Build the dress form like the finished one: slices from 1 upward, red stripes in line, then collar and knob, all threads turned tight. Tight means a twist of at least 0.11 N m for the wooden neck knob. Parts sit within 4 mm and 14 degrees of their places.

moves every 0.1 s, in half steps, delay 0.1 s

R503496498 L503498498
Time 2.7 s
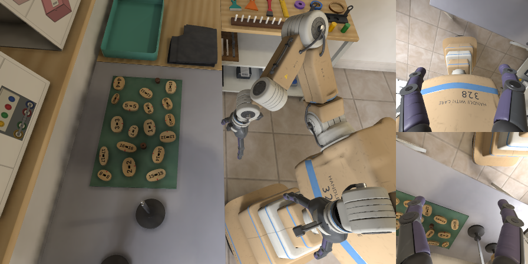C562 R546700346500600500536500407126t500426646i500574647e580609385 L577655268500600500464500593126t500575646i500426647e635597236

R504492499 L504492499e498496501
R503478501e501480497 L504478499e502480496
R502462499e504462495 L504462499e504464495
R503446498e505450494 L505448497e503456498
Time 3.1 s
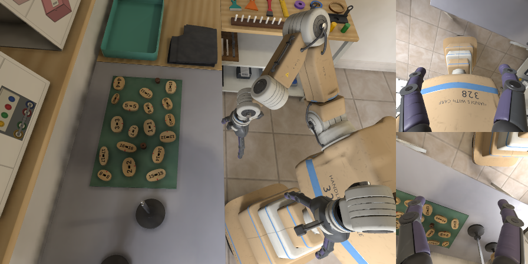C562 R546697346501600500536500407126t500426646i500574647e581607385 L578652268500600500464501593126t500575646i500426647e635595236

R503444498e507450495 L503444498e502454499
R503450498e502454496 L502450499e500456500
R502454499e501456497 L503456498e497460499
R502458499e498458497 L503460498e499458498
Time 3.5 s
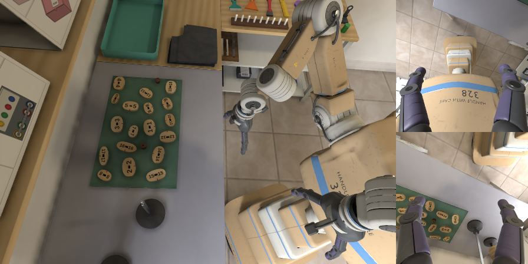C562 R546687346500600500536500407126t500426646i500574647e582597384 L578641268500600500464501593126t500575646i500426647e636586235

R504468499e492462498 L503470498e498458497
R504484499e492478498 Le496474498
hold
hold
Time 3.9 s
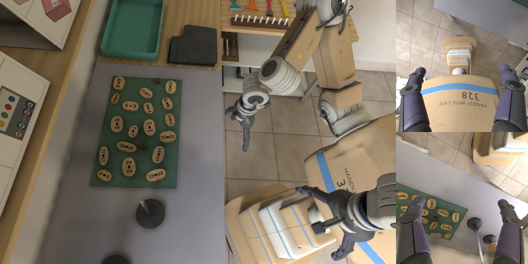C562 R546682346501600500536500407126t500426646i500574647e581589384 L578637268500600500464501593126t500575646i500426647e636578234

hold
hold
hold
B499497503
B497492507
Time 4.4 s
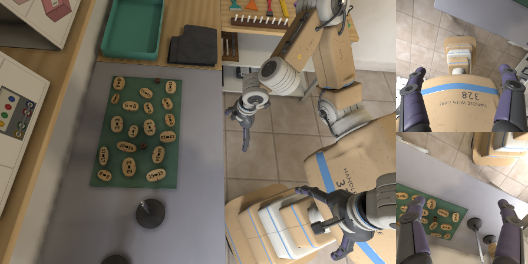C562 R546682346501600500536500407126t500426646i500574647e581589384 L578637268500600500464500593126t500575646i500426647e637578235

B496486513
B494481518
B492476523
B491471527
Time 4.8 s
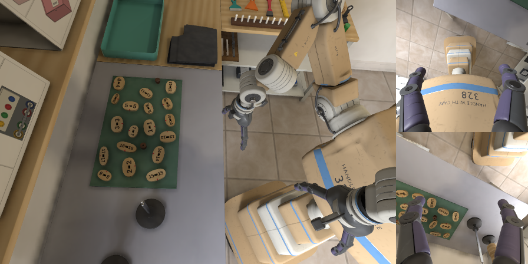C562 R543682348501600500540500408126t500426646i500574647e576589389 L578637272500600500460500592126t500575646i500426647e639578242

R503496498 B490465532
B489462535
B487458539
B486454543
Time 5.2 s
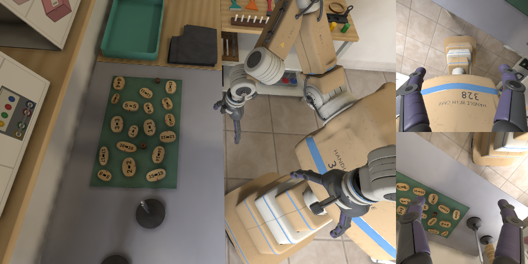C562 R537682353501600500547500412126t500426646i500574647e567589395 L578637279500600500453500588126t500575646i500426647e640578253

B486451546
B485448548
B485446549
B484445550
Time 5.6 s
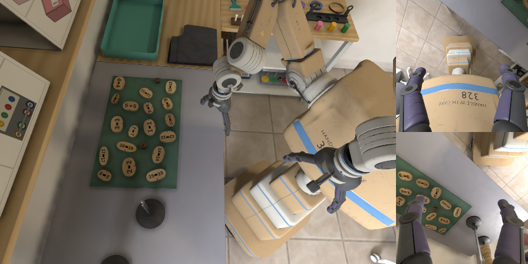C562 R525682360501600500560500420126t500426646i500574647e546589407 L576637293500600500440500580126t500575646i500426647e642578280

B484444551
B484445551
B484444552
B485445551
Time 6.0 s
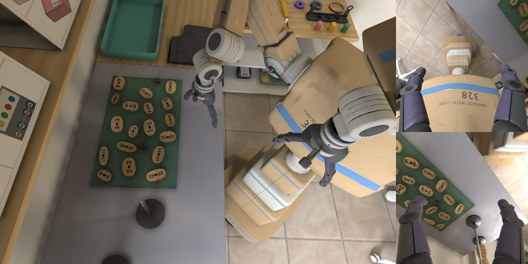C562 R512682365500600500571500430126t500426646i500574647e526589414 L573637307500600500429500570126t500575646i500426647e640578303

B485446550
B485449547
B486451545
B487454542
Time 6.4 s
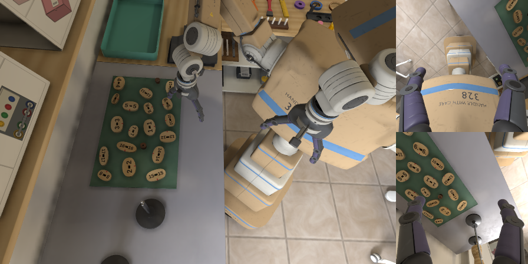C562 R499682368501600500580500441126t500426646i500574647e506589419 L567637319501600500419500559126t500575646i500426647e635578324

B487457540
B488461536
B490466531
B491470527
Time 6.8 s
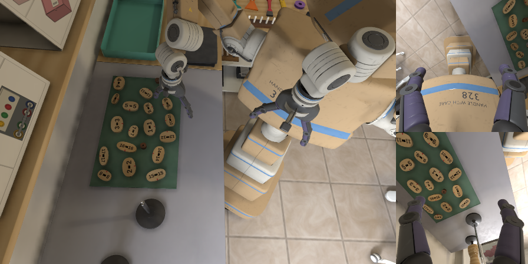C562 R490682369500600500586500449126t500426646i500574647e494589420 L563637327500600500414500551126t500575646i500426647e630578337

B492476523
B494481518
B496486513
B498492508
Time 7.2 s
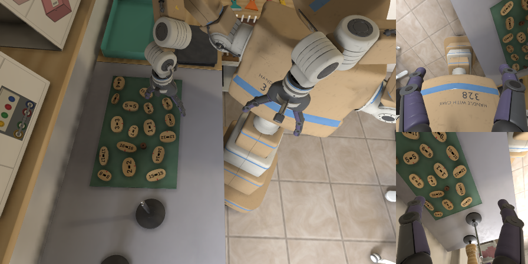C562 R483682369500600500590500456126t500426646i500574647e483589420 L559637332500600500410500544126t500575646i500426647e625578348

hold
hold
hold
hold
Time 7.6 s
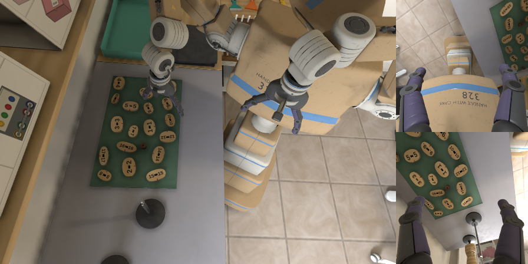C562 R482682368500600500590500457126t500426646i500574647e482589420 L559637333500600500410500543126t500575646i500426647e625578349

hold
hold
hold
hold
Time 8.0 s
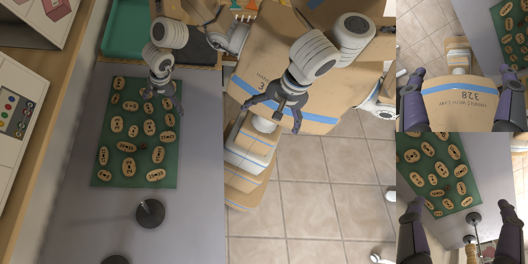C562 R482682368500600500590500456126t500426646i500574647e482589420 L558637333500600500410500544126t500575646i500426647e625578349

R489504512497496499500t500508500i500492500e483518514 L513498518
R472516527494492499500t500512500i500488500e472532534 L521498537
R460538537490484500500t500511500i500489500e461550552 L524496549
R457562540484476499500t500508499i500490499e456570562 L525496546
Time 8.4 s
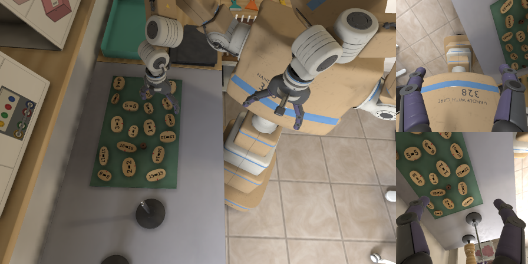C562 R477686373501600496593497462109t500437646i500562647e477595427 L561637339500600500410500543126t500575646i500426647e628576351

R459584539480470499500t500506500i500489500 L520498535
R460598537478468503500t500505500i500489500 L515498521
R464608532476466504500t500506500i500488500e473608573 L510498510
R469612529477464506500t500507500i500489500e488580557
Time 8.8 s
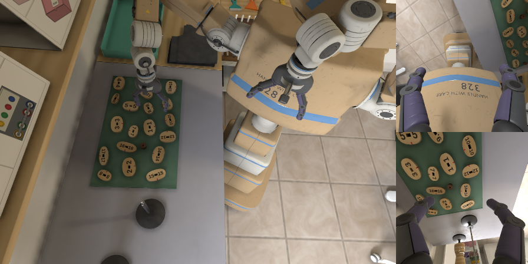C562 R468706379505598481599492485088t500445646i500549647e469616443 L564637344500600500410500544126t500575646i500426647e631575352

R473616528476464507500t500508500i500496500e497554538
R477614526477468509500t500508500i500496500e495542518
R479602522480474509500t500508500
R482590520481478508500t500499500i500493499
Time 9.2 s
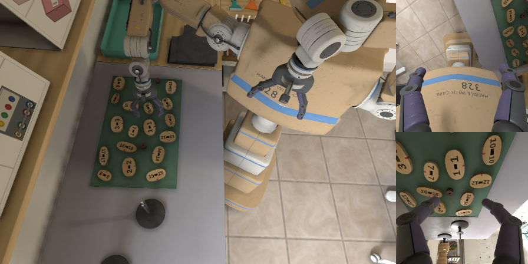C562 R463730384508594467599495510071t500455646i500543647e468627447 L564637344500600500410500543126t500575646i500426647e631574352

R487576516486482507500t500509499i500478496
R492556510490488507500t500502500i500501500
R496538505493494505500t500501500i500505501
R499522503497498502500t500499500i500511501
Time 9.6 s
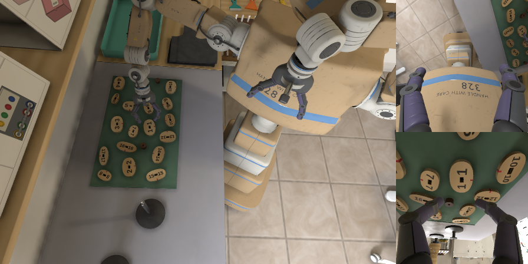C562 R461743386508592461598499520058t500459646i500534646e466633447 L564637344500600500410500543126t500575646i500426647e631574352

R501510502i500505500
hold
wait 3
R503496501
R503492501 L507496503e492504498
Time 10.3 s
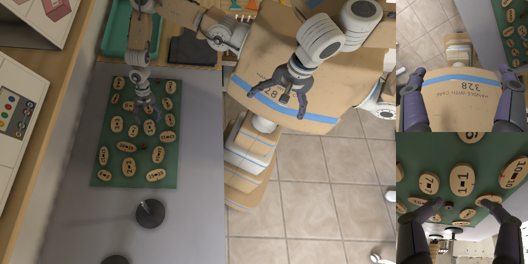C562 R460745386508591460598500520066t500458646i500541646e466636447 L564637344500600500410500543126t500575646i500426647e631574352

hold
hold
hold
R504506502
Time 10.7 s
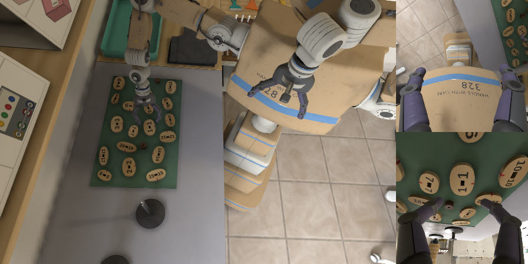C562 R460745386508591460598500520066t500458646i500541646e466636447 L564636344500600500410500543126t500575646i500426647e631575351

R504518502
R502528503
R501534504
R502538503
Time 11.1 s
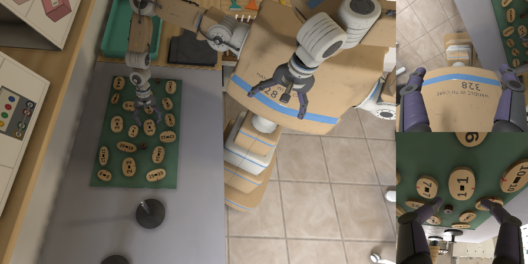C562 R460749386508591460598500520066t500458646i500541646e465639446 L564636344500600500410500543126t500575646i500426647e631575351

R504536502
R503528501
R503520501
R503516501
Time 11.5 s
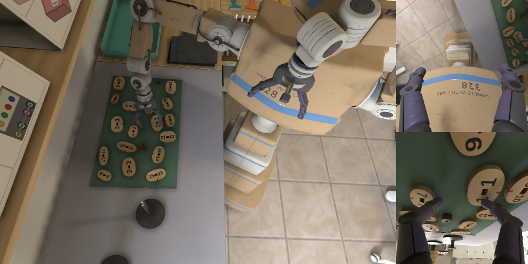C562 R461756386509591460598499520067t500458646i500541645e465646445 L565636344500600500410500543126t500575646i500426647e631574351

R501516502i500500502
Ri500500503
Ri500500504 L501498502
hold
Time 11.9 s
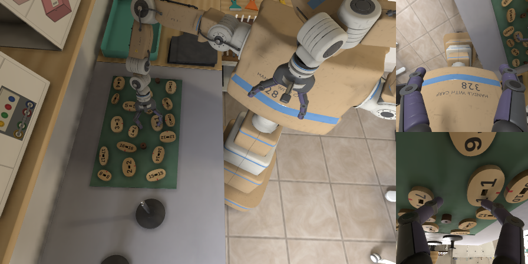C562 R461756386511591460598497520067t500458646i500542644e465646445 L564637344500600500410500543126t500575646i500426647e630575351

hold
Ri500500504
R501512502
R501498502i500500504
R504482502
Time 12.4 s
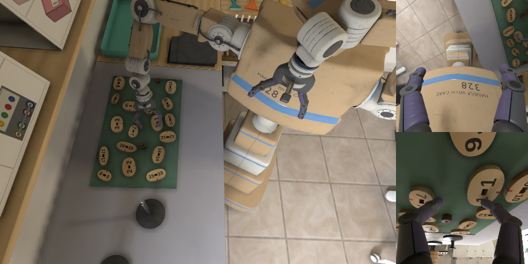C562 R460756386511591460598497520066t500458646i500542646e465646445 L565637344500600500410500543126t500575646i500426647e630575351

R504466499
R504454499i500499500
R506458501i500499498
R503472501i500500498
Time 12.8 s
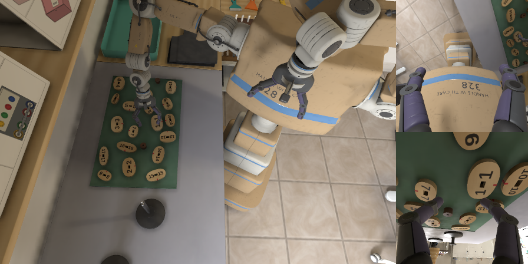C562 R461749386508591460598500520066t500458646i500541648e465639446 L564636344500600500410500543126t500575646i500426647e631575351

R500486500
hold
R503496501
hold
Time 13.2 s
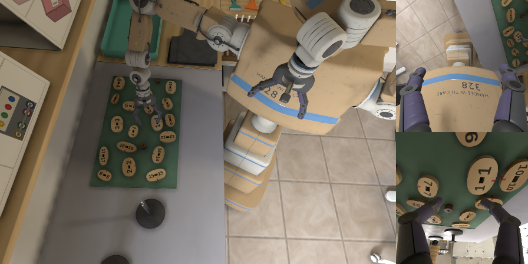C562 R460747386508591460598500520066t500458646i500541647e465638446 L564636344500600500410500543126t500575646i500426647e631575351

R501496502t500501500i500499499
R491492508t500504500i500494499
R485490517500498500500t500501500i500499500
R500488522
R520488522
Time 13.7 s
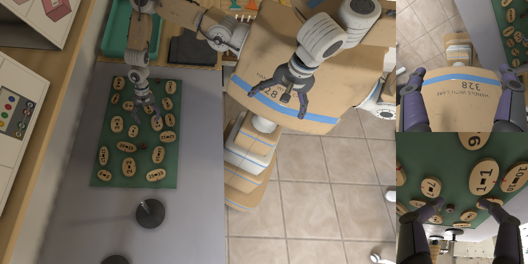C562 R459746388508591460598500520061t500461646i500538646e466636446 L564636344500600500410500543126t500575646i500426647e631575351

R541488518
R551492513
R543494509
R530494508
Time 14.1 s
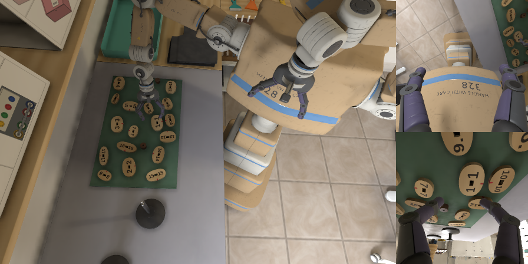C562 R465745392508591460598500521063t500460646i500540647e467632447 L564636344500600500410500543126t500575646i500426647e631575351

R515496504
hold
hold
R503496501
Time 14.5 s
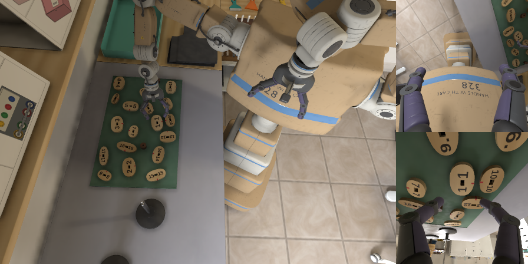C562 R469745392508591460598500521063t500460646i500540647e467631447 L564636344500600500410500543126t500575646i500426647e631575351

R503498501
R501506502
R499518503
R498528504
R498534504
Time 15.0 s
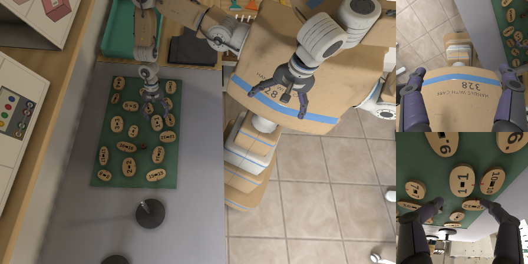C562 R468747393509591460598500521063t500460646i500540647e466634447 L564636344500600500410500543126t500575646i500426647e631575351

R499538503
R501536502
R503528501
R503520501
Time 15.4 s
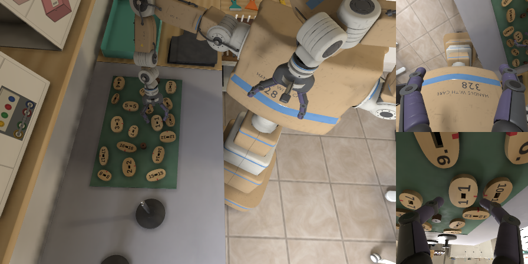C562 R468755393509591460598500521063t500460646i500540647e465640447 L564636344500600500410500543126t500575646i500426647e631575351

R504512502
R503506501
hold
R503500501
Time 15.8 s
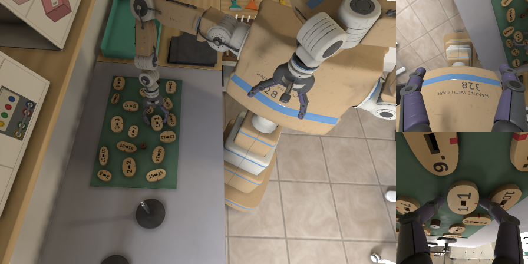C562 R468758393509591460598500521062t500460646i500539647e465644446 L564636344500600500410500543126t500575646i500426647e631575351

Ri500502500
hold
Rt500506500i500496500
R501498502t500510500i500495500
R501496502t500505500
Rt500505500i500495500
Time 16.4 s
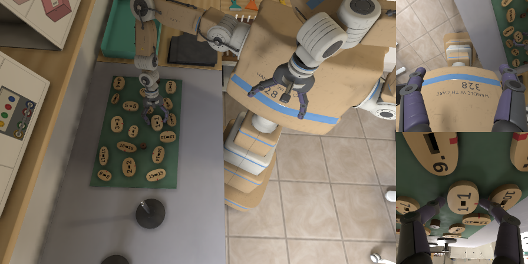C562 R468758393509591460598500521057t500464646i500538646e465644446 L564636344500600500410500543126t500575646i500426647e631575351

Rt500504500i500495500
Rt500503500
Rt500506499i500490499
Rt500509498i500484497
Rt500509498
Rt500511498i500483497
R503498501
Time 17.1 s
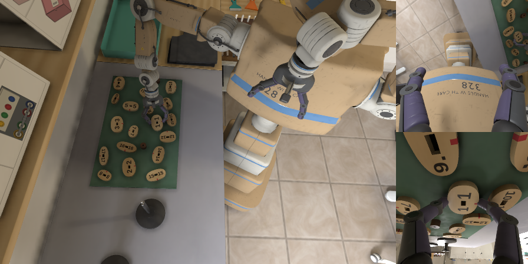C562 R468758393508591460598500521049t500469646i500535646e465643446 L564636344500600500410500543126t500575646i500426647e631575351

R503500501
R503502501
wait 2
R503488501
R503474498
R504448488
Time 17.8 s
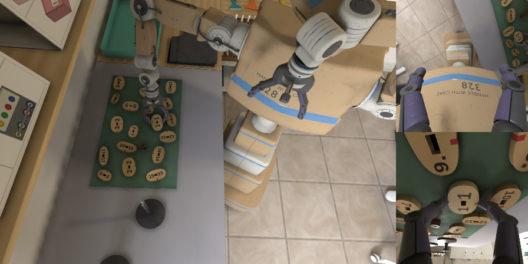C562 R468756393508591460598500521049t500469646i500534646e465642447 L564637344501600500410500543126t500575646i500426647e631575351

R503428476
R496410459500504500500
R489400442500506500500
R481402428500508500500
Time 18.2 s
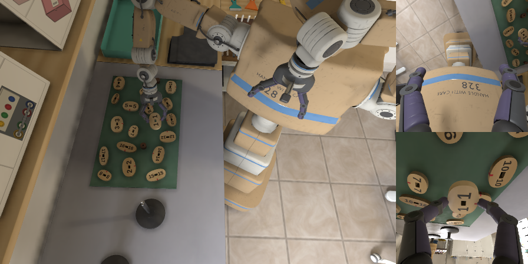C562 R467742386507591460598500519049t500469646i500534646e466633447 L564636344500600500410500543126t500575646i500426647e631575351

R476410419500508500500
R474420411500508500500
R476424402500508500500
R485432401500510500500
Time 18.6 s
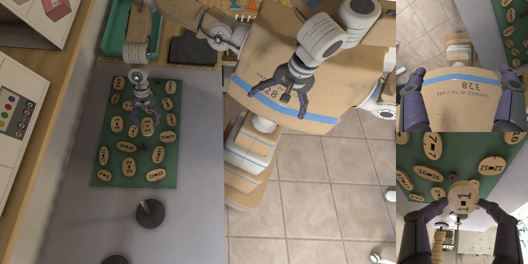C562 R462724369505591460599501513049t500469646i500534646e466633446 L564636344500600500410500543126t500575646i500426647e631575351

R494434400500510500500e478638406
R508444409502508499500e483578395
R517448415500504500500e483506402
R523448418501506502500e486468413
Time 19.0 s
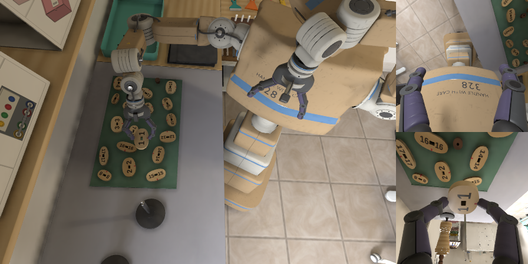C562 R461711346503591459600499506049t500469646i500534646e461654425 L564636344500600500410500544126t500575646i500426647e631575351

R532442417501506502500e490448412
R539434409499506503500e497436405
R545428408498508501500e506432403 Le496500501
R549424405498508501500e518428403
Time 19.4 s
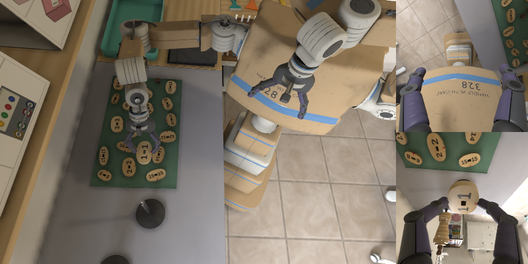C562 R467700330501592460600500502049t500469646i500534646e460646411 L564636344500600500410500543126t500575646i500426647e631575352

R550426407e527424408
R545428408498504501500e539420412
R543434404498504501500e552418413
R539442402500504500500e564420414
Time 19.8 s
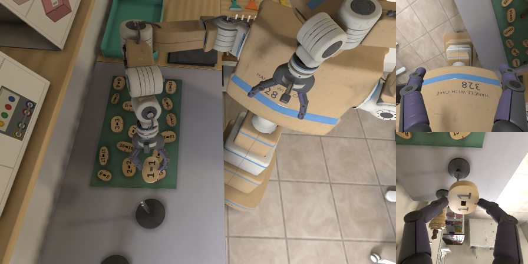C562 R477686310499591460600500498049t500469646i500534646e465630391 L564637344501600500410500543126t500575646i500426647e631575352

R528458410e567438424
R520474423e562462435
R512486440e549484449
R509494460
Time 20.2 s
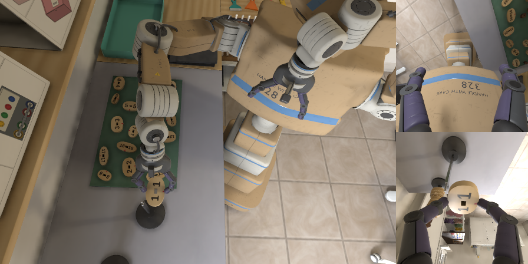C562 R482678290499592460600500497049t500469646i500534646e481615372 L564636344500600500410500544126t500575646i500426647e631575352

R506498477498500501500
R503498491
R503498498
R504498502498500501500
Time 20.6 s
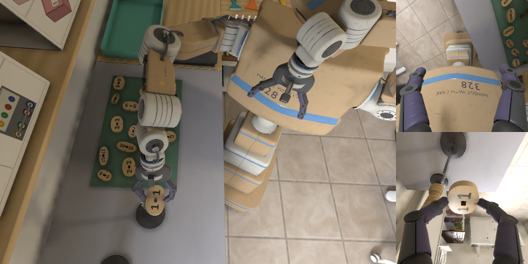C562 R482678287499592460600500497049t500469646i500534646e484615369 L564636344500600500410500543126t500575646i500426647e631575352

hold
hold
R491496501
R478496503500498500500
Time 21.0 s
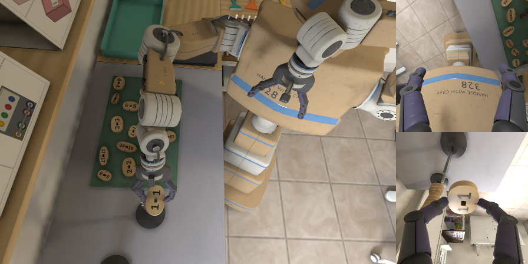C562 R482678287498591459600500497049t500469646i500534646e484616369 L564636344500600500410500543126t500575646i500426647e631575352

R465498505
R459498507500496500500
R463496506
R473496507
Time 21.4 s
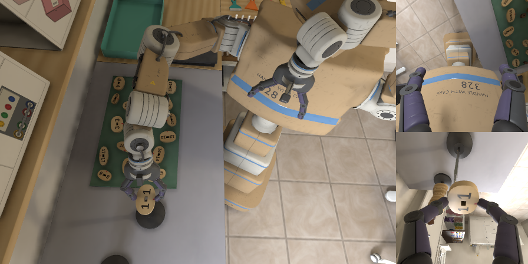C562 R473679287500591459600500499049t500469646i500534646e483616369 L564636344500600500410500543126t500575646i500426647e631575352

R486496505
R494496502
hold
R502498503
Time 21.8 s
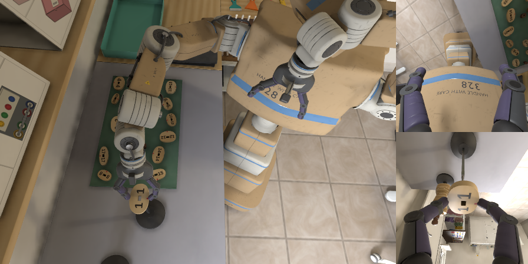C562 R470678288500591459600500499049t500469646i500534646e483616369 L564636344500600500410500543126t500575646i500426647e631574352

R502498503500498500500
hold
hold
hold
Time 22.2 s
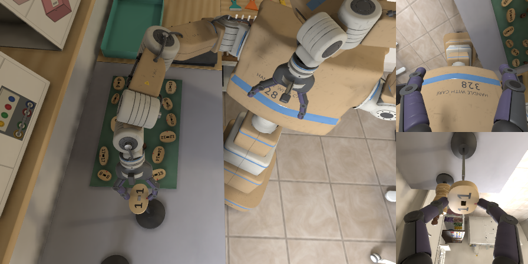C562 R470679288500591459600500500049t500469646i500534646e483616369 L564636344500600500410500543126t500575646i500426647e631575352

hold
R505496504
R508496504
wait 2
R502498503
hold
R502506503
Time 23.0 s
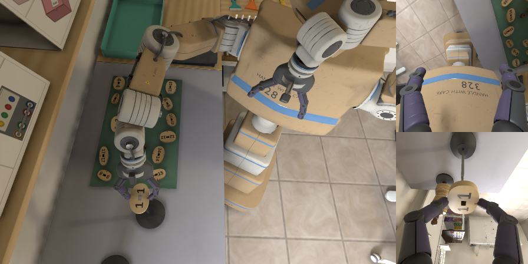C562 R470678288500591459600500500049t500469646i500534646e483616370 L564636344500600500410500543126t500575646i500426647e631575352

R501522502
R500540500
R500558500
R501560502
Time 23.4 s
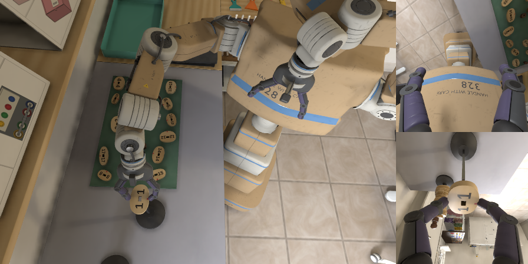C562 R470685288500591459600500500049t500469646i500534646e481621370 L564636344500600500410500543126t500575646i500426647e631575352

R504550502
R504536502
R504526502
R504516502
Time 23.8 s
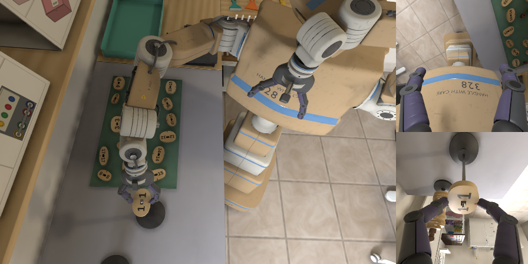C562 R470695288500591459600500500049t500469646i500534646e479626370 L564636344500600500410500543126t500575646i500426647e631574352

R504516502
R502520503
R502530503
R504544502
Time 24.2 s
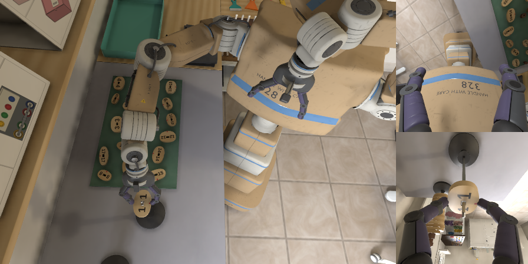C562 R470699288500591459600500500049t500469646i500534646e478628370 L564636344500600500410500543126t500575646i500426647e631574352

R504558502
R504574502
R504584502
R503588501
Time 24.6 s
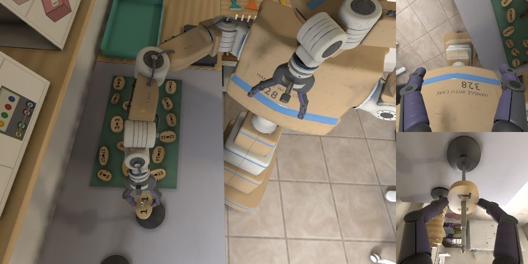C562 R470715288500591459600500500049t500469646i500535647e477638369 L564636344500600500410500543126t500575646i500426647e631575352

R501592502
R502588503
R504578502
R504564502
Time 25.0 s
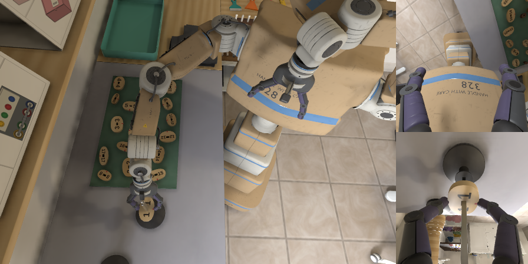C562 R470732288500592460600500500049t500469646i500535647e479647367 L564636344500600500410500543126t500575646i500426647e631574352

R504548502
R502532503t500505499i500492499
R501518502t500500499i500499500
R503506501t500498500i500502500
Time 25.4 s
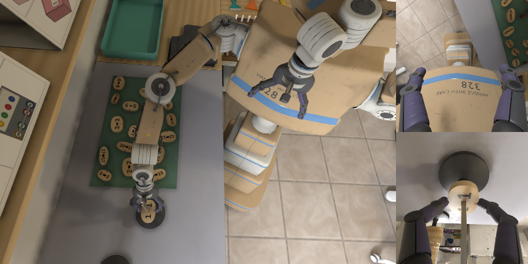C562 R470743288500591459600500500050t500468646i500535647e482655365 L564636344500600500410500543126t500575646i500426647e631574352

R504500502t500496500i500504500
Rt500489500i500509500
Ri500508500
Rt500494500i500503500
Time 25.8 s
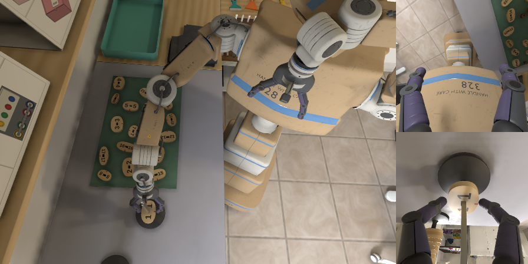C562 R470745288500591459600500500065t500460646i500542647e483656365 L564636344500600500410500543126t500575646i500426647e631575352

hold
hold
R502494503
hold
hold
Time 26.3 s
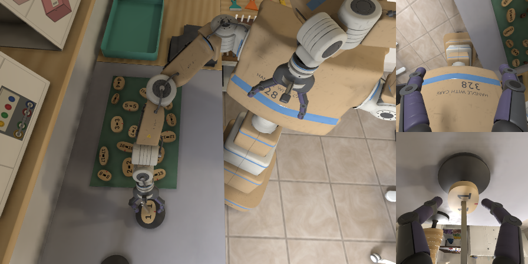C562 R470745288500591459600500500070t500457646i500543647e483656365 L564636344500600500410500543126t500575646i500426647e631575352

hold
R502492523
R499488547e456482538
R493482573500498500500e440472568
R485478591e438472582
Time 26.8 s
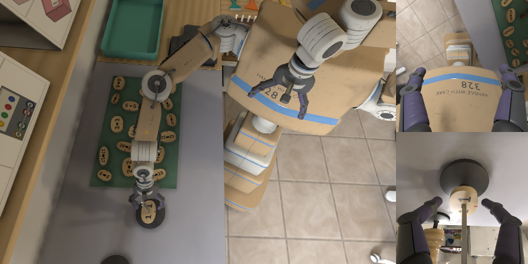C562 R469744292500591459600500500070t500457646i500543647e478654370 L564636344500600500410500543126t500575646i500426647e631575352

R470474604500494500500
R456476611502490499500
R439480613502488499500
R429488608502486499500
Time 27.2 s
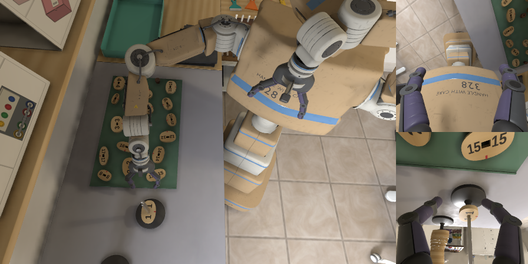C562 R461739316502591459600500505070t500457646i500543647e463647396 L564636344500600500410500543126t500575646i500426647e631574352

R430500588500484500500
R436512569500484500500
R451526549500486500500
R466532531500490500500
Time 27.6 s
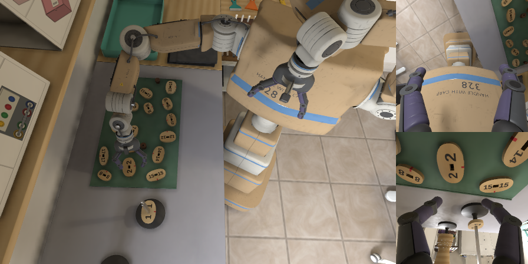C562 R448740332506591460599500514070t500457646i500543647e460647406 L564636345500600500410500543126t500575646i500426647e631574352

R483530517
R495520506501498502500
R501510502
hold
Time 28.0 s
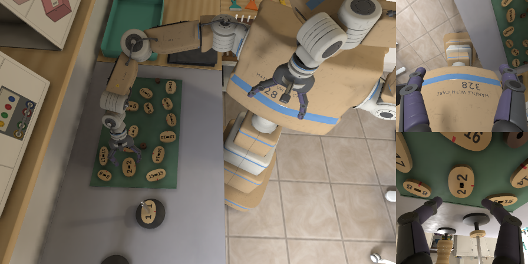C562 R443747336508591460598500520070t500457646i500543647e461651405 L564636344500600500410500543126t500575646i500426647e631574352

hold
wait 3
R502496499
hold
hold
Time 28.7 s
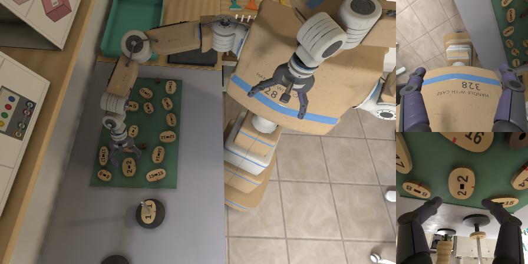C562 R443747336508591460598500519070t500457646i500543647e461651405 L564636344500600500410500543126t500575646i500426647e631574352

R504496502
hold
R503498501
R501508502
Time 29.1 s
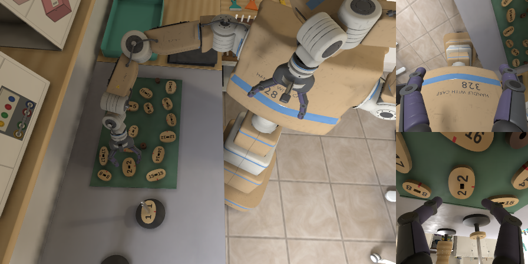C562 R443747336508591460598500519070t500457646i500543647e461651405 L564636344500600500410500543126t500575646i500426647e631574352

R502522503
R501532504
R502536503
R501532502
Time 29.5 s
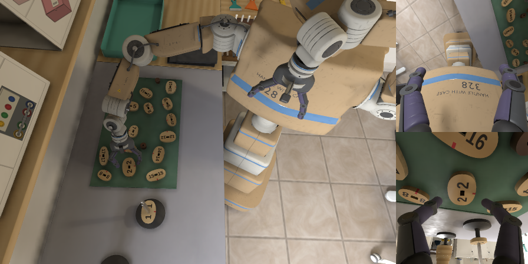C562 R443754336508591460598500519070t500457646i500543647e462655402 L564636344500600500410500543126t500575646i500426647e631574352

R501524502t500506500i500494500
R503512501t500512500i500488500
R504504502t500511500i500488500
R503500501t500503499i500495499
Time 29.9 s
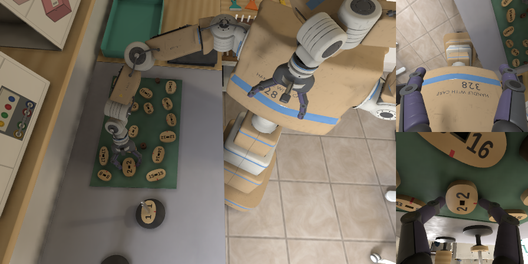C562 R443758336508591460598500519053t500466646i500535647e463658401 L564636344500600500410500543126t500575646i500426647e631574352

Rt500505499i500490498
R501500502t500510498i500484497
R501502502
Rt500510498i500483497
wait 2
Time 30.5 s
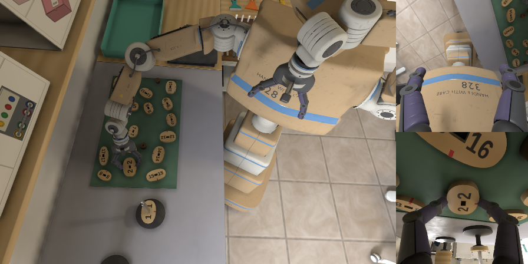C562 R443758336508591460598500519051t500467646i500535646e463658401 L564636344500600500410500543126t500575646i500426647e631574352

R501488502
R503472501
R508444497
R510420498e489448522
R517394493500502500500
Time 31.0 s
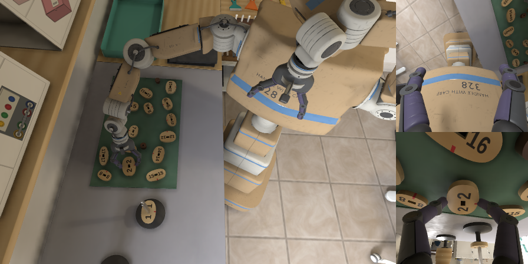C562 R443753336508591460598500519051t500467646i500534646e462655403 L564637344501600500410500543126t500575646i500426647e631574352

R522380487500506500500
R527372479500508500500
R532372476502508499500
R534374469502508499500
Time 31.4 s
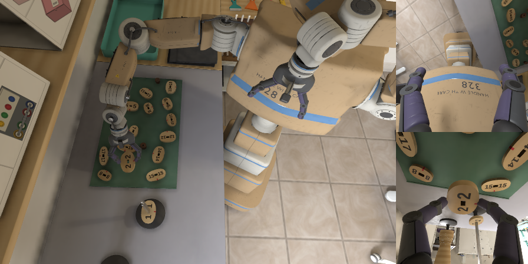C562 R447727332505591459599501515051t500467646i500534646e460640410 L564636344500600500410500543126t500575646i500426647e631575352

R537380462502510499500e507446478
R541384454502510499500
R543384446502510499500
R545396435499508498500
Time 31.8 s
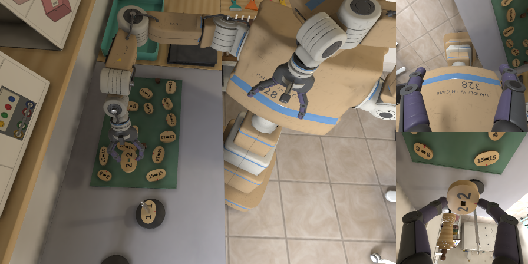C562 R453705325503591459600501509051t500467646i500534646e461631406 L564636344501600500410500543126t500575646i500426647e631575352

R545404425500508500500
R546418412500508500500
R546432402500508500500
R541454405
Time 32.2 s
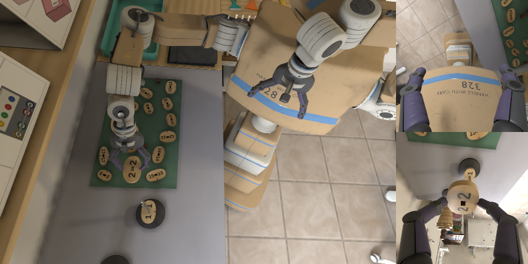C562 R462685310501591459600500502051t500467646i500534646e467621391 L564636344500600500410500543126t500575646i500426647e631575352

R534472416
R524488437
R516494457
R509496474
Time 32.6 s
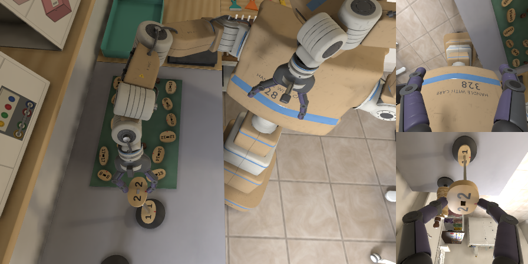C562 R469679291500592460600500501051t500467646i500534646e482617371 L564636344500600500410500544126t500575646i500426647e631575352

R507496485
hold
hold
hold
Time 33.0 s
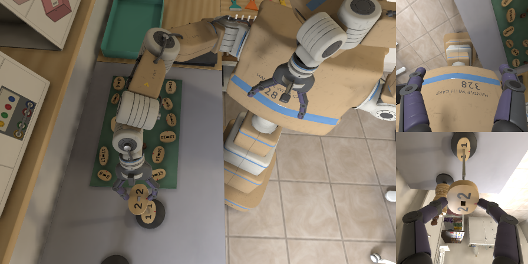C562 R470679287500591459600500501051t500467646i500534646e484617369 L564636344500600500410500543126t500575646i500426647e631575352

hold
hold
R503498505
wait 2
R504498502
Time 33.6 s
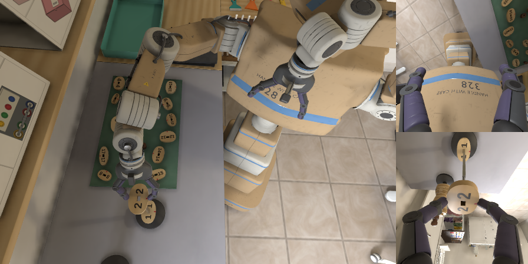C562 R470679288500591459600500501051t500467646i500534646e483617369 L564636344500600500410500543126t500575646i500426647e631575352

hold
R504500502
R506512501
R506528501
R504546502
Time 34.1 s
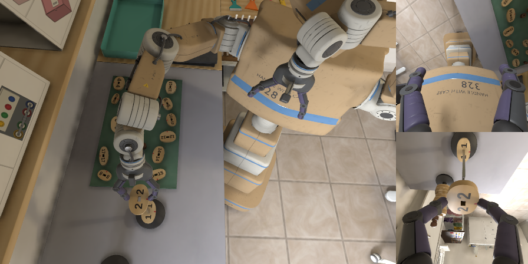C562 R470683288500591459600500501051t500467646i500534646e482619369 L564636344500600500410500543126t500575646i500426647e631575352

R503556501
R504556502
R504544502
R504530502
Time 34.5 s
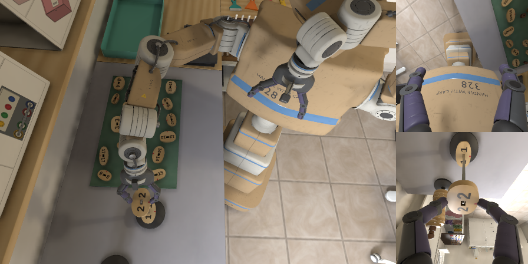C562 R470694287500591460600500500051t500467646i500534646e479626369 L564636344500600500410500543126t500575646i500426647e631575352

R504520502
R504516502e501506497
R504516502
R504522502
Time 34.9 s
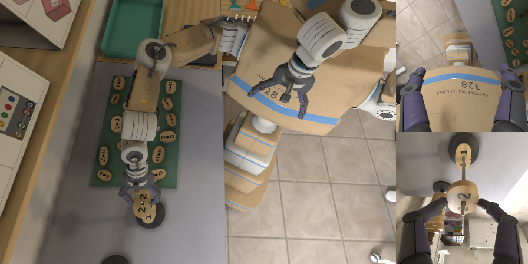C562 R470698287500591459600500500051t500467646i500534646e479627370 L564636344500600500410500543126t500575646i500426647e631575352

R502534503
R501550502
R503562501
R504572502
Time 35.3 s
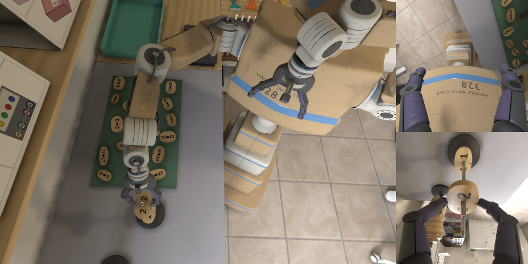C562 R470710287500591460600500501051t500467646i500534646e478634369 L564636344500600500410500543126t500575646i500426647e631575352

R504580502
R503586501
R501586502
R504578502
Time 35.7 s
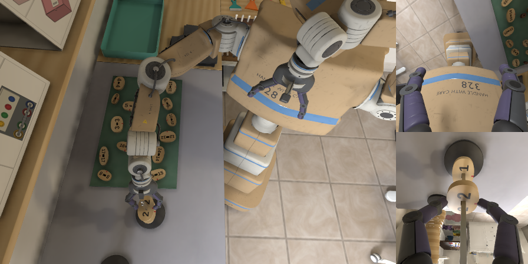C562 R470728287500591460600500501051t500467646i500534646e479645367 L564636344500600500410500543126t500575646i500426647e631575352

R504568502
R504552502
R504536502t500507499i500487498
R501520502t500502500i500496500
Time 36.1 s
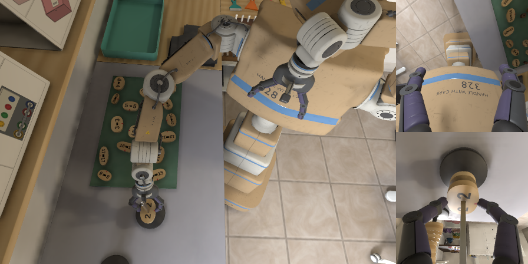C562 R470740287500591460600500501051t500467646i500534646e481653366 L564636344500600500410500543126t500575646i500426647e631575352

R501512502t500499500i500501500
Rt500497500i500503500
R504498502t500495500i500505500
Rt500491500i500508500
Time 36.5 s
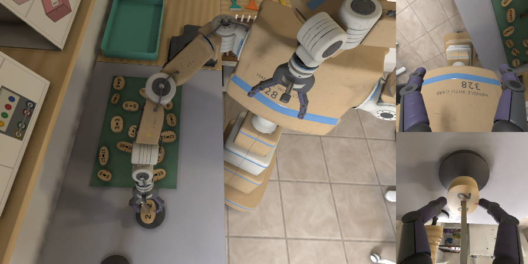C562 R470742287500591459600500501058t500463646i500538647e482654365 L564636344500600500410500543126t500575646i500426647e631575352

Ri500506500
Rt500496500i500503500
hold
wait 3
R502492523
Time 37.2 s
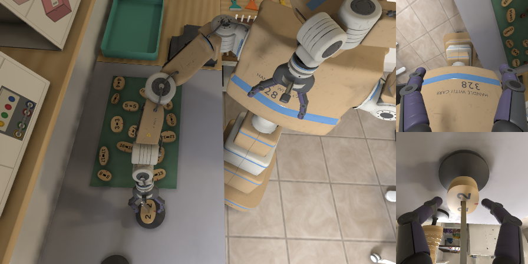C562 R470742287500591459600500501070t500457646i500543647e482654365 L564636344500600500410500543126t500575646i500426647e631575352

R499488547
R491484575e441478566
R486484595i500499500e437476588
R477484611e439480601
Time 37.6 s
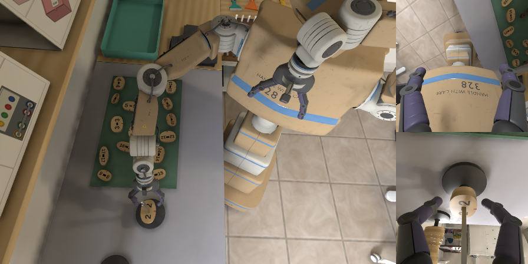C562 R468740298500591459600501500070t500457646i500543647e470650379 L564636344500600500410500543126t500575646i500426647e631575352

R468484619499498498500e446484611
R459486623496496498500e455486621
R452488621496494498500
R448492621497494499500
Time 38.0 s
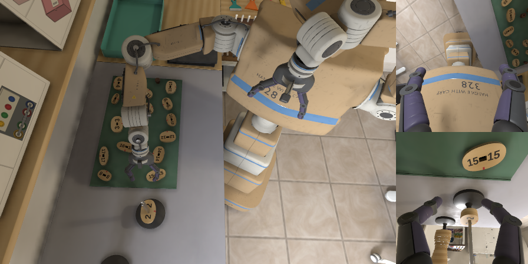C562 R462738320500591458600500501069t500457646i500543647e462647398 L564636344500600500410500544126t500575646i500426647e631575352

R447492617497496499500
R443494615494496499500
R442496613494494499500
R439500613494494499500
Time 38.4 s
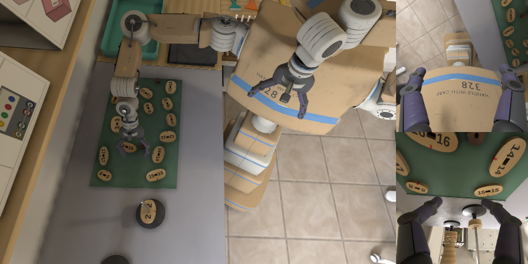C562 R448737348503589454600500505069t500457646i500542647e460646429 L564636344500600500410500543126t500575646i500426647e631574351

R436502611494494499500
R432506613494494499500
R435510606493494500500
R440516595493496500500
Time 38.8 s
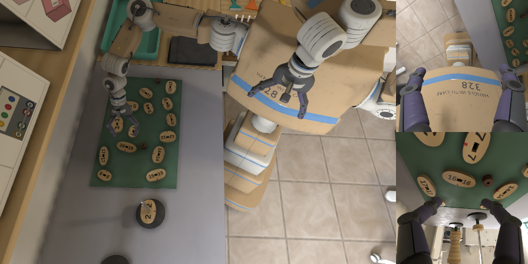C562 R434738371506587450599499510069t500457646i500542647e463646441 L564636344500600500410500543126t500575646i500426647e631574351

R448520583494496502500
R458524563496496501500
R470526545496496501500
R484524526
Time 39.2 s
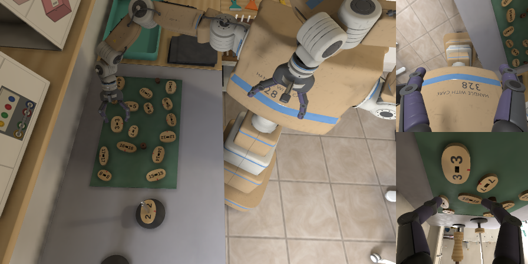C562 R424743387508584447599500513069t500457646i500542647e463648440 L564636344500600500410500543126t500575646i500426647e631574351

R496518512
R501508504
hold
hold
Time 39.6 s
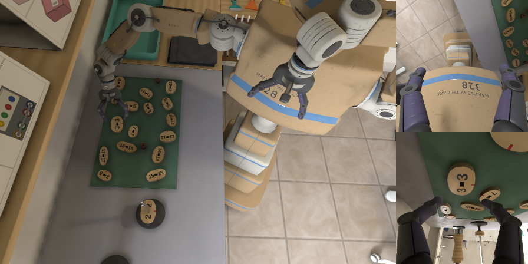C562 R422747389508584446599500514069t500457646i500542647e463650438 L564636344500600500410500543126t500575646i500426647e631574351

hold
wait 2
R503494498
hold
hold
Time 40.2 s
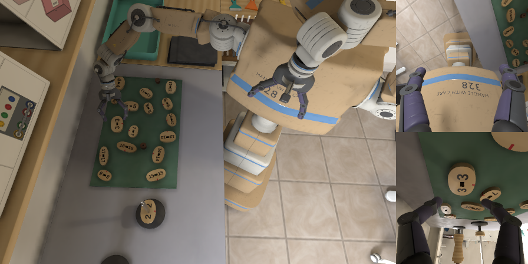C562 R422747389508584446599500514069t500457646i500542647e463650438 L564636344500600500410500543126t500575646i500426647e631574351

hold
R503508501
R501522502
R501532502
R501536502
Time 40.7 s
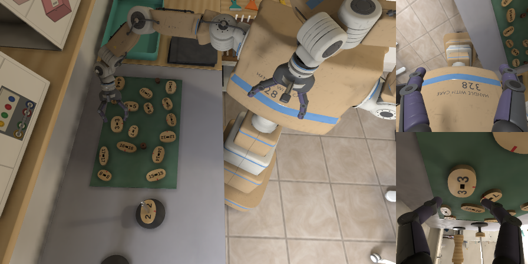C562 R422750389508584446599500514069t500457646i500542647e463652437 L564636344500600500410500543126t500575646i500426647e631574351

R501530502
R504522502t500506500i500494500
R506512501t500512500i500488500
R506506501t500508500i500493500
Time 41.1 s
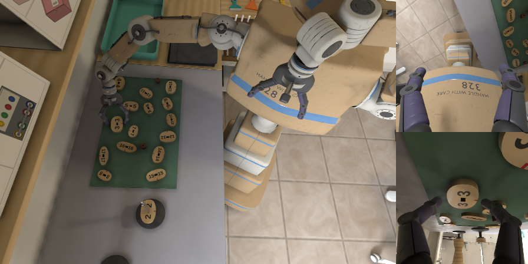C562 R421757389508584446599500514067t500458646i500541647e463658432 L564636344500600500410500543126t500575646i500426647e631574351

Ri500494499
R503498501t500505499i500490498
R503500501t500509498i500485497
R503502501
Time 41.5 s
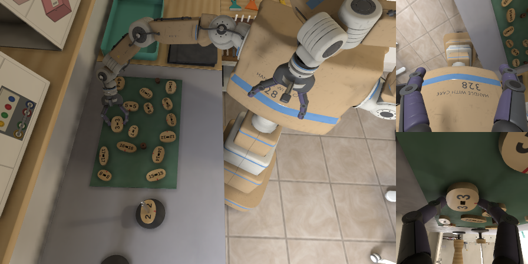C562 R421758389508584446599500514052t500466646i500535646e463660432 L564636344500600500410500543126t500575646i500426647e631574351

Rt500510498i500483497
hold
hold
R503488501
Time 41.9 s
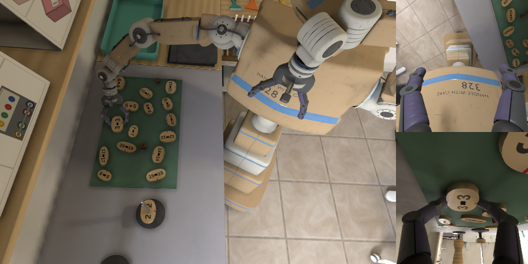C562 R421758389508584446599500514051t500466646i500534646e463660432 L564636344500600500410500543126t500575646i500426647e631574351

R503472498
R506446488
R513424476
R512406455500502500500
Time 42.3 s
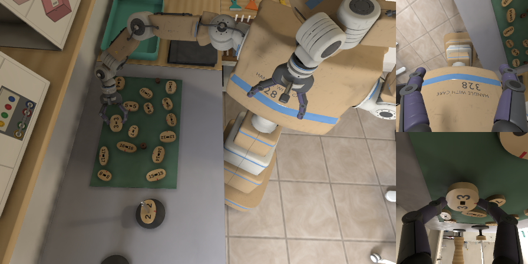C562 R422752387507584446599500514051t500466646i500534646e462654434 L564636344501600500410500543126t500575646i500426647e631574351

R510396434500504500500
R505402419
R501408404502502499500 L503498501
R500418395502504499500
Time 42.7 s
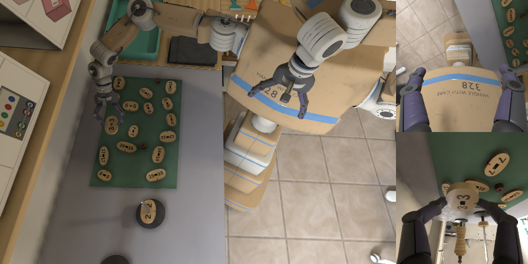C562 R423732373506584446599501511051t500466646i500534646e463646439 L564636344500600500410500543126t500575646i500426647e631574351

R506424393499506498500
R520428391
R532434395500504500500
R547438399500506500500
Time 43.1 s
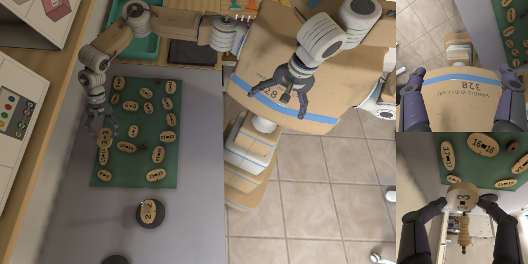C562 R425717350505584446600500508051t500466646i500534646e460643428 L564636344500600500410500544126t500575646i500426647e631574351

R559438406
R569434410500504500500
R576434420500504500500
R581430424
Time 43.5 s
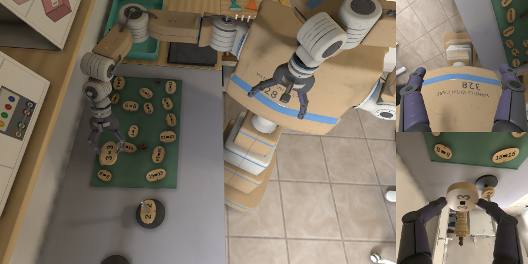C562 R437704330502584446600500504051t500466646i500534646e459639418 L564636344500600500410500543126t500575646i500426647e631574352

R581430427500502500500e505468448
R582428426500504500500e512458436
R580432425
R577436418
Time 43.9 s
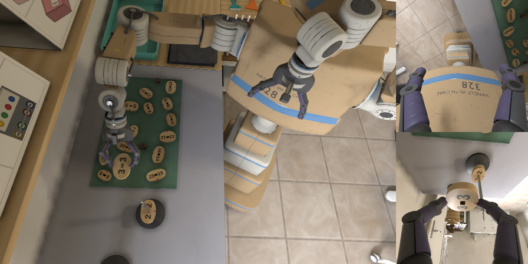C562 R453691314501584446600500502051t500466646i500534646e461632407 L564636344500600500410500543126t500575646i500426647e631574352

R572440411499502498500
R560454415e537466413
R545472425e538476422
R531484439e534486437
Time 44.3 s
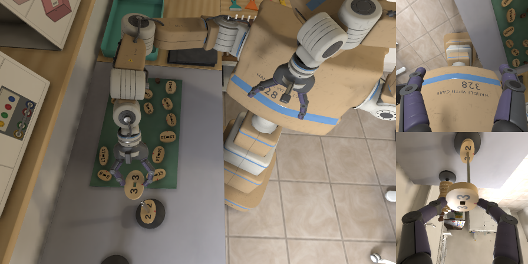C562 R467680294501584446600499501051t500466646i500534646e469623386 L564636344500600500410500543126t500575646i500426647e631574352

R521494456
R511496473
R506496488
R505496497498500501500
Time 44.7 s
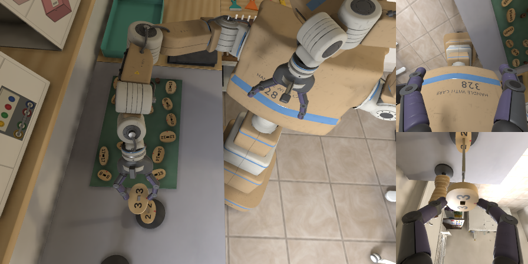C562 R470679287501584446600499501051t500466646i500534646e473622380 L564636344500600500410500543126t500575646i500426647e631575352

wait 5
R502498503
hold
hold
hold
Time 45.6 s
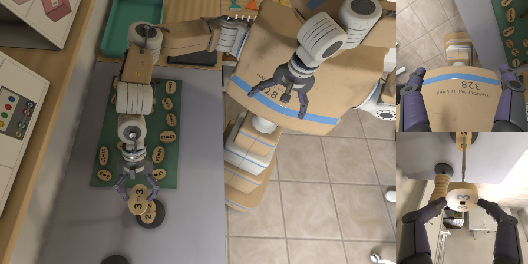C562 R470679287501584445600500501051t500466646i500534646e473623380 L564636344500600500410500543126t500575646i500426647e631575352

R504512502
R504530502501498502500
R504548502
R504558502
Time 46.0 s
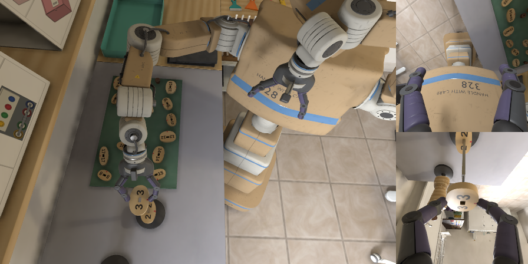C562 R470684287501584446600500502051t500466646i500534646e472624380 L564636344500600500410500543126t500575646i500426647e631575352

R504554502
R504542502
R504528502
R504520502
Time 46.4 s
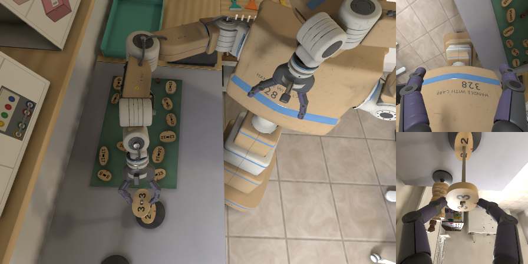C562 R470696287501584446600500502051t500466646i500534646e470631380 L564636344500600500410500543126t500575646i500426647e631575352

R502516503
R501516502
R503522501
R504532502
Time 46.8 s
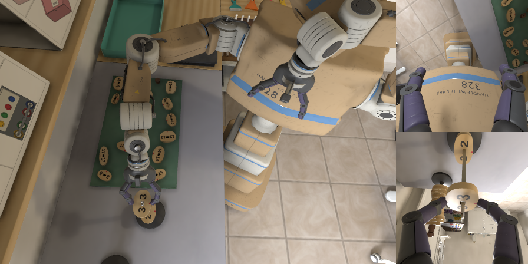C562 R470700287501584446600500502051t500466646i500534646e470634380 L564636344500600500410500543126t500575646i500426647e631575352

R504544502
R503558501
R503570501
R504576502
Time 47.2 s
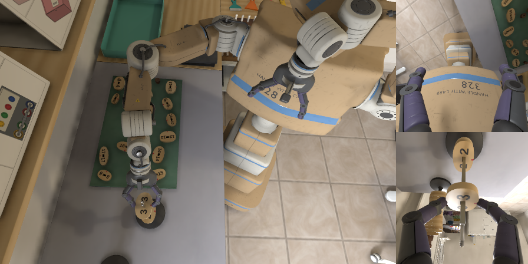C562 R470711287501584446600500502051t500466646i500534646e470639379 L564636344500600500410500543126t500575646i500426647e631575352

R504582502e508540490
R503580501e511544488
R501572502e512544489
R501564502
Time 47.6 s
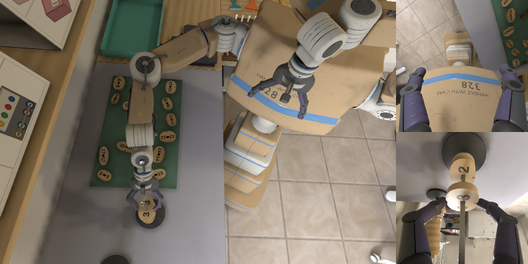C562 R470730288501584446600500502051t500466646i500534646e472650377 L564636344500600500410500543126t500575646i500426647e631574352

R504548502
R504536502t500508499i500488498
R503522501t500503500i500496500
R503510501t500499500i500501500
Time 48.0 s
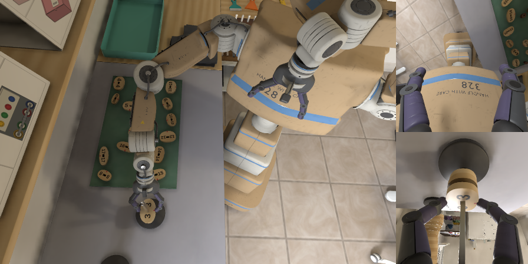C562 R470739287501584446600500502052t500466646i500534646e473655376 L564636344500600500410500543126t500575646i500426647e631574352

R504502502t500497500i500503500
Rt500495500i500505500
Rt500491500i500508500
Rt500494500i500506500
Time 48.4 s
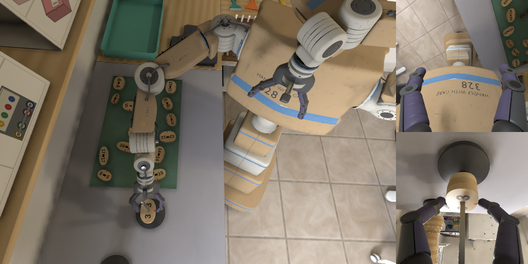C562 R470740288501584446600500502060t500461646i500538647e474656376 L564636344500600500410500543126t500575646i500426647e631574352

hold
R501494504
R500492522
R499490544
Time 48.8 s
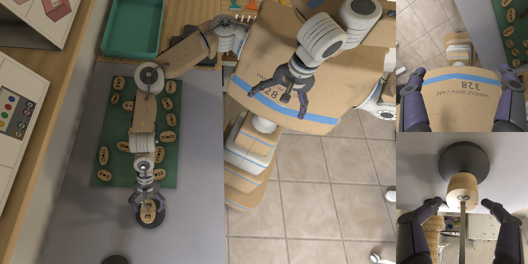C562 R470739288501584446600500502069t500457646i500542646e473656376 L564636344500600500410500543126t500575646i500426647e631574352

R491490572497500499500
R482492593497502499500t500501500i500499500
R466498609499512496500
R452504609500522490500
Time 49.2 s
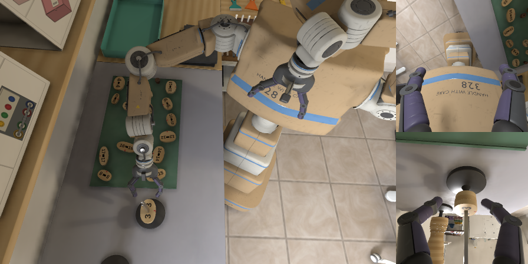C562 R465738307499583445600500498068t500457646i500542646e463654395 L564636345500600500410500543126t500575646i500426647e631574352

R438510604503534486500e479492585
R429512601505542482500
R426514593506546481500
R422514591507550483500
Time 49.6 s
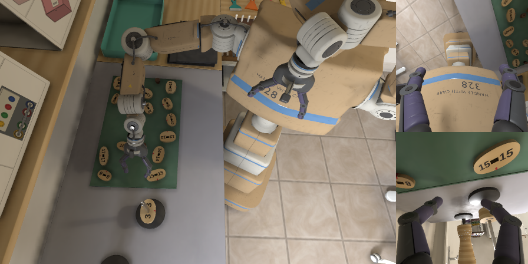C562 R453741326495585447596490474068t500457646i500542646e460653409 L564636344500600500410500543126t500575646i500426647e631575352

R418512586507554483500
R420512585507554483500
R420508585510556483500
R425504581511556485500
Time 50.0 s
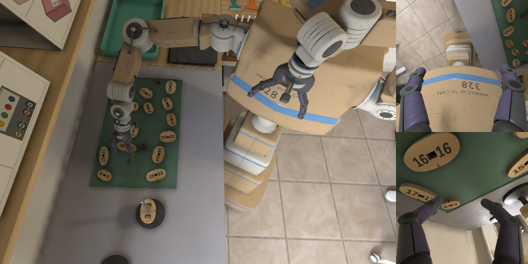C562 R433745346486589457573480435068t500457646i500542646e460652421 L564636344500600500410500543126t500575646i500426647e631575352

R429500581513558484500
R435498584513560481500
R440494585513562481500
R447490588516562481500e500490478
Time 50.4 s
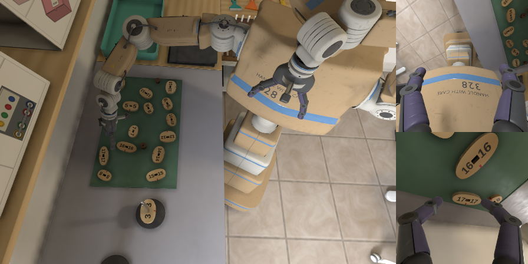C562 R420745362483594470541479411068t500458646i500542647e460652422 L564636344500600500410500543126t500575646i500426647e631575352

R456486591517564483500e497492475
R463484591519564485500
R474486599519566485500
R482484597518564487500
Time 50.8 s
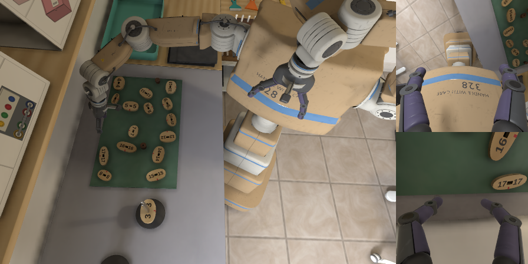C562 R409743385487599492487490401068t500458646i500542646e460650418 L564636344500600500410500543126t500575646i500426647e631574351

R490484602519564489500
R498484602519564492500
R506486603521564495500
R511490604520564498500
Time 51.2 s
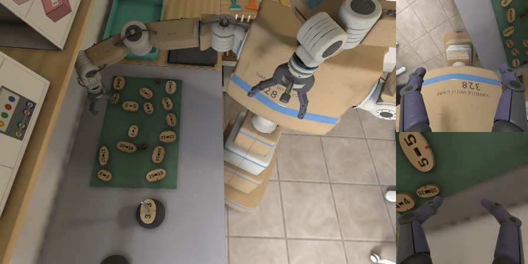C562 R407741404494600507448503415068t500458646i500542646e460651414 L564636344500600500410500543126t500575646i500426647e631574351

R520494606521564502500e500510507
R523498603521564505500e501500533
R527502605521564510500e501500543
R528506600521564512500e505510538
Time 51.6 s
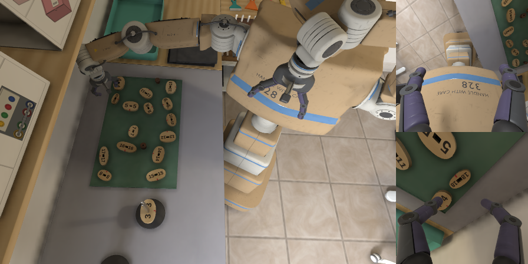C562 R410741426499597523415512449068t500458646i500542647e460652417 L564637344500600500410500543126t500575646i500426647e631575352

R526510587519558516500e504512534
R523512572517550517500
R519512552514542517500
R515514536512532514500
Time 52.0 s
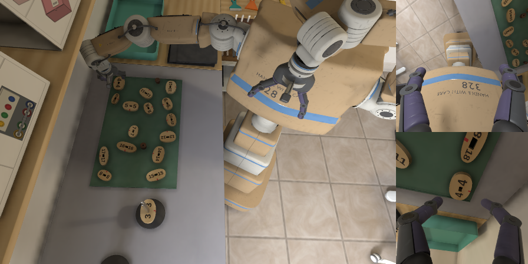C562 R414744445500593537400504491068t500458646i500542647e461654426 L564636344500600500410500543126t500575646i500426647e631574351

R510514522507520507500
R510512510503512505500
R508506504
hold
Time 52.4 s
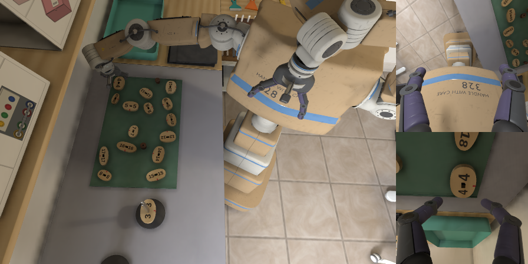C562 R415747448501591541400500502068t500458646i500542647e461657426 L564636344500600500410500543126t500575646i500426647e631574351

hold
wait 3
R506494501
R507494500
hold
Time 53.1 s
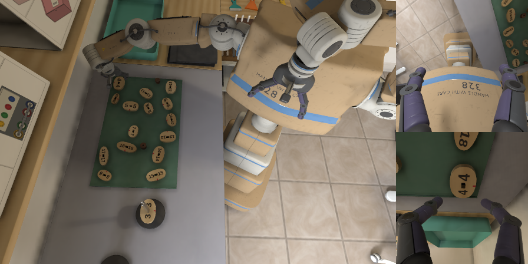C562 R415747448500591541400500502068t500458646i500542647e461656426 L564636344500600500410500543126t500575646i500426647e631574351

hold
hold
R504508499
R502522496
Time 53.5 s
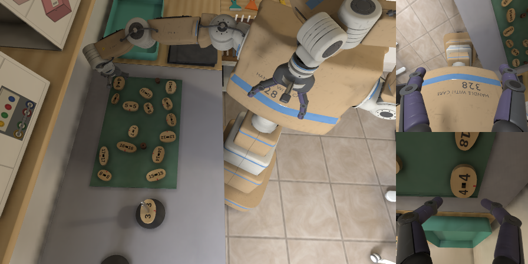C562 R416747448500591540400500502068t500458646i500542646e461656426 L564636344500600500410500543126t500575646i500426647e631574351

R504532495
R504534495500500500500
R504530499
R503522498t500506500i500494500
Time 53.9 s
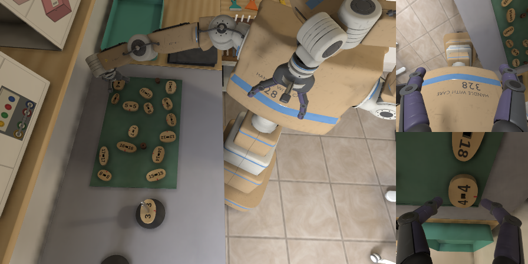C562 R415756447501591541400500502068t500458646i500542647e464668415 L564636344500600500410500544126t500575646i500426647e631574351

R506512501t500512500i500488500
R507506503t500501500i500498500
Rt500504499i500493499
R507498500t500508498i500488498
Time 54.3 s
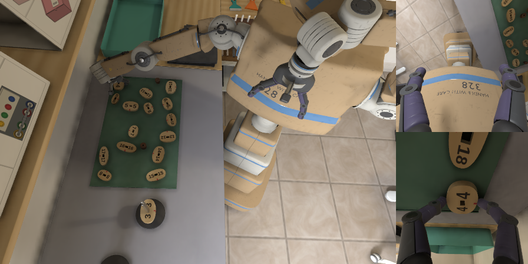C562 R415758447501591541400500502054t500464646i500535646e465670414 L565636344500600500410500543126t500575646i500426647e631574351

R507500500t500511498i500484497
R507500500
Rt500509499i500484497
hold
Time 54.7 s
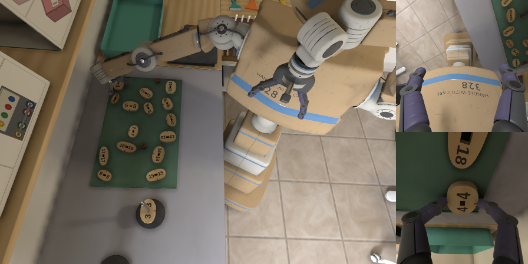C562 R415758447500591541400500502050t500467645i500533646e465671414 L565636344500600500410500543126t500575646i500426647e631574351

Rt500510498
R507502500
hold
hold
R509488499e489478512
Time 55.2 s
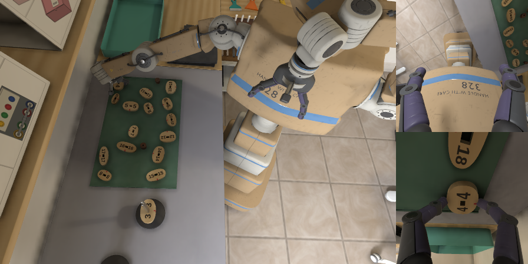C562 R415758447501591541400500502050t500467645i500533646e465671414 L565636344500600500410500543126t500575646i500426647e631574351

R513474494e478450532
R518454480498494497500e475426552
R524438464497484492500
R527434452491464484500
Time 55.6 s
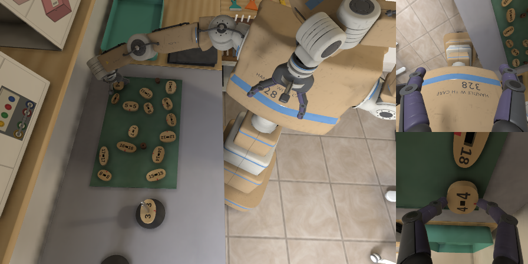C562 R416753444501592540400501499049t500467645i500533646e461657424 L564636344501600500410500543126t500575646i500426647e631574351

R526440443486444473500
R524448440483432468500
R522456436482430471500
R522460436482430474500
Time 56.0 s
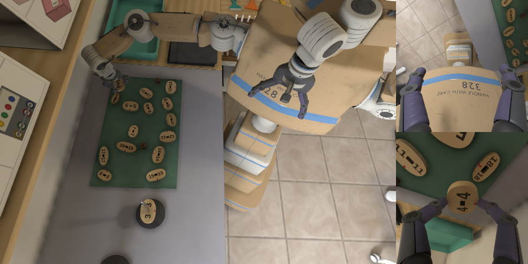C562 R421741431503595531411516458049t500467645i500533646e461649430 L564636344500600500410500543126t500575646i500426647e631574351

R520460435482430474500
R520462430481430477500
R520466427481428479500e497480482
R520468427480428482500e492474479
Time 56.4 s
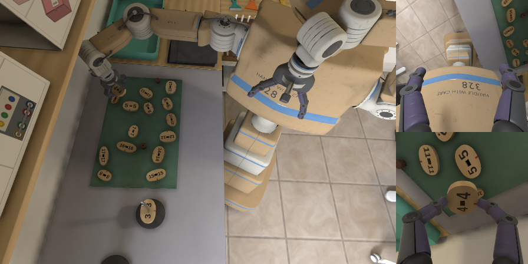C562 R424734417506598520447520418049t500467645i500533646e460645429 L564636344500600500410500543126t500575646i500426647e631574351

R517468427479428483500e495474475
R519470426478430486500e497480475
R521470425478430489500e500484476
R523472421477430492500
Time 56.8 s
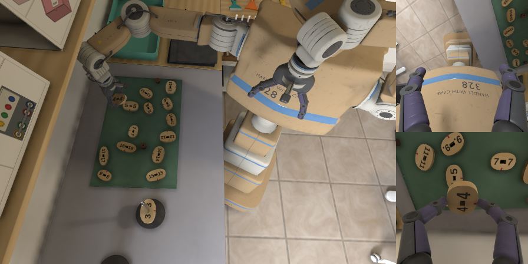C562 R428728400509599509497509400049t500467645i500533646e460640425 L564636344500600500410500543126t500575646i500426647e631575352

R525472420478428493500
R529472419477430494500
R529472416476432497500
R533470414477432499500
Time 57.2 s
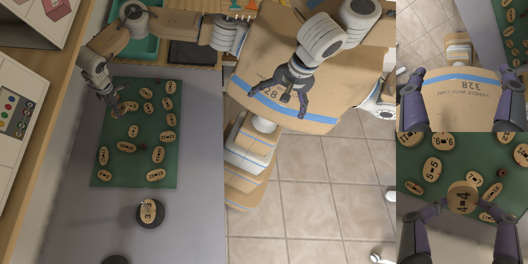C562 R432724385512599500542495409049t500467645i500533646e459638421 L564636344500600500410500543126t500575646i500426647e631575352

R538468411476432500500
R543468412477436502500
R545468410476438504500
R553464407476438504500e503480466
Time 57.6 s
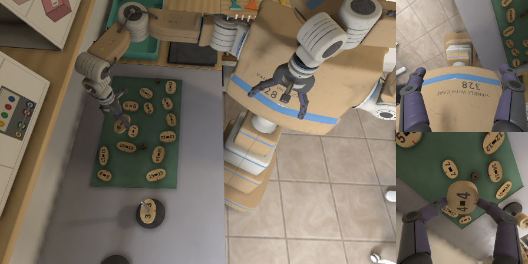C562 R440717364515598488582481447049t500467645i500533646e460635414 L564636344500600500410500543126t500575646i500426647e631575352

R559460406476442504500
R564458409479448508500
R571454409479450508500
R574452414481454508500
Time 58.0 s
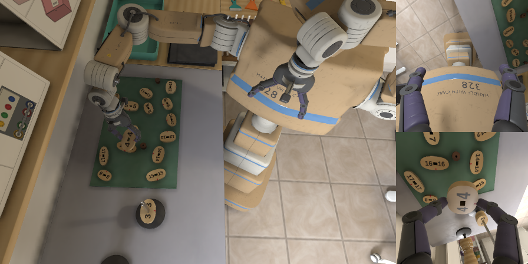C562 R450711346517597480596480483049t500467645i500533646e461632408 L564636344500600500410500543126t500575646i500426647e631574352

R577452415483460507500
R583448416483464507500
R585448419485468506500e521472446
R589446418486470507500
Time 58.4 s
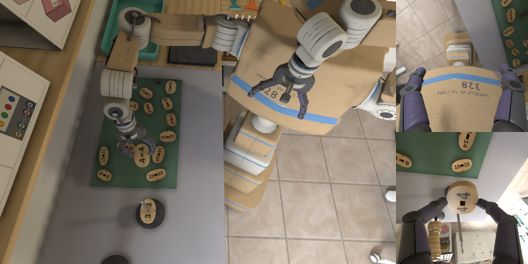C562 R466701327519595474598485516049t500467645i500533646e463628399 L564636344500600500410500543126t500575646i500426647e631574352

R591446420487472506500
R592448422489476505500
R592452422489478505500
R594452418489480505500
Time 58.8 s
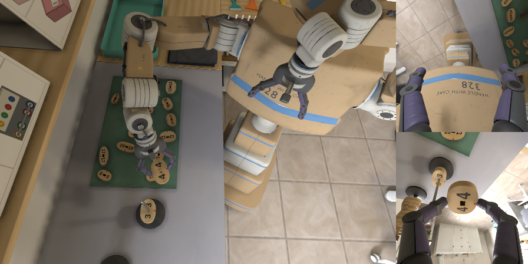C562 R485690310520593469593492536049t500467645i500533646e470621386 L564636344500600500410500543126t500575646i500426647e631575352

R591456420492482506500
R591462417493484505500
R589468414492488503500
R576476420494494502500
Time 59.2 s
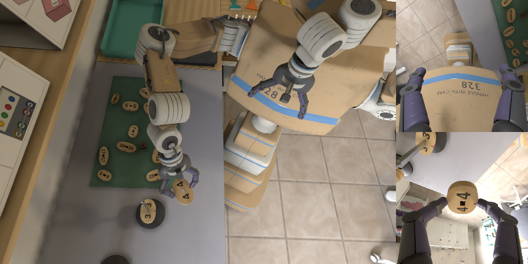C562 R504682292521592467587498549049t500467645i500533646e483616369 L564636344500600500410500543126t500575646i500426647e631575352

R562484432
R547490445
R531496461498500501500
R518498477
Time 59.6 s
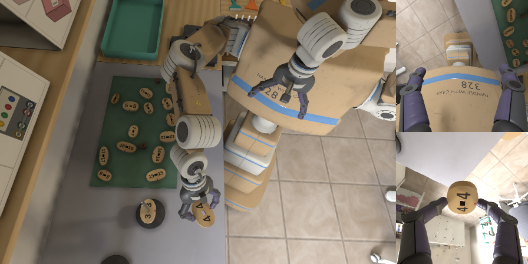C562 R517679277521591466585499552049t500467645i500533646e501615357 L565636344500600500410500543126t500575646i500426647e631575352

R512498489
hold
hold
hold
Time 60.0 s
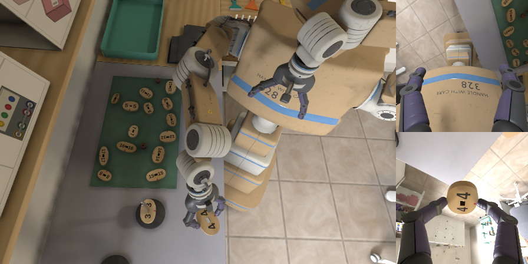C562 R520679273521591465585500552049t500467645i500533646e507616353 L565636344500600500410500543126t500575646i500426647e631575352

hold
hold
R502498506
R500500507
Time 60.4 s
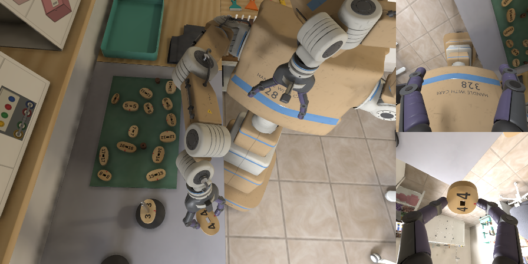C562 R520679273521591465585500552049t500467645i500533646e507616354 L565636344500600500410500543126t500575646i500426647e631575352

hold
hold
hold
B501501498
B504504490
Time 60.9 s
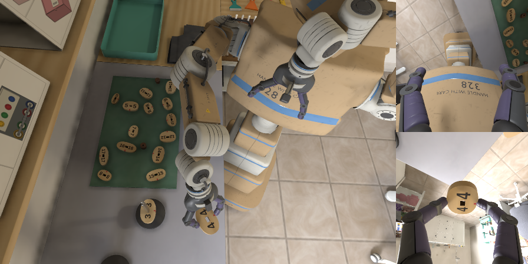C562 R520679273521591465585500552049t500467645i500533646e506616354 L564636344500600500410500543126t500575646i500426647e631575352

B510509477
B517514462
B523519449
B527523438
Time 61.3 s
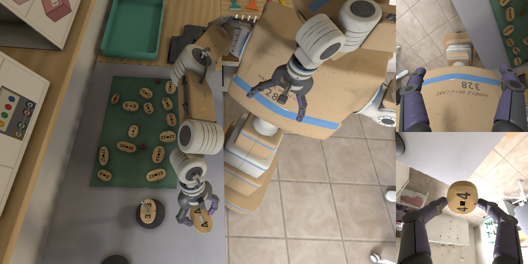C562 R514679274519591464589500546049t500467645i500533646e506617354 L563636342500600500413500549126t500575646i500426647e630575345

B531526430
B533527426
B534527423
B532526428
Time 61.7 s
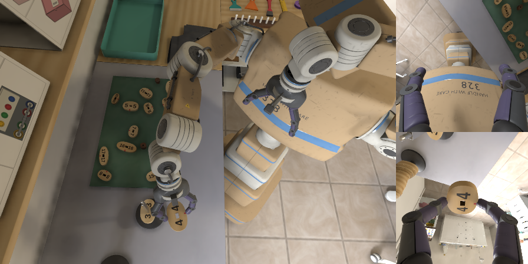C562 R495679277511591461596500528049t500467645i500533646e503616358 L557636333500600500424500565126t500575646i500426647e623575323

B530525433
B526522441
B521517453
B515512466
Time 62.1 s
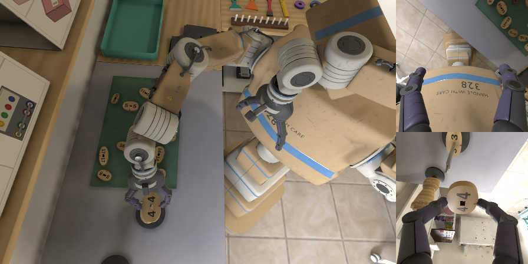C562 R476679283503591459600500507049t500467645i500533646e501616362 L549636326500600500440500580126t500575646i500426647e610575301

B508507482
hold
hold
hold
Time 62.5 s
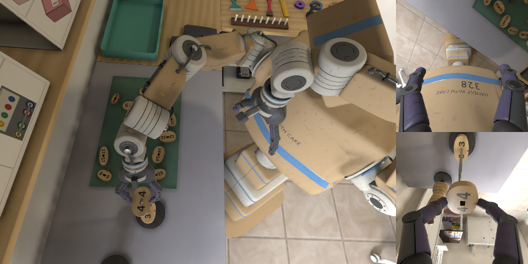C562 R472679286501591459600500502049t500467645i500533646e501616363 L547636325500600500444500583126t500575646i500426647e608574298

hold
hold
hold
hold
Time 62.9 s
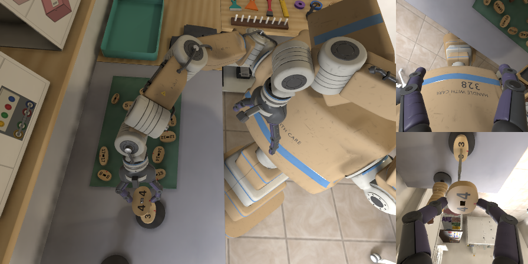C562 R472679286501591459600500502049t500467645i500533646e501616362 L547636325500600500444500583126t500575646i500426647e608575298

hold
R497512507500498500500
R492532510
R491552508500498500500
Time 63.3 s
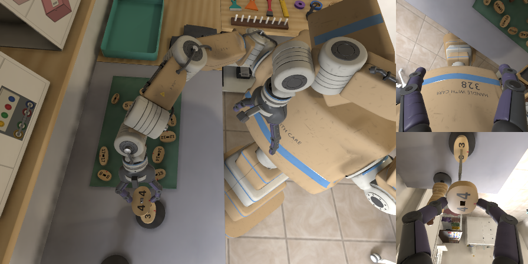C562 R472681286501591459600500503049t500467645i500533646e501617362 L547636325500600500444500583126t500575646i500426647e608575298

R496560508
R501554504
R504542502
R504530499
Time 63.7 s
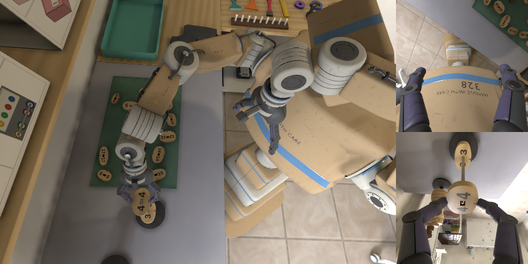C562 R470694287502591459600500504049t500467645i500533646e496625365 L547636325500600500444500583126t500575646i500426647e608575298

R503522501
R503516501
R504518502
R504528502
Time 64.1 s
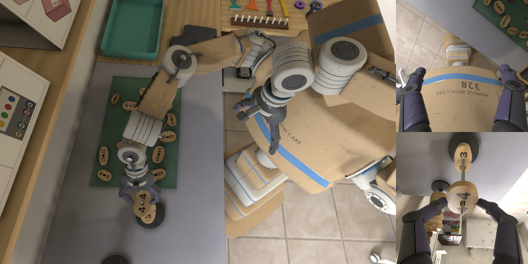C562 R470698287502591459600500504049t500467645i500533646e495627365 L547636325500600500444500583126t500575646i500426647e608575298

R503540501
R503556501
R504568499
R504582502
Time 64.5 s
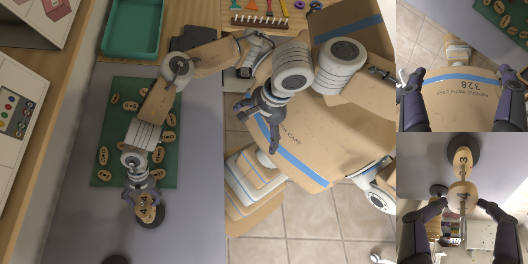C562 R470709287502591460600500504049t500467645i500533646e494632364 L547636325500600500444500583126t500575646i500426647e608575298

R504590502
R503586501
R503576501
R504558499
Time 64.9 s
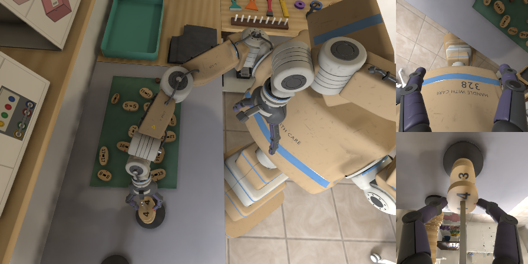C562 R470727287502591460600500504049t500467645i500533646e495644363 L547636325500600500444500583126t500575646i500426647e608575298

R504544502t500507499i500488498
R504526502t500502500i500496500
R503514501t500499500i500501500
Rt500497500i500503500
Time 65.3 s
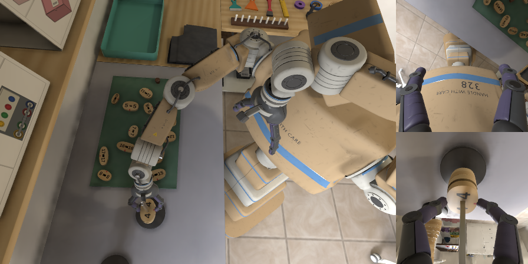C562 R470736287502591459600500504051t500466646i500534646e497651361 L547636325500600500444500583126t500575646i500426647e608575298

Rt500495500i500505500
Rt500492500i500509500
Ri500506500
hold
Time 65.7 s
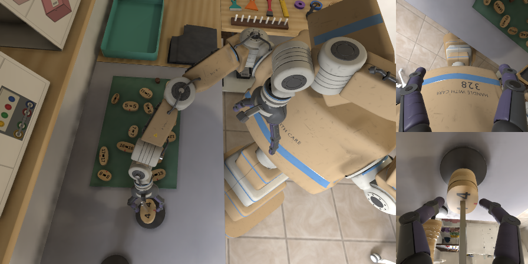C562 R470737287502591459600500504065t500459646i500540646e497652360 L547636325500600500444500583126t500575646i500426647e608575298

hold
hold
hold
R504494502
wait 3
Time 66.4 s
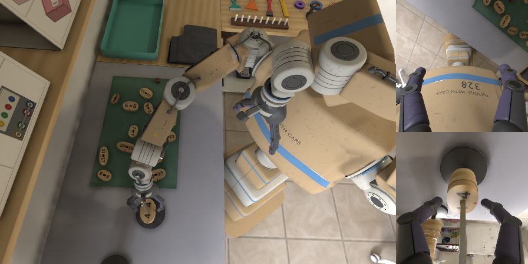C562 R470736287502591459600500504068t500457646i500542646e497652360 L547636325500600500444500583126t500575646i500426647e608575298

R502494523
R499492547
R495488574
R490486595500502500500t500501500i500499500
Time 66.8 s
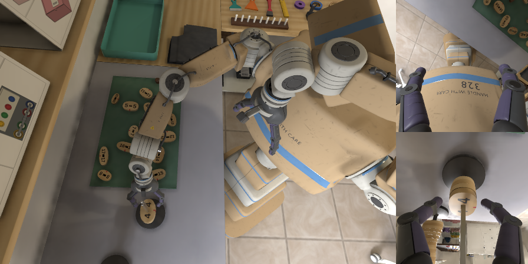C562 R469735296501591459600500504068t500457646i500542646e490650371 L547636325500600500444500583126t500575646i500426647e608575298

R486486612503510498500t500505500i500493500e457480603
R480488621505518497500t500501500i500499500e467478603
R478492622508526494500t500501500
R477492621508534494500t500499500i500502500
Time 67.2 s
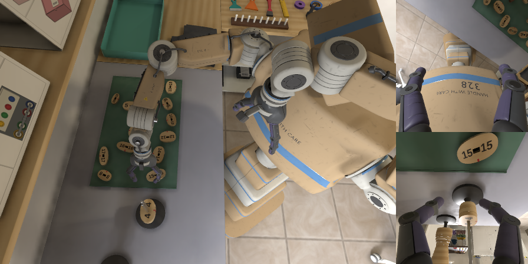C562 R465734317498592461600499494063t500460646i500539646e484646389 L547636325500600500444500583126t500575646i500426647e608575298

R472494624511540495500
R471496620509542496500
R470498618509544496500
R469500617508546497500
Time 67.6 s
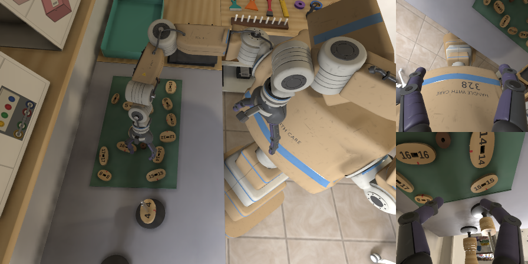C562 R459733343491594468594497465064t500459646i500540646e482645410 L547636325500600500444500583126t500575646i500426647e608574298

R467500618509548499500
R467502618507552500500e517496566
R468504612506552501500e518496558
R467506613505556504500
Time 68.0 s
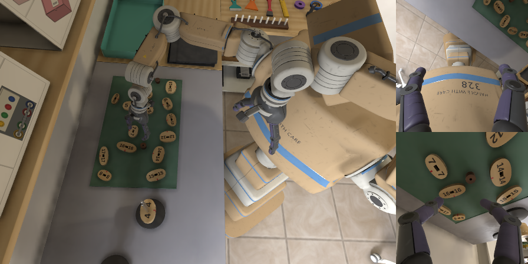C562 R450734371481596479572499431064t500459646i500540646e487644429 L547636325500600500444500583126t500575646i500426647e608575298

R466510612503556505500
R466514609502558506500
R465516607501560509500
R468518600500558510500
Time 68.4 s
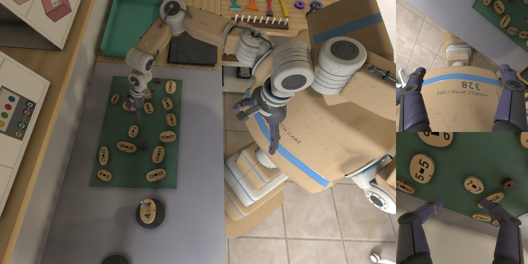C562 R443737392472595489543502410064t500459646i500540646e491645438 L547636325500600500444500583126t500575646i500426647e608575298

R472522593496556512500
R476524575496550512500
R483526556496542512500
R489526537497532509500
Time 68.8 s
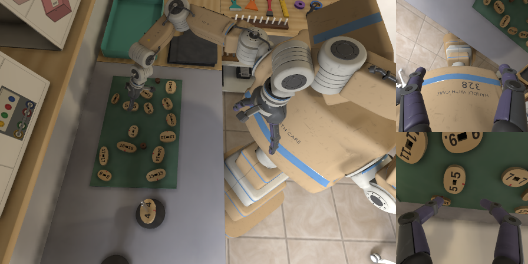C562 R436743411462592501501501400064t500459646i500540646e495649444 L547636325500600500444500583126t500575646i500426647e608575298

R496522519497520507500
R500516510499510503500
R502508503
hold
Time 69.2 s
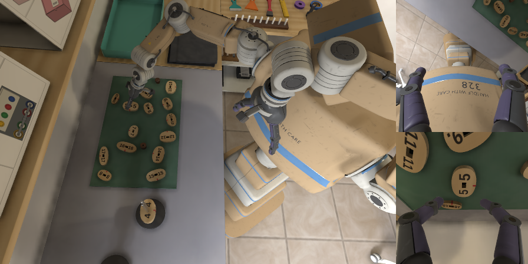C562 R435748414460591504491500400064t500459646i500540646e495651444 L547636325500600500444500583126t500575646i500426647e608575298

hold
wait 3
R501496497
hold
hold
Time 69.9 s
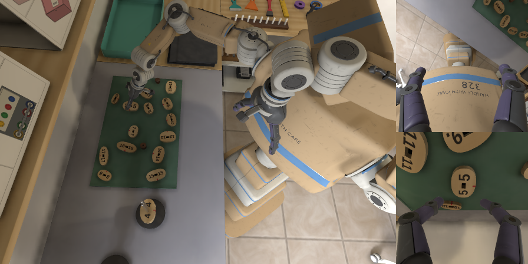C562 R434748414460591503492500400064t500459646i500540646e495651444 L547636325500600500444500583126t500575646i500426647e608575298

R503496498
hold
R504498499
R504508499e495498493
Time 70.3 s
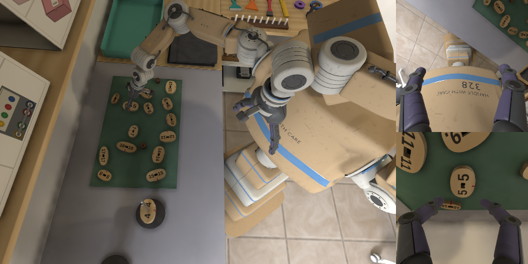C562 R434748414460591504492500400064t500459646i500540646e494651443 L547636325500600500444500583126t500575646i500426647e608575298

R509520499
R508530497
R509534499
R506530498
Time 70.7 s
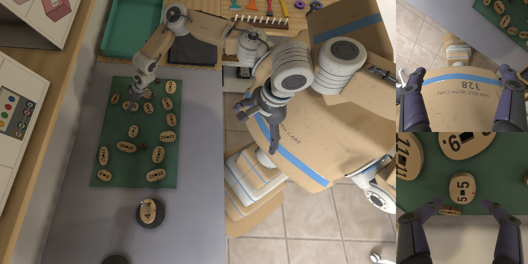C562 R435753414460592504492500400064t500459646i500540646e493652442 L547636325500600500444500583126t500575646i500426647e608575298

R504522499t500506500i500494500
R504514499498500501500t500512500i500488500
R504506499t500501500i500498500
Rt500504499i500492499
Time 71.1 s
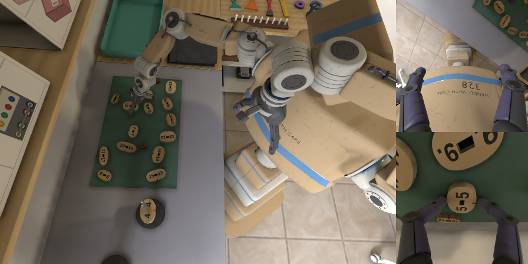C562 R436758413459591503492500400050t500467646i500533646e493655440 L547636325500600500444500583126t500575646i500426647e608575298

Rt500508499i500488498
R503500501t500512498i500484497
R503502501
Rt500511498i500485497
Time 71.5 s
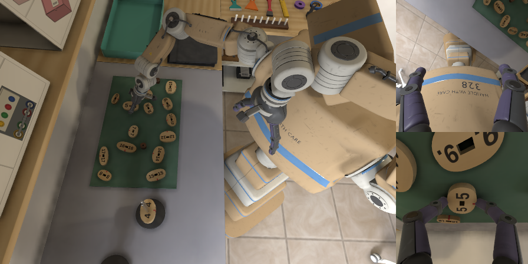C562 R436758413459591503492500400047t500468646i500531646e493655440 L547636325500600500444500583126t500575646i500426647e608575298

hold
hold
R503488498
R504472495
R507446485500496500500
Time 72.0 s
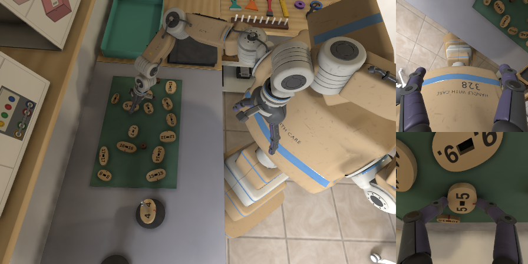C562 R436757413460591503492500400046t500468646i500531646e493655440 L547637325500600500444500583126t500575646i500426647e608575298

R514426471502490499500
R519412450503476493500
R524404432505462489500
R527406420506452488500
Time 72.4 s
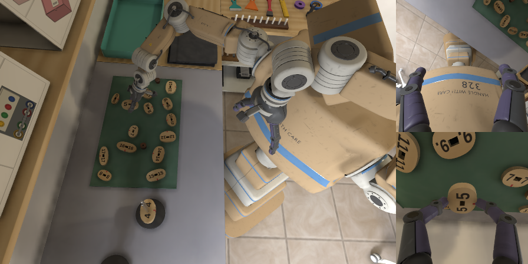C562 R439742406462592499504501400046t500468646i500531646e494649443 L547636325500600500444500583126t500575646i500426647e608575298

R530416413506448488500e481464472
R533424404505444489500e477464463
R535432400503444491500
R535438396500444493500
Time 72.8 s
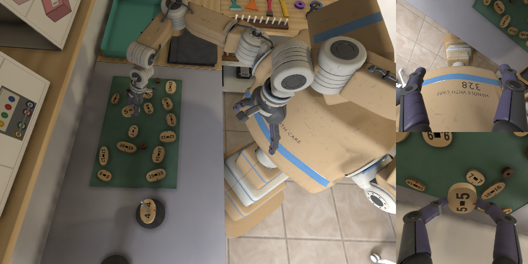C562 R446724384472595489545503411046t500468646i500531646e490641436 L547636325500600500444500583126t500575646i500426647e608574298

R535442396498446494500
R533442394497446495500
R532444395497448495500
R533444394496448498500e483470434
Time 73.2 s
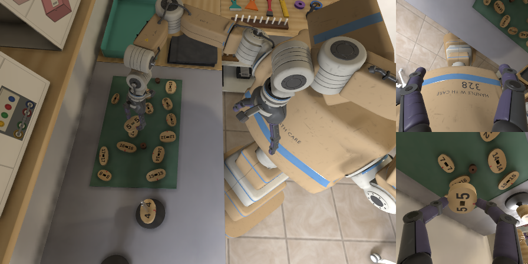C562 R453713362482596478576499435046t500468646i500531646e486636425 L547636325500600500444500583126t500575646i500426647e608574298

R533442394494452499500e488466433
R533438394493454500500
R531434393492456503500
R530434396492460503500
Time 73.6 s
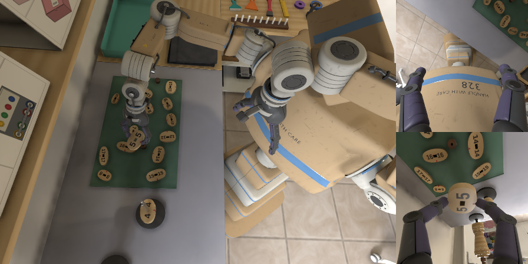C562 R458703343490595470592497461046t500468646i500531646e484630414 L547636325500600500444500583126t500575646i500426647e608574298

R529432395492462503500
R529432395491464504500
R528434393491468504500
R527442389492472503500
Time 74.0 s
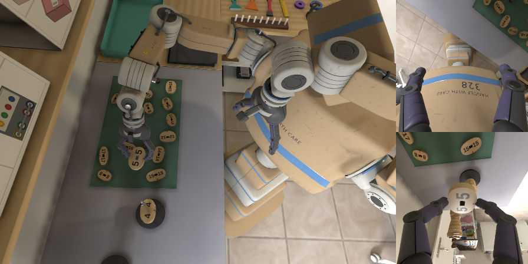C562 R465687317498593462599498490046t500468646i500531646e486622394 L547636325500600500444500583126t500575646i500426647e608574298

R528448386493476505500
R525462395
R520476410497496502500
R515486431
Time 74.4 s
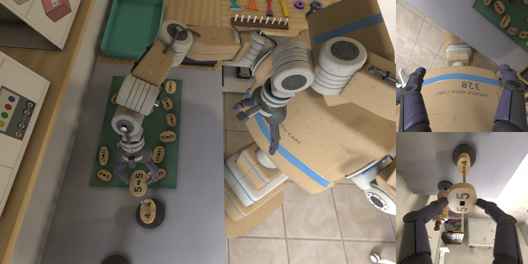C562 R469680295501592460600500502046t500468646i500531646e495617371 L547636325500600500444500583126t500575646i500426647e608574298

R510494452
R506496474
R505498487
hold
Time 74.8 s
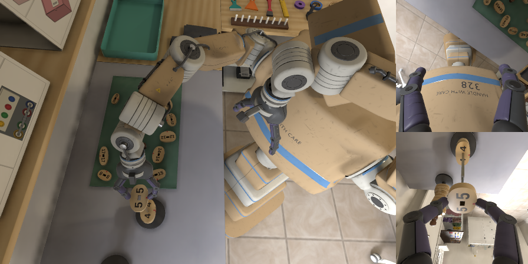C562 R470679288501591459600500502046t500468646i500531646e500618362 L547636325500600500444500583126t500575646i500426647e608574298

hold
hold
hold
hold
R506500505
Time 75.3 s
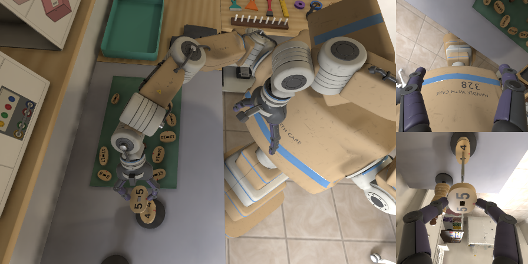C562 R470679287501591459600500501046t500468646i500531646e500618362 L547636325500600500444500583126t500575646i500426647e608574298

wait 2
R504498502
hold
R504500502
R503512501500498500500
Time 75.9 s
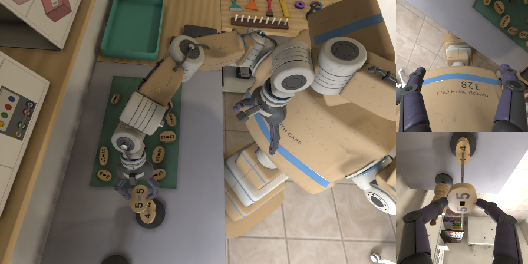C562 R471679288501591459600500501046t500468646i500531646e499618363 L547636325500600500444500583126t500575646i500426647e608574298

R504528499
R504546499500498500500
R503556501
R503554501
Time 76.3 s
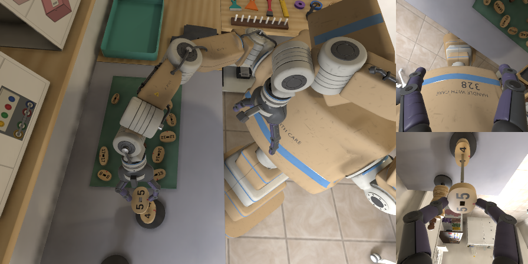C562 R471685288501591459600500503046t500468646i500531646e498621364 L547636325500600500444500583126t500575646i500426647e608574298

R503544501
R506532501
R506522501
R504516502
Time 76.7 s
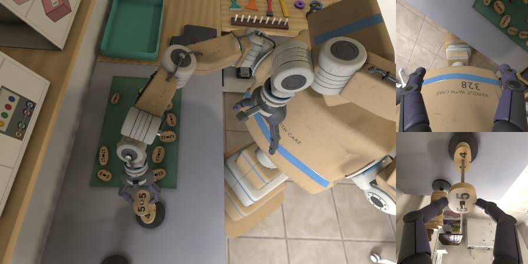C562 R471696288501591459600500503046t500468646i500531646e495628365 L547636325500600500444500583126t500575646i500426647e608574298

R504516502
R503524501
R504536499
R504550499
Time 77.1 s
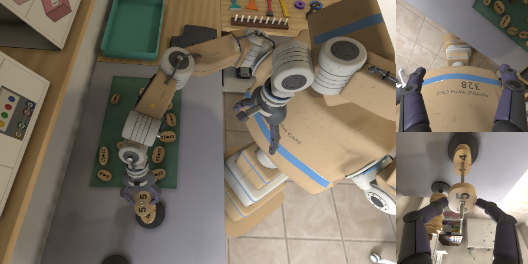C562 R470700288501591459600500503046t500468646i500531646e494630365 L547636325500600500444500583126t500575646i500426647e608574298

R504564502
R504576502
R503584501
R503580501
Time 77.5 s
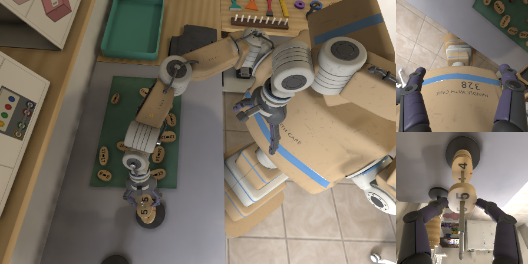C562 R470716288502591459600500503046t500468646i500531646e494641364 L547636325500600500444500583126t500575646i500426647e608574298

R503574501
R503556501
R504540502t500508499i500488498
R504524502t500503499i500495499
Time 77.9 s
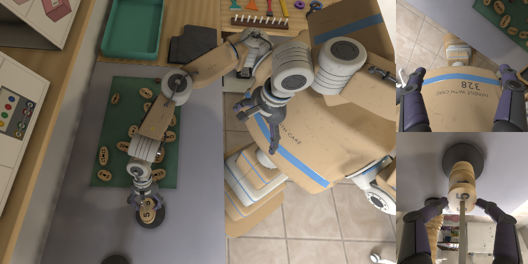C562 R470731288502591459600499503046t500468646i500531646e496650362 L547636325500600500444500583126t500575646i500426647e608574298

R503512501t500499500i500501500
R503504501t500497500i500503500
Rt500496500i500505500
Rt500492500i500509500
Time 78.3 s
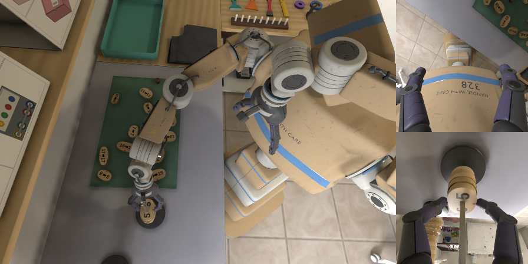C562 R470734288501591459600500503051t500466646i500534646e496651361 L547636325500600500444500583126t500575646i500426647e608574298

Ri500507500
Rt500496500i500504500
hold
hold
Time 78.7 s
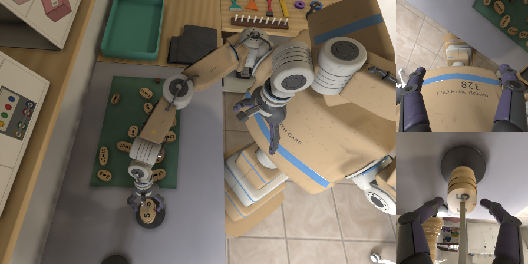C562 R470734288501591459600500503065t500459646i500540646e496651361 L547636325500600500444500583126t500575646i500426647e608574298

R504494502
hold
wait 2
R503494522
R503490547e463484555
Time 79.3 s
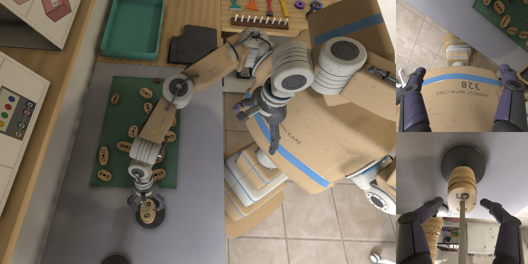C562 R470734288501591459600500503065t500459646i500540646e495651364 L547636325500600500444500583126t500575646i500426647e608574298

R502488577
R501488599502502499500t500501500i500499500
R494488614505514494500t500505500i500493500
R488488620509530489500t500501500i500499500
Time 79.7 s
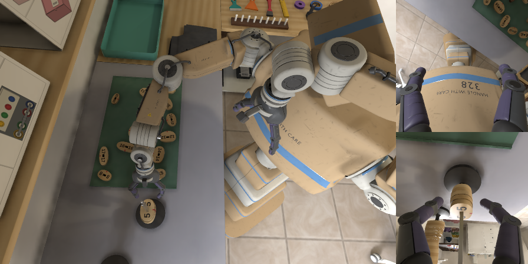C562 R470732305500592460600500501064t500459646i500540646e485647385 L547636325500600500444500583126t500575646i500426647e608575298

R484492621514542485500t500504500i500494500
R478494620516550484500t500500501i500501500
R476496612516556484500t500500501
R474498610519560485500t500499500
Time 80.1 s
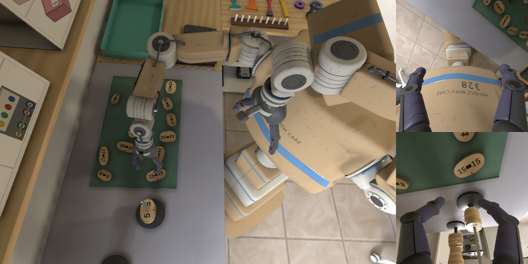C562 R465731330498595468595492469058t500462646i500536646e482646403 L547636325500600500444500583126t500575646i500426647e608575298

R476498609518564487500e499492547
R478500605518566490500e502492545
R483500605519568492500e504496541
R488502601517568493500e506496537
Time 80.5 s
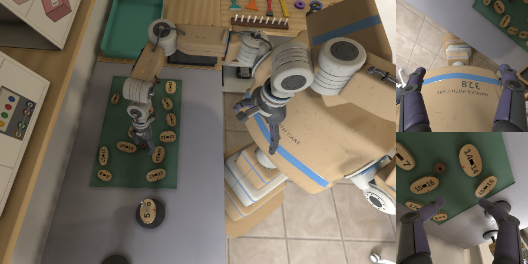C562 R460731353495598482569491428059t500462646i500538646e483644414 L547636325501600500444500583126t500575646i500426647e608575298

R496504600517570496500 Le493494500
R506506596516570499500
R515508595516570501500e509500538
R521506593516572506500e510482535 Le497502502
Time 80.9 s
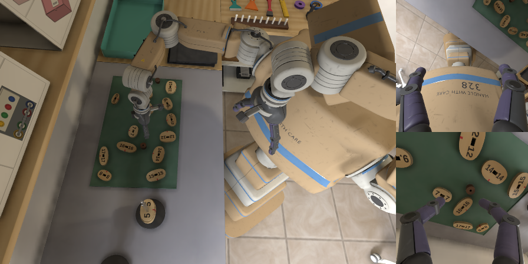C562 R459733375492600497525499403060t500462646i500538646e485645423 L547637325500600500444500583126t500575646i500426647e608574298

R530510592516572509500e511484536
R537512589514572510500e510492532
R542512585511572512500e511494534
R547514582510570515500
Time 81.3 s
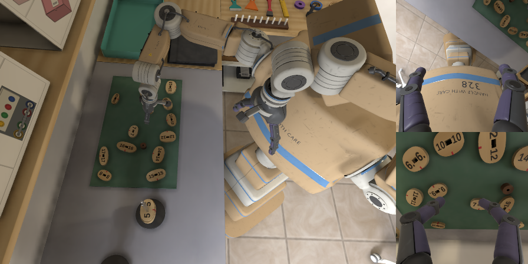C562 R464736394488599512474509404060t500462646i500538646e487642431 L547636325500600500444500583126t500575646i500426647e608575298

R552520581513572518500e509510523
R551520574512570521500e503504508
R546522563509564520500
R541524552506556520500
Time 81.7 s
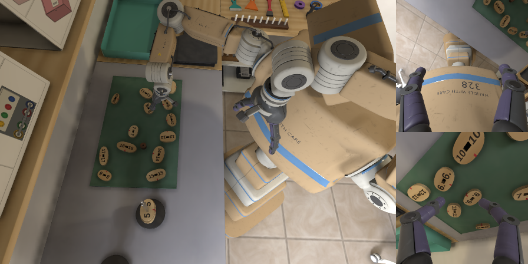C562 R473740410485596525433509426060t500462646i500538646e489643434 L547636325500600500444500583126t500575646i500426647e608575298

R531524537507546517500
R523522526506536515500
R515518514504522509500
R510516508502512506500
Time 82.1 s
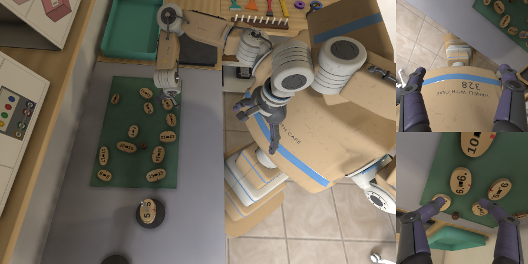C562 R480746419483592536411501455060t500462646i500538646e488648432 L547636325500600500444500583126t500575646i500426647e608575298

hold
R503500501
hold
hold
hold
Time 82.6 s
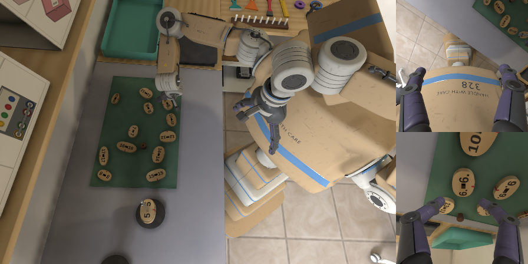C562 R480748420482591537409500458060t500462646i500538646e488649432 L547636325500600500444500583126t500575646i500426647e608575298

hold
R502496496
hold
hold
R502498499
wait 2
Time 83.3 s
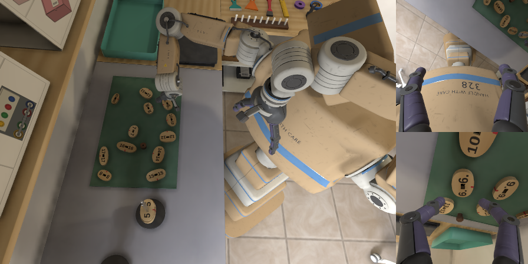C562 R480748419482591537409500458060t500462646i500538646e488649432 L547636325500600500444500583126t500575646i500426647e608575298

R503508498
R503522498
R503532498
R503534498
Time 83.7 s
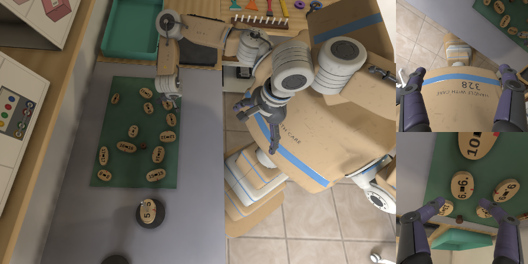C562 R480750419482591537409500458060t500462646i500538646e488650430 L547636325500600500444500583126t500575646i500426647e608575298

R503530498
R503524498t500506500i500494500
R503514498t500512500i500488500
R502506499t500502500i500498500
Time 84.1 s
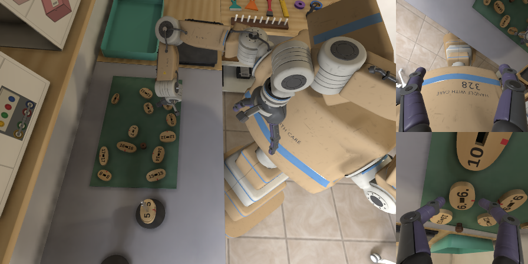C562 R480757419483591537409500458057t500463646i500537646e487654428 L547636325500600500444500583126t500575646i500426647e608575298

Rt500505499i500493499
R502500499t500510498i500488497
R502502499t500513497i500484496
R502504499i500487497
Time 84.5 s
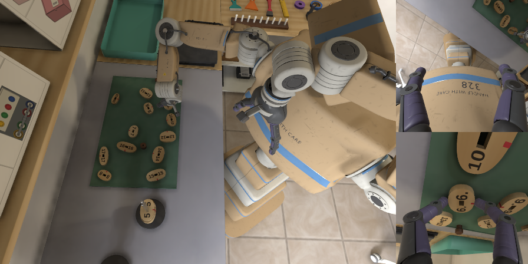C562 R480758419483591537409500458044t500468646i500528646e487655428 L547636325500600500444500583126t500575646i500426647e608575298

hold
hold
R501490497498502501500
R500474493498500501500
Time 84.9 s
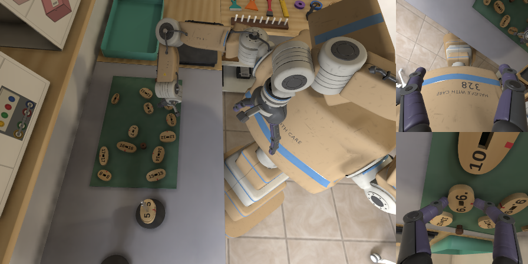C562 R480758419483591537409501458042t500469646i500527646e487655427 L547636325500600500444500583126t500575646i500426647e608575298

R499450484499496498500e497472502
R497430471497486495500e497460499
R488418455496470488500
R477414443495452482500e497442502
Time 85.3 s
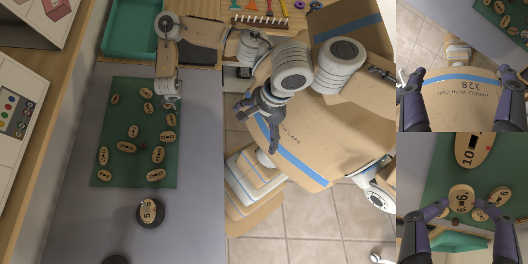C562 R479748414483592534413502451042t500470646i500528646e487649428 L547636325500600500444500583126t500575646i500426647e608575298

R470418436492444479500e498440494
R464422430492440479500e499446491
R461426427492438481500e499454484
R462430424490436482500e498450477
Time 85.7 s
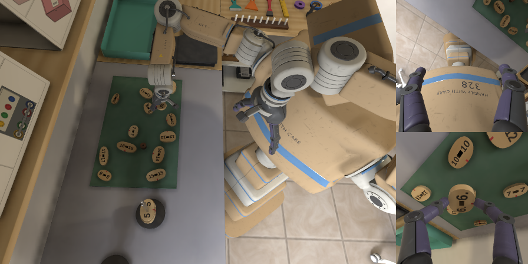C562 R471730398486597521445510417042t500470646i500528646e487635428 L547636325501600500444500583126t500575646i500426647e608575298

R464434423490436485500e498454472
R466436424489436488500e499462474
R468438422489436491500e498470470
R472440422490436492500e499470467
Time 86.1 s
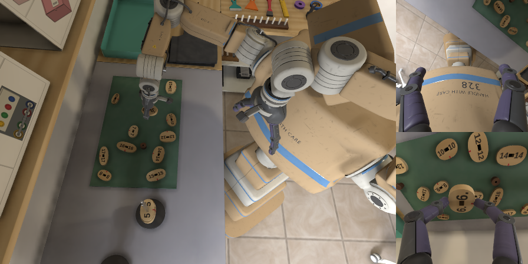C562 R463717382489599507489506401042t500470646i500528646e486626422 L547636325500600500444500583126t500575646i500426647e608575298

R476438417488434494500
R482440415488432496500
R488442413486432497500
R496444413486434500500
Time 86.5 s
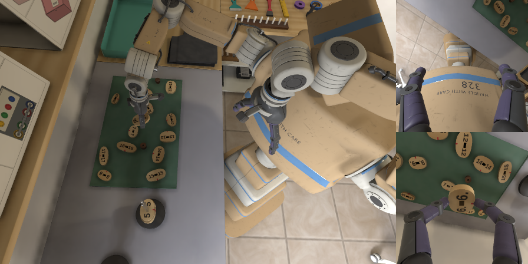C562 R459705364492600494537497407042t500470646i500528646e486620414 L547636325500600500444500583126t500575646i500426647e608575298

R503444410485434503500
R509446408485434506500
R516450411484438509500
R521452407482438510500
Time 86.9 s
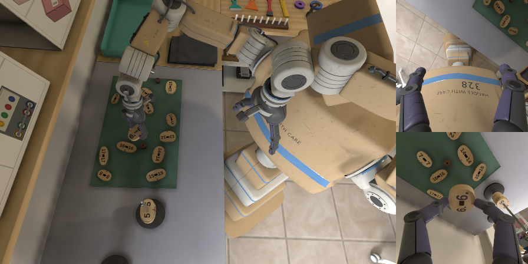C562 R460694344495598480575490435042t500470646i500528646e487616406 L547636325500600500444500583126t500575646i500426647e608575298

R526454404484440511500
R529456402485444513500
R531458398485446513500
R531462393484448516500
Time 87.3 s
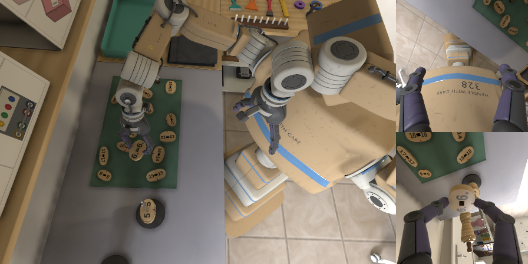C562 R464686326498595469594492468042t500470646i500528646e489613398 L547636325500600500444500583126t500575646i500426647e608575298

R529466387486454515500
R526472387488462514500
R522480395491478508500
R515488409495492503500
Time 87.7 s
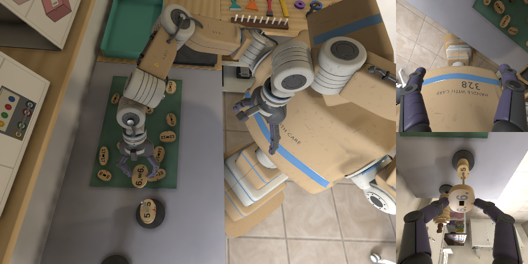C562 R470680299500592460600500500042t500470646i500528646e494612378 L547636325500600500444500583126t500575646i500426647e608575298

R510492430
R506494449
R503498473
R503498486
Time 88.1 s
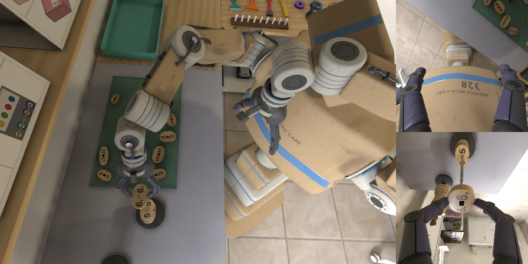C562 R471679288501591459600500501042t500470646i500528646e500614366 L547636325500600500444500583126t500575646i500426647e608575298

hold
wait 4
R504498502
hold
R504498502
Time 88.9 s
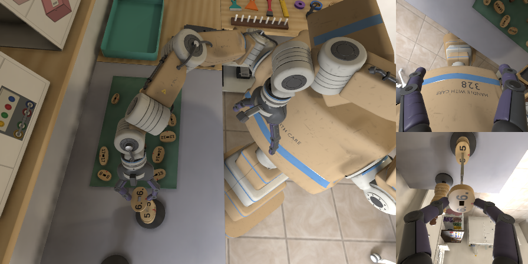C562 R471679287500591459600500501042t500470646i500528646e500614365 L547636325500600500444500583126t500575646i500426647e608575298

R504498502
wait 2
R503512501500498500500
R503530501500496500500
R503548501
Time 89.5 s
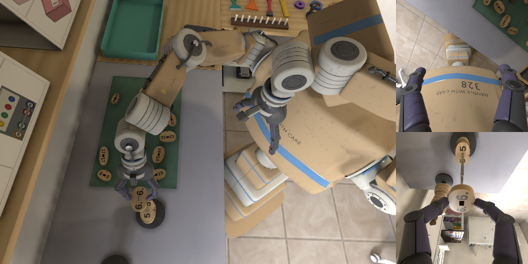C562 R471681287501591459600500502042t500470646i500528646e499616365 L547636325500600500444500583126t500575646i500426647e608575298

R503560501
R504556502
R503542501e493520497
R504530499
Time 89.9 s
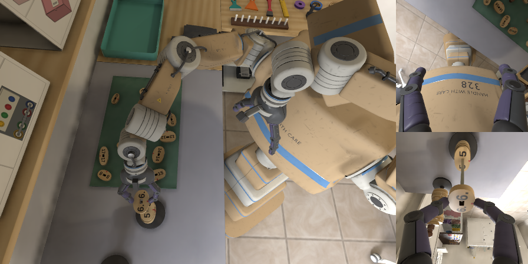C562 R471692287501591459600500503042t500470646i500528646e497621366 L547636325500600500444500583126t500575646i500426647e608575298

R506522501
R504518502
R503514501
R503522501
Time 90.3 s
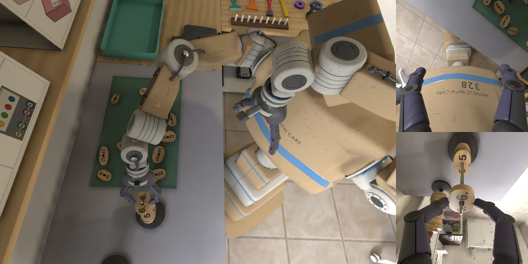C562 R471698288501591459600500503042t500470646i500528646e496623366 L547636325500600500444500583126t500575646i500426647e608575298

R503534501
R503548501
R503558501
R503570501
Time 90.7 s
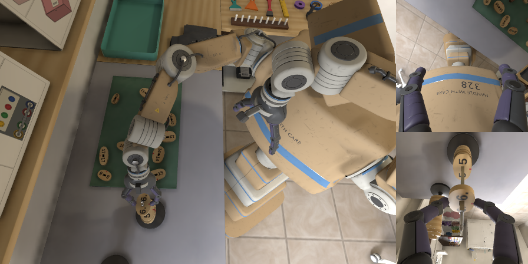C562 R471707287501591459600500503042t500470646i500528646e494630365 L547636325500600500444500583126t500575646i500426647e608575298

R504578502
R503574501
R504564499
R503550501
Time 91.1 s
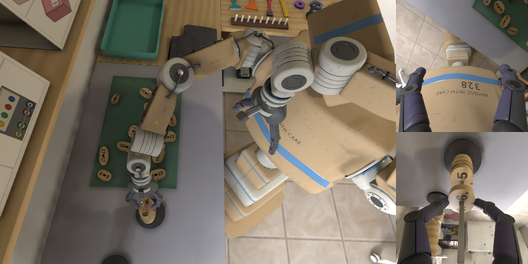C562 R471723287501591459600500503042t500470646i500528646e494640363 L547636325500600500444500583126t500575646i500426647e608575298

R503538501t500508499i500489498
R504522502t500503499i500496499
R503510501t500499500i500501500
Rt500497500i500503500
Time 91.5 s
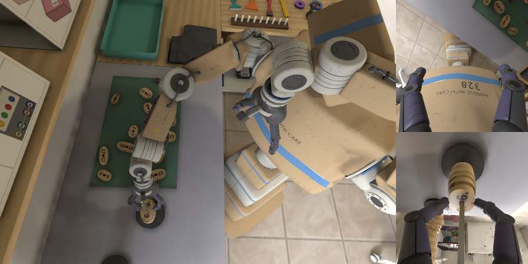C562 R471731287501591459600500503043t500469646i500529646e495644362 L547636325500600500444500583126t500575646i500426647e608575298

Rt500495500i500505500
Rt500491500i500509500
Rt500494500i500507500
hold
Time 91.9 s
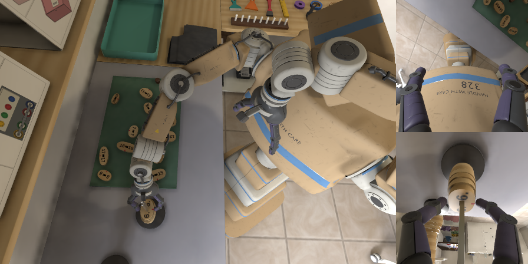C562 R471731287501591459600500503057t500462646i500536646e495645362 L547636325500600500444500583126t500575646i500426647e608575298

R503496505
R503494522
R502492545
R501490572
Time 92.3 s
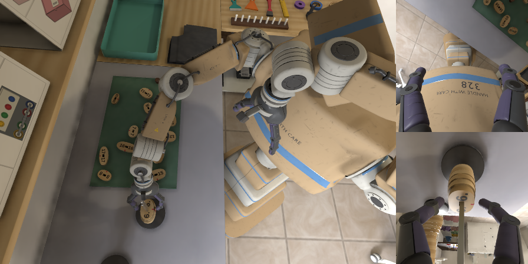C562 R471731290501591459600500502061t500461646i500538646e492643367 L547636325500600500444500583126t500575646i500426647e608575298

R500488595502502499500i500499500
R498488609504514492500t500504500i500494500e463474594
R495490615509530484500t500503500i500498500e471478591
R496494617512544479500t500504500i500495500e480486587
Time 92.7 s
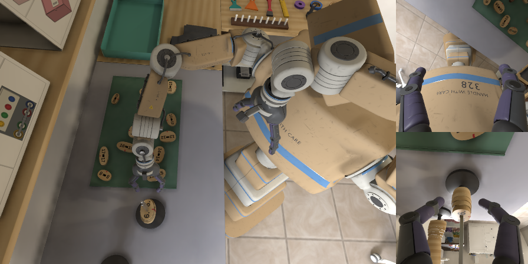C562 R470729307501592460600499498059t500461646i500537646e485639382 L547636325500600500444500583126t500575646i500426647e608575298

R496494610513552476500t500501500i500501500e489492578
R497498607516558474500
R494496604519560475500
R496498603520564476500
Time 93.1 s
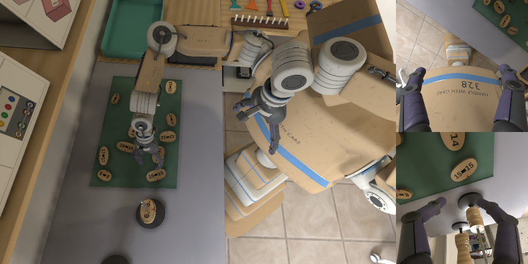C562 R468729331502594467592485463054t500464646i500535646e482637401 L547636325500600500444500583126t500575646i500426647e608575298

R497500597520564479500
R496502596518566480500
R493502592519566482500
R495502591520568484500e505498535
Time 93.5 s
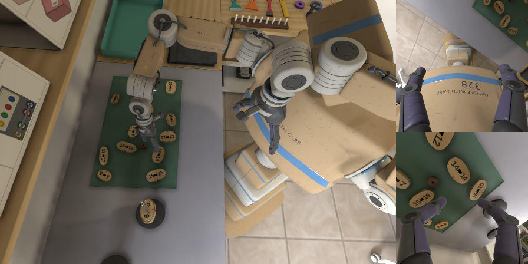C562 R467729355505598479556480420055t500464646i500536646e483637415 L547636325500600500444500583126t500575646i500426647e608575298

R496502588521568485500
R494504587522570487500
R496506586522570490500
R497504583523568494500
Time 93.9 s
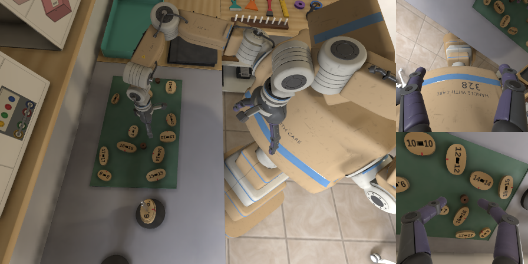C562 R465731374508599491508490401055t500464646i500536646e485638422 L547636325500600500444500583126t500575646i500426647e608574298

R497506583524570496500
R496506578524570496500
R495508577523572498500
R496508576524572500500e503504508
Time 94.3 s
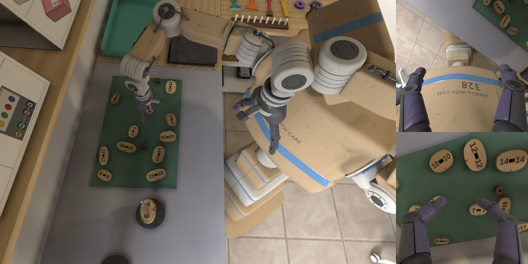C562 R464732389510600502464505407055t500464646i500536646e486639426 L547636325500600500444500583126t500575646i500426647e608574298

R498510574524570503500
R497510573526570506500
R496512568527570508500e501506494
R496514568527570511500e498504494
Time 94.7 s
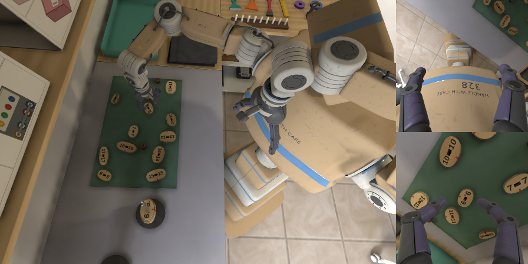C562 R462736407512598515419519445055t500464646i500536646e487641429 L547636325500600500444500583126t500575646i500426647e608574298

R496514564525568512500e495510493
R497518563526570513500e499520491
R498522560529570517500e498524487
R498522550527562518500e496526483
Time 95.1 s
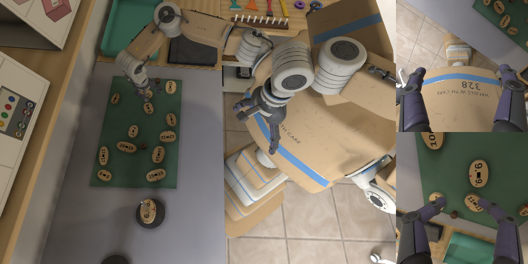C562 R461739420515596525402518489055t500464646i500536646e486643428 L547636325500600500444500583126t500575646i500426647e608574298

R499522540521552517500e493526483
R499520527517544515500e497522482
R501518519514534512500e494520480
R502516510508520509500
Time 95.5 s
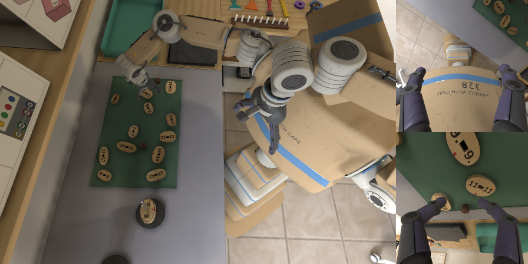C562 R460745430516592535406504534055t500464646i500536646e485648424 L547636325500600500444500583126t500575646i500426647e608575298

R503514505505510504500
R504508502
hold
hold
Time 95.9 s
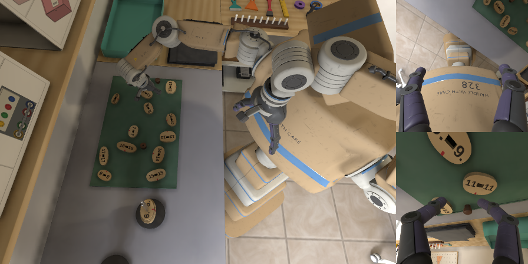C562 R460748431517591537409500540055t500464646i500536646e485650423 L547636325500600500444500583126t500575646i500426647e608575298

hold
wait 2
R503494498
hold
hold
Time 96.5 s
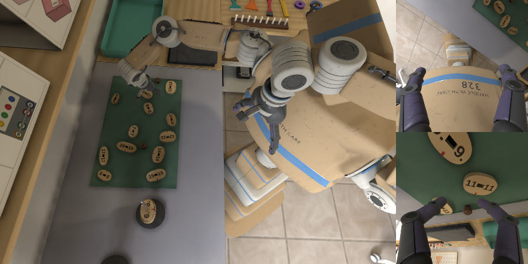C562 R460748430516591537408500540055t500464646i500536646e485650423 L547636325500600500444500583126t500575646i500426647e608575298

hold
B502501505
B506505518
B511511536
B515516552
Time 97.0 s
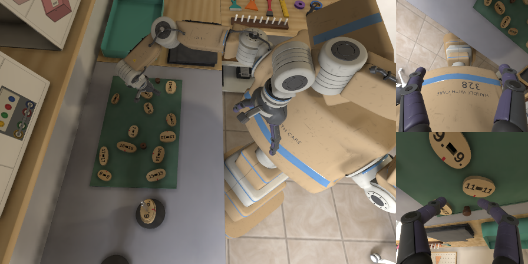C562 R458748427516592537408500538055t500464646i500536646e483650419 L547636323500600500442501582126t500575646i500426647e609575297

R503494493 B518519559
B518519559
B516517553
B511511539
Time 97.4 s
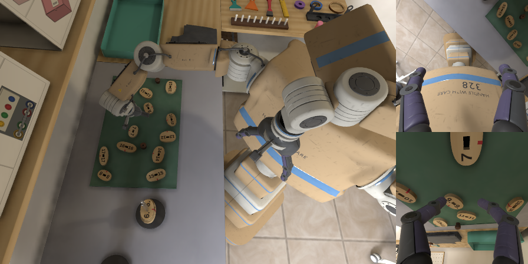C562 R445748388509591540402500521055t500464646i500536646e470650383 L551636301500600500428500570126t500575646i500426647e618574287

B506505519
hold
hold
hold
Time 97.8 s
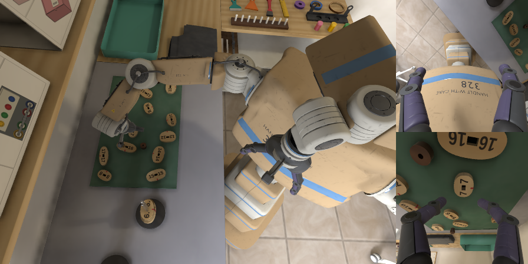C562 R442748378507591540401500516055t500464646i500536646e469650377 L553636297500600500425500566126t500575646i500426647e619575286

hold
hold
hold
hold
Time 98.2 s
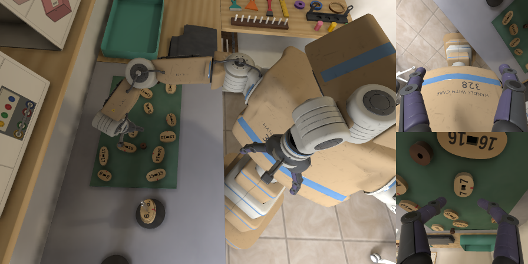C562 R442748377507591540401500516055t500464646i500536646e469650376 L553636297500600500425500566126t500575646i500426647e619575286

R501508502
R501522502
R500532500
R501534502
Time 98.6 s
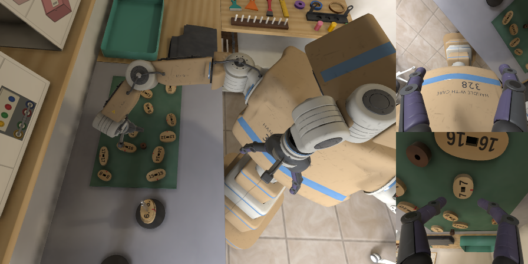C562 R442750378507591540401500516055t500464646i500536646e469652375 L553636297500600500425500566126t500575646i500426647e619575286

R503530501 L504498499
R503522501t500506500i500494500
R503512501t500512500i500488500
R503504501
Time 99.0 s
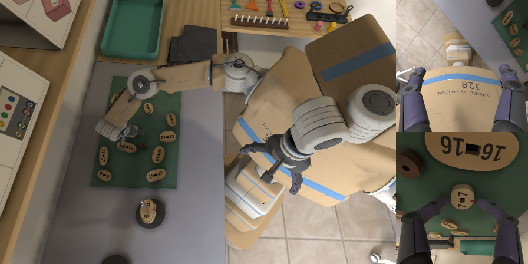C562 R442758378507591540401501516049t500468646i500533646e470658372 L553636297500600500425500566126t500575646i500426647e619575286

R503500501t500503499i500495499
Rt500505498i500490497
R504500499t500509497i500485496
R504502499
Rt500509498
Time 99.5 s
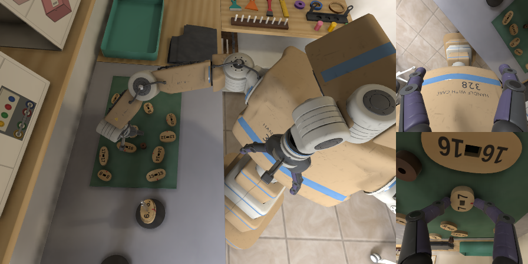C562 R442758378507591540401500516038t500473645i500527646e470658371 L553636297500600500425500566126t500575646i500426647e619575286

hold
Rt500509498
hold
R504500499
R504488499
R505474497
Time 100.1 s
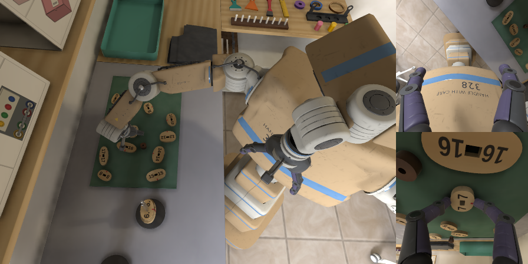C562 R442758378507591540401500516037t500473645i500527646e470658372 L553636297500600500425500566126t500575646i500426647e619575286

R507450493499494498500
R509430484494484495500t500506499i500491498
R506420477488466486500t500503499i500495499
R501420470484448480500t500505499i500493499
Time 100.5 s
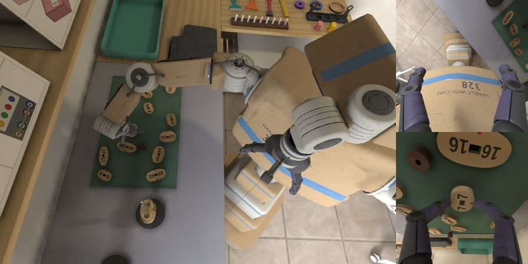C562 R442748375506592538400503508038t500473646i500527646e469649378 L553636297500600500425500566126t500575646i500426647e619575286

R496424459481436479500t500506498i500492498
R492430454479432480500t500508499i500490498e499454506 Le495502503
R490438454479432480500t500508498i500488497e501452494
R489442452480434482500t500509498i500486497
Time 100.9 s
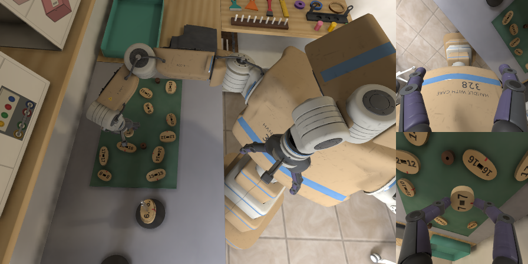C562 R441733366505596526409515461038t500473646i500527646e469638381 L553636297501600500425501566126t500575646i500426647e619574286

R489448449481432487500i500486496
R488452448479430488500
R491456448479428490500
R492458447478428493500
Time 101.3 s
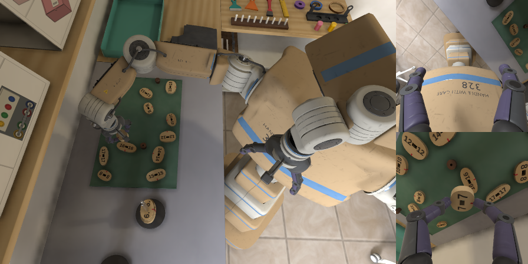C562 R437723355505599514441514421037t500473646i500527646e469632380 L553636297500600500425500566126t500575646i500426647e619574286

R497458446478428496500
R501462448479430498500
R506464449480428502500
R512464448481428504500
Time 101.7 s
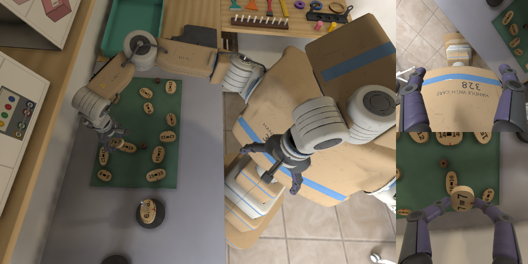C562 R436715343504600500490501401037t500473646i500527646e470628380 L553636297500600500425500566126t500575646i500426647e619574286

R519464450481430504500
R525462451480428506500
R530462452480428509500
R537460452479430512500e506484520
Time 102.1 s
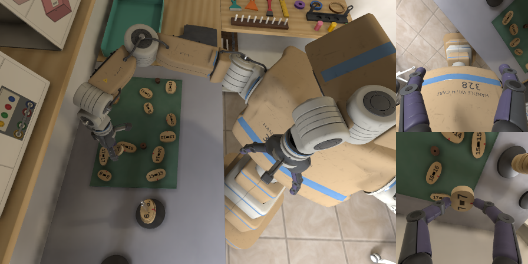C562 R440708332503599488541488410037t500473646i500527646e471625383 L553636297500600500425500566126t500575646i500426647e619574286

R545456452480430514500e508480519
R547452452481432515500e508482519
R552448449481436518500e507482514
R556446447481438518500
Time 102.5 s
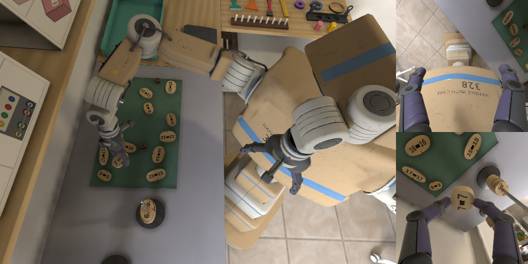C562 R449699322501597475581484443037t500473646i500527646e473621387 L553636297500600500425500566126t500575646i500426647e619575286

R559442444484440519500
R558440440485442520500
R559440430485446520500
R556442422487454519500t500508498i500489498
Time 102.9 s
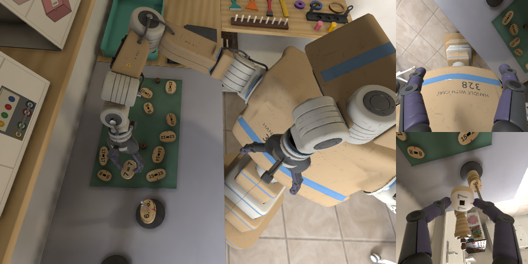C562 R459689311501594465598492480037t500473646i500527646e474618387 L553636297500600500425500566126t500575646i500426647e619575286

R549454420491472511500t500505499i500493499
R537468423496488505500t500504499i500495499
R524482437
R517492454
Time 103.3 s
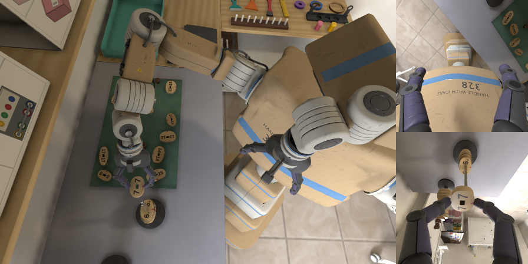C562 R468680294501591459600500503038t500473646i500528647e475612377 L553636297500600500425500566126t500575646i500426647e619575286

R511496473
R506498488
hold
R504496499
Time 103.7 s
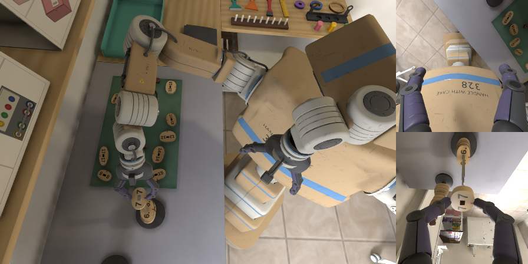C562 R470680287501591459600500503038t500473646i500528647e476611370 L553636297500600500425500566126t500575646i500426647e619575286

Re503494498
hold
R503496501
R503500501
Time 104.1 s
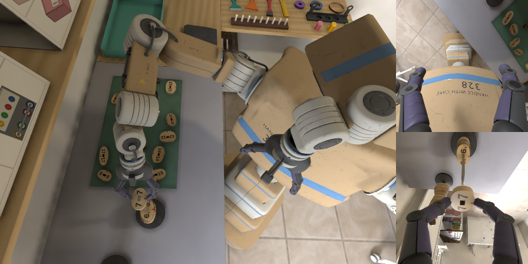C562 R470679287501591459600500502038t500473646i500528647e476610370 L553636297500600500425500566126t500575646i500426647e619575286

R503512501500498500500
R503528501500496500500
R503546501
R503558501
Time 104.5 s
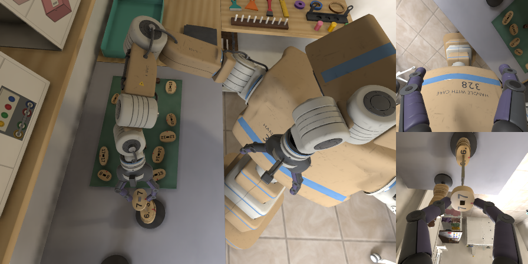C562 R470683287502591459600500504038t500473646i500528647e475612370 L553636297500600500425500566126t500575646i500426647e619575286

R503556501
R503544501
R503528501
R504520502
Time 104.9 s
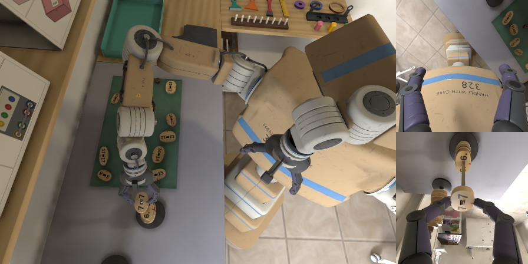C562 R470694287502591459600500504038t500473646i500528647e473618369 L553636297500600500425500566126t500575646i500426647e619575286

R504514502
R503516501
R503522501
R503530501
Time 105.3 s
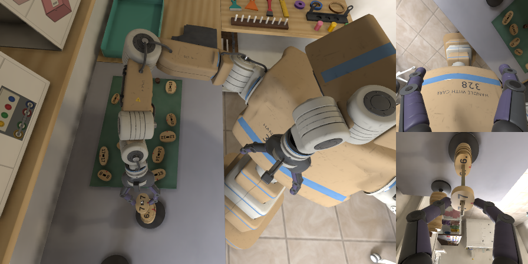C562 R470699287502591459600500504038t500473646i500528647e472620369 L553636297500600500425500566126t500575646i500426647e619575286

R503542501e496518491
R503552501
R503566501
R503572501
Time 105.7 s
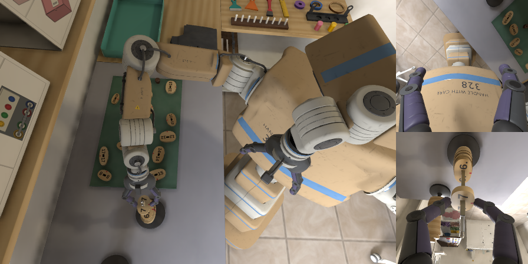C562 R470710287502591459600500504038t500473646i500528647e471626367 L553636297500600500425500566126t500575646i500426647e619575286

R503568501i500492498
R503558501t500503499i500493498
R503546501
R503534501i500495499
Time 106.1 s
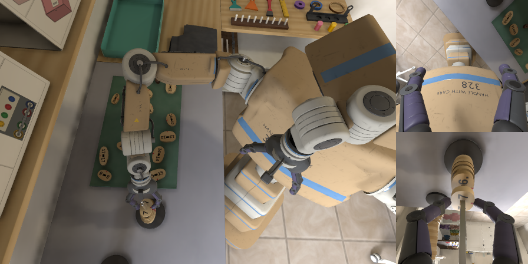C562 R470724287502591460600500504038t500473646i500528646e470634364 L553636297500600500425500566126t500575646i500426647e619575286

R503520501t500501500i500498500
R503510501t500499500i500501500
Rt500497500i500503500
Rt500495500i500505500
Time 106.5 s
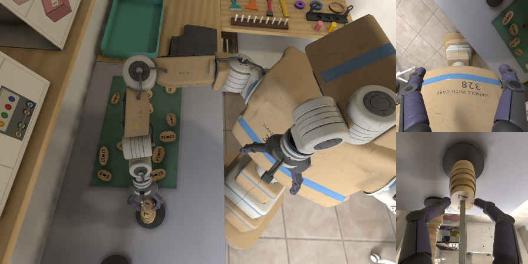C562 R470728287502591459600500504041t500472646i500529646e470636364 L553636297500600500425500566126t500575646i500426647e619575286

Rt500492500i500508500
Ri500505500
hold
R502496503t500494500i500505500
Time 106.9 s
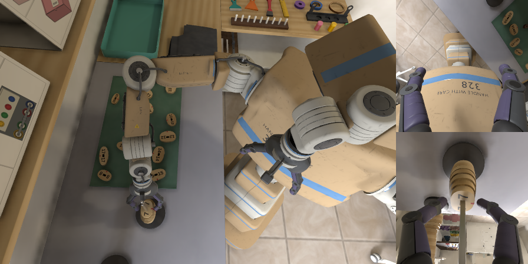C562 R470728287502591459600500504054t500465646i500535646e470636364 L553636297500600500425500566126t500575646i500426647e619575286

R501494519t500491500i500509500
R497490538
R487488562
R476488578500502500500
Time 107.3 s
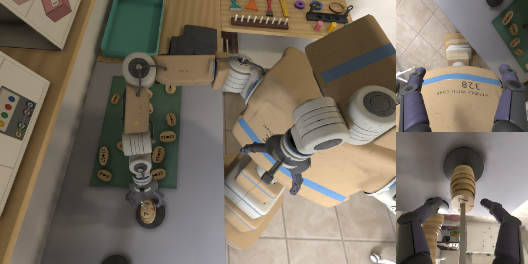C562 R470728291502591459600500504070t500456646i500542647e469636368 L553636297500600500425500566126t500575646i500426647e619575286

R457490588500506500500
R441494590502512499500
R427500580503518501500
R414506569503522501500e506520547
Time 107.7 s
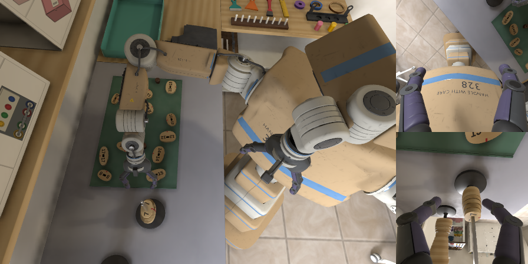C562 R461726308500591459600500500073t500455646i500544646e469636385 L553636297500600500425500566126t500575646i500426647e619575286

R407514555503524501500
R401524547501526502500
R400530535501528502500
R407536528498528501500
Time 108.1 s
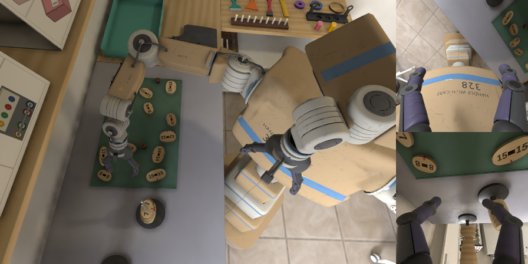C562 R438731322492592461598500480073t500455646i500544646e470641390 L553636297500600500425500566126t500575646i500426647e619574286

R419542520498526501500
R433548512499522503500
R455548505499516503500
R474542501499512503500
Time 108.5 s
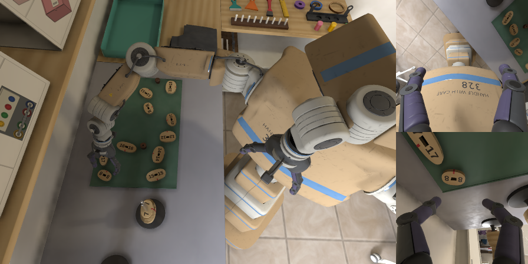C562 R421741326486592462593499464073t500455646i500544646e469648382 L553636297500600500425500566126t500575646i500426647e620574286

R490532500499508503500
R499520498
R502508499
R504500499
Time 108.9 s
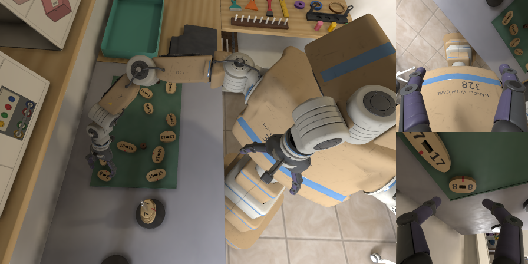C562 R418748326484591463592500460073t500455646i500544646e469652380 L553636297500600500425500566126t500575646i500426647e620574286

hold
hold
R503508501
R503522501
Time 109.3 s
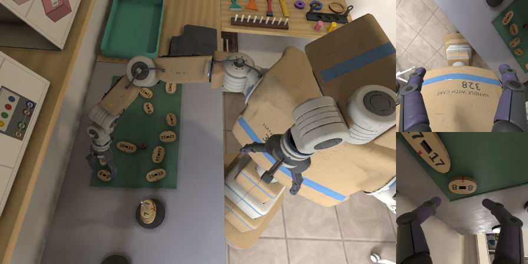C562 R418748326484591463592500460073t500455646i500544646e469652380 L553636297500600500425500566126t500575646i500426647e620574286

R504532499
R504534499
R504528499
R503522501t500506500i500494500
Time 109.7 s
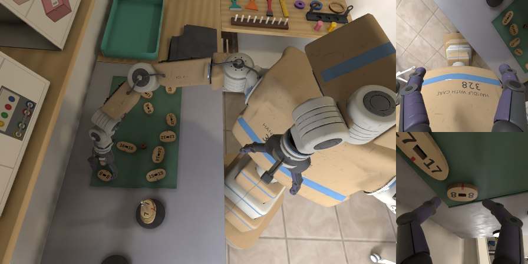C562 R418754326484591463592500460073t500455646i500544646e470657377 L553636297500600500425500566126t500575646i500426647e619574286

R503512501t500502500i500498500
R504506499t500505500i500492500
Rt500505500i500495500
Ri500495500
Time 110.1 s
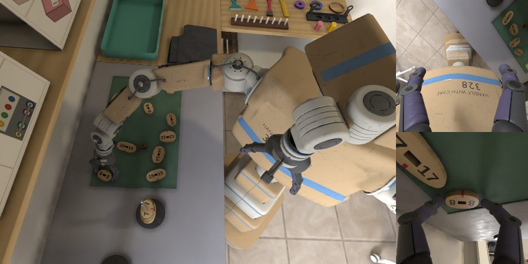C562 R418758326484591463592500460066t500459646i500541646e471660375 L553636297500600500425500566126t500575646i500426647e620574286

R501500502t500505500i500495500
R501502502t500505500
hold
hold
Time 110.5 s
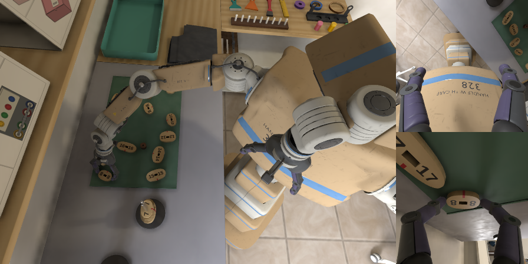C562 R418758326484591462592500460059t500464646i500540646e471660375 L553636297500600500425500566126t500575646i500426647e619574286

R504490502i500495500
R504474502t500506499i500489499
R506446498500502500500t500510498i500485498
R511420495502508499500t500511498
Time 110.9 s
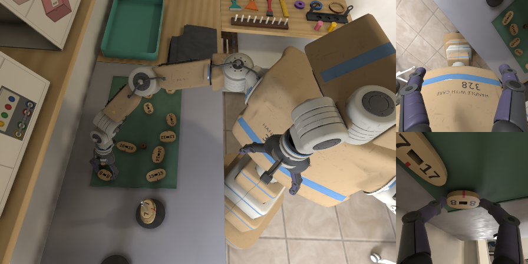C562 R418755326484591463592500460056t500466646i500538646e470658376 L553637297501600500425500566126t500575646i500426647e619575286

R516398491503520498500t500512498i500485498e492432527
R521384485505532497500i500484498
R528378481505540494500
R534380476505544494500
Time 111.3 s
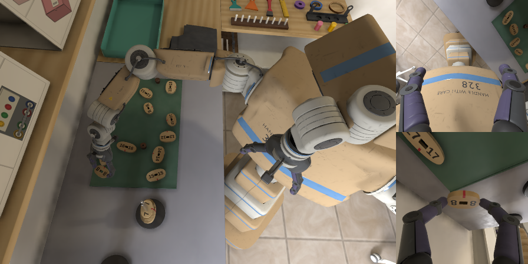C562 R422731323478593469581499442055t500467646i500538647e469642384 L553636297500600500425500566126t500575646i500426647e620575286

R539384473505548497500
R543390470503548498500
R549392466503550498500e504444456
R556394458503550501500e508432438
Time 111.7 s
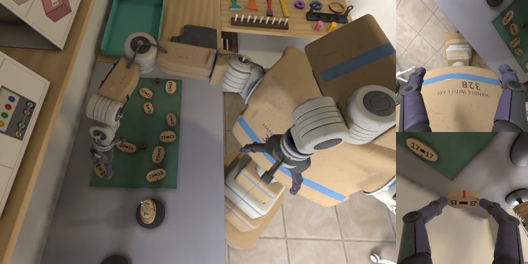C562 R430709317471593479557499418055t500467646i500538647e469632380 L553636297501600500425500566126t500575646i500426647e619575286

R563402454501550502500e518418424
R569408449501550502500e533404414
R577416446501546504500e547402406
R584426442501542504500e562406403
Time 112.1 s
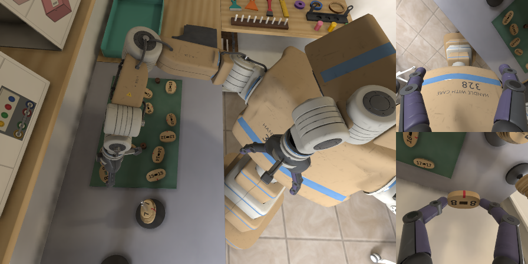C562 R441692309464593489529500404055t500467646i500538647e473618369 L553636297501600500425500566126t500575646i500426647e619575286

R590438437499536506500e575416401
R594450435498530504500e577438405
R587468440499518503500e571460419
R576482447500508500500e555478440
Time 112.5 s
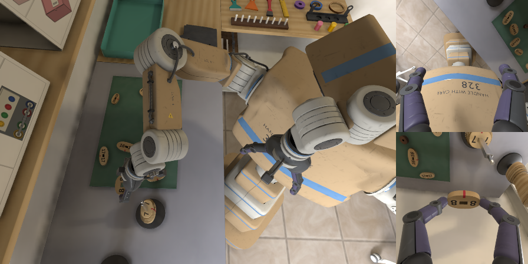C562 R460680296459591498505500400055t500467646i500538647e487600349 L553636297501600500425500566126t500575646i500426647e619575286

R557492460e536490458
R542496473e523498470
R526498485
R514498493
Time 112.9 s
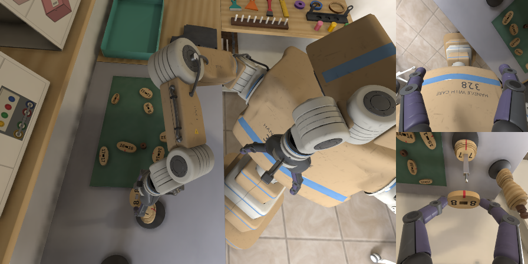C562 R471679288459591499503500400055t500467646i500538647e497597339 L553636297500600500425500566126t500575646i500426647e619574286

hold
R504498499
hold
hold
R503510501498502501500
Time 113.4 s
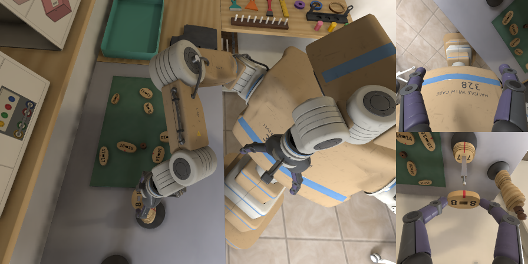C562 R471680287459591499504500400055t500467646i500538647e497597338 L553636297500600500425500566126t500575646i500426647e619574286

R504528499498504501500
R504546499
R504556499
R503554501
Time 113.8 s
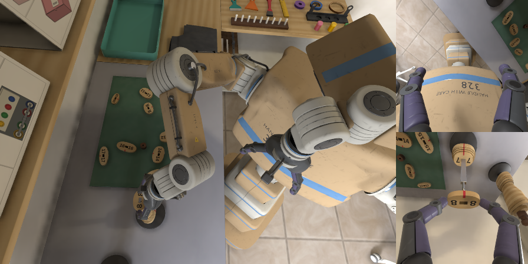C562 R471687287459591499502500400055t500467646i500538647e496600337 L553636297500600500425500566126t500575646i500426647e619574286

R503544501500500500500
R503532501
R504520499
R504516499
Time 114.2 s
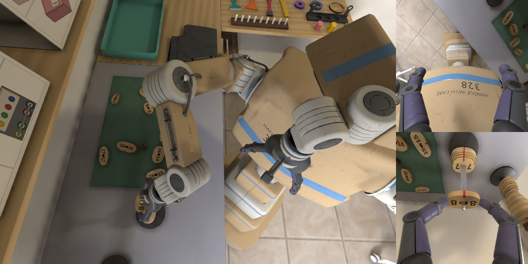C562 R471696287459591499501500400055t500467646i500538647e493606334 L553636297500600500425500566126t500575646i500426647e619574286

R504518502
R503528501
R503538501e498522487
R503552501e497530482
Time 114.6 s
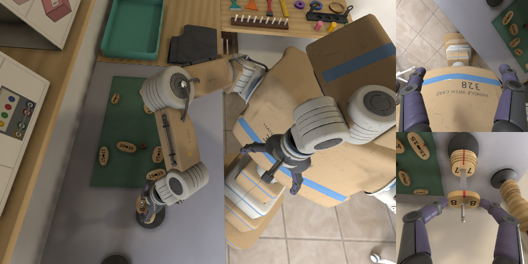C562 R471702287459591499502500400055t500467646i500538647e492609332 L553636297500600500425500566126t500575646i500426647e619574286

R503566501e494542480
R503574501e489554481
R503570501e484566484
R503558501e484558491
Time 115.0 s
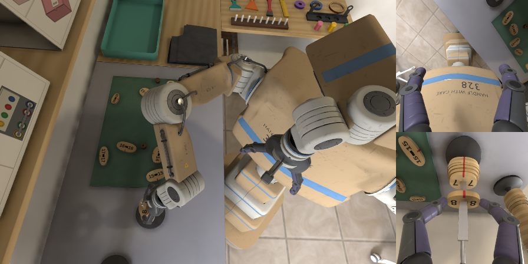C562 R471716287459591500501500400055t500467646i500538647e491617329 L553636297500600500425500566126t500575646i500426647e619575286

R503544501t500508499i500487498e490548492
R503526501t500503500i500496500
R503512501t500499500i500501500
R503504501t500497500i500503500
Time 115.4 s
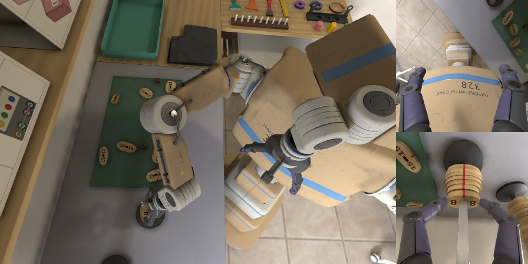C562 R471725287459591499502500400057t500466646i500539647e489628327 L553636297500600500425500566126t500575646i500426647e619575286

Rt500495500i500505500
Rt500488500i500509500
Rt500491500i500505500
Ri500501500
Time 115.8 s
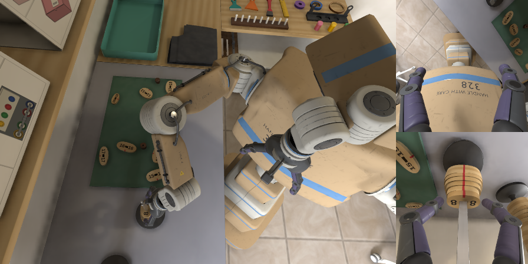C562 R471726287459591499502500400072t500457646i500545647e489628327 L553636297500600500425500566126t500575646i500426647e619575286

R503492501
R503476501
R503454501
R503428501
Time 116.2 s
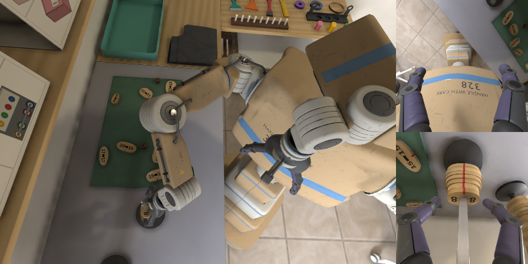C562 R471723287459591499502500400074t500454646i500545647e489627327 L553636297500600500425500566126t500575646i500426647e619575286

R504404502
R503386501e518424522
R502376503e528410527
R495378521e521418541
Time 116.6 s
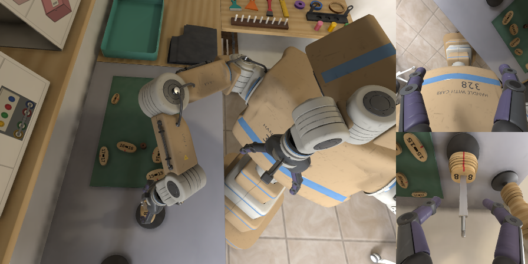C562 R471702287459591499502499400074t500454646i500545647e490615332 L553636297500600500425500566126t500575646i500426647e619575286

R484394543502498499500t500505500i500495500e507430559
R460426569502488496500e481450589
R438464587503474493500e457478610
R425494596503462491500t500504500i500495500
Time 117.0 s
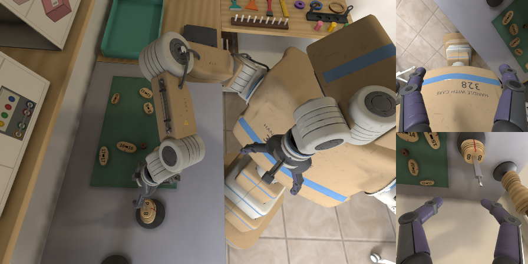C562 R465684297461592497508500400066t500458646i500541647e491599345 L553636297500600500425500566126t500575646i500426647e619575286

R426512593503454491500t500502500i500497500
R434524594502450492500t500506499i500491499e447558637
R445532596500446493500t500502499i500497499e453582640
R460542603498444494500t500506499i500491499e470592643
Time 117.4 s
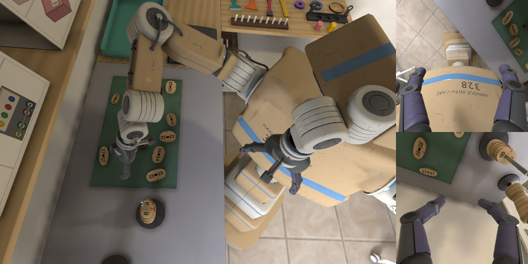C562 R449689319472595484546498411054t500464646i500534646e477609382 L553636297500600500425500566126t500575646i500426647e619575286

R474548603498446497500t500499500i500502500e489596632
R491554603494446499500e507608629
R506558603493446500500e525616624
R520560598494450502500e539612609
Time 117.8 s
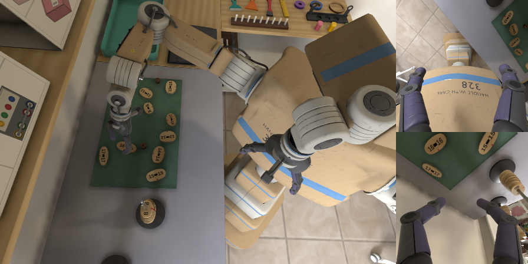C562 R446699338482594472573494432055t500463646i500535646e476625403 L553636297500600500425500566126t500575646i500426647e619575286

R530564599492452503500e557604597 Le495502503
R537562596491454504500e570584587
R541564601492456506500e578550580
R546568590490456507500e580526569
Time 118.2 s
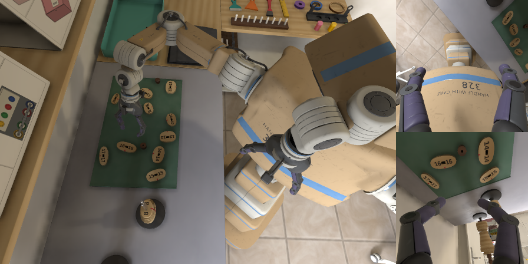C562 R452712358492592461592492461056t500463646i500536646e488647425 L553636297500600500425500566126t500575646i500426647e620574286

R547572589490458507500
R548576586489460508500
R545578578487462509500
R541580569487464509500
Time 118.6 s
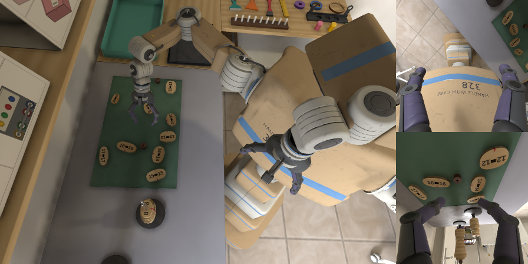C562 R461728376500588453599494490056t500463646i500536646e503652437 L553636297500600500425500566126t500575646i500426647e619575286

R532572553489468508500e508510504
R522562536492476506500e497514495
R516552523493484505500
R509536513
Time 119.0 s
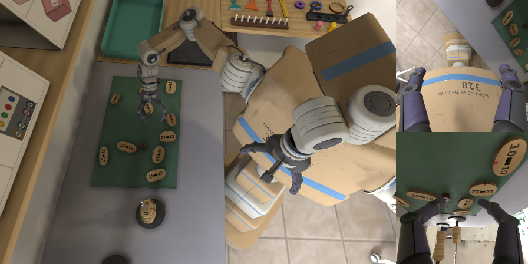C562 R467743386507584446599499511056t500463646i500536646e507654439 L553636297500600500425500566126t500575646i500426647e619574286

R506522505501498502500
hold
R503500501
hold
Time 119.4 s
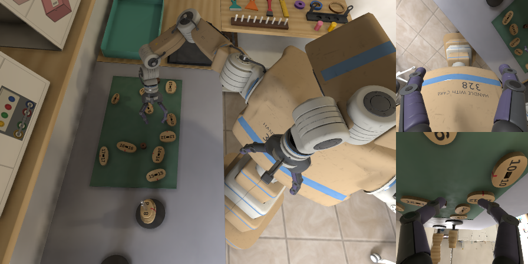C562 R467748388507584446599500513056t500463646i500536646e506655438 L553636297500600500425500566126t500575646i500426647e619574286

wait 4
R503498498
hold
R502496499
hold
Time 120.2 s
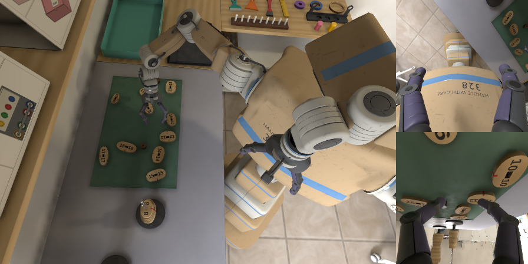C562 R467748387507584446599500513056t500463646i500536646e506655438 L553636297500600500425500566126t500575646i500426647e619574286

R503496501
B498499501
B493495505
B487490511
B479484517
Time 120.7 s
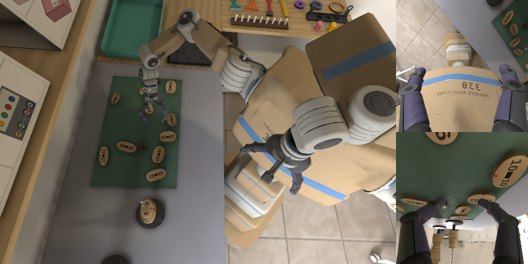C562 R467748388508584446599500514056t500463646i500536646e505655440 L554636298500600500424500565126t500575646i500426647e620574290

B472479522
B467475527
B462472530
B459470532
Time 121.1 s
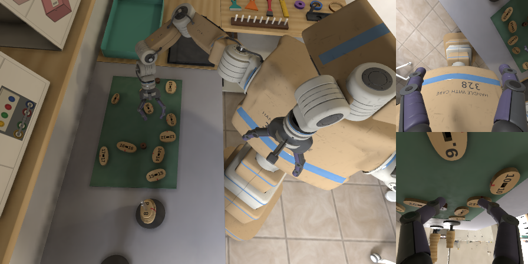C562 R465748395511584447598500521056t500463646i500536646e498655449 L557636311500600500420500560126t500575646i500426647e625574308

B459469533
B459468533
B459469532
B461471531
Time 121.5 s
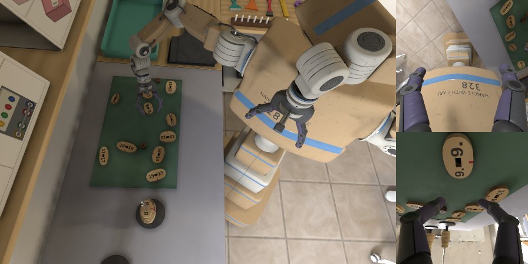C562 R460748403516584448595500530056t500463646i500536646e488655461 L561636329500600500415500552126t500575646i500426647e628574333

B466475528
B471478524
B477482518
B483487513
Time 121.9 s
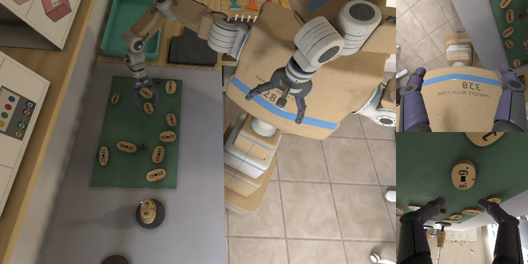C562 R457748410520584450593500537056t500463646i500536646e480655469 L563636344500600500411500545126t500575646i500426647e630574351

B491494507
hold
hold
hold
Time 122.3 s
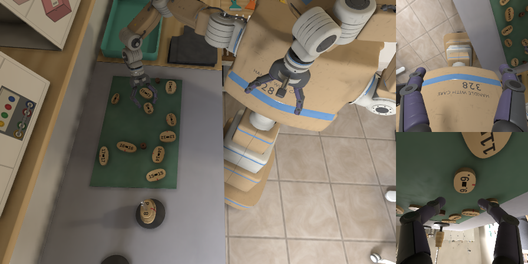C562 R456748411521584450592500539056t500463646i500536646e479655470 L563636347500600500410500543126t500575646i500426647e630574354

hold
hold
hold
hold
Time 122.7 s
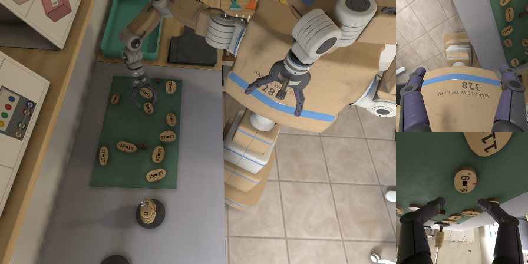C562 R456748411521584450592500539056t500463646i500536646e479655470 L562636347500600500410500543126t500575646i500426647e629574354

hold
R503508505
R504522509500502500500
R504530512500504500500e502520496
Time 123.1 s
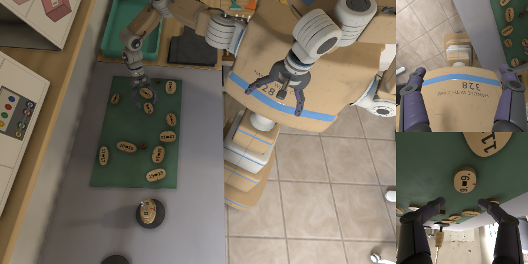C562 R456749411521584450592500539056t500463646i500536646e479655470 L563636347500600500410500543126t500575646i500426647e629574354

R501532512499504503500e517552500
R500528510e528576498
R505522504500500500500t500506500i500494500e526580489
R509514499t500512500i500488500e514550488
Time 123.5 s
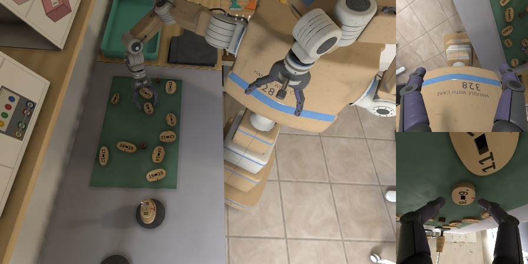C562 R455757414519584449593501537056t500463646i500536646e484669469 L563636347500600500410500543126t500575646i500426647e629574354

R508506497t500511500e504520492
Rt500503500i500495500
R503498501t500505499i500491498
R502500499t500509497i500486496
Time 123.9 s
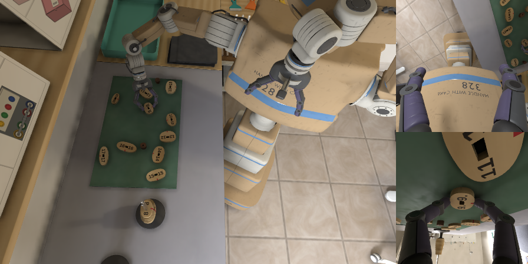C562 R456758413520584449593500537041t500471646i500528647e485671468 L563636347500600500410500543126t500575646i500426647e629574354

R500502500
Rt500510497i500485496
Rt500509498
hold
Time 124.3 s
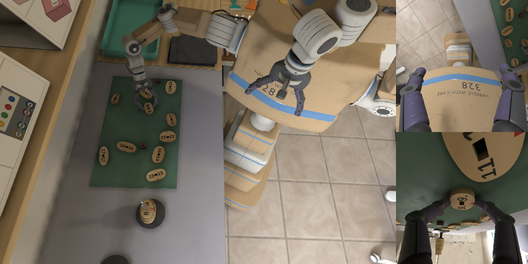C562 R456758413521584449593500537039t500473645i500528646e484671468 L563636347500600500410500543126t500575646i500426647e629574354

hold
R502488499
R502474496
R504450485
R508428473500502500500
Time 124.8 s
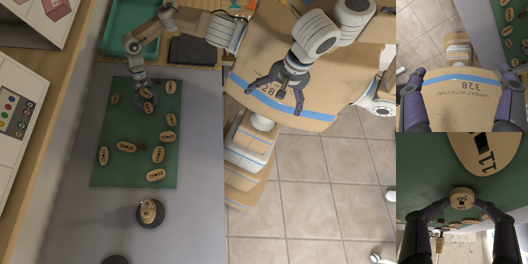C562 R456755412520584450593500537039t500472646i500527646e484670469 L562636347501600500410500543126t500575646i500426647e629575354

R511412456500506500500
R511402439500508500500e490466507
R512400423500510500500e477458499
R514406415499510498500e468454488
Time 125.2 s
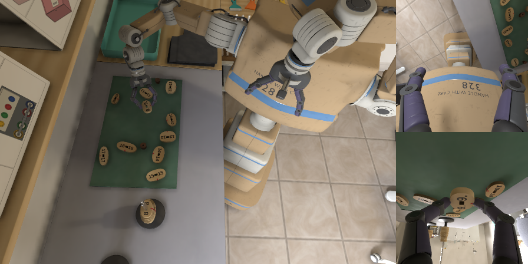C562 R457737402517585449594501533039t500472646i500527646e485665472 L563636347500600500410500543126t500575646i500426647e629574354

R516410411499512498500e462462477
R516414411499512498500e459474465
R515418406499510498500
R515422402497510499500
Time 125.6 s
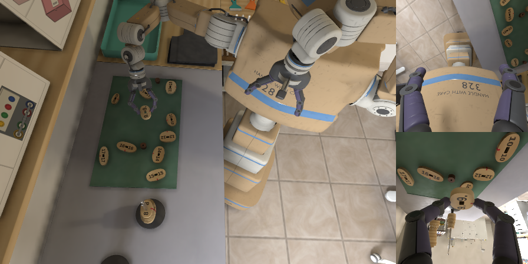C562 R460717380513585448597500524039t500472646i500527646e474656465 L562636347500600500410500543126t500575646i500426647e629574354

R515422399497512499500
R516426401500512500500
R515430399500510500500 L504498502
R516434394499510498500
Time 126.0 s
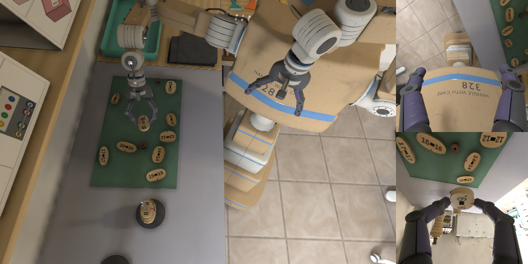C562 R463702359508585448599500516039t500472646i500527646e463644448 L562636347500600500410500543126t500575646i500426647e629574354

R516438394497512499500
R517440391497512499500
R516442389497510499500e492432394
R514448390498508501500e503434393
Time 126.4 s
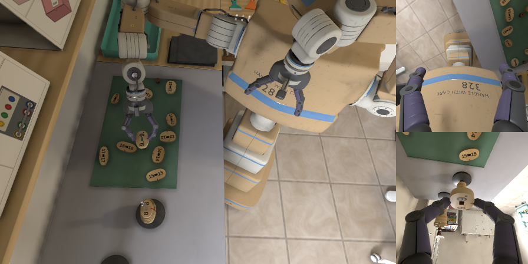C562 R466690336505584447600500508039t500472646i500527646e459629427 L562636347500600500410500543126t500575646i500426647e629574354

R513450386498508501500
R515458385498508501500
R515464382497508499500
R514470383
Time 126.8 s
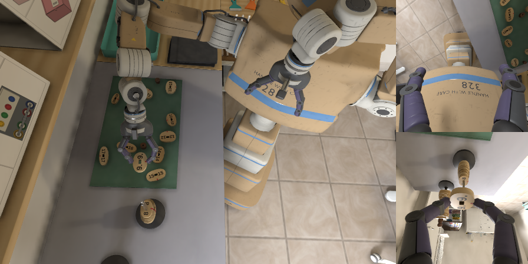C562 R468683314502584447600500504039t500472646i500527646e461621409 L562636347500600500410500543126t500575646i500426647e629574354

R511480397498504501500
R510486413
R506492435
R504496456
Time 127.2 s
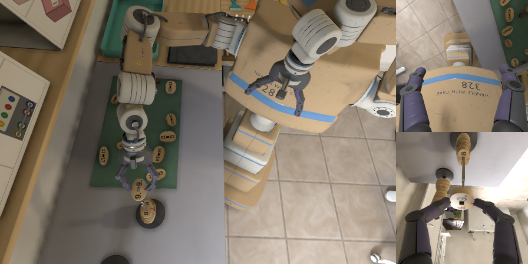C562 R470679291501584446600499501039t500472646i500527646e471617384 L563636346500600500410500543126t500575646i500426647e629574354

R502498474
R502498489
R503498498498500501500
R503496501
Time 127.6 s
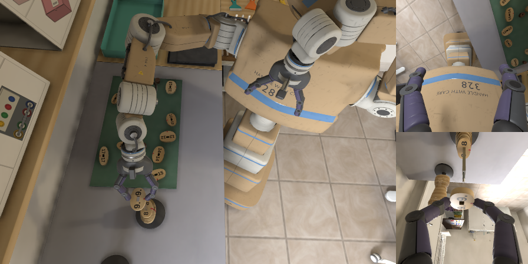C562 R470679287501584446600500501039t500472646i500527646e474617380 L562636347500600500410500543126t500575646i500426647e629574354

hold
hold
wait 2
R503498505
hold
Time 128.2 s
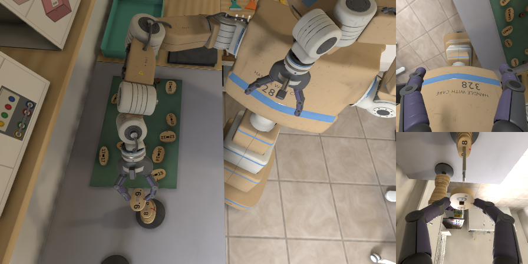C562 R470679287501584446600500501039t500472646i500527646e474617381 L562636347500600500410500543126t500575646i500426647e629574354

hold
hold
R507512503500498500500
R508530502e498512497
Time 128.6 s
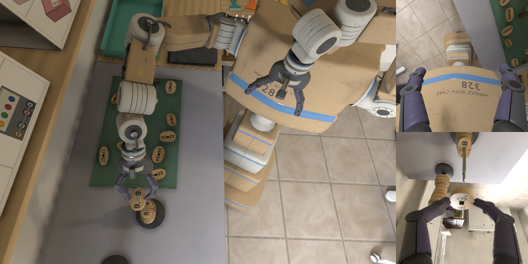C562 R470680288501584446600500502039t500472646i500527646e473618381 L562636347500600500410500543126t500575646i500426647e629574354

R506548501
R506558501
R506556501
R504542502
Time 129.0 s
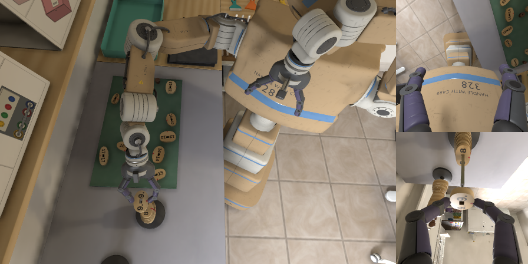C562 R471692288501584446600500502039t500472646i500527646e472623380 L562636347500600500410500543126t500575646i500426647e629575354

R504530502
R504520502
R503514501
R503516501
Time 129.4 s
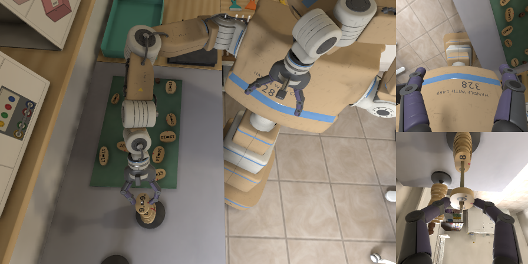C562 R471698288501584446600500502039t500472646i500527646e471627380 L562636347500600500410500543126t500575646i500426647e629575354

R504524502
R502534503
R501548502
R503558501
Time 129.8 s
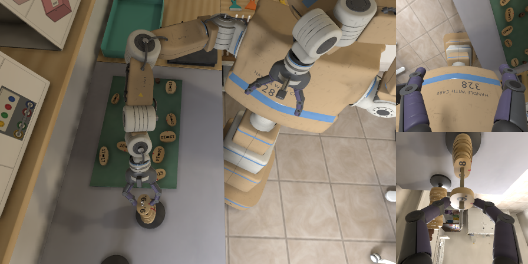C562 R471704288501584446600500502039t500472646i500527646e470629380 L562636347500600500410500543126t500575646i500426647e629575354

R504564502
R504564502
R503552501
R503538501t500508498i500489498
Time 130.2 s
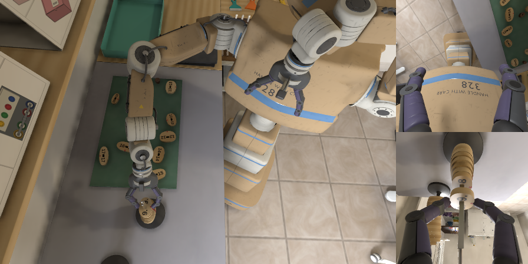C562 R471719288501584446600500502039t500472646i500527646e470639378 L562636347500600500410500543126t500575646i500426647e629575354

R504522502t500503499i500496499e504512492
R504512502t500499500i500501500
Rt500497500i500503500
Rt500495500i500505500
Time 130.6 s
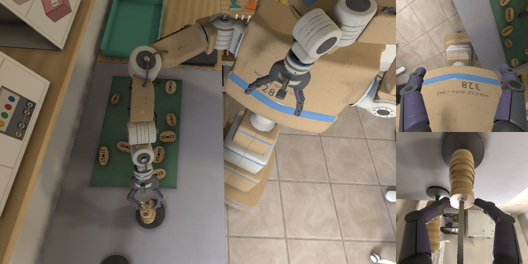C562 R471723288501584446600500502042t500470646i500529646e471641377 L562636347500600500410500543126t500575646i500426647e629574354

Rt500491500i500508500
Rt500494500i500506500
hold
R502496506t500498500i500503500
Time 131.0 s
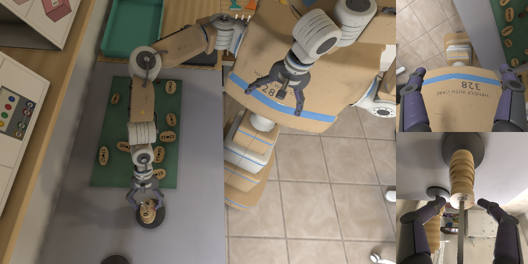C562 R471723288501584446600500502056t500463646i500536646e471641377 L562636347500600500410500543126t500575646i500426647e629574354

R503494522
R502492545
R500490573
R495490591502494503500
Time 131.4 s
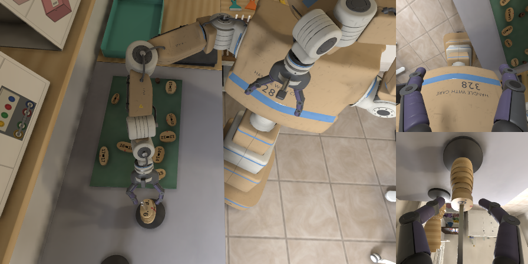C562 R470722294501584445600500502060t500462646i500538646e468640381 L562636347500600500410500543126t500575646i500426647e629574354

R484490589509474516500
R474494582516454530500
R465498561520440535500
R459500546522436536500
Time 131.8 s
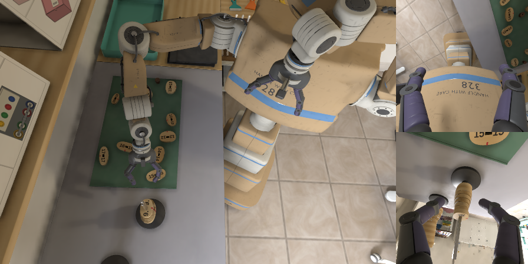C562 R465722313500588453594516531060t500461646i500538646e462635396 L562636347500600500410500543126t500575646i500426647e629574354

R456500535524434534500e507486485
R460502530523432533500e508496480
R465504530522432528500e511498473
R468506532524430527500e511498473
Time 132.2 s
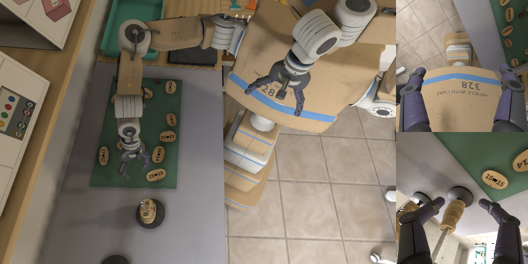C562 R455723320499595468562526574060t500461646i500538646e463633393 L562636347500600500410500543126t500575646i500426647e629574354

R476506536524428524500e510500476
R485508542525426522500e508508480
R491508547525426519500e505504487
R500510553525428515500e501506494
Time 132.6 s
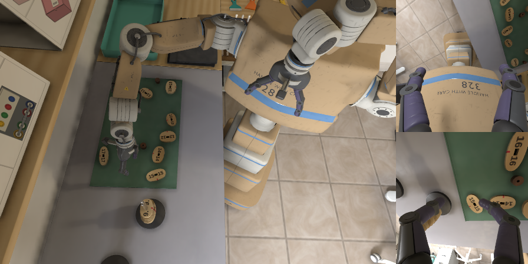C562 R451725328497598481519519596060t500461646i500538646e464633390 L562636347500600500410500543126t500575646i500426647e629575354

R512512562525428512500e498506501
R522512570526428509500
R528512575525428507500e495500513
R535514578525432505500e493502517
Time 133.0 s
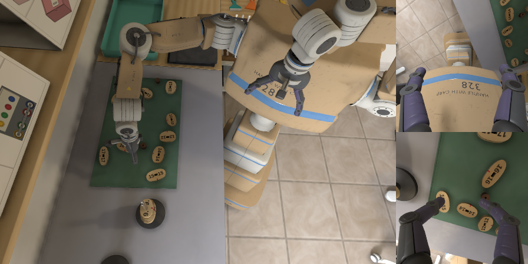C562 R453728341495600496467501594060t500461646i500538646e463633391 L562636347500600500410500543126t500575646i500426647e629574354

R541516584524432500500
R545514583525436497500
R552516588524436496500
R553516587523438494500
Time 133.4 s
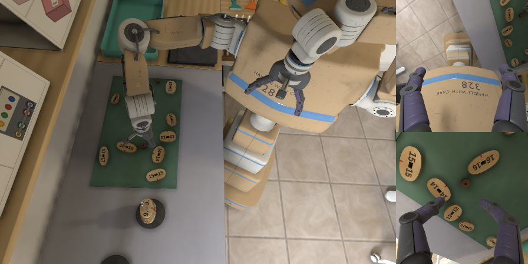C562 R462732359492599511426487566060t500461646i500538646e462633396 L562636347500600500410500543126t500575646i500426647e629574354

R556520590526438492500
R556522588526440489500
R557524585525440487500
R557526585524440486500e506516481
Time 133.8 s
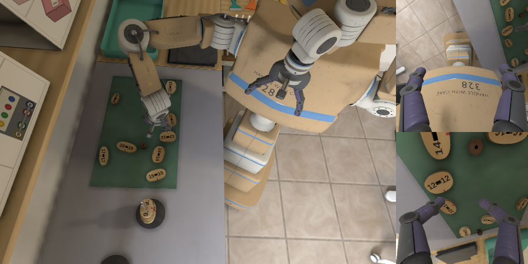C562 R473737378490597524404484524060t500461646i500538646e461635397 L562636347500600500410500543126t500575646i500426647e629575354

R550528575523446484500e507518475
R541526559521452485500e508526473
R531526542517462486500
R523526530514470488500
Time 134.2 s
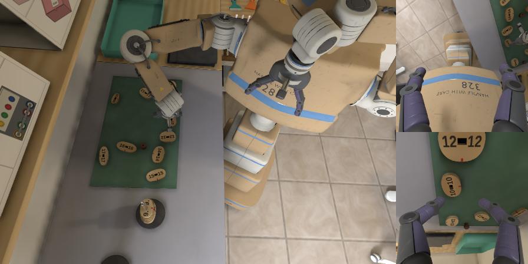C562 R483744394489593536402496481060t500461646i500538646e463641392 L562637347500600500410500543126t500575646i500426647e629574354

R514522520510482493500
R510516510505492497500
R506508505
hold
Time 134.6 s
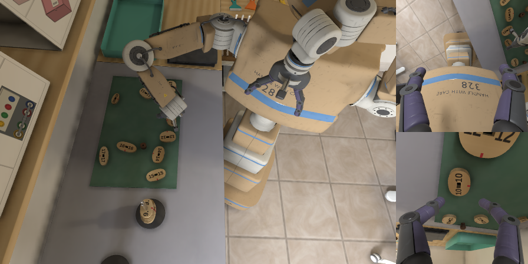C562 R484748396489591539404500473060t500461646i500538646e464645389 L562636347500600500410500543126t500575646i500426647e629574354

hold
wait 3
R502496499
hold
hold
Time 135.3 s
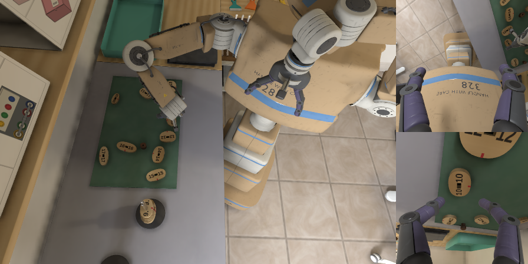C562 R484748396489591539404500473060t500461646i500538646e464644389 L562636347500600500410500543126t500575646i500426647e629574354

hold
R507510500e502518499
R509522499e501532502
R510532498500502500500
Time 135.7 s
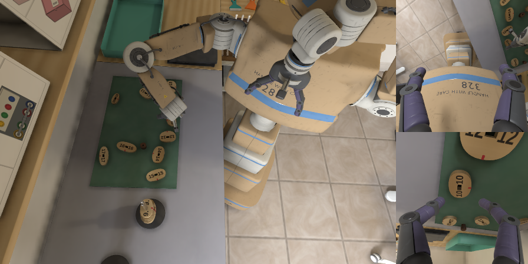C562 R485750396489591540404500473060t500461646i500538646e464648389 L562636347500600500410500543126t500575646i500426647e629575354

R510534498498504501500
R509530499
R503522501t500506500i500494500
R501514502t500512500i500488500
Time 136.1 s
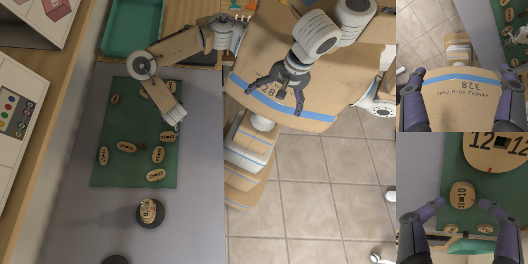C562 R486757396489591539403500475058t500463646i500537646e465653388 L562636347500600500410500543126t500575646i500426647e629574354

R503506501t500508500i500492500e499510506
R503500501i500494500e499508506
Rt500506499i500489498e499504503
R503502501t500509498i500484496
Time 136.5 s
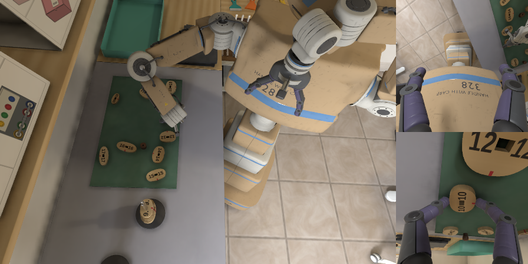C562 R486758396489591539403500475044t500470646i500531647e465654388 L562636347500600500410500543126t500575646i500426647e629574354

Re499510506
Rt500510498
hold
hold
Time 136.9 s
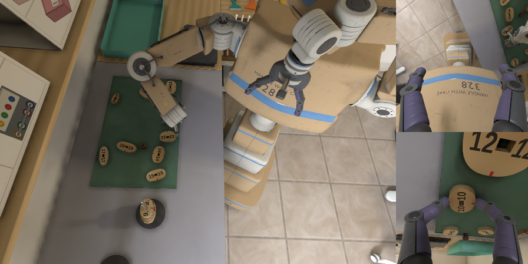C562 R486758396490591539403500475042t500470646i500529646e465655389 L562636347500600500410500543126t500575646i500426647e629575354

R502490499
R501474497
R499450488497506502500
R495432479495516506500
R488426462489534512500
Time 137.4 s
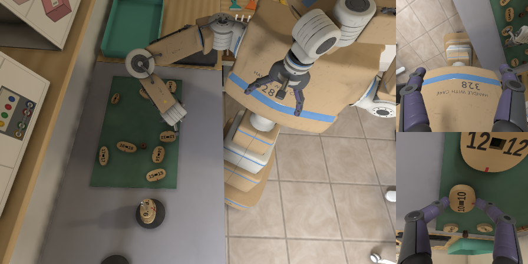C562 R486752394490592538402499478042t500471646i500529646e463649391 L562636347500600500410500543126t500575646i500426647e629575354

R480424446483550517500e490438514
R475428439479558519500e496434512
R472432435479562519500
R468436430480564516500e501450509
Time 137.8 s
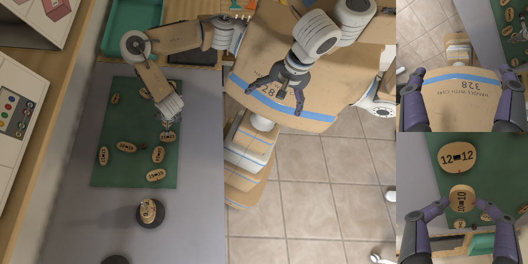C562 R481737382491595529402486515042t500471646i500529646e462637394 L562636347500600500410500543126t500575646i500426647e629575354

R467442428480562514500e503450505
R467442425479564512500
R470444426479564512500
R469444424478566510500
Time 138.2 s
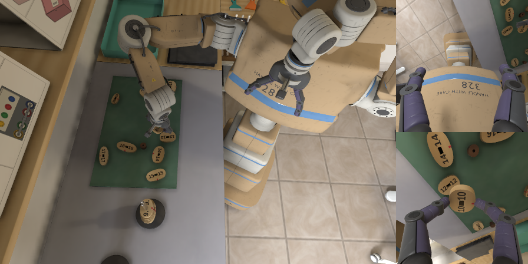C562 R474726368493598520418483554042t500471646i500529646e462630395 L562636347500600500410500543126t500575646i500426647e629575354

R471446427479564508500e510472490
R474448428479564505500e512470486
R476448431481566504500e511476488
R480448433480568502500e509484489
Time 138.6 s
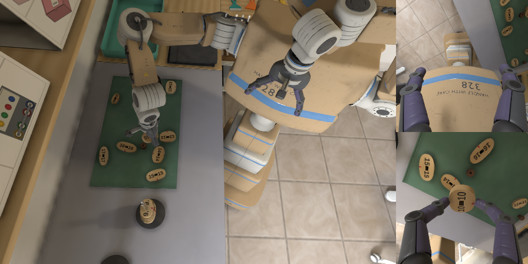C562 R467714350495600507459492591042t500471646i500529646e465623393 L562636347500600500410500543126t500575646i500426647e629574354

R483450434478570500500e509486489
R487450436479570498500
R492450442479570495500
R496450445480570492500e509486492
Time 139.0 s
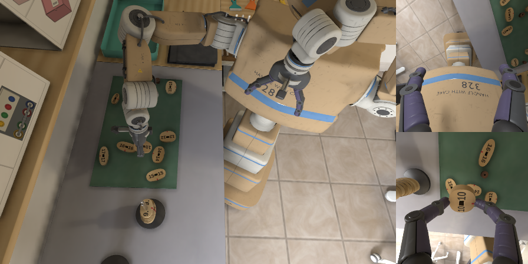C562 R463704336496600494509506599042t500471646i500529646e467620391 L562636347500600500410500543126t500575646i500426647e629574354

R501452448479570490500e508484494
R506452449479572488500e507490495
R511452453480572485500e504496495
R515454455480572482500
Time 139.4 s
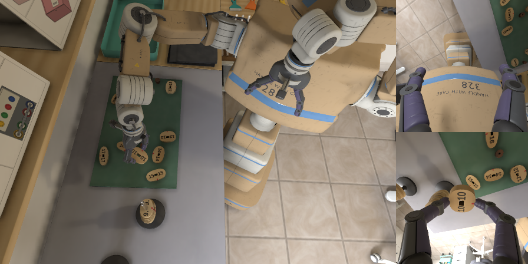C562 R463696326498598483552516584042t500471646i500529646e468618390 L562637347500600500410500543126t500575646i500426647e629574354

R519456453479570480500e504494495
R522458451480570478500e509490492
R526458446480570475500
R524462437482566474500
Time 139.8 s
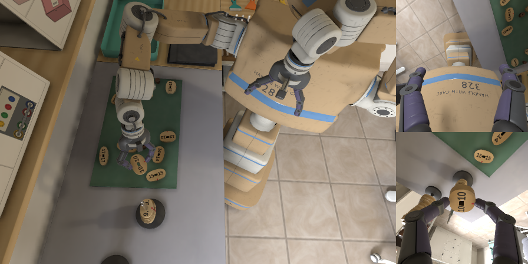C562 R467686313500595468591513539042t500471646i500529646e469616389 L562637347500600500410500543126t500575646i500426647e629575354

R521464425485560474500
R517474420490538482500
R513482418494520492500
R508490434
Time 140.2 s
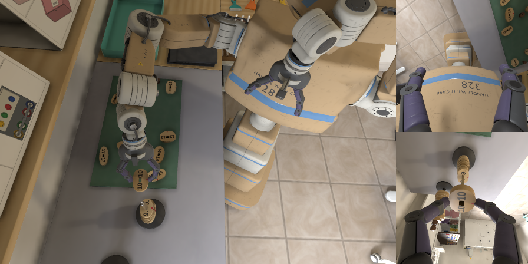C562 R470680299501592460600501505042t500471646i500529646e474616381 L562636347500600500410500543126t500575646i500426647e629575354

R504494453
R502496474
R502496489
hold
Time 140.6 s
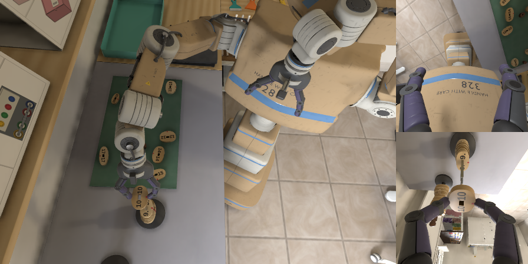C562 R471679288501592460600500502042t500471646i500529646e484617369 L562636347500600500410500543126t500575646i500426647e629575354

hold
hold
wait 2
R505498504
hold
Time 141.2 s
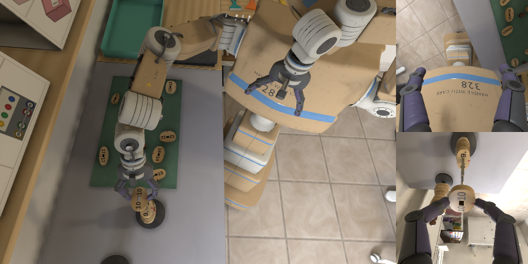C562 R471679287500591459600500502042t500471646i500529646e484617369 L562636347500600500410500543126t500575646i500426647e629575354

hold
hold
R504512502
R504530502500502500500
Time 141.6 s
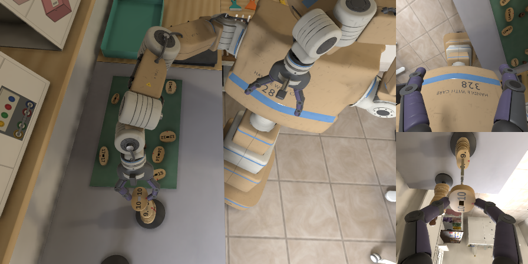C562 R471680287501591459600500502042t500471646i500529646e483617369 L562636347500600500410500543126t500575646i500426647e629575354

R504548502
R504558502
R504552502
R504542502
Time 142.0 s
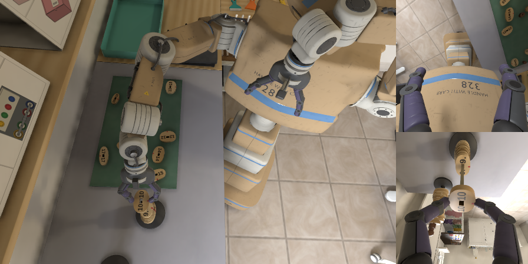C562 R471691287500592460600500501042t500471646i500529646e481622370 L562636347500600500410500543126t500575646i500426647e629575354

R502530503
R504520502
R504514502
R504514502
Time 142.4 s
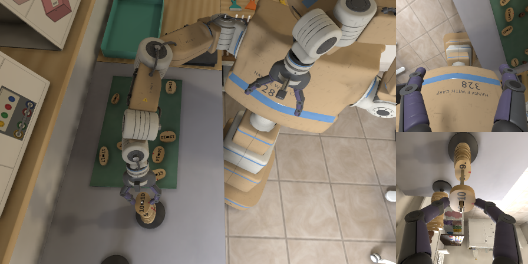C562 R471698287500591460600500501042t500471646i500529646e479627370 L562636347500600500410500543126t500575646i500426647e629575354

R504520502
R504530502
R504544502
R502554503
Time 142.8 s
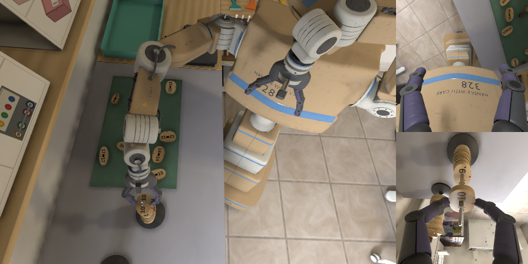C562 R471705287500591460600500501042t500471646i500529646e478631369 L562636347500600500410500543126t500575646i500426647e629575354

R502556503
R504554502
R504546502
R503534501t500508498i500490498
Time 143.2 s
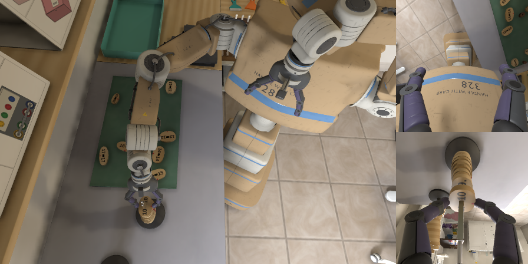C562 R471717288500592460600500501042t500471646i500529646e478638369 L562636347500600500410500543126t500575646i500426647e629575354

R503518501t500503500i500496500
R502510503t500499500i500501500
R502502503t500497500i500503500
Rt500495500i500505500
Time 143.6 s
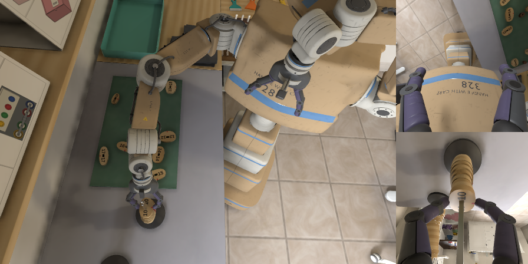C562 R471720288500591459600500501046t500469646i500531646e478640369 L562636347500600500410500543126t500575646i500426647e629575354

R504496502t500491500i500508500
Rt500493500i500506500
hold
Rt500499500
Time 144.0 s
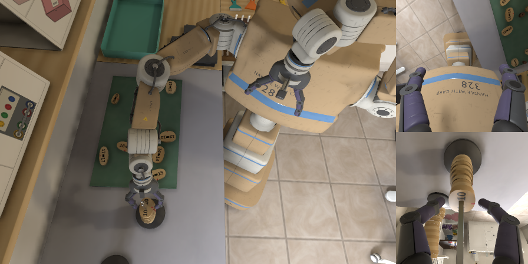C562 R471720288500591459600500501061t500461646i500538646e478640369 L562636347500600500410500543126t500575646i500426647e629575354

hold
hold
R503494501
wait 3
R503494525t500499500i500502500e484490519
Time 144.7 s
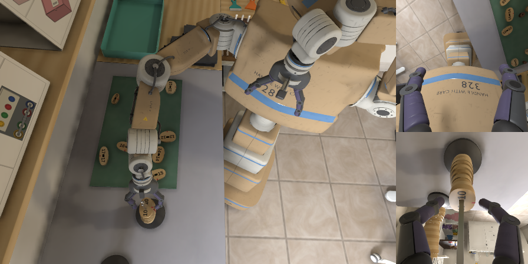C562 R471720287500591459600500501061t500461646i500538646e478640368 L562636347500600500410500543126t500575646i500426647e629575354

R501492550e462484543
R498490577
R492492598
R481492613500494500500
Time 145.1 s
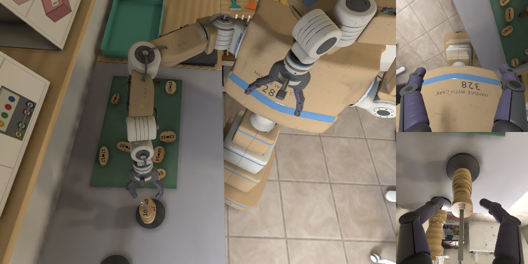C562 R470719302500591459600501501063t500460646i500540646e467637382 L562636347500600500410500543126t500575646i500426647e629574354

R472496624502488499500
R463498626502484496500
R456502626502482496500
R450506625502480499500
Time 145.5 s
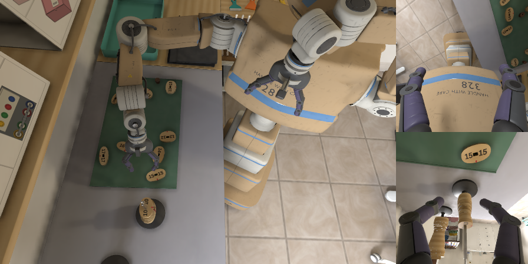C562 R463719324504591459600499509063t500460646i500540646e460637401 L562636347500600500410500543126t500575646i500426647e629574354

R448506621502478499500
R447508620501476497500
R448510621501474497500
R452514621501474497500
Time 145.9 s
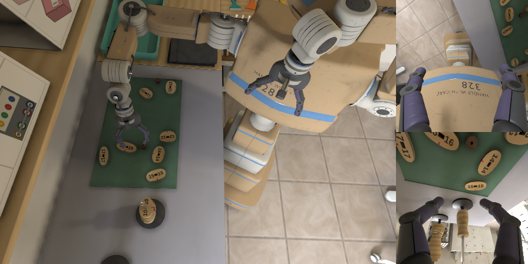C562 R450721353513591461596498528063t500460646i500540646e458641430 L562636347500600500410500543126t500575646i500426647e629574354

R459514623499474498500
R467518628499474498500
R477520628498472497500
R489522627496472498500
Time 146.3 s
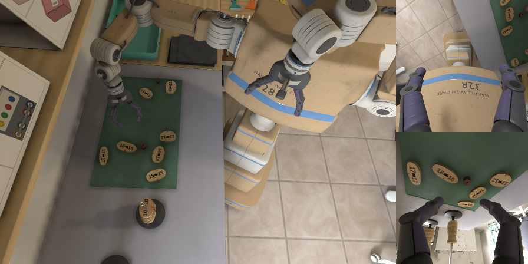C562 R443725379522590463589496545063t500460646i500540646e462644445 L562636347500600500410500543126t500575646i500426647e630574354

R498522630496472498500
R508526631496472498500e519512538
R517528627495472496500
R524532622493472497500
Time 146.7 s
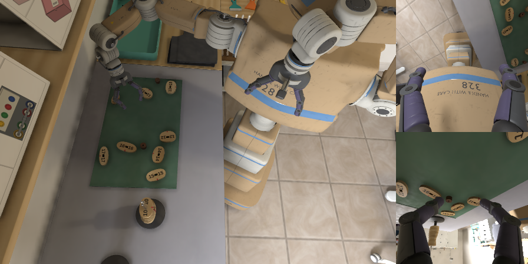C562 R444731406532588464579497562063t500460646i500540646e466646454 L562636347500600500410500543126t500575646i500426647e630574354

R528538622493472497500
R527540605493474497500
R524540591493476497500
R520540567494480499500
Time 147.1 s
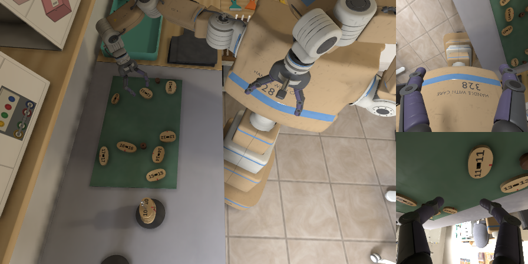C562 R448739427539585466567499574063t500460646i500540646e467646456 L562636347500600500410500543126t500575646i500426647e629574354

R516538547497486499500
R511530526499492498500
R508520511500496500500
R505510504
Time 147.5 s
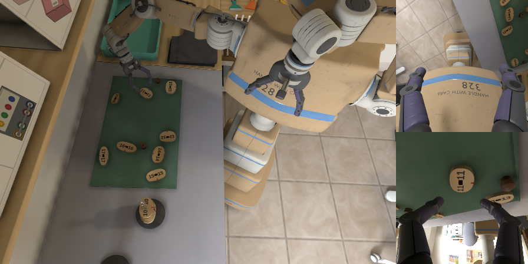C562 R451747436544584467560500580063t500460646i500540646e465648452 L562636347500600500410500543126t500575646i500426647e629574354

hold
hold
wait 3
R504494499
hold
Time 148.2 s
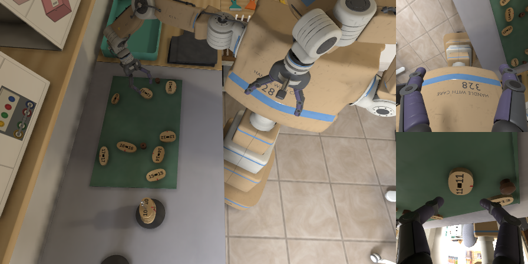C562 R451748436544584468560500580063t500460646i500540646e465648452 L562636347500600500410500543126t500575646i500426647e629574354

hold
hold
R502508499
R499520498
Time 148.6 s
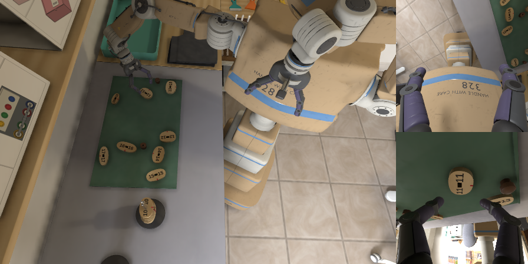C562 R451749436543584468560500580063t500460646i500540646e465648452 L562636347500600500410500543126t500575646i500426647e629574354

R496528498
R497532499
R500528500
R506520501498502501500t500506500i500494500
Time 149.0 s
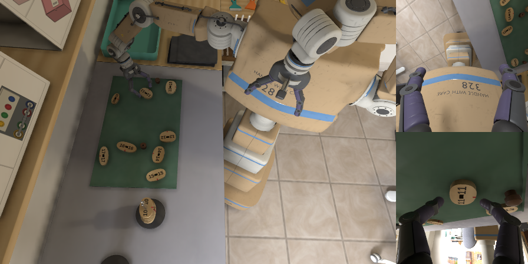C562 R449756435544584468560499580063t500460646i500540646e463651446 L562636347500600500410500543126t500575646i500426647e629574354

R507510500t500512500i500488500
R507502500t500501500i500498500
Rt500504499i500493499
Rt500508498i500488498
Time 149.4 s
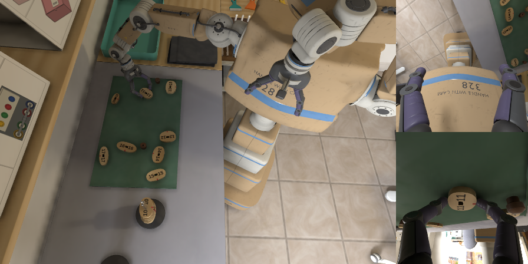C562 R450758436544584467560500580050t500466646i500533646e463654446 L563636347500600500410500543126t500575646i500426647e630574354

R503498498t500512498i500484497
R503500498t500510498
Rt500510498i500485497
hold
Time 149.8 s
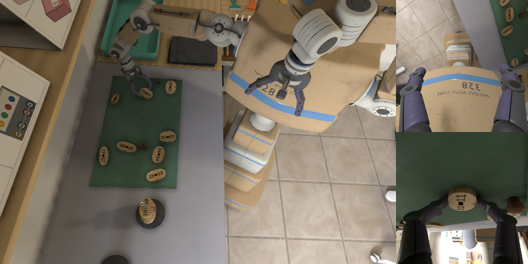C562 R450758436544584467560500580046t500469646i500532646e463654446 L563636347500600500410500543126t500575646i500426647e629574354

hold
R502486496
R502474492
R503456483501502502500
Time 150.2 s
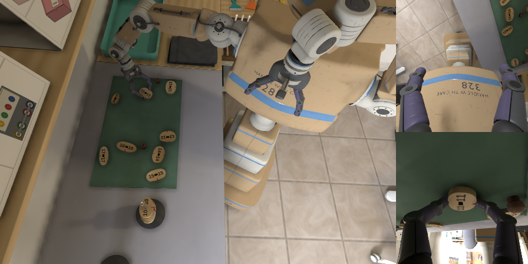C562 R449757435543584467561500580046t500469646i500531646e463651447 L562637347501600500410501543126t500575646i500426647e629575354

R509442474
R512428458502506499500e513472532
R503416434503514501500e512468531
R494410414503520501500
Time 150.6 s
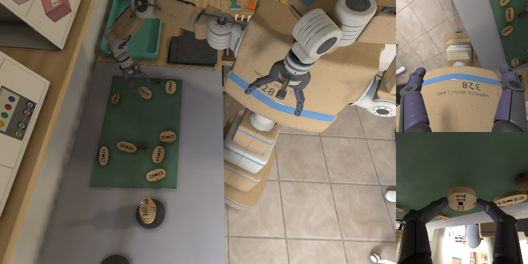C562 R450746428541585466564500577046t500469646i500531646e465647453 L562636347500600500410500543126t500575646i500426647e630574354

R489414396503522501500
R486428393503524501500
R486436388503524501500
R487444387501524502500
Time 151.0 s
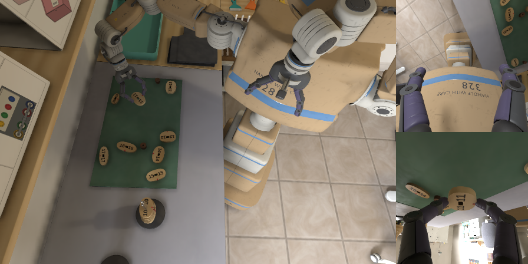C562 R446728403533586462577499564046t500469646i500531646e467642456 L562636347501600500410500543126t500575646i500426647e629574354

R491448385501526502500
R494448380498526501500
R502450380498526501500
R509450379498526501500
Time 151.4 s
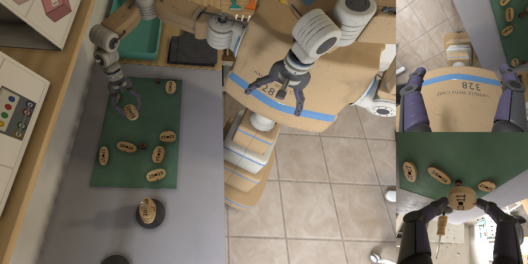C562 R444720382525587458586500551046t500469646i500531646e464642451 L562636347500600500410500543126t500575646i500426647e629574354

R517448381498526501500
R525446385498526501500
R533442390497526499500
R538440391497524499500
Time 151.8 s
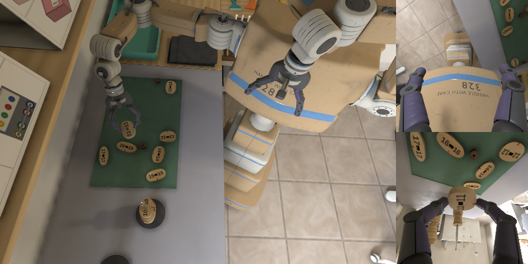C562 R447709357516587453594500534046t500469646i500531646e460642440 L562636347500600500410500543126t500575646i500426647e629574354

R543436394496522501500e488484430
R546434398496522501500e492476425
R547434399496520498500e496470417
R548436401496518498500
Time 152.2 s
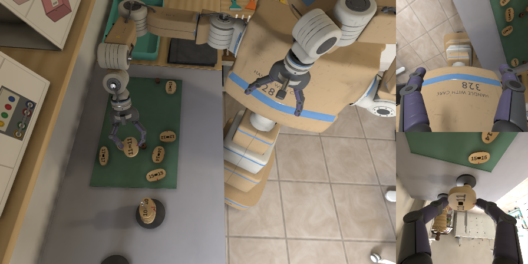C562 R456697334508586449598501518046t500469646i500531646e457639424 L562637347500600500410500543126t500575646i500426647e629574354

R549436395494518499500
R547442396496518501500
R545448393497514499500
R540456392497510499500
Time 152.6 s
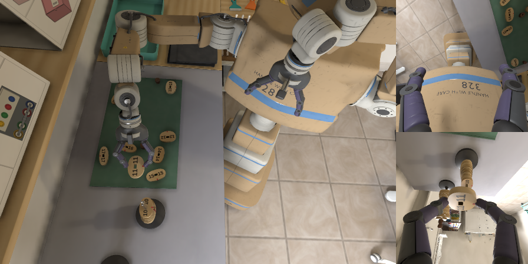C562 R466683309502584446600500504046t500469646i500531646e461631398 L562636347500600500410500543126t500575646i500426647e629574354

R532470402497506499500
R523482421
R513490442
R508496463
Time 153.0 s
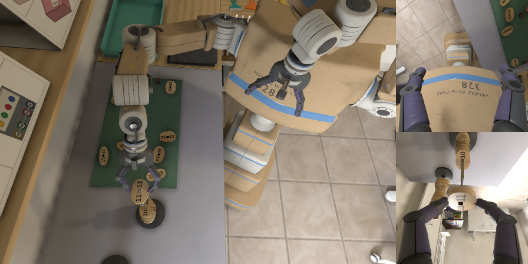C562 R471679292501584446600499502046t500469646i500531646e468627384 L562636346500600500410500543126t500575646i500426647e629574354

R505498479
R504498492
hold
hold
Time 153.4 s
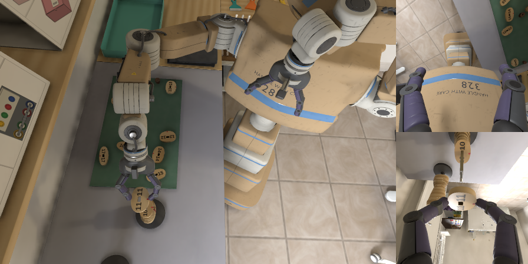C562 R471679288501584446600500502046t500469646i500531646e472627379 L562636347500600500410500543126t500575646i500426647e629574354

hold
hold
hold
R502498503
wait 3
R504512502
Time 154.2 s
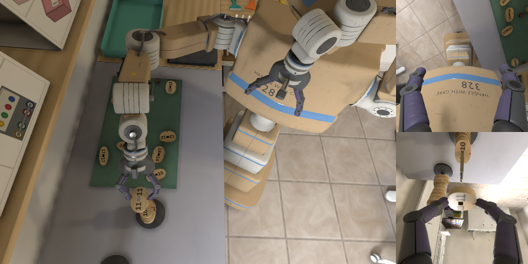C562 R471680288501584445600500502046t500469646i500531646e471627379 L562636347500600500410500543126t500575646i500426647e629574354

R504530502
R502548503
R502556503
R504552502
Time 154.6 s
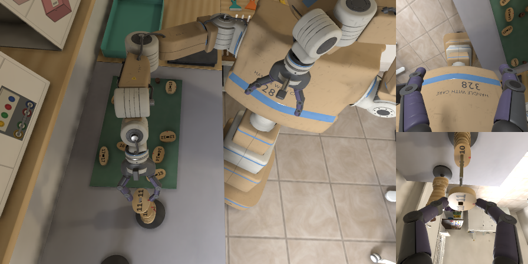C562 R471686288501584446600500502046t500469646i500531646e470631379 L562636347500600500410500543126t500575646i500426647e629574354

R504544502
R504530502
R504520502
R504516502
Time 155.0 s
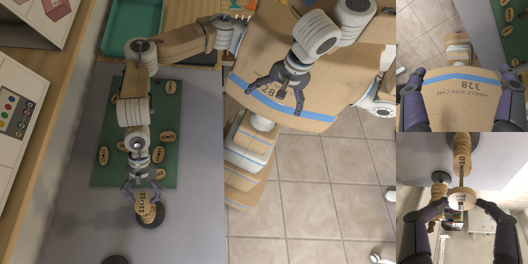C562 R471696288501584445600500502046t500469646i500531646e469637380 L562636347500600500410500543126t500575646i500426647e629574354

R502518503
R501526502
R503538501
R504554502
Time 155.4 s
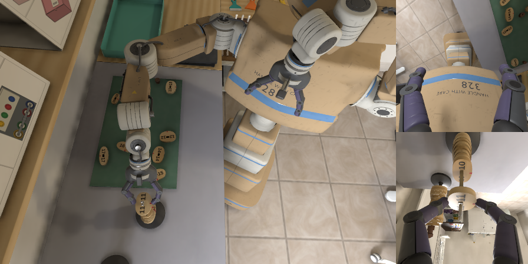C562 R471701288501584446600500502046t500469646i500531646e469639380 L562636347500600500410500543126t500575646i500426647e629574354

R504564502e502530499
R504558502
R503542501t500507499i500488498
R504526502t500502500i500496500
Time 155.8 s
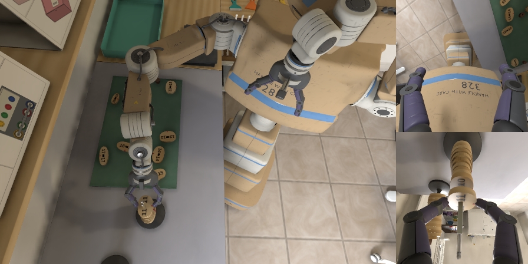C562 R471715288501584446600500502046t500469646i500531646e469646380 L562636347500600500410500543126t500575646i500426647e629574354

R503510501t500499500i500501500
Rt500497500i500503500
Rt500495500i500505500
R504498502t500492500i500508500
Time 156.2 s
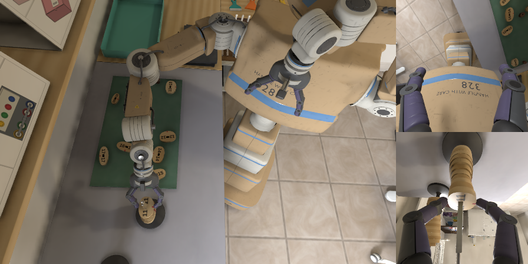C562 R471717288501584445600500502050t500467646i500533646e469647380 L562636347500600500410500543126t500575646i500426647e629574354

Rt500494500i500506500
hold
R502494506t500498500i500503500
R502492523t500498500
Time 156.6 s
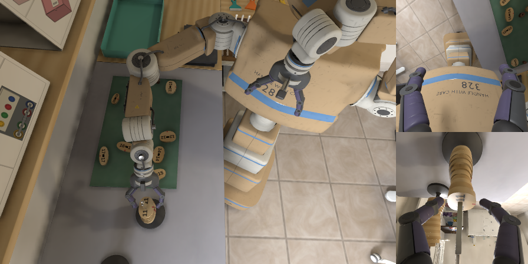C562 R471718288501584445600500502064t500459646i500540646e469647380 L562636347500600500410500543126t500575646i500426647e629574354

R502490545
R504490573
R506490596501496502500
R506494610506482505500
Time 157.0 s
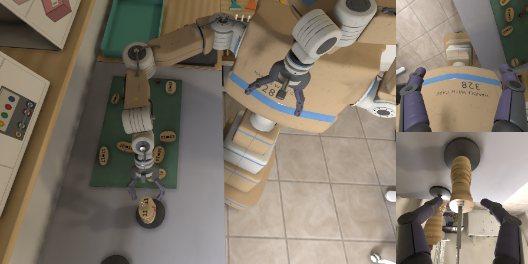C562 R471716300501584445600500502067t500458646i500541646e462647394 L562636347500600500410500543126t500575646i500426647e629574354

R506500617514466510500
R507506619518452512500
R507512612519444513500
R507518608518436512500
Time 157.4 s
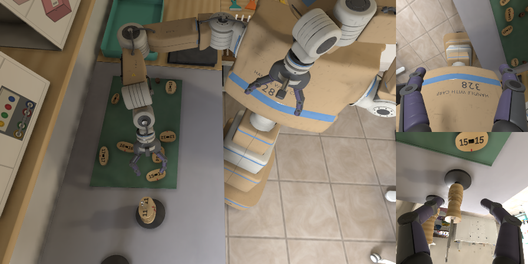C562 R472717321506588452597506523067t500458646i500542646e458645407 L562636347500600500410500543126t500575646i500426647e629574354

R509522604520432511500
R512526599517430507500
R516530593515428504500e498496521
R517534588513428501500e499498516
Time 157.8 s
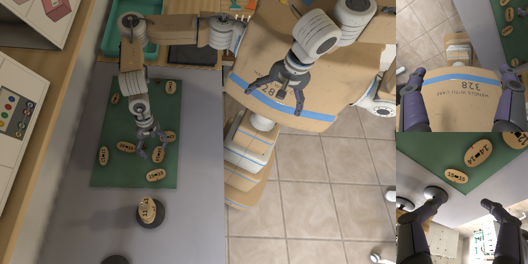C562 R474723345519594471571507570067t500458646i500542646e457644418 L562636347500600500410500543126t500575646i500426647e629574354

R521536586510428498500e500502510 Le494504502
R524542581508430494500
R525548575504432492500
R526554565503436491500
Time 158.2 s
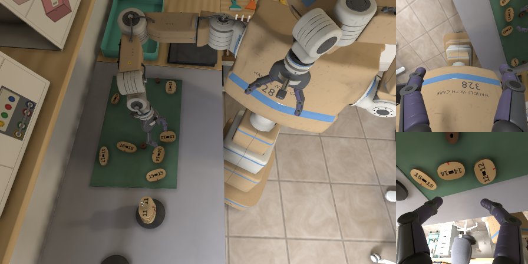C562 R478730361530595488533502594067t500458646i500542646e457645420 L562636347500600500410500544126t500575646i500426647e629574354

R521552551500444490500
R515550536500456490500
R510544522500468493500
R506532513501482497500
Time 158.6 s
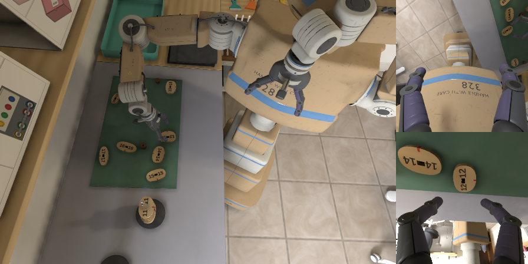C562 R482742373539592503493500600067t500458646i500542646e458649417 L562636347500600500410500543126t500575646i500426647e629574354

R505522507
R504510502498498501500
hold
R503496501500500500500
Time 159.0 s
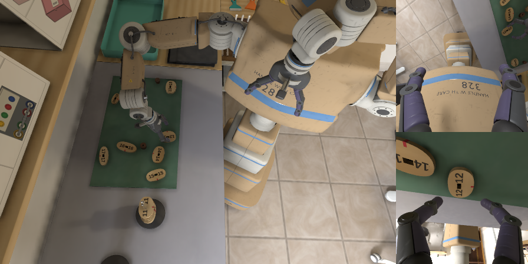C562 R482748375540591506485500599067t500458646i500542646e458652414 L562636347500600500410500543126t500575646i500426647e629574354

hold
hold
hold
hold
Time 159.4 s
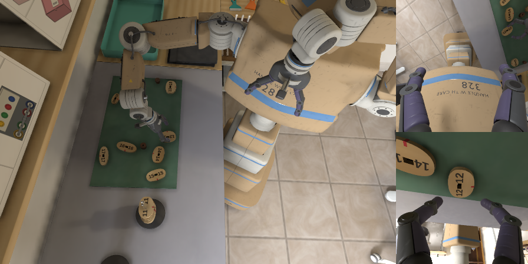C562 R482748374540591506485500599067t500458646i500542646e458652414 L562636347500600500410500543126t500575646i500426647e629574354

R500510500
R499524498
R498532497
R499534498
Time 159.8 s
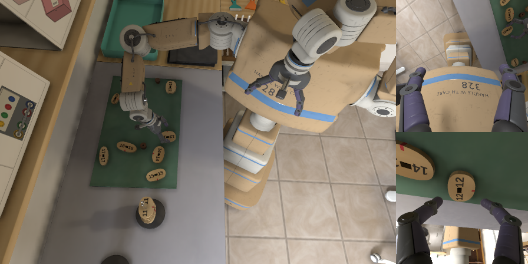C562 R482751374540591506485500599067t500458646i500542646e458653413 L562636347500600500410500543126t500575646i500426647e629574354

R500530500
R501524502t500506500i500494500
R502514499t500512500i500488500
R503506501t500501500i500498500
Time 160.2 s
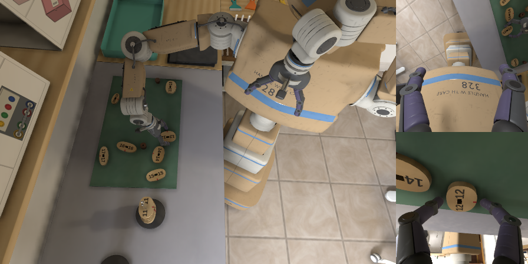C562 R481758374540591506485500599057t500463646i500537647e459657410 L562636347500600500410500543126t500575646i500426647e629574354

R503500501t500505499i500492499
Rt500508499i500486498
R503502501t500511498i500483497
R502504499
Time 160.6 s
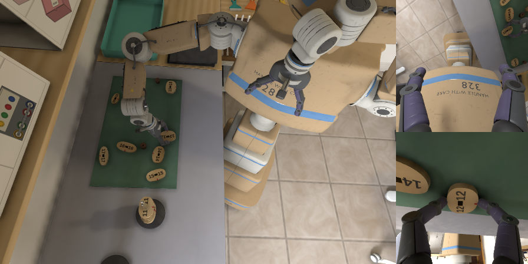C562 R482758374540591507485500599051t500467646i500535646e459657410 L562636347500600500410500543126t500575646i500426647e629574354

Rt500509498i500483497
hold
hold
R502490499
R502474496498502501500
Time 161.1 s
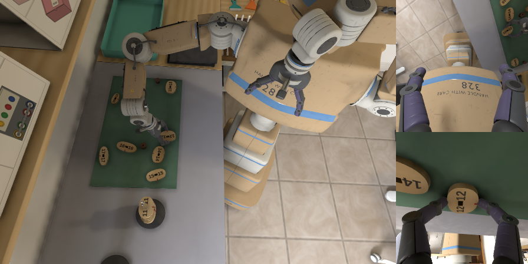C562 R481758374540591507485499599050t500467645i500534646e459657410 L562636347500600500410500543126t500575646i500426647e629575354

R503446493499506503500
R501422487501512504500
R499400474503528508500
R495392462504544509500e494454523
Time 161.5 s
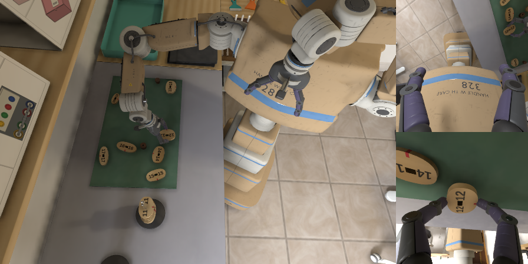C562 R481746371538592504492499600050t500467645i500533646e458650415 L562636347500600500410500543126t500575646i500426647e629574354

R494394453505556511500e497454514
R494398446505564511500
R494408439502566510500
R494422436501566509500
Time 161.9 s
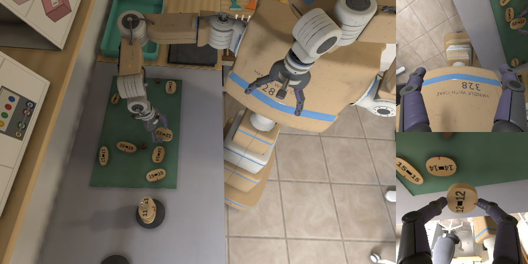C562 R479727362531595493528498596050t500467645i500533646e457643417 L562636347500600500410500543126t500575646i500426647e629573354

R495426426497570507500e503470476
R494434421495570503500e504466468
R493436417493568500500e507468461
R492434408492566498500e511464449
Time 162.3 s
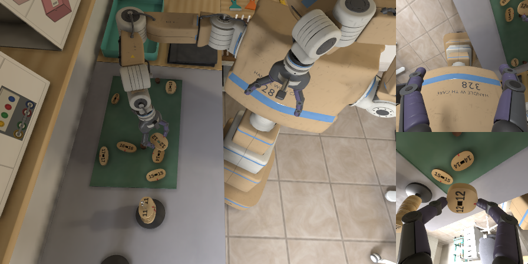C562 R477711344518596478574501567050t500467645i500533646e458635410 L562636347500600500410500543126t500575646i500426647e629574354

R491434406492562498500e513466445
R493430405491558497500e519458440
R494426404489552495500e525454438
R493422402489546495500e532456434
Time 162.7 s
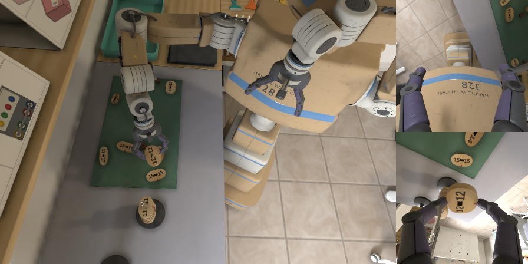C562 R474699327509594468594503534050t500467645i500533646e461629401 L562636347500600500410500543126t500575646i500426647e629574354

R494424400489538495500e540458428
R496428396491530497500e553454419
R498444402494518499500e561464416
R497464415e565480418
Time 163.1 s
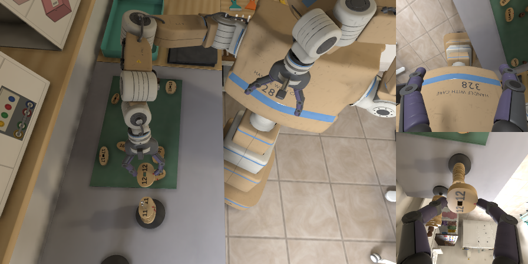C562 R472684305502592461600500506050t500467645i500533646e470619386 L562636347500600500410500543126t500575646i500426647e629574354

R499480432
R499492452
R501498473498500501500
R501498487
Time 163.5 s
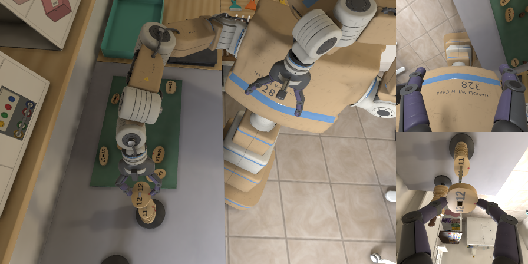C562 R471679290502592460600500503050t500467645i500533646e482616371 L562636346500600500410500543126t500575646i500426647e629575354

hold
hold
hold
R506512501
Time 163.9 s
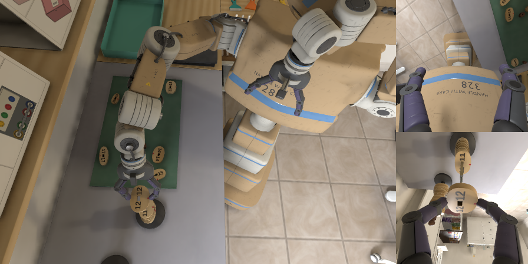C562 R471679288501591459600500503050t500467645i500533646e484617369 L562636347500600500410500543126t500575646i500426647e629575354

R506530501
R504548502
R502558503
R502556503
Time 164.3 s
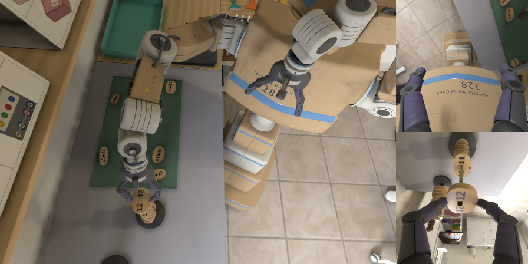C562 R471689288501591460600500503050t500467645i500533646e481622370 L562636347500600500410500543126t500575646i500426647e629575354

R504544502
R505530504
R504520502
R504516502
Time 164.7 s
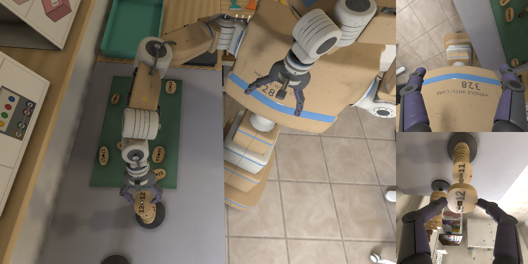C562 R471697288501591459600500503050t500467645i500533646e479627370 L562636347500600500410500543126t500575646i500426647e629574354

R504516502
R504522502
R504532502
R502546503
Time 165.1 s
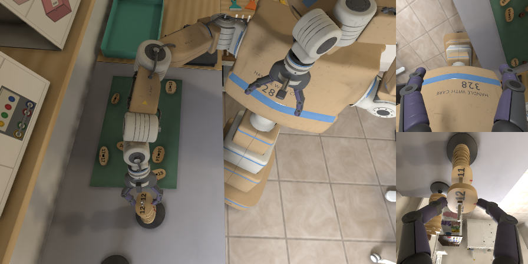C562 R472701288501591460600500503050t500467645i500533646e478629370 L562636347500600500410500543126t500575646i500426647e629575354

R502554503
R503548501
R503534501t500508499i500489498
R504522502t500503500i500496500
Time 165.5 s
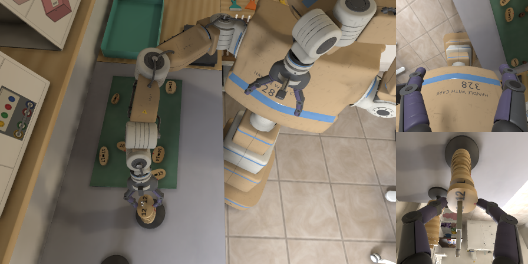C562 R471713287501591460600500503050t500467646i500533646e478636369 L562636347500600500410500543126t500575646i500426647e629575354

R504510502t500499500i500501500
R502502503t500497500i500503500
Rt500495500i500505500
Rt500492500i500508500
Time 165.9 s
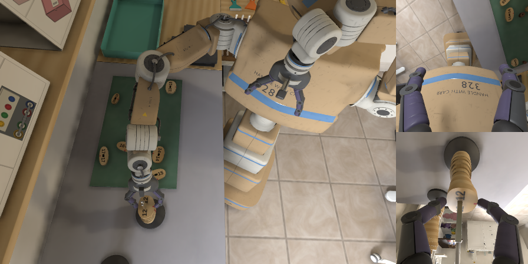C562 R471715288501591459600500503055t500464646i500536646e477637369 L562636347500600500410500543126t500575646i500426647e629575354

Ri500506500
hold
R503496505
R503494522
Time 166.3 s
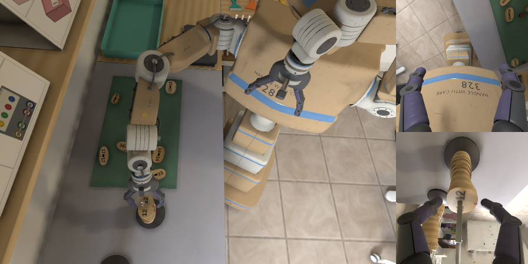C562 R471715288501591459600500503068t500457646i500542646e477637369 L562636347500600500410500543126t500575646i500426647e629575354

R502492545
R503494574
R505498594t500501500e447494581
R503504613e447500595
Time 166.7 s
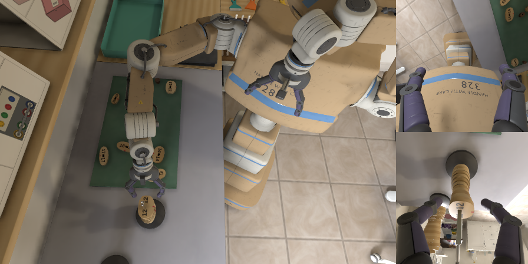C562 R471714299501591459600500503068t500457646i500542646e470636378 L562636347500600500410500543126t500575646i500426647e629575354

R501512621e452504606
R500522626
R499528628502500499500
R496528624
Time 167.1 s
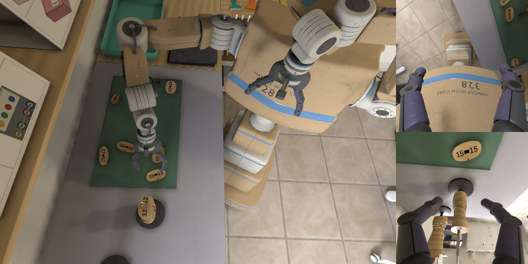C562 R471718324501591459600500502068t500458646i500542646e460637400 L562636347500600500410500543126t500575646i500426647e629575354

R496530624502502499500
R496530627
R495528625
R497524626
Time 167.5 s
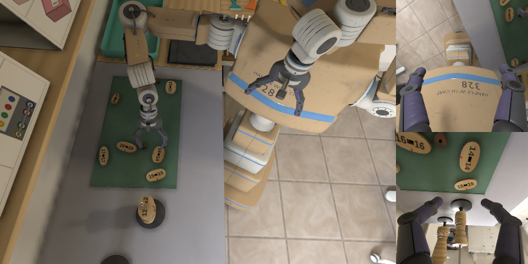C562 R469724350500591459600500501068t500458646i500542646e457642426 L562636347500600500410500543126t500575646i500426647e629575354

R499520625
R500516626
R503512627500502500500
R509506628e586506620
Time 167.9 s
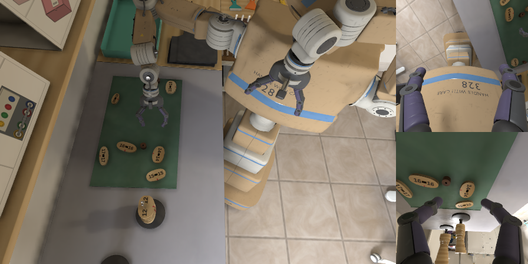C562 R469729380500591459600500501068t500458646i500542646e470645460 L562636347500600500410500543126t500575646i500426647e629575354

R512504626e596502611
R517502627502502499500e608500600
R521504629
R527506627
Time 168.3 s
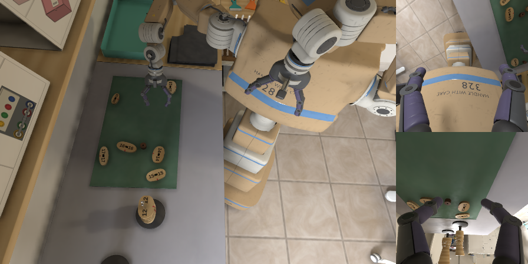C562 R471730403500591459600500500068t500458646i500542646e486646477 L562636347501600500410500543126t500575646i500426647e629574354

R532512626
R534520620500502500500e582446531
R535530617e550428512
R532536602e520438501
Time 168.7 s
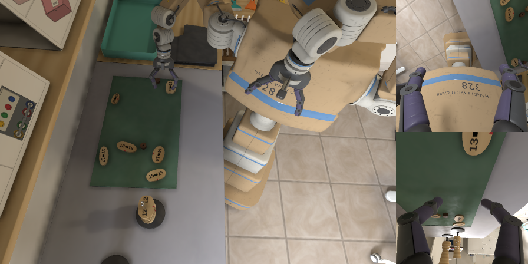C562 R478735432500591459600500499068t500458646i500542646e510634489 L563637347500600500410500543126t500575646i500426647e629575354

R528540583501502502500e498466494
R522544560e483490493
R517542542e479508495
R510532522
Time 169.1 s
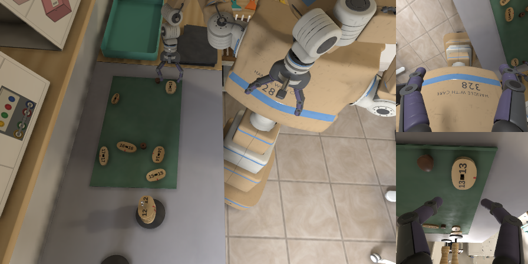C562 R483744446499591459600500498068t500458646i500542646e508631488 L562636347500600500410500543126t500575646i500426647e629575354

R506522508
R501510502
hold
hold
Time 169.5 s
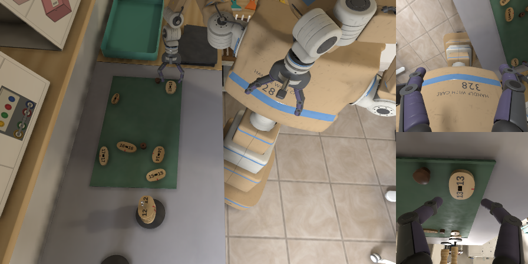C562 R483748448499591459600500498068t500458646i500542646e507633488 L563636347500600500410500543126t500575646i500426647e629574354

hold
R502498499
R502504499
R501516497
R501526497
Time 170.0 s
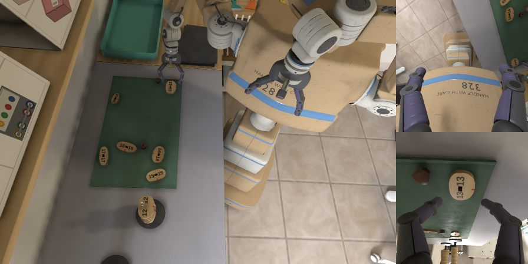C562 R483749447499591459600500498068t500458646i500542646e507635488 L563636347500600500410500543126t500575646i500426647e629574354

R502534499
R502534499
R502528499e508538504
R503518501t500512500i500488500e516532509
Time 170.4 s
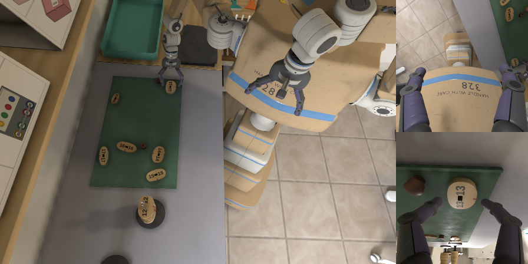C562 R483756447499591459600500498068t500458646i500542646e505640488 L562636347500600500410500543126t500575646i500426647e629574354

R503510501e511524505
Rt500501500i500498500e503510501
Rt500503499i500492499
R500502500t500507499i500486498
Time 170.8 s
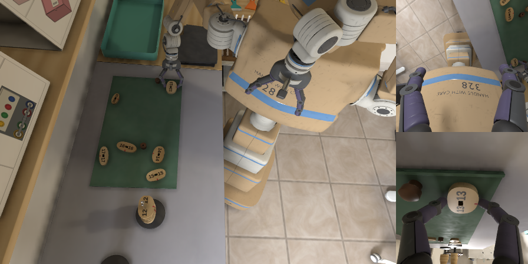C562 R483758447499591459600500498055t500465646i500536646e508645489 L563636347500600500410500543126t500575646i500426647e629575354

R500502500t500511498i500483497
R500504500t500509498
Rt500509498i500483497
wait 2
R499498498 L502494499
R499486498e506492501 L503480501e496484501
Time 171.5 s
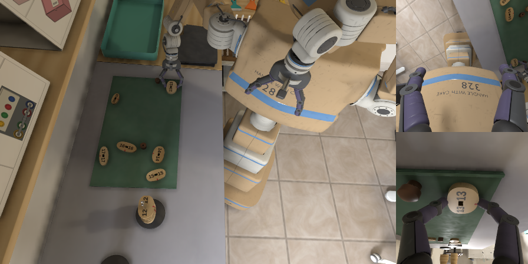C562 R483758447499591459600500498051t500468645i500535646e508645489 L563636347500600500410500543126t500575646i500426647e629575354

R499466498e507474503 L503462501e497466502
R503450501e504456502 L504450499e499454503
R504448499e498452501 L505450497e499456503
R503456498e497460499 L503458498e497460502
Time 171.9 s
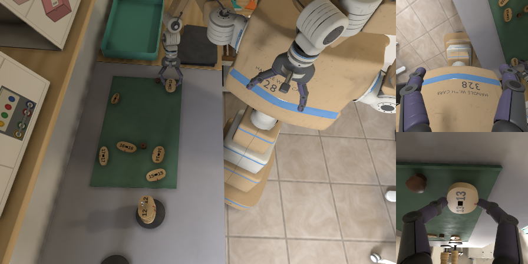C562 R483753447499591459600500498050t500467645i500534646e509639489 L562630347500600500410500544126t500575646i500426647e629569354

R502468499e497472499 L502472499e496466501
hold
hold
hold
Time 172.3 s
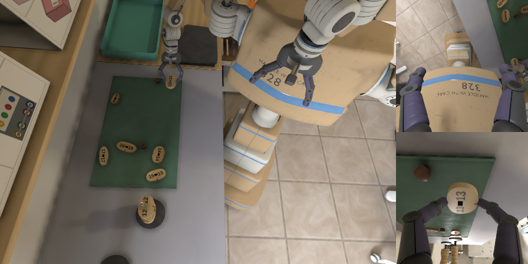C562 R483747447499591459600500498050t500467645i500534646e509634489 L562624347500600500410500543126t500575646i500426647e629562354

hold
hold
R502484499
R501470494
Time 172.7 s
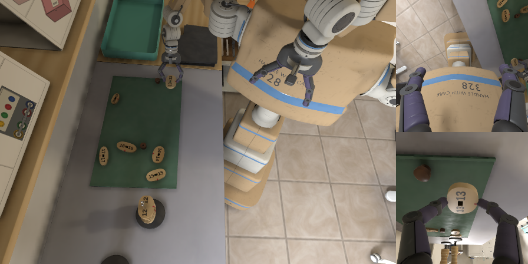C562 R483746447499591459600500498050t500467645i500534646e509633489 L563624347500600500410500543126t500575646i500426647e629562354

R499450484
R494434470e487442495
R487420446e470434484
R479414424
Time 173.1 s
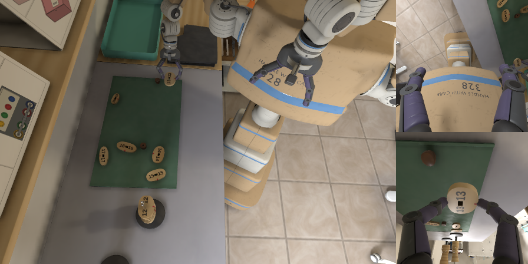C562 R482735443499591460600500498050t500467645i500534646e508625489 L563624347500600500410500543126t500575646i500426647e629562354

R473418409500498500500
R471430403
R470438397499498498500
R470446394e437504466
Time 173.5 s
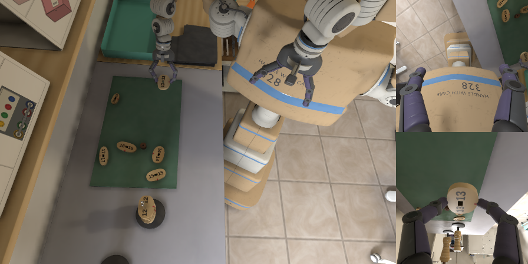C562 R475718421500592460600500499050t500467645i500534646e496614482 L563624347500600500410500543126t500575646i500426647e629562354

R471454391498498501500
R473456387498498501500
R476458385498498501500
R479458386498498501500
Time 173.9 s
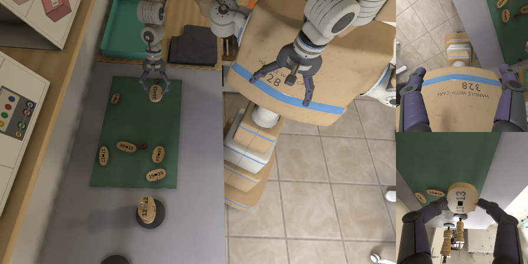C562 R469710401500592460600500500050t500467645i500534646e485616475 L562624347500600500410500543126t500575646i500426647e629562354

R482454386498498501500
R485450384500498500500 L504496502
R488446389
R490444390
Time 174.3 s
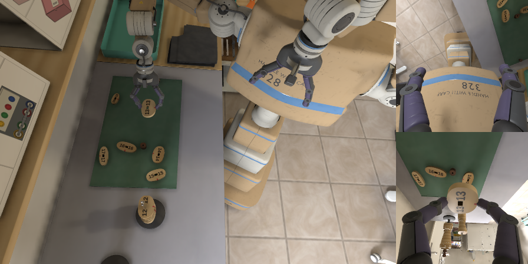C562 R465702377501592460600499502050t500467645i500534646e469623459 L562624347500600500410500543126t500575646i500426647e629562354

R490442390498498501500
R492442391e463524384 Le494502499
R494442390e472506378
R491444389e484480379 Le494502502
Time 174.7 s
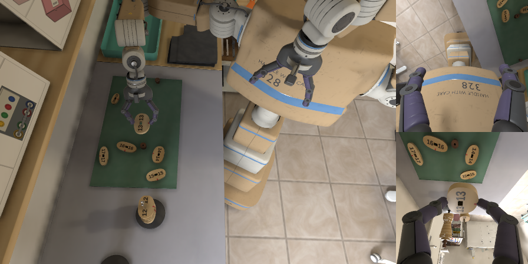C562 R463689350502591459600499503050t500467645i500534646e458631430 L562624347500600500410500543126t500575646i500426647e629562354

R492452391501498502500e496464386
R490458390e506448393
R490470398e514450405
R488480413e518460421
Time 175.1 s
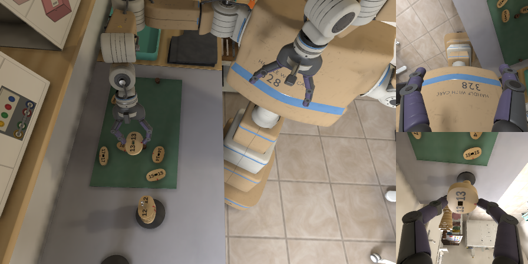C562 R460681330503592460600499504050t500467645i500534646e458624412 L562624347500600500410500543126t500575646i500426647e629562354

R492488435e518470439 L504498502
R494496456e515478458
R497500475e508490477
R501498487e505494487
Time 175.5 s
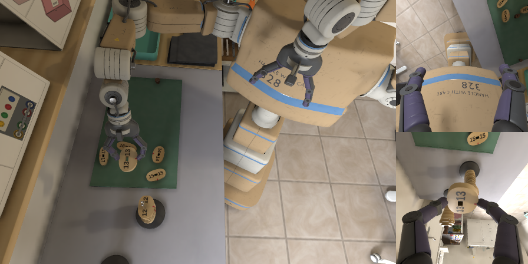C562 R458680317502592460600499504050t500467645i500534646e462616398 L562624347500600500410500544126t500575646i500426647e629562354

hold
hold
hold
B503503500
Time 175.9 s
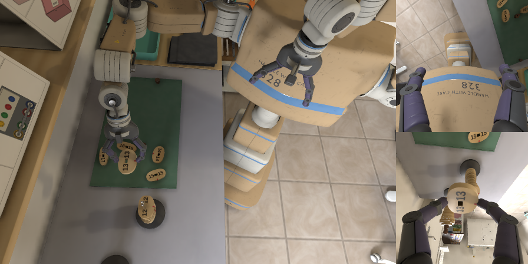C562 R458680316502592460600500504050t500467645i500534646e462616397 L562624347500600500410500543126t500575646i500426647e629562354

B510512499
B520523498
B528533498
B534540498
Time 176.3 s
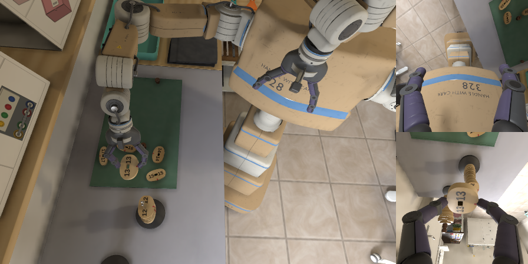C562 R462680307502591460600500504050t500467645i500534646e467615387 L567624337500600500410500544126t500575646i500426647e634562343

B536542498
B533537498
B524528499
B515518499
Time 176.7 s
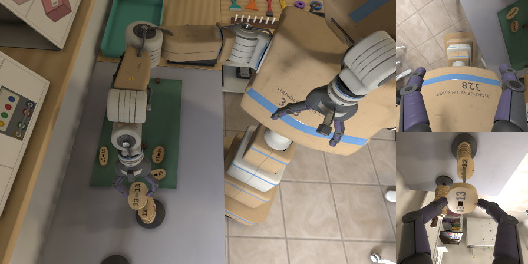C562 R470680289501592460600500503050t500467645i500534646e473616373 L574624318500600501410500544126t500575646i500426647e640562328

hold
hold
hold
hold
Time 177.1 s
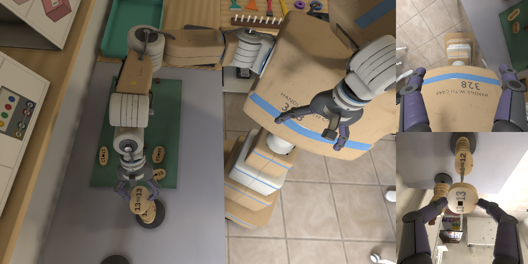C562 R470680288501591459600500503050t500467645i500534646e475616368 L575624317500600500410501544126t500575646i500426647e642562323

hold
hold
hold
hold
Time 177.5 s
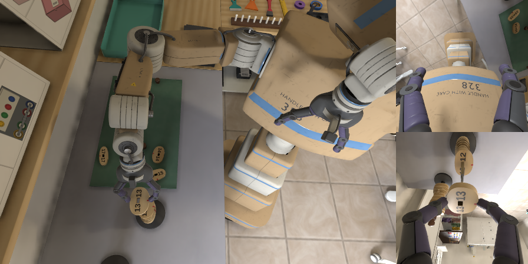C562 R471680286501592460600500503050t500467645i500534646e476616368 L575624316500600500410500544126t500575646i500426647e642562323

hold
hold
R507512503
R508528504
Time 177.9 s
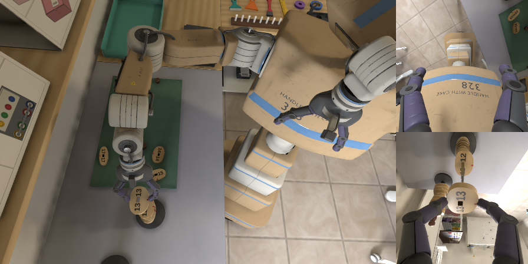C562 R471680287501591460600500503050t500467645i500534646e476616368 L575624316500600500410500544126t500575646i500426647e642562323

R507546507
R506554505
R503552505
R504544502498500501500
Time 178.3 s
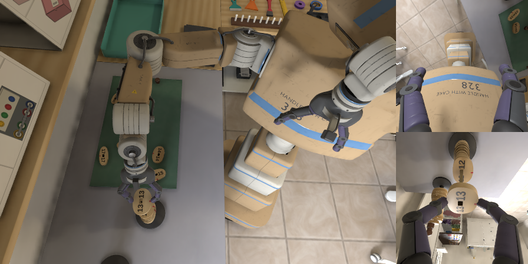C562 R471692288501592460600500503050t500467645i500534646e474622369 L575624316500600500410500544126t500575646i500426647e642562323

R503530501
R503520501
R502514503
R504512502
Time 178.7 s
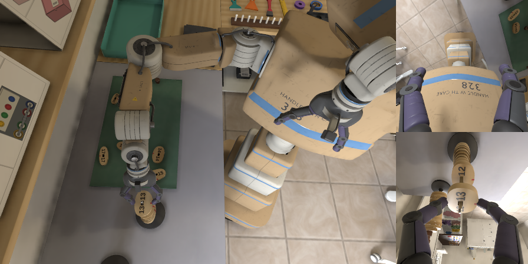C562 R471697287501591459600500503050t500467645i500534646e474624369 L575624316500600500410500544126t500575646i500426647e642562323

R504518502
R503526501
R503538501
R503544501
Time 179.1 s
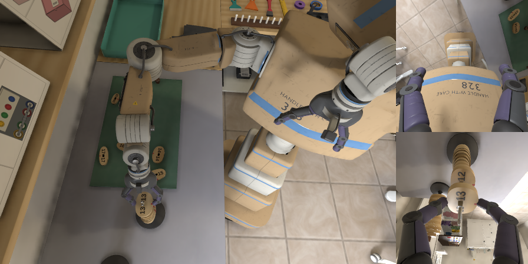C562 R471704287501591459600500503050t500467645i500534646e474628369 L575624316500600500410500544126t500575646i500426647e642562323

R504542502
R504530502t500507499i500488499
R503516501t500502500i500496500
R503508501t500499500i500501500
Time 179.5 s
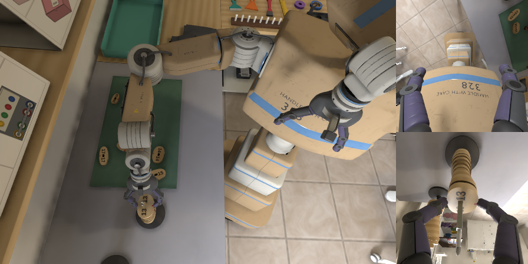C562 R471711288501591459600500503050t500467646i500534646e474631368 L575624316500600500410500544126t500575646i500426647e642562323

Rt500497500i500503500
Rt500495500i500505500
Rt500491500i500508500
Rt500493500i500506500
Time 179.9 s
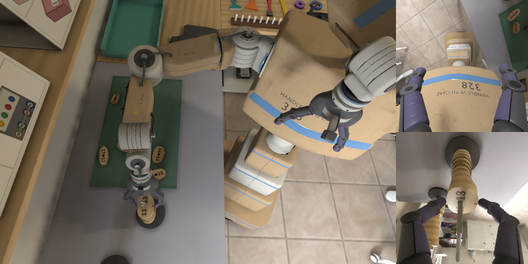C562 R471712287501591459600500503062t500461646i500539647e474632368 L575624316500600500410500544126t500575646i500426647e642562323

Ri500503500
R503496505t500495500i500505500
R503494522t500487500i500513500
R502492542
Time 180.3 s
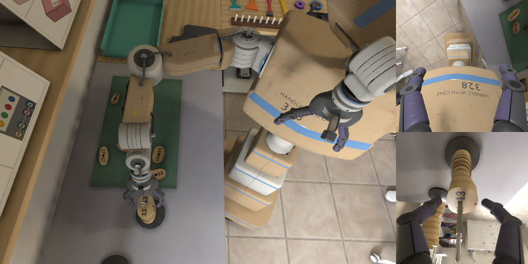C562 R471712288501591459600500503074t500454646i500545647e474632368 L575624316500600500410500544126t500575646i500426647e642562323

R499490569t500493500
R497492590503494501500
R486500602506478501500
R476508602509460503500e499490569
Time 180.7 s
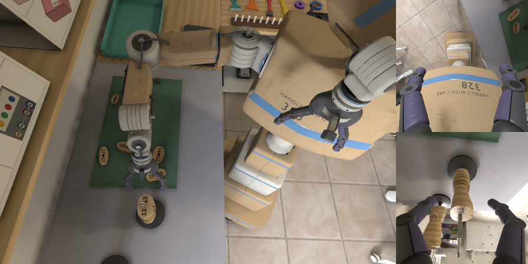C562 R470711304502592460600501506093t500445646i500555647e471631381 L575624316500600500410500544126t500575646i500426647e642562323

R470518594511446505500
R469526585511438505500
R477536579508434502500
R486540575507430500500
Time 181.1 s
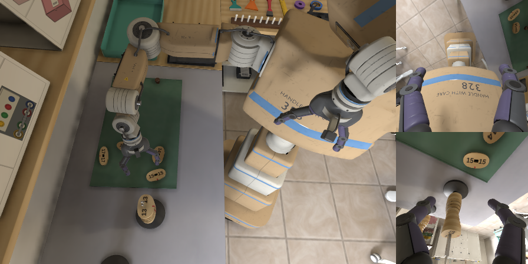C562 R463717325515594471587501550093t500445646i500555647e471631393 L575624316500600500410500544126t500575646i500426647e642561323

R501544572504432499500
R517550571502432496500
R529556570499436496500
R537562567498438494500
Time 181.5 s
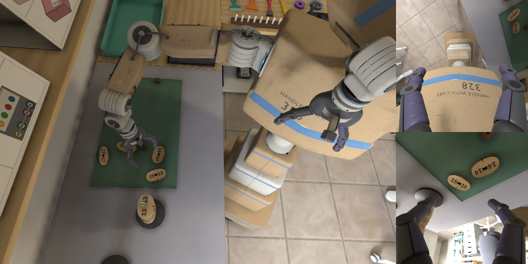C562 R465727338528594482558499582093t500445646i500555647e471633392 L575624316500600500410500544126t500575646i500426647e642561323

R536562558495444493500
R531562544495452493500
R523556530495464493500
R515546519497476495500
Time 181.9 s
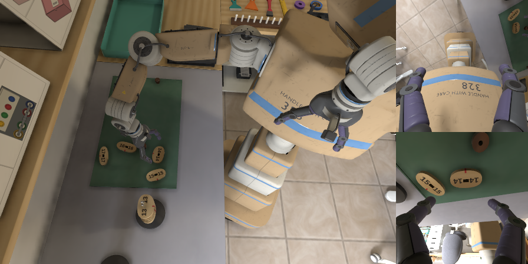C562 R472742350539592492521499598093t500445646i500555647e472639388 L575624316500600500410500544126t500575646i500426647e642561323

R510534510499488498500
R505522504
R504510502
hold
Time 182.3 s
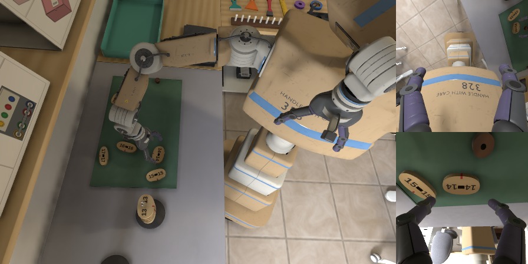C562 R473748351540591494516500599093t500445646i500555647e472643385 L575624316500600500410500544126t500575646i500426647e642561323

hold
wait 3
R502494499
hold
hold
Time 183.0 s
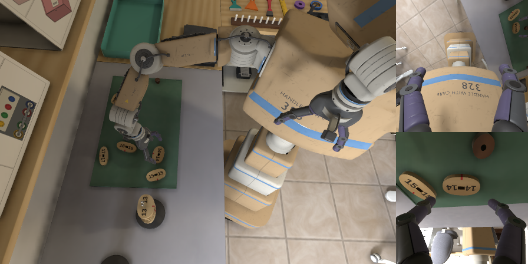C562 R473748351540591494516500599093t500445646i500555647e472643385 L575624316500600500410500544126t500575646i500426647e642561323

hold
R503510501
R503522501
R503532501
R502534499
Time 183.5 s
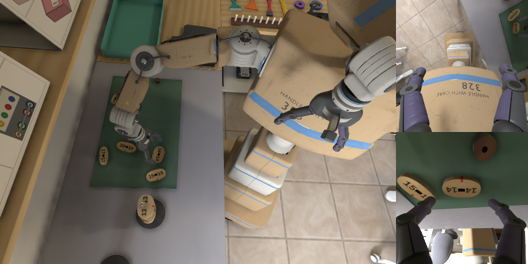C562 R473750351540591494516500599093t500445646i500555647e473645384 L575624316500600500410500544126t500575646i500426647e642561323

R502532499
R503524501t500508500i500494500
R504514502t500512500i500488500
R503504501t500503500i500497500
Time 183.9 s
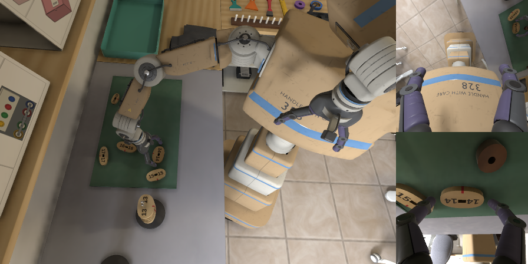C562 R472757351540591494516500599090t500447646i500554647e475650380 L575624316500600500410500544126t500575646i500426647e642561323

R503500501t500503500i500494500
Rt500507500i500488500
Rt500510500i500485500
Rt500510500i500484500
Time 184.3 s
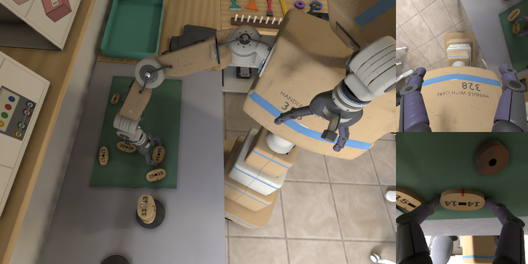C562 R473758351540591494516499599078t500454646i500548646e475651380 L575624316500600500410500544126t500575646i500426647e642561323

R503500501t500510499i500483499
R503502501t500510499
Rt500511499i500482499
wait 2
R503490501
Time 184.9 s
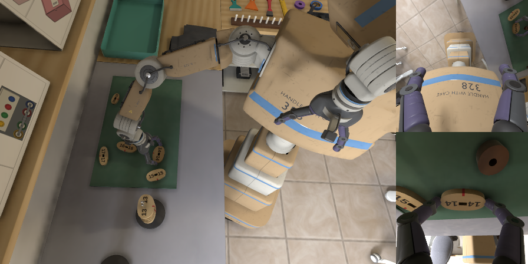C562 R473758351540591494516499599076t500455646i500548646e475651379 L575624316500600500410500544126t500575646i500426647e642561323

R504474499
R508448494501506502500e486458522
R515428490505516504500
R519416482515536507500
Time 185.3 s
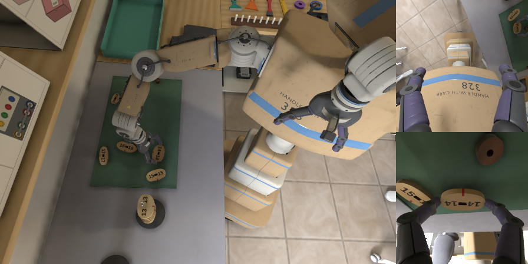C562 R474750349538592493521498598075t500455646i500547646e472643385 L575624316500600500410500544126t500575646i500426647e642562323

R521414474522552511500
R522416468524562513500
R520422466522566514500
R518426463520570515500
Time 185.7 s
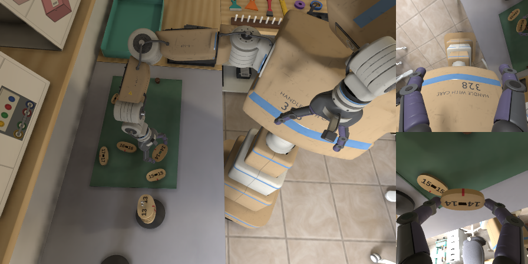C562 R477735344528596494555489583075t500455646i500547646e471636390 L575624316500600500410500544126t500575646i500426647e642562323

R517430461517570515500
R516432460515572514500
R516436460513570515500e502474467
R516436460510572515500e502466457 Le497502499
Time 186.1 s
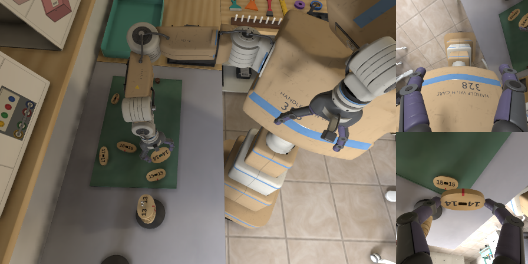C562 R479721336514599495590490543075t500455646i500547646e471632390 L575624316500600500410500544126t500575646i500426647e642562323

R518438459507572514500e506454449
R516440460504574517500e510446444
R516442460503572518500e515440441
R516442460500574517500e521436439
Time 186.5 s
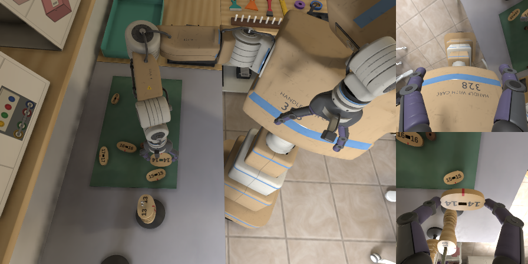C562 R482707326497600496599503486075t500455646i500547646e473619377 L575624316501600500410500544126t500575646i500426647e642562323

R514444461497574517500e527438440
R515444458493574517500e532438441
R515446458490572517500e540442438
R512448458490572517500e544444440
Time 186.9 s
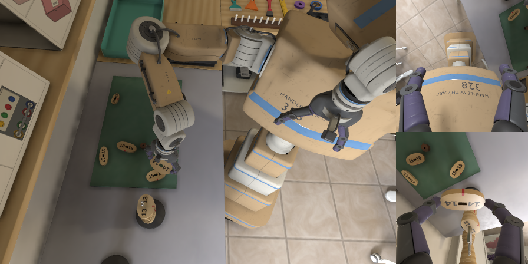C562 R484696317482598497577512438075t500455646i500547646e480606364 L575624316500600500410500544126t500575646i500426647e642562323

R509450457485572517500e551448440
R506450452481572518500e553456443
R501452448481570518500e556462444
R489456439478566518500e557474441
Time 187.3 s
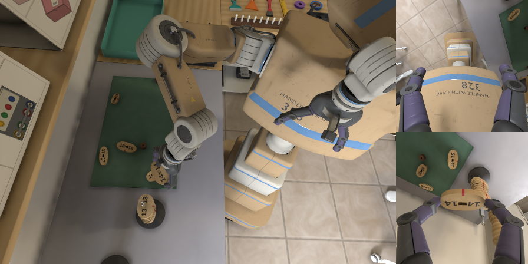C562 R484686307468595499534510407075t500455646i500547646e491596353 L575624316500600500410500544126t500575646i500426647e642562323

R479460432478562518500e557486441
R466470431483542514500e548502447
R459478434490520507500e537514452
R462488449495506503500
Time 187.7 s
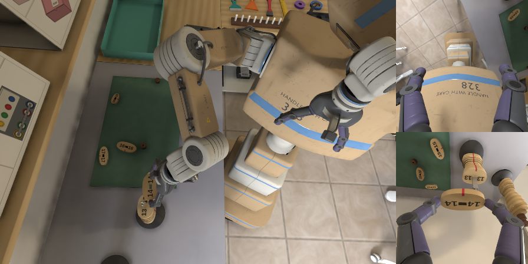C562 R477680292460592500503501400075t500455646i500547646e501595342 L575624316500600500410500544126t500575646i500426647e642562323

R469494466
R482498481
R494498492
hold
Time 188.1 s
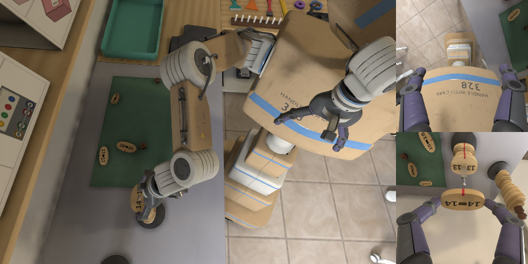C562 R472679287459591499502500400075t500455646i500547646e503597339 L575624316500600500410500544126t500575646i500426647e642562323

R503496501
hold
hold
R502498503
hold
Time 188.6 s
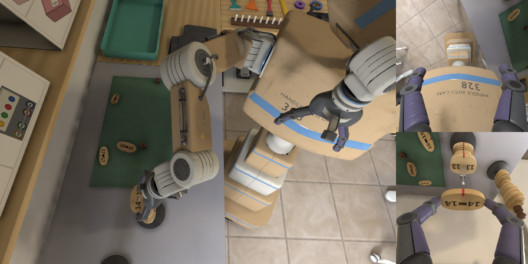C562 R472679287459591499502500400075t500455646i500547646e503597338 L575624316500600500410500544126t500575646i500426647e642562323

R504504502500502500500
R504518499
R504536499
R504552499
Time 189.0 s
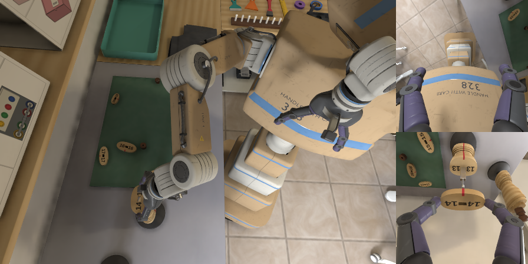C562 R472682287459591499502500400075t500455646i500547646e503599338 L575624316500600500410500544126t500575646i500426647e642562323

R503558501
R503550501
R504536502
R504524502
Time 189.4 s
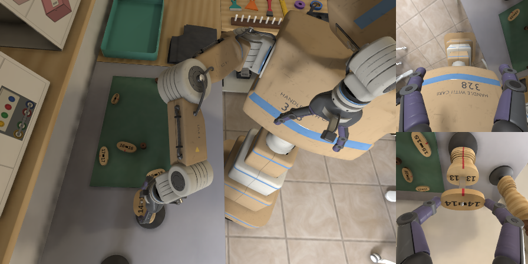C562 R472695286459591499501500400075t500455646i500547646e501607335 L575624316500600500410500544126t500575646i500426647e642562323

R504516502
R504514502
R503522501
R501532502
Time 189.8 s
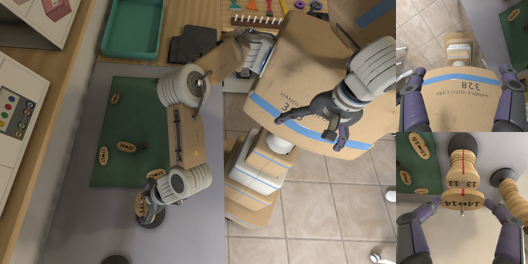C562 R472699286459591499501500400075t500455646i500547646e501610334 L575624316500600500410500544126t500575646i500426647e642562323

R501538502
R503538501e497536492
R504530502t500506500i500491500e495536493
R501518502t500501500i500500501
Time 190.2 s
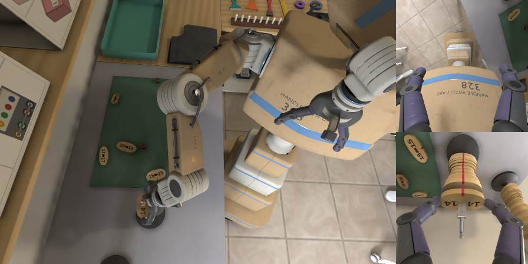C562 R472708286459591500501500400076t500454646i500547647e500616333 L575624316500600500410500544126t500575646i500426647e642562323

R501506502t500498500i500502500
Rt500496500i500504500
Rt500490500i500509500
Ri500507500
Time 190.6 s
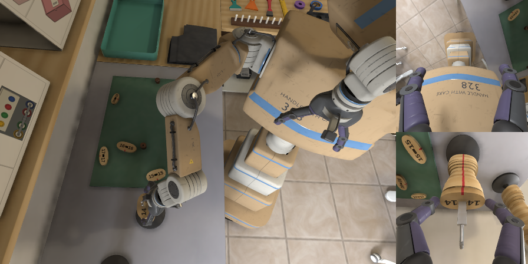C562 R472709286459591499502500400086t500449646i500552647e499617333 L575624316500600500410500544126t500575646i500426647e642562323

Rt500495500i500504500
hold
R504486502
R504464502
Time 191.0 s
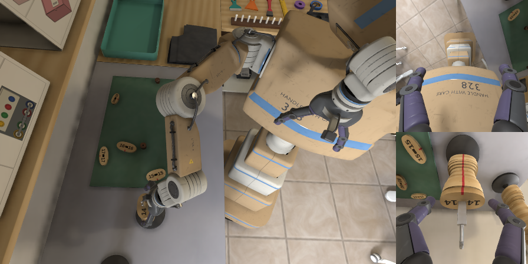C562 R472708286459591499502500400095t500444646i500556647e499617333 L575624316500600500410500544126t500575646i500426647e642562323

R504438502
R504412502
R502398520
R499402552502498499500
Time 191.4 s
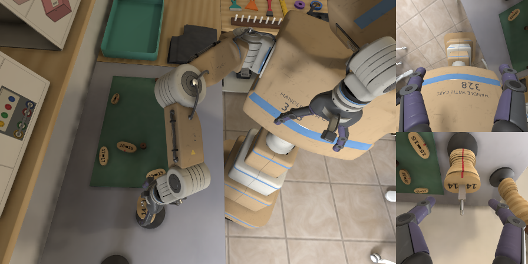C562 R472695287459591499502499400095t500444646i500556647e499610335 L575624316500600500410500544126t500575646i500426647e642562323

R493444581502492499500t500515500i500489500e455450572
R489512596502482499500e439486581
R491570596502478499500i500489500e437524573
R499596583500480500500t500503500i500490500e447546554
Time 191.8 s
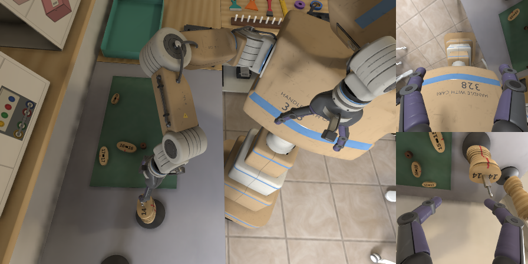C562 R470690303460591495511500401073t500457646i500547647e490601350 L575624316500600500410500544126t500575646i500426647e642562323

R507606570500482500500i500496500e453568540
R515610563500484500500t500503500i500495500e456588535
R515616560500484500500t500499499i500493499e462600536
R516618555500486500500t500503499i500488498e471606535
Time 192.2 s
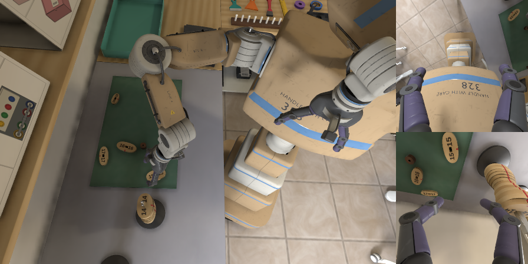C562 R471713318461591490524500403063t500460646i500540647e479614360 L575624316500600500410500544126t500575646i500426647e642562323

R514612544500488500500t500503500i500497500e481600533
R511604534500490500500t500502500i500504500e491586526
R508586521498492501500i500506501e498570521
R506568513498494501500e501556516
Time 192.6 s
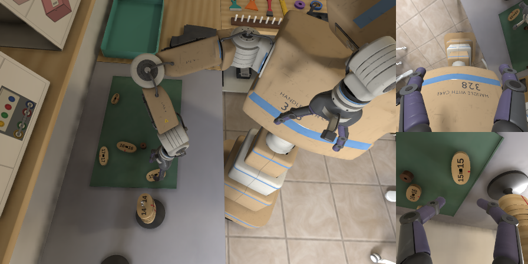C562 R473737326462591488532500405057t500462646i500536646e475635366 L575624316500600500410500544126t500575646i500426647e642562323

R506550508
R503534505
R503516501
hold
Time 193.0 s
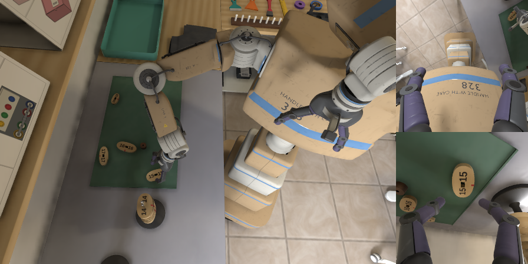C562 R473748327461591487533500406060t500462646i500538647e476644367 L575624316500600500410500544126t500575646i500426647e642562323

hold
R503496501
hold
R503504501
R506516501
R506526501
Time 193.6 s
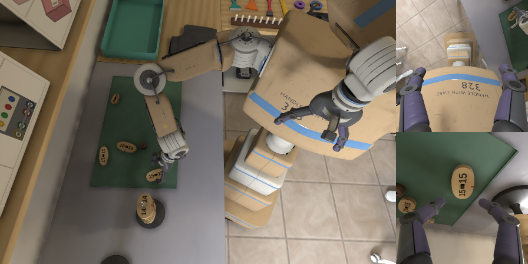C562 R473748327462591486533500406060t500462646i500538647e476644367 L575624316500600500410500544126t500575646i500426647e642562323

R508534502500498500500
R506532501
R504528502
R503518501t500512501i500488500
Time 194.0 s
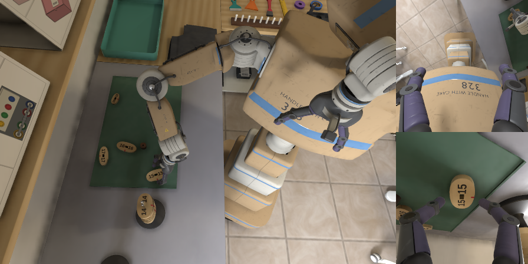C562 R474755327462591486534500406060t500462646i500538647e478649366 L575624316500600500410500544126t500575646i500426647e642562323

R503508501
R503502501t500501500i500498500
Rt500504498i500492498
Rt500508498i500486497
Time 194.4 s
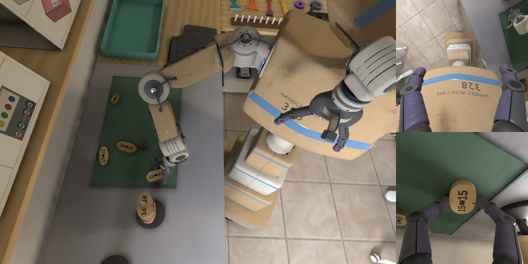C562 R474758327462591486534500406046t500469646i500531647e478651365 L575624316500600500410500544126t500575646i500426647e642562323

R502502503t500511497i500484496
Rt500510498
R502502503
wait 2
R502490503
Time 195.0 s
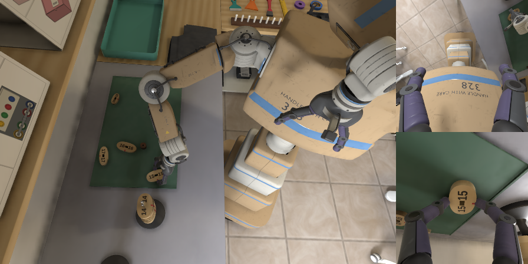C562 R474758327462591486534500406043t500471646i500530646e478651365 L575624316500600500410500544126t500575646i500426647e642562323

R502474503e494482499
R502446499500498500500
R502424496502492499500
R500400493503478498500
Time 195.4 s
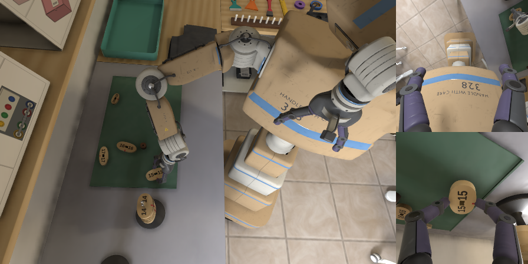C562 R474751327462591485535500407042t500471646i500530646e477647366 L575624316501600500410500544126t500575646i500426647e642562323

R499386488507464495500
R497380485505456494500e481426547
R496382481505452494500e487430551 Le494504499
R497384478505448497500e493444553
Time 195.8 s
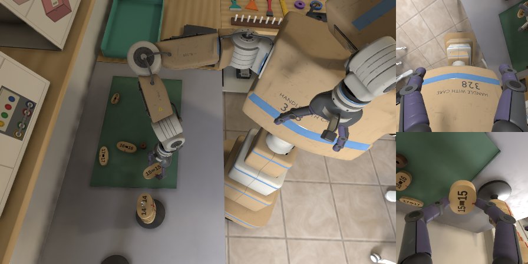C562 R474729324470593479558501419042t500471646i500530646e472633375 L575624316501600500410500544126t500575646i500426647e642563323

R496382469502444496500e497448541
R496392466501442497500
R495392462499442498500
R496398456497444499500
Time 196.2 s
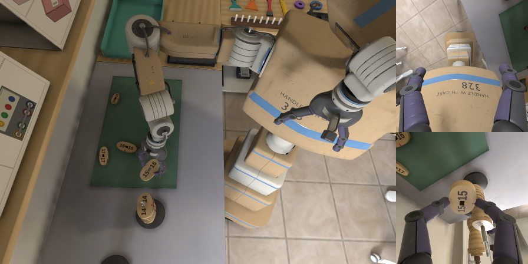C562 R473706317483594471586500448042t500471646i500530646e471622385 L575624316500600500410500544126t500575646i500426647e642562323

R497400446496442501500
R496410435492446503500
R495418423491448504500
R497438422492462503500e514464444
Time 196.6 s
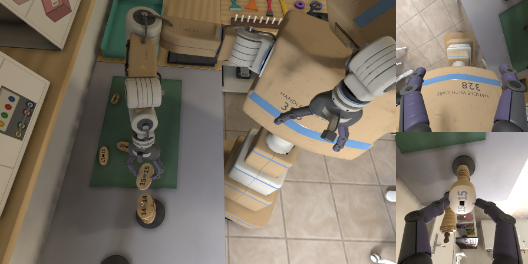C562 R471686305496593462599499487042t500471646i500530646e472616385 L575624316500600500410500544126t500575646i500426647e642562323

R499460425495476503500e515474438
R500476437e514486444
R501492456498496501500e512494455
R500496476
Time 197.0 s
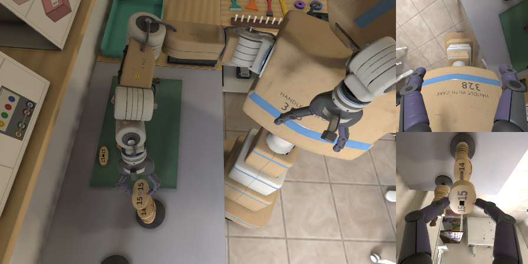C562 R471679289501592460600500503042t500471646i500530646e476610371 L575624316500600500410500544126t500575646i500426647e642562323

R502496489
R505496497
hold
R503498501
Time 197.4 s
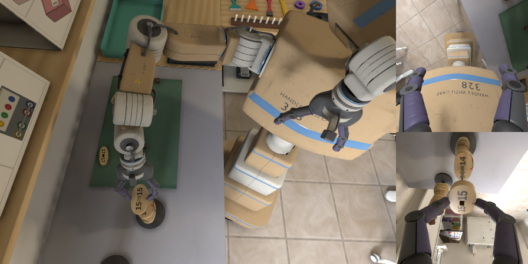C562 R471679287501591459600500503042t500471646i500530646e477610369 L575624316500600500410500544126t500575646i500426647e642562323

hold
hold
R504512502
R504528502
R502548503
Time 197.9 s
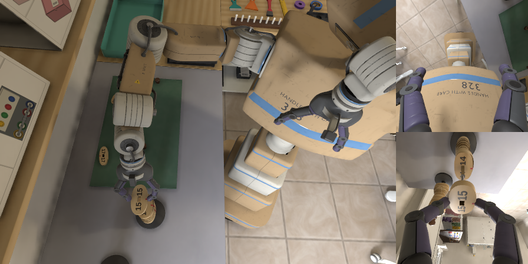C562 R471680287501591459600500503042t500471646i500530646e477610369 L575624316500600500410500544126t500575646i500426647e642562323

R501556502
R503554501
R504544502
R504530502
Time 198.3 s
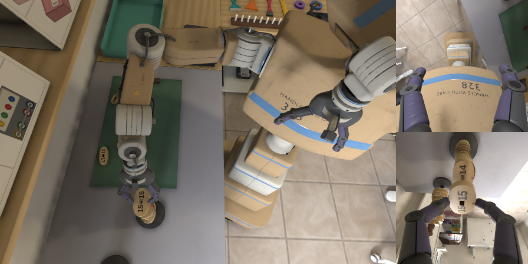C562 R470693287501591459600500503042t500471646i500530646e475617369 L575624316500600500410500544126t500575646i500426647e642562323

R502520503
R504514502
R504514502
R503520501
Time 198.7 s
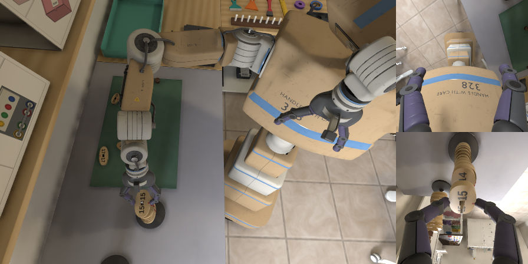C562 R471698287501591459600500503042t500471646i500530646e475620368 L575624316500600500410500544126t500575646i500426647e642562323

R503526501
R503528501
R503524501t500507499i500488498
R503518501t500502499i500496499
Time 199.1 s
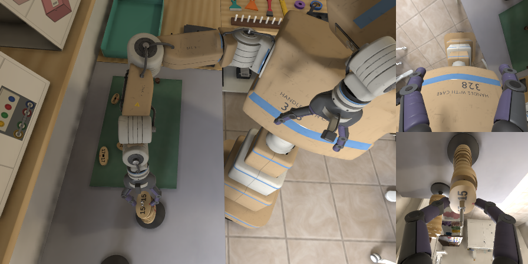C562 R471704287501591459600500503042t500471646i500530646e475623368 L575624316500600500410500544126t500575646i500426647e642562323

R503510501t500499500i500501500
Rt500497500i500503500
Rt500495500i500505500
Rt500491500i500509500
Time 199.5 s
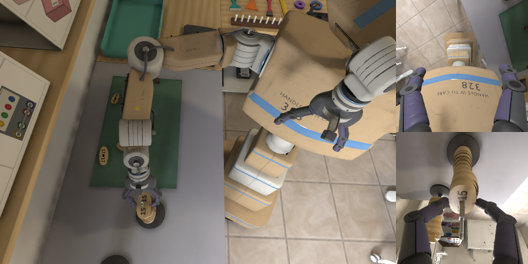C562 R470707287501591459600500503046t500469646i500532646e475624367 L575624316500600500410500544126t500575646i500426647e642562323

Rt500494500i500506500
hold
R503496505
R503494522
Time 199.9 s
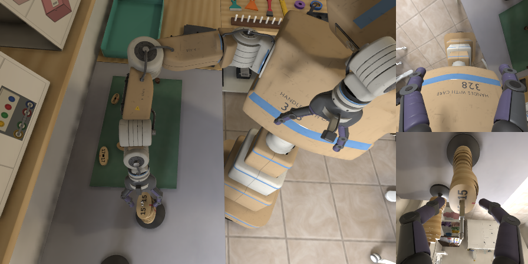C562 R470706287501591459600500503060t500461646i500538646e475624368 L575624316500600500410500544126t500575646i500426647e642562323

R500492542
R492492569
R483494587502504499500i500499500e488496574
R466498599505518497500t500504500i500494500
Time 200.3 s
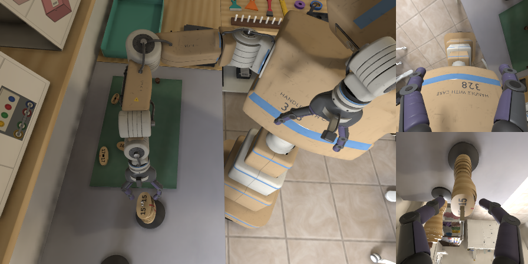C562 R469706298501591459600500502060t500461646i500538646e472623380 L575624316500600500410500544126t500575646i500426647e642562323

R452504596510534493500t500503500i500497500
R440512588514548493500t500504500i500495500
R434518577514554493500t500500501i500501500
R431522570514560495500t500499500i500501500
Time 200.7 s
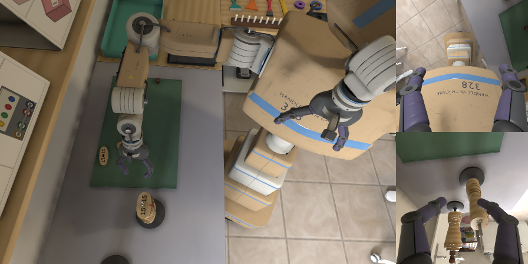C562 R458708317495594466597496476053t500465646i500534646e471625392 L575624316500600500410500544126t500575646i500426647e642562323

R434526563512562496500t500499500
R439530562512564499500
R446532562510566500500e500506493
R457536561508568504500
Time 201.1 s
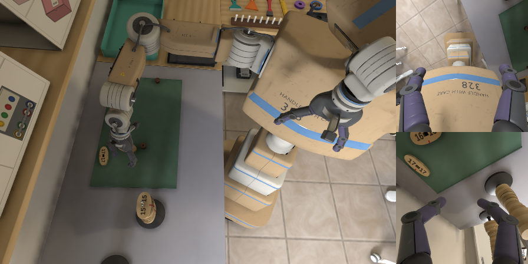C562 R443715331485597479576498435055t500464646i500535646e471627393 L575624316500600500410500544126t500575646i500426647e643562323

R470540562506568505500
R482546566503570508500
R491548565501570512500
R501554560499568513500
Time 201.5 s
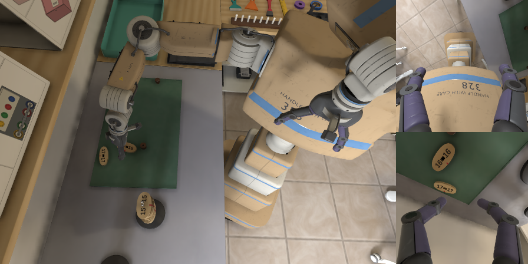C562 R436724344474596493535503407055t500464646i500535646e471631394 L575624316500600500410500544126t500575646i500426647e643562323

R506560557497566514500
R510560549497558514500
R510560539497550514500
R508554526496538512500e502526464
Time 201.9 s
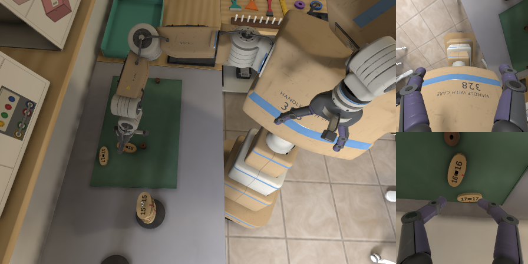C562 R437736355465594504496503400055t500464646i500535646e471635393 L575624316500600500410500544126t500575646i500426647e643562323

R506546515497526509500e503524469
R506532508498514504500
R505522504498506501500
hold
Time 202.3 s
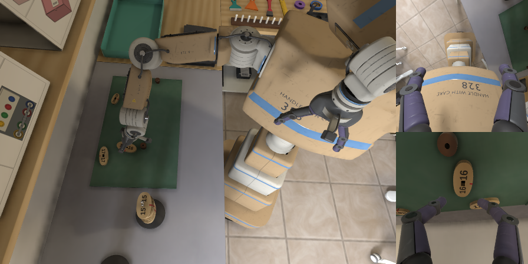C562 R437747359461591511474500403055t500464646i500535646e472641387 L575624316500600500410500544126t500575646i500426647e643562323

R503498501
hold
hold
R504510499
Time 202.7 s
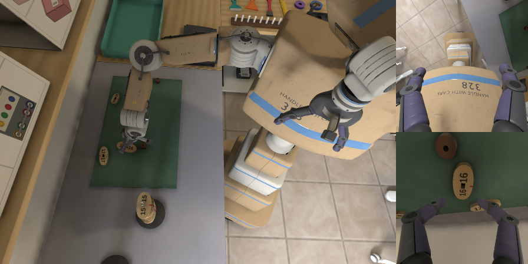C562 R437748359461591510474500403055t500464646i500535646e472641387 L575624316500600500410500544126t500575646i500426647e642562323

R506522498
R507532500
R507534500
R506530498
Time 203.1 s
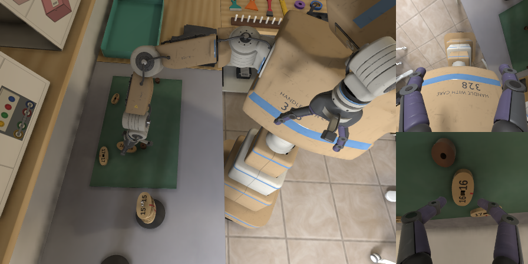C562 R438754359461591511474500403055t500464646i500535646e473645384 L575624316500600500410500544126t500575646i500426647e642562323

R504522499t500506500i500494500
R503512501t500512500i500488500
R501506502t500508500i500492500
Rt500504499i500494499
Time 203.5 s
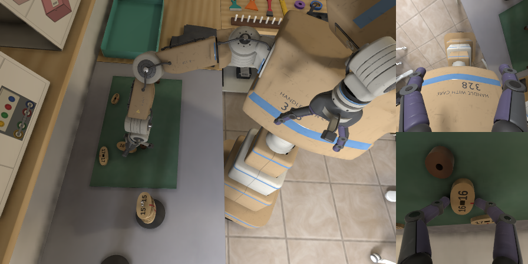C562 R438758358461591511474500403040t500472646i500529647e474648382 L575624316500600500410500544126t500575646i500426647e642562323

R503500501t500507498i500489498
Rt500510497i500485496
R503502501
Rt500511497
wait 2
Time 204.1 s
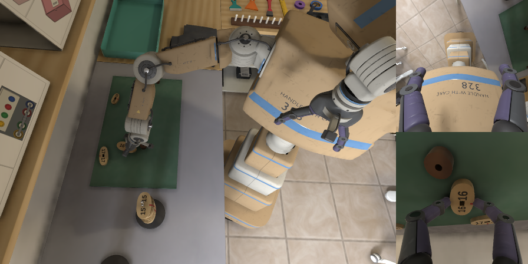C562 R438758358461591511474500403038t500473646i500527646e474648382 L575624316500600500410500544126t500575646i500426647e642562323

R503488501
R504472499
R507444495500494500500t500508498i500488497
R510420490502486496500t500505499i500492498e488448525
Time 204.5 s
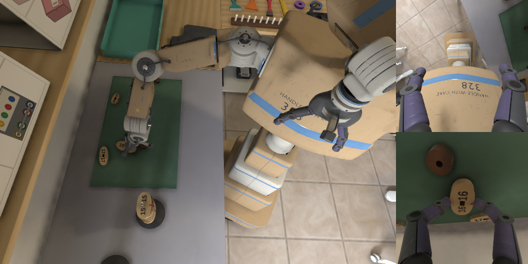C562 R438753358461592510476500403037t500473646i500527646e473645384 L575624316501600500410500544126t500575646i500426647e642562323

R508400480503468491500i500493499
R504390468505452487500t500506499i500492498
R499394460506440484500t500507499i500490498
R495402450504434485500t500508498i500488497
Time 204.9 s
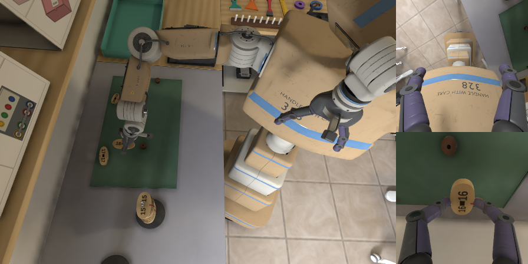C562 R439732351467595501507503400038t500473646i500527646e471633393 L575624316500600500410500544126t500575646i500426647e642562323

R493410441503430486500t500509498i500487497
R495418437500430490500t500510497i500485496
R503426434497428492500
R513434435494426495500
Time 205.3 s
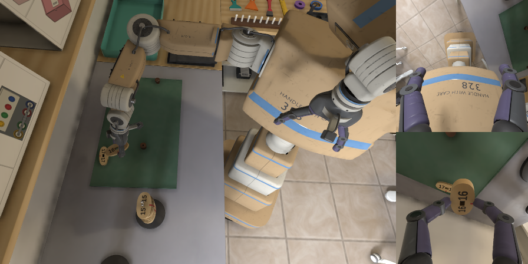C562 R438716338479597487555501417037t500473646i500527646e471627394 L575624316500600500410500544126t500575646i500426647e642562323

R526438433493426497500
R541438433491428501500e501474484
R555436432490430502500
R566434434488434504500
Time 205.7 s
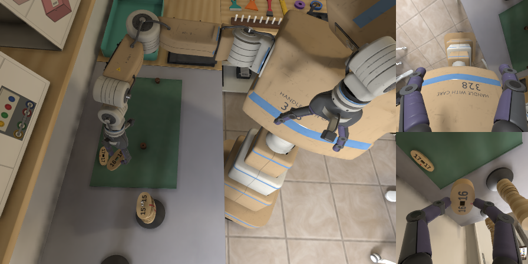C562 R446703323490596472589497456037t500473646i500527646e471622392 L575624316500600500410500544126t500575646i500426647e643562323

R572430433487442506500
R571426431487450506500
R568424423489456505500t500508498i500487497
R563426419491464504500t500505499i500492498
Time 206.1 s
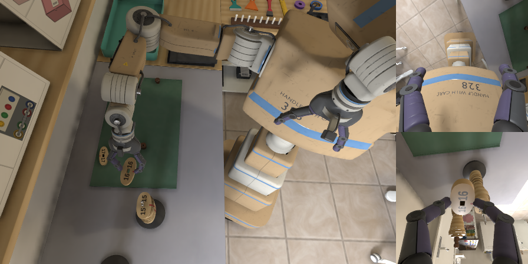C562 R459690310498593463599498489037t500473646i500527646e472619389 L575624316500600500410500544126t500575646i500426647e642562323

R553440419495480503500t500504499i500494498
R543456421497492502500e517468430
R530478438
R520490455i500493499
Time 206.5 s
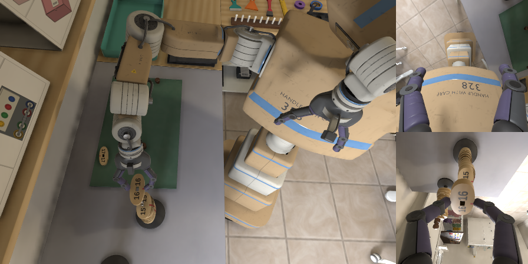C562 R469680293501592460600501503038t500473646i500528646e474612376 L575624316500600500410500544126t500575646i500426647e642562323

R511496473
R506496488
R505496497
hold
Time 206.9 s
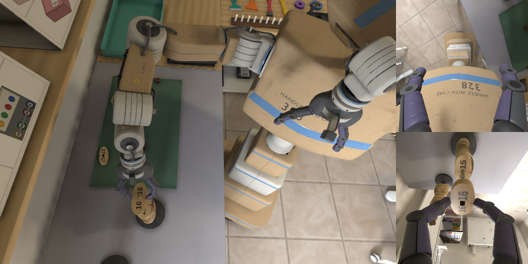C562 R471679288501591459600500502038t500473646i500528646e476611370 L575624316500600500410500544126t500575646i500426647e642562323

hold
R503512501500498500500
R503530501
R501548502500498500500
R502556503
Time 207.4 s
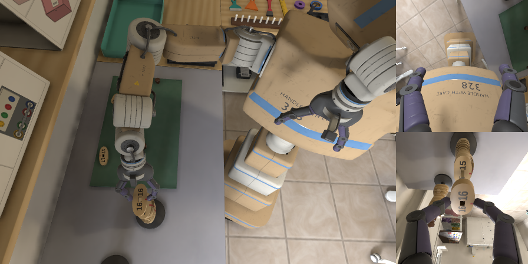C562 R471684288501591460600500503038t500473646i500528646e476614369 L575624316500600500410500544126t500575646i500426647e642562323

R502554503
R504542502
R504530502
R504520502
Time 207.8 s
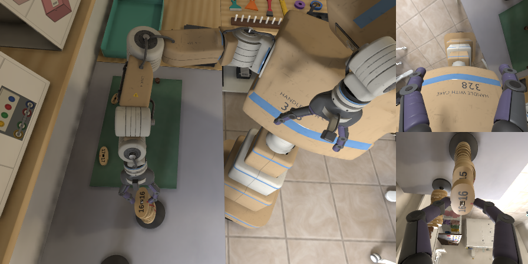C562 R470695288501592460600500504038t500473646i500528646e475619369 L575624316500600500410500544126t500575646i500426647e642562323

R503514501
R503516501
R503522501
R503526501t500503499i500495499
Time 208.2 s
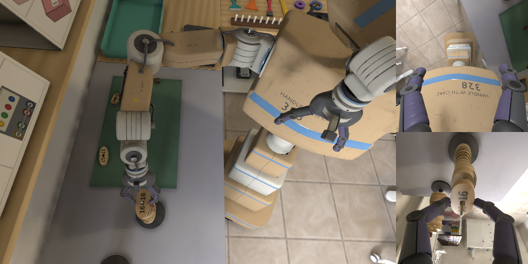C562 R470699288502591460600500504038t500473646i500528646e475620369 L575624316500600500410500544126t500575646i500426647e642562323

R504520502t500501500i500498500
R504510502t500499500i500501500
R504502502t500497500i500503500
Rt500495500i500505500
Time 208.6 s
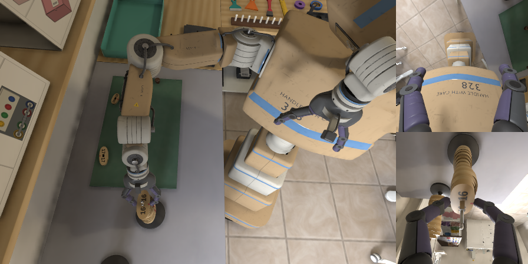C562 R470704288502591460600500504041t500471646i500529647e474623368 L575624316500600500410500544126t500575646i500426647e642562323

Rt500492500i500508500
Rt500494500i500506500
Ri500503500
R502496506
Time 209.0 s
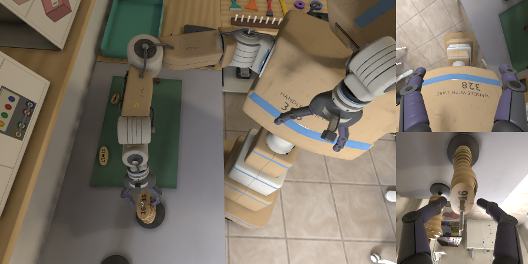C562 R470704288501591459600500504055t500464646i500536647e474623368 L575624316500600500410500544126t500575646i500426647e642562323

R502494523
R499494544e490494541
R491496572
R485502594502502499500i500499500
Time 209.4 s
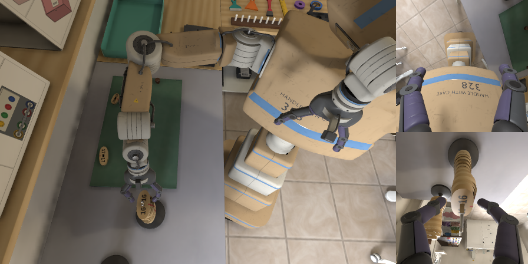C562 R470703294501591459600500504056t500463646i500536647e472622377 L575624316500600500410500544126t500575646i500426647e642562323

R475514605505516494500t500504499i500494499
R469524609510532486500t500503500i500497500
R464532603515546483500t500504499i500495499
R459536599516552481500t500501500i500501500
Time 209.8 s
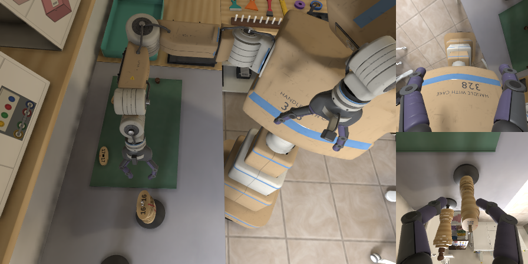C562 R464707313501593462600496492050t500466646i500532646e471625391 L575624316500600500410500544126t500575646i500426647e642562323

R457536593517558483500
R455534590519562485500t500499501
R454530585519564485500
R456528587518566487500
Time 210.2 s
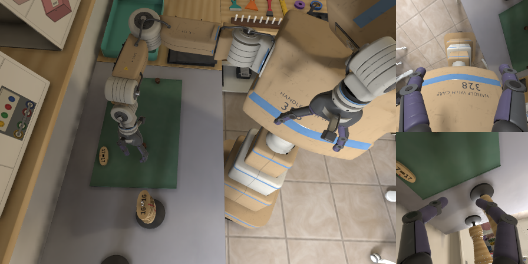C562 R454716336500597475583486447050t500466646i500533646e472629401 L575624316500600500410500544126t500575646i500426647e642562323

R456522584519568489500
R459518582519568492500
R462514578518568495500
R464512578519570496500e498498494
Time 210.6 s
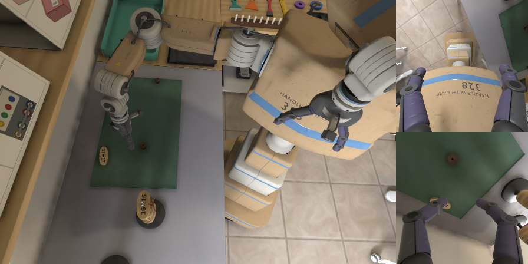C562 R445721351499599487551489415050t500466646i500533646e472630403 L575624316500600500410500544126t500575646i500426647e643562323

R469508578519572499500
R470506577518572502500
R475508576518572505500
R478510576519572506500
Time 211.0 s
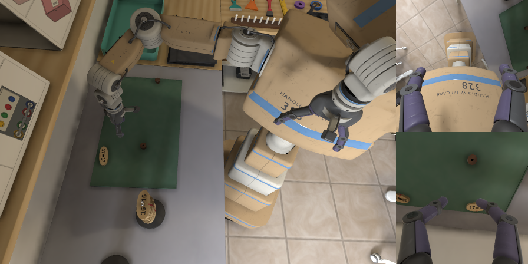C562 R437723368498600501502501400050t500466646i500533646e472630403 L575624316500600500410500544126t500575646i500426647e643562323

R480512577518572509500
R484516575518572512500
R487522572519572516500
R487526570517572517500
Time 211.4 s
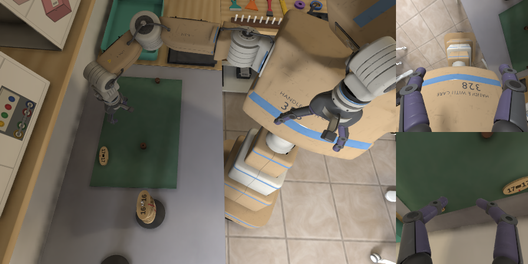C562 R432728387496598518445513418050t500466646i500533646e472633402 L575624316500600500410500544126t500575646i500426647e643562323

R491532567516570520500
R493540563518570522500
R495544552516562523500
R495546542513554522500
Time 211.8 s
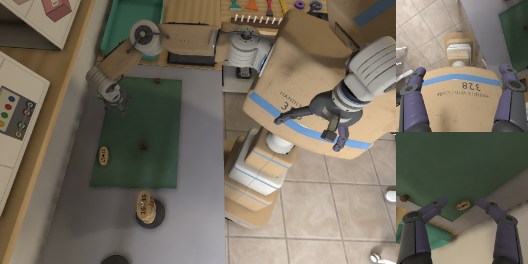C562 R429736401495595532410510457050t500466646i500533646e472639396 L575624316500600500410500544126t500575646i500426647e643562323

R499542530508542519500
R501538519507530514500
R502530510504516509500e504532468
R503520505501506504500
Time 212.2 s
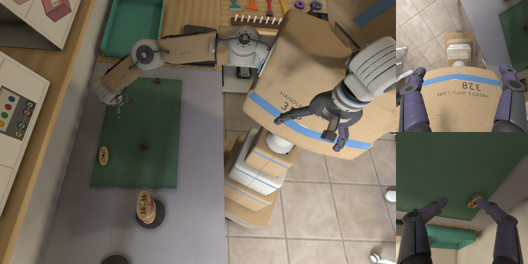C562 R428745406494591540401501484050t500466646i500533646e473648390 L575624316500600500410500544126t500575646i500426647e643562323

R504508502
hold
hold
hold
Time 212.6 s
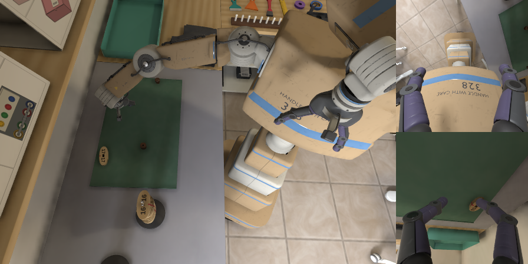C562 R428748407494591540401500485050t500466646i500533646e473649389 L575624316500600500410500544126t500575646i500426647e643562323

hold
hold
R506494501
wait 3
B502500500
B507502500
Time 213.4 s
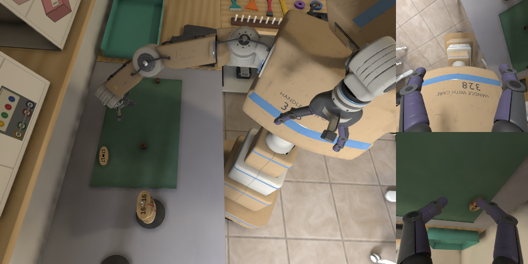C562 R428748407494591540401500485050t500466646i500533646e473648389 L575624316500600500410500544126t500575646i500426647e642562323

B514503500
B521505499
B529506499
B535508499
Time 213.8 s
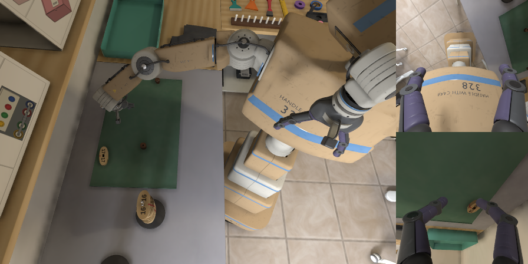C562 R427748400494591540401500486050t500466646i500533646e471648381 L574624310500600500410500545126t500575646i500426647e640562314

B540509499
B543509499
B546510499
B547510499
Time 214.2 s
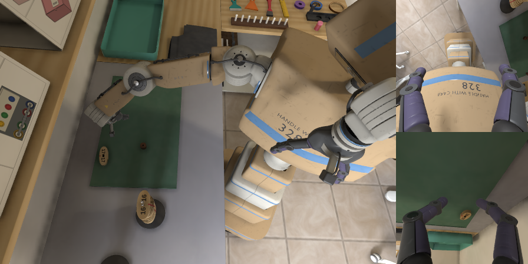C562 R422747383494591540401500486050t500466646i500533646e467648363 L569624292500600500411500545126t500575646i500426647e636562296

B548511499
B547510499
B544510499
B540509499
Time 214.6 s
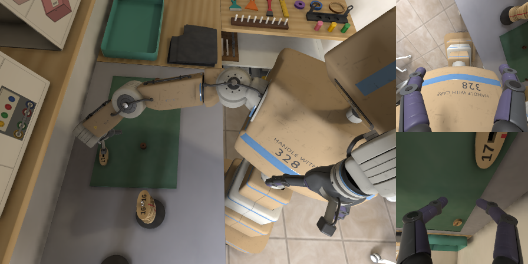C562 R417748364494591540401500486050t500466646i500533646e462648345 L564624273500600500411500545126t500575646i500426647e631562277

B536508499
B530506499
B523505499
B516504499
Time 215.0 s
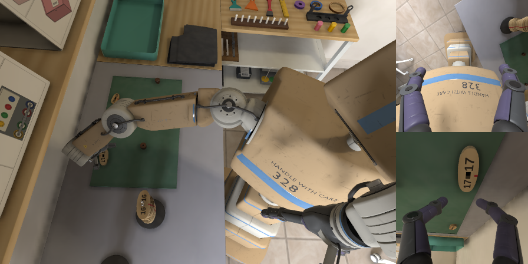C562 R414748352494591540401500486050t500466646i500533646e459648335 L561624260500600500411500545126t500575646i500426647e628562267

B508502500
hold
hold
hold
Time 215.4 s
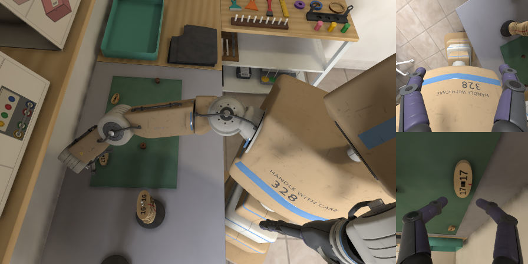C562 R413748348494591540401500486050t500466646i500533646e458648331 L560624256500600500411500545126t500575646i500426647e627562262

hold
hold
hold
hold
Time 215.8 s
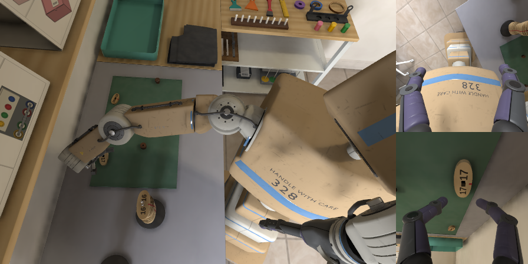C562 R413748348494591540401500486050t500466646i500533646e458648330 L559624256500600500411500545126t500575646i500426647e627562262

R505508497
R506522491
R505532489500498500500
R505532489
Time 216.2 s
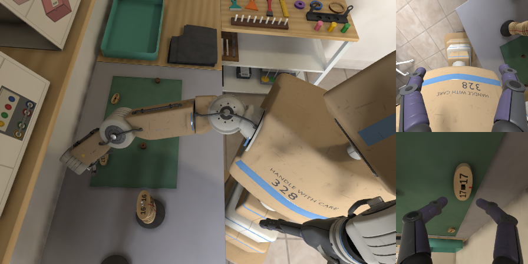C562 R413750347495591540401500487050t500466646i500533646e459651328 L560624256500600500411500545126t500575646i500426647e627562262

R504528495
R504522499t500506500i500495501
R506514501t500512500i500489501
R506504501t500511500i500488500
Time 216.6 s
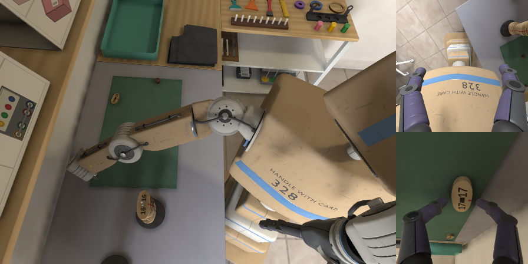C562 R413758346494591540401500486044t500470646i500531647e464662321 L560624256500600500411500545126t500575646i500426647e627562262

R506498501t500504499i500494499
Rt500506498i500488497
R508500502t500510496i500483494
R508502502i500483495
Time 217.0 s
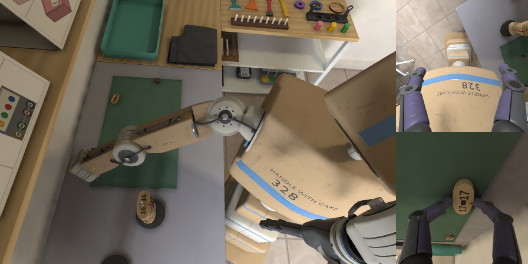C562 R413758346494591540401499486034t500476646i500527647e465663321 L560624256500600500411500545126t500575646i500426647e627562262

hold
Rt500509498
hold
hold
R509488499
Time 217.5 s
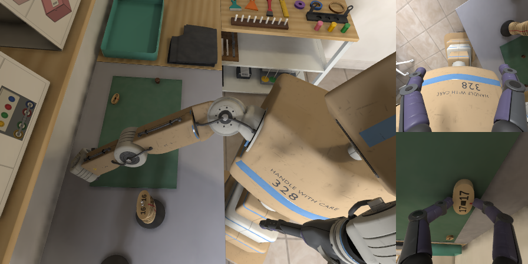C562 R413758346494591540401500486032t500477645i500526646e465664320 L560624256500600500411500545126t500575646i500426647e627562262

R510474498
R513448491501494497500t500508498i500487497
R517428479497484492500t500505498i500492498
R520416469493464486500t500504499i500493499
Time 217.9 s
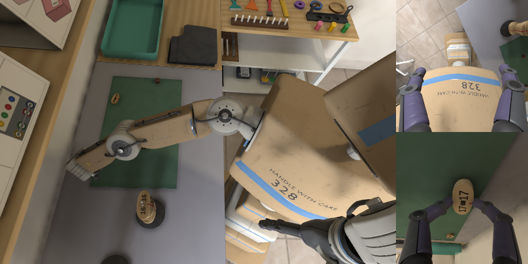C562 R414754345494591540401500484032t500476646i500525646e461656325 L559624256501600500411500545126t500575646i500426647e627562262

R520414466490446478500t500506498i500491498
R520420466490434478500t500507498i500489497
R519426465489430481500t500508498i500488497
R518430463488428486500t500509497i500486496
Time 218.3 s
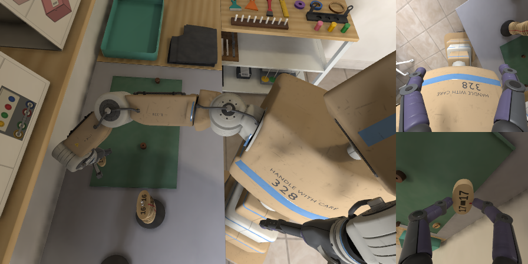C562 R417735337492595530417510445032t500476646i500525647e458636343 L560624256500600500411500545126t500575646i500426647e627562262

R520432462489426491500t500510497i500485496
R521436461491426494500
R520440459492428498500
R524442457492428503500
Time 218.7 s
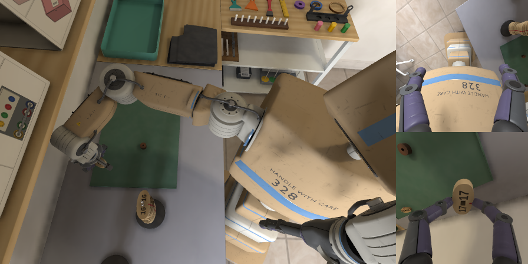C562 R420722328485597517458509410032t500477646i500525647e461632355 L560624256500600500411500545126t500575646i500426647e627562262

R527442452493426507500
R531444449494426512500
R533448446494428512500
R537450440494428512500e512506524
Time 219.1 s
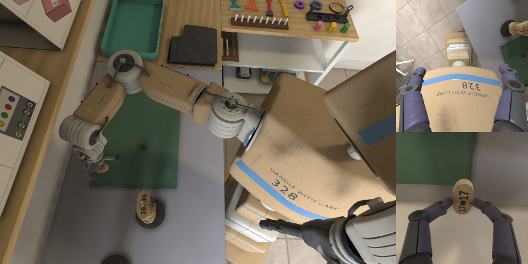C562 R425711317473596500510503401032t500477646i500525647e464631364 L560624256501600500411500545126t500575646i500426647e627562262

R542452437494432512500
R545452432494432512500
R547452428494434512500
R552454425492434510500
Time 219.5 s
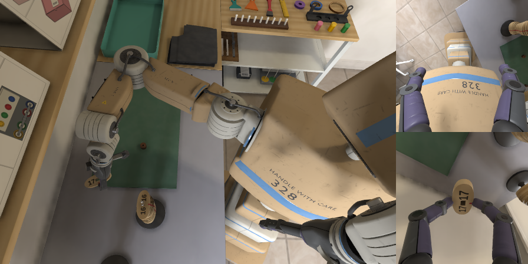C562 R433701303470593481557502418032t500477646i500525647e465631366 L560624256501600500411500545126t500575646i500426647e627563263

R554458421493436507500
R555460418493438505500
R559460413495438503500t500508498i500487497
R560462412496442501500t500507498i500489497
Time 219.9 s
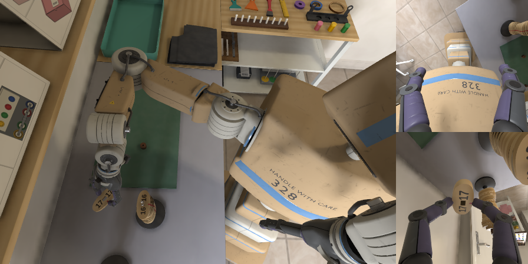C562 R443693287476591466585503448032t500477646i500525647e464630362 L560624256500600500411500545126t500575646i500426647e627563263

R563462408496444501500t500504499i500493498e478480440
R561466409497446499500e479474432
R563468405499446498500e481468420
R563472405501450497500i500493498e484470411
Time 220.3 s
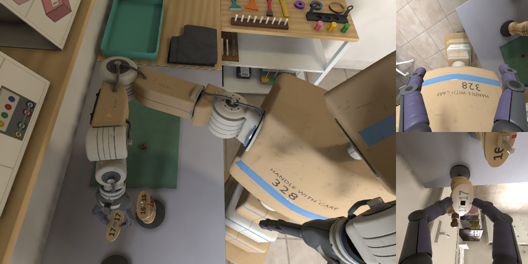C562 R456686268491590457599503487033t500476646i500525647e459626349 L559624256500600500411500545126t500575646i500426647e627561262

R565470404500454500500e492472398
R567474400502460499500
R567478400503468501500
R561484409504482499500
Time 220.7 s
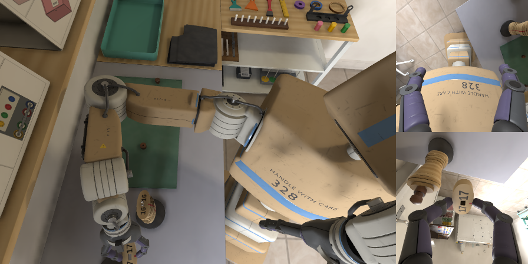C562 R471681244509591459597502524033t500476646i500525647e457618322 L559624256500600500411500545126t500575646i500426647e627562262

R551488423503494498500
R538492442
R528496459
R518498477
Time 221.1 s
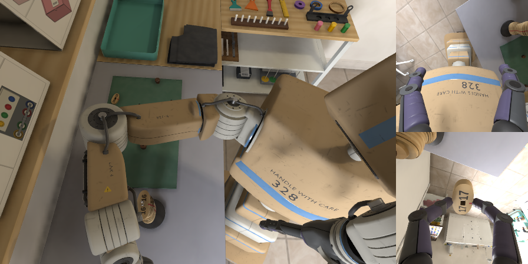C562 R480679230512592461596500529033t500476646i500525647e461616309 L560624256500600500411500545126t500575646i500426647e627562263

R509496489
R505496497
hold
hold
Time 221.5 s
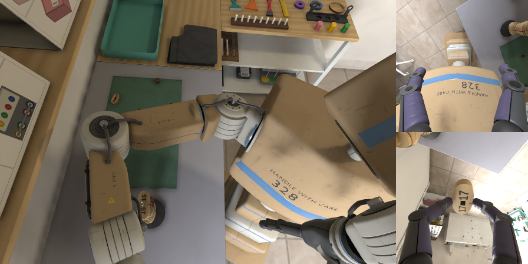C562 R482679226512591461596500529033t500476646i500525647e462616305 L560624256500600500411500545126t500575646i500426647e627562263

hold
hold
hold
R504498502
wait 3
B497498496
B487494483
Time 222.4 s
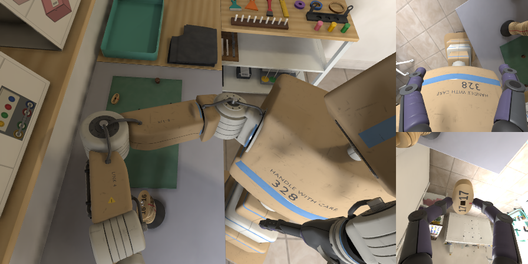C562 R482680227511591461596500528033t500476646i500525647e462616306 L559624256500600500411500546126t500575646i500426647e626562263

B473488465
B461483450
R502494513 B455480442
B455480441
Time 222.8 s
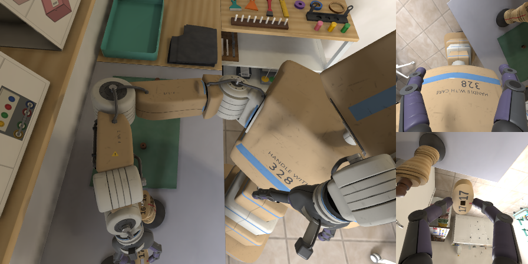C562 R474679258506591459599500516033t500476646i500525647e464616340 L555624278500600500418500557126t500575646i500426647e623562275

B460482448
B470486461
B484493479
hold
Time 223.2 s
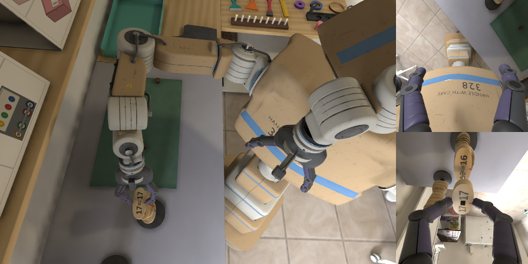C562 R471679287501591459600500504033t500476646i500525647e470616366 L553624297500600500425501566126t500575646i500426647e620562285

hold
hold
hold
R504494509500500500500
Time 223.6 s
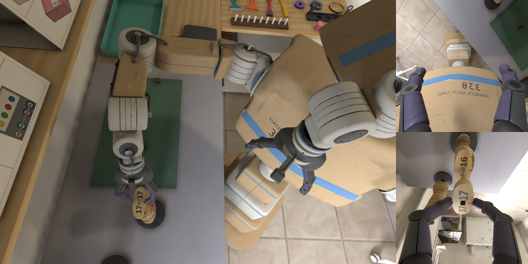C562 R470680285502591459600500504033t500476646i500525647e470616367 L553624295501600500425500566126t500575646i500426647e620562285

hold
R504496499
hold
hold
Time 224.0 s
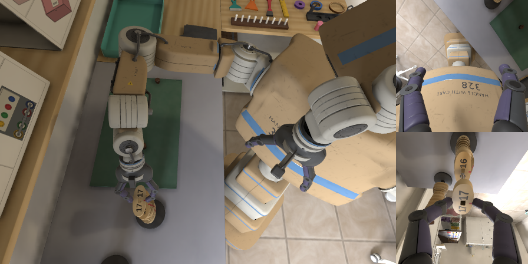C562 R471679286502591460600500504033t500476646i500525647e470616367 L553624296500600500425500566126t500575646i500426647e620562285

hold
R503512508500498500500
R502528510
R501546509
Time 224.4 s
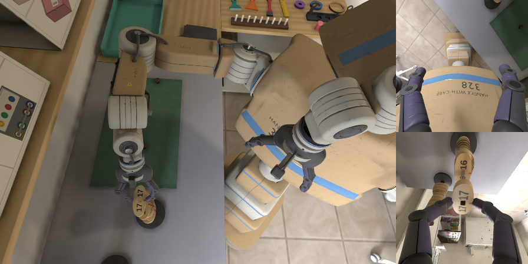C562 R470683287502592460600500505033t500476646i500525647e470618368 L553624296500600500425500566126t500575646i500426647e620562285

R501556504
R504554502
R504544502
R504530502
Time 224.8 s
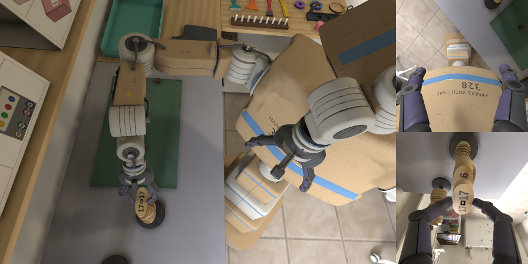C562 R470693287502592460600500505033t500476646i500525647e469623369 L553624296500600500425500566126t500575646i500426647e620562285

R503520501
R503512501498500501500
R503510501
R503512501
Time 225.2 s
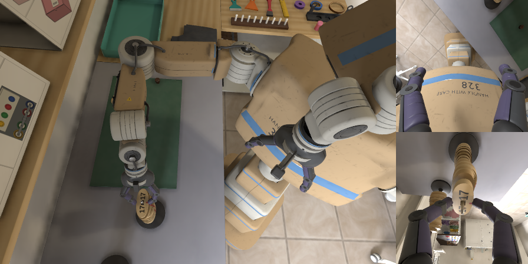C562 R470698288502591459600500505033t500476646i500525647e469626369 L553624296500600500425500566126t500575646i500426647e620562285

R503514501t500503499i500495499
R503510501t500501500i500498500
R503506501t500499500i500501500
Rt500497500i500503500
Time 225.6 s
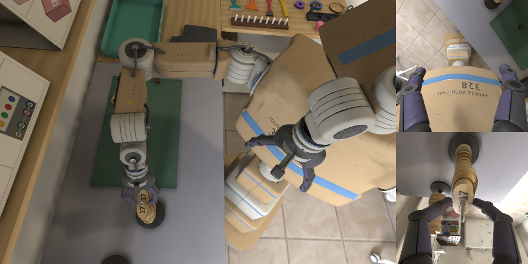C562 R470701288502591459600500505035t500475646i500526647e469628369 L553624296500600500425500566126t500575646i500426647e620562285

Rt500495500i500505500
Rt500492500i500508500
Ri500505500
hold
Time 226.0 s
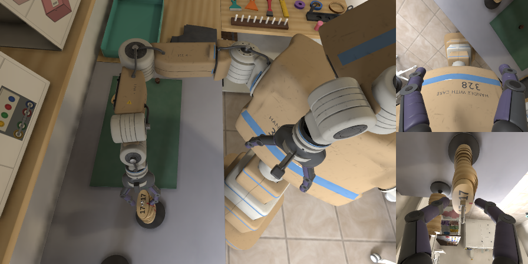C562 R470701288502591459600500505049t500467646i500533647e469628369 L553624296500600500425500566126t500575646i500426647e620562285

R505496504t500495500i500505500
R502494520t500487500i500513500
R498492543
R491492572t500493500
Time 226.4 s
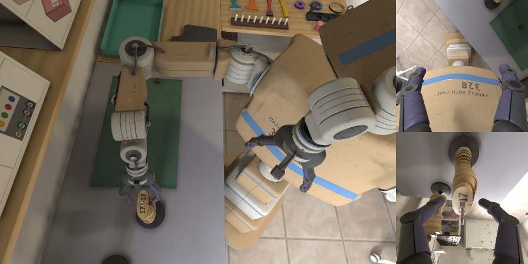C562 R470701290502591459600500505066t500458646i500541647e469628371 L553624296500600500425500566126t500575646i500426647e620562285

R483494592
R474498606503508498500
R467502613506518498500
R459506613509526499500
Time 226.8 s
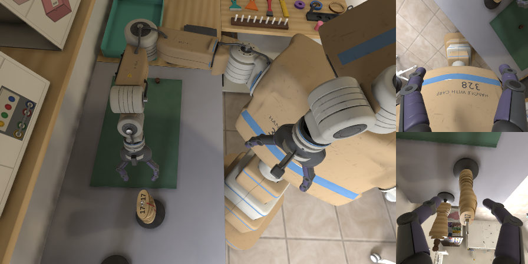C562 R464701313500592460600500499075t500454646i500546647e471628393 L553624296500600500425500566126t500575646i500426647e620562285

R455510614510532498500
R453514611510536498500
R452516609510538498500
R447516610510542500500
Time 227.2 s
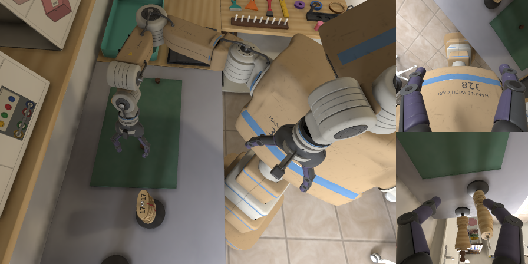C562 R453704337493594468597499474075t500454646i500546647e477630409 L553624296500600500425500566126t500575646i500426647e620562285

R448518607508542502500
R448522604507544503500
R448524604507546503500
R449526606506548505500
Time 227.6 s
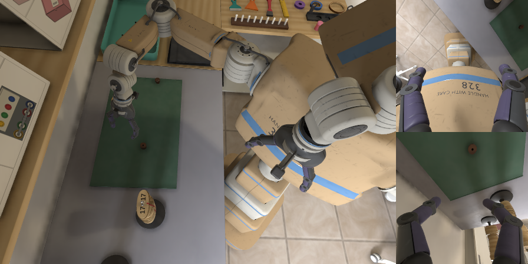C562 R441709360483596476583501445075t500454646i500546647e483630419 L553624296500600500425500566126t500575646i500426647e620562285

R454528602505548507500
R454530602503548508500e523508526 Le495502503
R455532604504550509500
R460534601501550512500
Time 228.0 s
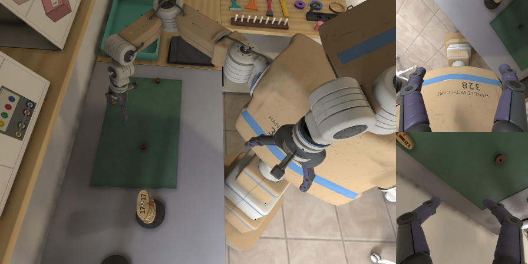C562 R430716382472595487559506419075t500454646i500546647e488632424 L553624296500600500425500566126t500575646i500426647e620562285

R463538601499552513500
R466542599497552514500
R468548598497554517500
R470554594494554519500
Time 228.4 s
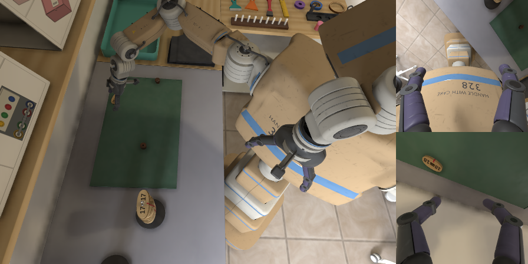C562 R423725401462593497529508405075t500454646i500546647e491632427 L553624296500600500425500566126t500575646i500426647e620562285

R472558590492552520500
R478558574492546520500
R483558560491540518500
R490554538491530516500
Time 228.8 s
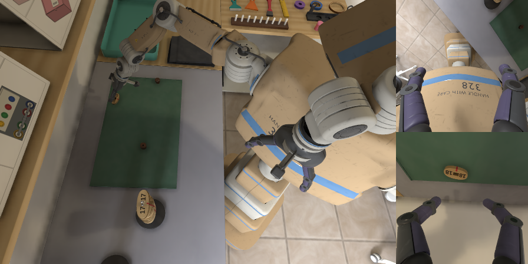C562 R416739421450586509488504401075t500454646i500546647e486635422 L553624296500600500425500566126t500575646i500426647e620562285

R496546522494522512500
R500536510497512507500e480532465
R504524502499504503500
R507512500
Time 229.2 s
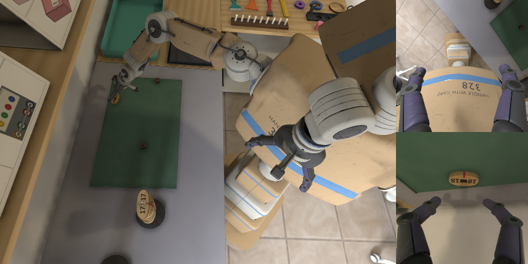C562 R415748424447584512478500402075t500454646i500546647e482640416 L553624296500600500425500566126t500575646i500426647e620562285

hold
hold
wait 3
R502494499
hold
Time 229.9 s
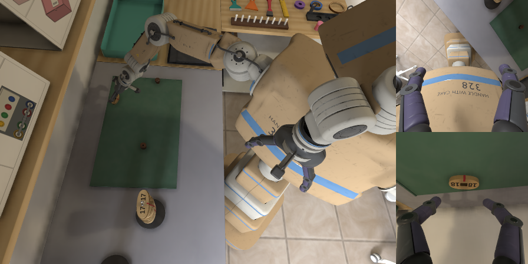C562 R415748424447584512478500402075t500454646i500546647e482640415 L553624296500600500425500566126t500575646i500426647e620562285

hold
hold
R506508498
R508520497
R507530495e496532481
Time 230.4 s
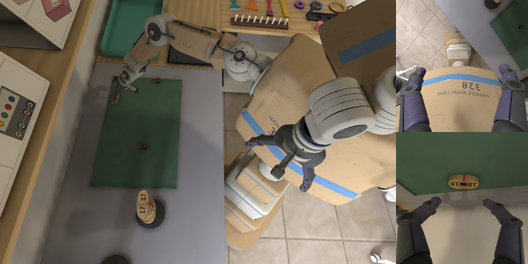C562 R415749424447584512478500402075t500454646i500546647e482641415 L553624296500600500425500566126t500575646i500426647e620562285

R507532495e497540482
R508530497
R503522498t500506500i500495500
R503512501t500512500i500488500
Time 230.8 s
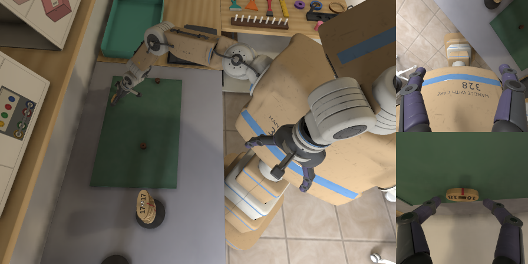C562 R416757423447584512478500402074t500455646i500546647e481649410 L553624296500600500425500566126t500575646i500426647e620562285

R504504499
R504498499t500503499i500495499
Rt500505499i500490499
R503500501t500509498i500484497
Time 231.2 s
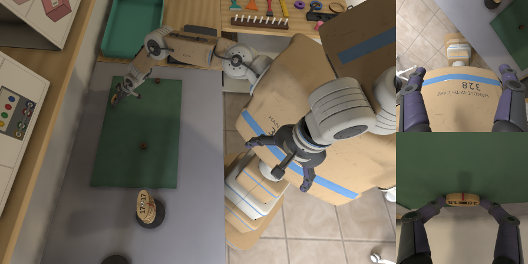C562 R416758423447584512478500402059t500463646i500539647e481650410 L553624296500600500425500566126t500575646i500426647e620562285

R503502501
Rt500510498i500483497
hold
hold
R504488499
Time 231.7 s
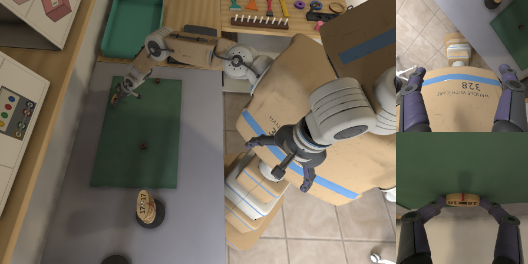C562 R415758423447584512478500402057t500464646i500538646e481650409 L553624296500600500425500566126t500575646i500426647e620562285

R507474495
R506450484
R507430468
R504416443500496500500
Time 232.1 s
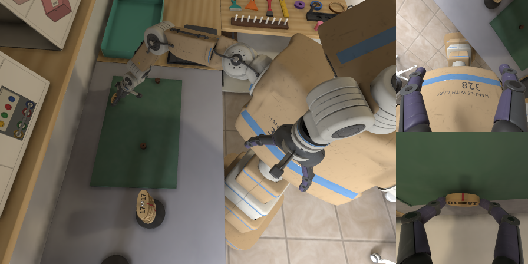C562 R416752421447584512478500402057t500464646i500538646e482641415 L553624296501600500425500566126t500575646i500426647e620562285

R500412422500494500500
R492414408500494500500
R486420403499494498500
R485424398499492498500
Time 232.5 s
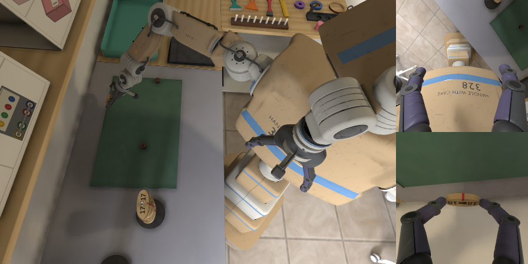C562 R415735404446584510482500402057t500464646i500538646e484634420 L553624296500600500425500566126t500575646i500426647e620562285

R486430400500494500500
R489430393500494500500
R493432392500494500500
R501434392500494500500
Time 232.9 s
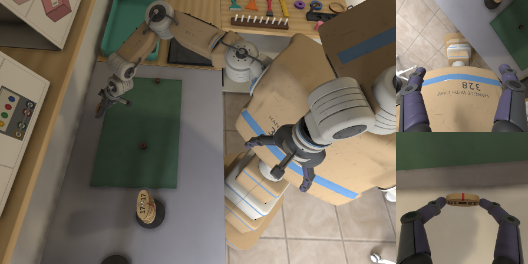C562 R412722385446584507486500401057t500464646i500538646e482634416 L553624296500600500425500566126t500575646i500426647e620562285

R507436395500494500500
R518436393500492500500e468492437
R527438396500492500500e470484433
R540438397500494500500
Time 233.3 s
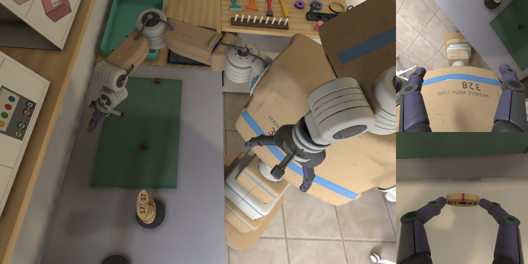C562 R414708360446584504492499400057t500464646i500538646e474632401 L553624296500600500425500566126t500575646i500426647e620562285

R552442403502494499500e475478425
R565444404502494499500e480456422 Le494504502
R574448407500494500500e487430414
R582450414500494500500e498410413
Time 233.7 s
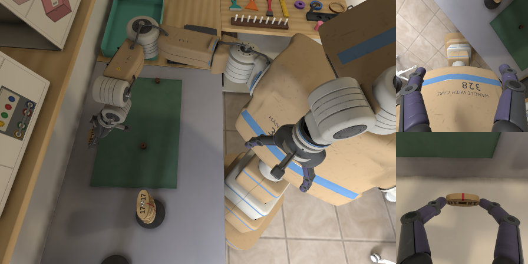C562 R423697342446584501497500400057t500464646i500538646e470627390 L553624296500600500425500566126t500575646i500426647e620562285

R585452419502494499500e508412409
R589456421502494499500e520412403
R591462420e534412398
R591466420501496497500e551412394
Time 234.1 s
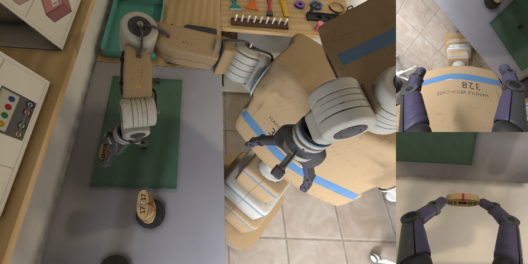C562 R442687322445583499502500400057t500464646i500538646e474604366 L553624296500600500425500566126t500575646i500426647e620562285

R593468416501496497500e561424395
R589472414499496498500e569442399
R584476410500496500500e569462403
R570482415e559484417
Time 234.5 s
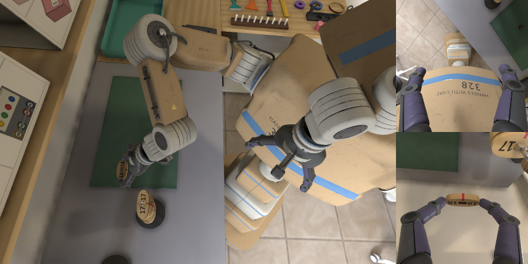C562 R458681306445584498504500400057t500464646i500538646e484593349 L553624296501600500425500566126t500575646i500426647e620562285

R558490426e554492431
R540494443e547492448
R526496457e534496464
R515498475
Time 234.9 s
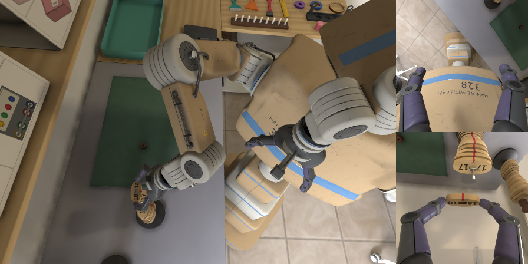C562 R470679291445584498505500400057t500464646i500538646e497589333 L553624296500600500425500566126t500575646i500426647e619562286

R509498489
R505496497
hold
hold
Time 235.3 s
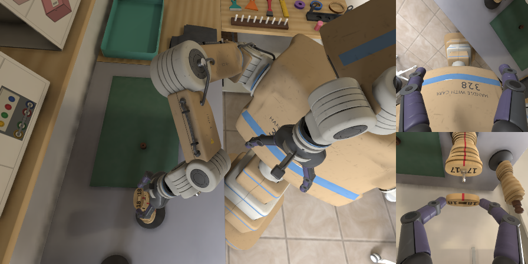C562 R472679287445584497505500400057t500464646i500538646e499590331 L553624296500600500425500566126t500575646i500426647e619562286

hold
hold
R504498502
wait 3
R503512501
R504528499
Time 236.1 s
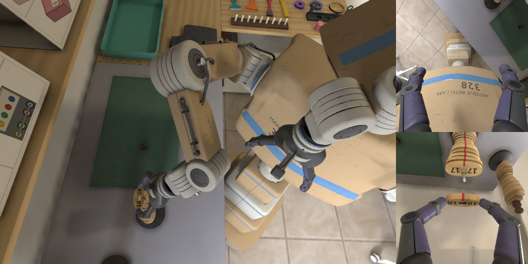C562 R472680287445584497505500400057t500464646i500538646e499590330 L553624296500600500425500566126t500575646i500426647e619562286

R503546498
R504558499
R504556499
R503542501
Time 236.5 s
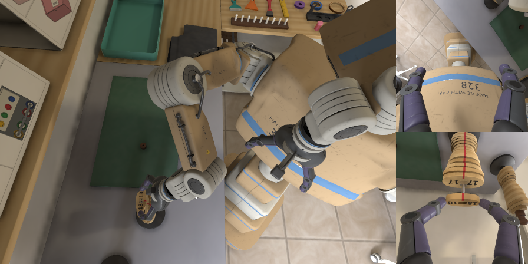C562 R472692287445584497505500400057t500464646i500538646e497598326 L553624296500600500425500566126t500575646i500426647e619562286

R503528501
R504520502t500508499i500487498
R504514502t500503500i500496500
R504510502t500499500i500501500
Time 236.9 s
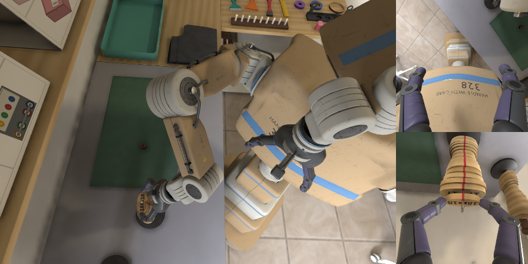C562 R472697287445584497505500400058t500464646i500538646e497602324 L553624296500600500425500566126t500575646i500426647e620562286

R503504501t500497500i500503500
Rt500495500i500504500
Rt500490500i500508500
Rt500492500i500505500
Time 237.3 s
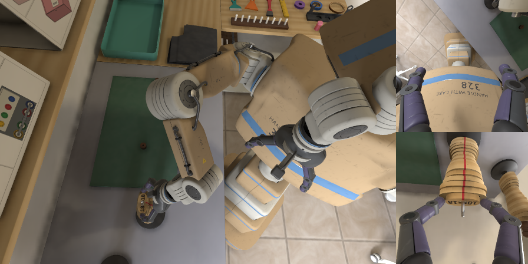C562 R472698287445584497505500400065t500460646i500542646e497603324 L553624296500600500425500566126t500575646i500426647e620562286

hold
R503492501t500499500e504494499
R502474503e505482507
R500454507e503468518
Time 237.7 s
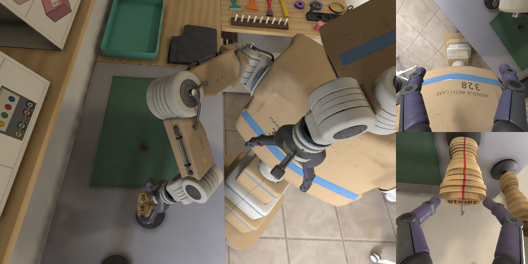C562 R472696287445584497505500400076t500453646i500546646e497601325 L553624296500600500425500566126t500575646i500426647e619562286

R493434525
R480426548501500497500t500506500i500494500
R455448575500500490500t500512500i500488500
R436482593502500482500t500512500i500488500
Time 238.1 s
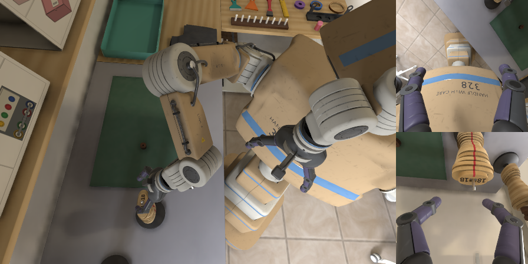C562 R468685294447584497505500400069t500457646i500543646e495593332 L553624296500600500425500566126t500575646i500426647e620562286

R429518605503500476500t500512500i500488500e415528630
R437542605502500474500t500502500i500496500e418560630
R453560604502502474500t500506499i500490498e434574619
R470568604502502474500t500502500i500498500e452576614
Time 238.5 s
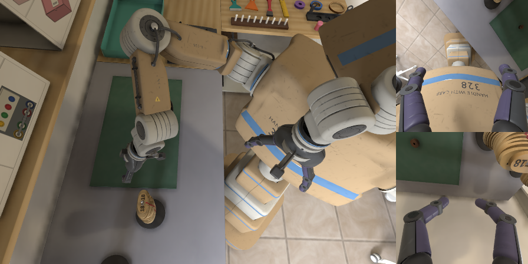C562 R454690315462593497506499400047t500468646i500531646e478597359 L553624296500600500425500566126t500575646i500426647e620562285

R485574601501500477500t500506499i500494499e468580608
R496580603501500477500t500501500i500499500e481582599
R504582597502500479500t500504499i500493499e493578588
R510588595502500479500t500499501i500502501e502580587
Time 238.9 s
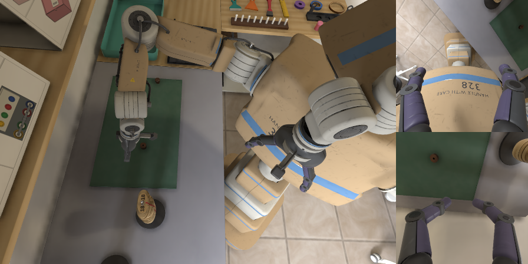C562 R452707337479598499505500400036t500473645i500526646e471613382 L553624296500600500425500566126t500575646i500426647e620562285

R513592589502500482500e507576570
R514596583500500483500e510562554
R512594567501500484500t500499500e510550532 Le496502501
R511584551501500487500
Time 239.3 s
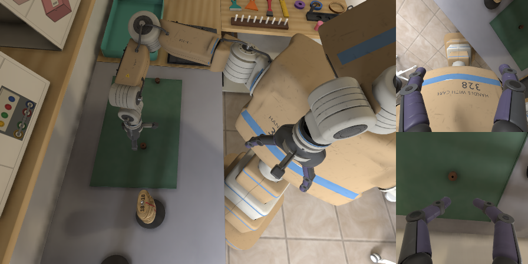C562 R454730356494600500505500400039t500472646i500527647e473631398 L553624296500600500425500566126t500575646i500426647e620562285

R508572533500500490500
R506558520498500494500
R506540508
R505524504500500500500
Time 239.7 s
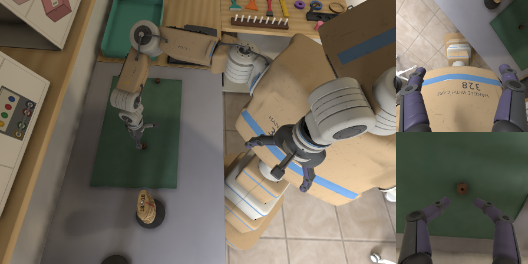C562 R455744361500600500505500400040t500471646i500528647e473636397 L553624296500600500425500566126t500575646i500426647e620562285

R504508502
hold
hold
hold
hold
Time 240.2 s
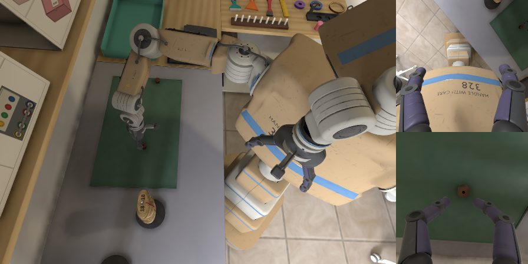C562 R455745361500600500505500400040t500471646i500528647e472637397 L553624296500600500425500566126t500575646i500426647e620562285

hold
R503496498
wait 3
R504510499
R503524498
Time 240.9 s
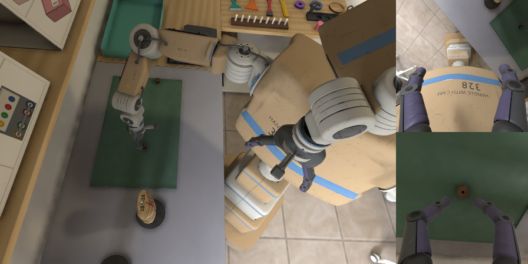C562 R455745361500600500505500400040t500471646i500528647e472637396 L553624296500600500425500566126t500575646i500426647e620562285

R505534497
R506538498
R504534499
R503526501t500506500i500494500
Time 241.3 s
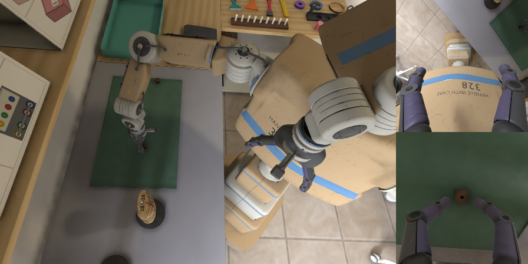C562 R456752360500600500505500400040t500471646i500528647e472641393 L553624296500600500425500566126t500575646i500426647e620562285

R503518501t500502500i500498500
R503510501t500507498i500490497
Rt500505500i500495500
Rt500504501
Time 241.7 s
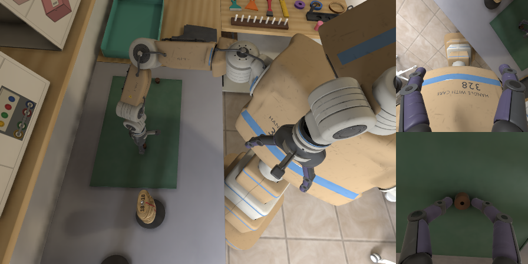C562 R456758360500600500505500400027t500477645i500521645e472643390 L553624296500600500425500566126t500575646i500426647e620562285

Rt500500501i500499500
Rt500505497i500489496
R503496501t500512495i500481492
R504484499t500514494i500479491
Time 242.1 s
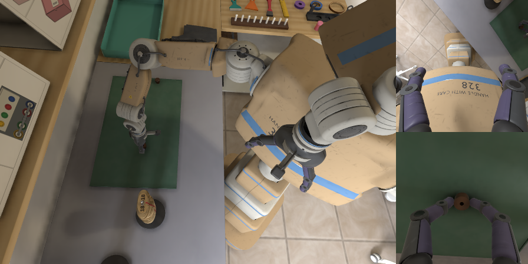C562 R456757360500600500505500400024t500479645i500519645e472643391 L553624296500600500425500566126t500575646i500426647e620562285

R503468498t500515495i500479492
R503444493
R505422489
R507398478500498500500
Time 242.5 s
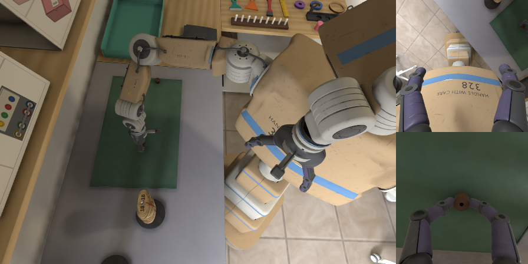C562 R456749359500600500505500400022t500480645i500518645e472638395 L553624296500600500425500566126t500575646i500426647e620562285

R510384469
R512376458502496499500
R513376452502494499500
R514380444502494499500
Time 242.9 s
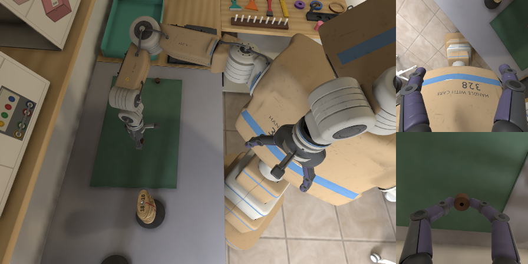C562 R457729354499600499507499400022t500480645i500518645e472632398 L553624296501600500425500566126t500575646i500426647e620562285

R516384435502494499500e490440454
R517392427502494499500e492418440
R520394423502496499500e500408430
R521400415502496499500e508410421
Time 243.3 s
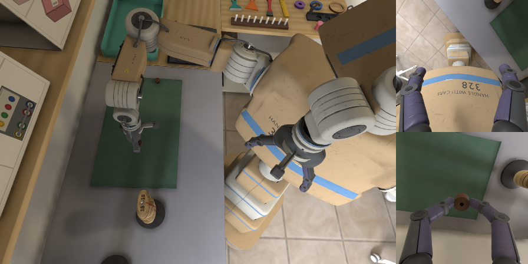C562 R460706341499600499512499401022t500480645i500518645e471620390 L553624296501600500425500566126t500575646i500426647e620562285

R521408407500496500500t500513495i500482493e516418414
R522420402500496500500t500514495i500479492e524428405
R525428395500496500500t500509497i500486496e530440399
R526440387500496500500t500505499i500492498
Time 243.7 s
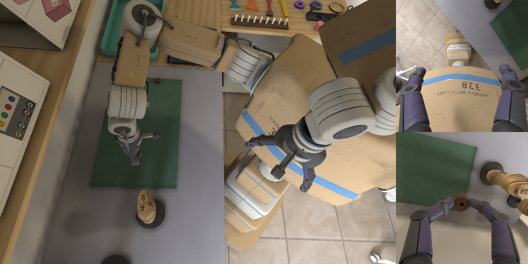C562 R464685319499600500515500401022t500480645i500519645e476599366 L553624296500600500425500566126t500575646i500426647e620562285

R526454387499496498500
R525470395t500506498
R522482409t500507498i500490497
R518492434t500508497i500489496
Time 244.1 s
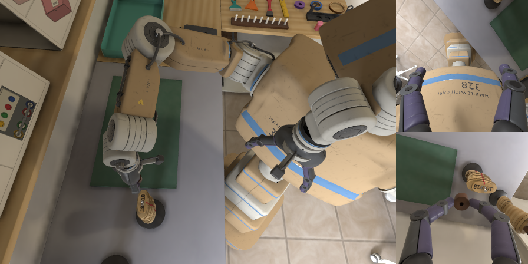C562 R468677298500600500517500401023t500479646i500519646e482596349 L553624296500600500425500566126t500575646i500426647e620562286

R514496454
R508498473t500509497i500488496
R505498487
hold
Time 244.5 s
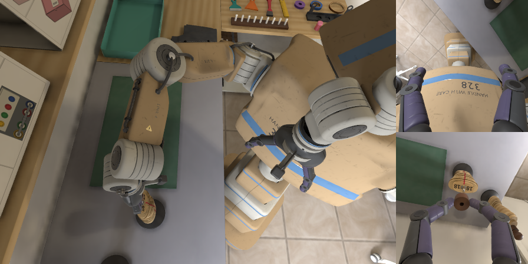C562 R471677287500600500517500401023t500479645i500519646e488597338 L553624296500600500425500566126t500575646i500426647e620562286

R504498499
hold
hold
hold
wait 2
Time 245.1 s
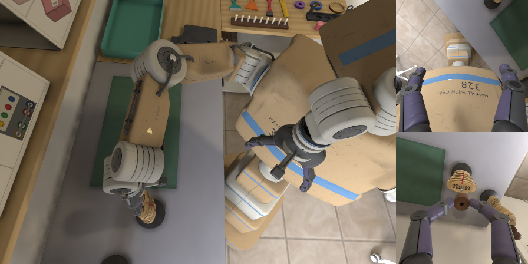C562 R471677286500600500517500401023t500479645i500519646e488597338 L553624296500600500425500566126t500575646i500426647e620562286

R505498504
hold
hold
hold
R503512501
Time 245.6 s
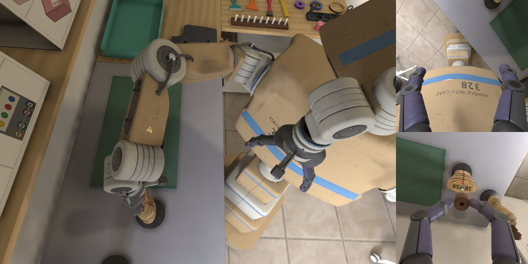C562 R471677287500600500517500401023t500479645i500519646e487597338 L553624296500600500425500566126t500575646i500426647e620562286

R504526499
R504536499
R504538499
R504532502
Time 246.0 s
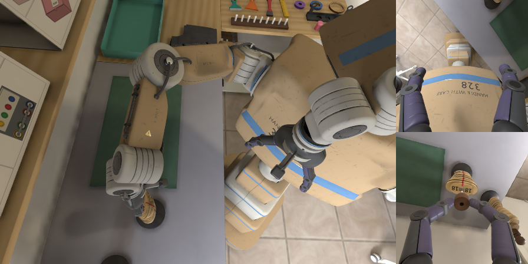C562 R471683286500600500517500401023t500479645i500519646e485602338 L553624296500600500425500566126t500575646i500426647e620562286

R504524502
R503516501
R504510499
R504506499
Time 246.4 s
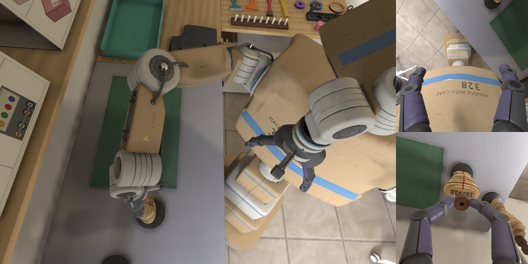C562 R471688286500600500517500401023t500479645i500519646e484604337 L553624296500600500425500566126t500575646i500426647e620562286

R504504502
R504500502
hold
hold
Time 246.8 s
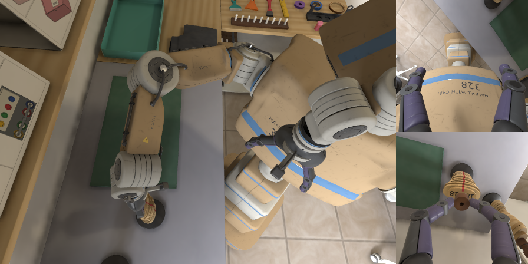C562 R471690286500600500517500401023t500479645i500519646e484605338 L553624296500600500425500566126t500575646i500426647e620562286

R503504501
R503512501e503504493
R503518501
R504516502t500507498i500491497
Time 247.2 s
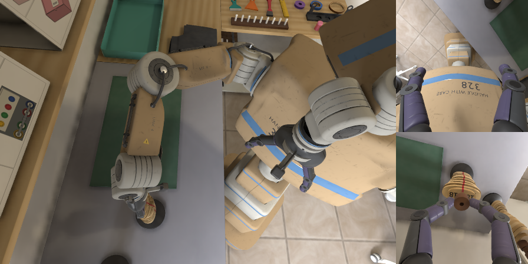C562 R471692286500600500517500401023t500479645i500519646e484605337 L553624296500600500425500566126t500575646i500426647e620562286

R504514502t500502499i500497499
R503510501t500499500i500501500
Rt500497500i500503500
Rt500495500i500505500
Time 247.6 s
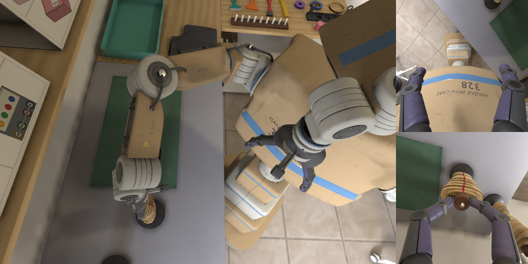C562 R471695286500600500517500401027t500478646i500521646e483607337 L553624296500600500425500566126t500575646i500426647e620562286

Rt500492500i500508500
Rt500495500
hold
R504494502
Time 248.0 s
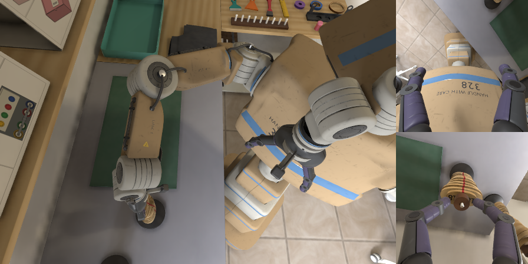C562 R471695286500600500517500401041t500471646i500528646e483607337 L553624296500600500425500566126t500575646i500426647e620562286

R503476505
R502458513
R489446537
R472448561499498503500
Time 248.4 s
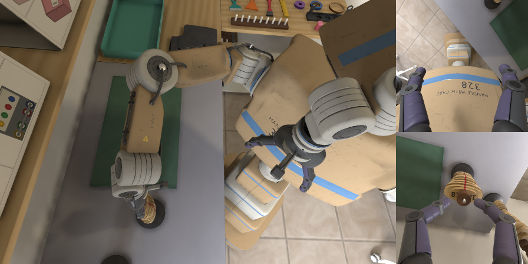C562 R470688290500600499517499401041t500471646i500529646e483603341 L553624296500600500425500566126t500575646i500426647e620562286

R451464583498490504500t500504499i500494499
R434484597497482507500t500499500i500500501
R427504602495474511500t500504499i500493499e473498594
R429516601496470515500t500499501i500502501
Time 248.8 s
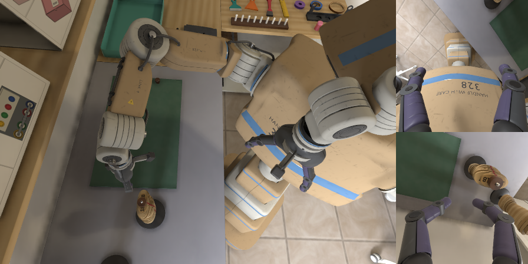C562 R456685309495600496529498404037t500473645i500526646e477600361 L553624296500600500425500566126t500575646i500426647e620562286

R436522598496470519500t500499501
R439528598498472521500e482538600
R444534602500472524500e486554602
R451540605504470527500e494562604
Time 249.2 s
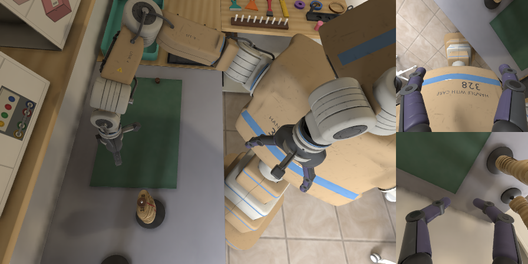C562 R444690327485598492546500411039t500472646i500528647e473604377 L553624296500600500425500566126t500575646i500426647e620562285

R458542607508470526500e504566600
R468542608513472525500e512568591
R477542611516472523500e523566593
R486540612520472518500e532562588
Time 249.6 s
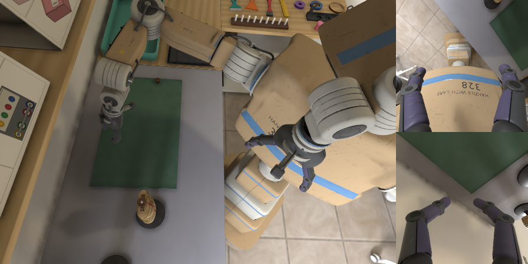C562 R434700350469595492563515424040t500472646i500528647e474618399 L553624296500600500425500566126t500575646i500426647e620562285

R494540614522472511500
R503538617523470506500
R513534617523470498500
R523530618523472491500e548532559
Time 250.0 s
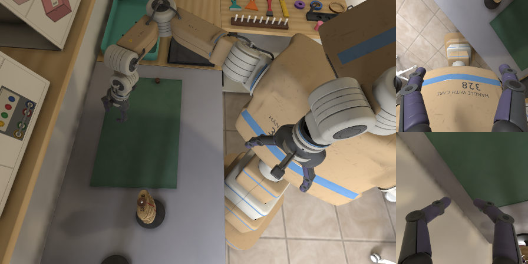C562 R433709377464593500578530445040t500472646i500528647e485633420 L553624296500600500425500566126t500575646i500426647e620562285

R531528618521472485500e548512552 Le494500502
R537524616518472480500e545496547
R540522614514472478500e539484539
R543520614510472476500e537484533
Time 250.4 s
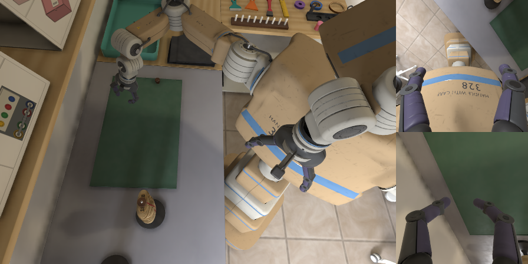C562 R440716402476597506591524465040t500472646i500528647e495633431 L553624296500600500425500566126t500575646i500426647e620562285

R546522612506470477500e538488530
R550528611501470477500
R554532609498472480500
R553534604497472482500
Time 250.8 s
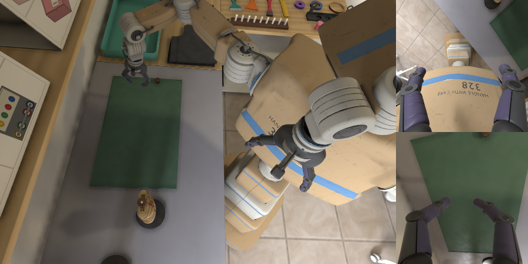C562 R450722426492600504599508486040t500472646i500528647e503631437 L553624296500600500425500566126t500575646i500426647e620562285

R553542604496470488500e517502510 Le495500503
R551548601496470491500e510512508
R546554590498472494500e498516501
R537552571501476497500
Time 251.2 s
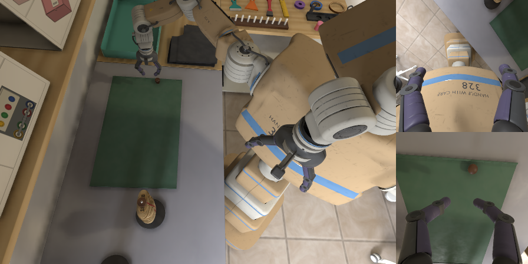C562 R460733446500600500600500506040t500472646i500528647e505632438 L553624296500600500425500566126t500575646i500426647e620562285

R528548551500480500500
R520542532500486500500
R513532518e492530491
R507520507501498502500e497520495
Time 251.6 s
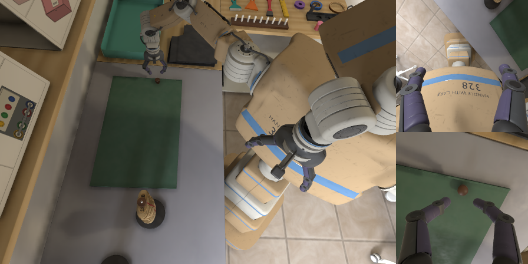C562 R464742455501600499599499517040t500472646i500528647e504637437 L553624296500600500425500566126t500575646i500426647e620562285

R506508501e498508497
R504500499e495502496
Re493504497
hold
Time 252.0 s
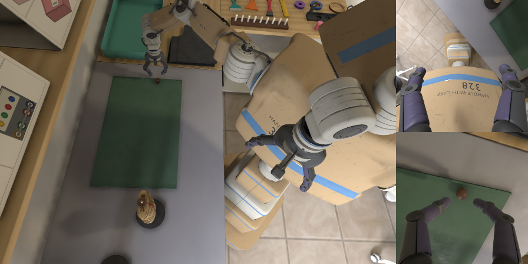C562 R464744455500600500599500517040t500472646i500528647e504637437 L553624296500600500425500566126t500575646i500426647e620562285

hold
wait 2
R505494497
R504494495
hold
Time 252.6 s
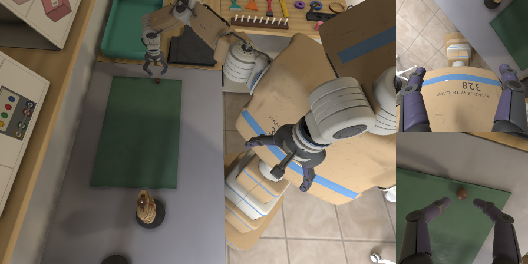C562 R464744455500600500599500517040t500472646i500528647e504637437 L553624296500600500425500566126t500575646i500426647e620562285

hold
hold
R502506499e497518495
R501520502501500502500e507550495
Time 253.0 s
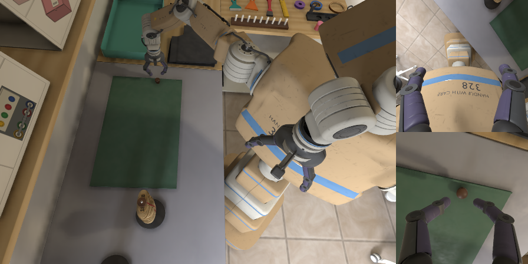C562 R464744454500600500599500517040t500472646i500528647e504637437 L553624296500600500425500566126t500575646i500426647e620562285

R500532500e514580488
R507536495e505584482
R507532493e493566476
R505526494499500498500t500506500i500493500e487548470
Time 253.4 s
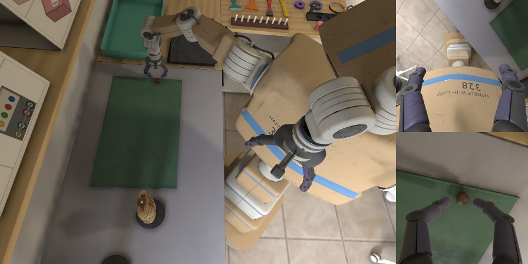C562 R464752455500600500599500517040t500472646i500528647e506651435 L553624296500600500425500566126t500575646i500426647e620562285

R507518495t500502499i500497499e486532476
R505510497t500507498i500489497e490518485
Rt500505500i500495500e494508492
R503498498t500503501
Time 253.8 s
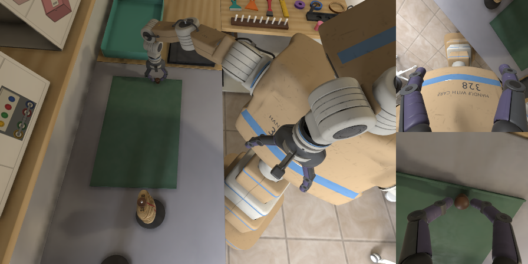C562 R464756454500600500599500517026t500477645i500520645e504658431 L553624296500600500425500566126t500575646i500426647e620562285

Rt500498501i500502501
Rt500503498i500492497
R505494497t500510497i500485495
R504482495
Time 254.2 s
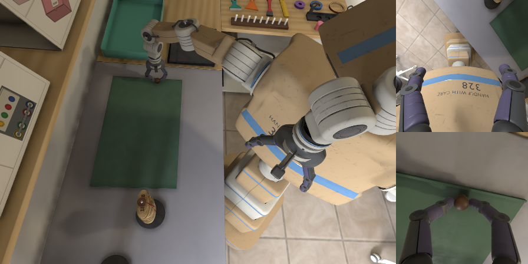C562 R464756454500600500599500517023t500479645i500518645e504658430 L553624296500600500425500566126t500575646i500426647e620562285

R504468492
R501450477500496500500t500509497i500487496e528486522
R495436462500488500500e526478523
R478426444501470502500t500511496i500485494e511468516
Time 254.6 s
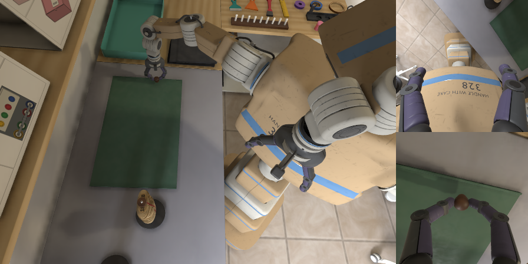C562 R464747450500600500598500520021t500480645i500518646e510655436 L553624296501600500425500566126t500575646i500426647e620562285

R461424427502456503500t500512496i500482493e484452509
R447430417503448505500t500514495i500480492e460440499
R441440415503446505500t500515494i500478490e449438487
R438448414505446507500e442444477
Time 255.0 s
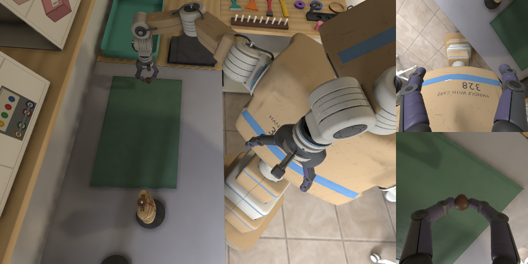C562 R453733434496600503585502553020t500481645i500517646e504643436 L553624296500600500425500566126t500575646i500426647e620562285

R438454414507448510500e447454473
R440458413508448511500i500478491
R437460410509448513500
R438460411509448516500
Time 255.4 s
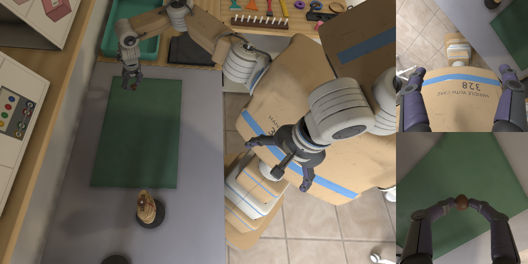C562 R441726418488599505562503578020t500481645i500517646e497637432 L553624296500600500425500566126t500575646i500426647e620562285

R444462410509448516500
R452464407510446518500
R458464405510446518500
R468462401511444516500
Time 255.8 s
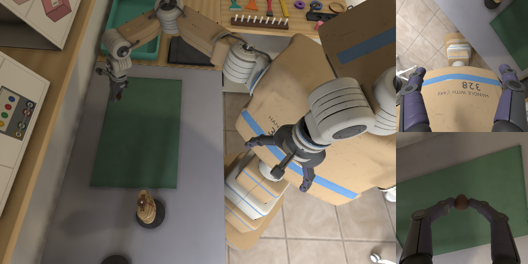C562 R427718396473596505522501598020t500481645i500517646e487633422 L553624296500600500425500566126t500575646i500426647e620562285

R478460398513442515500
R491460396512442514500
R505458394511442509500
R519454397511444505500
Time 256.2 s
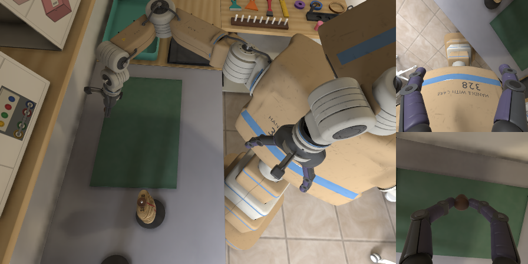C562 R424711376464593501485494599020t500481645i500517646e482631417 L553624296500600500425500566126t500575646i500426647e620562285

R531452401510446500500e474472455 Le493502500
R542450400509448496500
R549448403510450493500
R557452407509452489500
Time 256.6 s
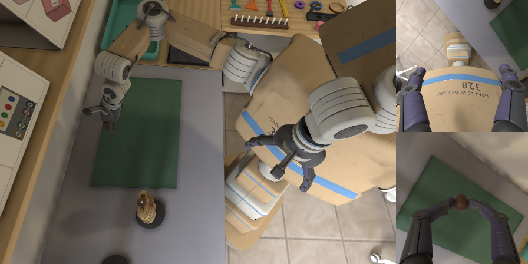C562 R430701355465594494449487585020t500481645i500517646e476626407 L553624296500600500425500566126t500575646i500426647e620562285

R561450409508454487500e481450430
R565450411510458486500e486436424
R566448410510458483500e493428417
R569450410509460482500e502432411
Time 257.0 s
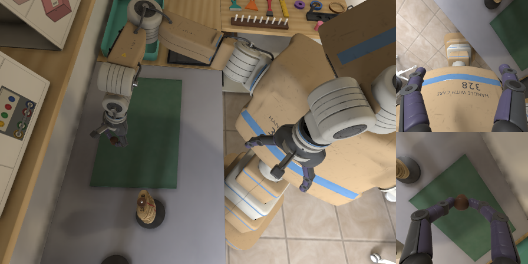C562 R445691333478597491420488559020t500481645i500517646e472612389 L553624296500600500425500566126t500575646i500426647e620562285

R570450408509462482500e510434405
R568454409510462483500e517442398
R566458406511464485500e522454392
R565462397510468486500e534458381
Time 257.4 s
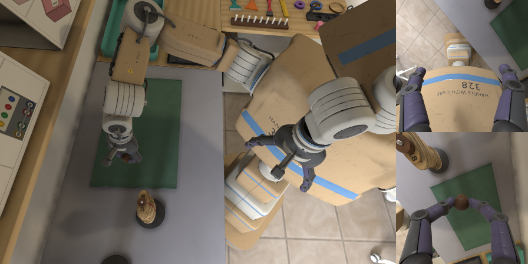C562 R459681314492600495406494534020t500481645i500517646e476599368 L553624296500600500425500566126t500575646i500426647e620562285

R561466395508474487500e545466379
R549474403506484491500e547482389
R537484416504494495500
R522492436
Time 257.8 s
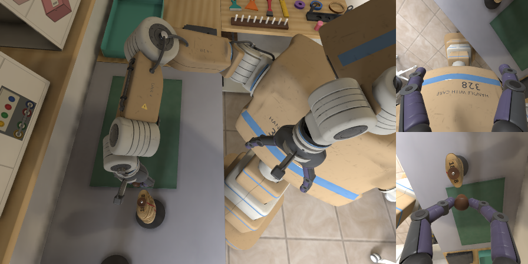C562 R469677295499600500402499522020t500481645i500517646e483594349 L553624295500600500425500566126t500575646i500426647e620562286

R514496454
R508498473
R505496487
hold
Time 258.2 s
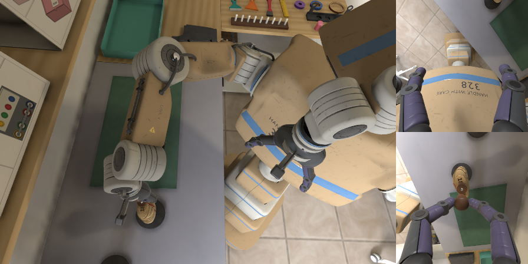C562 R471676286500600500402500522020t500481645i500517646e489595338 L553624296500600500425500566126t500575646i500426647e620562286

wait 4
R504498502
hold
R504498502
R504498502
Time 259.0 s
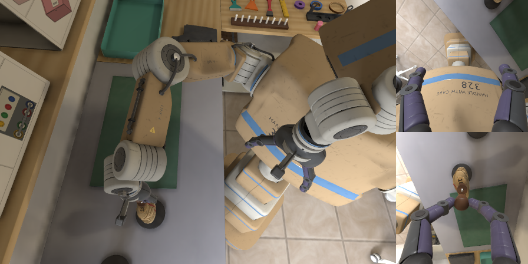C562 R471676286500600500402500522020t500481645i500517646e489595338 L553624296500600500425500566126t500575646i500426647e620562286

hold
R503500501
R503510501
R503522501
R503532501
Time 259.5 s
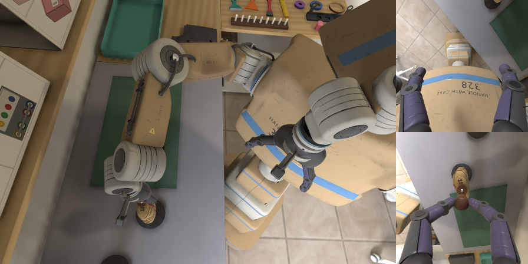C562 R471678286500600500402500522020t500481645i500517646e488596338 L553624296500600500425500566126t500575646i500426647e620562286

R503536501
R503530501500500500500
R503522501
R503514501
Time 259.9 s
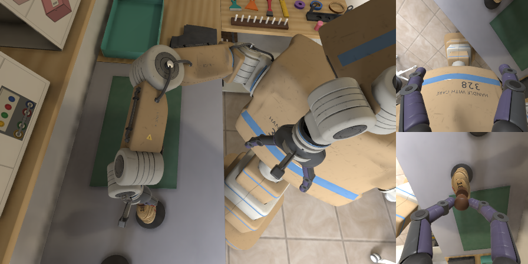C562 R470686286500600500402500522020t500481645i500517646e486601337 L553624296500600500425500566126t500575646i500426647e620562286

R504510502
R506506501
R504504499
R503502501
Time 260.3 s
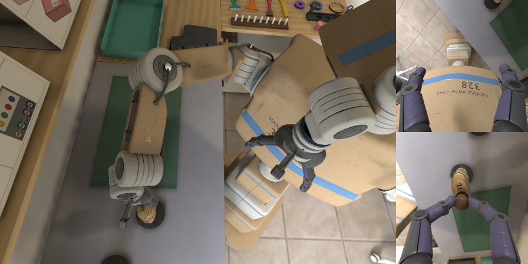C562 R470688286500600500402500522020t500481645i500518646e486602337 L553624296500600500425500566126t500575646i500426647e620562286

R504500502
hold
hold
R504500502500548500500
R504500502500598500500
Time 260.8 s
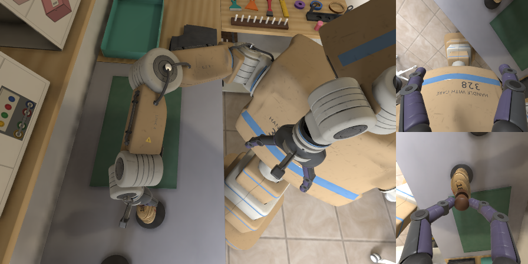C562 R470688286500600500403500525020t500481645i500518646e486602337 L553624296500600500425500566126t500575646i500426647e620562286

R504498502499620498500e493516497
R504500502499626498500e498508494
R506500501500626500500
R506498501500624500500e503504493
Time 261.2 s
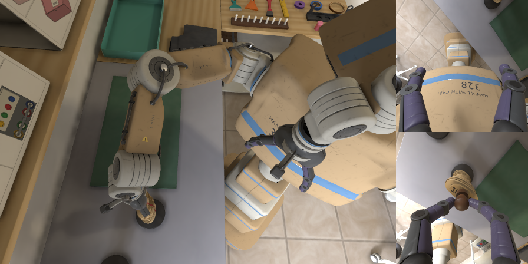C562 R470688286500600500465500594020t500481645i500518646e484605337 L553624296500600500425500566126t500575646i500426647e620562285

R506500501499624498500e503500493
R506498501499622498500
R504498499500624500500e501504494
R506500498500622500500e503504493
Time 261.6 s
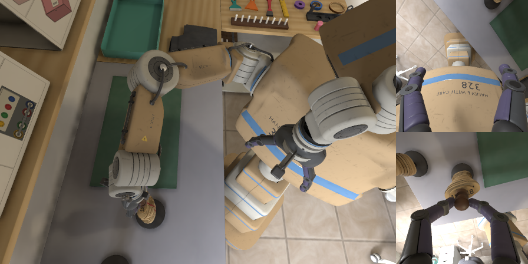C562 R470688287500600500551500586020t500481645i500518646e484605337 L553624296500600500425500566126t500575646i500426647e620562285

R506500498500622500500e504502495
R504500499499624498500e502500496
R505498497500624500500
R503498498500622500500e501504494
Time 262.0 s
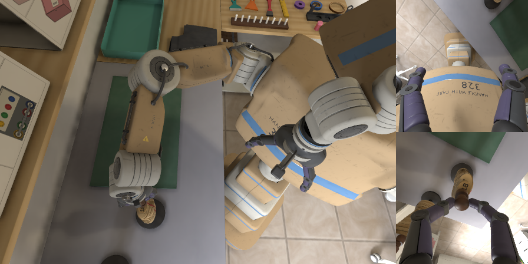C562 R471688287500600500599500515020t500481645i500518646e484605337 L553624296500600500425500566126t500575646i500426647e620562285

R503500498498622501500e502500496
R503500498498624501500e503496498
R503500498500622500500
R502500499499626498500e499506496
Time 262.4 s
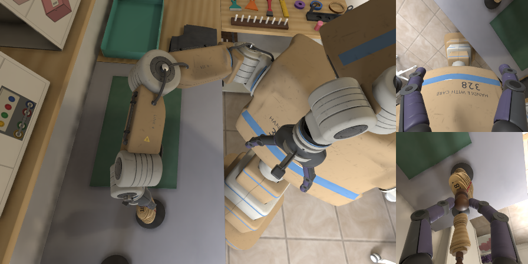C562 R471688286500600500581500442020t500481645i500518646e484604337 L553624296500600500425500566126t500575646i500426647e619562285

R502500499500624500500e502500499
R502500499500624500500e502500496
R502498499500624500500e501504497
R500498500498622501500e501502497
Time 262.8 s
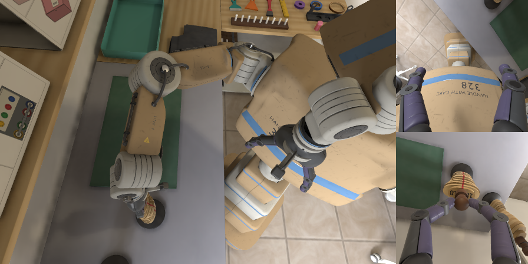C562 R471688286500600500494500400020t500481645i500517646e484605337 L553624296500600500425500566126t500575646i500426647e619562285

R500500500498622501500
R500500500500622500500e501504497
R501500502500614500500
R501498502500596500500
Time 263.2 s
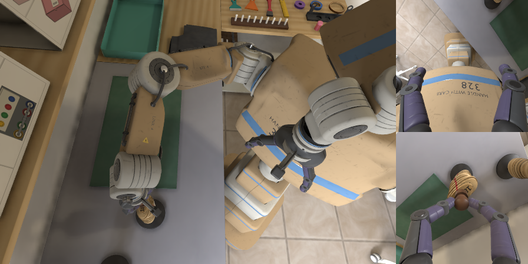C562 R471688286500600500427500431020t500481645i500517646e484605337 L553624296500600500425500566126t500575646i500426647e619562286

R501498502500560500500
hold
hold
hold
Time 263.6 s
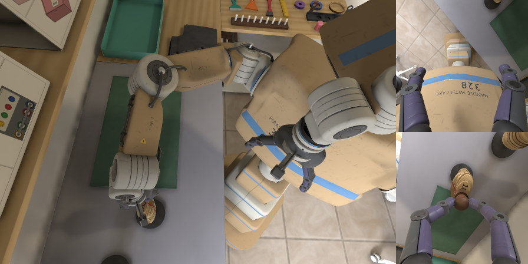C562 R471688286500600500408500461020t500481645i500517646e484607337 L553624296500600500425500566126t500575646i500426647e619562286

Rt500511496i500483493
R502498503500494500500t500504499i500494498
R502498503500476500500t500499500i500501500
R502498503500454500500t500497500i500503500
R502498503500422500500t500497500i500503500e509484499
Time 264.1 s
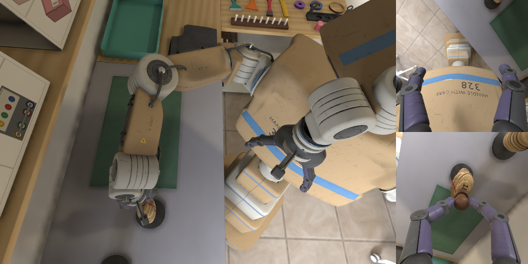C562 R471688286500600500411500454022t500479646i500518646e484606337 L553624296500600500425500566126t500575646i500426647e619562286

R504498502498394501500
R504496499499380503500
R504496499501380502500i500503500
R504496499500378500500t500499500
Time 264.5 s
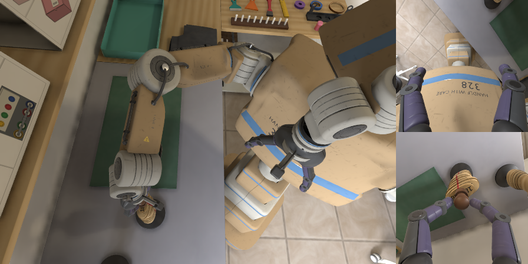C562 R470689286500600500460500408028t500476646i500521646e485603337 L553624296500600500425500566126t500575646i500426647e620562286

R503496501500380500500e502500496
R504496502500380500500
R504498502500380500500e501504494
R504496499501380502500e502504496
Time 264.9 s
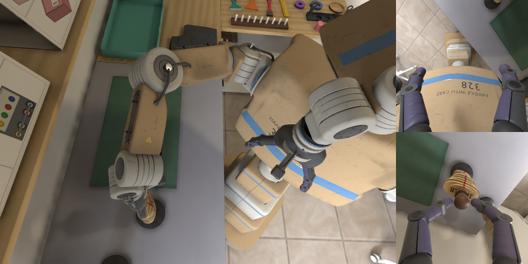C562 R470688286500600500546500411031t500476646i500524646e486601337 L553624296500600500425500566126t500575646i500426647e620562286

R504496499501380502500e501506494
R503496501501378502500i500501501e499508496
R503498501500378500500
R504498502500378500500e502500496
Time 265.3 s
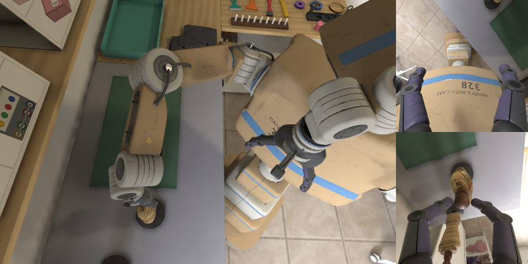C562 R470688286500600500599500490032t500476646i500524647e486602337 L553624296500600500425500566126t500575646i500426647e620562286

R506496501500380500500e502502496
R504498502501378502500e502504496
R503498501501378502500
R503496501500378500500e502500499
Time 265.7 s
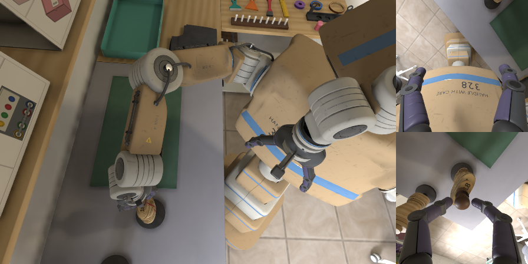C562 R471689286500600500579500561033t500476646i500525647e486602337 L553624296500600500425500566126t500575646i500426647e620562286

R503496501500378500500e496510498
R503498501498376501500
R503498501498378501500e502500496
R506496501500378500500e502502496
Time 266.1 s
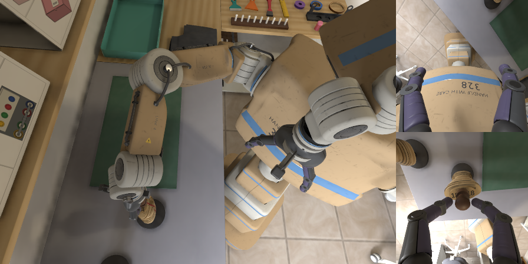C562 R470689286500600500503500600033t500476646i500525647e486601337 L553624296500600500425500566126t500575646i500426647e620562286

R506496501501378502500e501506494
R503496501501378502500
R503498501500378500500t500504501i500494500e502502496
R504496502500390500500
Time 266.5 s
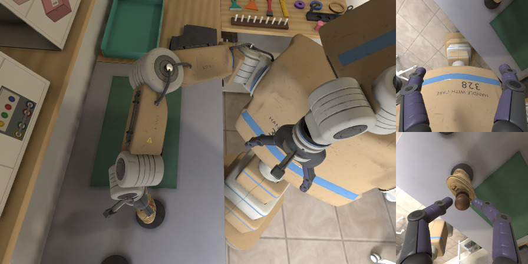C562 R470688286500600500418500557032t500476646i500525647e486601337 L553624296500600500425500566126t500575646i500426647e620562286

R504498502500404500500t500505500i500494499
R503496501500440500500t500506500i500494500
Rt500505498i500494498
R503496501t500511496i500483494
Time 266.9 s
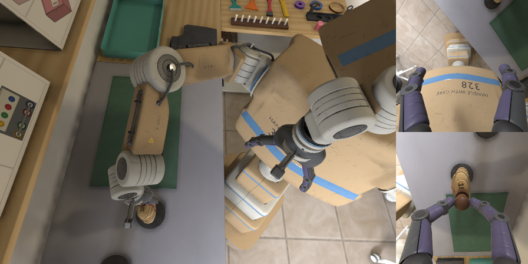C562 R471689286500600500400500506023t500480647i500520647e487599337 L553624296500600500425500566126t500575646i500426647e620562286

Rt500518492i500474488
R503496501498508501500t500520491i500471486
R503496501498546501500t500521491
R503496501500588500500
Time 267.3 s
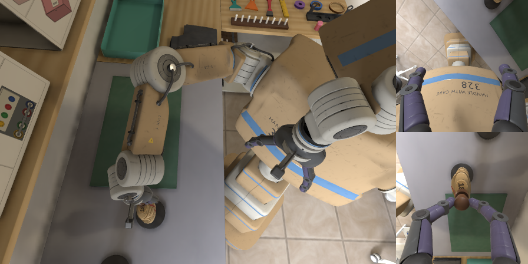C562 R470689286500600500400500510020t500481646i500518646e487600337 L553624296500600500425500566126t500575646i500426647e620562286

R504496499500612500500
R504496499500618500500
R504496499500616500500
R504496499500616500500e497514495
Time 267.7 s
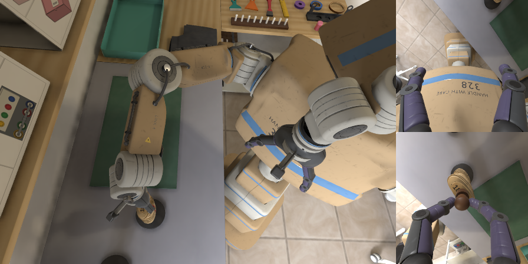C562 R470689286500600500437500578020t500481646i500518647e485604337 L553624296500600500425500566126t500575646i500426647e620562286

R504496499500616500500e501504497
R504496499500616500500
R504496499500616500500e502502496
R504496499500616500500e505496497
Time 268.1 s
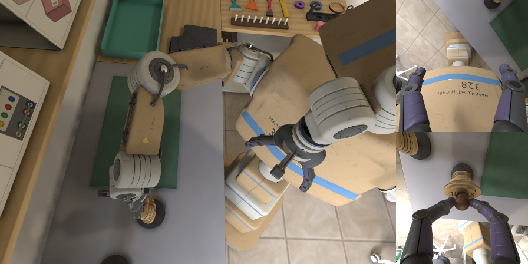C562 R470689286500600500506500600020t500482646i500518647e484605337 L553624296500600500425500566126t500575646i500426647e620562285

R504496499500614500500
R503496498498614501500e502502496
R503496498498614501500
R504496499500614500500e502500496
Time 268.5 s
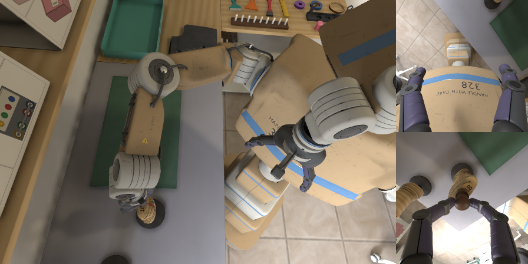C562 R470689286500600500578500562020t500482646i500518647e484605337 L553624296500600500425500566126t500575646i500426647e620562285

R504496499499618498500e502498496
R503496498500618500500e504500495
R503496498500616500500e502504496
R503496501498614501500e501500497
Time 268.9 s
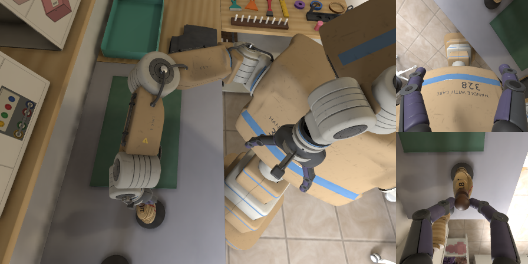C562 R470689286500600500596500473020t500482646i500518647e484605336 L553624296500600500425500566126t500575646i500426647e620562285

R503496501498616501500e500500500
R503496501500616500500e502502496
R503496501500614500500e504500495
R503496501500616500500e502500496
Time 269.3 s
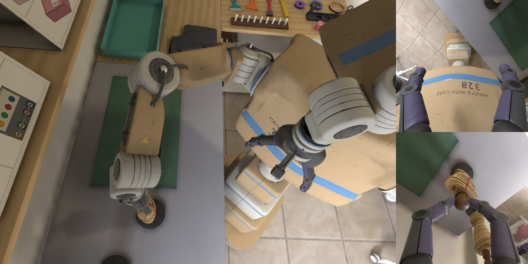C562 R470689286500600500554500416020t500482646i500518647e484605337 L553624296500600500425500566126t500575646i500426647e620562285

R503496501498616501500e501500497
R503496501498616501500e502498499
R503496501500618500500
R503496501500614500500e502504496
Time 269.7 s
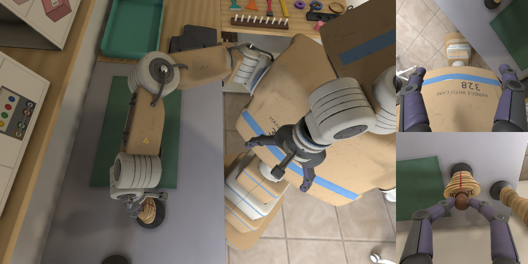C562 R471689286500600500463500407020t500481646i500518647e484605337 L553624296500600500425500566126t500575646i500426647e619562286

R502496499498604501500
R501496502498588501500
R501496502500554500500
R501496502500522500500
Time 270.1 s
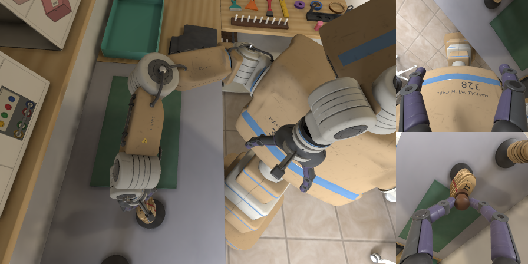C562 R471689286500600500412500452020t500481646i500518647e484607337 L553624296500600500425500566126t500575646i500426647e620562286

R503496501
hold
Rt500515494i500478490
Rt500505498i500492497
R503496501500494500500t500499500i500501500
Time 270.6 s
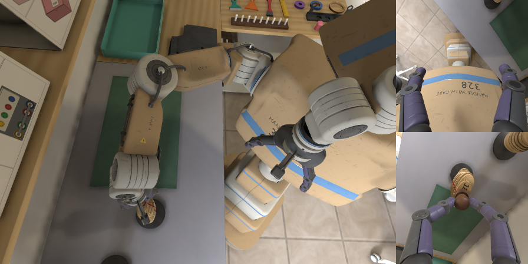C562 R471689286500600500410500456021t500481646i500518646e483607337 L553624296500600500425500566126t500575646i500426647e620562286

R503496501500476500500t500497500i500503500e507490495
R503496501500452500500t500496500i500505500
R504496502501420502500t500496500i500506500
R504498502501396502500i500504500
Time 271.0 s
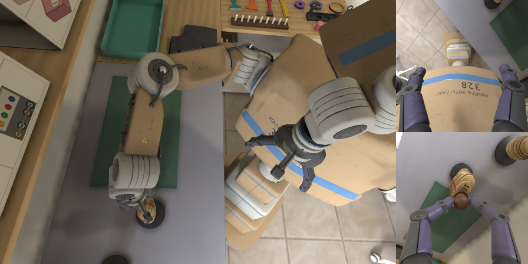C562 R470689286500600500424500436029t500476646i500522647e484605337 L553624296500600500425500566126t500575646i500426647e620562286

R504496499500384500500t500499500
R504496499500380500500
R504498502500380500500
R504496502500380500500e503498498
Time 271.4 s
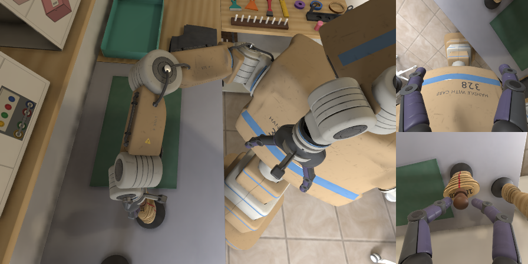C562 R470689286500600500497500400034t500475646i500525647e486601337 L553624296500600500425500566126t500575646i500426647e620562286

R503496501500380500500e499506498
R503498501500380500500
R504498499500382500500e502502496
R506496501501378502500e501504497
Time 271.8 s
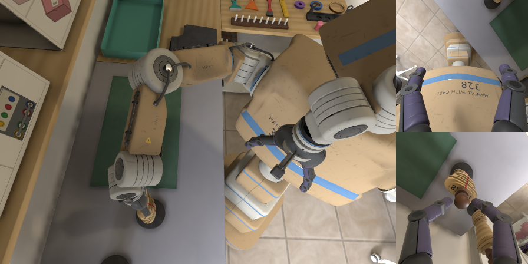C562 R470689286500600500567500426034t500475646i500525647e486601337 L553624296500600500425500566126t500575646i500426647e620562286

R504496502499380503500
R503498501500380500500e502502496
R503498501500380500500e501506494
R504496499501382502500e501506497
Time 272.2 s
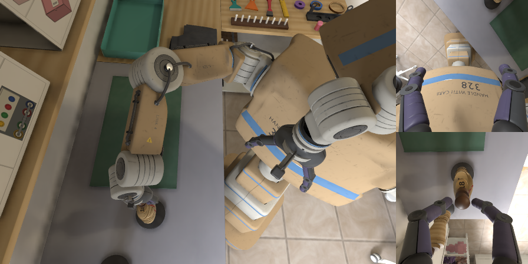C562 R470689286500600500600500505034t500475646i500525647e486601337 L553624296500600500425500566126t500575646i500426647e620562285

R504496502501380502500e501504497
R504498502500378500500
R503498501500380500500e502502496
R503496501501380502500e501506497
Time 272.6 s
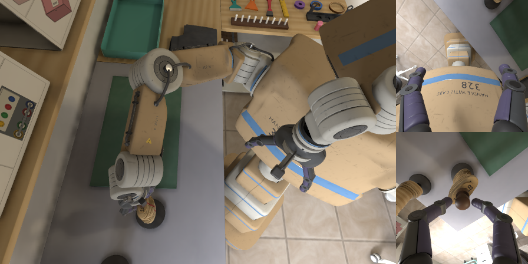C562 R470689286500600500552500586034t500475646i500525647e486601337 L553624296500600500425500566126t500575646i500426647e620562286

R503496501501382502500
R506496501500380500500e501502497
R506496501500380500500e497508499
R503498501500380500500
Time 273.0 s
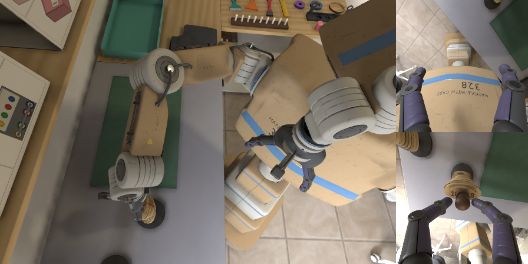C562 R471689286500600500469500595034t500475646i500525647e486602337 L553624296500600500425500566126t500575646i500426647e620562286

R503498501500378500500e502502496
R503496501500380500500t500506500i500495500
R504496502500392500500e503496498
R504496502498404501500t500506500i500495500
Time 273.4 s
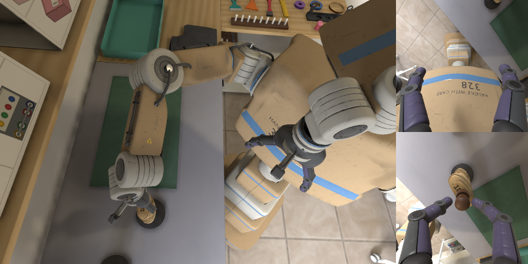C562 R470689286500600500407500537028t500478646i500523647e487600337 L553624296500600500425500566126t500575646i500426647e620562286

R503496501498444501500t500506500i500495500
R503498501500480500500t500501500i500495500
Rt500505498i500493498
Rt500513495i500483493
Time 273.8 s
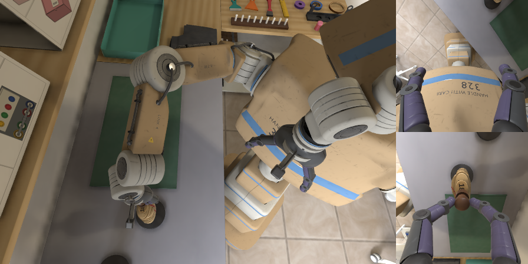C562 R471689286500600500400500504023t500480647i500520647e487600337 L553624296500600500425500566126t500575646i500426647e619562285

R504498502500508500500t500520491i500474487
R504496502500546500500t500521491i500473487
R504496502500590500500t500521491i500472487
R504496502500612500500
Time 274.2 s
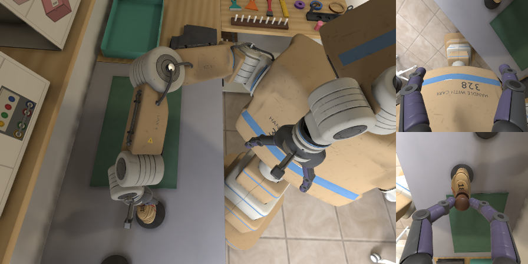C562 R471689286500600500401500516020t500481646i500518646e486600337 L553624296500600500425500566126t500575646i500426647e619562286

R504496502500616500500
R504496502500614500500
R506496501500616500500e500512493
R506496501500618500500e504502492
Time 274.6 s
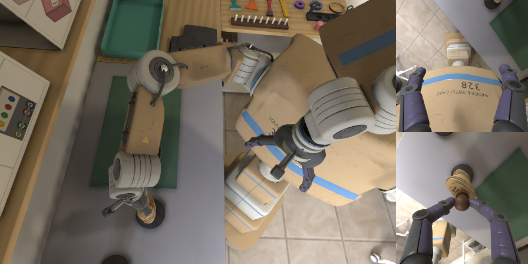C562 R470689286500600500453501589020t500482646i500518646e484605337 L553624296500600500425500566126t500575646i500426647e620562286

R506496501500616500500
R507496500500616500500e503504493
R506496498500616500500
R506496498500616500500e504500495
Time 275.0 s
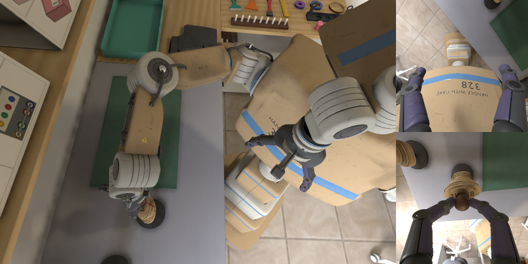C562 R470689286500600500525500597020t500482646i500518646e484605337 L553624296500600500425500566126t500575646i500426647e620562286

R506496498499616498500e504496495
R506496498500614500500
R505496497500616500500e504502495
R503496498498616501500e505494497
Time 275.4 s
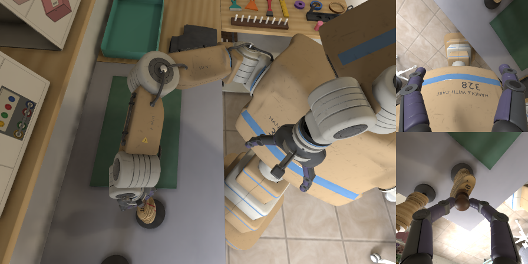C562 R470689286500600500589500546020t500482646i500518646e484605337 L553624296500600500425500566126t500575646i500426647e620562285

R503496498498614501500
R503496498498616501500e501504497
R503496498499618498500e502502496
R503496498500616500500e504500495
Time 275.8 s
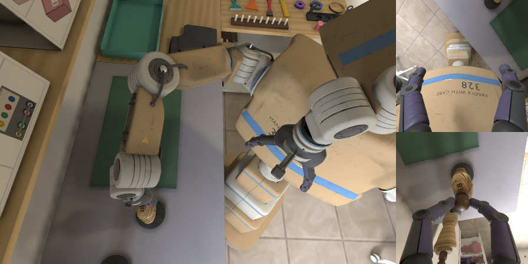C562 R471689286500600500593500464020t500482646i500518646e484605337 L553624296500600500425500566126t500575646i500426647e620562285

R503496498498614501500e502500496
R503496498498614501500e501502497
R502496499498616501500e501502497
R501496497500616500500e503500498
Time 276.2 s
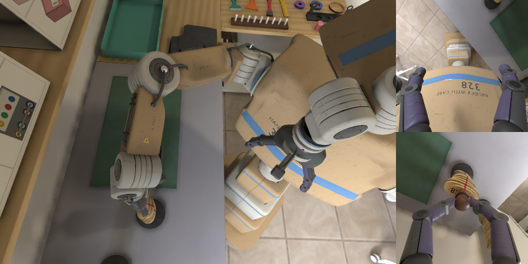C562 R471689286500600500536500407020t500482646i500518646e484605337 L553624296500600500425500566126t500575646i500426647e620562286

R502496499500614500500e503500498
R502496499498614501500e501504497
R500496500498614501500e500502500
R500496500498608501500
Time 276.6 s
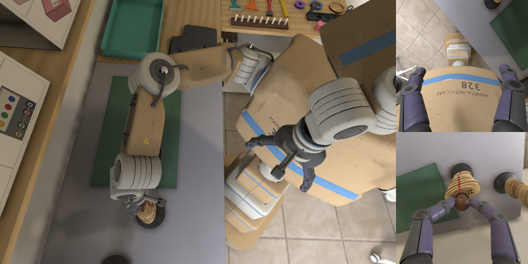C562 R471689286500600500445500416020t500482646i500518646e484605337 L553624296500600500425500566126t500575646i500426647e619562286

R501496502500590500500
R501496502500556500500
R501496502
hold
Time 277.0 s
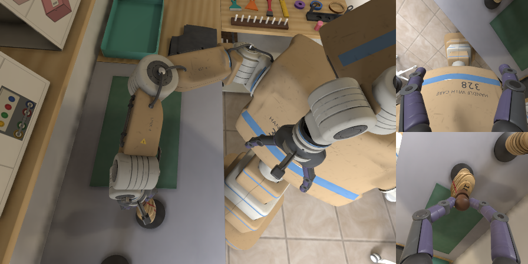C562 R471689286500600500410500456020t500482646i500518646e483607337 L553624296500600500425500566126t500575646i500426647e619562286

hold
Rt500511496i500485494
R501496502500494500500t500499500i500499500
R501496502500476500500t500498500i500502500e507490495
R501496502499452503500t500497500i500504500
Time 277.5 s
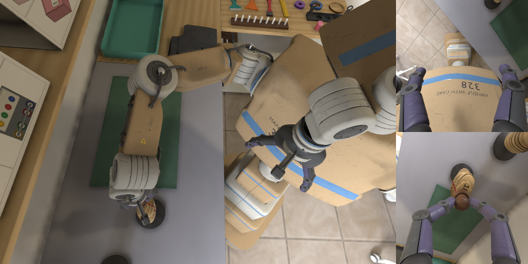C562 R471689286501600500411501455022t500480646i500519646e483607337 L553624296500600500425500566126t500575646i500426647e620562286

R504496502499420503500t500496500i500506500
R503498501500394500500t500496499i500504500
R504498499500384500500
R504496499500380500500t500499500
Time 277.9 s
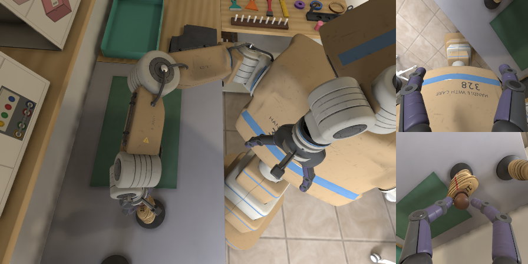C562 R470689286500600500446500416032t500475646i500524647e485604337 L553624296500600500425500566126t500575646i500426647e619562286

R504496499500378500500
R503496501500378500500t500501500e505496497
R504496502500380500500e499506498
R504498502501382502500
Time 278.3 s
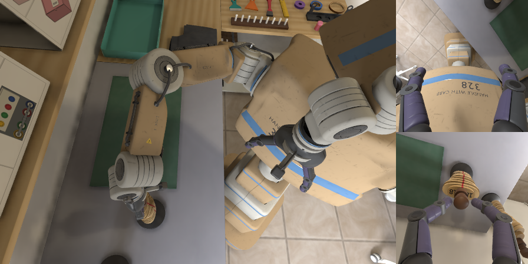C562 R470689286500600500530500405033t500474646i500524647e486601337 L553624296500600500425500566126t500575646i500426647e620562286

R504498499501380502500e504502495
R504496499500380500500
R503496501500380500500e499506498
R503496501498378501500e496508498
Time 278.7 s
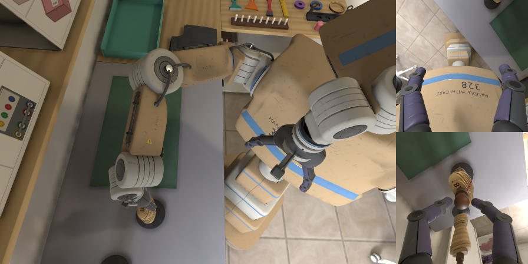C562 R470689286500600500596500472033t500475646i500524647e486602337 L553624296500600500425500566126t500575646i500426647e620562286

R504498502500382500500
R504498502501380502500e504500495
R504496499501380502500e501508497
R503496501500378500500
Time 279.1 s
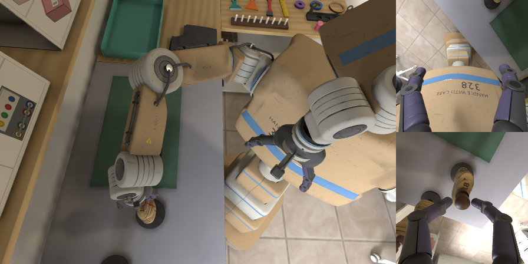C562 R470689286500600500584500555033t500475646i500524647e486602337 L553624296500600500425500566126t500575646i500426647e620562286

R503498501500380500500e502500496
R504496502498378501500e499502498
R504496502498380501500e499504498
R504498502501380502500e502504496
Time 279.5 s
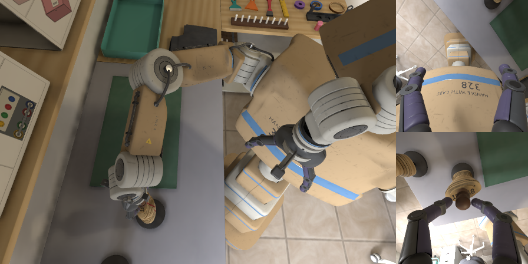C562 R470689286500600500512500599033t500475646i500524647e486602337 L553624296500600500425500566126t500575646i500426647e620562286

R504498499501380502500e504502492
R504496499500380500500e501504494
R503496501500378500500e501504497
R504498502500382500500t500505500i500495500
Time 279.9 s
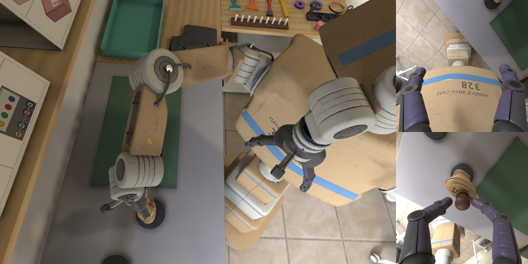C562 R471689286500600500439500580033t500475646i500524647e486602337 L553624296500600500425500566126t500575646i500426647e620562286

R504496502500392500500
R503496501500406500500t500505500i500495500
R503496501500442500500t500502500i500495500
Rt500503499i500495499
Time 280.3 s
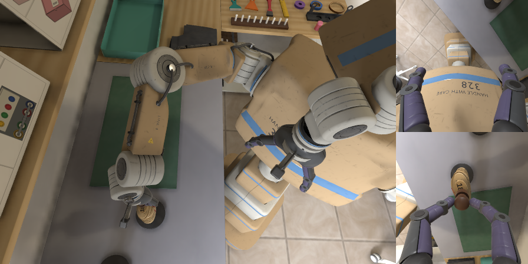C562 R471689286500600500400500509024t500479646i500520647e488599336 L553624296500600500425500566126t500575646i500426647e620562286

Rt500510496i500485494
R504498502498500501500t500518493i500476489
Rt500520492i500473487
hold
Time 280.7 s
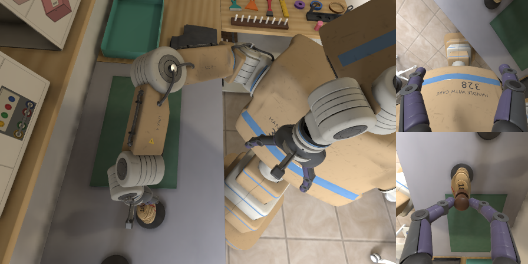C562 R470689286500600500400500504021t500480646i500518646e487599337 L553624296500600500425500566126t500575646i500426647e620562286

R503496501500508500500t500519492i500473487
R503496501500546500500
R503496501500588500500
R504496502500610500500
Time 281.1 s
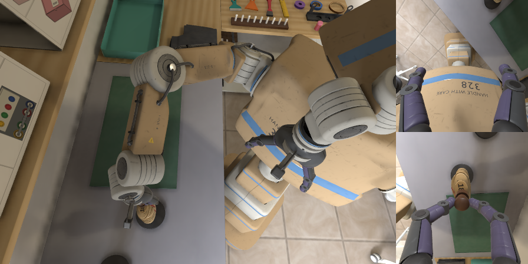C562 R470689286500600499403500526020t500481646i500518646e486601337 L553624296500600500425500566126t500575646i500426647e620562286

R504496502500616500500
R504496502500616500500
R506496501500616500500
R506496501500616500500e498512494
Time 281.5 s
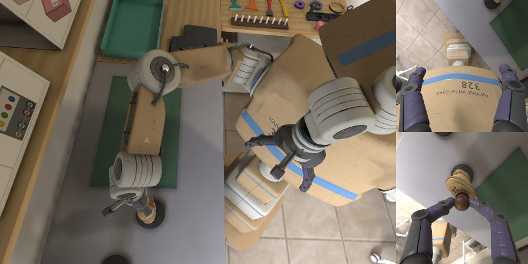C562 R470689286500600499445500584020t500481646i500518646e485604337 L553624296500600500425500566126t500575646i500426647e620562286

R504496499500614500500e503504493
R504496499500614500500e506498491
R504496499500614500500
R506496498499616498500e502502496
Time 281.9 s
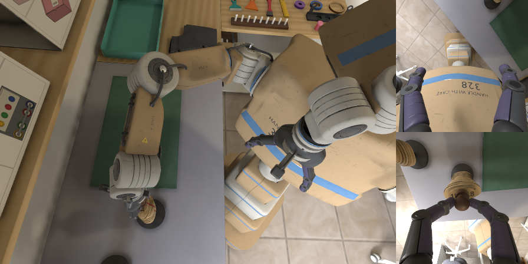C562 R470689286500600500535500594020t500481646i500518646e484605337 L553624296500600500425500566126t500575646i500426647e620562285

R504496499499616498500e503498498
R504496499500618500500
R503496498500614500500e503502493
R503496498500616500500e504498495
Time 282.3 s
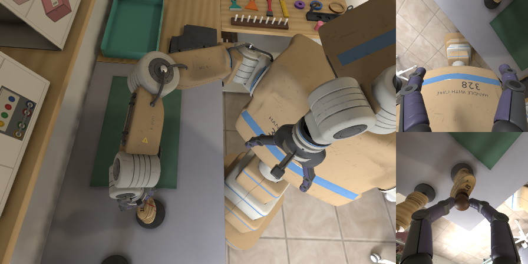C562 R470689286500600500593500536020t500481646i500518646e484605337 L553624296500600500425500566126t500575646i500426647e620562285

R504496499500614500500e502500496
R504496499498614501500e501502497
R502496499498614501500e501502497
R502496499500614500500e502504496
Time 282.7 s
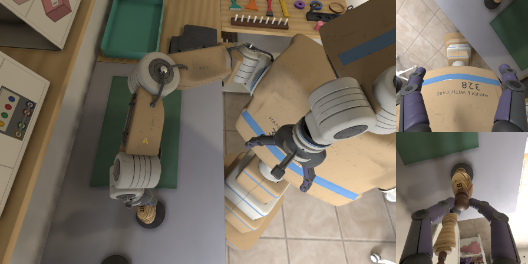C562 R471689286500600500590500456020t500481646i500518646e484605337 L553624296500600500425500566126t500575646i500426647e620562285

R502496499500618500500e502502496
R503496501500616500500e504498495
R502496499498616501500
R502496499498616501500e501502497
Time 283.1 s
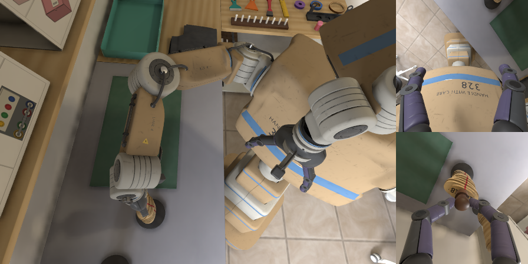C562 R471689286500600500528500404020t500481646i500518646e484606337 L553624296500600500425500566126t500575646i500426647e619562286

R501496502500616500500e502500499
R503496501500614500500e504500495
R503496501498614501500e501502497
R501496502498608501500e498502501
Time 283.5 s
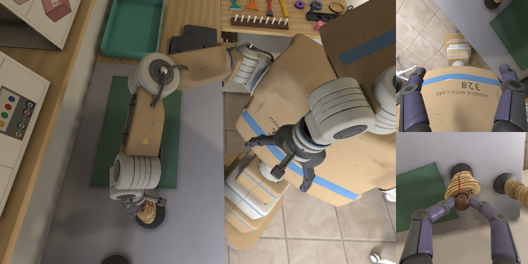C562 R471689286500600500457500410020t500481646i500518646e484605337 L553624296500600500425500566126t500575646i500426647e619562286

R501496502498592501500
R501496502500554500500
hold
hold
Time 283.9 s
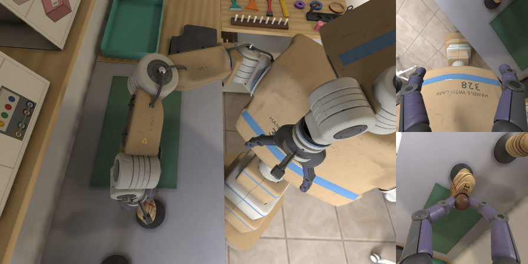C562 R471689286500600500412500452020t500481646i500518646e484606337 L553624296500600500425500566126t500575646i500426647e619562286

hold
Rt500510497i500486495
R501496502500494500500t500499500i500499500
R501496502500478500500t500498500i500502500
R501496502501460502500t500497500i500504500
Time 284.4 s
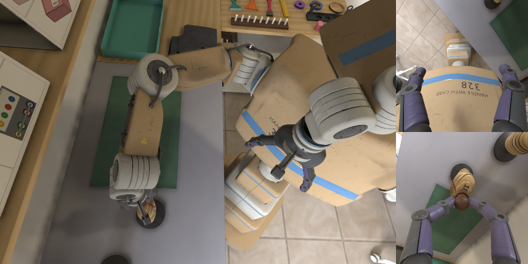C562 R471689286501600500413500451023t500479646i500519646e484606337 L553624296500600500425500566126t500575646i500426647e619562286

R504498502499430503500t500497500i500504500
R504498499498406501500i500503500e509482499
R504498502500394500500i500502500
R504494502500394500500
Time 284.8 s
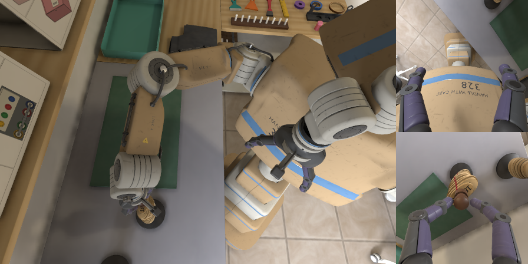C562 R470689286500600500443500418030t500476646i500522646e484604337 L553624296500600500425500566126t500575646i500426647e620562286

R504496502500392500500i500501500
R503496501501392502500i500501500e504500492
R504498499501394502500
R504498499500394500500e501506494
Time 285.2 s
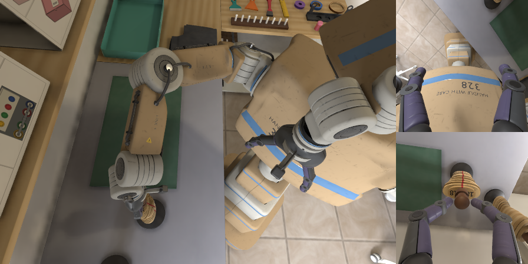C562 R470689286500600500517500401031t500476646i500524646e486601337 L553624296500600500425500566126t500575646i500426647e620562286

R504496502500394500500e499508496
R504496502501394502500
R503498501501396502500t500499500e503504493
R504498502500396500500t500505500i500495500
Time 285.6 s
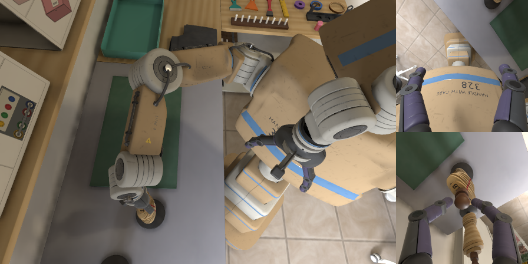C562 R470689286500600500581500442032t500476646i500524647e486602337 L553624296500600500425500566126t500575646i500426647e620562286

R504498502500402500500e499504498
R503496501500416500500t500505500i500495500
R503496501500450500500t500505500i500495500
Rt500506498i500491497
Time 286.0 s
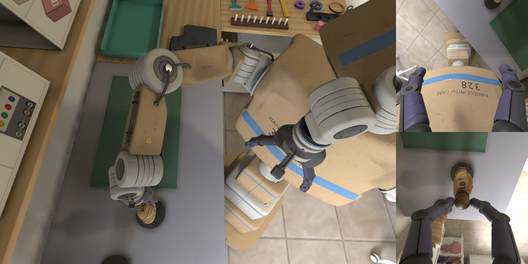C562 R470689286500600500600500507024t500480646i500521647e486602337 L553624296500600500425500566126t500575646i500426647e620562286

Rt500517493i500475489
R504496502501500502500t500526486i500461478
R504496502t500528485i500459476
Rt500528485i500459475
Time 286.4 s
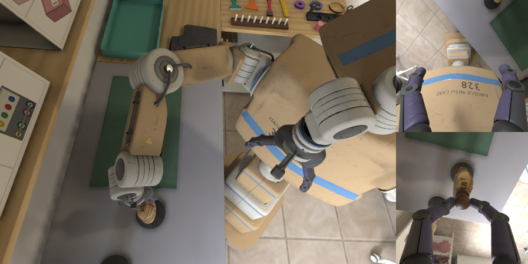C562 R470689286500600500599500515020t500482646i500519646e486601336 L553624296500600500425500566126t500575646i500426647e620562286

R504496502498508501500
R504496502498548501500
R502498503500594500500
R502498503500618500500
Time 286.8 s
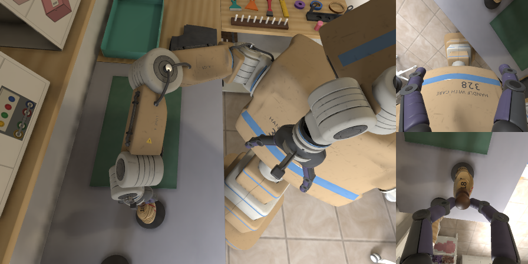C562 R470689286500600500600500501019t500483645i500519646e486602337 L553624296500600500425500566126t500575646i500426647e620562286

R502500503500620500500e493520497
R502500503500624500500e498510497
R502500503500622500500
R502500503500612500500e501504497
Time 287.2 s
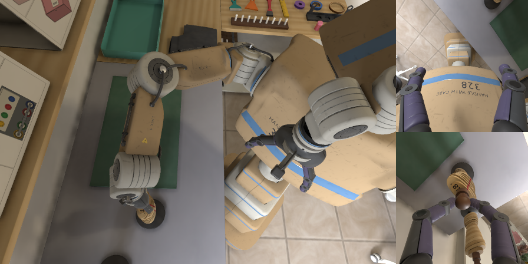C562 R470689286500600500565500424019t500483645i500519646e484605337 L553624296500600500425500566126t500575646i500426647e620562286

R503500505500600500500
R504500502500582500500e503498498
R504500502500568500500
R504500502500554500500
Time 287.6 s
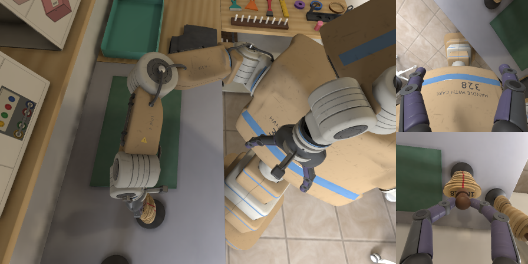C562 R470690286500600500499500400019t500483645i500519646e484606338 L553624296500600500425500566126t500575646i500426647e619562286

R504500502500542500500
R502500503500524500500
hold
hold
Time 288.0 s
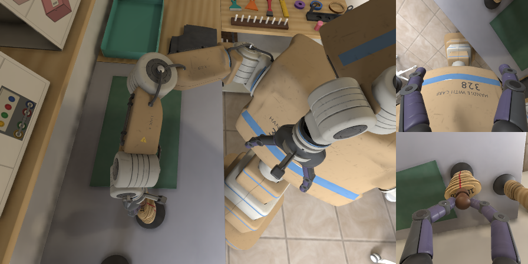C562 R470690287500600500468500405019t500483645i500519646e483607338 L553624296500600500425500566126t500575646i500426647e619562286

R504500502500514500500e507492495
R504500502500528500500
R502498503500522500500
hold
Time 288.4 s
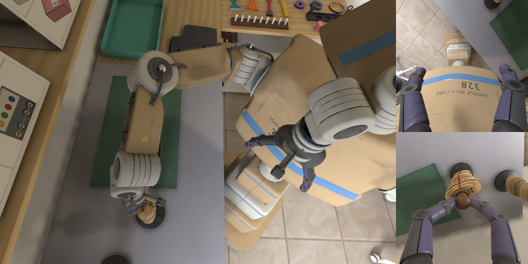C562 R470690287500600500457500410019t500483645i500519646e483606338 L553624296500600500425500566126t500575646i500426647e619562286

hold
R503500501500516500500
R503500501500528500500
R501498502500522500500
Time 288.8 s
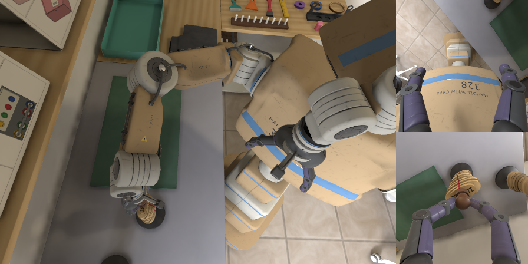C562 R470690287500600499449500414019t500483645i500519646e483606338 L553624296500600500425500566126t500575646i500426647e619562286

hold
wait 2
Rt500521490i500467483
Rt500507497i500488496
R501494502501498502500t500499500i500501500
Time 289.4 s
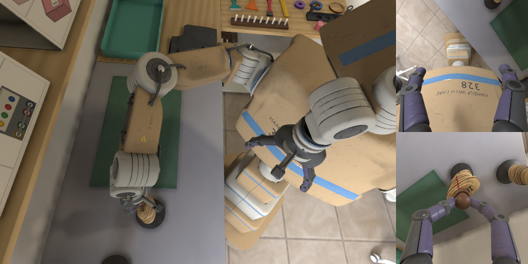C562 R470690287500600499443500418020t500482645i500519646e483607338 L553624296500600500425500566126t500575646i500426647e619562286

R502490503t500497500i500503500e507490495
R502480503500500500500t500496500i500504500e508484497
R503466508t500482500i500516500e508474504
R494452526500498500500t500477500i500521500e505464521
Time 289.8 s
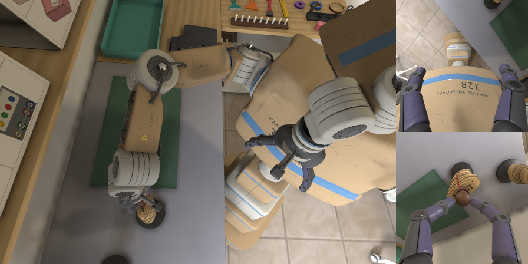C562 R470687287500600500444500417029t500478645i500523646e484605338 L553624296500600500425500566126t500575646i500426647e619562286

R483444546500490500500e499460540
R470452569500470500500t500492500
R464468586500450500500
R464484588503448501500
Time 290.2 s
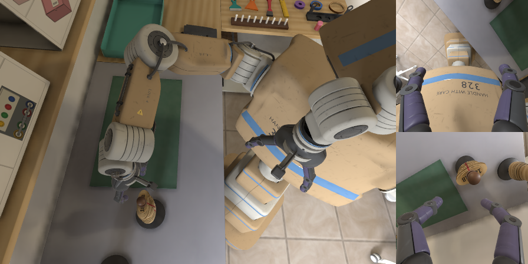C562 R464677301500600499462499408069t500457646i500542646e481595352 L553624296500600500425500566126t500575646i500426647e620562286

R469492578503460501500
R476496560501474502500
R484498543500486500500
R493498525502494499500
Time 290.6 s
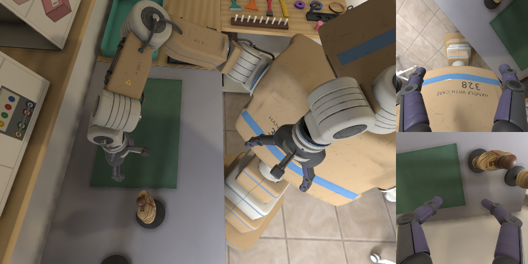C562 R457677314500600499482499402069t500457646i500543646e479595364 L553624296500600500425500566126t500575646i500426647e620562285

hold
R504498499501500502500
hold
hold
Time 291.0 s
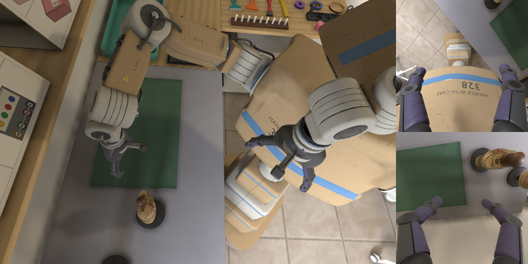C562 R457677315500600500483500401069t500457646i500543646e479595364 L553624296500600500425500566126t500575646i500426647e620562285

hold
hold
R503496501
hold
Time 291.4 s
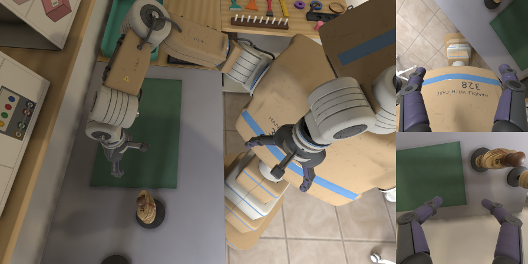C562 R457677315500600500483500401069t500457646i500543646e479595364 L553624296500600500425500566126t500575646i500426647e620562285

hold
hold
hold
hold
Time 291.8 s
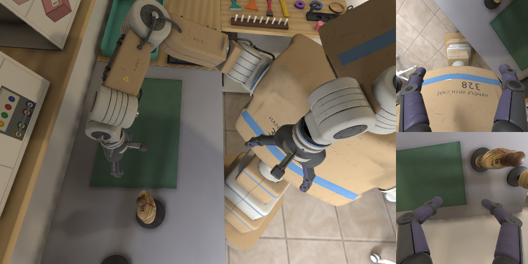C562 R457677315500600500483500401069t500457646i500543646e479595364 L553624296500600500425500566126t500575646i500426647e620562285

done
